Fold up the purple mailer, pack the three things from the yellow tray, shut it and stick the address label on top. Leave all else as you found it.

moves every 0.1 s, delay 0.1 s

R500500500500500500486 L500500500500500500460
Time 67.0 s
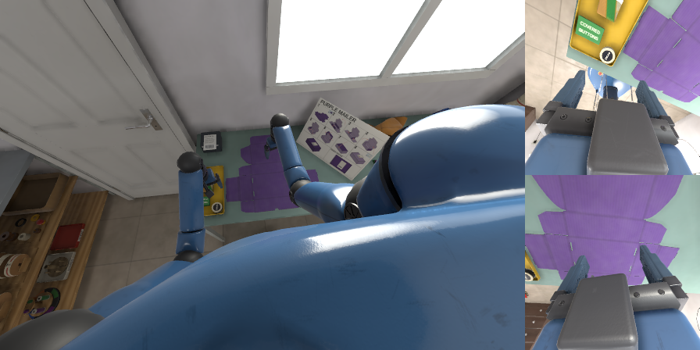C563 R521698383500600500592500540094e539644305 L444683324500600500592500540094e448649248 E477563

R492499493500492500500 L493503488500500500460
R480497482500480500500 L481509469500500500460
R472495475500473500500 L474513457
R470494474500471500500 L472513453500500500460
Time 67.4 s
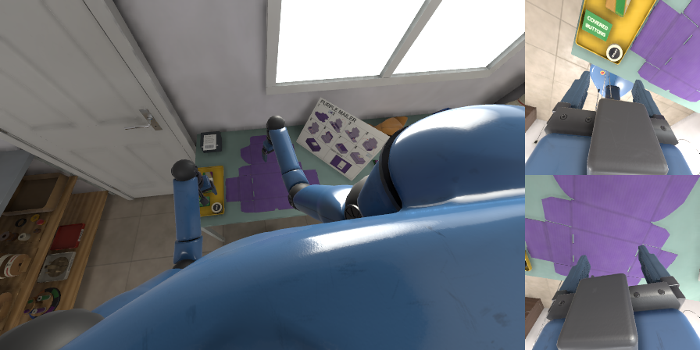C563 R513697376500600500579500562080e537646300 L437686312500600500592500540064e447652236 E477563

R470495474500471500500 L472513454500500500460
R471497474500471500500 L473514455500500501460
R472497476500471500500 L482510468500500501465
R472497476499471500500 L492504487
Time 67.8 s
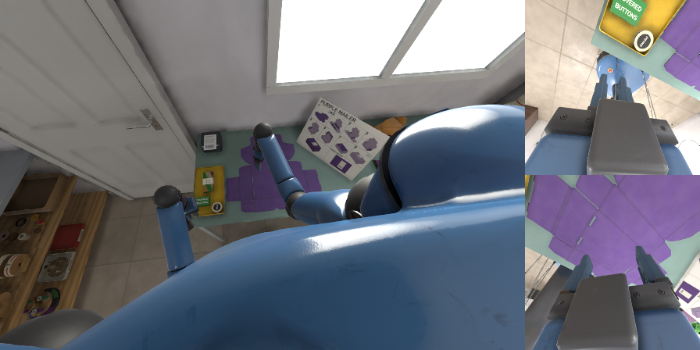C563 R500695365501600501544499590080e535648294 L427692294500600501592499540006e451653221 E477563

R471496476499471501500
R471496476500471501500 L500500501
R471497475500472500500
R471496474500472500500
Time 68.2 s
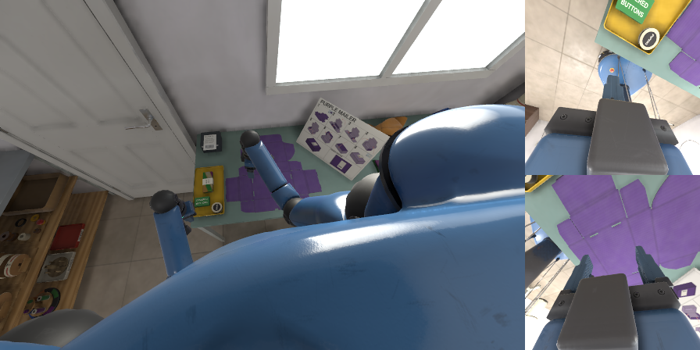C563 R487694354500600501501499600080e533648289 L426692294500600500592500540000e451653220 E477563

R471495475499471500500
R471496476499471500500
R479497482500479500500
R491499492
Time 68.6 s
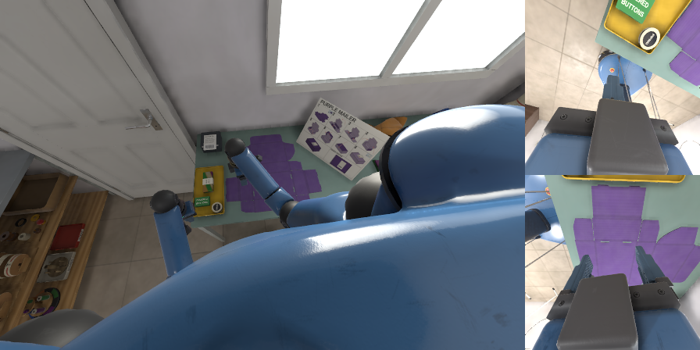C563 R476692344501600500461500592080e530648287 L426692294500600500592500540000e451653220 E477563

hold
hold
hold
R500499500
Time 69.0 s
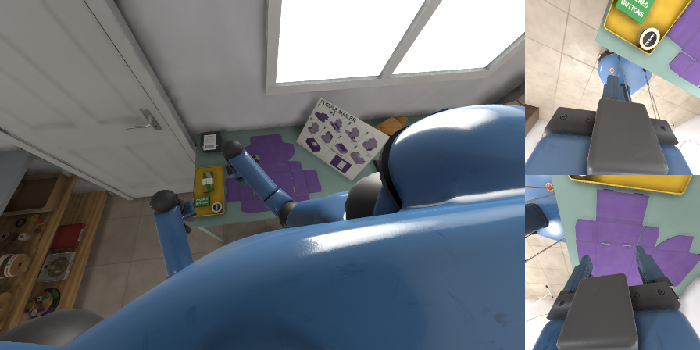C563 R475692344500600500461500592080e529648286 L426692294500600500592500540000e450653220 E477563

hold
hold
R500499500
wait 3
B500496495
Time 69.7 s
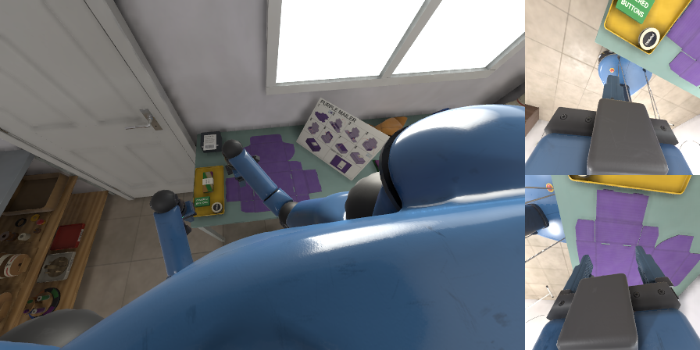C563 R475692344500600500461500592080e529648287 L426692294500600500592500540000e450653220 E477563

B500485482
B500472465
B500460452
B499453444
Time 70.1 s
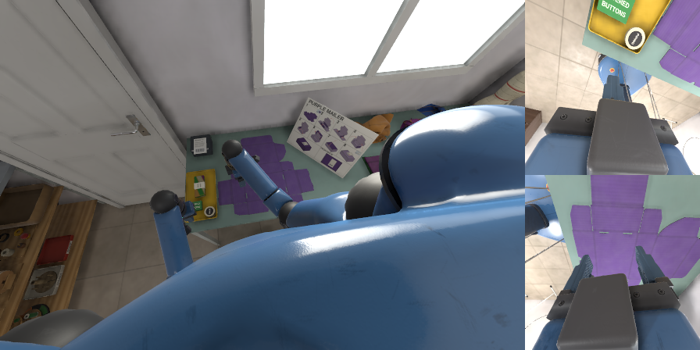C563 R477692344501600501461500592080e532648288 L428692294501600501592499540000e453653221 E477563

B499452443
B499456446
B499466457
B499478472
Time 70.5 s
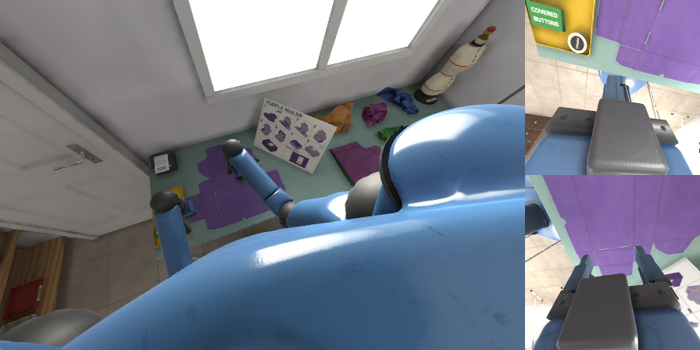C563 R474692343500600500461500592080e527648285 L425692293499600500592501540000e448652218 E477563

B499492489
hold
hold
R498500500500499500500
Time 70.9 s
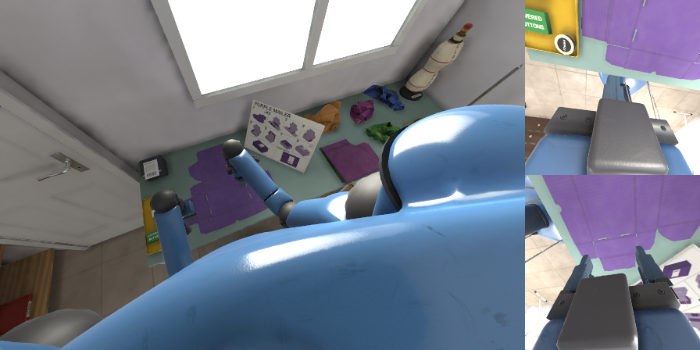C563 R476692344500600500461500592080e530648287 L427692294500600500592500540000e451653221 E477563

hold
hold
hold
hold
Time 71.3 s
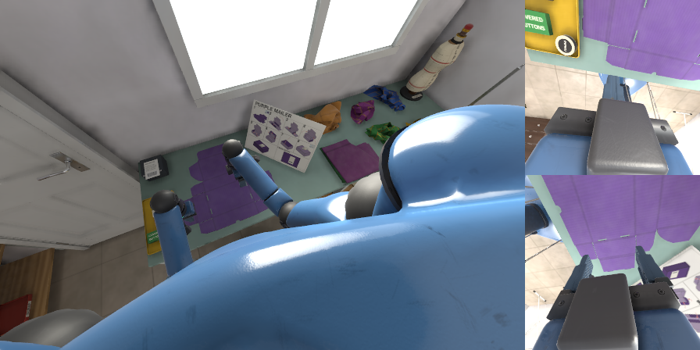C563 R475692343500600500460500592080e529648286 L426692294500600500592500540000e450653220 E477563

hold
hold
hold
R501505500e500505500 L501505500e500505500
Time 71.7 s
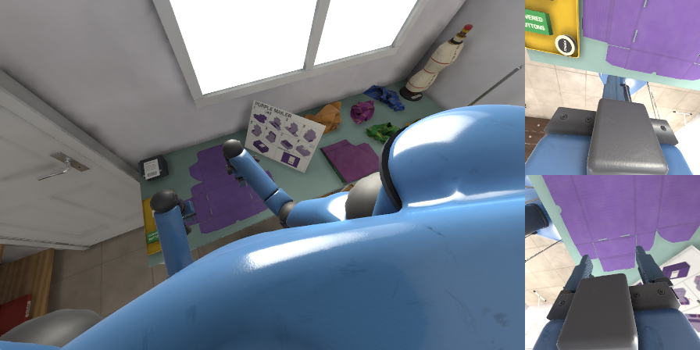C563 R476692344500600500460500592080e530649287 L426692294500600500592500540000e451653220 E477563

R501513500e500514500 L501513500e500514500
R501520500e500520500 L501520500e500520500
R500522500e500521500 L500522500e500521500
R499521500e500520500 L499521500e500520500
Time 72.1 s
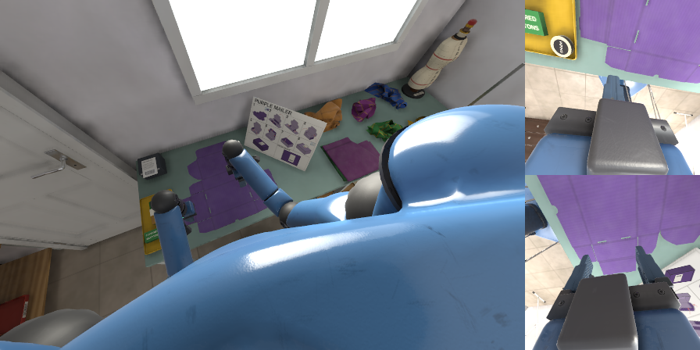C563 R475693343500600500460500592080e529649286 L426693294500600500592500540000e450653220 E477563

R499516500e500519500 L499516500e500519501
R500507500 L500507500e500511501
hold
hold
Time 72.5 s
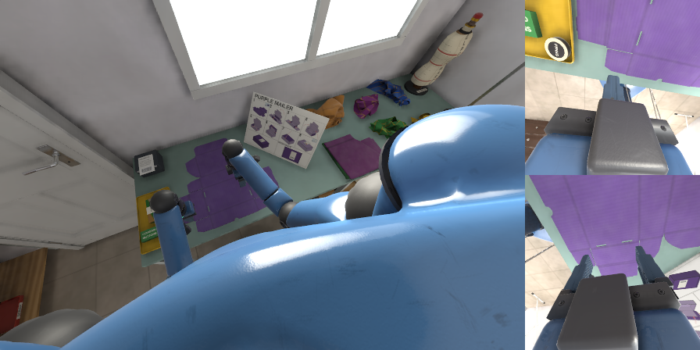C563 R475691344500600500460500592080e530648286 L426692294500600500592500540000e451653220 E477563

hold
hold
E501500
E516500
E545500
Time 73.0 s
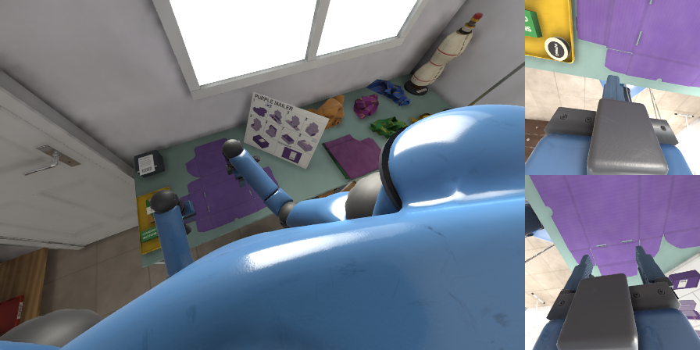C563 R476692344500600500460500592080e530648286 L426692294500600500592500539000e451653220 E477563

E576501
E595501
E595501
E573500
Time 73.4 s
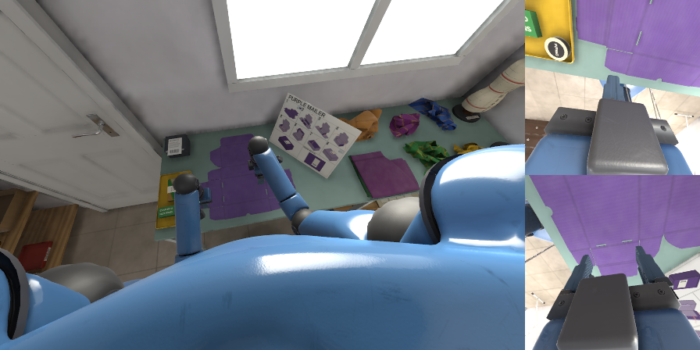C563 R511692347500600500491500600080e545648276 L449692315500600500600500509000e449653238 E495563

hold
hold
hold
hold
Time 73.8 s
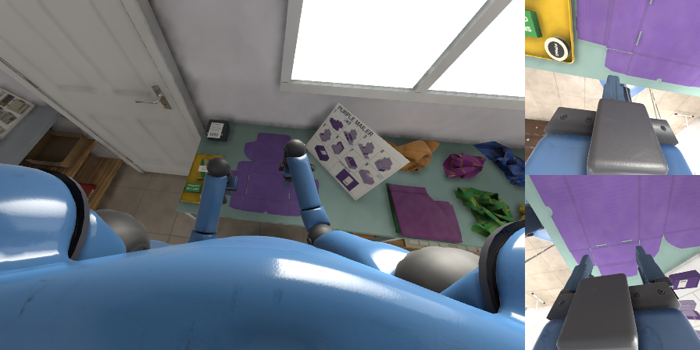C563 R533692343500600500511500599080e552648267 L466692324500600500599500489000e451653248 E507563

hold
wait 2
R495521500 L499517500
R491542500500501500500 L497534501500501500500
R490549500 L496540501
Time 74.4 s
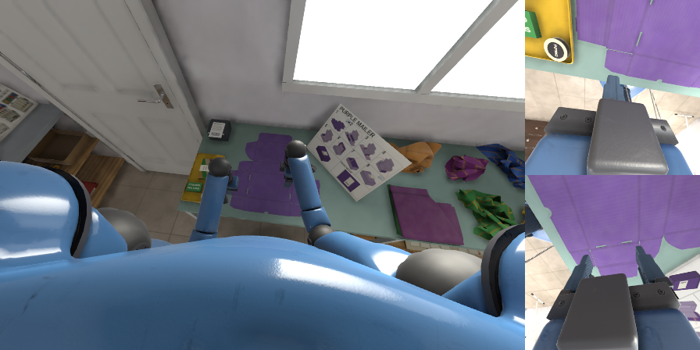C563 R532698343500600500511500599080e552649266 L466697325500600500599500488000e450652247 E507563

R491548501500501500500 L497540501
R494545500 L498540501
R499540500 L499536501500500500500
R501529500 L500521500
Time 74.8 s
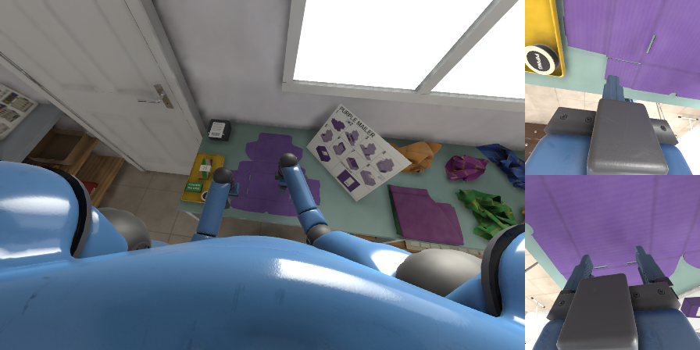C563 R529719343500600499512500599080e551648268 L465715325500600500599500488000e451652247 E507563

R501518499 L500506500
R505509499 L500500500
R510509497
R514509496
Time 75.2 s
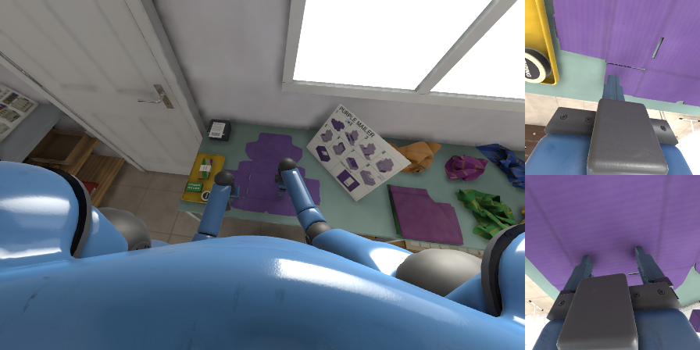C563 R530724345500600500512500599080e551648270 L465719326500600500599500488000e451653248 E507563

R516509496
R517509495
R517509495
hold
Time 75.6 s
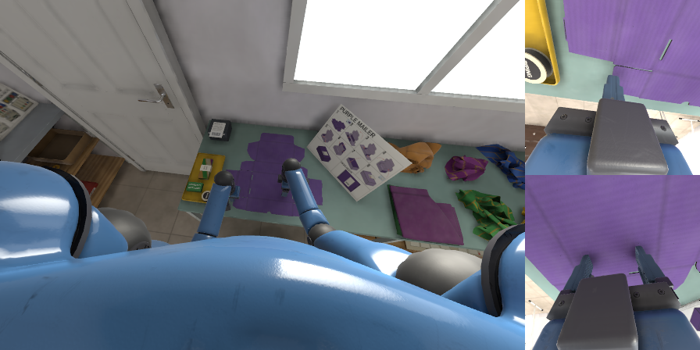C563 R535724344499600500513500599080e553648267 L465719325500600500599500488000e451652247 E507563

R507509497
hold
hold
hold
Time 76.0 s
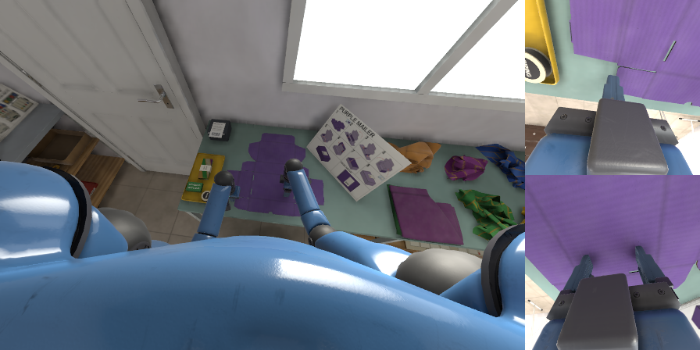C563 R536724344499600500513500599080e553649268 L465719325500600500599500488000e451652248 E507563

hold
L502500501
L503500502
hold
hold
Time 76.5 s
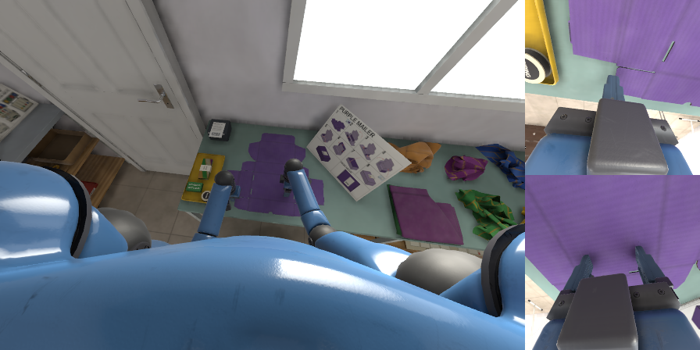C563 R536724344499600500513500599080e553648267 L465719326500600500599500488000e451652248 E507563

hold
R502508499 L498510500
R500508500 L496518500
L498515501500499500500
L500508502
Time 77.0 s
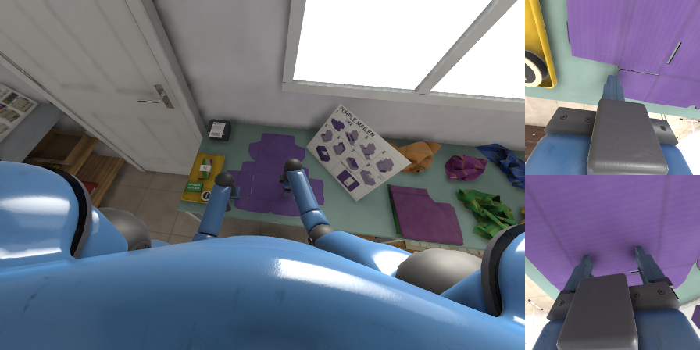C563 R536724344500600500512500599080e553648268 L464723326500600500599500488000e451653248 E507563

L503504501
L505502500
L506501500
L506501500
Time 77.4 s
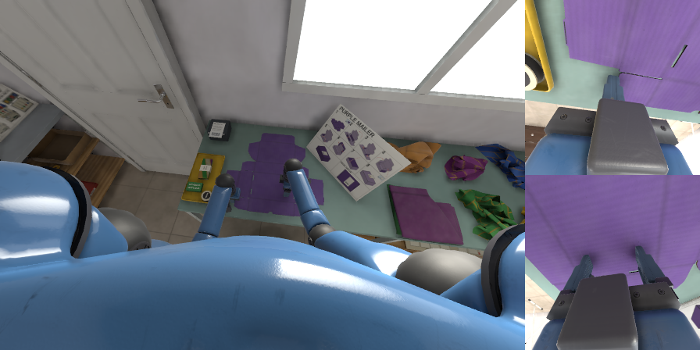C563 R536724344500600500512500599080e553648268 L465725326499600500599501489000e451653248 E507563

L506498501
L506495501
L506491501
L506487501
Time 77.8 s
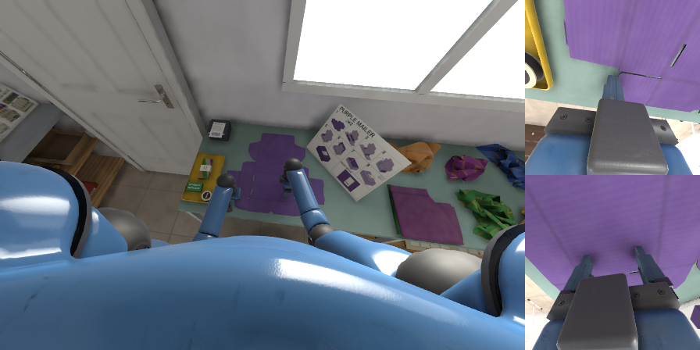C563 R536724344500600500512500599080e553648268 L465723325499600500599501489000e451652248 E507563

L508483501
L511481501
L517479500
L524480499
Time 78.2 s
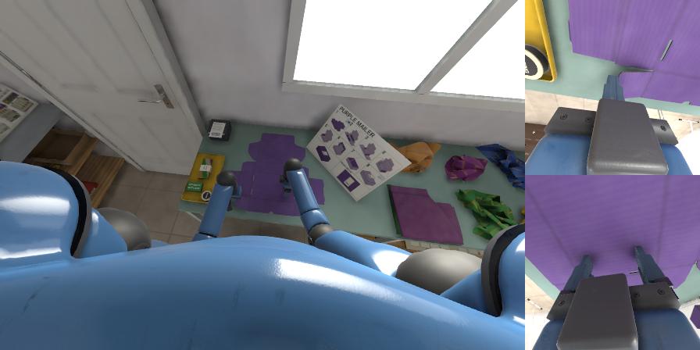C563 R536724344500600500512500599080e553648268 L468715325499600500599501489000e451652248 E507563

L535486498
L544495497
L545506496
L542515496
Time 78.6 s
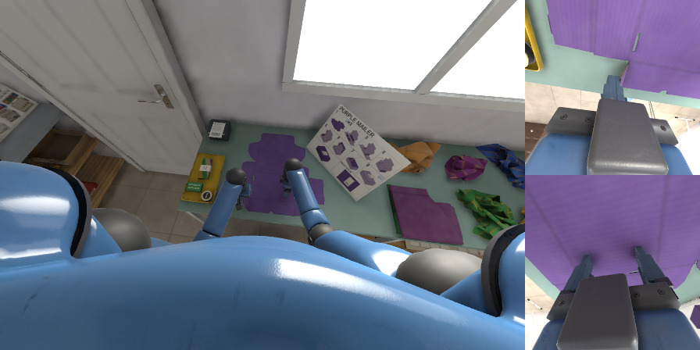C563 R536724344500600500512500599080e553648268 L482710323499600500599501489000e451653251 E507563

L534525497
L525531498
L514524499
L505510503
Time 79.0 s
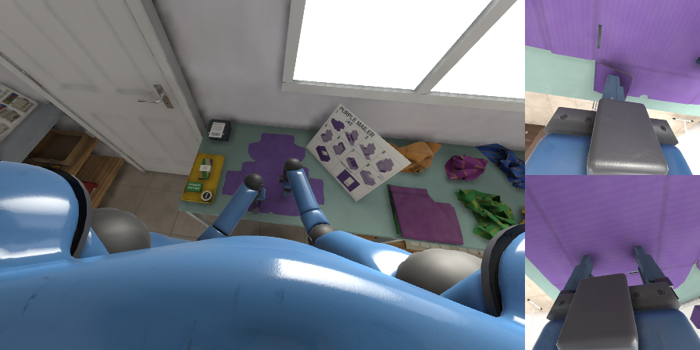C563 R536724344500600500512500599080e553648268 L496721322499600500599501489000e453653256 E507563

L502493516
L501480531
L492478540
L482483544
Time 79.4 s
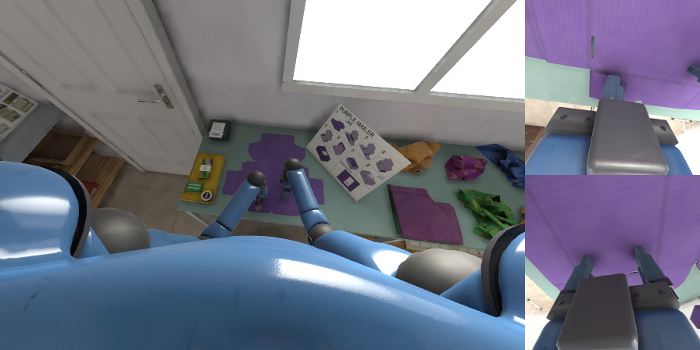C563 R536724344500600500512500599080e553648268 L496716330500600500599500489000e457652263 E507563

L476491545
L473496545
L472499546
L473501546
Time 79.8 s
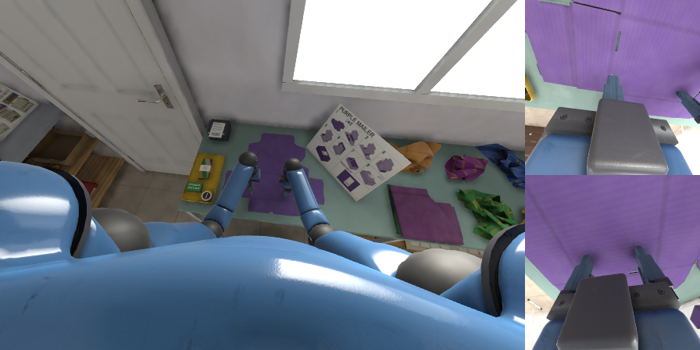C563 R536724344500600500512500599080e553648268 L485713350500600500599500489000e459649277 E507563

L473502546
L474503545
L478511544
L483518540
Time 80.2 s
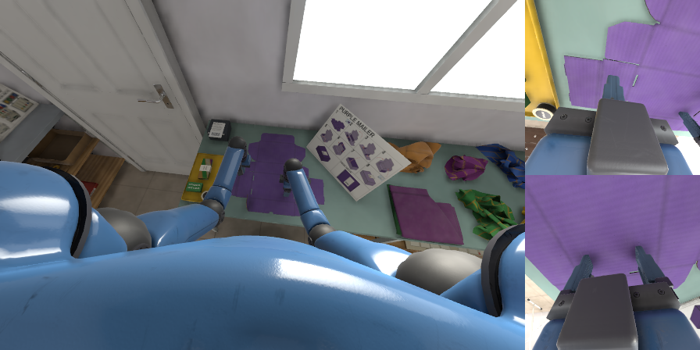C563 R536724344500600500512500599080e553648268 L473714369500600500599500489000e459642295 E507563

L490514525
hold
hold
hold
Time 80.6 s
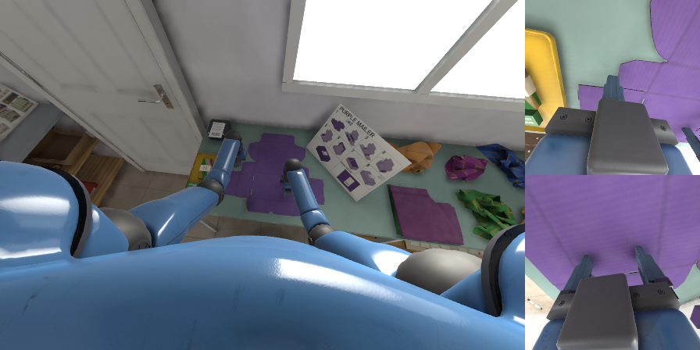C563 R536724344500600500512500599080e553648268 L470718378500600500599500489000e459638302 E507563

L500501501
hold
hold
L499502502
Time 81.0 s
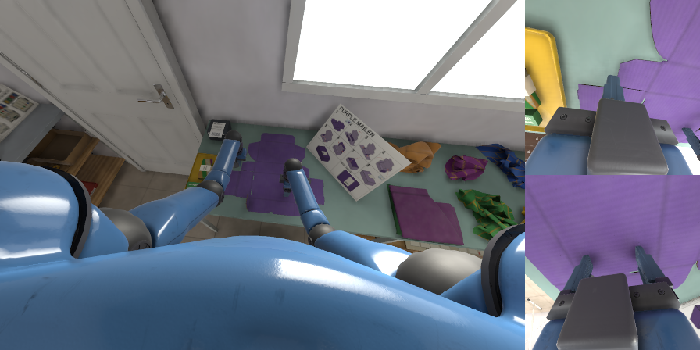C563 R536724344500600500512500599080e553648268 L470718378500600500599500489000e459638302 E507563

hold
hold
hold
L500511500
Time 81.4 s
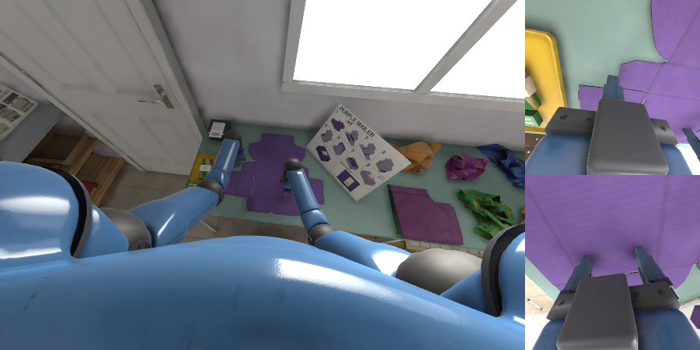C563 R536724344500600500512500599080e553648268 L469719378500600500599500489000e458638302 E507563

L501519499500499500500
L501516500
L501509501
L502504501
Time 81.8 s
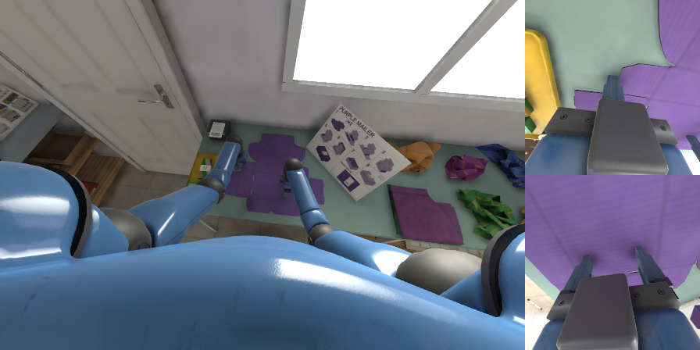C563 R536724344500600500512500599080e553648268 L470725377500600500599500489000e459637304 E507563

L505502501
L506502501
L505502501
L505500500
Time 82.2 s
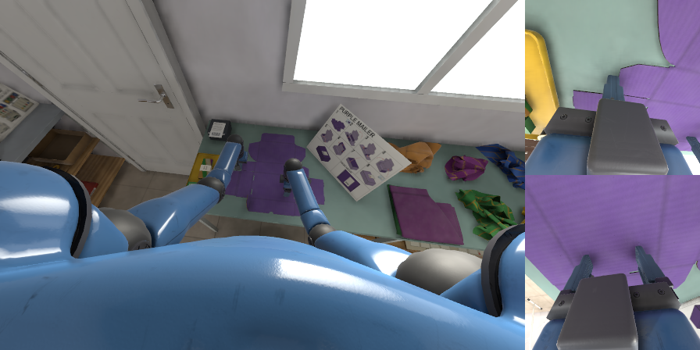C563 R536724344501600500512500599080e553648268 L471725378499600500599501489000e460637304 E507563

L505497500
L506492500
L507487500
L509483499
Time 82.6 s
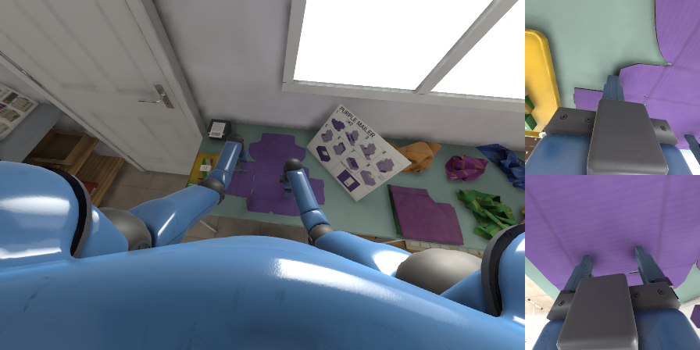C563 R536724344500600500512500599080e553648268 L471721377499600501599501490000e460638302 E507563

L511482498
L517481498
L524481497
L535487496
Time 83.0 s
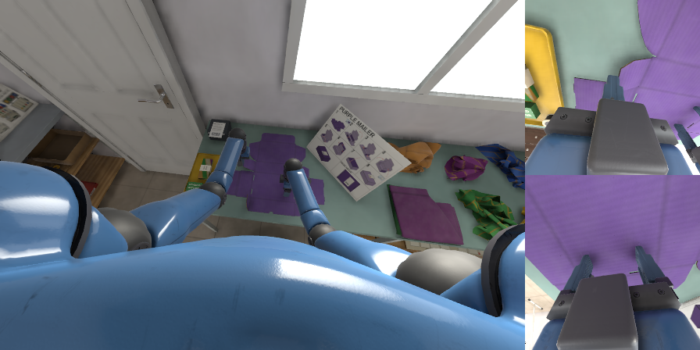C563 R536724344501600500513500599080e553648268 L477711377499600501599501490000e462639300 E507563

L544496495
L545507496
L542516497
L534527497
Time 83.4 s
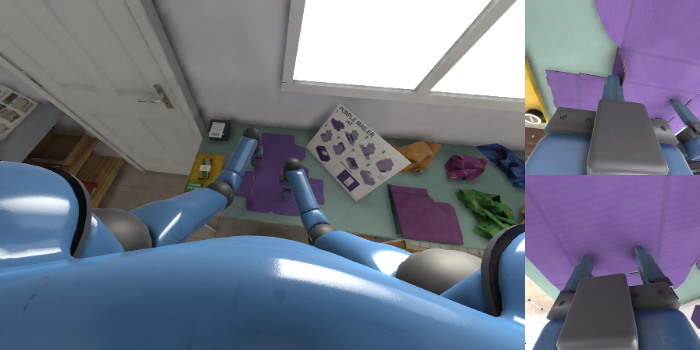C563 R536724344500600500512500599080e552648268 L495713375500600500599500489000e469637302 E507563

L525531498
L514524499
L506511499
L500497491
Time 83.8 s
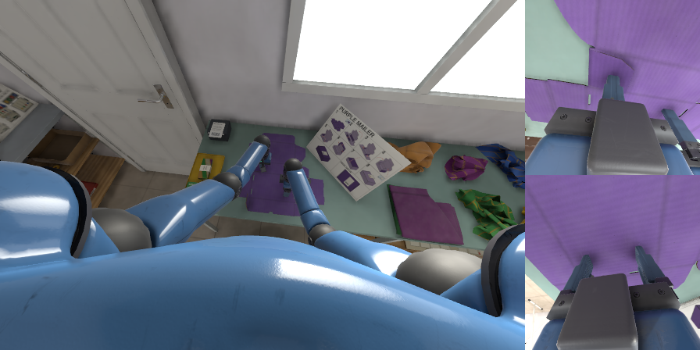C563 R536724344500600500513500599080e553648268 L502722374500600500599500490000e474632306 E507563

L499487481
L500483472
L504483467
L503489474499500500500
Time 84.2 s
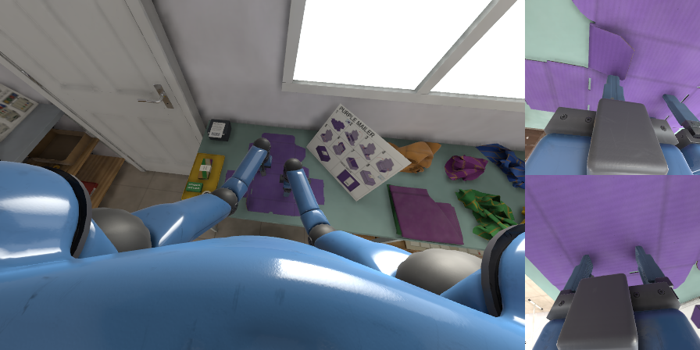C563 R536724344500600500512500599080e553648268 L503716362500600501599500489000e470642292 E507563

L501495490
L500499499
hold
hold
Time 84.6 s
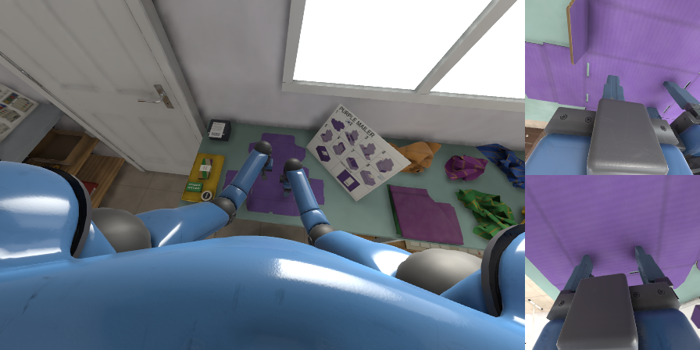C563 R536724344500600500512500599080e553648268 L503714359500600500599500489000e469644289 E507563

hold
hold
hold
R500492500500502500460 L500501501500512500540
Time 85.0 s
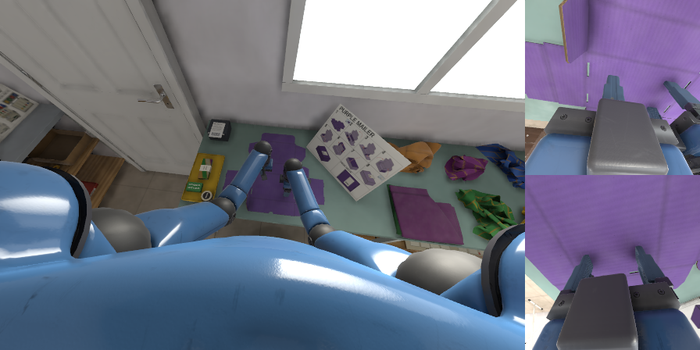C563 R536724344500600500512500599080e553648268 L503714359500600500599500489000e469644289 E507563

R502478502500505500460 L501501501500524500540
R506477506500510500460 L501500500500528500540
R512487505500515500500 L500499499500528500540
R516493507500520500460 L500499499500528500540
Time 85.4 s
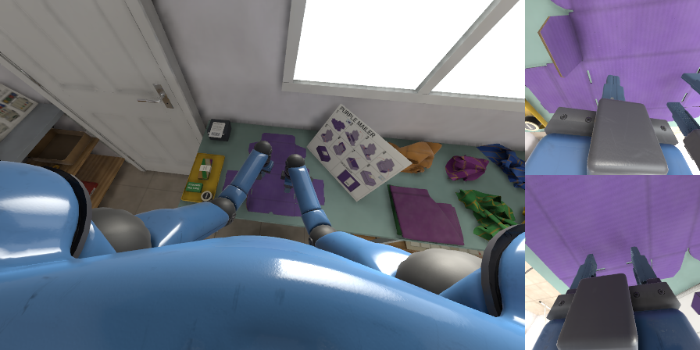C563 R539716345500600500527500596050e554648267 L503714359500600500588500452013e469644288 E507563

R519496509500524500460 L501499500500528500540
R521498510500526500460 L501500500500527500540
R521499510500527500500 L500500500500527500538
R521499510500527500500 L500500500500528500500
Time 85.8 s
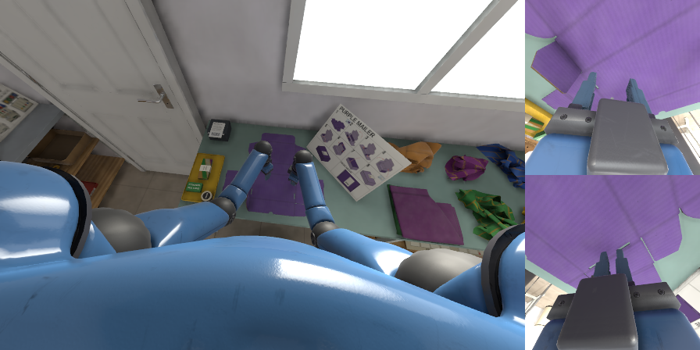C563 R547715349500600500562500579001e555647270 L504714359500600500560500420071e469644288 E507563

R521498510500526500500 L500500499500528500500
R521498510500526500500 L501501499500528500500
R521498510500527499500 L501502500501528500500
R522498510500527499500 L500503501501528500500
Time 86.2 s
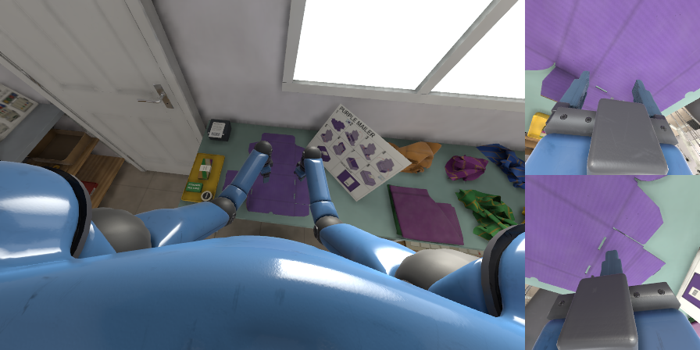C563 R557714354500600500588500547000e558646275 L504714359500600500521500402080e469644288 E507563

R521499510500526500500 L500507502500526501500
R519499509500524500500 L500517505500520501500
R517499508500521500500 L500526507500513500500
R516500508500519500500 L499524506
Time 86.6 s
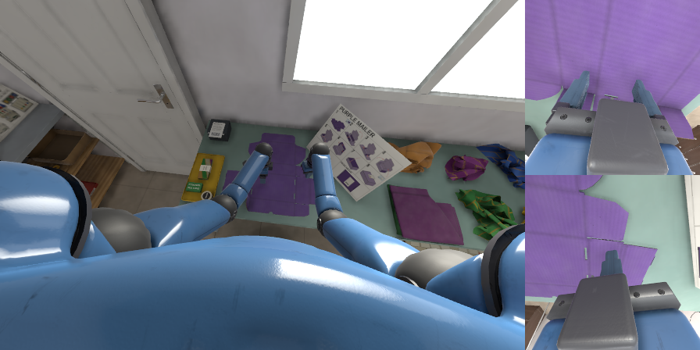C563 R565714358500600500599500512000e561644279 L504722361500600500490500401080e470642292 E507563

R514502509500517500500 L500516502500501500500
R515509514500514500500 L500509500
R516515519500510500500
R511512515500506499500 L499509498500500500500
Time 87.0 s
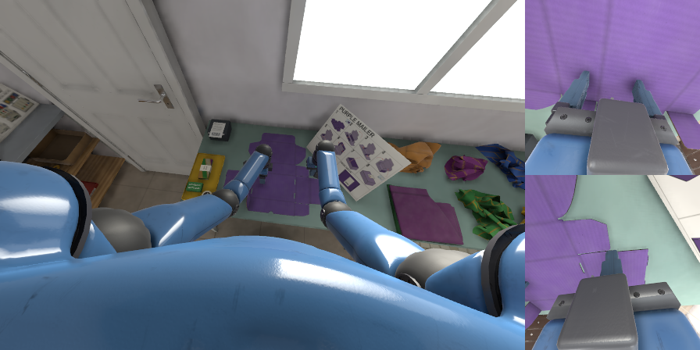C563 R572717365499600500600501490000e564639289 L504724363500600500489500401080e472640295 E507563

hold
hold
hold
hold
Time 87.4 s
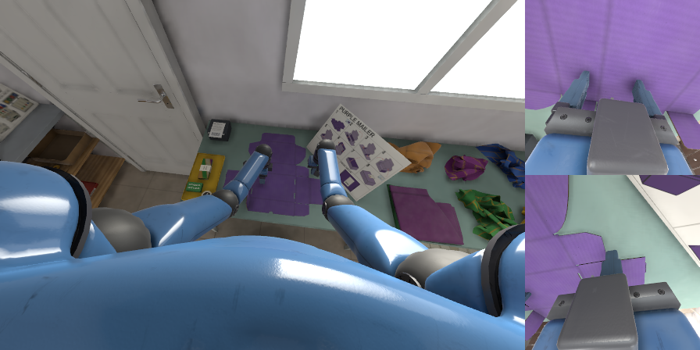C563 R573718366500600500599500488000e564639290 L504724363500600500489500401080e471640295 E507563

hold
R501502502
R501503503
hold
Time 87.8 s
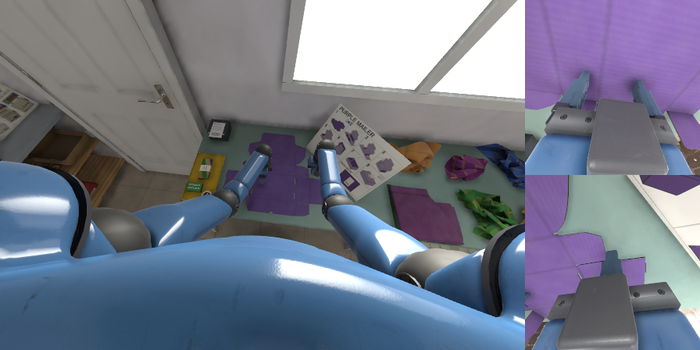C563 R573719366500600500599500488000e564638290 L504724363500600500489500401080e471640295 E507563

R500501502
hold
hold
R500511502 L500509500
R500519502 L500509501
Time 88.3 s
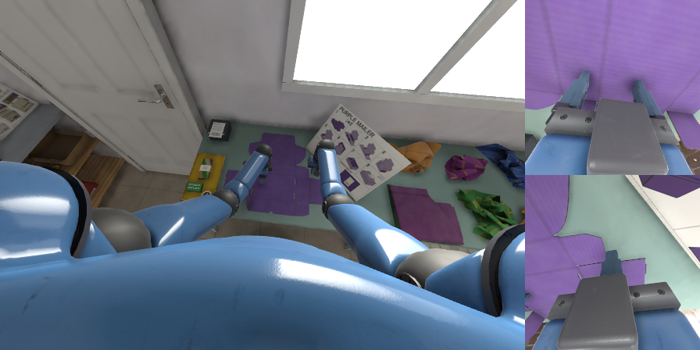C563 R573721366500600500599500488000e564637292 L504724363500600500489500401080e471640295 E507563

R500516502
R500509502
R497505503
R495504503
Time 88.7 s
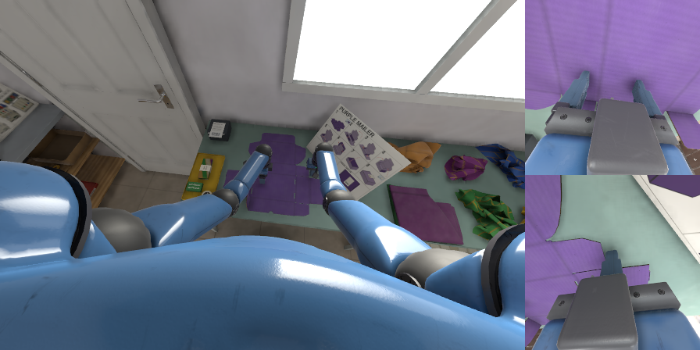C563 R573725367501600500599499488000e565636294 L504724363500600500489500401080e472640296 E507563

R494504503
R495503502500500501500
R496501502
R497498502
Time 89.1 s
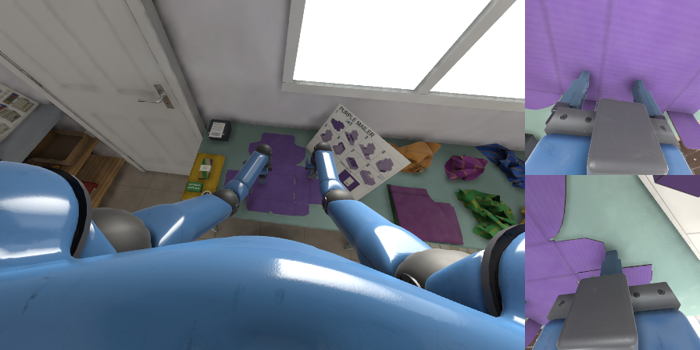C563 R572724367500600500599500489000e564636294 L504724363500600500489500401080e471640295 E507563

R497492502
R496488502
R493485503
R490482503
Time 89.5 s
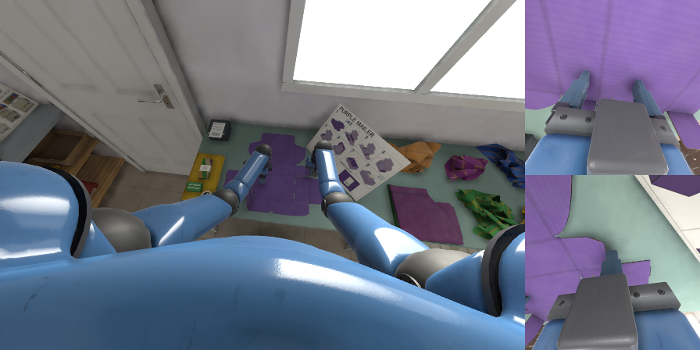C563 R571719367501600500599499489000e563638291 L504724363500600500489500401080e471640296 E507563

R484480504
R478481504
R466487506
R456496507
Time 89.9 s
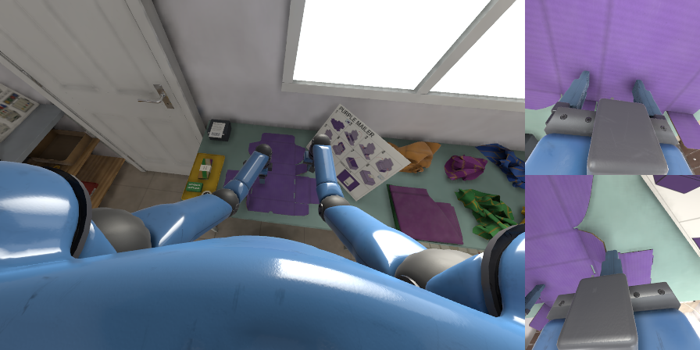C563 R562710368501600500599500489000e560639290 L504724363499600500489500401080e471640296 E507563

R455509507
R459517507 L500510501
R466526506
R475531505
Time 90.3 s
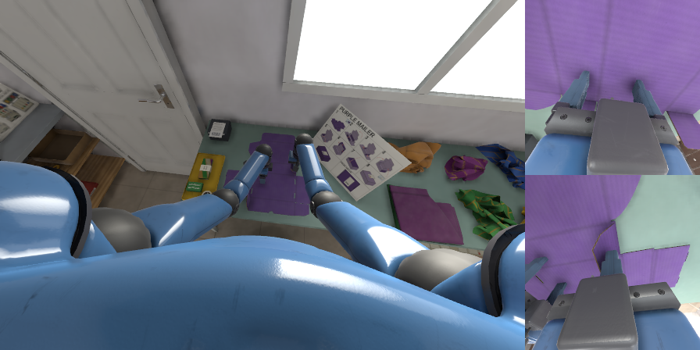C563 R544716370500600500599500488000e553635295 L504724363500600500489500401080e472640296 E507563

R486525503
R495512501
R498498493
R498489482
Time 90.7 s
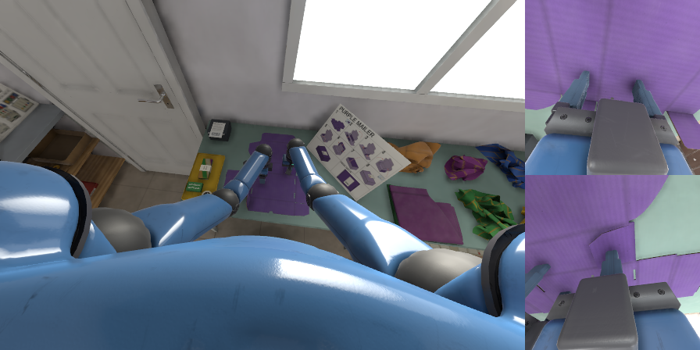C563 R540721369500600500599500488000e551635295 L504724363500600500489500401080e472640296 E507563

R502483474
R512483467
R521487460
R526493457
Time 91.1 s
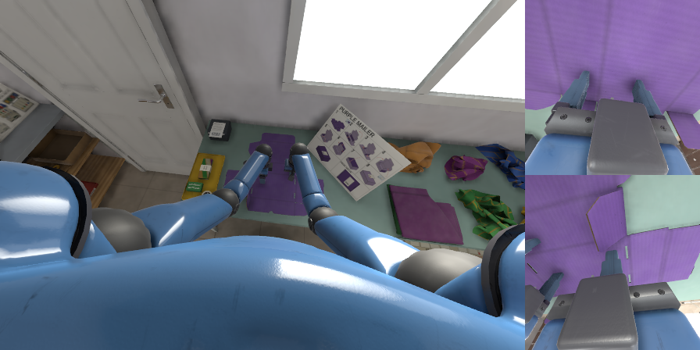C563 R545714354500600501599500488000e555646276 L504724363500600500489500401080e472640296 E507563

R529498456
R530500456
R529501456
R528503456
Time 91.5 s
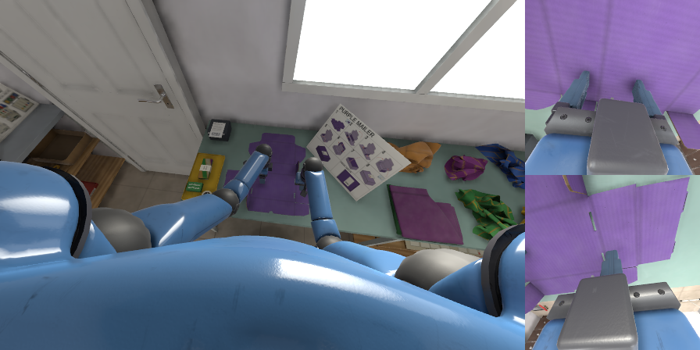C563 R557713334499600501599501488000e559652255 L504724363500600500489500401080e472640296 E507563

R527506457
R523514459
R517519466
R508513482
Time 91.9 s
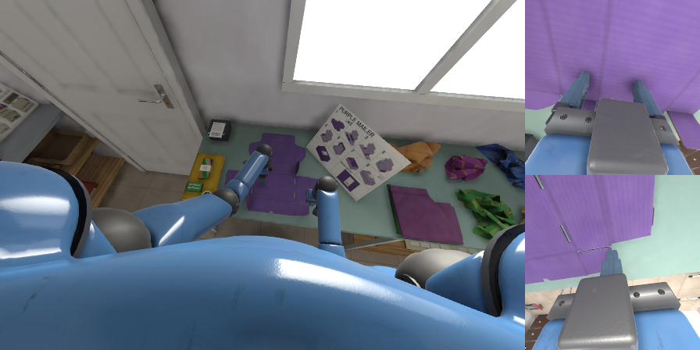C563 R567718316499600501599501488000e558653238 L504724363500600500489500401080e472640296 E507563

hold
R501501502
hold
R500504502
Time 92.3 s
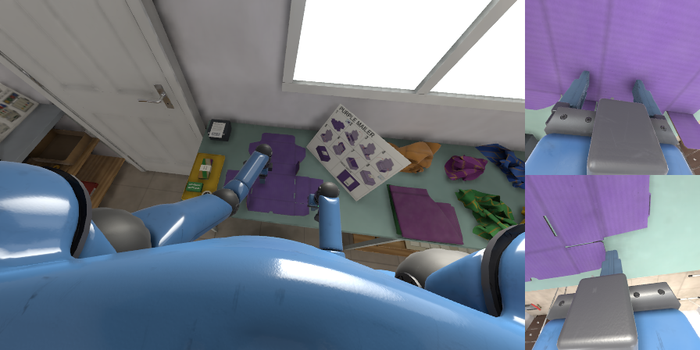C563 R567719314500600500599500489000e558652236 L504724363500600500489500401080e472640296 E507563

R500512503499500500500
R500517504499499500500
R500513503
R500507502
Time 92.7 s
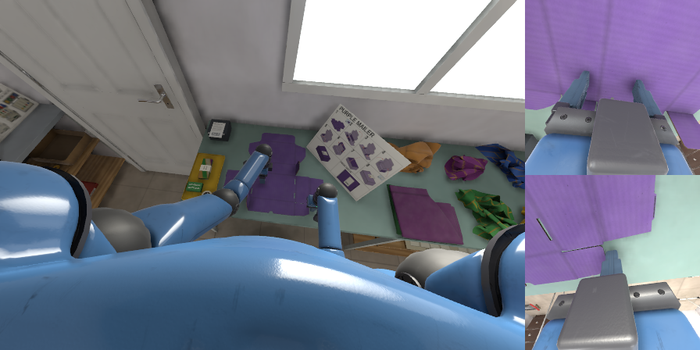C563 R567724315500600500599500489000e558653237 L504724363500600500489500401080e472640296 E507563

R497504503
R495502503
R495502503
R497501503
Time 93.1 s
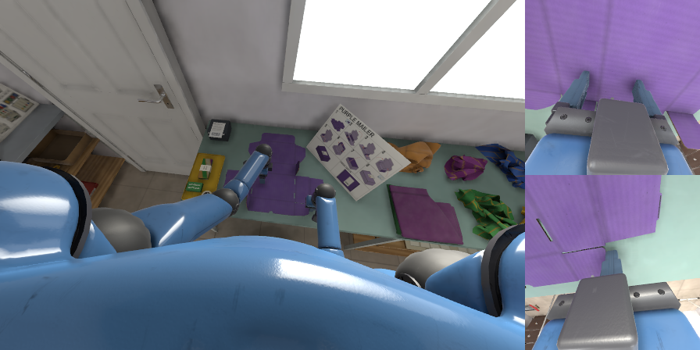C563 R566725315500600500599500489000e558653238 L504724363500600500489500401080e472640296 E507563

R497499503
R497495503
R497490503
R496487503
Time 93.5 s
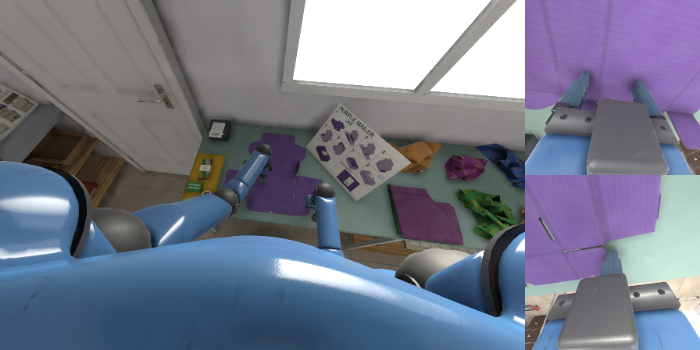C563 R565722315501600499599499489000e558653237 L504724363500600500488500401080e472640296 E507563

R494484503
R490481504
R484479504
R476481505
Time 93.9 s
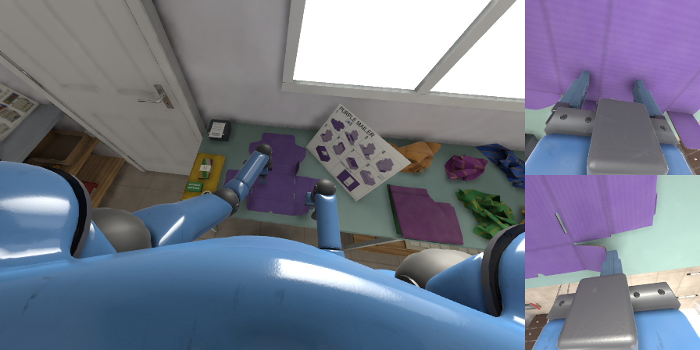C563 R562713315501600499599499489000e558653237 L504724363499600500488500401080e471640296 E507563

R465488507500500501500
R456498508
R456509507
R460518507
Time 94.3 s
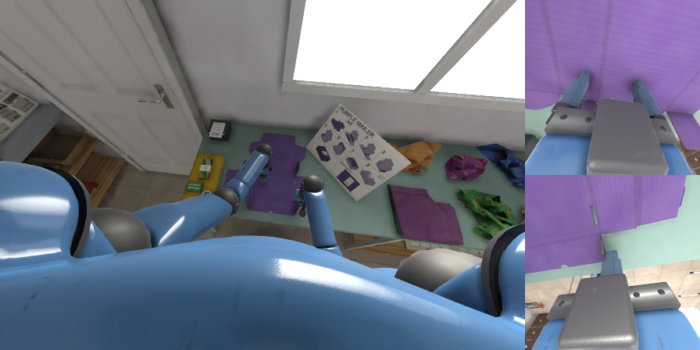C563 R545711317501600500599499489000e559653239 L504724363500600500488500401080e472640296 E507563

R468528506
R477530504
R488522502
R496508506
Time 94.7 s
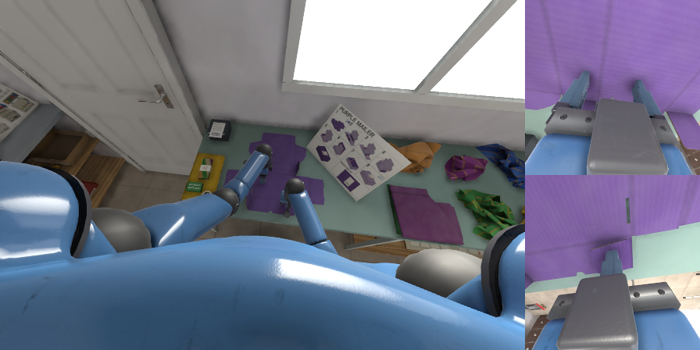C563 R535722318501600499599499489000e558653243 L504724363500600500488500401080e472640296 E507563

R500491517500498501500
R500482525500495501500
R496484516500490500500
R492490503500485500500
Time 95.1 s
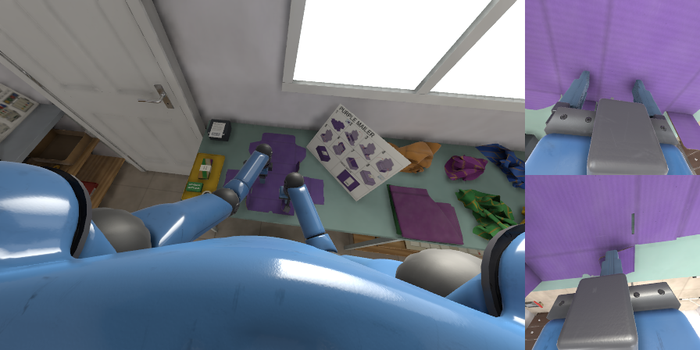C563 R534716324500600500600500497000e557652249 L504724363500600500488500401080e472640295 E507563

R489495495500480500500
R487498492500478500500
R486499490499476500500
R485499488499474500500
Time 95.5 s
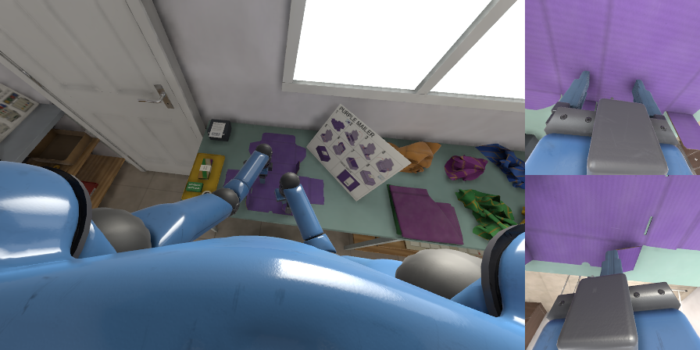C563 R528714321500600500595500530000e557652247 L504724363500600500488500401080e472640296 E507563

R484500488500473500500
R484502489500473500500
R483503490499473500500
R483504490499473500500
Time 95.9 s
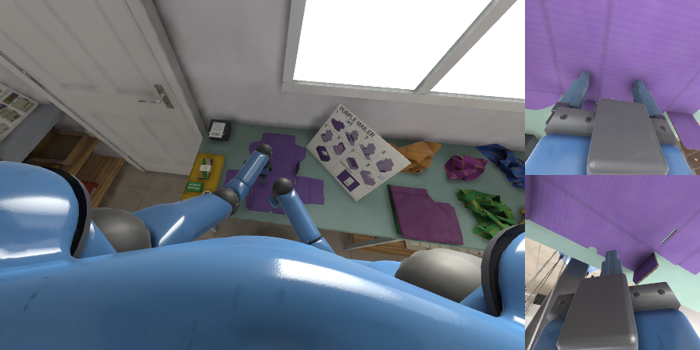C563 R521715315501600500575499567000e557653245 L504724363500600500488500401080e472640296 E507563

R484505491500474501500
R484507491500474501500
R483507491499473500500
R483507491499473500500
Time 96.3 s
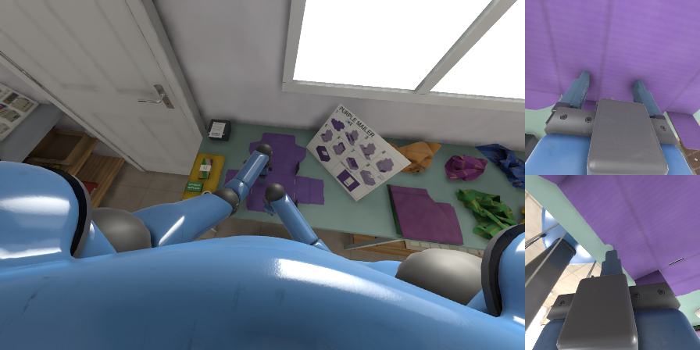C563 R513717310501600500541499591000e557653244 L504724363500600500488500401080e472640296 E507563

R483507491500474500500
R485506492500477500500
R492504496499487500500
hold
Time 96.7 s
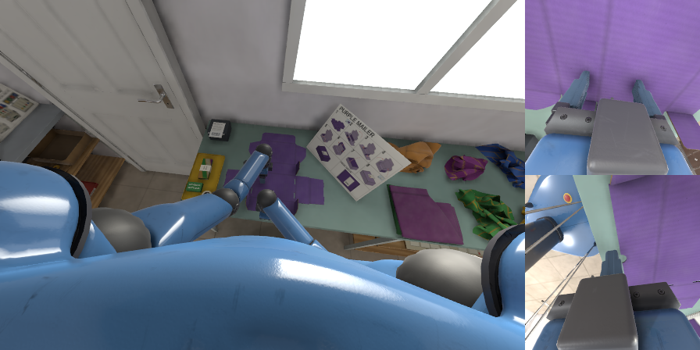C563 R507719306501600500511500599000e556653244 L504724363500600500488500401080e472640296 E507563

R501500502500500501500
hold
hold
R498510502499501500500
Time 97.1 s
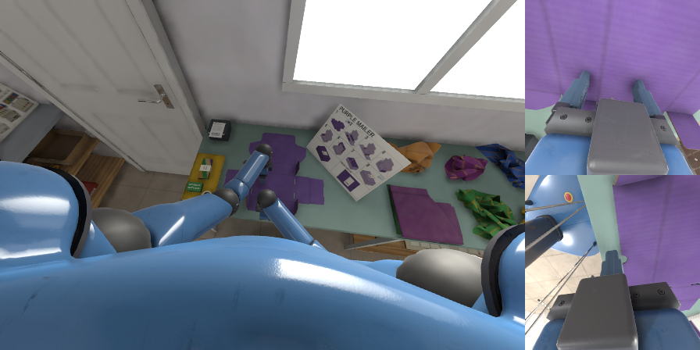C563 R507719306501600501511499599000e557653244 L504724363500600500488500401080e472640296 E507563

R497518503
R498515503500501500500
R500508503
R501504506
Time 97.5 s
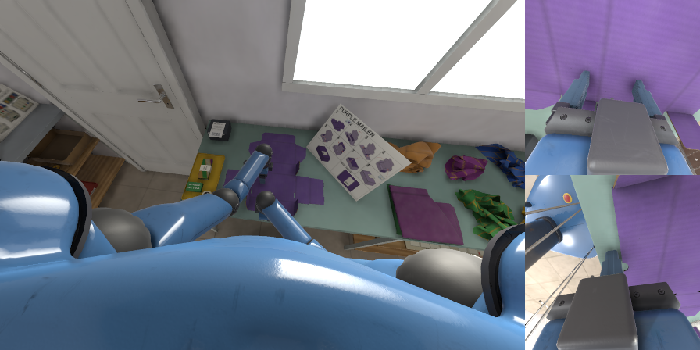C563 R507724306501600500512500599000e556653245 L504724363500600500488500401080e472640296 E507563

R501503509
R501503511
R501502511
R501500508
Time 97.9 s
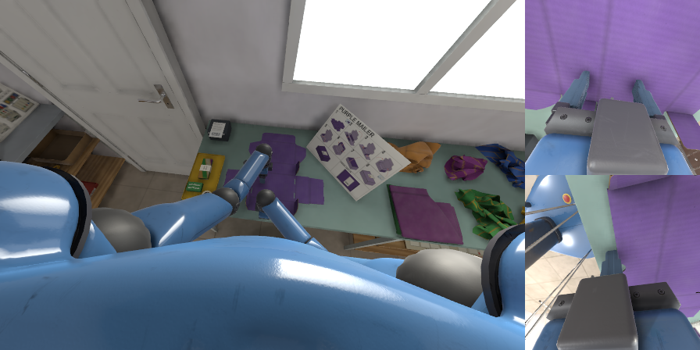C563 R507724308501600499512501599000e554652247 L504724364500600500488500401080e472640296 E507563

R501496507
R501490508
R501486508 L499510498
R501482510
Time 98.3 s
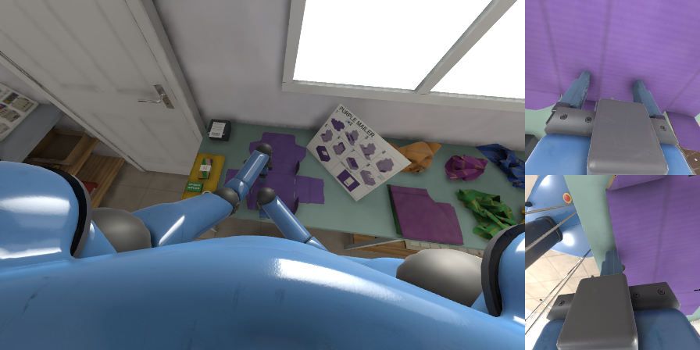C563 R507721309501600499512501599000e554652247 L504724364500600500488500401080e472639296 E507563

R501480513
R501479517
R501479522
R502481527
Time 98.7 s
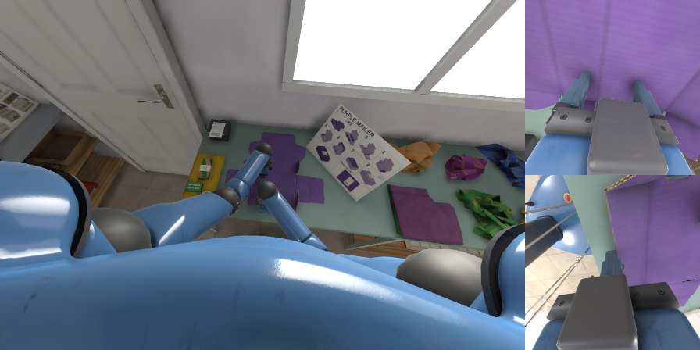C563 R508712314501600499512501599000e553652250 L504724364500600500489500401080e472639297 E507563

R502486530
R502493531
R502500528
R502502518
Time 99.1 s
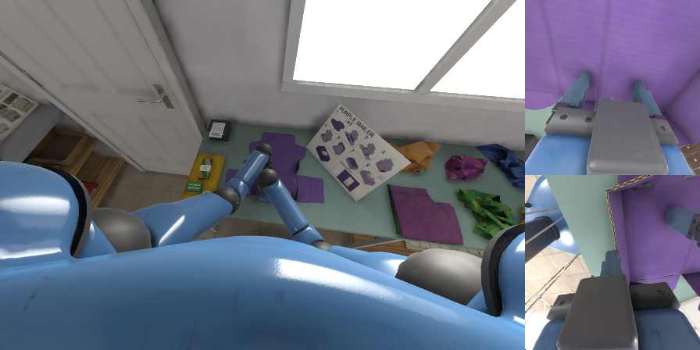C563 R509708324501600499512500599000e549651257 L504724364500600500489500401080e472639296 E507563

hold
R501501503
hold
R501502503
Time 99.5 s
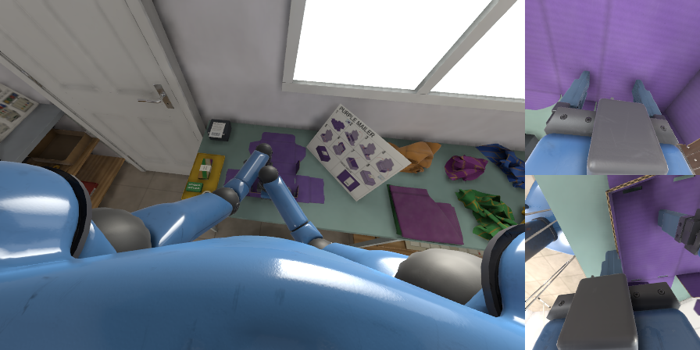C563 R509708326501600500512500599000e549651257 L504724364500600500489500401080e472639296 E507563

R502510504
R502518505500499500500
R502518504
R501514502
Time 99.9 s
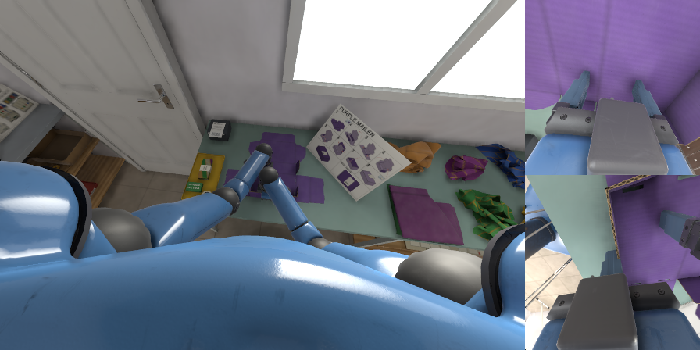C563 R509713327501600500511500599000e549651258 L504724364500600500489500401080e472639296 E507563

R500509501
L498506497
L498488498
L497467499
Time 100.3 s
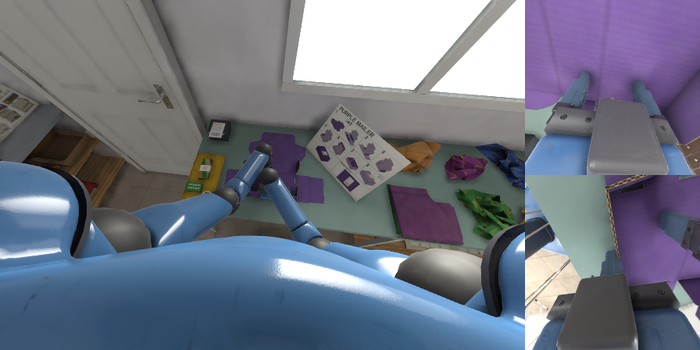C563 R509713327500600501511499599000e549651258 L504722363500600499489499401080e471640294 E507563

L495453507
L488456512
L478468524
L471484533
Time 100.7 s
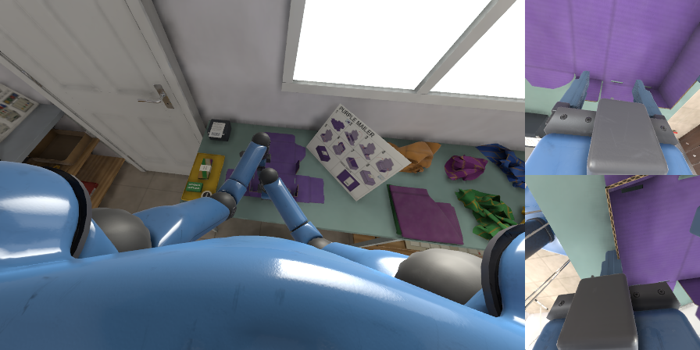C563 R509713327500600501511499599000e549651258 L498704369500600501488500401080e468641295 E507563

L475502534
L484516530
L492529518
L497535506
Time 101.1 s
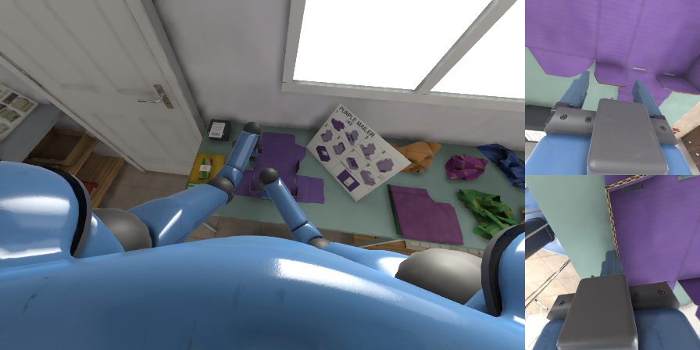C563 R509713327500600501511499599000e549651257 L491710380500600500489500401080e468634306 E507563

L499522495
L499503489
L498492485
L498488482
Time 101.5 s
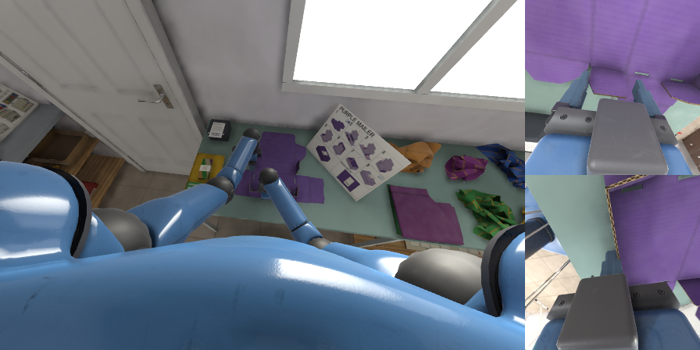C563 R509713327500600501511499599000e549651258 L490713376500600501489501401081e467637301 E507563

L497488476
L496490470
L495495465
L494501463
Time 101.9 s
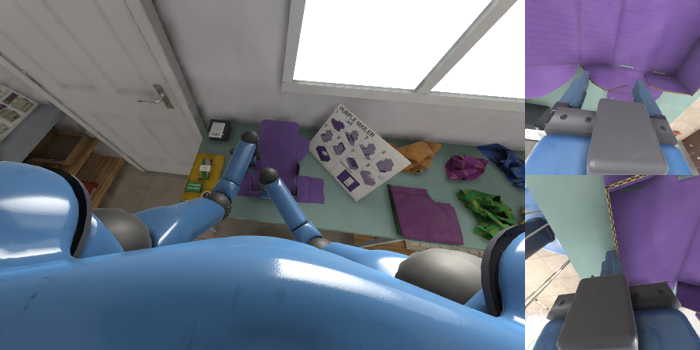C563 R509713327500600501511499599000e549651258 L489706366500600503489503401081e463644289 E507563

L495507466
L496512470
L496514476
L497514483
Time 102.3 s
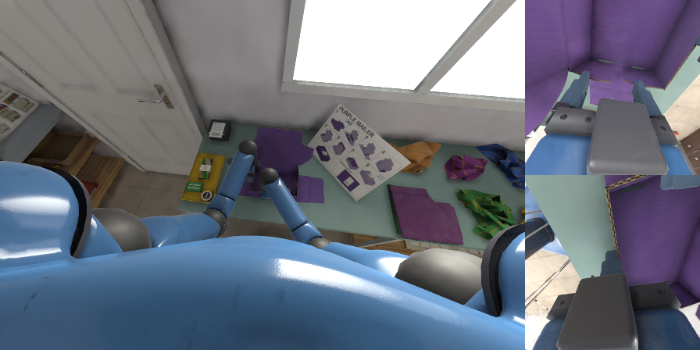C563 R509713327500600501511499599000e549651258 L488707355500600503489503401080e460649278 E507563

L498512491
L498511492
hold
hold
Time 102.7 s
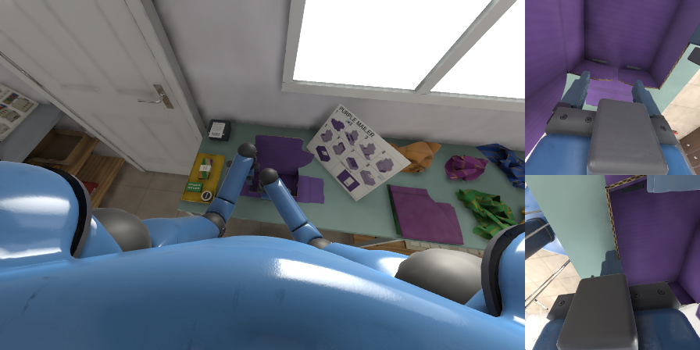C563 R509714327500600501511499599000e549651258 L488707353500600503489503401079e460649277 E507563

R502487500
R505468498499502500500
R517467499499509500500
R532478499499517500500
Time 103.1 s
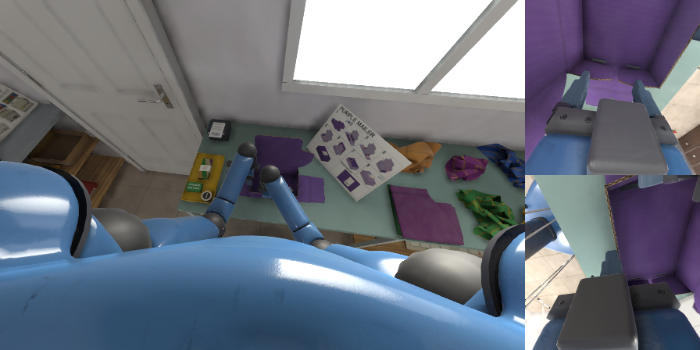C563 R513704325500600500517500599000e551651255 L488707352500600501489501401079e460649277 E507563

R542489500499523500500
R548495501500526500500
R549497501500527499500
R549497501499528499500
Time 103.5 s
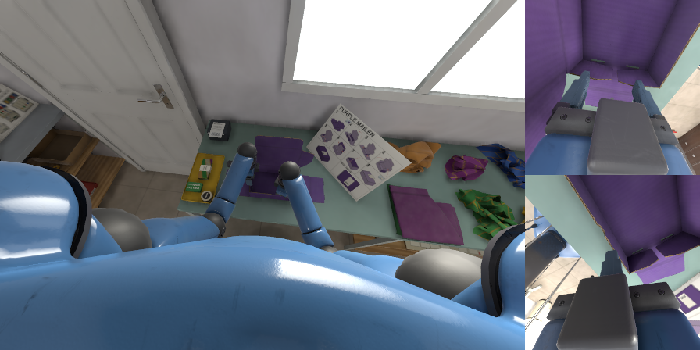C563 R533700325500600500552500585000e555652250 L487707352500600501489501401079e460649277 E507563

R549497503500528499500
R549498504500528499500
R548501507500527500500
R548504510500527500500
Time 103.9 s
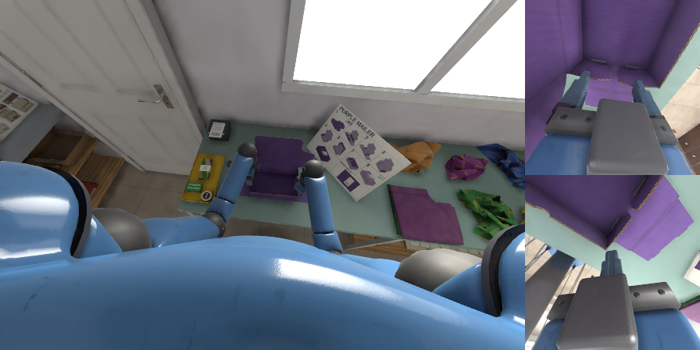C563 R554699327500600500583500556000e558652249 L488707352500600501489501401079e460649277 E507563

R547506514500528499500
R546507517500528499500
R545508517499527499500
R543509516499525499500
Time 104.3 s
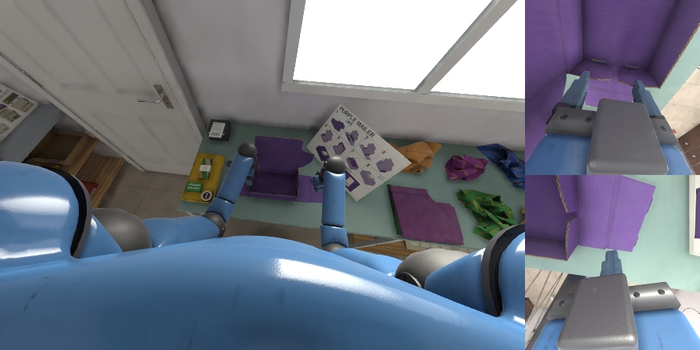C563 R575702333500600499599501517000e561651256 L488707352500600501489501401079e460649277 E507563

R538513515500522499500
R531520513500518499500
R520532510500511499500
R510540507501504500500
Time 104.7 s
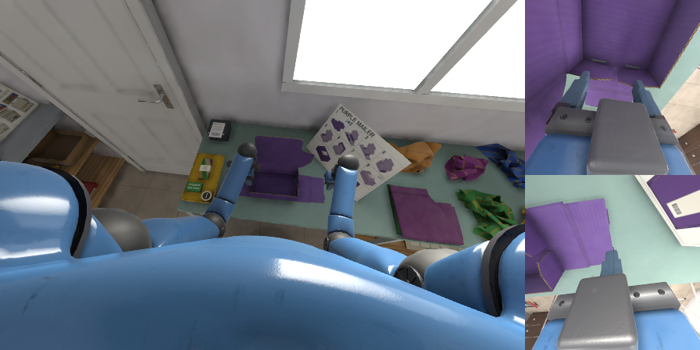C563 R589712339500600499599500490000e565650263 L488707352500600501489501401079e460649277 E507563

R504528504501501500500
hold
hold
hold
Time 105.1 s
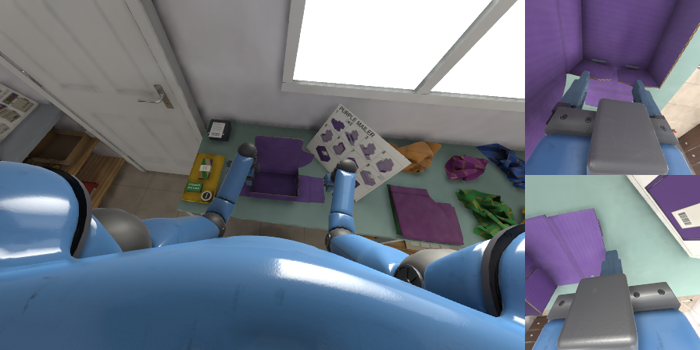C563 R590719340500600500599500489000e566649265 L488707352500600501489501401079e460649277 E507563

hold
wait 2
R499500500
hold
hold
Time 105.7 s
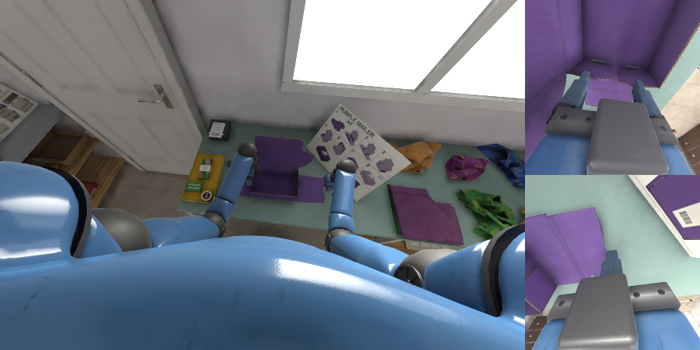C563 R590719339500600500599500489000e566649264 L488707352500600501489501401079e460649277 E507563

hold
R500510503 L499509495499499500509
R501518505500499500500 L499508495
R501515504
R500508502
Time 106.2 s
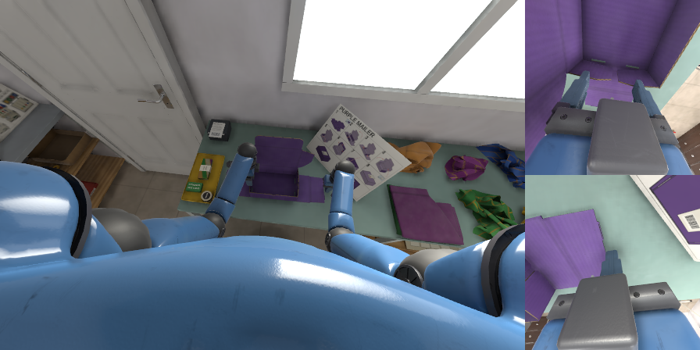C563 R590723340500600500599500490000e567649266 L488706352500600501489501401085e460649276 E507563

R498504501 L499510495
R495501501
R494501501
R496501500
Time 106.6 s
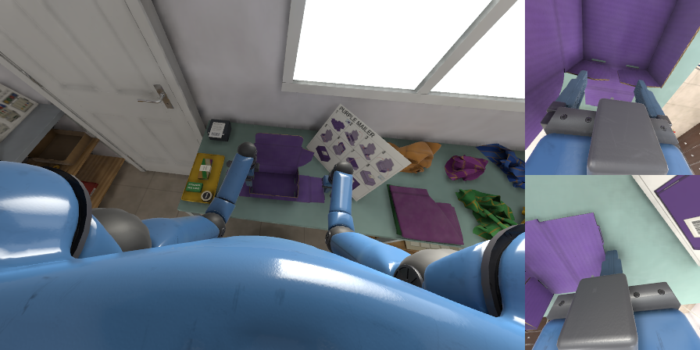C563 R589724341500600500599500490000e566649266 L488706352500600501489501401088e460649277 E507563

R496499500
R496495500 L499510496499499500500
R495490500500500503500
R494486500500500505500 L499510496
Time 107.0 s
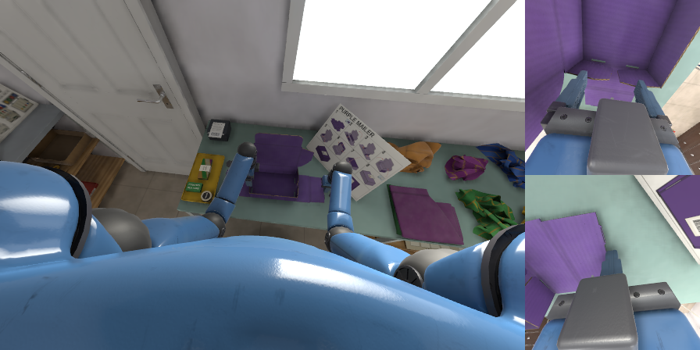C563 R588723341500600500599500490000e566649266 L487706352500600500490500401088e460649277 E507563

R491482501500499510500 L499510496
R488481502501499514500
R484482502502500516500
R480484502501500515500
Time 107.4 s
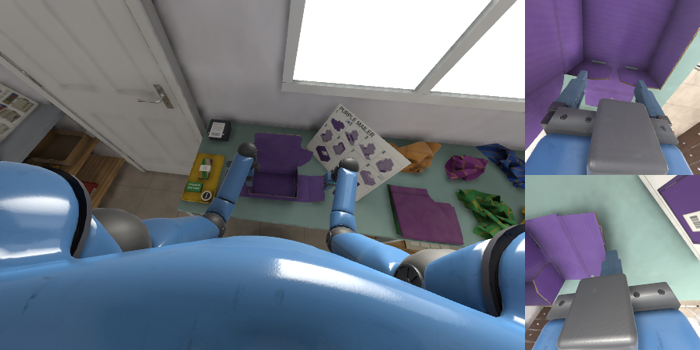C563 R585715341485599501598515490000e567649266 L488706352500600501490501400088e460649277 E507563

R475488503
R472493503500500502500
R472493503499500494500
R475489503498500487500
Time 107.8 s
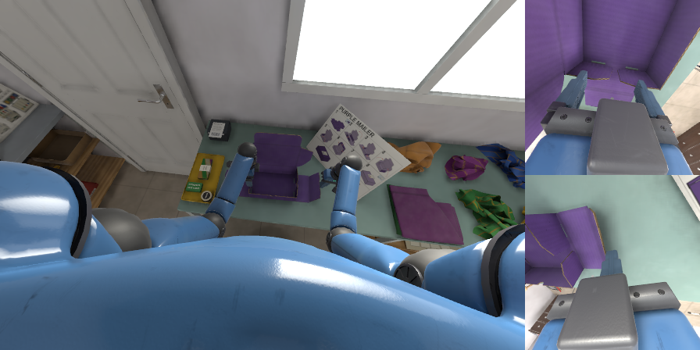C563 R576710342477597502597523491000e565649265 L488706352500600501490501400088e460649277 E507563

R478484503498500484500
R481482502498500485500
R488488502499500491500
hold
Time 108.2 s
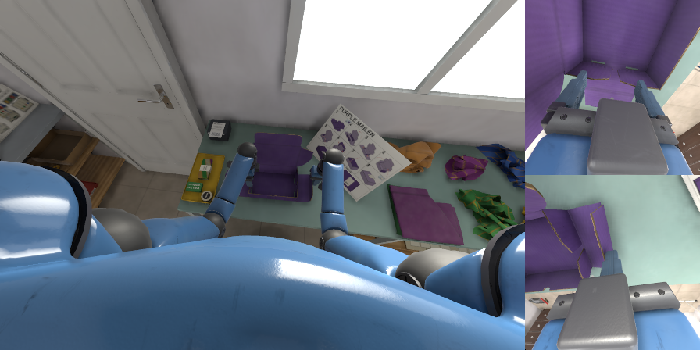C563 R567703343499600499600501491000e560650264 L488706352500600501490501400088e460649277 E507563

hold
hold
R494495501500500500540 L496512497499500501487
R487491502500500500540 L493513497
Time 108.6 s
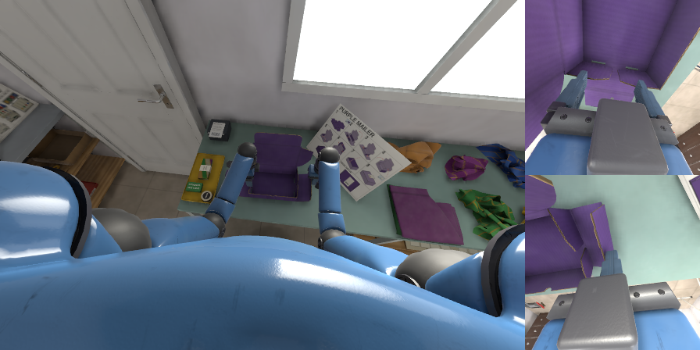C563 R566702343500600499600500490000e560650264 L488706352500600501490501400088e460649277 E507563

R483491503500500500540 L493513497499500500500
R481493503500500500540
R480497503500500500540
R480501503500500500540
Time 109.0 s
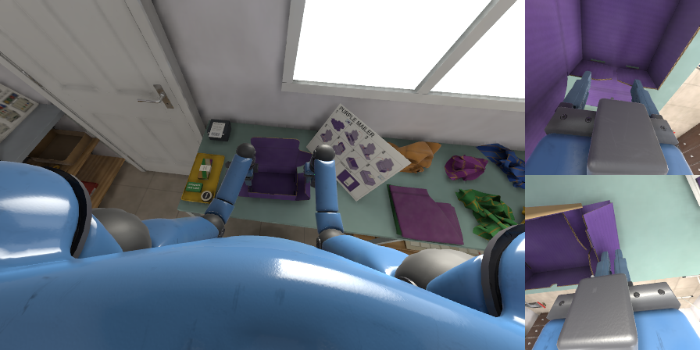C563 R559698343501600500600499490026e558649265 L486707352500600501490501400074e459649276 E507563

R480505504500500501540
R478507504499500501532
R477510504
R479514504500500500500
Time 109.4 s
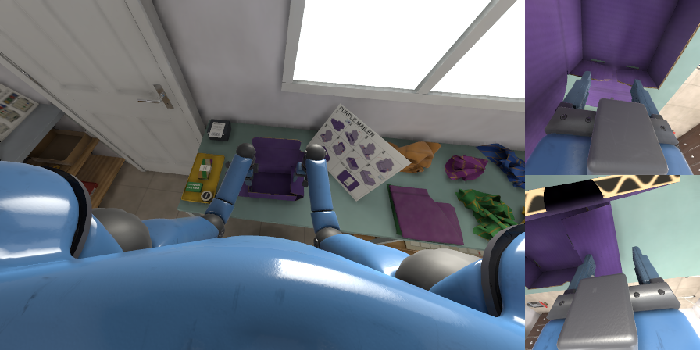C563 R550700344500600499600500490080e556649266 L486707352500600501490501401074e459649276 E507563

R483520503
R488522502
R494514501
R498505501
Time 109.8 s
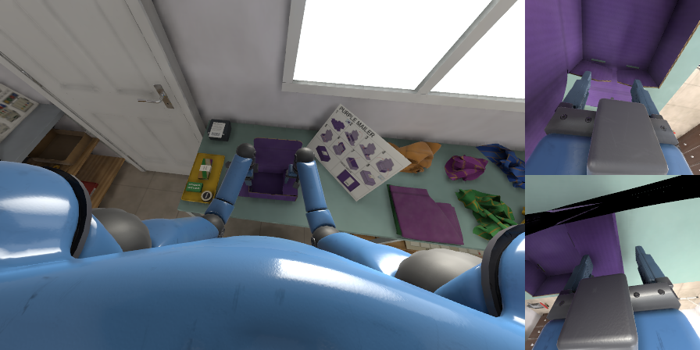C563 R544708345500600499600500490080e555649267 L486707352500600501490501401074e459649276 E507563

hold
hold
R499502501500500500468
R498503501501500499500
R498506502507500499500
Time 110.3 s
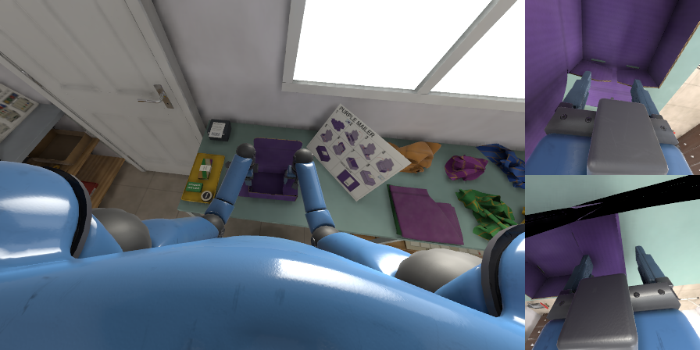C563 R543709345500600500600500490080e555649266 L486707352500600501490501401074e459649276 E507563

R499508504513500498500
R502509504516500497500
R503509504516500497500
R504510503516500497500
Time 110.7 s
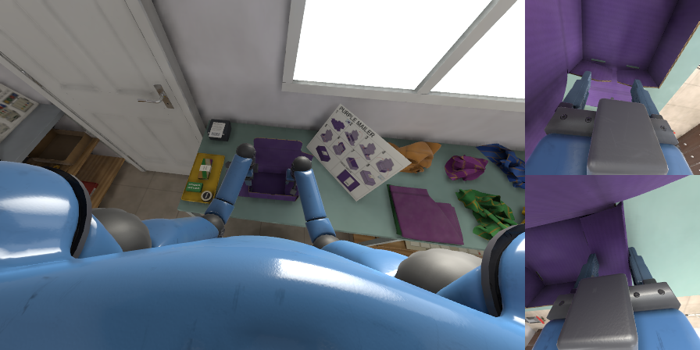C563 R543712346503598519600499490048e556651255 L486707352500600501490501401074e459649276 E507563

R504510503516500497500
R505509503516499496500
R506508504516499496500
R507508503516499496500
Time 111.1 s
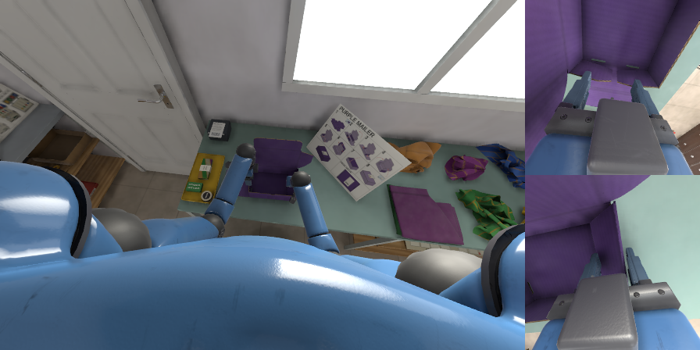C563 R545715347507590543599497490048e558653244 L486707352500600501490501401074e459649276 E507563

R507508502515500496500
R504505502509500497500
hold
hold
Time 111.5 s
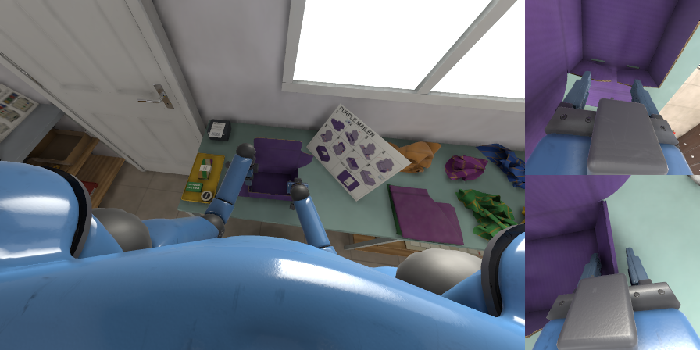C563 R547717348511581558599494490048e559653238 L486707352500600501490501401074e459649276 E507563

R500502501499500500462
hold
R501501501
R501501501500500499500
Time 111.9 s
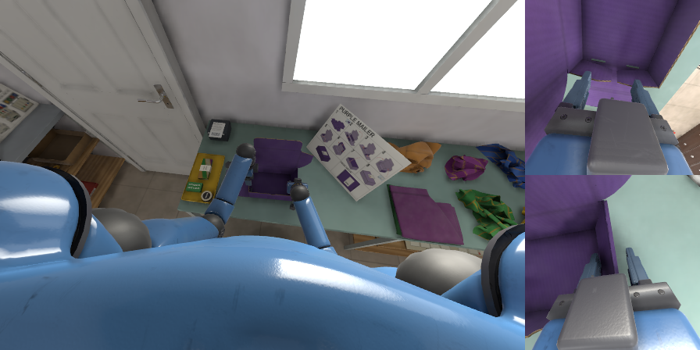C563 R547717348510581558599495490046e559653238 L486707352500600501490501401074e459649276 E507563

hold
hold
hold
hold
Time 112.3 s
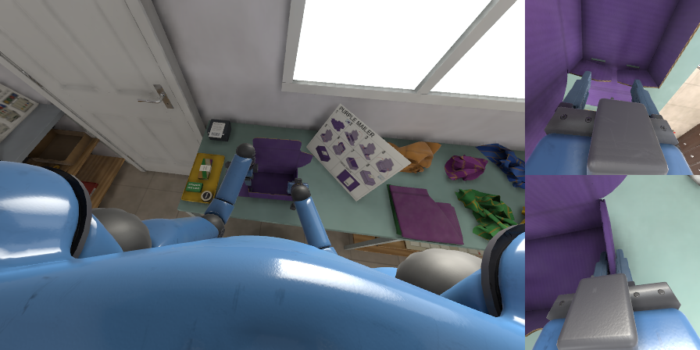C563 R547717348509581558600496491015e559653238 L486707352500600501490501400074e459649276 E507563

L500509497
R502501501500501498494 L504508496
R505501501 L507508494
R507500500 L505508494
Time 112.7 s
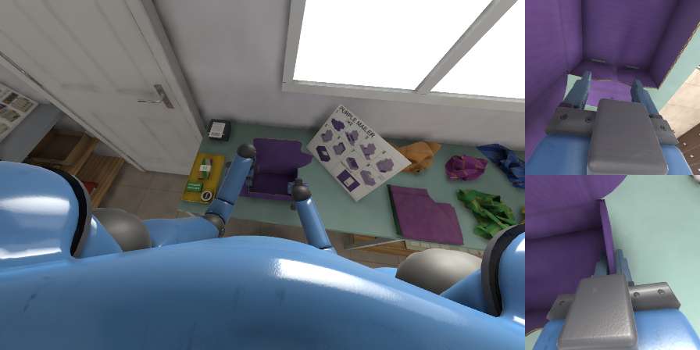C563 R548718347509581558600496491015e560653237 L488707351500600501490501400074e460649276 E507563

R508500500500500498500
R506506500 L501508497
R504512500
R503516501
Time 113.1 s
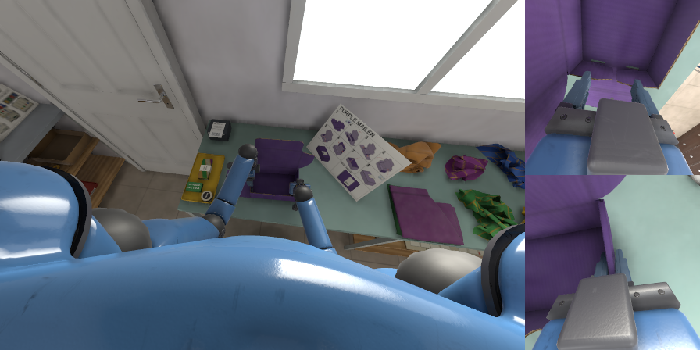C563 R550718348508581558600496492014e559653238 L488707351500600501490501400074e460649276 E507563

R503521500
R503521500
hold
R504520500
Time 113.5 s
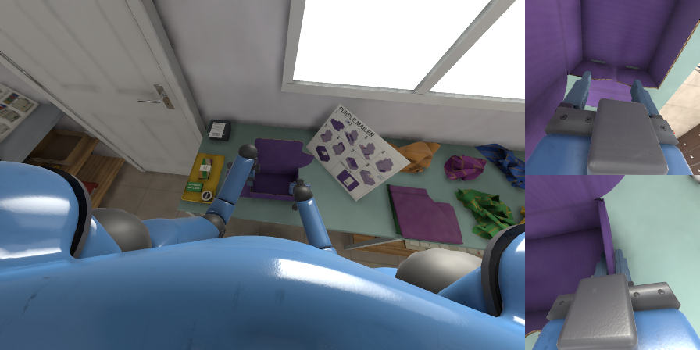C563 R549719348507581558600497492013e559653239 L488707352500600501490501400074e460649277 E507563

hold
hold
hold
hold
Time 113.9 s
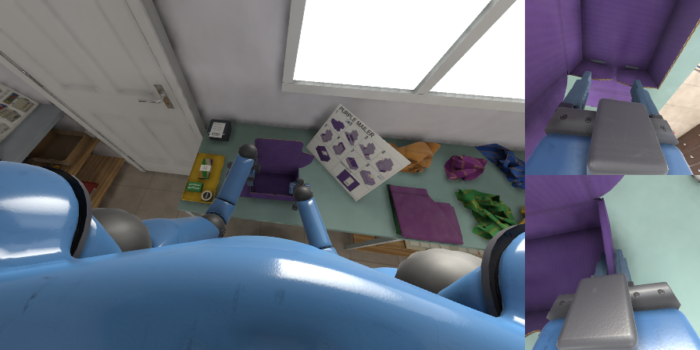C563 R550719348507581558600497492013e559653239 L489707352500600501490501400074e460649277 E507563

R503519500499501497521
L499509497498499500500
R503519500499501496500 L498509496
R504518500500501492500 L498510496499499501500
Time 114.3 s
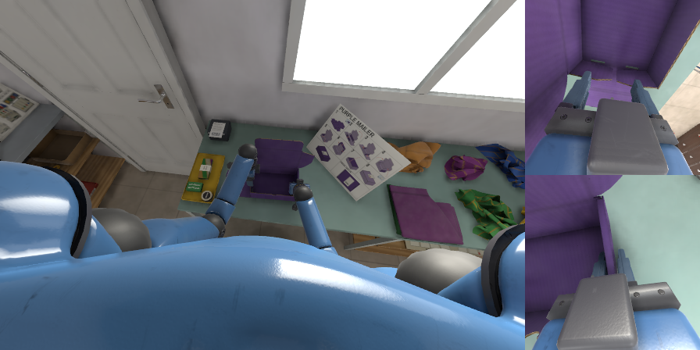C563 R550720348509582556600495492034e559653239 L488707351501600501491501400074e460649277 E507563

R503516501501500488500 L499510496499499501500
R502517501502500491500
L499510497
R501512502
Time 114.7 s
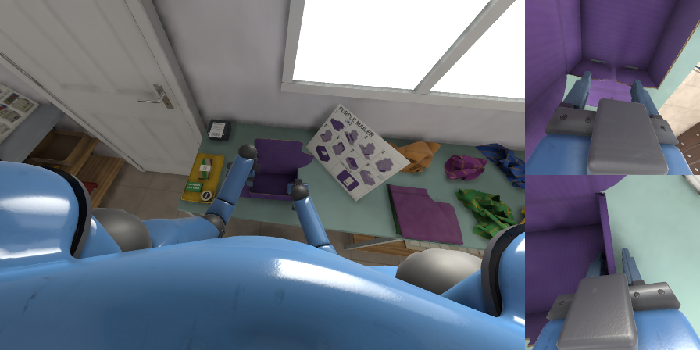C563 R550720348514582555599486495034e559653241 L488707351500600501491501400074e460649277 E507563

R501508502
R501508502
hold
hold
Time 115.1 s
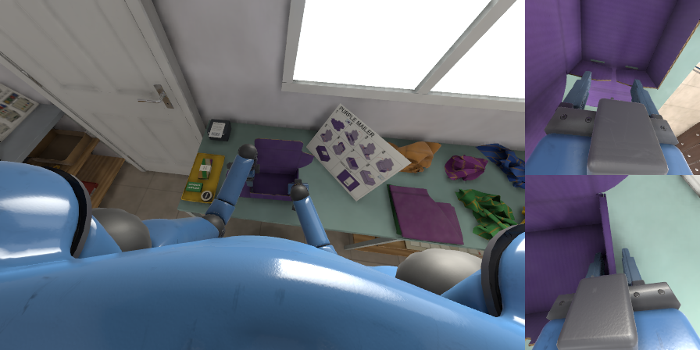C563 R550720347515582555599486494034e559653240 L488707351500600501492501400074e460649276 E507563

R500516501
R500522501
R500523501
R500502503500500500500 L500502503
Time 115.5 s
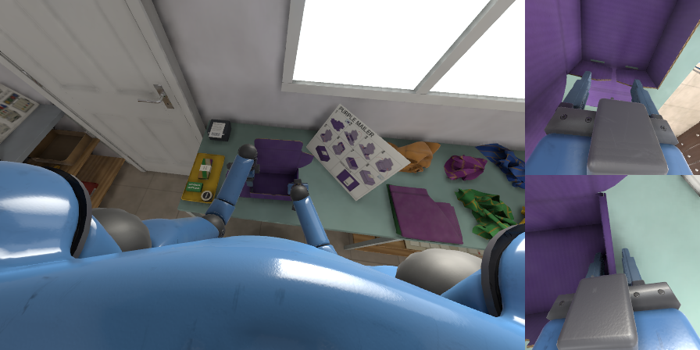C563 R550721348514582555599487495034e558653242 L488707351500600501492501400074e460649277 E507563

R500502503499500500500 L500502504500500500500
R501504506
hold
hold
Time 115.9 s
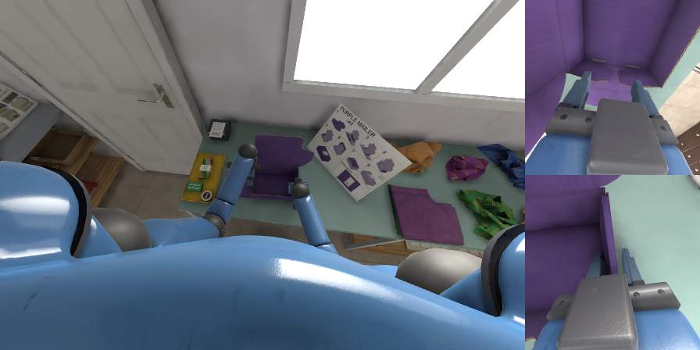C563 R550720347513584553599487496034e559653240 L488706351500600501492501400075e460649276 E507563

R500499501506502502474 L499509496499499500500
R499496501509504505500 L498514492498498500500
R500497500507503504500 L497514492
R500500500 L498514492
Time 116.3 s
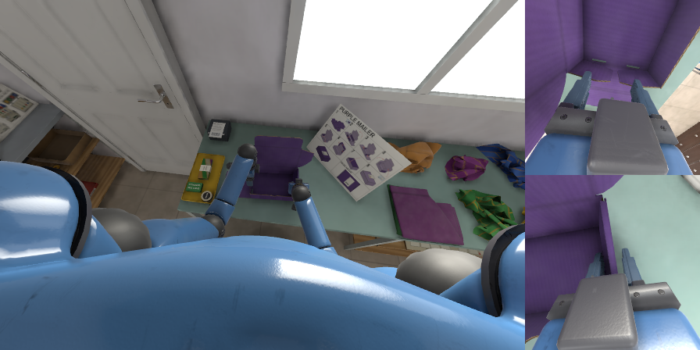C563 R549718348511580559599493492029e559653237 L488707350500600501493501400073e460649275 E507563

hold
hold
hold
hold
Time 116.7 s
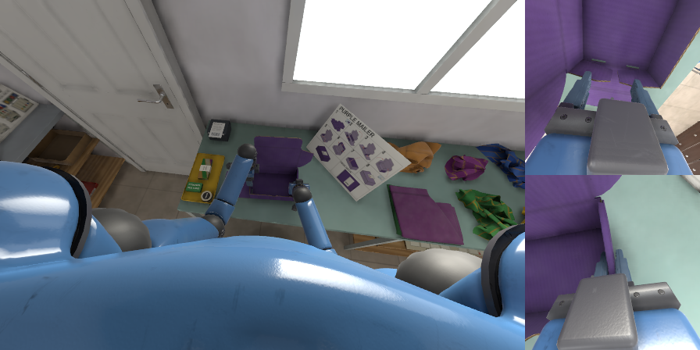C563 R549718348508580560600495493014e559653237 L487707350500600501493501400073e459649275 E507563

R501502500500501498500
R501505500500501497508
R501511500500501496500
R501517499
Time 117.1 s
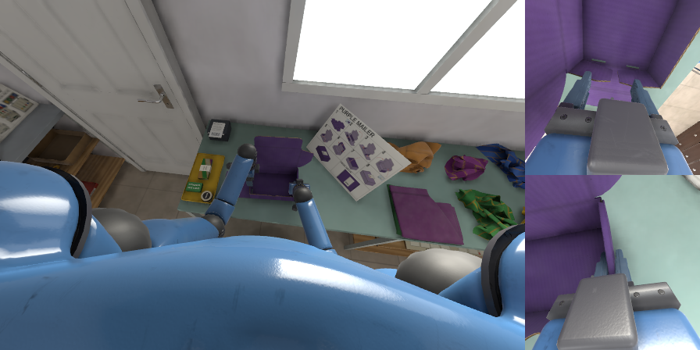C563 R549718348508579560600495493014e559653237 L488707351500600501493501400073e460649276 E507563

R501522499500502496500
R502525499
R502522500501502497508
hold
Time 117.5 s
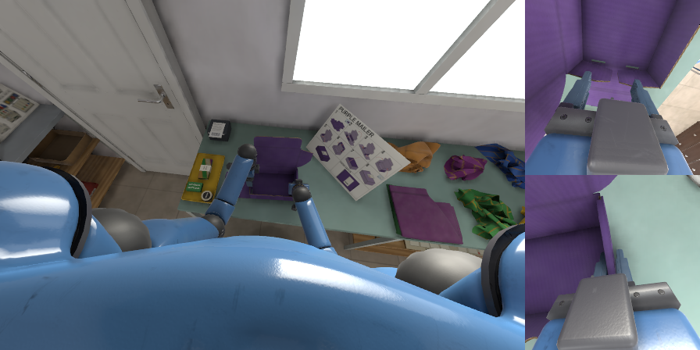C563 R549720349509581558600494494016e559653240 L487707351500600501493501400074e460650277 E507563

hold
hold
hold
R502519501503502498518
hold
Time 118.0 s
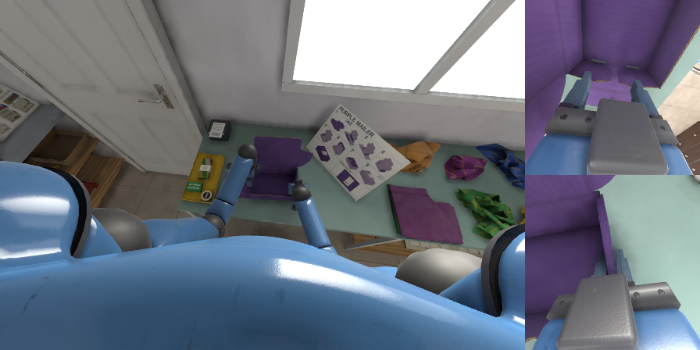C563 R549720349509581558600493494023e559653240 L487707351500600501493501400073e460650277 E507563

R502518501504502497500
hold
R502518502504502496500
R503519502504502492500
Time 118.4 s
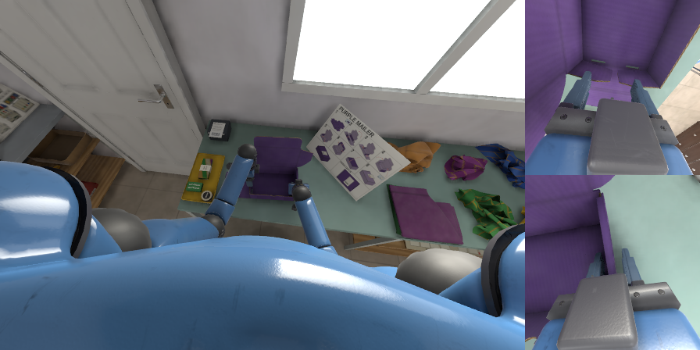C563 R549720348509582557600493494034e559653240 L487707351500600501493501400073e460650277 E507563

R504520502504502490500
hold
R502518502505504496500
R500502503500500500500 L500502504499500500500
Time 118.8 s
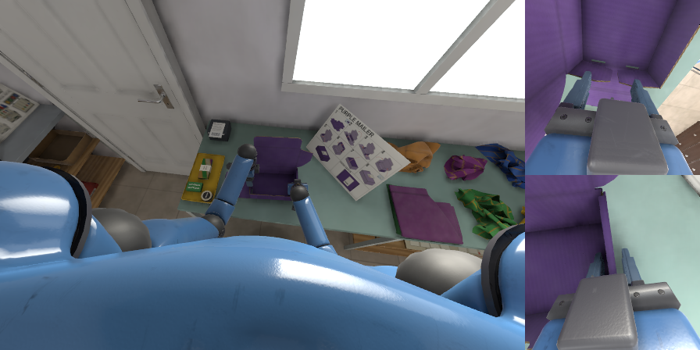C563 R549720349514582556599486496034e559653241 L487707351500600501493501400073e459650277 E507563

hold
R501502506 L499503503
hold
hold
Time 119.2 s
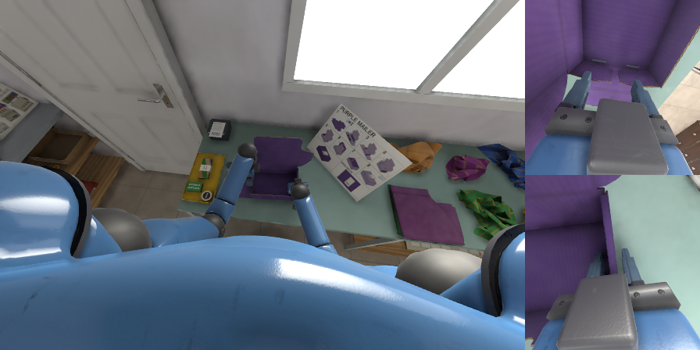C563 R549720347513583555599487498034e559653239 L488706350500600500493500400074e460649275 E507563

L501502499500500500500
R500504500501501500500
hold
L499500499500499500460
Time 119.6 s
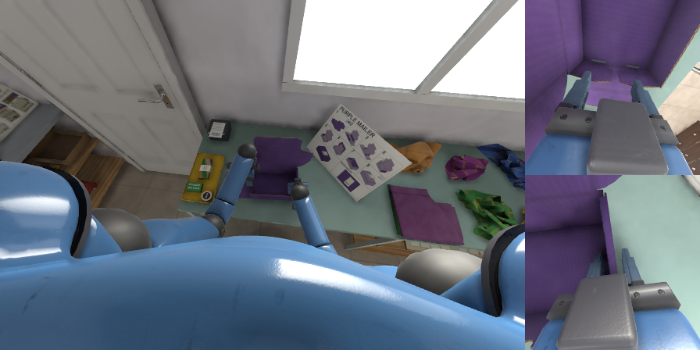C563 R549720348513582555599486497034e559653240 L488707350500600500493500400075e460649275 E507563

R501507500504502498500 L494491493500495500460
R501510500506502497500 L488482489500490500460
R500512499 L483486492500483500460
L480496497500478500460
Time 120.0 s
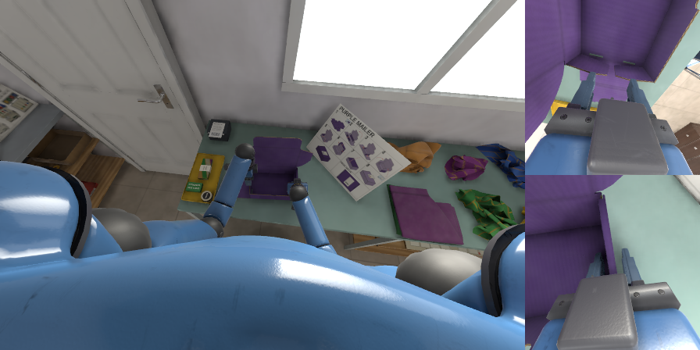C563 R549720349515580558599485495034e559653240 L484701347500600501504501400045e457651272 E507563

L478501500500475500462
R501512499503502499500 L477502500499473500500
L476502500499473500500
L477502501500473500500
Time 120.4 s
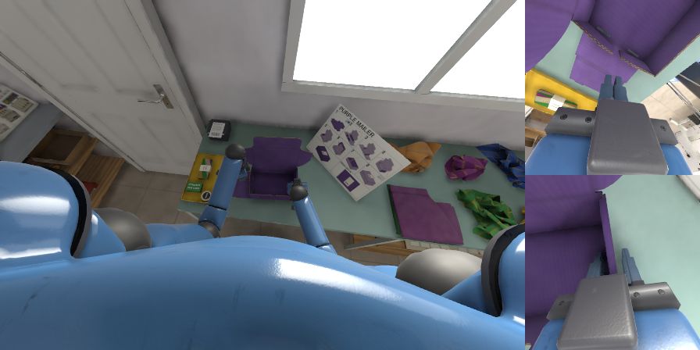C563 R549720349514581557599485496034e559653240 L474701346500600500542500409000e455651269 E507563

L477503503500473500500
L476505503500473500500
L476505504500473500500
L477505504500473500500
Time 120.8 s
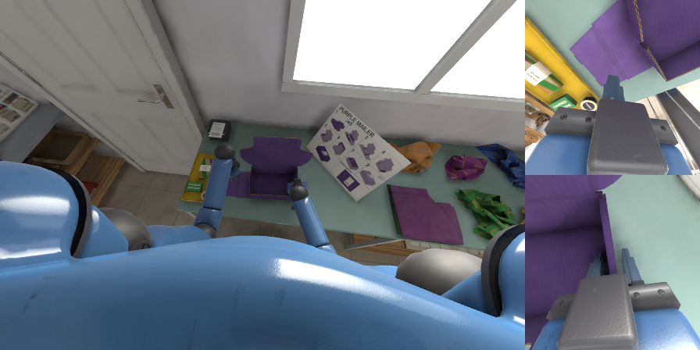C563 R549720349514581557599485496034e559653240 L463702346500600500576500435000e453651268 E507563

L478505504499475500500
L480505504499477501500
L483505504500479501500
L484507504500482500500
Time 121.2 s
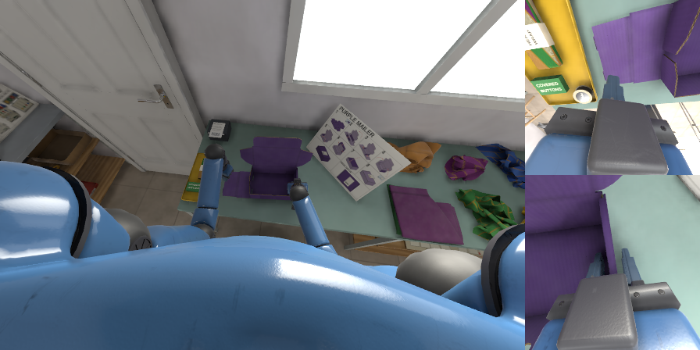C563 R549720349514581557599485496034e559653240 L454704348500600500594500467000e452651269 E507563

L484511504500483500500
L485516505500484500500
L488529505500489500500
L492539505500494500500
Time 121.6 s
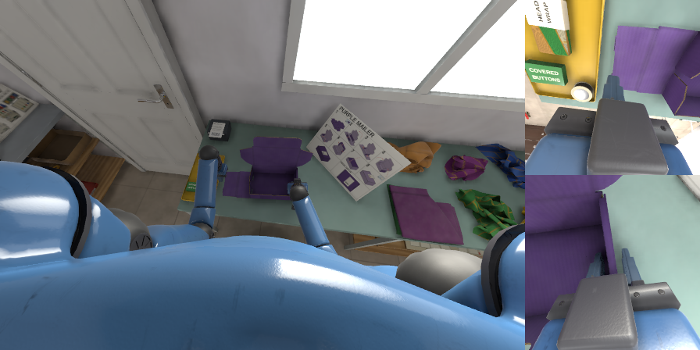C563 R549720349514581557599485496034e559653240 L448710349500600500600500492000e451651270 E507563

L496527504
L499509503
R501511499504502498500
hold
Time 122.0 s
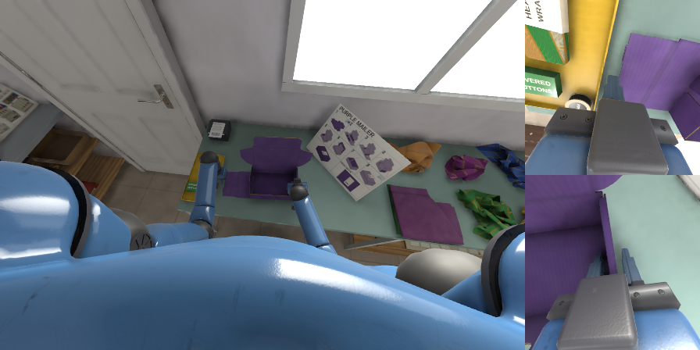C563 R549720349514581557599485496034e559653240 L446719350500600500600500495000e450651271 E507563

L500502501
L500510503
L500517504
L500515504
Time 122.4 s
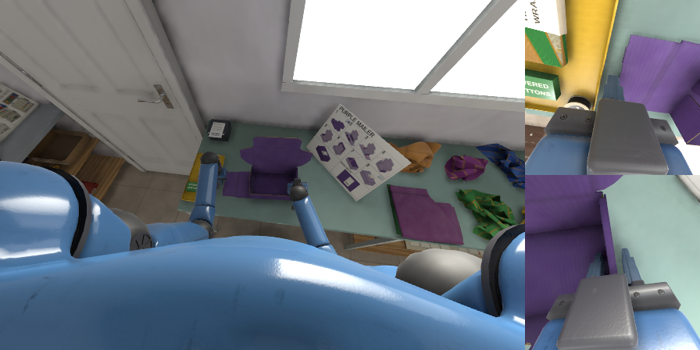C563 R549720349515581557599485496034e559653240 L446723350500600500600500495000e450651272 E507563

L500508502
L502503501
L505502501
L505502501
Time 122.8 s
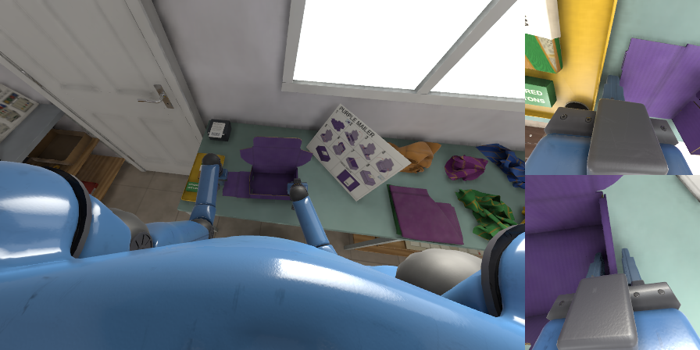C563 R549720349514581558599485496034e559653240 L447725351500600500600500495000e451651273 E507563

L504501501
L503499501
L503496501
L504490501499500497500
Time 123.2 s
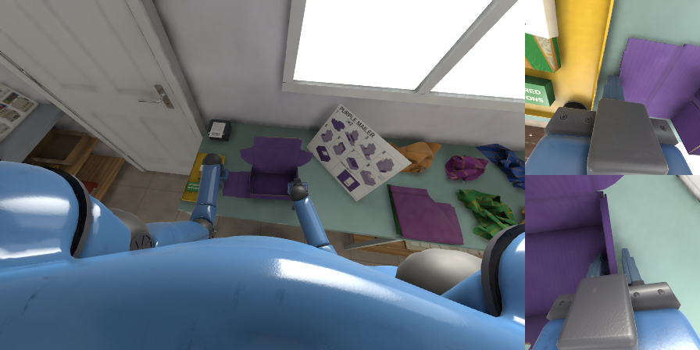C563 R550720349514581557599485496034e559653240 L448724351499600500600501495000e451651272 E507563

L506485501499500494500
L509483500499500490500
L511482500499500486500
L516482500499500484500
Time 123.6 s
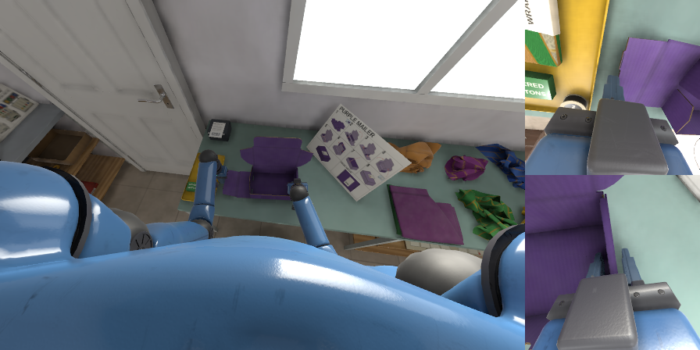C563 R550720349514581558599485496034e559653240 L450716351512599500599488495000e450651272 E507563

L521485500499500485500
L525490499
L527494499499500498500
L526493499500500506500
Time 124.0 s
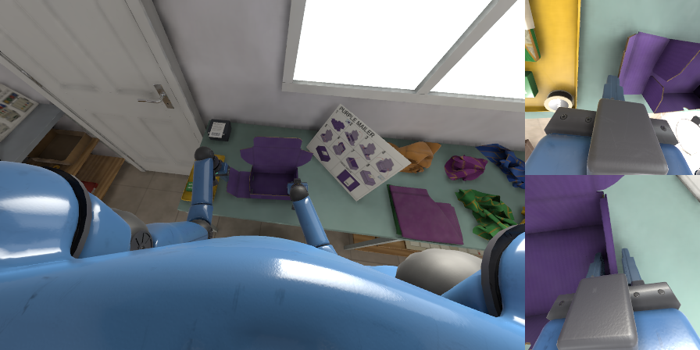C563 R549720349514581558599485496034e559653240 L459710350524597499597476495000e450651272 E507563

L524489500500500513500
L521485500500500516500
L518483500501500515500
L511489500501500509500
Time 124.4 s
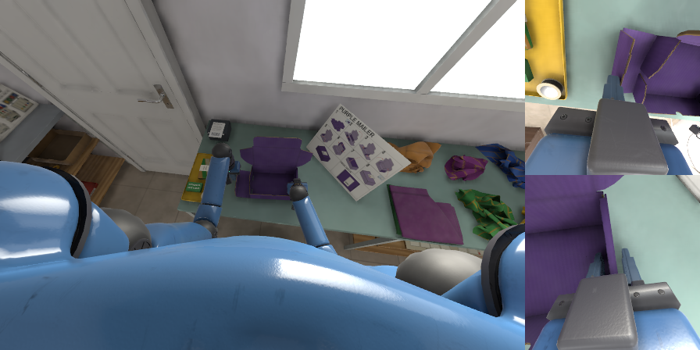C563 R549720349514581557599485496034e559653240 L469704350502600500600498495000e454651271 E507563

L504497501
hold
hold
L505495501499500499540
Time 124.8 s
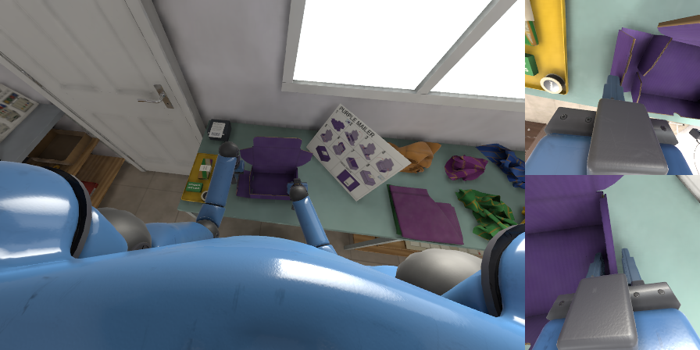C563 R549720349514581558599485496034e559653240 L470703349500600500600500495000e455651272 E507563

L510489501499500500540
L514490501500500500540
L516495501500500500540
L518499501500500499540
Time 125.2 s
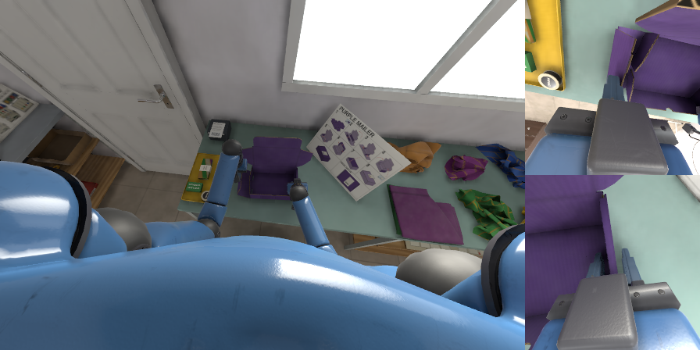C563 R549720349514581558599485496034e559653240 L475699349499600500600501495010e456650273 E507563

L519502500500500499540
L520505500500500500540
L521509500499500500540
L521512500499500500526
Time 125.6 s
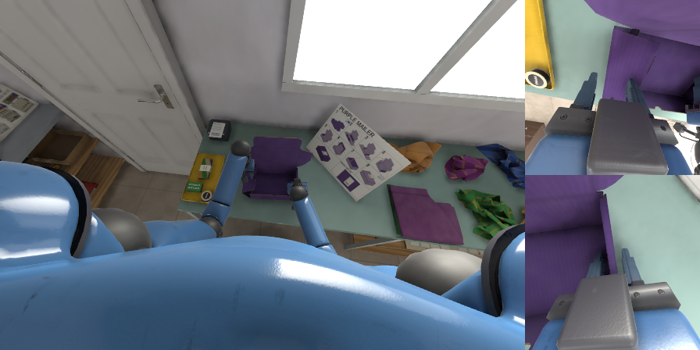C563 R549720349514581558599485496034e559653240 L484700349500600500600500496068e458650274 E507563

L519515500
L515519501
L510521501
L505515501
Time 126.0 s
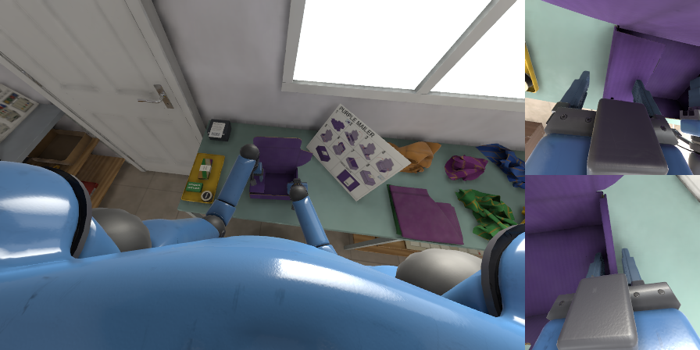C563 R549720349515581558599485496034e559653240 L491707349500600500600500496079e460649275 E507563

hold
hold
hold
hold
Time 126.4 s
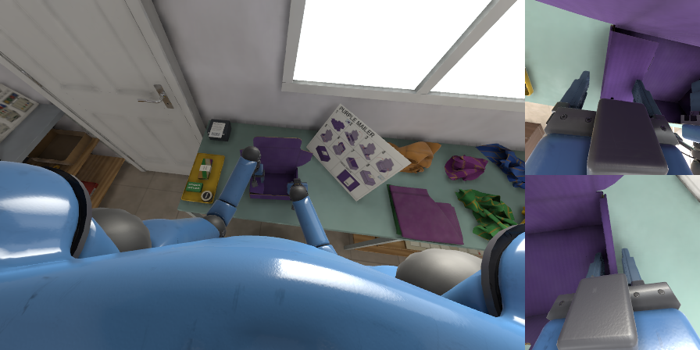C563 R549720349514581558599485496034e559653240 L491709348500600500600500496080e461649275 E507563

L501502501500500500468
L502503502501500500500
L501506503507501500500
L500508504513501500500
L498509504516500500500
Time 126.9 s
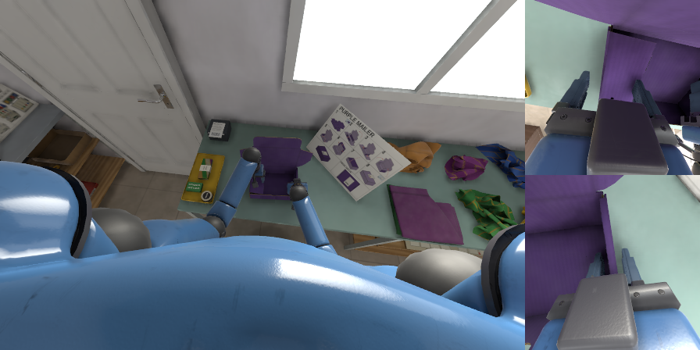C563 R549720349514581557599485496034e559653240 L492710349500600507600500495067e459651271 E507563

L498509504517500500500
L497511504516500500500
L495510505516500500500
L494509505517500501500
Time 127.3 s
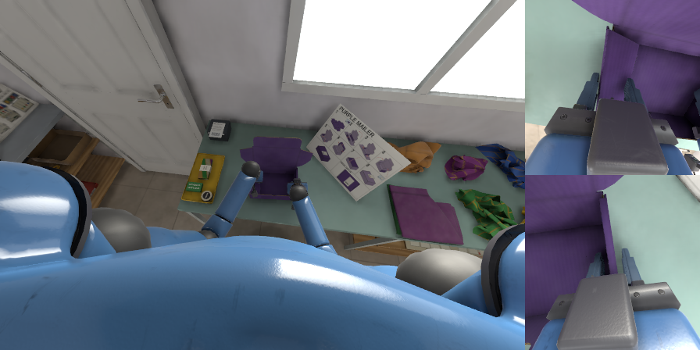C563 R549720349515581558599485496034e559653240 L491714350500595532600502495048e454652260 E507563

L494509505517500502500
L494508504516501502500
L494508504515501501500
L496506503509501501500
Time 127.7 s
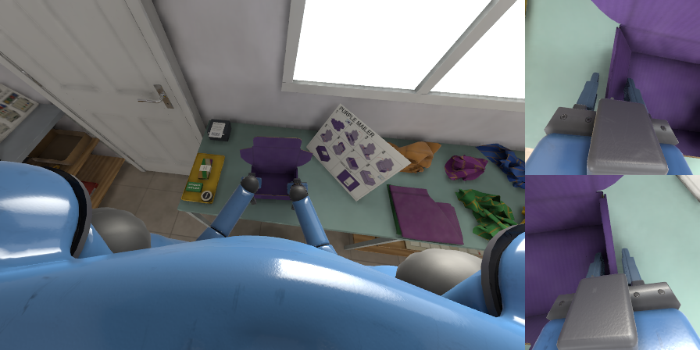C563 R549720349515580558599485496034e559653240 L488717352498584555600505495048e450653251 E507563

hold
hold
L498503502499499501497
hold
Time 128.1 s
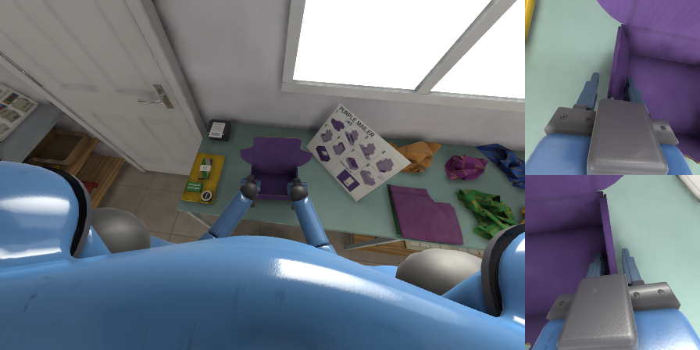C563 R549720349515580558599485496034e559653240 L488717352498581559600506495048e449653250 E507563

hold
hold
L498502502499500501497
hold
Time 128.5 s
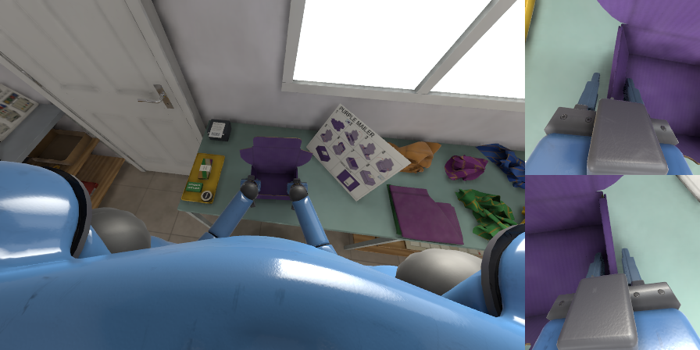C563 R549720349515580558599485496034e559653240 L488717352498581559600506495043e449653250 E507563

L498501502500500501497
hold
L497501502499499500497
hold
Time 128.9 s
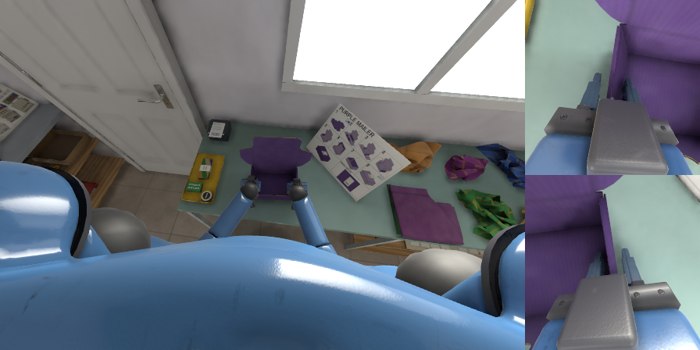C563 R549720349515580558599485496034e559653240 L488718352499581559600505495039e449653250 E507563

L497501503500500501497
hold
L497500503500499501497
hold
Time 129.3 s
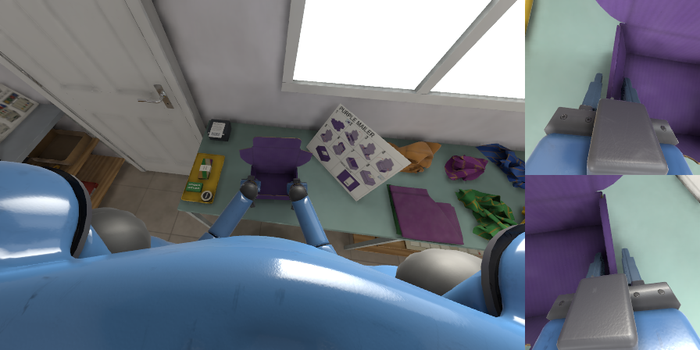C563 R549720349515580558599485495034e559653240 L488718352499581559600505495035e449653250 E507563

L498500503500500501497
hold
L497500502499499501497
hold
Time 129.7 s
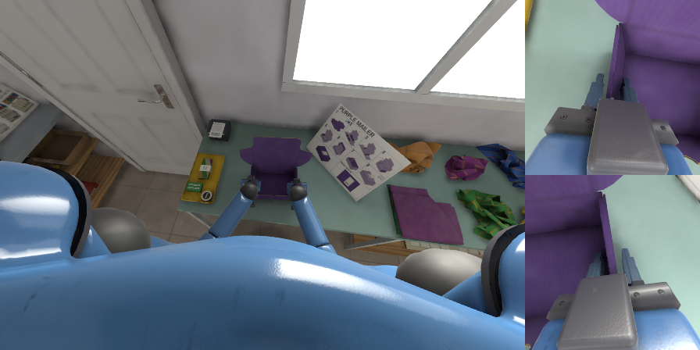C563 R549720349515580558599484495034e559653240 L488718352499581559600505495031e449653250 E507563

L497500503500499501497
hold
L497500503500500501497
hold
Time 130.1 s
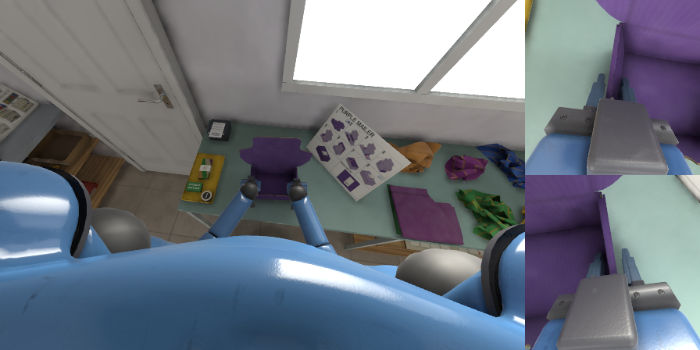C563 R549720349515580557599484495034e559653240 L488718352499581559600505495027e449653250 E507563

L497500503500499501497
hold
L497499503500499502497
hold
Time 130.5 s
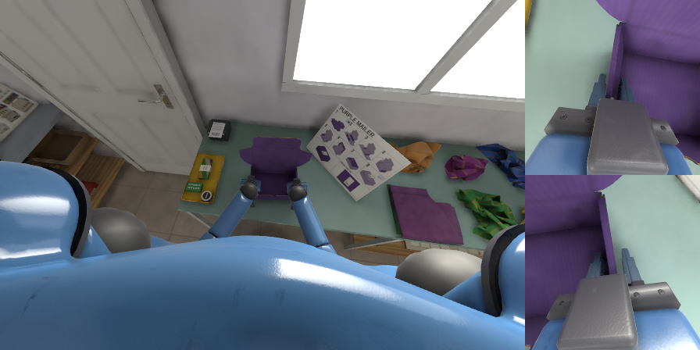C563 R549720349516580557599484495034e559653240 L488718352499581559600505495024e450653250 E507563

L498500503500500501497
hold
hold
L498500502500499501497
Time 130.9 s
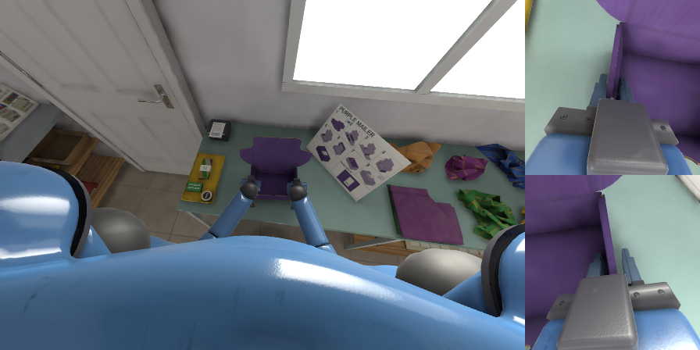C563 R549720349516580557599484495034e559653240 L488718352499581559600505495022e450653250 E507563

hold
L498500503500500502500
hold
L499500503500500501497
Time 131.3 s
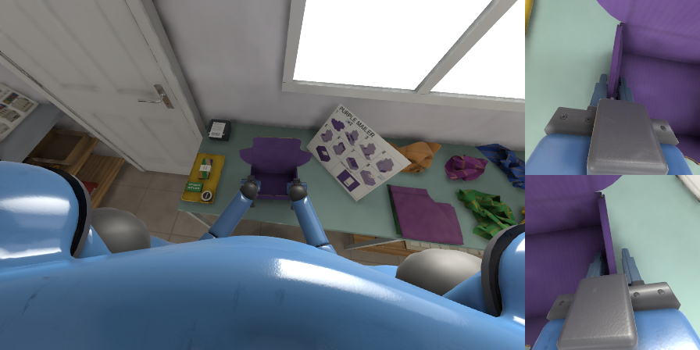C563 R549720349516580557599484495034e559653240 L488718352499581559600505495021e450653250 E507563

hold
hold
L499500502500499502500
L499500502500499502497
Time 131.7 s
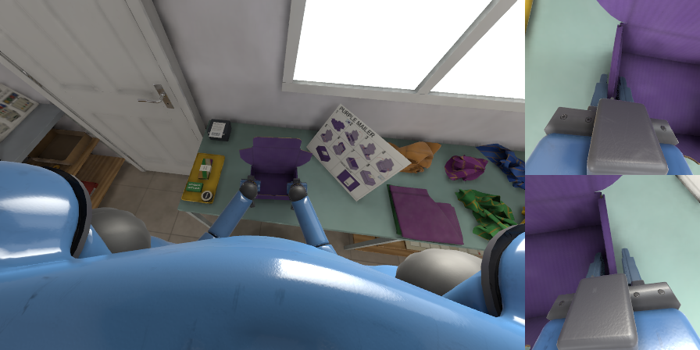C563 R549720349516580557599484495034e559653240 L488718352499581559600505495020e450653250 E507563

hold
hold
hold
hold
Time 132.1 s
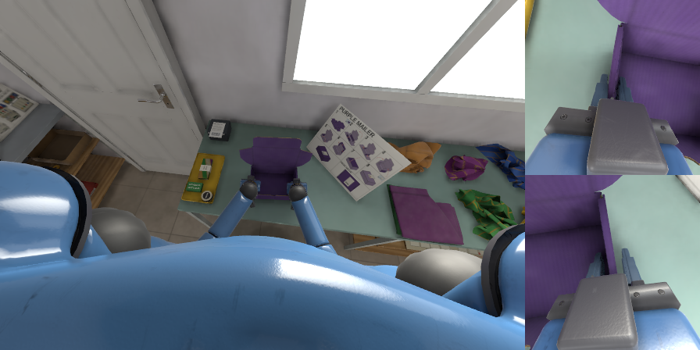C563 R549720349516580557599484495034e559653240 L488718352499581559600505495019e450653250 E507563

hold
hold
L499500502500500501491
L498500502500499501500
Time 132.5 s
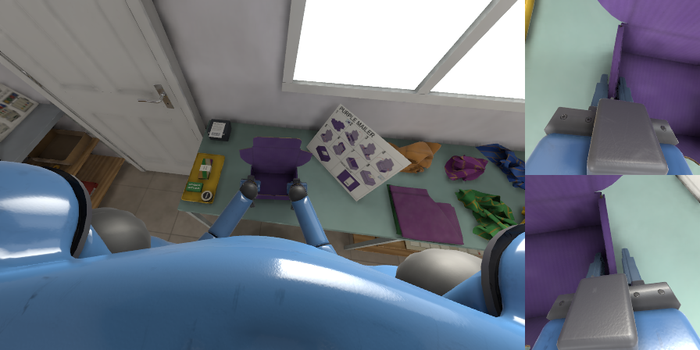C563 R549720349516580557599484495034e559653240 L488718352499581559600505495018e450653250 E507563

hold
hold
hold
hold
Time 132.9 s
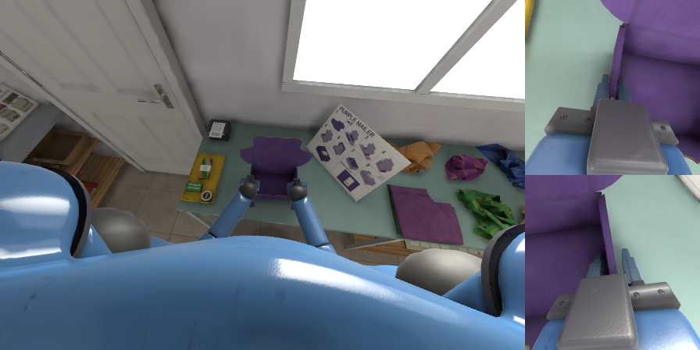C563 R549720349516580557599485495034e559653240 L488717352500581559600504495015e450653250 E507563

hold
L499501502500500502490
hold
L499501502500499503495
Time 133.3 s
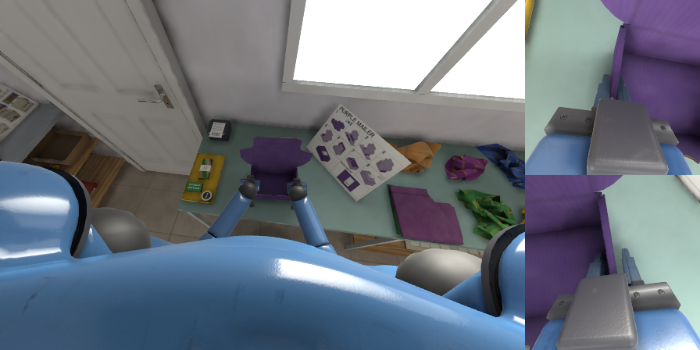C563 R549720349516580558599485495034e559653240 L488717352500581559600504495013e450653250 E507563

hold
L500502501500499503495
R502511499
L500501502500500502500
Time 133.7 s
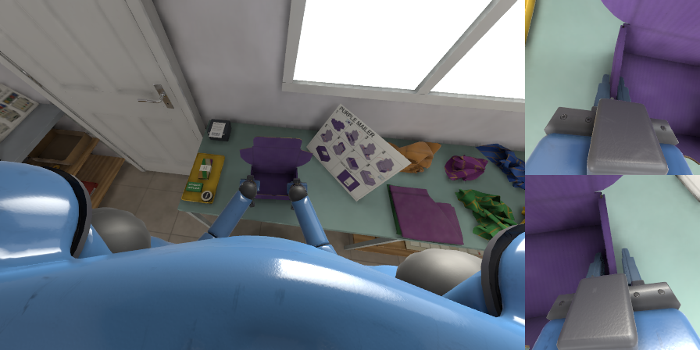C563 R549720349515580557599485495034e559653240 L488718352499581559600504495013e450653250 E507563

L500501502
hold
L500503502500499503507
L499509502
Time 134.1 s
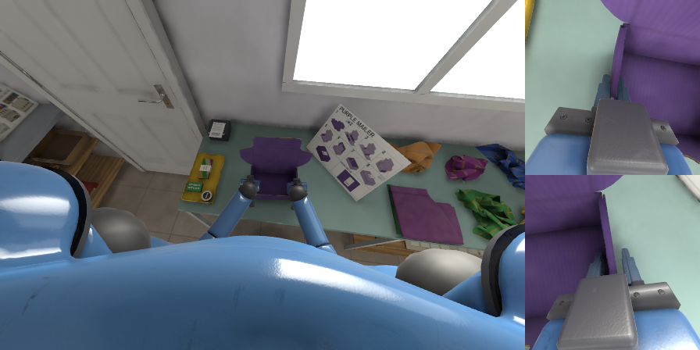C563 R549720349515580557599485495034e559653240 L488718352500581559600504495013e450653250 E507563

L499514502500500504500
L499518502
L499521502500499504507
L499521501499499503507
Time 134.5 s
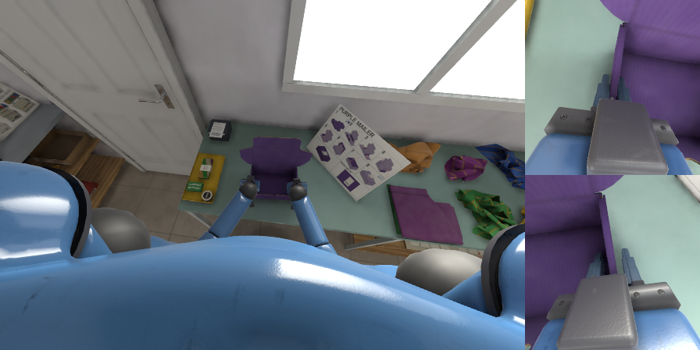C563 R549720350516580558599485495034e559653242 L488719353499581559600505495015e450653252 E507563

L499519502500500503507
L500517502
hold
hold
hold
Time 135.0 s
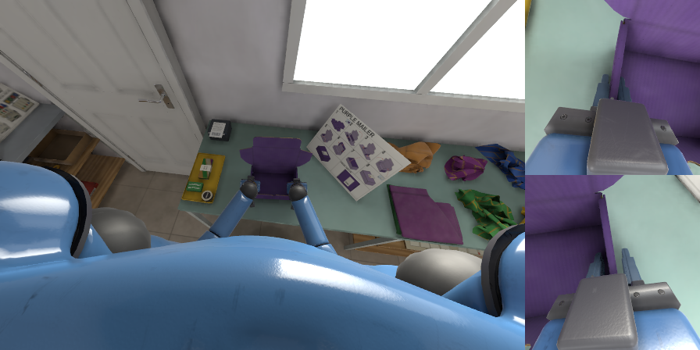C563 R549720350516580558599484495034e559653242 L488720353498582558600506495015e451653252 E507563

L499516503502500505519
L499516503502500507500
L499516503503499507500
L499516503503498506500
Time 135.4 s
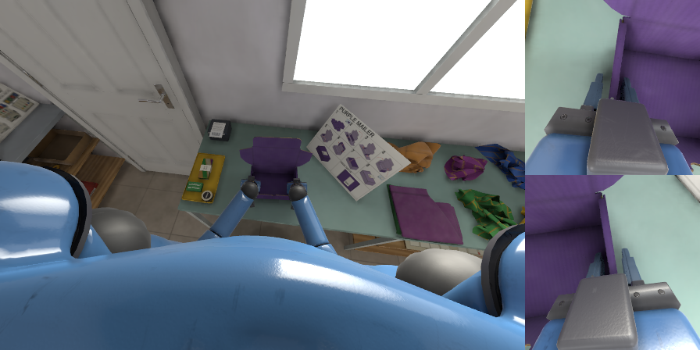C563 R549720350516580558599484495034e559653242 L487720353495582557599511493034e452653253 E507563

R501502503499500500500 L501502503499500500500
hold
hold
hold
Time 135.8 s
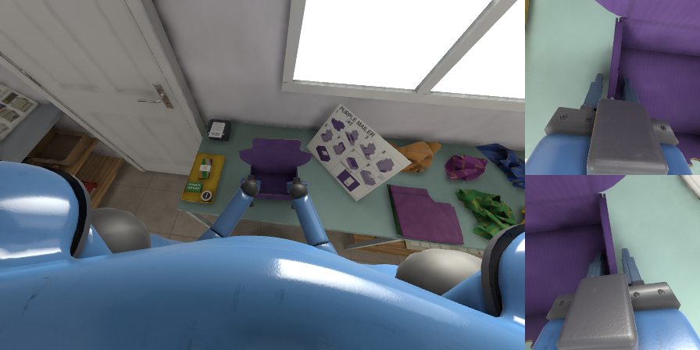C563 R549719349515582555599485496034e558653240 L487720351496584554599511491034e451653251 E507563

hold
R500502499502500500500
hold
R501499499 L500498500501500500538
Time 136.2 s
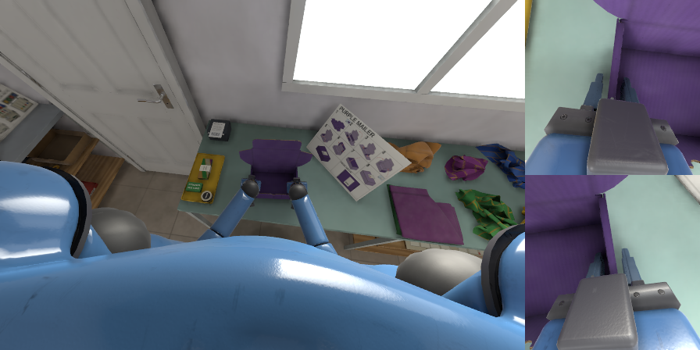C563 R549719349515581557599485495034e559653241 L487720352495583556599511492034e451653252 E507563

R501481499 L500479499
R500461500 L499458499
R500452500 L498450499
R503456496499500500500 L493454502499499500500
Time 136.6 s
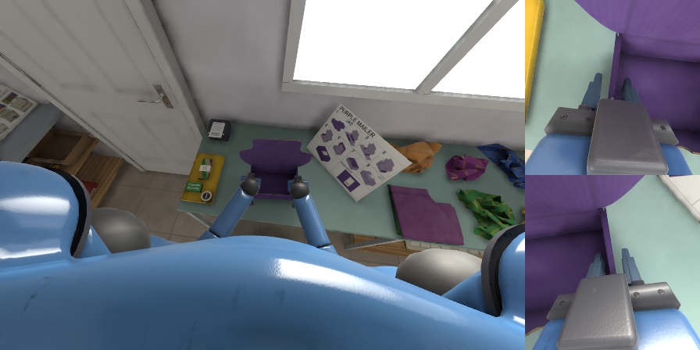C563 R549708349515580557599485495034e559653237 L487708351495583556599511492053e449653249 E507563

R516470487494502502500 L476473510494499500500
R529484478490503505500 L460493516490500500500
R536493474489503506500 L453503519488501500500
R537497472488503506500 L452505518487500499500
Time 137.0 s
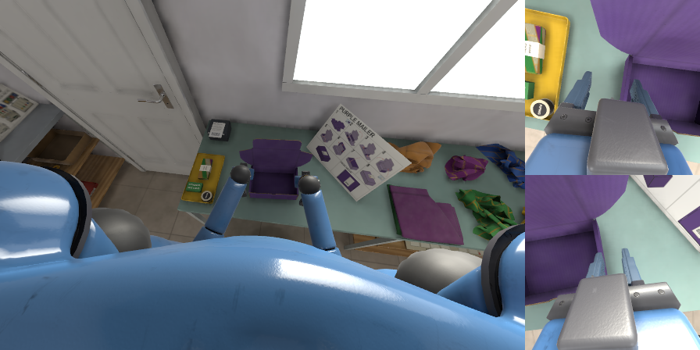C563 R558696342512587549599489494034e559652233 L474698356495588547599510491072e452653254 E507563

R537497471487503506500 L451504517487500499500
R538497470487504506500 L451504517487500500500
R538497470487504506500 L452504518488500500500
R534498473488503505500 L452504518488500500500
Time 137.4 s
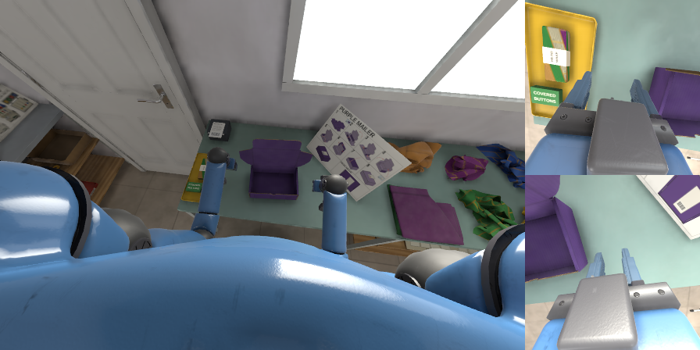C563 R575694329506595531599497490034e557652234 L453700364497596529599506489072e451651270 E507563

R520499484493502503500 L452504518487500500500
R507500495 L452504518487500500500
R501501500499500499500 L452503518488500500500
L456503516489500500500
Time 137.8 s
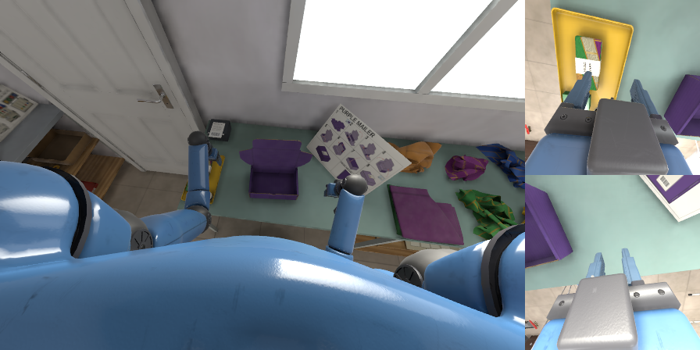C563 R582694323502597523599500488034e557652235 L431702372499600510599503488072e444644290 E507563

L474501509493500500500
hold
hold
hold
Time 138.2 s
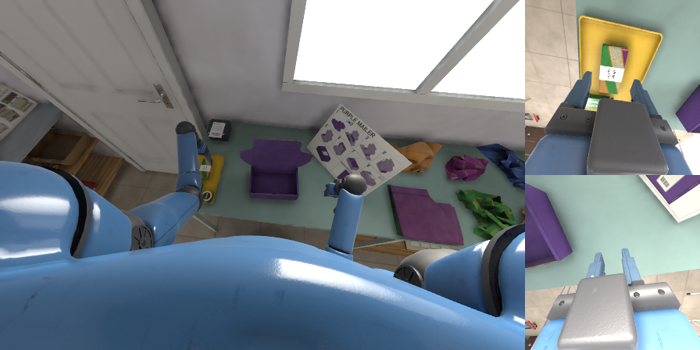C563 R582694323503597522599499488034e557652235 L422702375499600501599501487072e441641296 E507563

hold
hold
L499501499
hold
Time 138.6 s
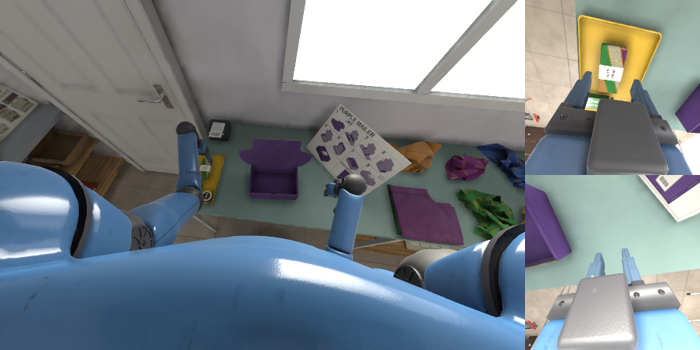C563 R582694323503597522599500488034e557652235 L422702375499600501599501487072e441641296 E507563

hold
hold
B500499502
B503490510
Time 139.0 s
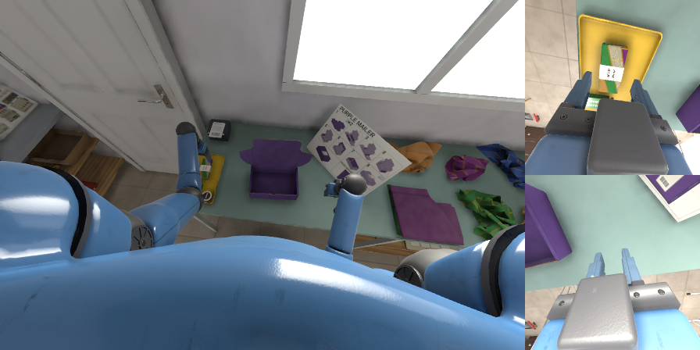C563 R582694323503597522599500488034e557652235 L422702375499600501599501488072e441641296 E507563

B506479521
B508473527
B506479521
hold
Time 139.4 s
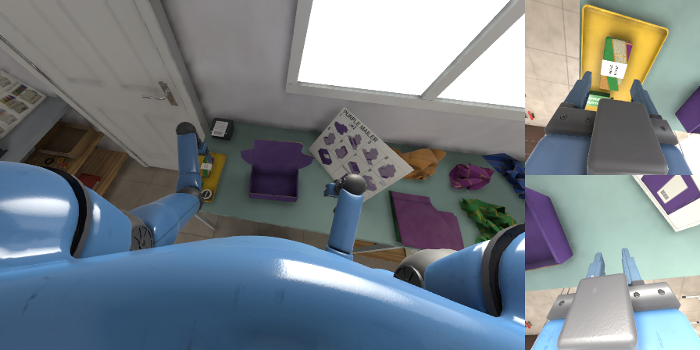C563 R582694323503597522599499488034e558652236 L422702375499600501599501488072e442641296 E507563

hold
hold
hold
hold
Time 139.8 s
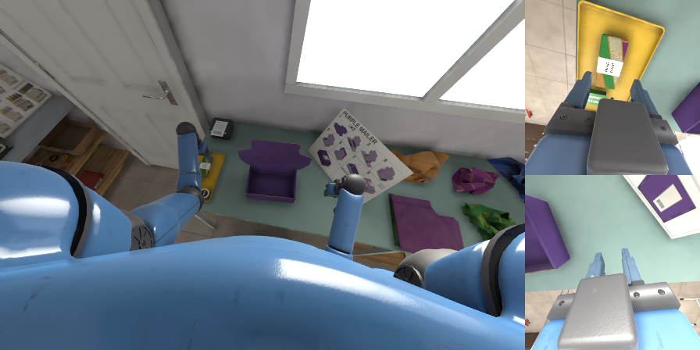C563 R582694323503597522599499488034e558652235 L423702375499600501599501488072e442641296 E507563

hold
hold
hold
hold
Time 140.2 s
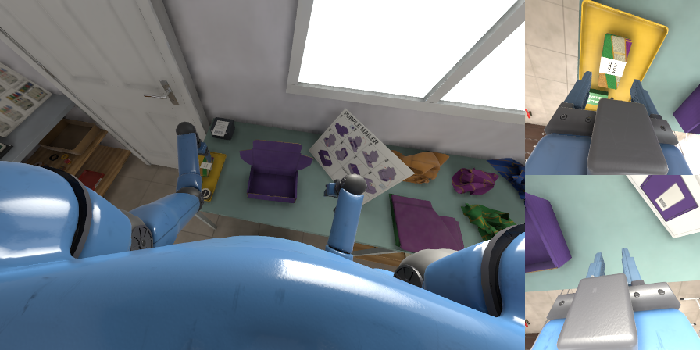C563 R581694323503597522599500488034e556652235 L422702375499600501599502487072e440641296 E507563

hold
L498511500500501499500
L499521500499502499500
L499524500499502500500
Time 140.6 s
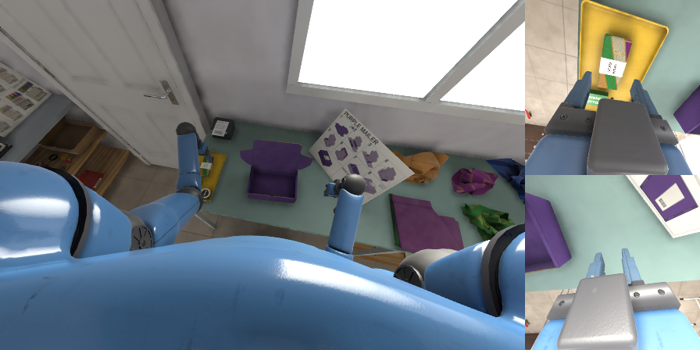C563 R582694323503597522599499488034e558652235 L422706375500600501599500487072e441640297 E507563

L498524501500502500500
L498523500500502499500
L498522500500502499500
L499520500
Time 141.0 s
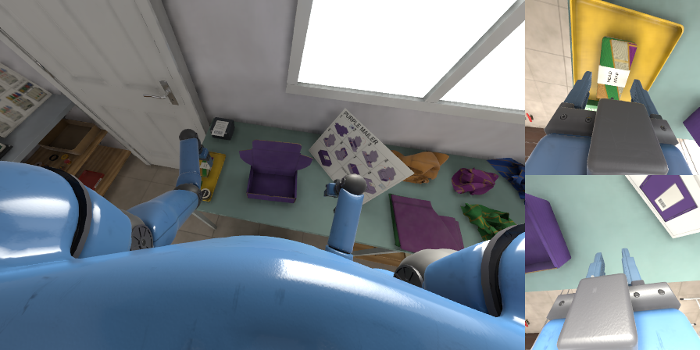C563 R582694323503597522599500488034e557652235 L421716375500600500599500483072e439638300 E507563

L500517500
L501510500
L500503500
hold
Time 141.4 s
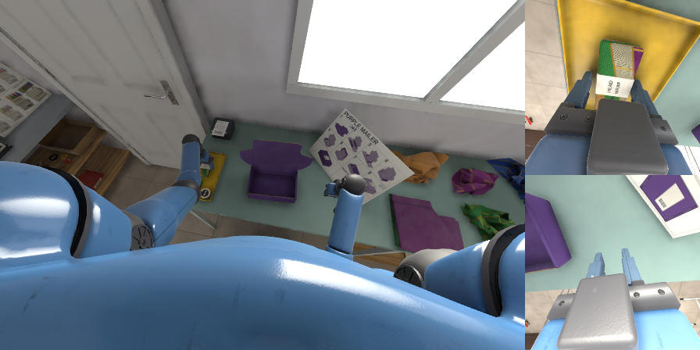C563 R582694323503597522599500488034e557652235 L421723375501600500599499483072e439637301 E507563

hold
hold
hold
L501499500
hold
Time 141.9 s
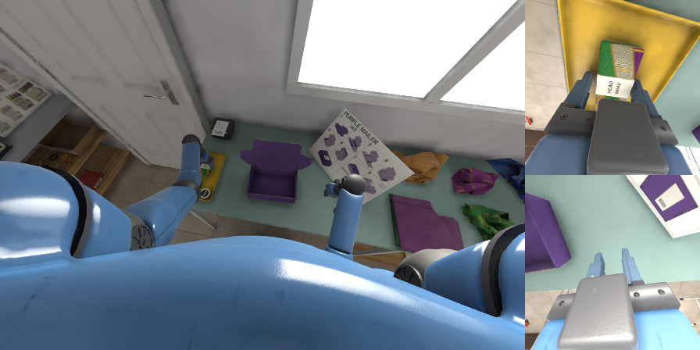C563 R582694323503597522599500488034e557652235 L421722375501600500599500483072e439637301 E507563

L501499500
hold
hold
L500500500500500500497
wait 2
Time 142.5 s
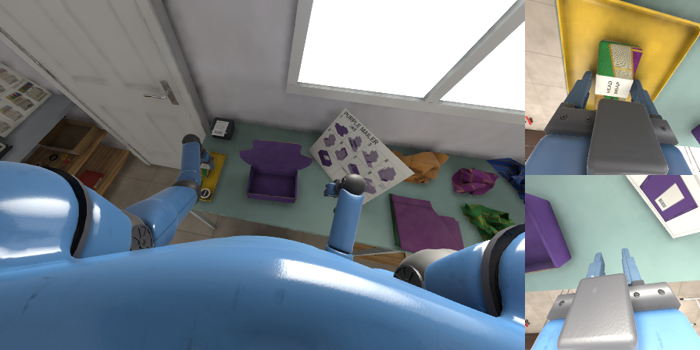C563 R582694323503597522599500488034e557652235 L421722375501600500599500483070e439637301 E507563

L500499500500500500497
hold
L500500499500500500497
hold
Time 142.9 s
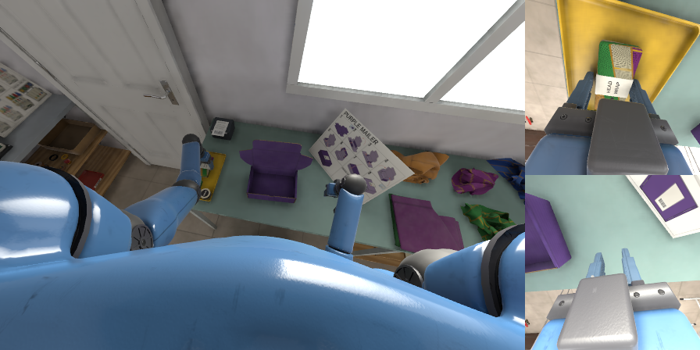C563 R582694323503597522599500488034e557652235 L421722375501600500599500483064e439637301 E507563

L500500500500500500497
hold
L500500500500500500497
hold
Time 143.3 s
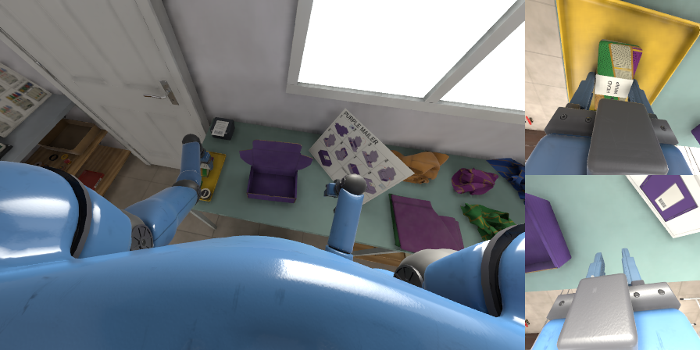C563 R582694323503597522599500488034e557652235 L421722375501600500599500483058e439637301 E507563

L500500500500500500497
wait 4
L501481499
L504465497
L516467487
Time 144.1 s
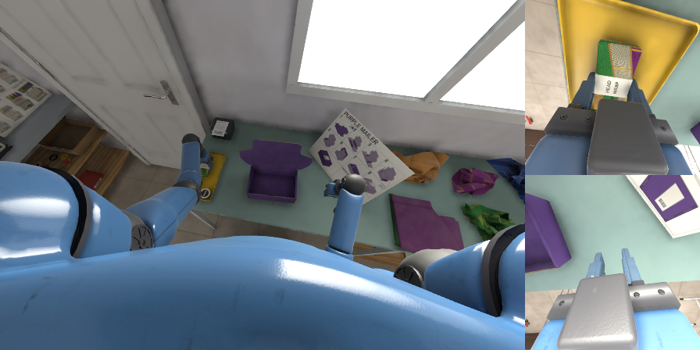C563 R582694323503597522599500488034e557652235 L422717375500600500599500483058e440640298 E507563

L530476476499499500500
L537482470
L539484470500499500500
L539486470
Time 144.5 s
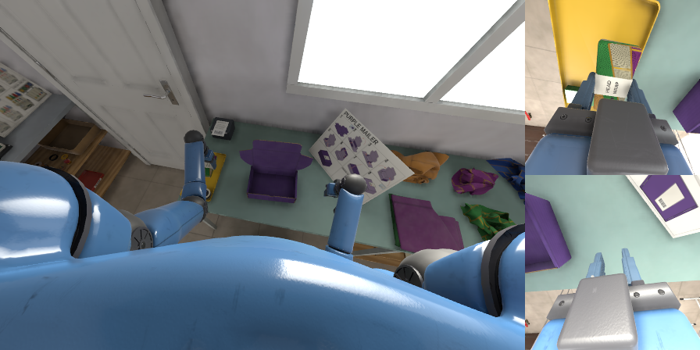C563 R582694323503597522599500488034e557652235 L434707365500600500599500484058e447647284 E507563

L539487470500499500500
L541488472
L543489476499499499500
L546492482499498499500
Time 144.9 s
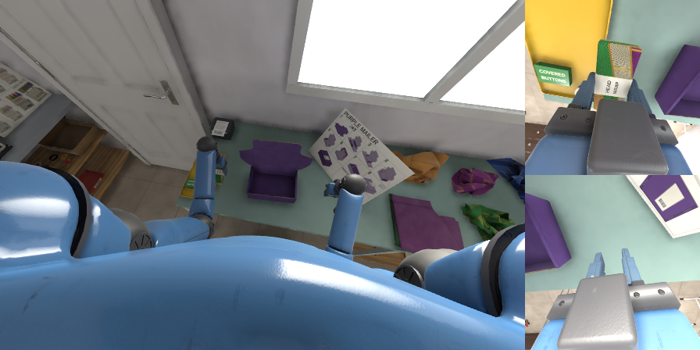C563 R582694323503597522599500488034e557652235 L452701353500600501599500485058e452651272 E507563

L549496487
L551499492
L551500494500499499500
L551500496
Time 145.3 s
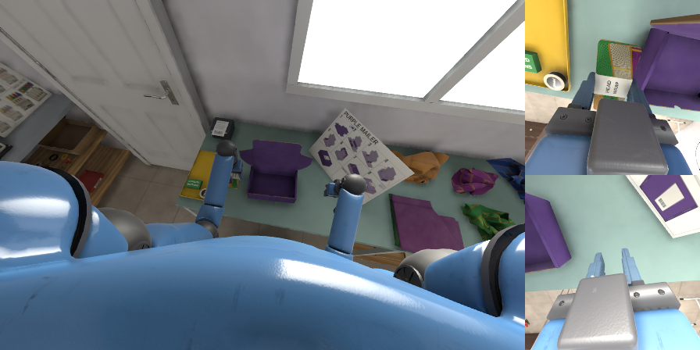C563 R582694323503597522599500488034e557652235 L474699348500600500599500487058e456651271 E507563

L551500498
L550501502
L545506505499499500500
L529521505
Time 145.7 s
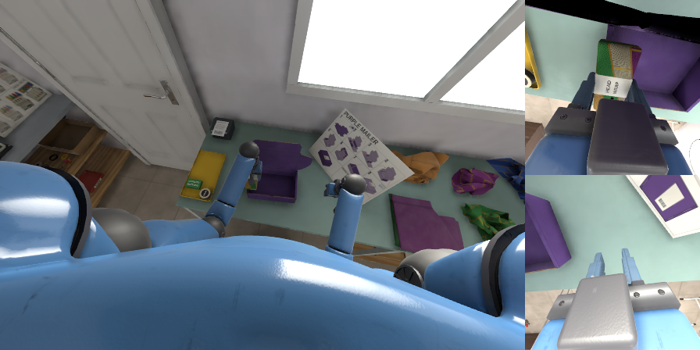C563 R582694323503597522599500488034e557652235 L495700348500600500599500488058e463649277 E507563

L512535502500500499500
L502540500
L499538499
L499529500
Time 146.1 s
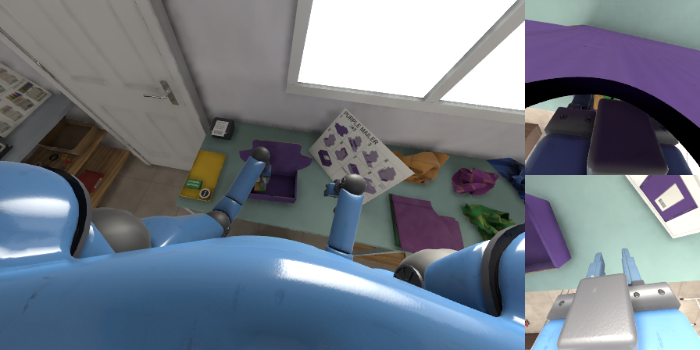C563 R582694323503597522599500488034e557652235 L501715349500600500599500489058e465648278 E507563

L499519500
L500509500
hold
hold
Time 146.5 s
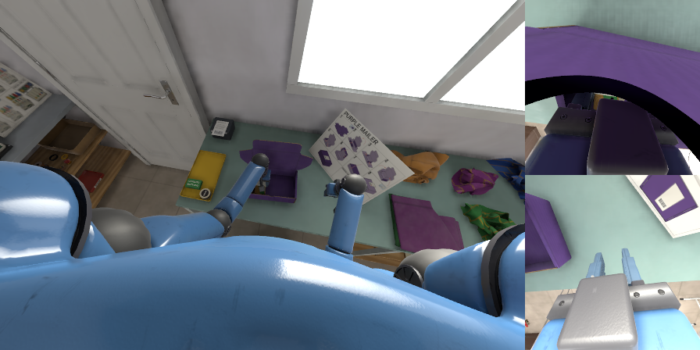C563 R582694323503597522599500488034e557652235 L501722349500600500599500489058e465648279 E507563

hold
L500499500500500500512
hold
hold
hold
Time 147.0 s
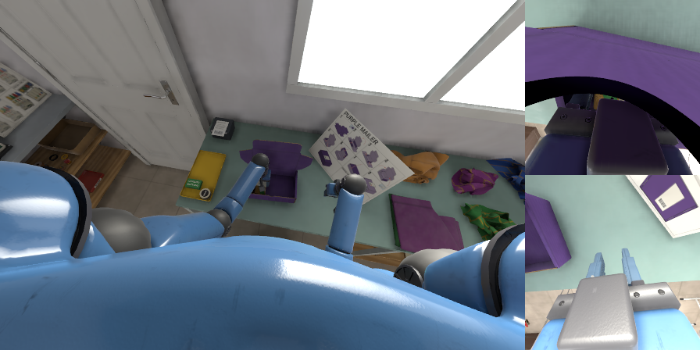C563 R582694323503597522599500488034e557652235 L501722349500600500599499489070e465648279 E507563

hold
hold
L499489500
L500469500
L498456499
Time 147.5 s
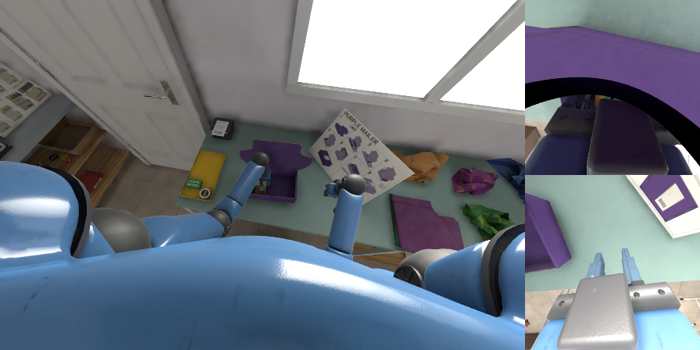C563 R582694323503597522599500488034e557652235 L501716349501600500599499489070e464648278 E507563

L494453498
L482464496
L465482495
L453496496
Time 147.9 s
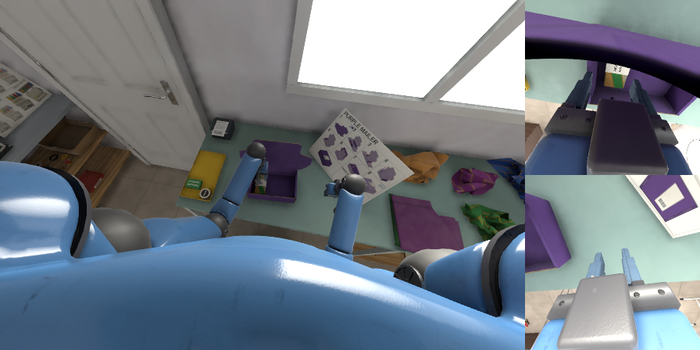C563 R582694323503597522599500488034e557652235 L492701347501600500599499489070e460650274 E507563

L450500499
L451500502
L451501504
L451502503
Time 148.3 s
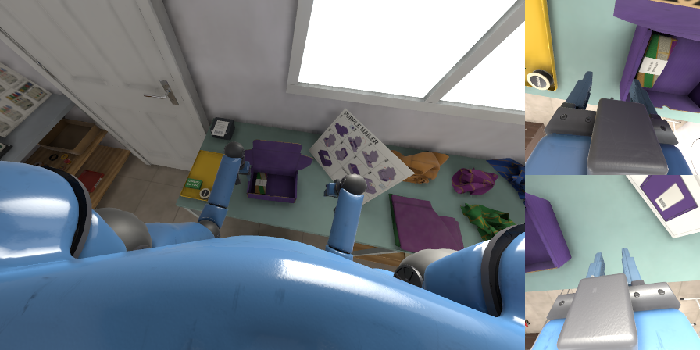C563 R582694323503597522599500488034e557652235 L471701348501600500599499489070e455651270 E507563

L451502500
L452504495
L453507488
L455509482
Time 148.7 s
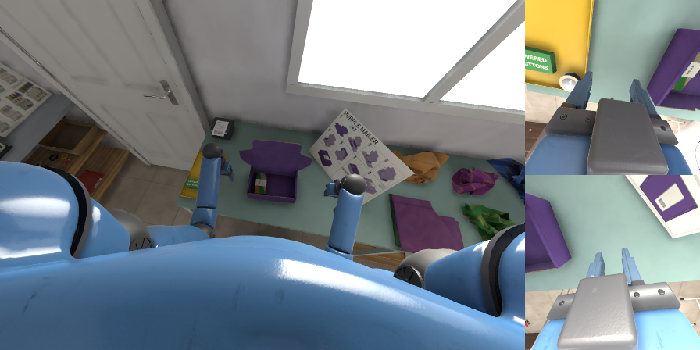C563 R582694323503597522599500488034e557652235 L450703345501600500599499489070e451652266 E507563

L457510479
L459511476
L459511476
L468508482
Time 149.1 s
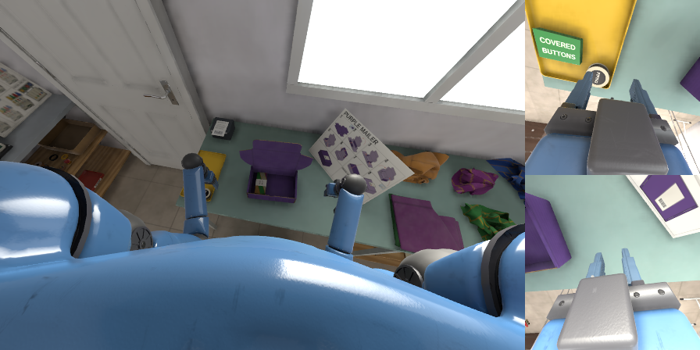C563 R582694323503597522599500488034e557652235 L431708335501600500599499489070e450652258 E507563

L486504491500500501500
hold
hold
hold
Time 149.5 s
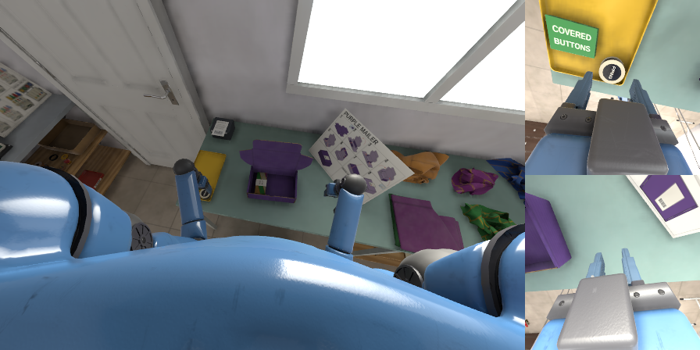C563 R582694323503597522599500488034e557652235 L427709333501600500599499488070e450653257 E507563

L500500500
L499502500
L499512500
L499522500500500501500
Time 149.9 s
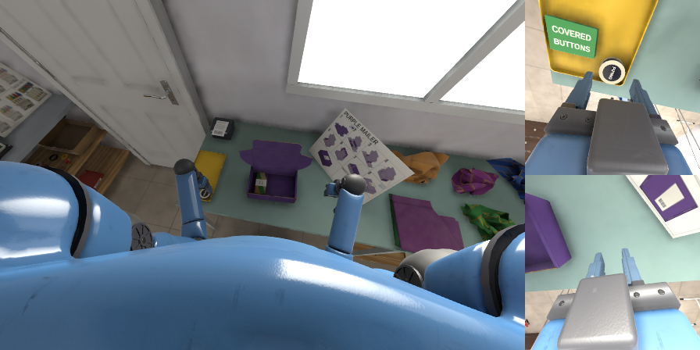C563 R582694323503597522599500488034e557652235 L427711333501600500599499488070e450652257 E507563

L499525500
L500522500
L500512500
L500503500
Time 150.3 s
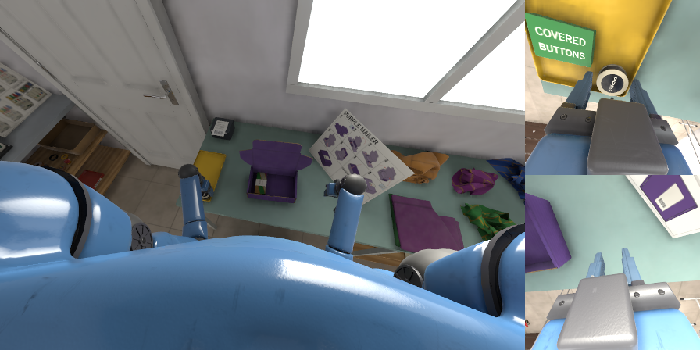C563 R582694323503597522599500488034e557652235 L427720333500600500599500488070e450652257 E507563

hold
hold
L500500500500500500497
hold
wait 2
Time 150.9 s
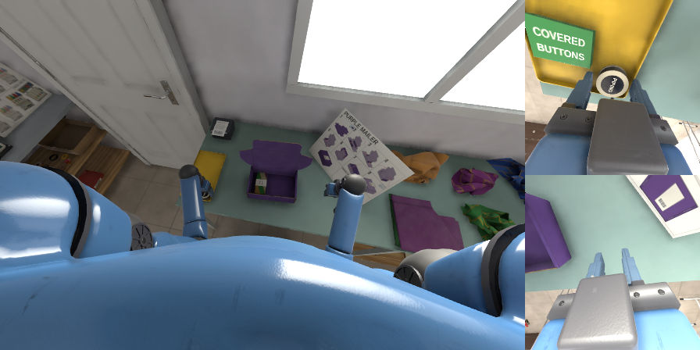C563 R582694323503597522599500488034e557652235 L427720333500600500599500488067e450652257 E507563

L500499500500500500497
hold
L500500500500500500497
hold
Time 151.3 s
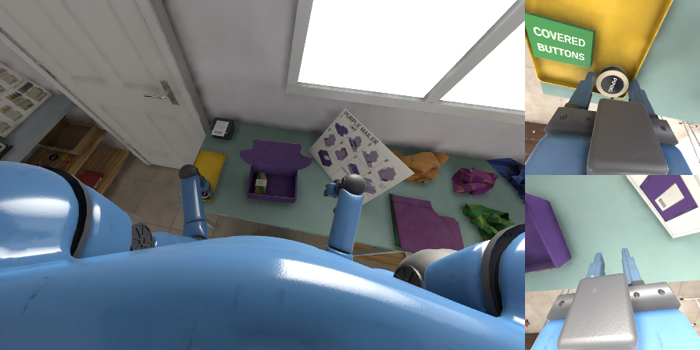C563 R582694323503597522599500488034e557652235 L427720333500600500599500488061e450652257 E507563

L500500500500500500497
hold
L500500500500500500497
hold
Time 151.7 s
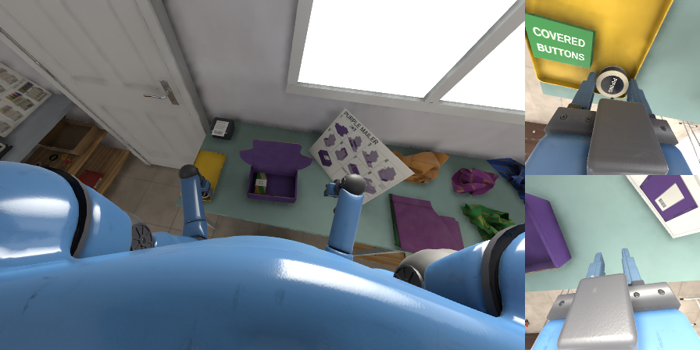C563 R582694323503597522599500488034e557652235 L427720333500600500599500488055e450652257 E507563

L500500500500500500497
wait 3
L501480501
L505463503
L520464511
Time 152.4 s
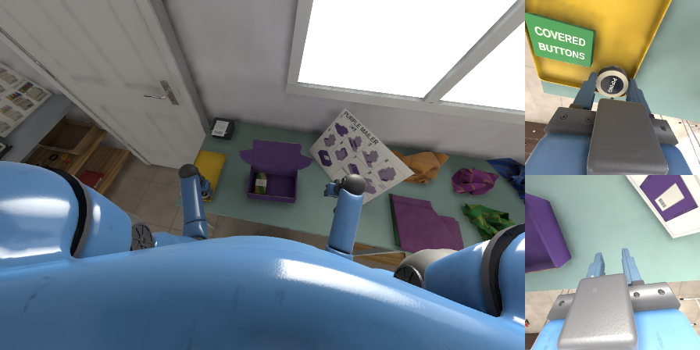C563 R582694323503597522599500488034e557652235 L427714334500600500599500489055e450652257 E507563

L535473519
L542479524
L544482524
L547483521
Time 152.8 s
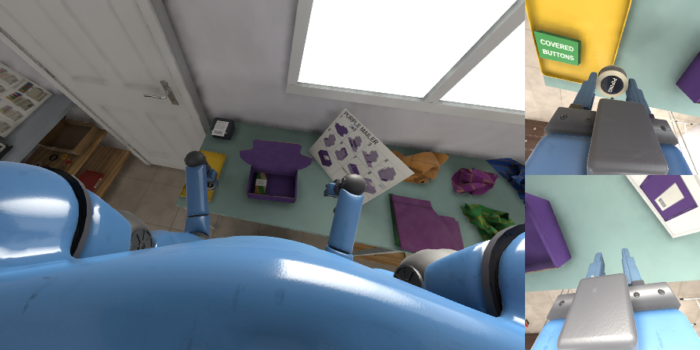C563 R582694323503597522599500488034e557652235 L442703342499600500599501488055e451652264 E507563

L549485516
L551490506
L552495497
L553498492
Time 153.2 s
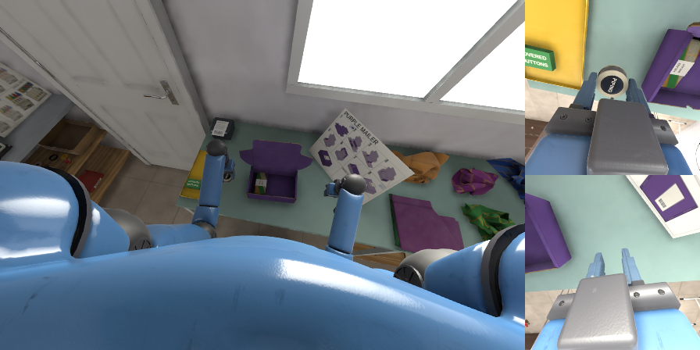C563 R582694323503597522599499488034e557652235 L464698347499600500599501489055e454651269 E507563

L553500490
L552500489
L552500489500500499500
L553500489
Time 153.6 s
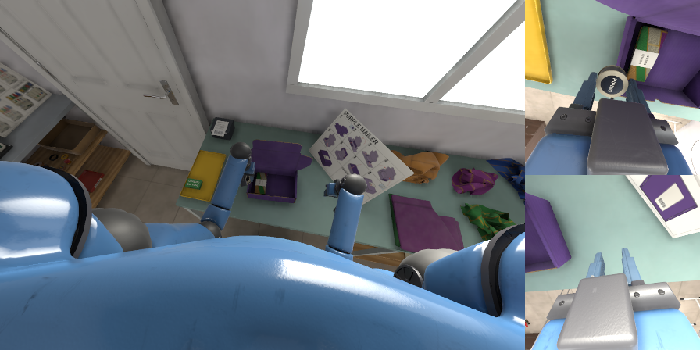C563 R582694323503597522599500488034e557652235 L488697343499600500599501489055e459651270 E507563

L553500490
L553501491
L550505492
L535518495
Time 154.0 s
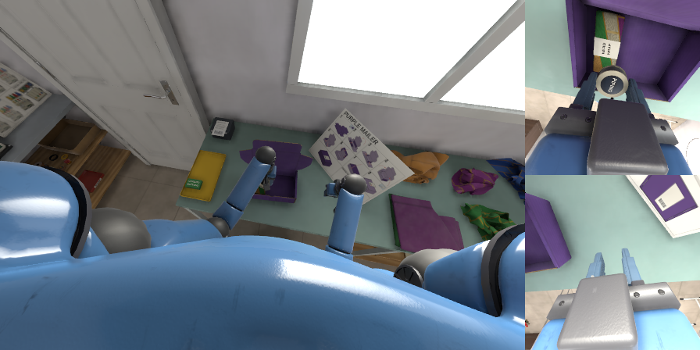C563 R582694323503597522599500488034e557652235 L511698339499600500599501489055e467648275 E507563

L518533498
L506541499
L500542500
L499533500
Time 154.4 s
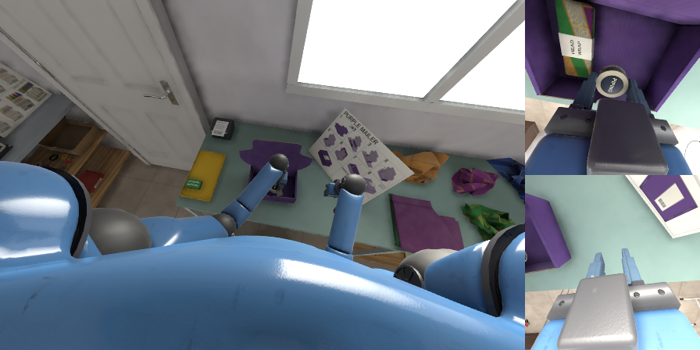C563 R582694323503597522599500488034e557652235 L519713338499600500599501489055e470648276 E507563

L500520500
L500509500
L500503500
hold
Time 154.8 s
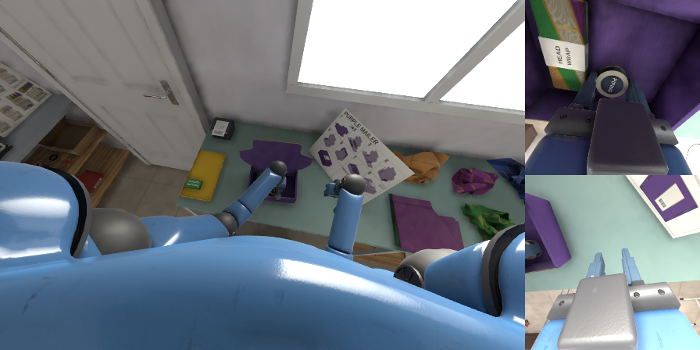C563 R582694323503597522599500488034e557652235 L518721338499600500599501489055e470647276 E507563

hold
L499499500500500500509
hold
L500500500
hold
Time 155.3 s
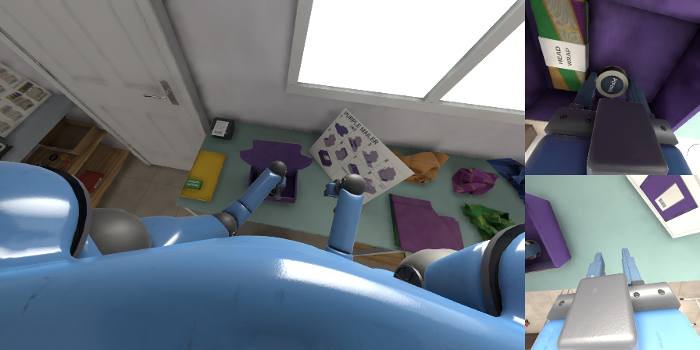C563 R582694323503597522599500488034e557652235 L518721338499600500599500489060e470647276 E507563

L500496500
L500476500
L498457500
L489456505
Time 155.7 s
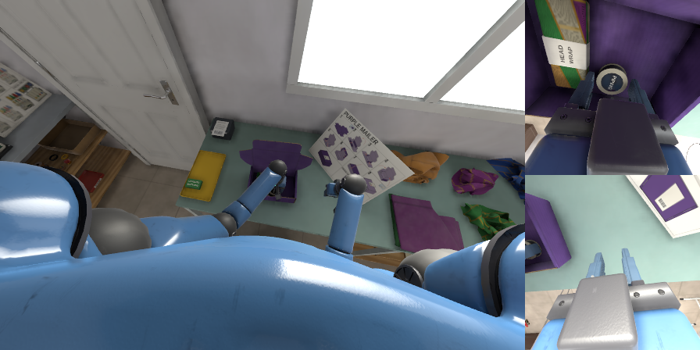C563 R582694323503597522599500488034e557652235 L518713338500600500599500489064e469648275 E507563

L478466510500501500500
L464481514500504500500
L454494516500509500500
L449499513500516501500
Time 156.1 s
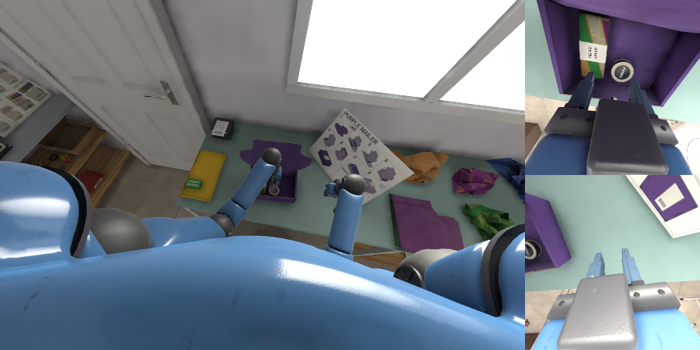C563 R582694323503597522599500488034e557652235 L506701343500600500599500484064e464649275 E507563

L448500508500521501500
L447500505500524501500
L446501505500525501500
L446501505500526501500
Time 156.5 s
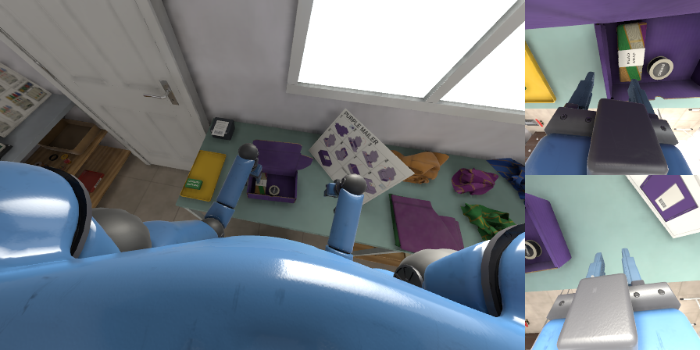C563 R582694323503597522599500488034e557652235 L483701347500600500588500453064e457651271 E507563

L447500505500526500500
L447501505500525500500
L446503504500525501500
L446504503500525501500
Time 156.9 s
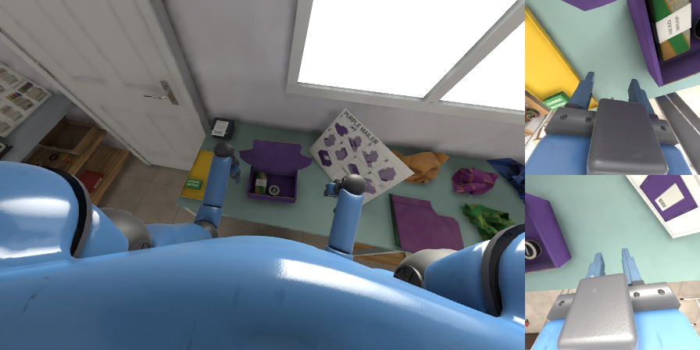C563 R582694323503597522599500488034e557652235 L460702349501600500564499423064e452651269 E507563

L447506501501525501500
L447507500501526501500
L447508499500526501500
L446508500500526501500
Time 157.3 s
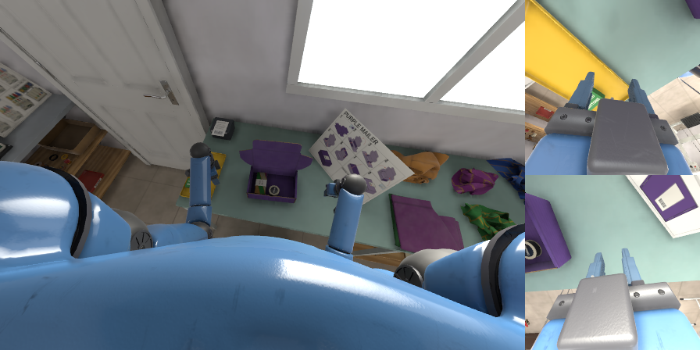C563 R582694323503597522599500488034e557652235 L436704349501600500529500404064e448651270 E507563

L446509499500525501500
L446509499500525501500
L451508499500524501500
L470504500500515501500
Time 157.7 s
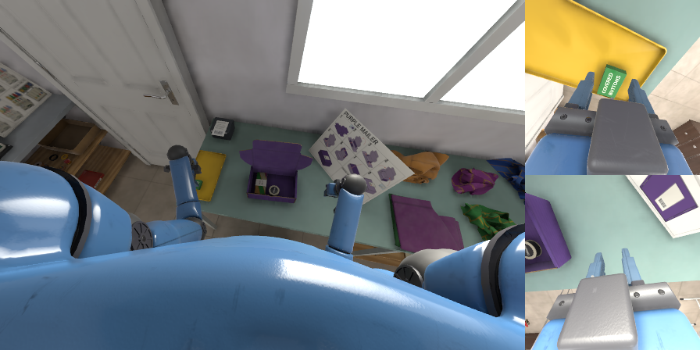C563 R582694323503597522599500488034e557652235 L413708348501600500491500400064e442649275 E507563

L490501500
hold
hold
hold
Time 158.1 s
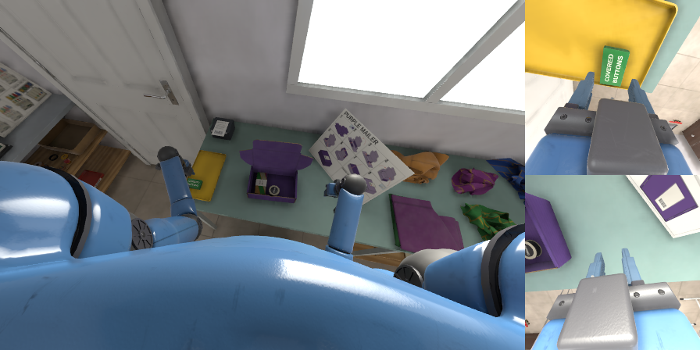C563 R582694323503597522599500488034e557652235 L408709348500600500483500402064e441649275 E507563

hold
L500510500
L501519500500499500500
L502521500
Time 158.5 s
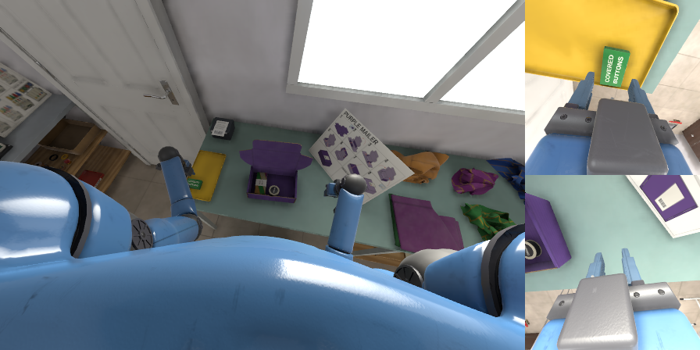C563 R582694323503597522599500488034e557652235 L408712348500600500483500401064e441649275 E507563

L502519500
L501518500
L500516500
L500509500
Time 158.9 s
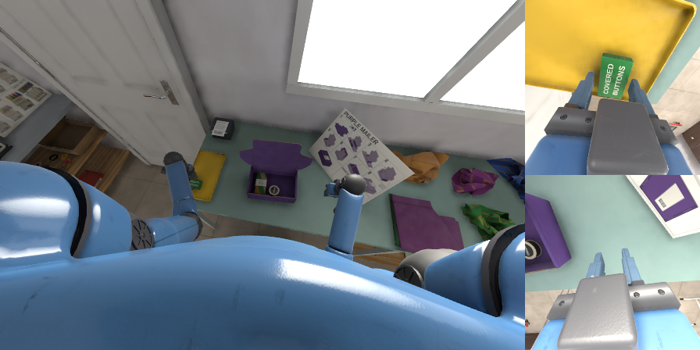C563 R582694323503597522599500488034e557652235 L408721348500600500484500401064e441649276 E507563

hold
L500500499
hold
hold
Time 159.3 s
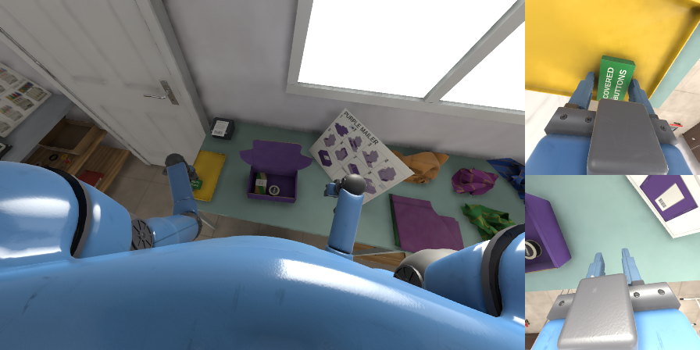C563 R582694323503597522599500488034e557652235 L408722348500600500484500401064e441649276 E507563

hold
L500500500500500500497
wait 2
L500499500
L500499500500500500497
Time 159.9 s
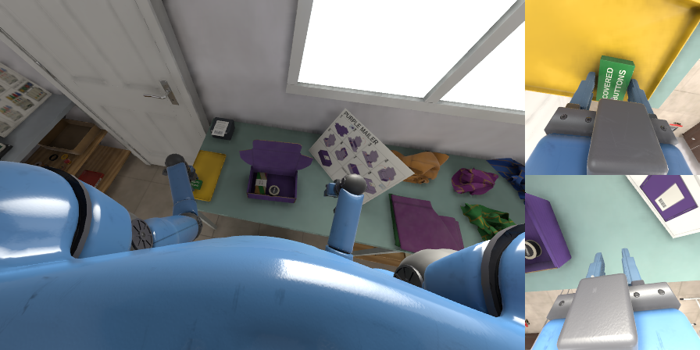C563 R582694323503597522599500488034e557652235 L408722348500600500484500401061e441649276 E507563

hold
L500500500500500500497
hold
L500500500500500500497
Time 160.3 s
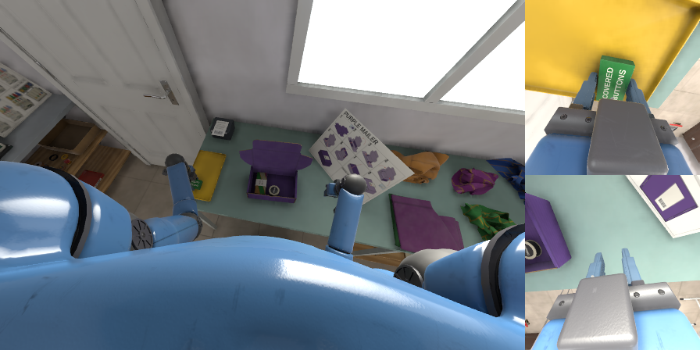C563 R582694323503597522599500488034e557652235 L408722348500600500484500401055e441649276 E507563

hold
L500499500500500500497
hold
L500500500500500500497
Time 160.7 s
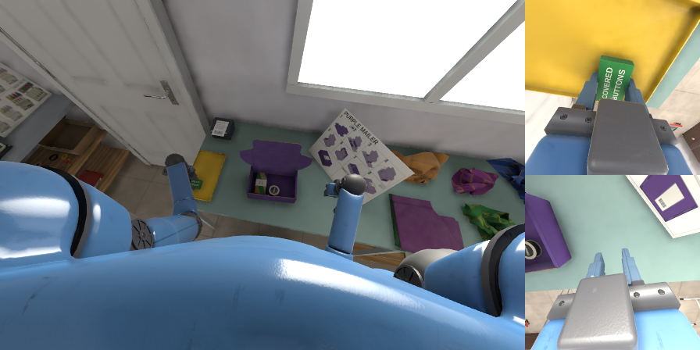C563 R582694323503597522599500488034e557652235 L408722348500600500484500401050e441649276 E507563

hold
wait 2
L501481500501499500500
L506464500501497500500
L523467500500491500500
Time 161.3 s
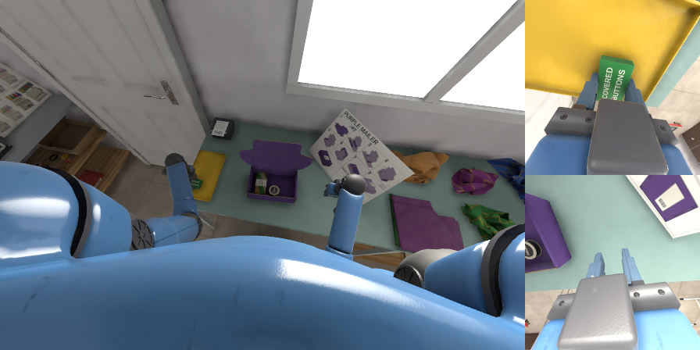C563 R582694323503597522599500488034e557652235 L409717348500600501485501401049e442649274 E507563

L540477500499484500500
L548484501499480499500
L550486502500478499500
L551487502500478500500
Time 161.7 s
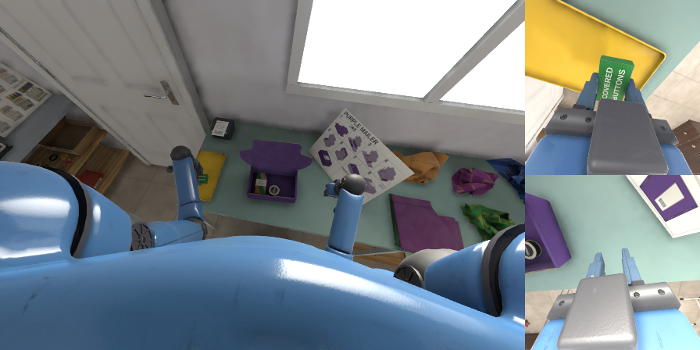C563 R582694323503597522599500488034e557652235 L426707348500600500510500400049e447651271 E507563

L551487501500479500500
L551488501500479499500
L551489500500478499500
L552491499500478499500
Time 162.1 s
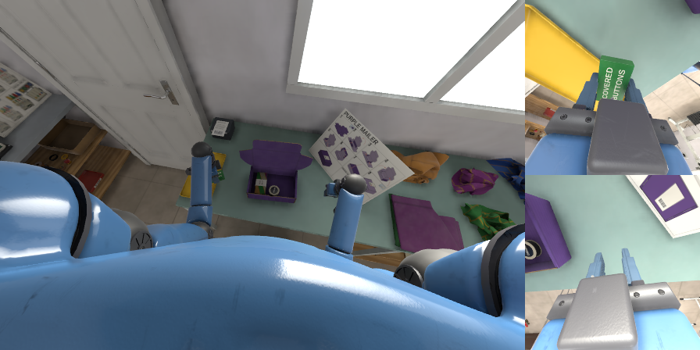C563 R582694323503597522599500488034e557652235 L448702349499600500541500409049e451651269 E507563

L552495498500479499500
L552497496500479499500
L553499495500479499500
L552500494500479499500
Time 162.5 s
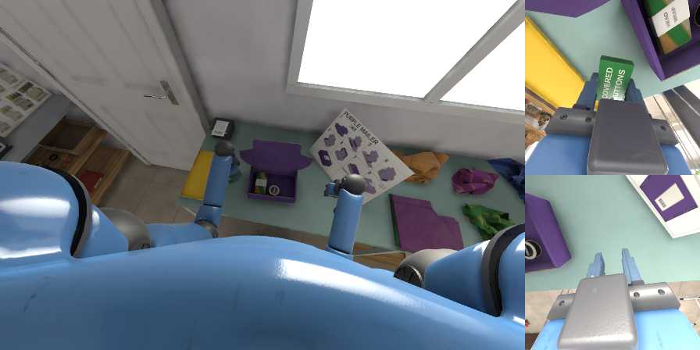C563 R582694323503597522599500488034e557652235 L471699348499600500569501427049e456651270 E507563

L552500494500478499500
L552500495500478499500
L553500495500479500500
L553500495500479500500
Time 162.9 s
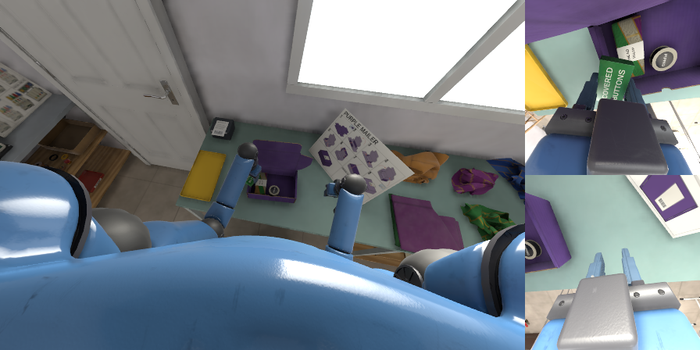C563 R582694323503597522599500488034e557652235 L494700345499600500589501453049e462649274 E507563

L552499495500479499500
L551499497500481499500
L551500501500484499500
L550501510500490499500
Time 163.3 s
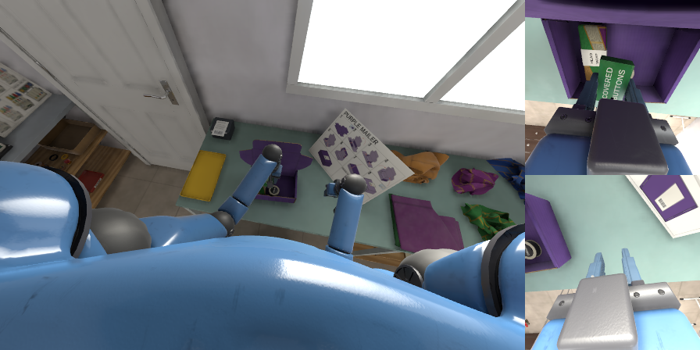C563 R582694323503597522599500488034e557652235 L517700344499600500598501482049e473646280 E507563

L545504517500495499500
L529518514
L513534507
L504541502
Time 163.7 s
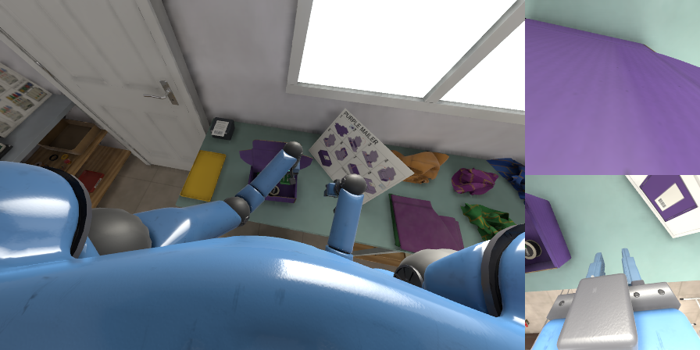C563 R582694323503597522599500488034e557652235 L533706349499600500599501489049e482639289 E507563

L500540500
L498531500
L499520500
L500509501
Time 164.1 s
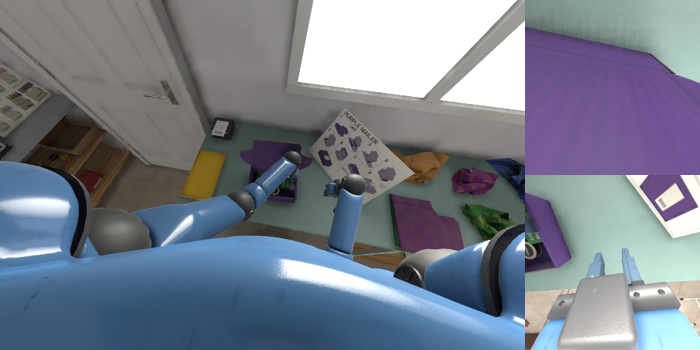C563 R582694323503597522599500488034e557652235 L534721349500600500599500489049e485636292 E507563

hold
hold
hold
R500499500500500500516 L499500499500500500509
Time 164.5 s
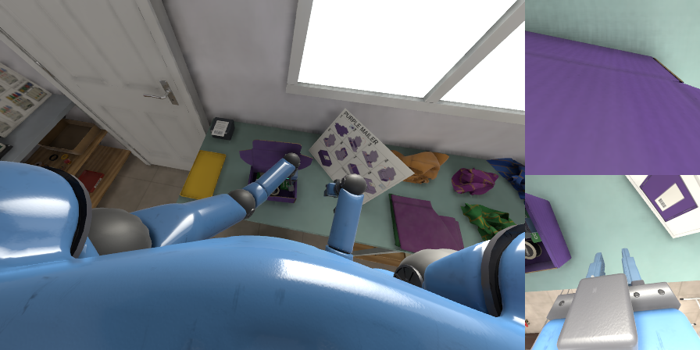C563 R582694323503597522599500488034e557652235 L534722350500600500599500489049e485636292 E507563

R500500500 L500500500
R500500500
hold
L500496499
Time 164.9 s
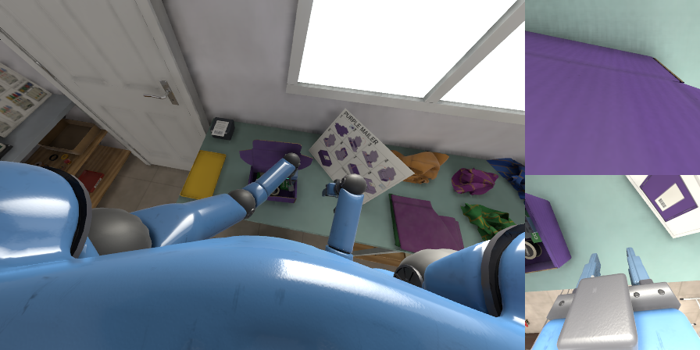C563 R582694323503597522599500488050e557652235 L534723350500600500599500489058e485636292 E507563

L500478499
L499460499
L496453498
L490455495
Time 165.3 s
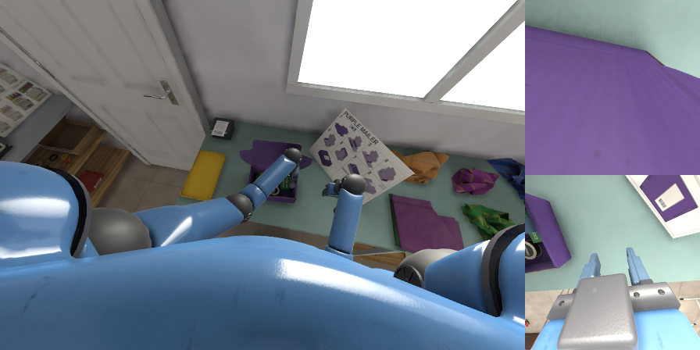C563 R582694323503597522599500488050e557652235 L533708349500600501599500489058e482640288 E507563

L477467488500501500500
L465480482500503500500
L460488486501509498500
R499498501500498500500 L460490494503515496500
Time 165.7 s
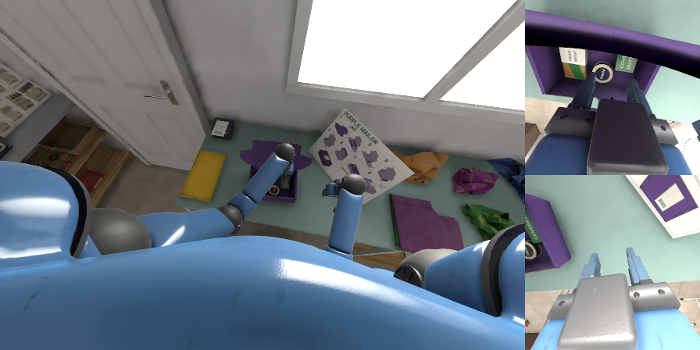C563 R582694323503597522599500488050e557652235 L520697343502600502598498482058e471646279 E507563

R494493509502488501500 L458490500504520495500
R489488517504477503500 L456490504505524494500
R488486520505472504500 L456491505506526493500
R488486521504471504500 L456491505506526493500
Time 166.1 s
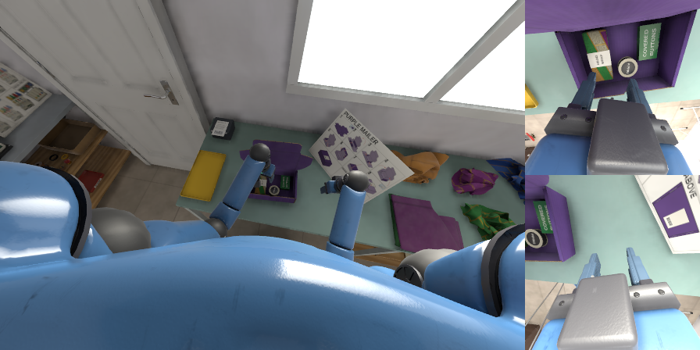C563 R578690329492596526598503518050e558653240 L501693344514599507586492449058e460651270 E507563

R487485521504471503500 L456490506506526493500
R487485520505471503500 L456490506506526493500
R487485520505471504500 L458489507506526494500
R488486521504471504500 L460487511506526494500
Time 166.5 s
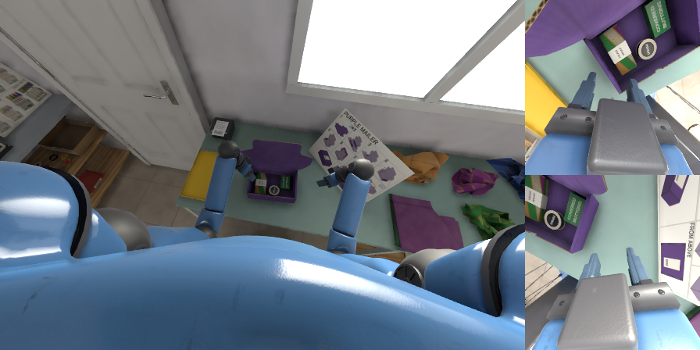C563 R572683338475593525581505559050e562652251 L482688347528596508558490419058e454652266 E507563

R490488522504471504500 L464484517506526493500
R492490523505471504500 L468482522505526493500
R496493524505472504500 L475483528505525494500
R499495526505472503500 L483486533506525493500
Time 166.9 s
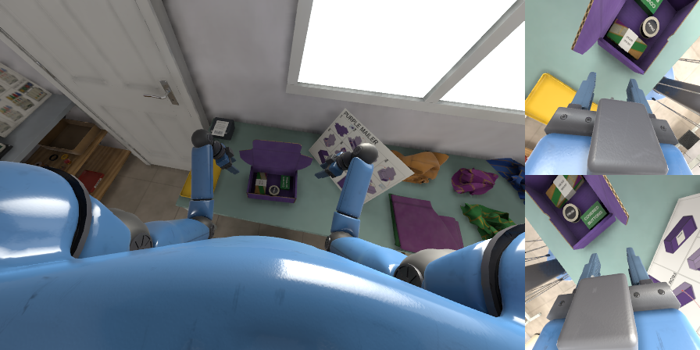C563 R569679348460590517547504588050e567649266 L468681356540591502522493403058e450649278 E507563

R502497527505471503500 L494492538506526493500
R501499526504473503500 L502497539506524494500
R494503517503484502500 L511501524504515496500
R485505506501495501500 L518505506
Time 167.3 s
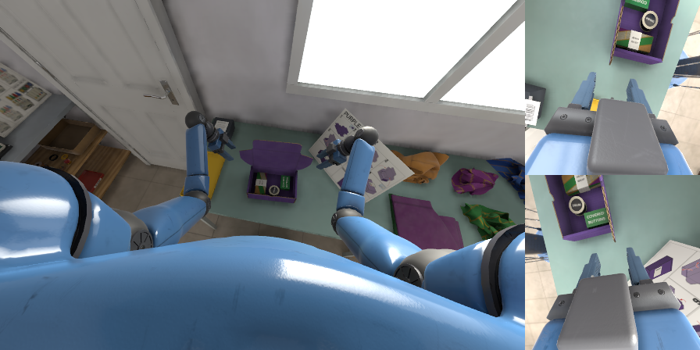C563 R568679358452587506512500599050e572642280 L468679370548587494489500401058e447642295 E507563

R480506500 L520506496
R480505500 L519504495
R488503500 L511503497
hold
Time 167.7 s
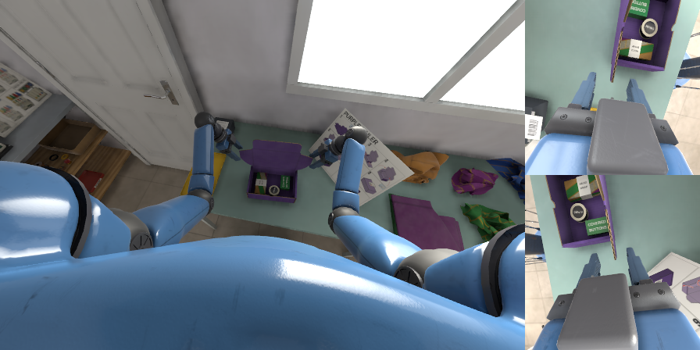C563 R560681360452587506512500599050e569643280 L476681370548587495488500401058e450642295 E507563

hold
hold
hold
hold
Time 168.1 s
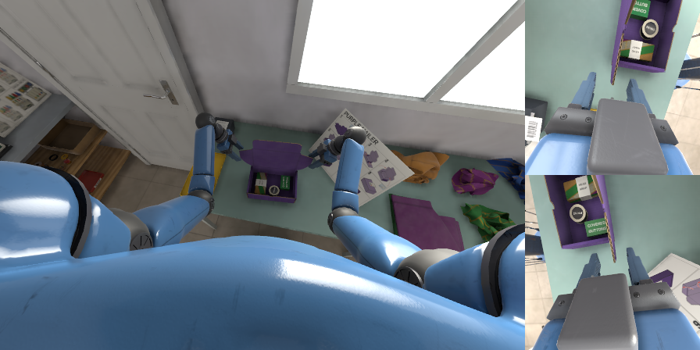C563 R560681359452587506512500599050e569643279 L475682370548587495489500401058e450642294 E507563

R500498498 L500499498
R501498498 L500499498
hold
hold
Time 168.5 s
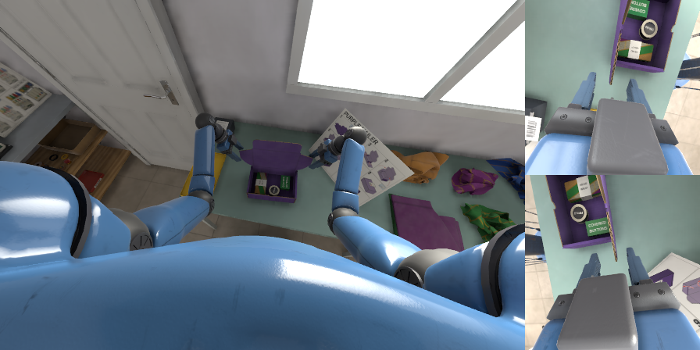C563 R561681359452587506512500599050e569643279 L475681369548587495489500401058e450643294 E507563

hold
R501501501 L501499500
R502502501
R502501501 L501499501
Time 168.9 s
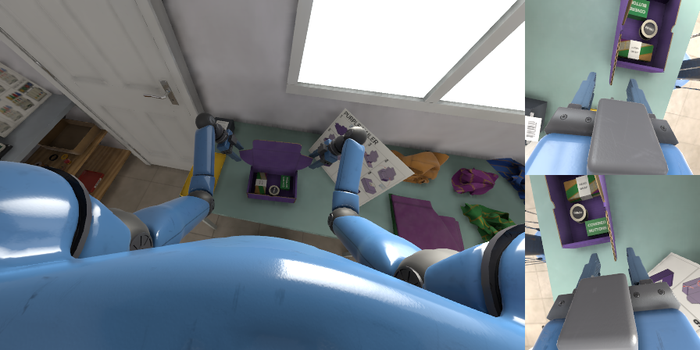C563 R561681359452587506512500599050e569643280 L476681369548587495489500401058e450643294 E507563

hold
hold
hold
L500500499
hold
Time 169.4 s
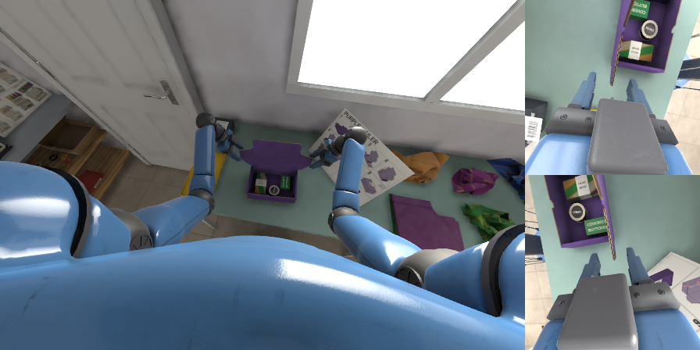C563 R561681360452587506512500599050e569643280 L476681370548587495489500401058e450643294 E507563

R500500500 L500501500
hold
hold
hold
R500500500500499500495 L500499499500500500495
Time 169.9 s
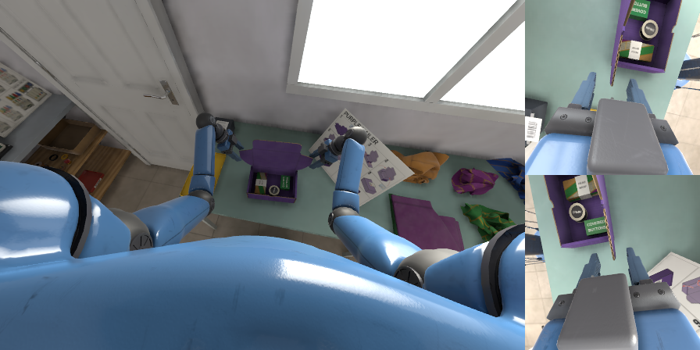C563 R561681360452587506512500599050e569643280 L476682370548587495489500401058e450643294 E507563

hold
hold
L500500500
R500500500500500500495
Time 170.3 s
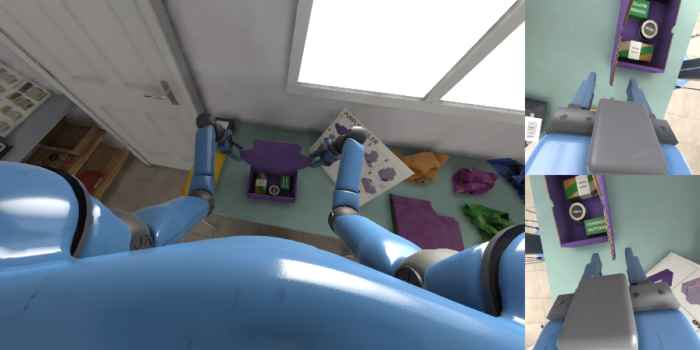C563 R561682360452587505511500599045e569643280 L476681370548587495489500401053e450643294 E507563

L500500500500500500495
R500499500500500500495
L500499500500500500495
R500500499500500500495
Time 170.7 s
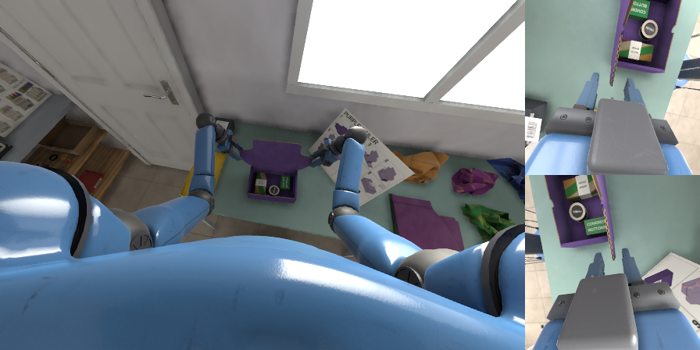C563 R561681360452587505511500599035e569643280 L476681370548587495489500401043e450643294 E507563

L500500500500500500495
R500500500500500500495
L500500500500500500495
R499499500500500500495
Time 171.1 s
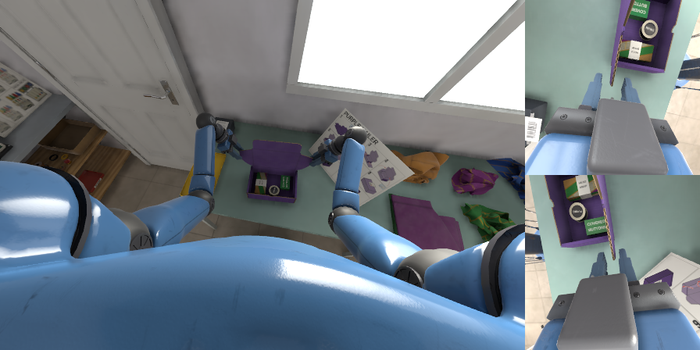C563 R561682360452587505511500599025e569643280 L476682370548587494489500401033e450643294 E507563

L500499499500500500495
R500500500500500500495
L500500500500500500495
R500499500500500500495
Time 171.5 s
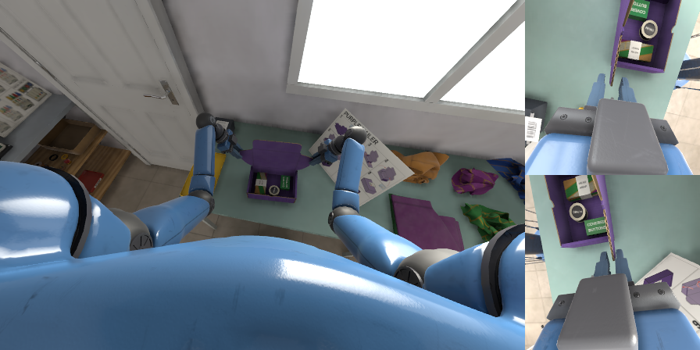C563 R561682360452587505511500599015e569643280 L476681370548587494489500401023e450643294 E507563

R500499499 L500500500500500500495
R500500499500500500497
L500499499500500500495
R500501500500500499497
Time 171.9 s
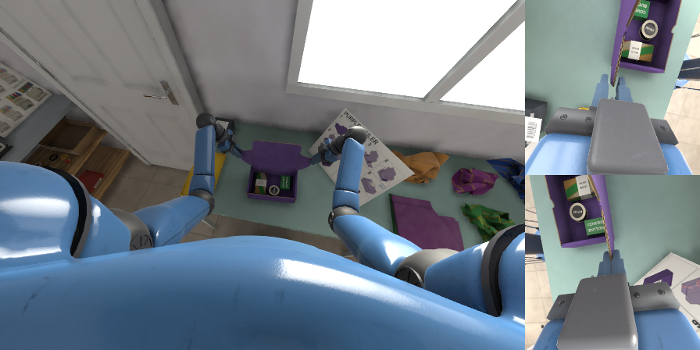C563 R561681360452587505511500599004e569643280 L476681370548587494489500401013e450643294 E507563

R500501500 L500500500500500500496
hold
L500500501500500500497
hold
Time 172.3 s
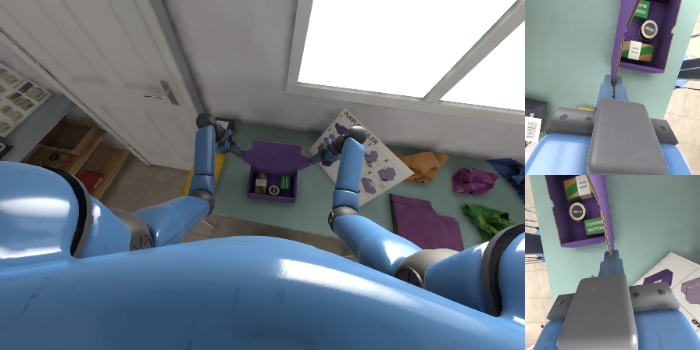C563 R561681360452587505511500599002e569643280 L476681370548587495489500401002e450643294 E507563

R500501500500500500505 L500501499500500500497
R499501497500506500500 L500501496500494500500
R498501491500517500500 L500501491500483500500
R496501487500525500500 L501501487499476500505
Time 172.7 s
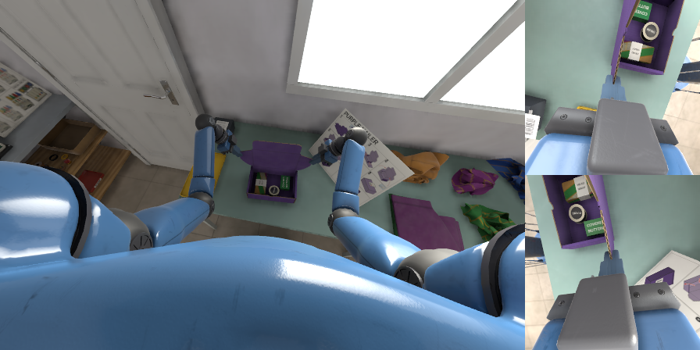C563 R561681358453587511523500597002e568645275 L476681368549587501500501400002e450645289 E507563

R494501486500527500500 L502501485499473500500
R493501487500527500500 L504501485499473500500
R492501488500527500500 L505501486499473500500
R491501489499527500500 L507501487499473500500
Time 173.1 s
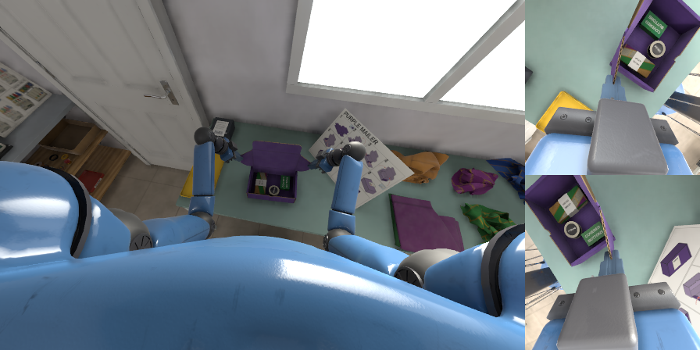C563 R558681353461587530560500580002e563650260 L477681362545587520540501408002e451650273 E507563

R489501490499527500500 L508501488499473500500
R488501491499527500500 L509501489499473500500
R488501493500526500500 L511501489499474500500
R487501494500526500500 L512501490499474500500
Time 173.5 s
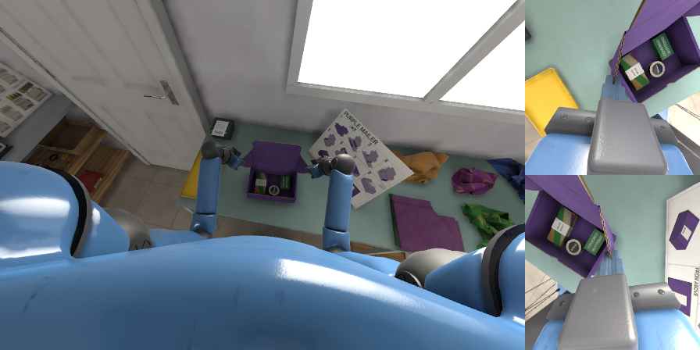C563 R554681349476587543587500549002e559652247 L481681357533587536574501432002e452652260 E507563

R486501495499526500500 L512501492499474500500
R486501497499526500500 L513501493499474499500
R486501498499526500500 L514501494500474499500
R486501500499526500500 L514501496500474500500
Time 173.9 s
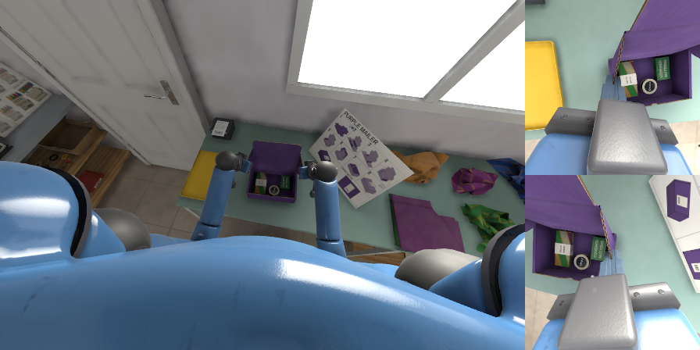C563 R548681347496587549599499510002e558653242 L486681354515587546595500468002e452653254 E507563

R486501501499526500500 L515501497499474500500
R488504498504520500500 L511503495503480499500
R494508492511509500500 L505508490511492498500
R497512486516502499500 L500511486516499497500
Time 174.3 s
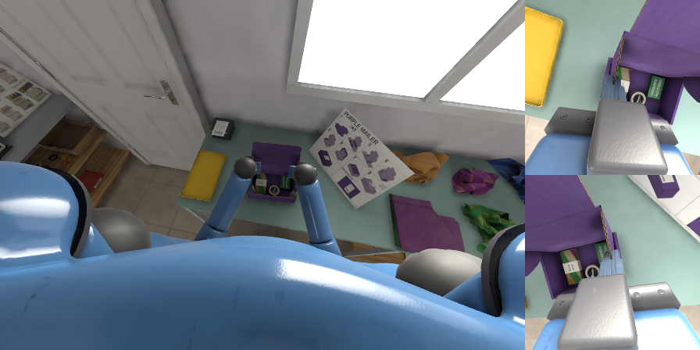C563 R543683344510583555598500481002e559652237 L490683351502583556600500496002e450652249 E507563

R498513484517500498500 L498512484517501498500
R499514485517500497500 L498513486517500498500
R499515488518500497500 L499514488518500498500
R499516490518500498500 L499515490518500498500
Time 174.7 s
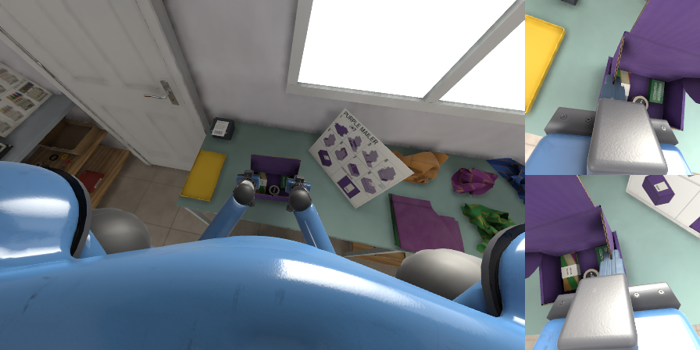C563 R543688339513564576598502481002e567650222 L489688346505564577600498496002e439650236 E507563

R499516491518500498500 L499516491518500498500
R500516491518499497500 L498516491518501498500
R500516492517499496500 L498516492518501499500
R501516493517498496500 L498516493517501500500
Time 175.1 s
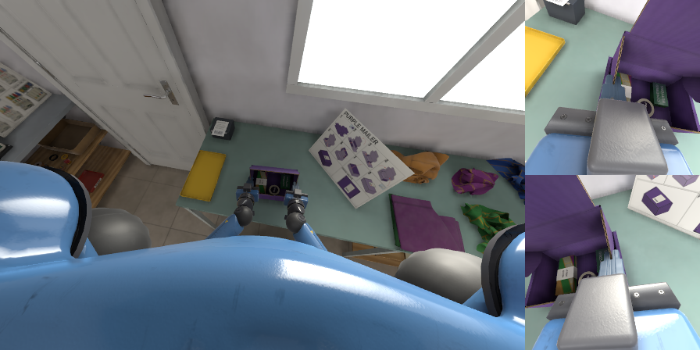C563 R543696335514540590599503483002e573648216 L489696342507540591600497493002e432648232 E507563

R501516495517498496500 L498517495517502500500
R501514496514498496500 L498514497515503500500
R500507499508498498500 L499507499
L500501500502500500500
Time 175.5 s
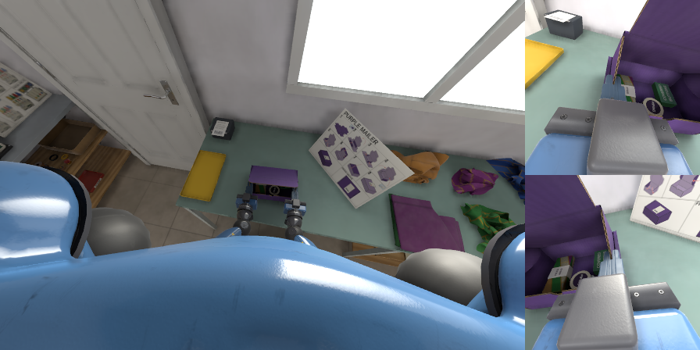C563 R543701333512521597599501487002e573649218 L488701340510521597599499490002e433649234 E507563

R499499500500500500500
hold
hold
R500499500500500500516
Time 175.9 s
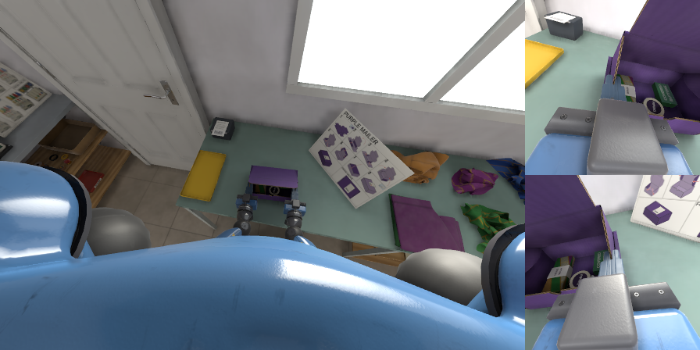C563 R543701333512521597599501487002e573649218 L488701340510521597599498490002e433649234 E507563

hold
hold
L500500500
hold
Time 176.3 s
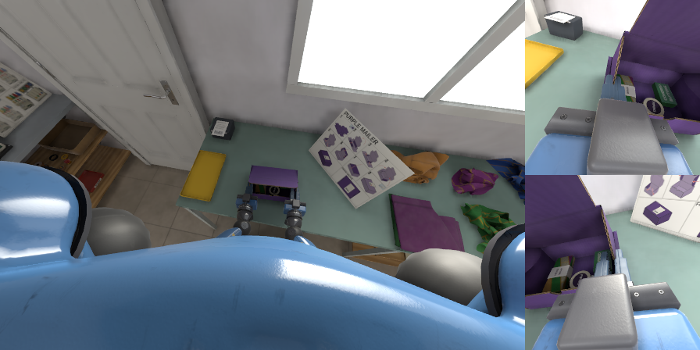C563 R543701333512521597599501487018e573649218 L488701340510521597599498490002e433649234 E507563

hold
R500499496
R498496484
R499493475498500498500
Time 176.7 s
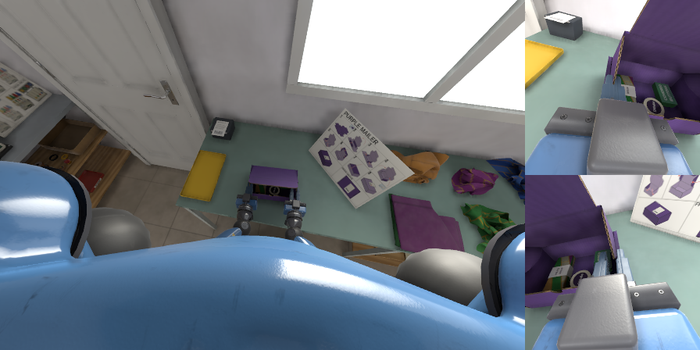C563 R542700330512521597599501487018e575648217 L488701340510521597599499490002e433649234 E507563

R508490476491502494500
R516488481484503490500
R519486486479503488500
R519484489477502486500
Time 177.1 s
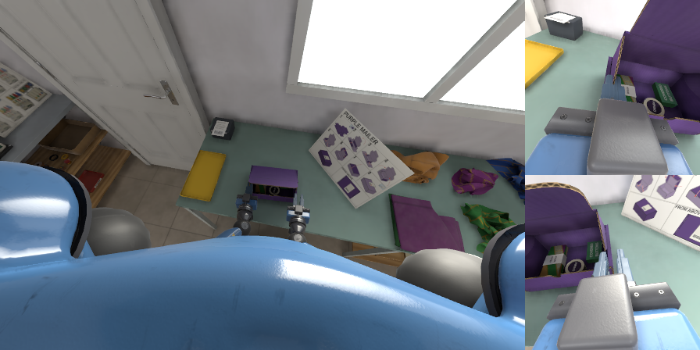C563 R548695321520539590598485485018e582644210 L488701340510521597599499490002e433649234 E507563

R514480491477498485500
R509476494478493486500
R503473497479488487500
R498470500480484487500
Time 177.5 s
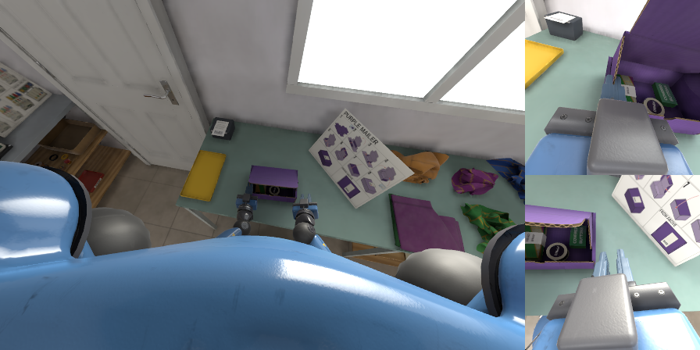C563 R552685318523562575593462503018e579643205 L488701340510521597599499490002e433649234 E507563

R496468502480482487500
R495467502480482488500
R492469503481482488500
R488472504482481488500
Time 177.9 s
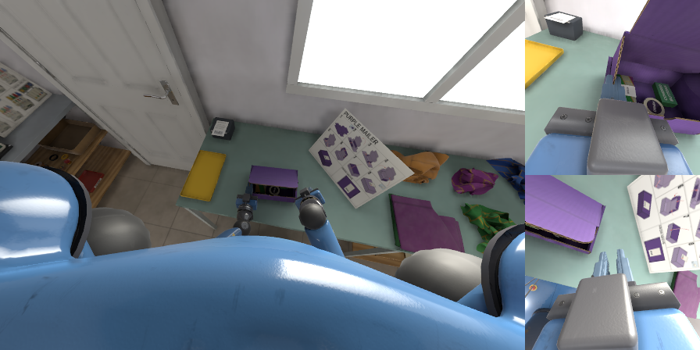C563 R550670319518579559579453540018e570648214 L488701340510521597599499490002e433649234 E507563

R477480507485479488500
R465489510488477489500
R456497512491476491500
R451500513494477492500
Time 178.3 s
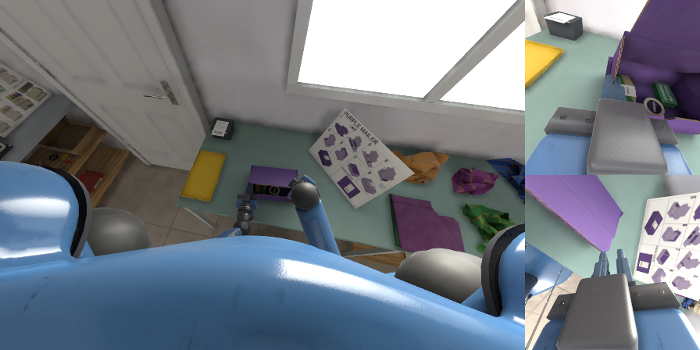C563 R536665323513586549551452571018e563652233 L488701340510521597599499490002e433649234 E507563

R449502514494477492500
R451503513494477493500
R456506508495479495500
R464510501495483496500
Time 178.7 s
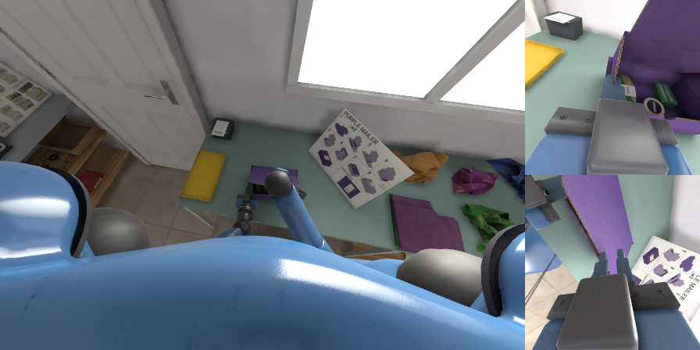C563 R514666328507589545519455587018e554652246 L488701340510521597599499490002e433649234 E507563

R479516491496491498500
R492522483497497500500
R498528482
R500530486
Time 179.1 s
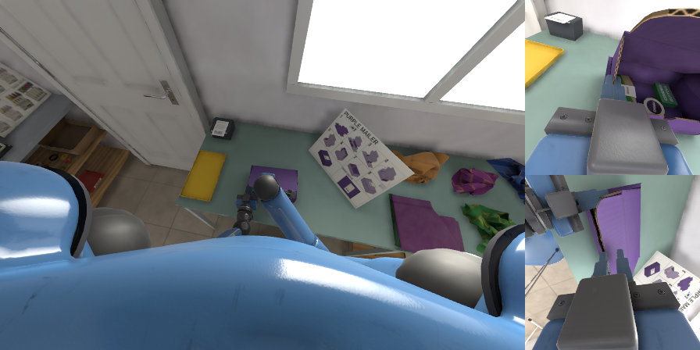C563 R508675322505591541510459591018e555652244 L488701340510521597599499490002e433649234 E507563

R501533494501501500500
R501535502502501500500
R502533512504500500500
R503529519507500499500
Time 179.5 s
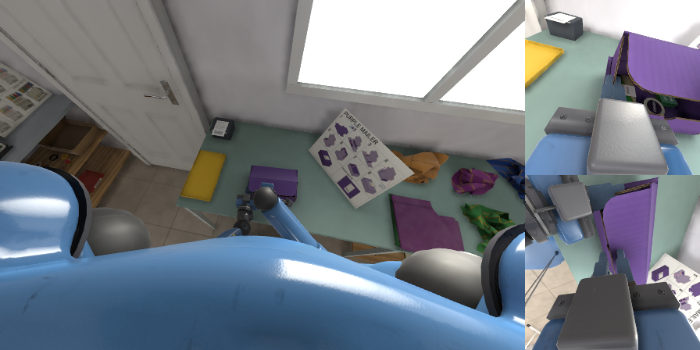C563 R508689323505589545510455589018e559653240 L488701340510521597599499490002e433649234 E507563

R504522525510501499500
R505515528512501499500
R505508528512500499500
R503503523510500499500
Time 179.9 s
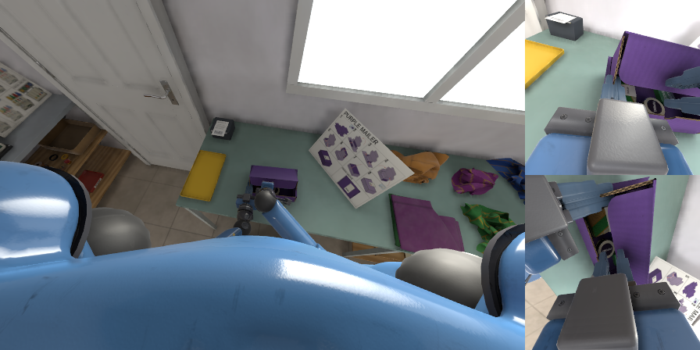C563 R510696334507581559509441580018e559653240 L488701340510521597600499490002e433649234 E507563

R500498499500500500500
R497494475490500501500
R496482466487501502500
R496471468487501502500
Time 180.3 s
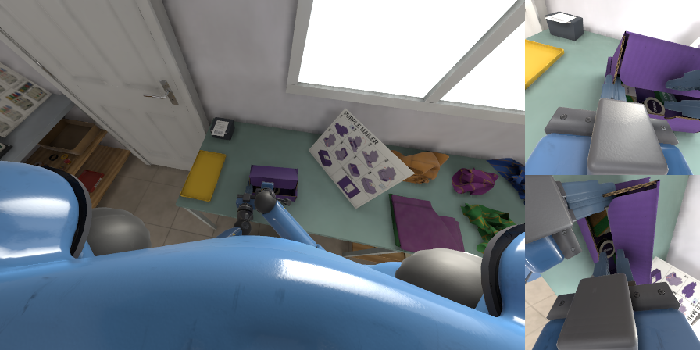C563 R509692326506586551509448585018e560653239 L488701340510521597600499490002e433649234 E507563

R495462482489500502500
R495457500491500501500
R496461517492501501500
R497470529491501501500
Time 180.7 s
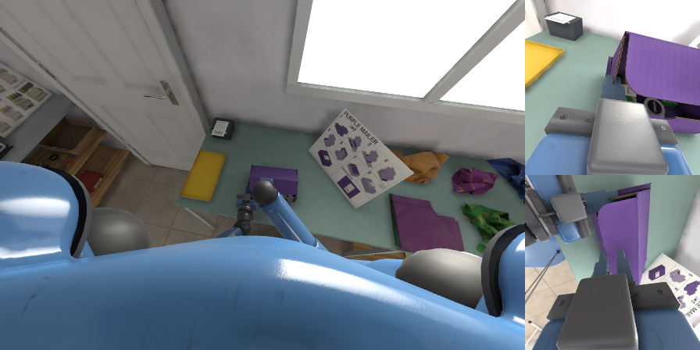C563 R507676325504592539510461592018e553652247 L488701340510521597599499490002e433649234 E507563

R498484538491500501500 L500500500
R500497544491500501500
R501510542490500501500
R500521538489500501500
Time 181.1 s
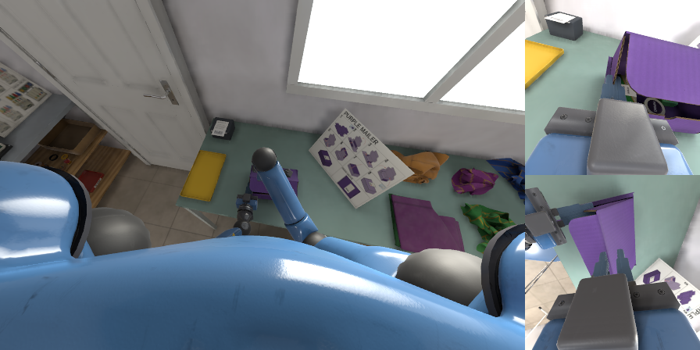C563 R506674343503597524511476596018e543648266 L488701340510521597599499490002e433649234 E507563

R499530530490500501500
R499534522491501501500
R500529512495501501500
R500520504498500501500
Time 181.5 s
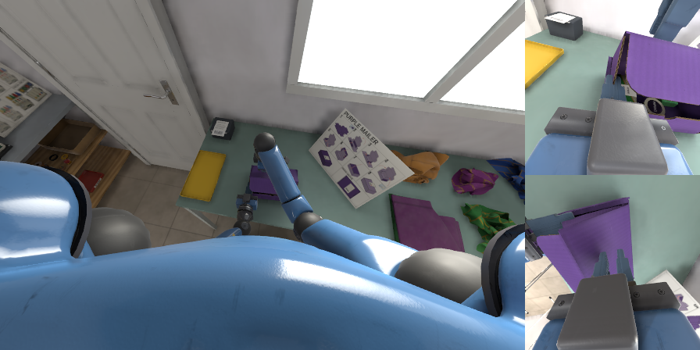C563 R506687353502599510512489599018e540643276 L488701340510521597599499490002e433649234 E507563

R500510499
hold
hold
hold
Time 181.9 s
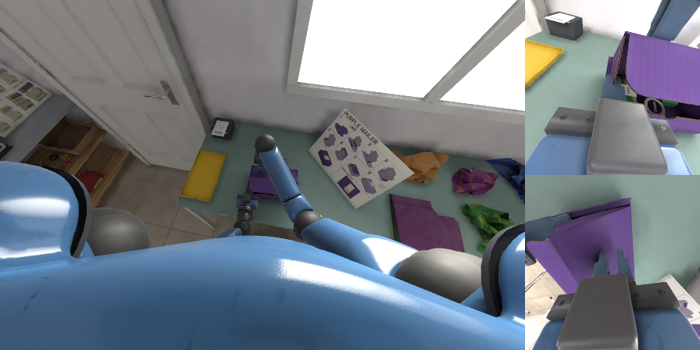C563 R506689353501599510511490599018e540643277 L488701340510521597599499490002e433649234 E507563

L500499500500500500528
hold
hold
hold
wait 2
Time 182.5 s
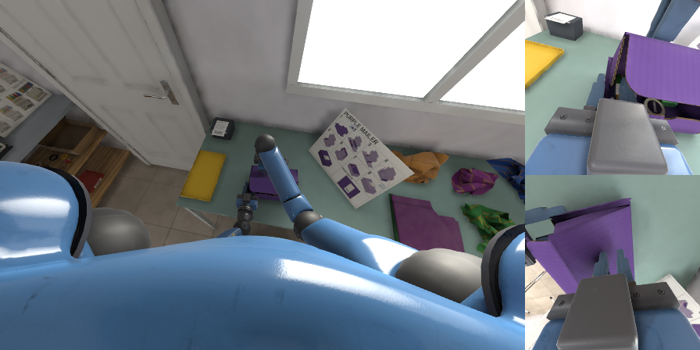C563 R506689353501599510511490599018e540643277 L488701340510521597599499490030e433649234 E507563

L499499494
L498496482
L498494475497499500500
L499494476492497500500
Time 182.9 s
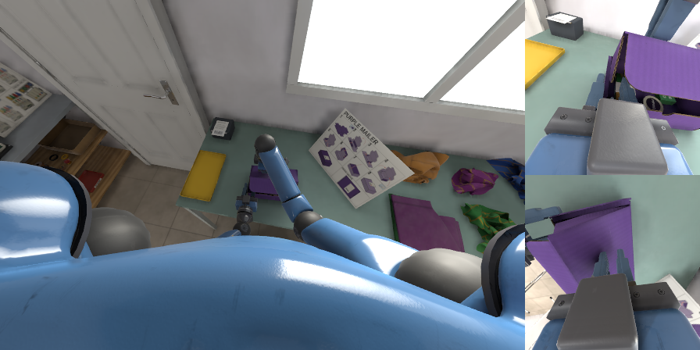C563 R506689353501599510511490599018e540643277 L487700335510522597600499490030e427647233 E507563

L501494479486495501500
L503494480479494502500
L508494480475495502500
L513492481475497502500
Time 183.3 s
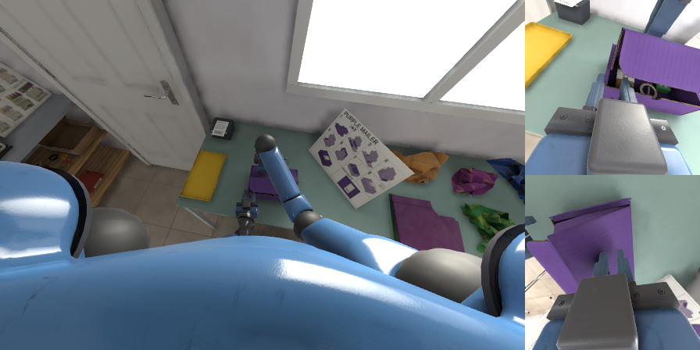C563 R506689353501599510511490599018e541643277 L488697325502545589600499498030e421646236 E507563

L521488483475502502500
L529484486476508502500
R501503499 L529488493481509501500
R501507498 L522498503489505500500
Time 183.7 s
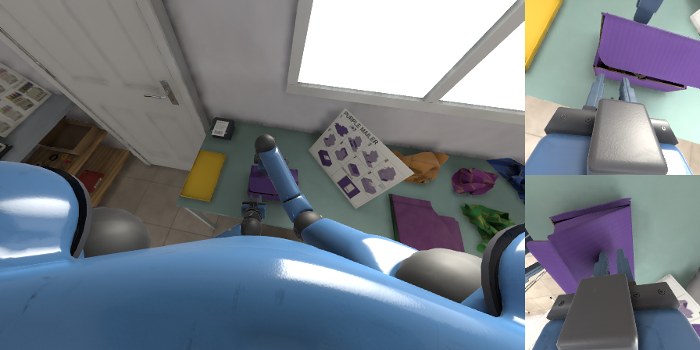C563 R506689353501599510511490599018e541643277 L498692318505574567600500492030e428648238 E507563

R501509497500499500500 L512508511495501500500
R501508496 L505513513
R501507496 L502513514
R500506497 L502511515
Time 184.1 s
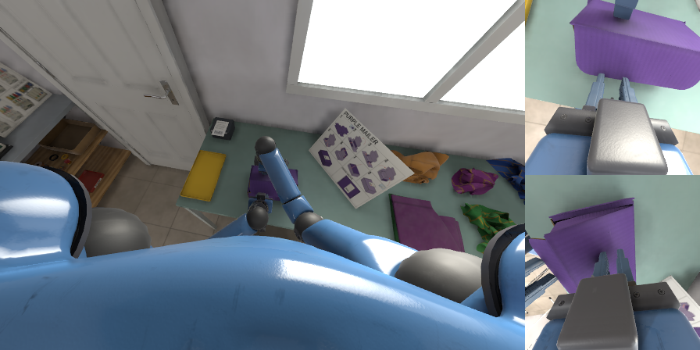C563 R506692352501600510510490599018e541644275 L503696322507579561599500489030e434650240 E507563

R500505497 L502508515
R500505497 L502506515
R500507496 L501507511
R500511495 L500511505
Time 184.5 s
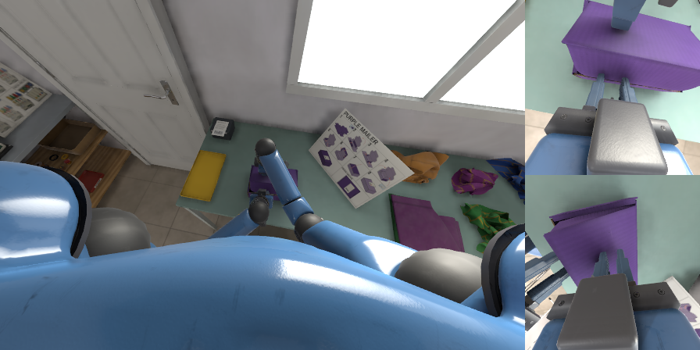C563 R506693351501599510510490599018e541644274 L504700328507579561599500490030e438651242 E507563

R500513494 L500511500
R500513494 L499508497
R500515494 L494502491
R500517495 L486494483500501501500
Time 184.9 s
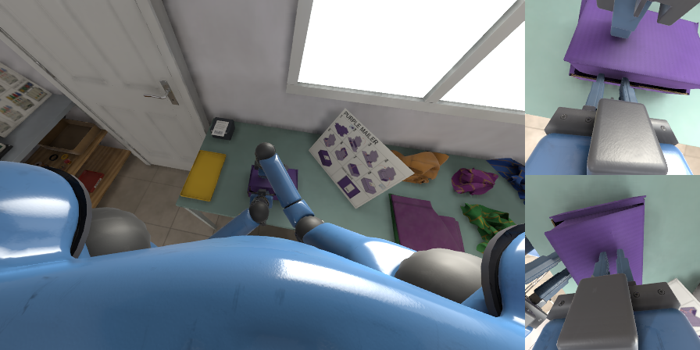C563 R506698350501599510510490599018e542645273 L503703327507579561599500490030e436651241 E507563

R500517496 L475490485500504503500
R500515497 L466489496501508506500
R500513498 L461489505501510508500
R500511499 L461489508501511509500
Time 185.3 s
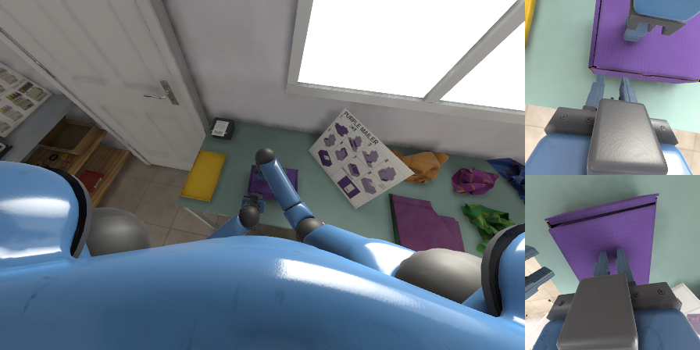C563 R506705348501599510510490599018e542646272 L491699323507579561598506481030e430647230 E507563

R500508499 L461489509501511509500
L460490509501511510500
L469492508501509508500
L486496505501505504500
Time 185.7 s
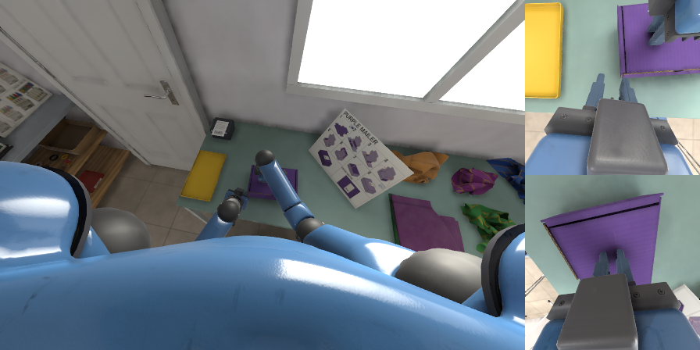C563 R505706349501599510510490599018e542646272 L474695327507579561592519465030e436645219 E507563

hold
hold
hold
hold
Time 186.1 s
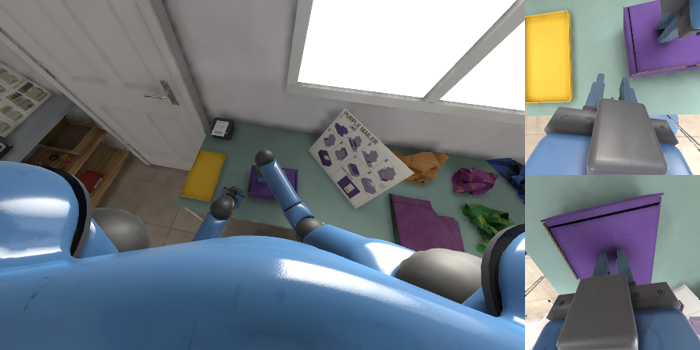C563 R505706348501599510510490599018e542645272 L472694327507579561590521463030e436645219 E507563

hold
L499501502
hold
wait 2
R500489499
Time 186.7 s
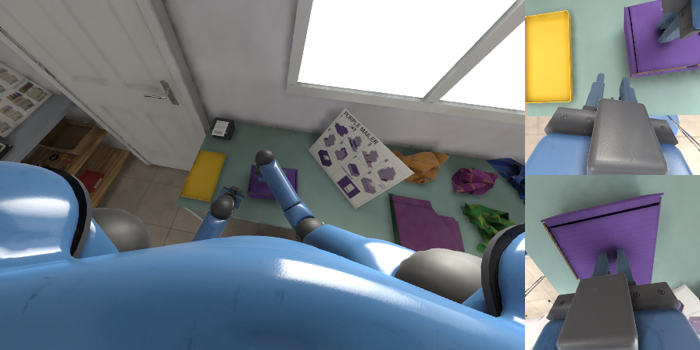C563 R505706348501599510510490599018e542645272 L472694328507579561590521463030e437645219 E507563

R500473501500499500500
R501470511499495500500
R502478520497489500500
R503487529496484500500
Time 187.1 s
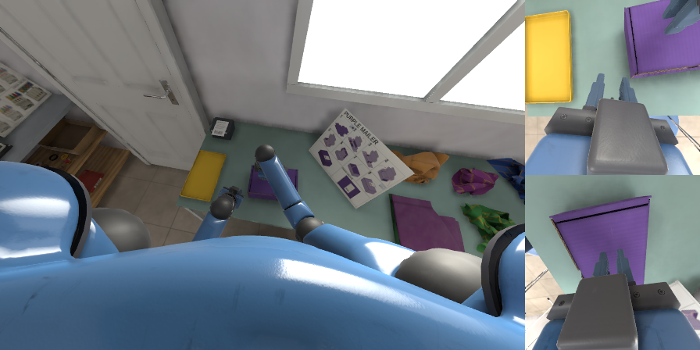C563 R506696351500600509505491600018e541643276 L472694328507579561590521463030e437645218 E507563

R503494533495482500500
R502498522496488500500
R501499508
hold
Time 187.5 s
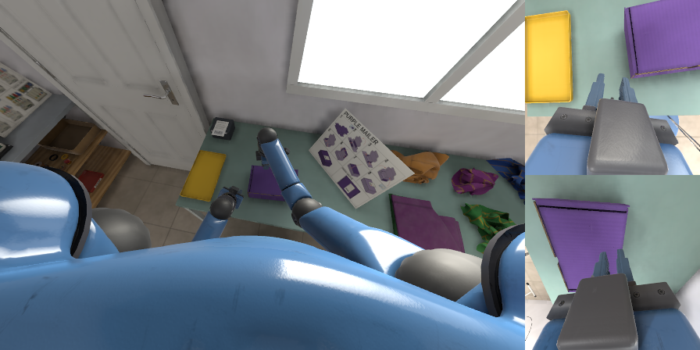C563 R507694361499600502484498599018e539637286 L472694327507579561590521463030e437645218 E507563

hold
hold
hold
hold
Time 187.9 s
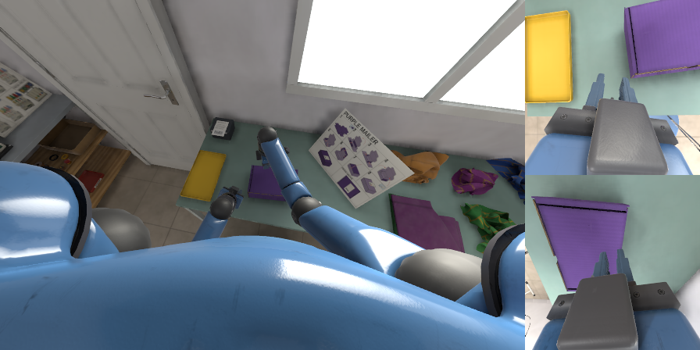C563 R507694362499600503484497599018e539637287 L472694328507579561590521463030e437645219 E507563

R500501501
hold
hold
hold
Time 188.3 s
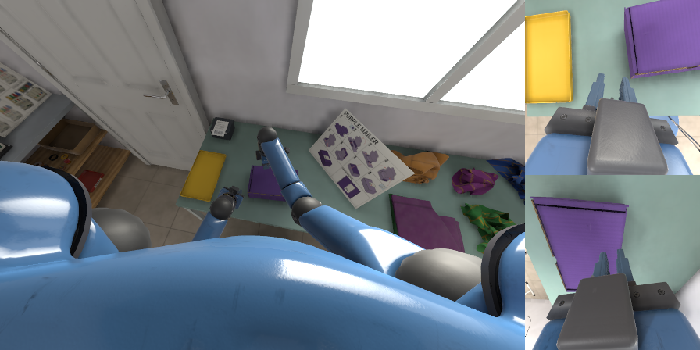C563 R507694362499600503484497599018e539637287 L472694327507579561590521463030e437645218 E507563

B499499495
B498499481
B495500464
B493500449
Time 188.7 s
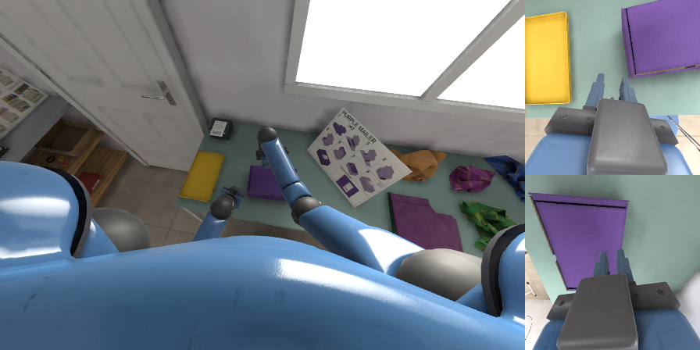C563 R507694362500600503484497599018e540637285 L472694327507579561590521463030e437645219 E507563

B492499442
B492499442
B493500450
B495500463
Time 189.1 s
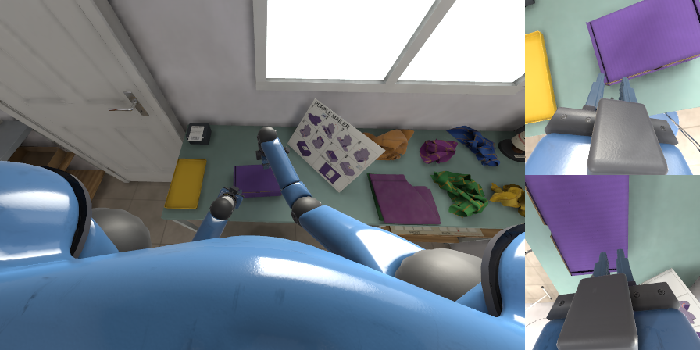C563 R507694362499600503484497599018e539637286 L472694328506579561590521463030e436645219 E507563

B498500481
hold
hold
hold
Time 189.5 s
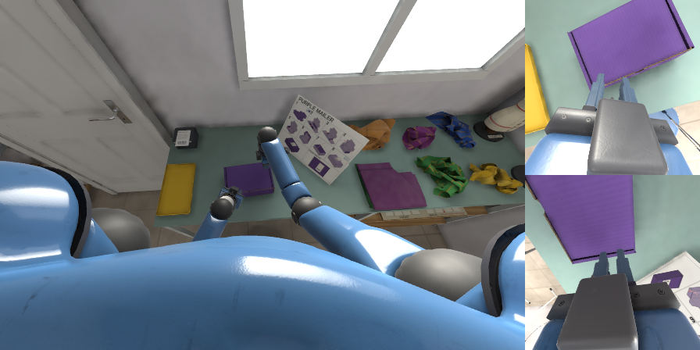C563 R507694362499600503484497599018e539637287 L472694328506579561590521463030e437645218 E507563

hold
hold
L481500511502505506500
L460501524503510512500
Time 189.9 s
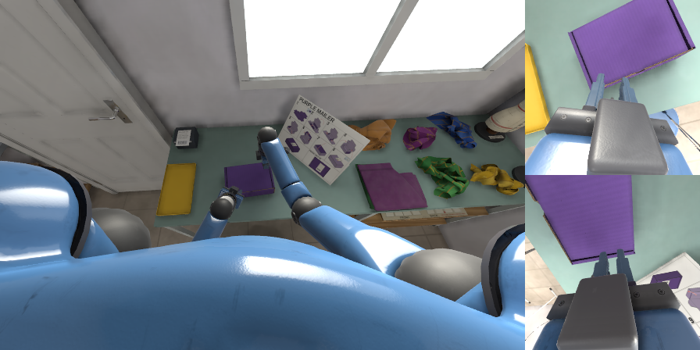C563 R507694362499600503484497599018e539637287 L471694328506579561590522462030e439645218 E507563

L453501529503511513500
L454500528504511514500
L453500528504511514500
L453501528503511514500
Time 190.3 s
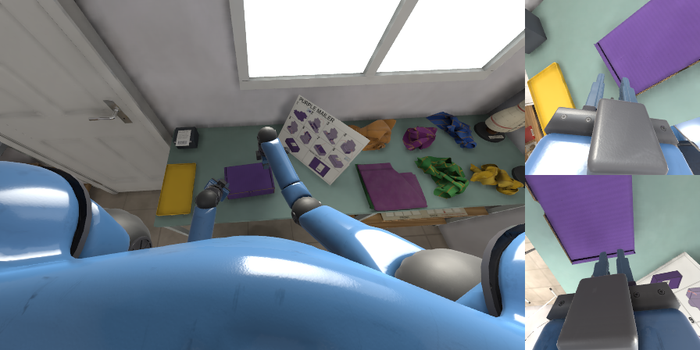C563 R507694362499600503484497599018e539637287 L451695340502576565576541449030e454648224 E507563

L453501528504511514500
L454500527504511514500
L454500528503511514500
L454501528503511514500
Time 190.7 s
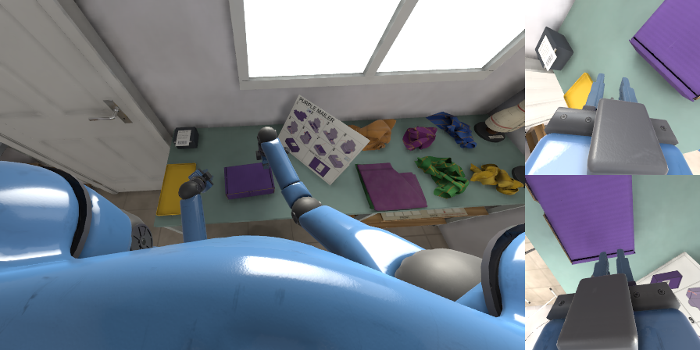C563 R507694362499600503484497599018e539637287 L430695353498572569556558441030e457651238 E507563

L454501527504511514500
L454500527504511515500
L454500527503511515500
L455500527503511514500
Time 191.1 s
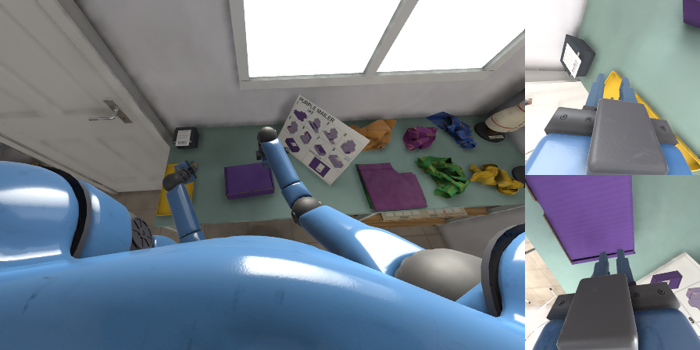C563 R507694362499600503484497599018e539637287 L410696365495568573531571436030e451653254 E507563

L458502530504510513500
L463504532505509511500
L472508536507506509500
L482512539508503506500
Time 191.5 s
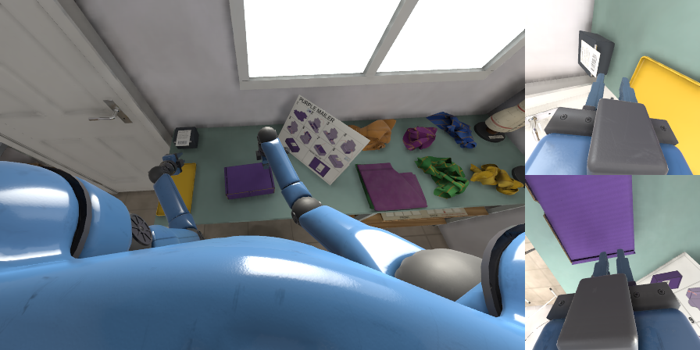C563 R507694362499600503484497599018e539637287 L392697379495561579508579439030e440650269 E507563

L492514540509502503500
L498514538509501502500
L500509523506500501500
L501503507
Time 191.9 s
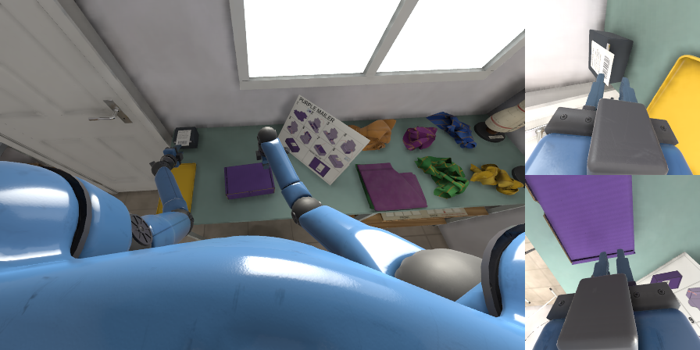C563 R507694362499600503484497599018e539637286 L388703395494551586503586449030e432645282 E507563

hold
hold
hold
hold
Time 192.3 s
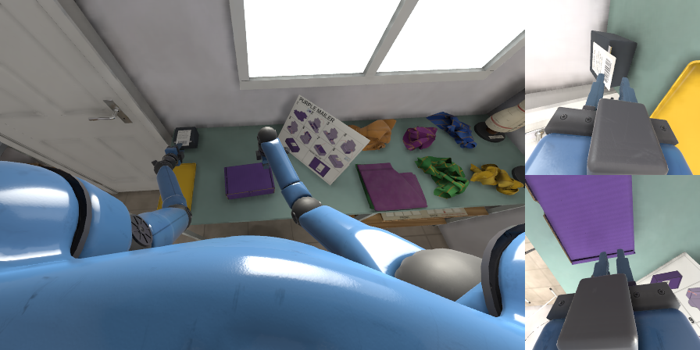C563 R507694362499600503484497599018e539637287 L388703396494550587503587450030e432645282 E507563

L501500500
hold
hold
L500499499
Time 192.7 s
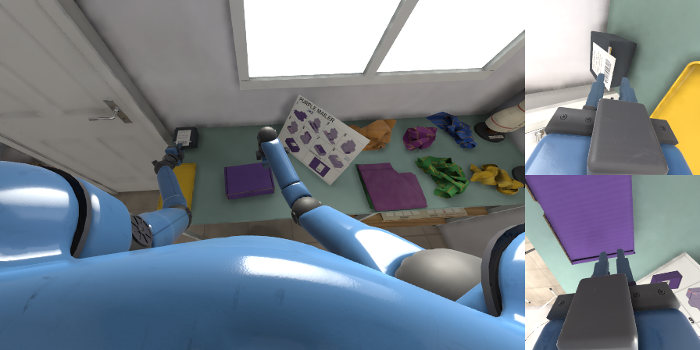C563 R507694362499600503484497599018e539637287 L388703396494550586503587450030e432645282 E507563

hold
L500500501
L499502508
L498504516500499500500
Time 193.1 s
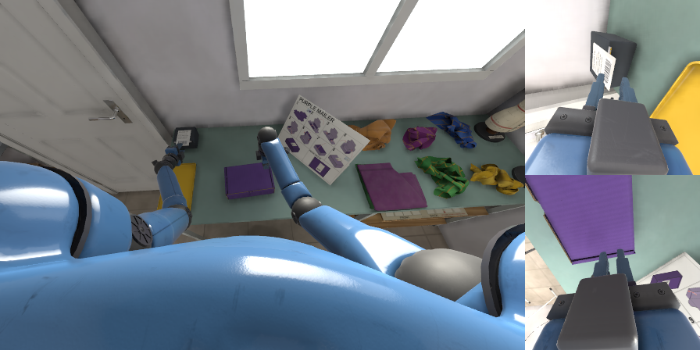C563 R507694362499600503484497599018e539637287 L388704397494550586503587450030e431645284 E507563

L498505520
L499505518
L499502511
hold
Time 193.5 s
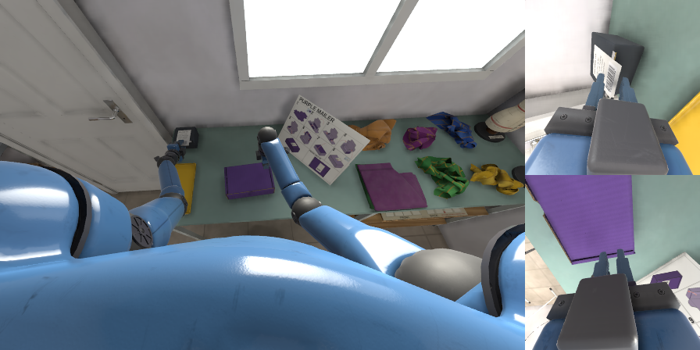C563 R507694362499600503484497599018e539637286 L387706404494550586504587450030e428640292 E507563

hold
hold
hold
hold
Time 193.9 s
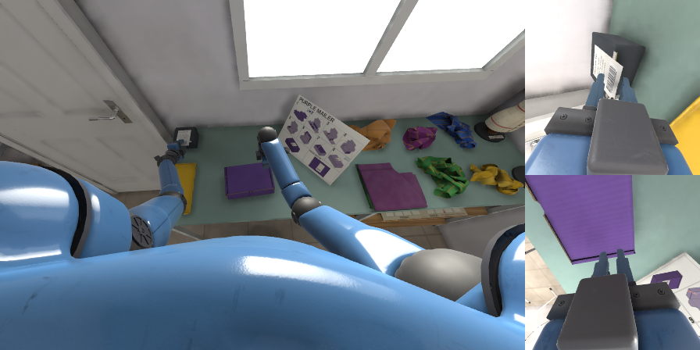C563 R507694362499600503484497599018e539637287 L387705404494550586504587450030e428640292 E507563

L499500501
L499500501
hold
hold
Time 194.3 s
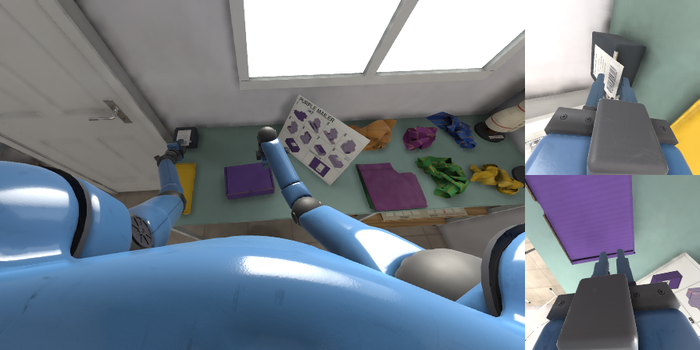C563 R507694362499600503484497599018e539637287 L387705405493550586504587450030e427640293 E507563

hold
L500500500500500500495
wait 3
L500499499500500500495
L500499499500500500495
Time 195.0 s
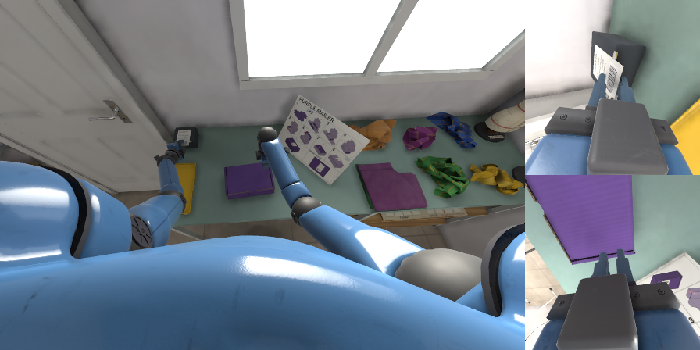C563 R507694362499600503484497599018e539637287 L387705405494550586504587450022e427640293 E507563

L500500500500500500495
L500500500500500500495
L500500500500500500495
L500500500500500500495
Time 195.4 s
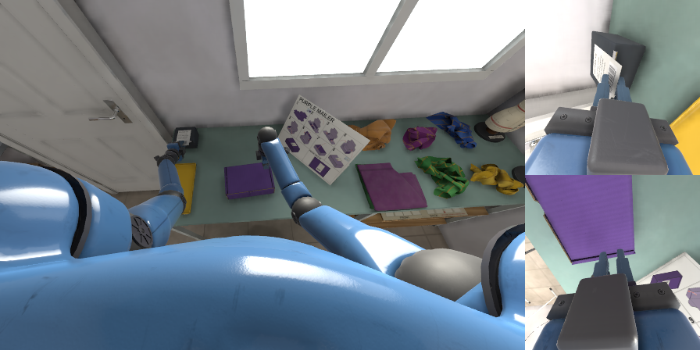C563 R507694362499600503484497599018e539637287 L387706404493550586504587450013e427640293 E507563

L500499501500500500496
L500499501500500500497
L500499502500500500497
hold
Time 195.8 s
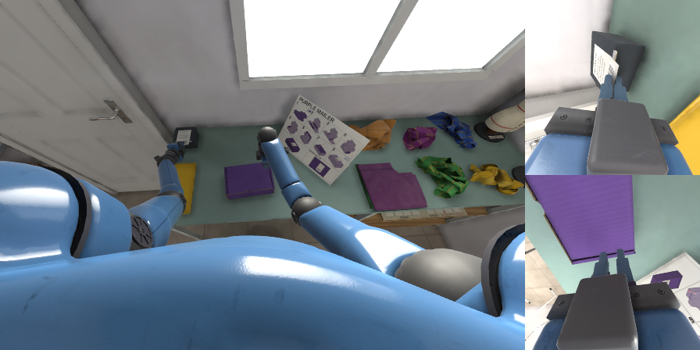C563 R507694362499600503484497599018e539637287 L387705405494550587504587450005e427640293 E507563

L501499500
L501490497
L502479494498500499497
L501467490
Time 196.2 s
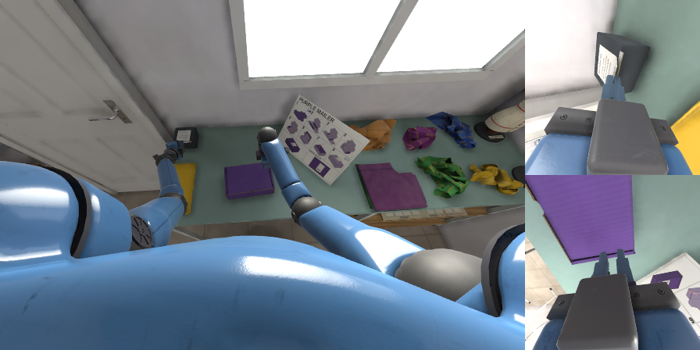C563 R507694361499600502484498599018e539637286 L388701403494550586504587450000e430642287 E507563

L507463486
L517469479
L527479474501499500500
L534490470
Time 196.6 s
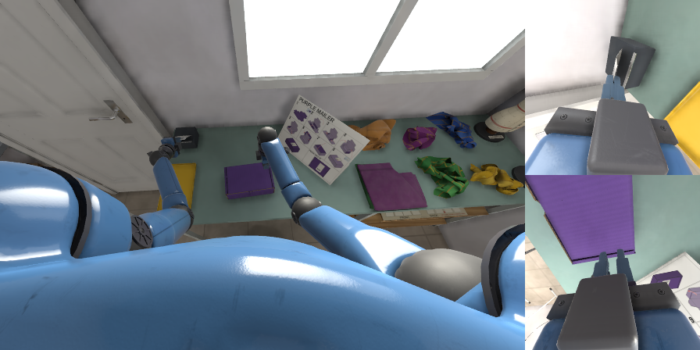C563 R507694362499600503484497599018e539637287 L392687397493551586504586450000e438649276 E507563

L538497468500499500500
L539498467500499500500
L539497466501499500500
L538497466501499500500
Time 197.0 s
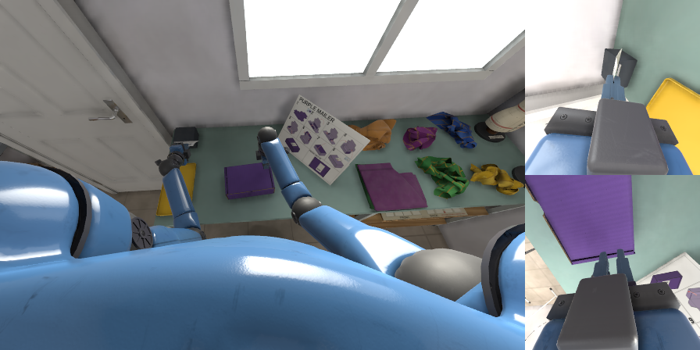C563 R507694362499600502484497599018e539637287 L408685382491551586505586450000e449652257 E507563

L538498466500499500500
L538498466500499500500
L538498467500499500500
L538498467500499500500
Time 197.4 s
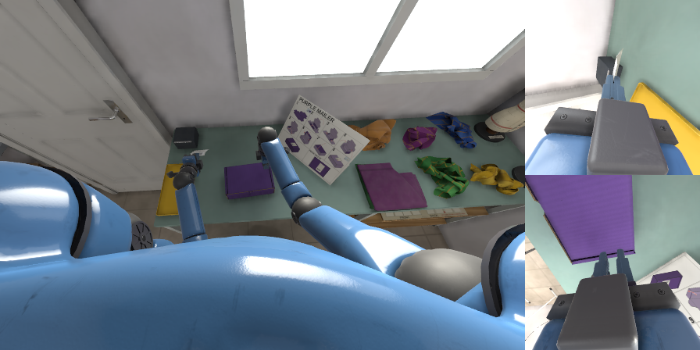C563 R507694362499600503484497599018e539637287 L425684367489550586506586450000e456651238 E507563

L538498467501499500500
L538498467501499499500
L539499470501499499500
L541502475503499500500
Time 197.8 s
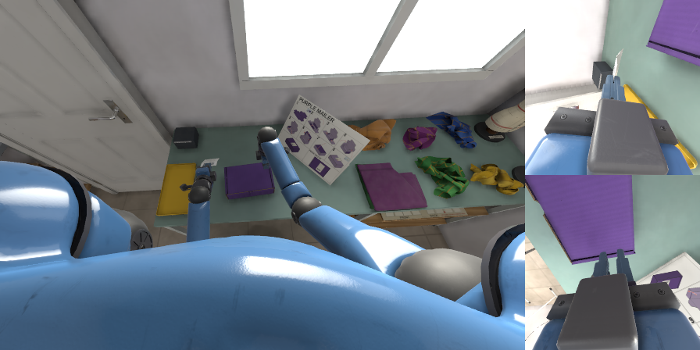C563 R507694362499600503484497599018e539637287 L442683352487550586507587451000e451647221 E507563

L542504480505499500500
L542506485506499501500
L543506490507500501500
L546507494509500501500
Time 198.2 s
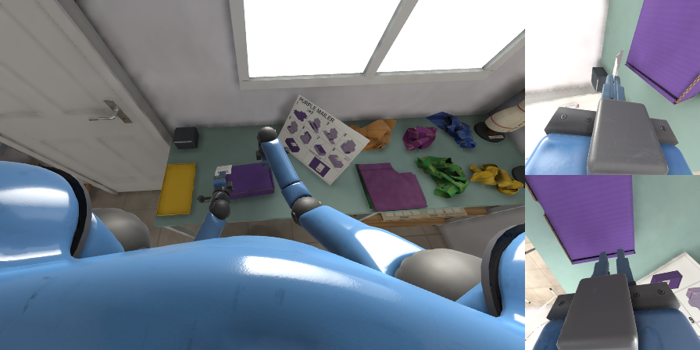C563 R507694362499600503484497599018e539637287 L461685344485543589506590457000e435646222 E507563

L549509495510500501500
L550509495511500501500
L546508496510501501500
L527504497506501500500
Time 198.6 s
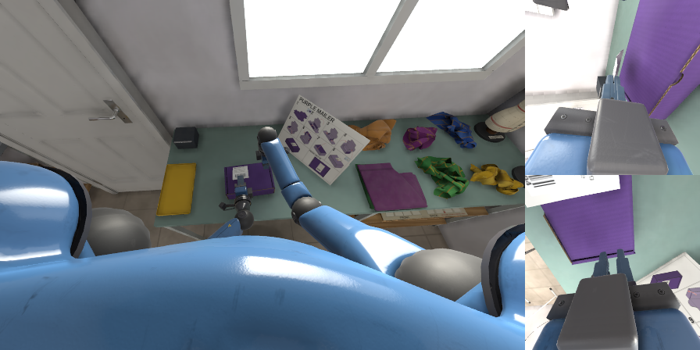C563 R507694362499600503484497599018e539637287 L482689342484528595504596472000e434650238 E507563

L508501499
hold
hold
hold
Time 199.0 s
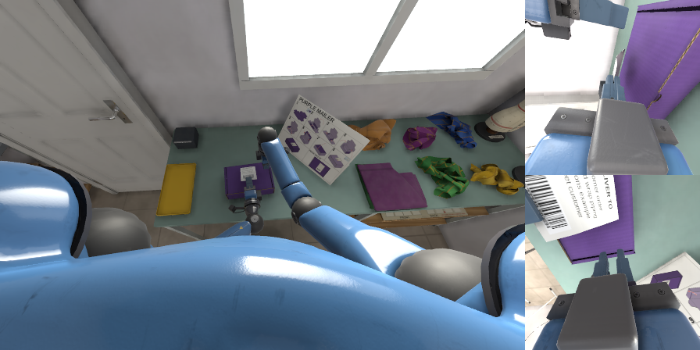C563 R507694362499600503484497599018e539637287 L486690342485525596504597475000e434650240 E507563

R497500499 L500502500
R478500495 L501510500
R458501491 L501518500501500501500
R453506490 L501520499
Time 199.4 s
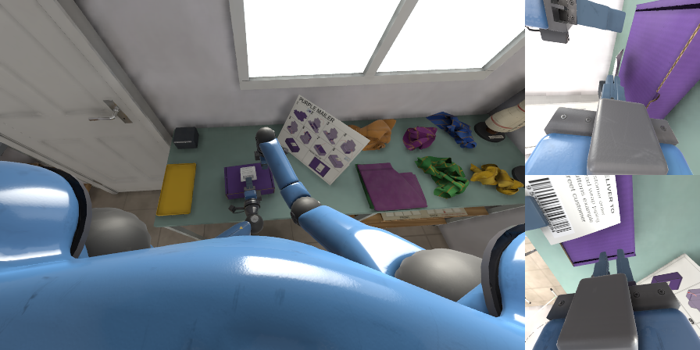C563 R500694360499600503485497599018e534636287 L486693341485525596504597475000e435650241 E507563

R459513492 L500519499501500500500
R472520495 L500517498
R486524498 L501514497
R496522500 L501508498
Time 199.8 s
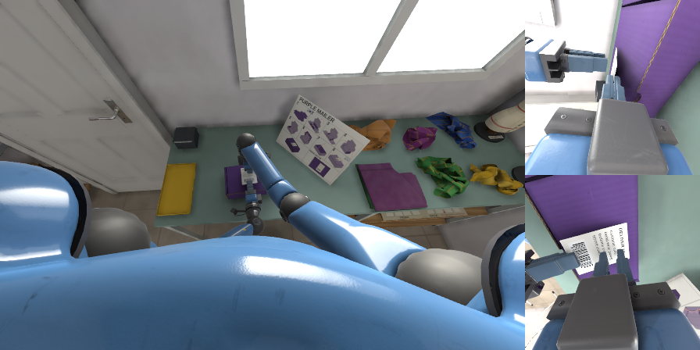C563 R485701357500600502484498599018e528632289 L487701341485523596504597477000e438651243 E507563

R499515500 L501503499
R500508500
hold
hold
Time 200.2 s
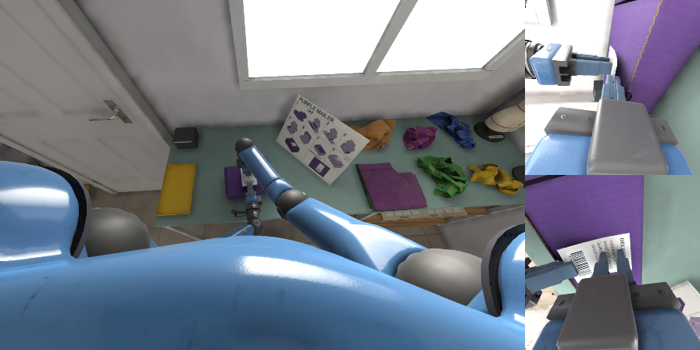C563 R484705358499600502484498599018e526631291 L486703341484524596504597476000e438651244 E507563

L501496500501500500513
hold
L501496500
L500496498501502500500
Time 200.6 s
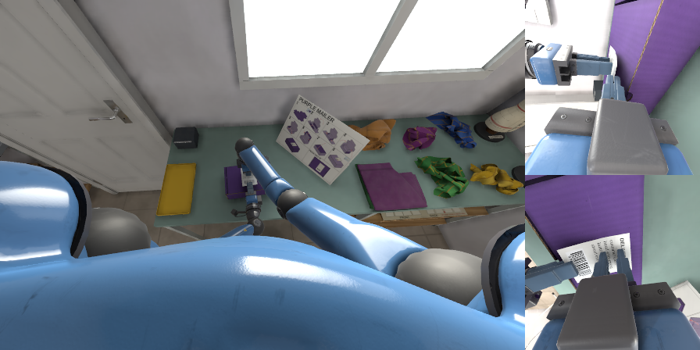C563 R484705358499600502484498599018e526631291 L486703341484524596504597476000e438651243 E507563

L499495488500508500500
L497495480498514500500
L496493479494516501500
R500503499 L495492481489514501500
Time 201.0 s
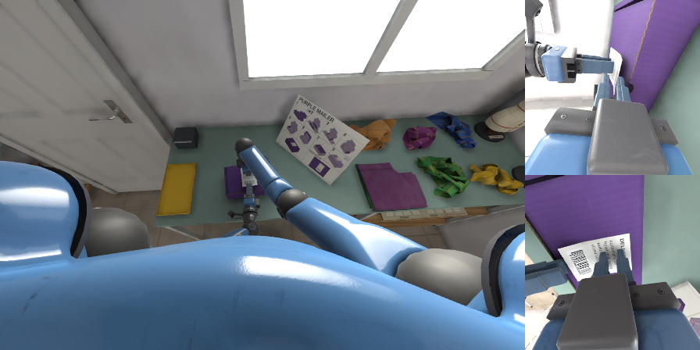C563 R484706358499600502484498599018e526631291 L486700335498527596500596473013e427648235 E507563

R501497495 L493491484486510500500
R502491490 L488489487485506499500
R504491479 L477488489487498497500
R505496469 L466488491489490495500
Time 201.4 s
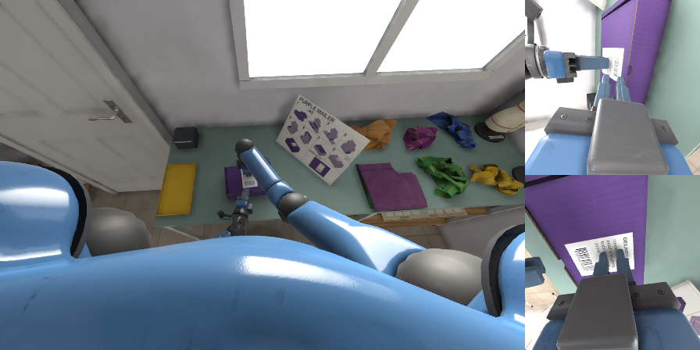C563 R485703354499600503484497599018e529636284 L482696327510546588497589454013e421642221 E507563

R505503473 L460489491490486493500
R503507484 L459490492490486493500
R501510492 L459491493490486494500
R500510498 L459491494490485494500
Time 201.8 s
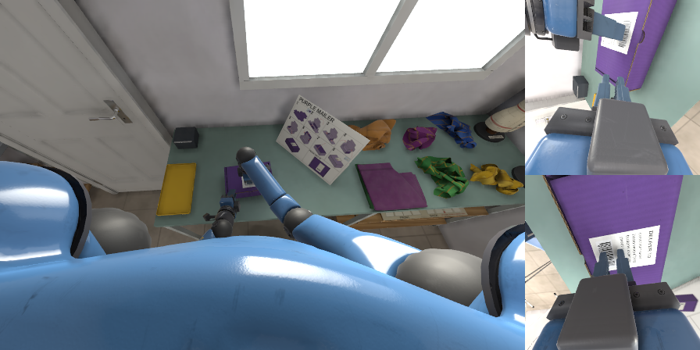C563 R486705345499600503484497599018e533641278 L464691324499559580516580442013e429637208 E507563

R500506501 L459490493490485493500
L462491493491487494500
L477495497494492496500
L492499500
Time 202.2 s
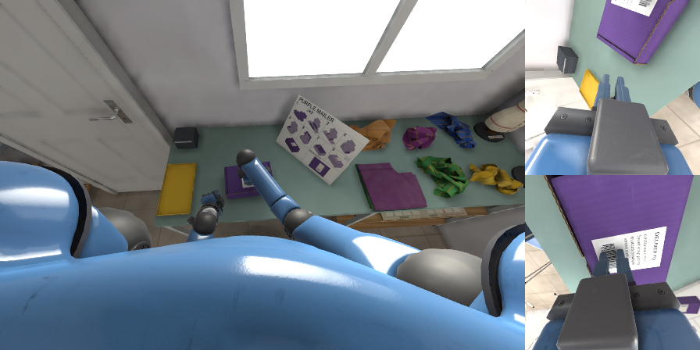C563 R486706345499600503484497599018e532640278 L447687321489570570535569436013e447636201 E507563

hold
hold
hold
hold
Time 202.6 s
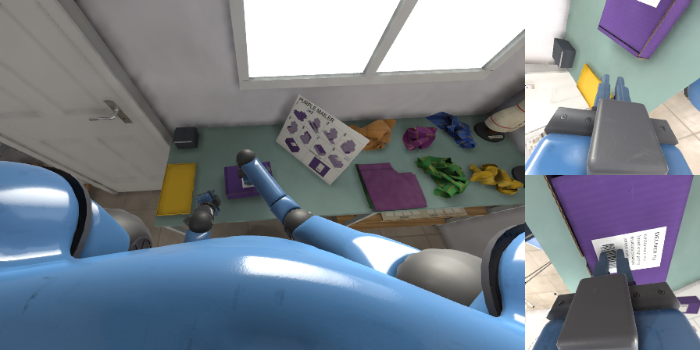C563 R486706345500600503484497599018e532640278 L447687321489571570536568436013e448636201 E507563

R502485500500500500540 L500500501500500500540
R507467500500500500540 L499500501500500500540
R521466500502500501540 L500500501500500500540
R536476499503500501540 L500500500500500500540
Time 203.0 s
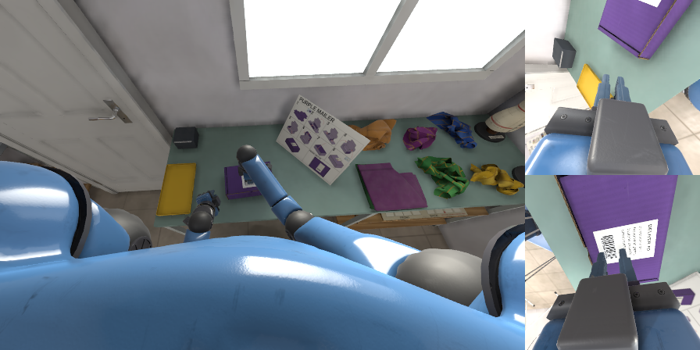C563 R491696344499600504484496599039e536642275 L447687320489571570536568436026e449636200 E507563

R544482499504500501540 L501499499500500501540
R546486499505500500500 L501499499500500501540
R546488500505500500500 L500500500500500500500
R546487501504500500500
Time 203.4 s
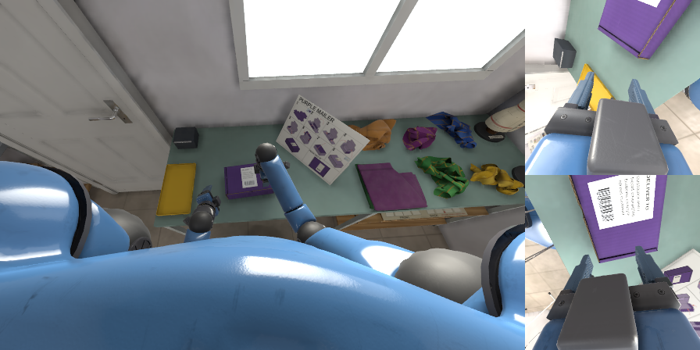C563 R510689344498599511485488598079e545648267 L447687321489571570536568436079e448636201 E507563

R545487500504500500500
R541489500504500500500
R526493500503500500500
hold
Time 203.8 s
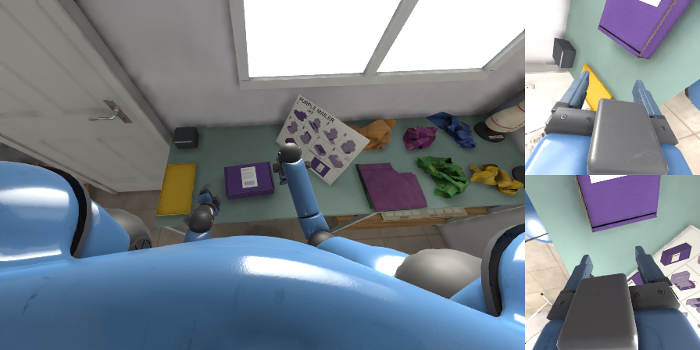C563 R526684344497598517485483597079e552650261 L447687321489571570536568436080e448636200 E507563

R500500500
hold
hold
hold
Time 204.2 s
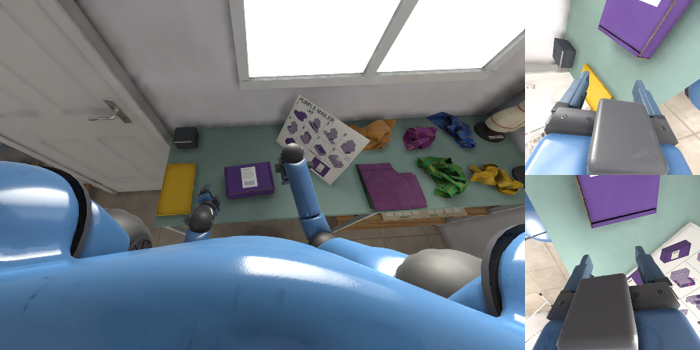C563 R527684344497598517484483597079e552650261 L447687320489571570536568436080e448636200 E507563

hold
R500499500
hold
hold
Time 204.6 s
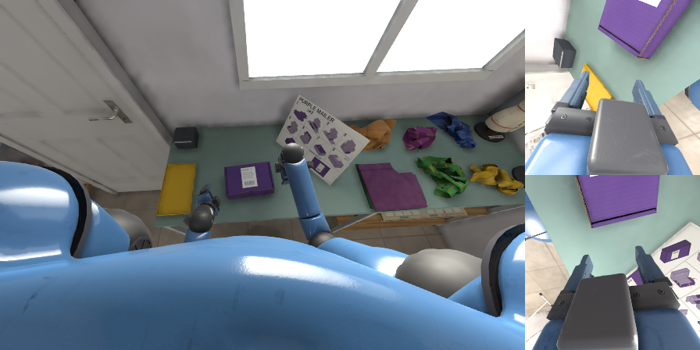C563 R527684344497598517485483597079e552650262 L447687321489571570536568436080e448636200 E507563

hold
hold
hold
hold
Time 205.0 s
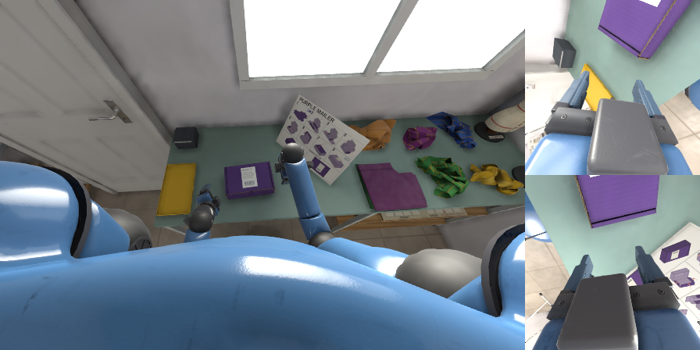C563 R527684344497598517485483597079e552650261 L447687320489571570536568436080e448636200 E507563

hold
hold
hold
hold
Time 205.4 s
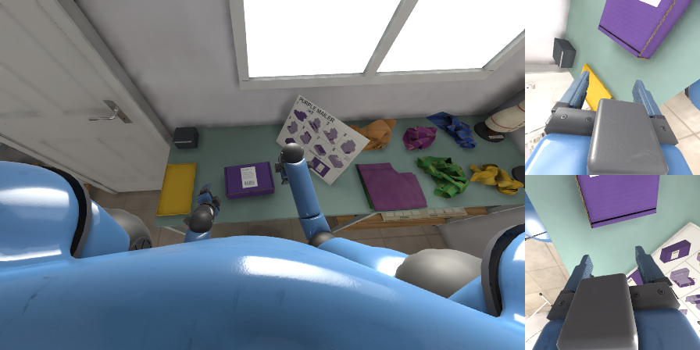C563 R527684344497598517485483597079e552650262 L447687321489571570536568436080e448636200 E507563

done
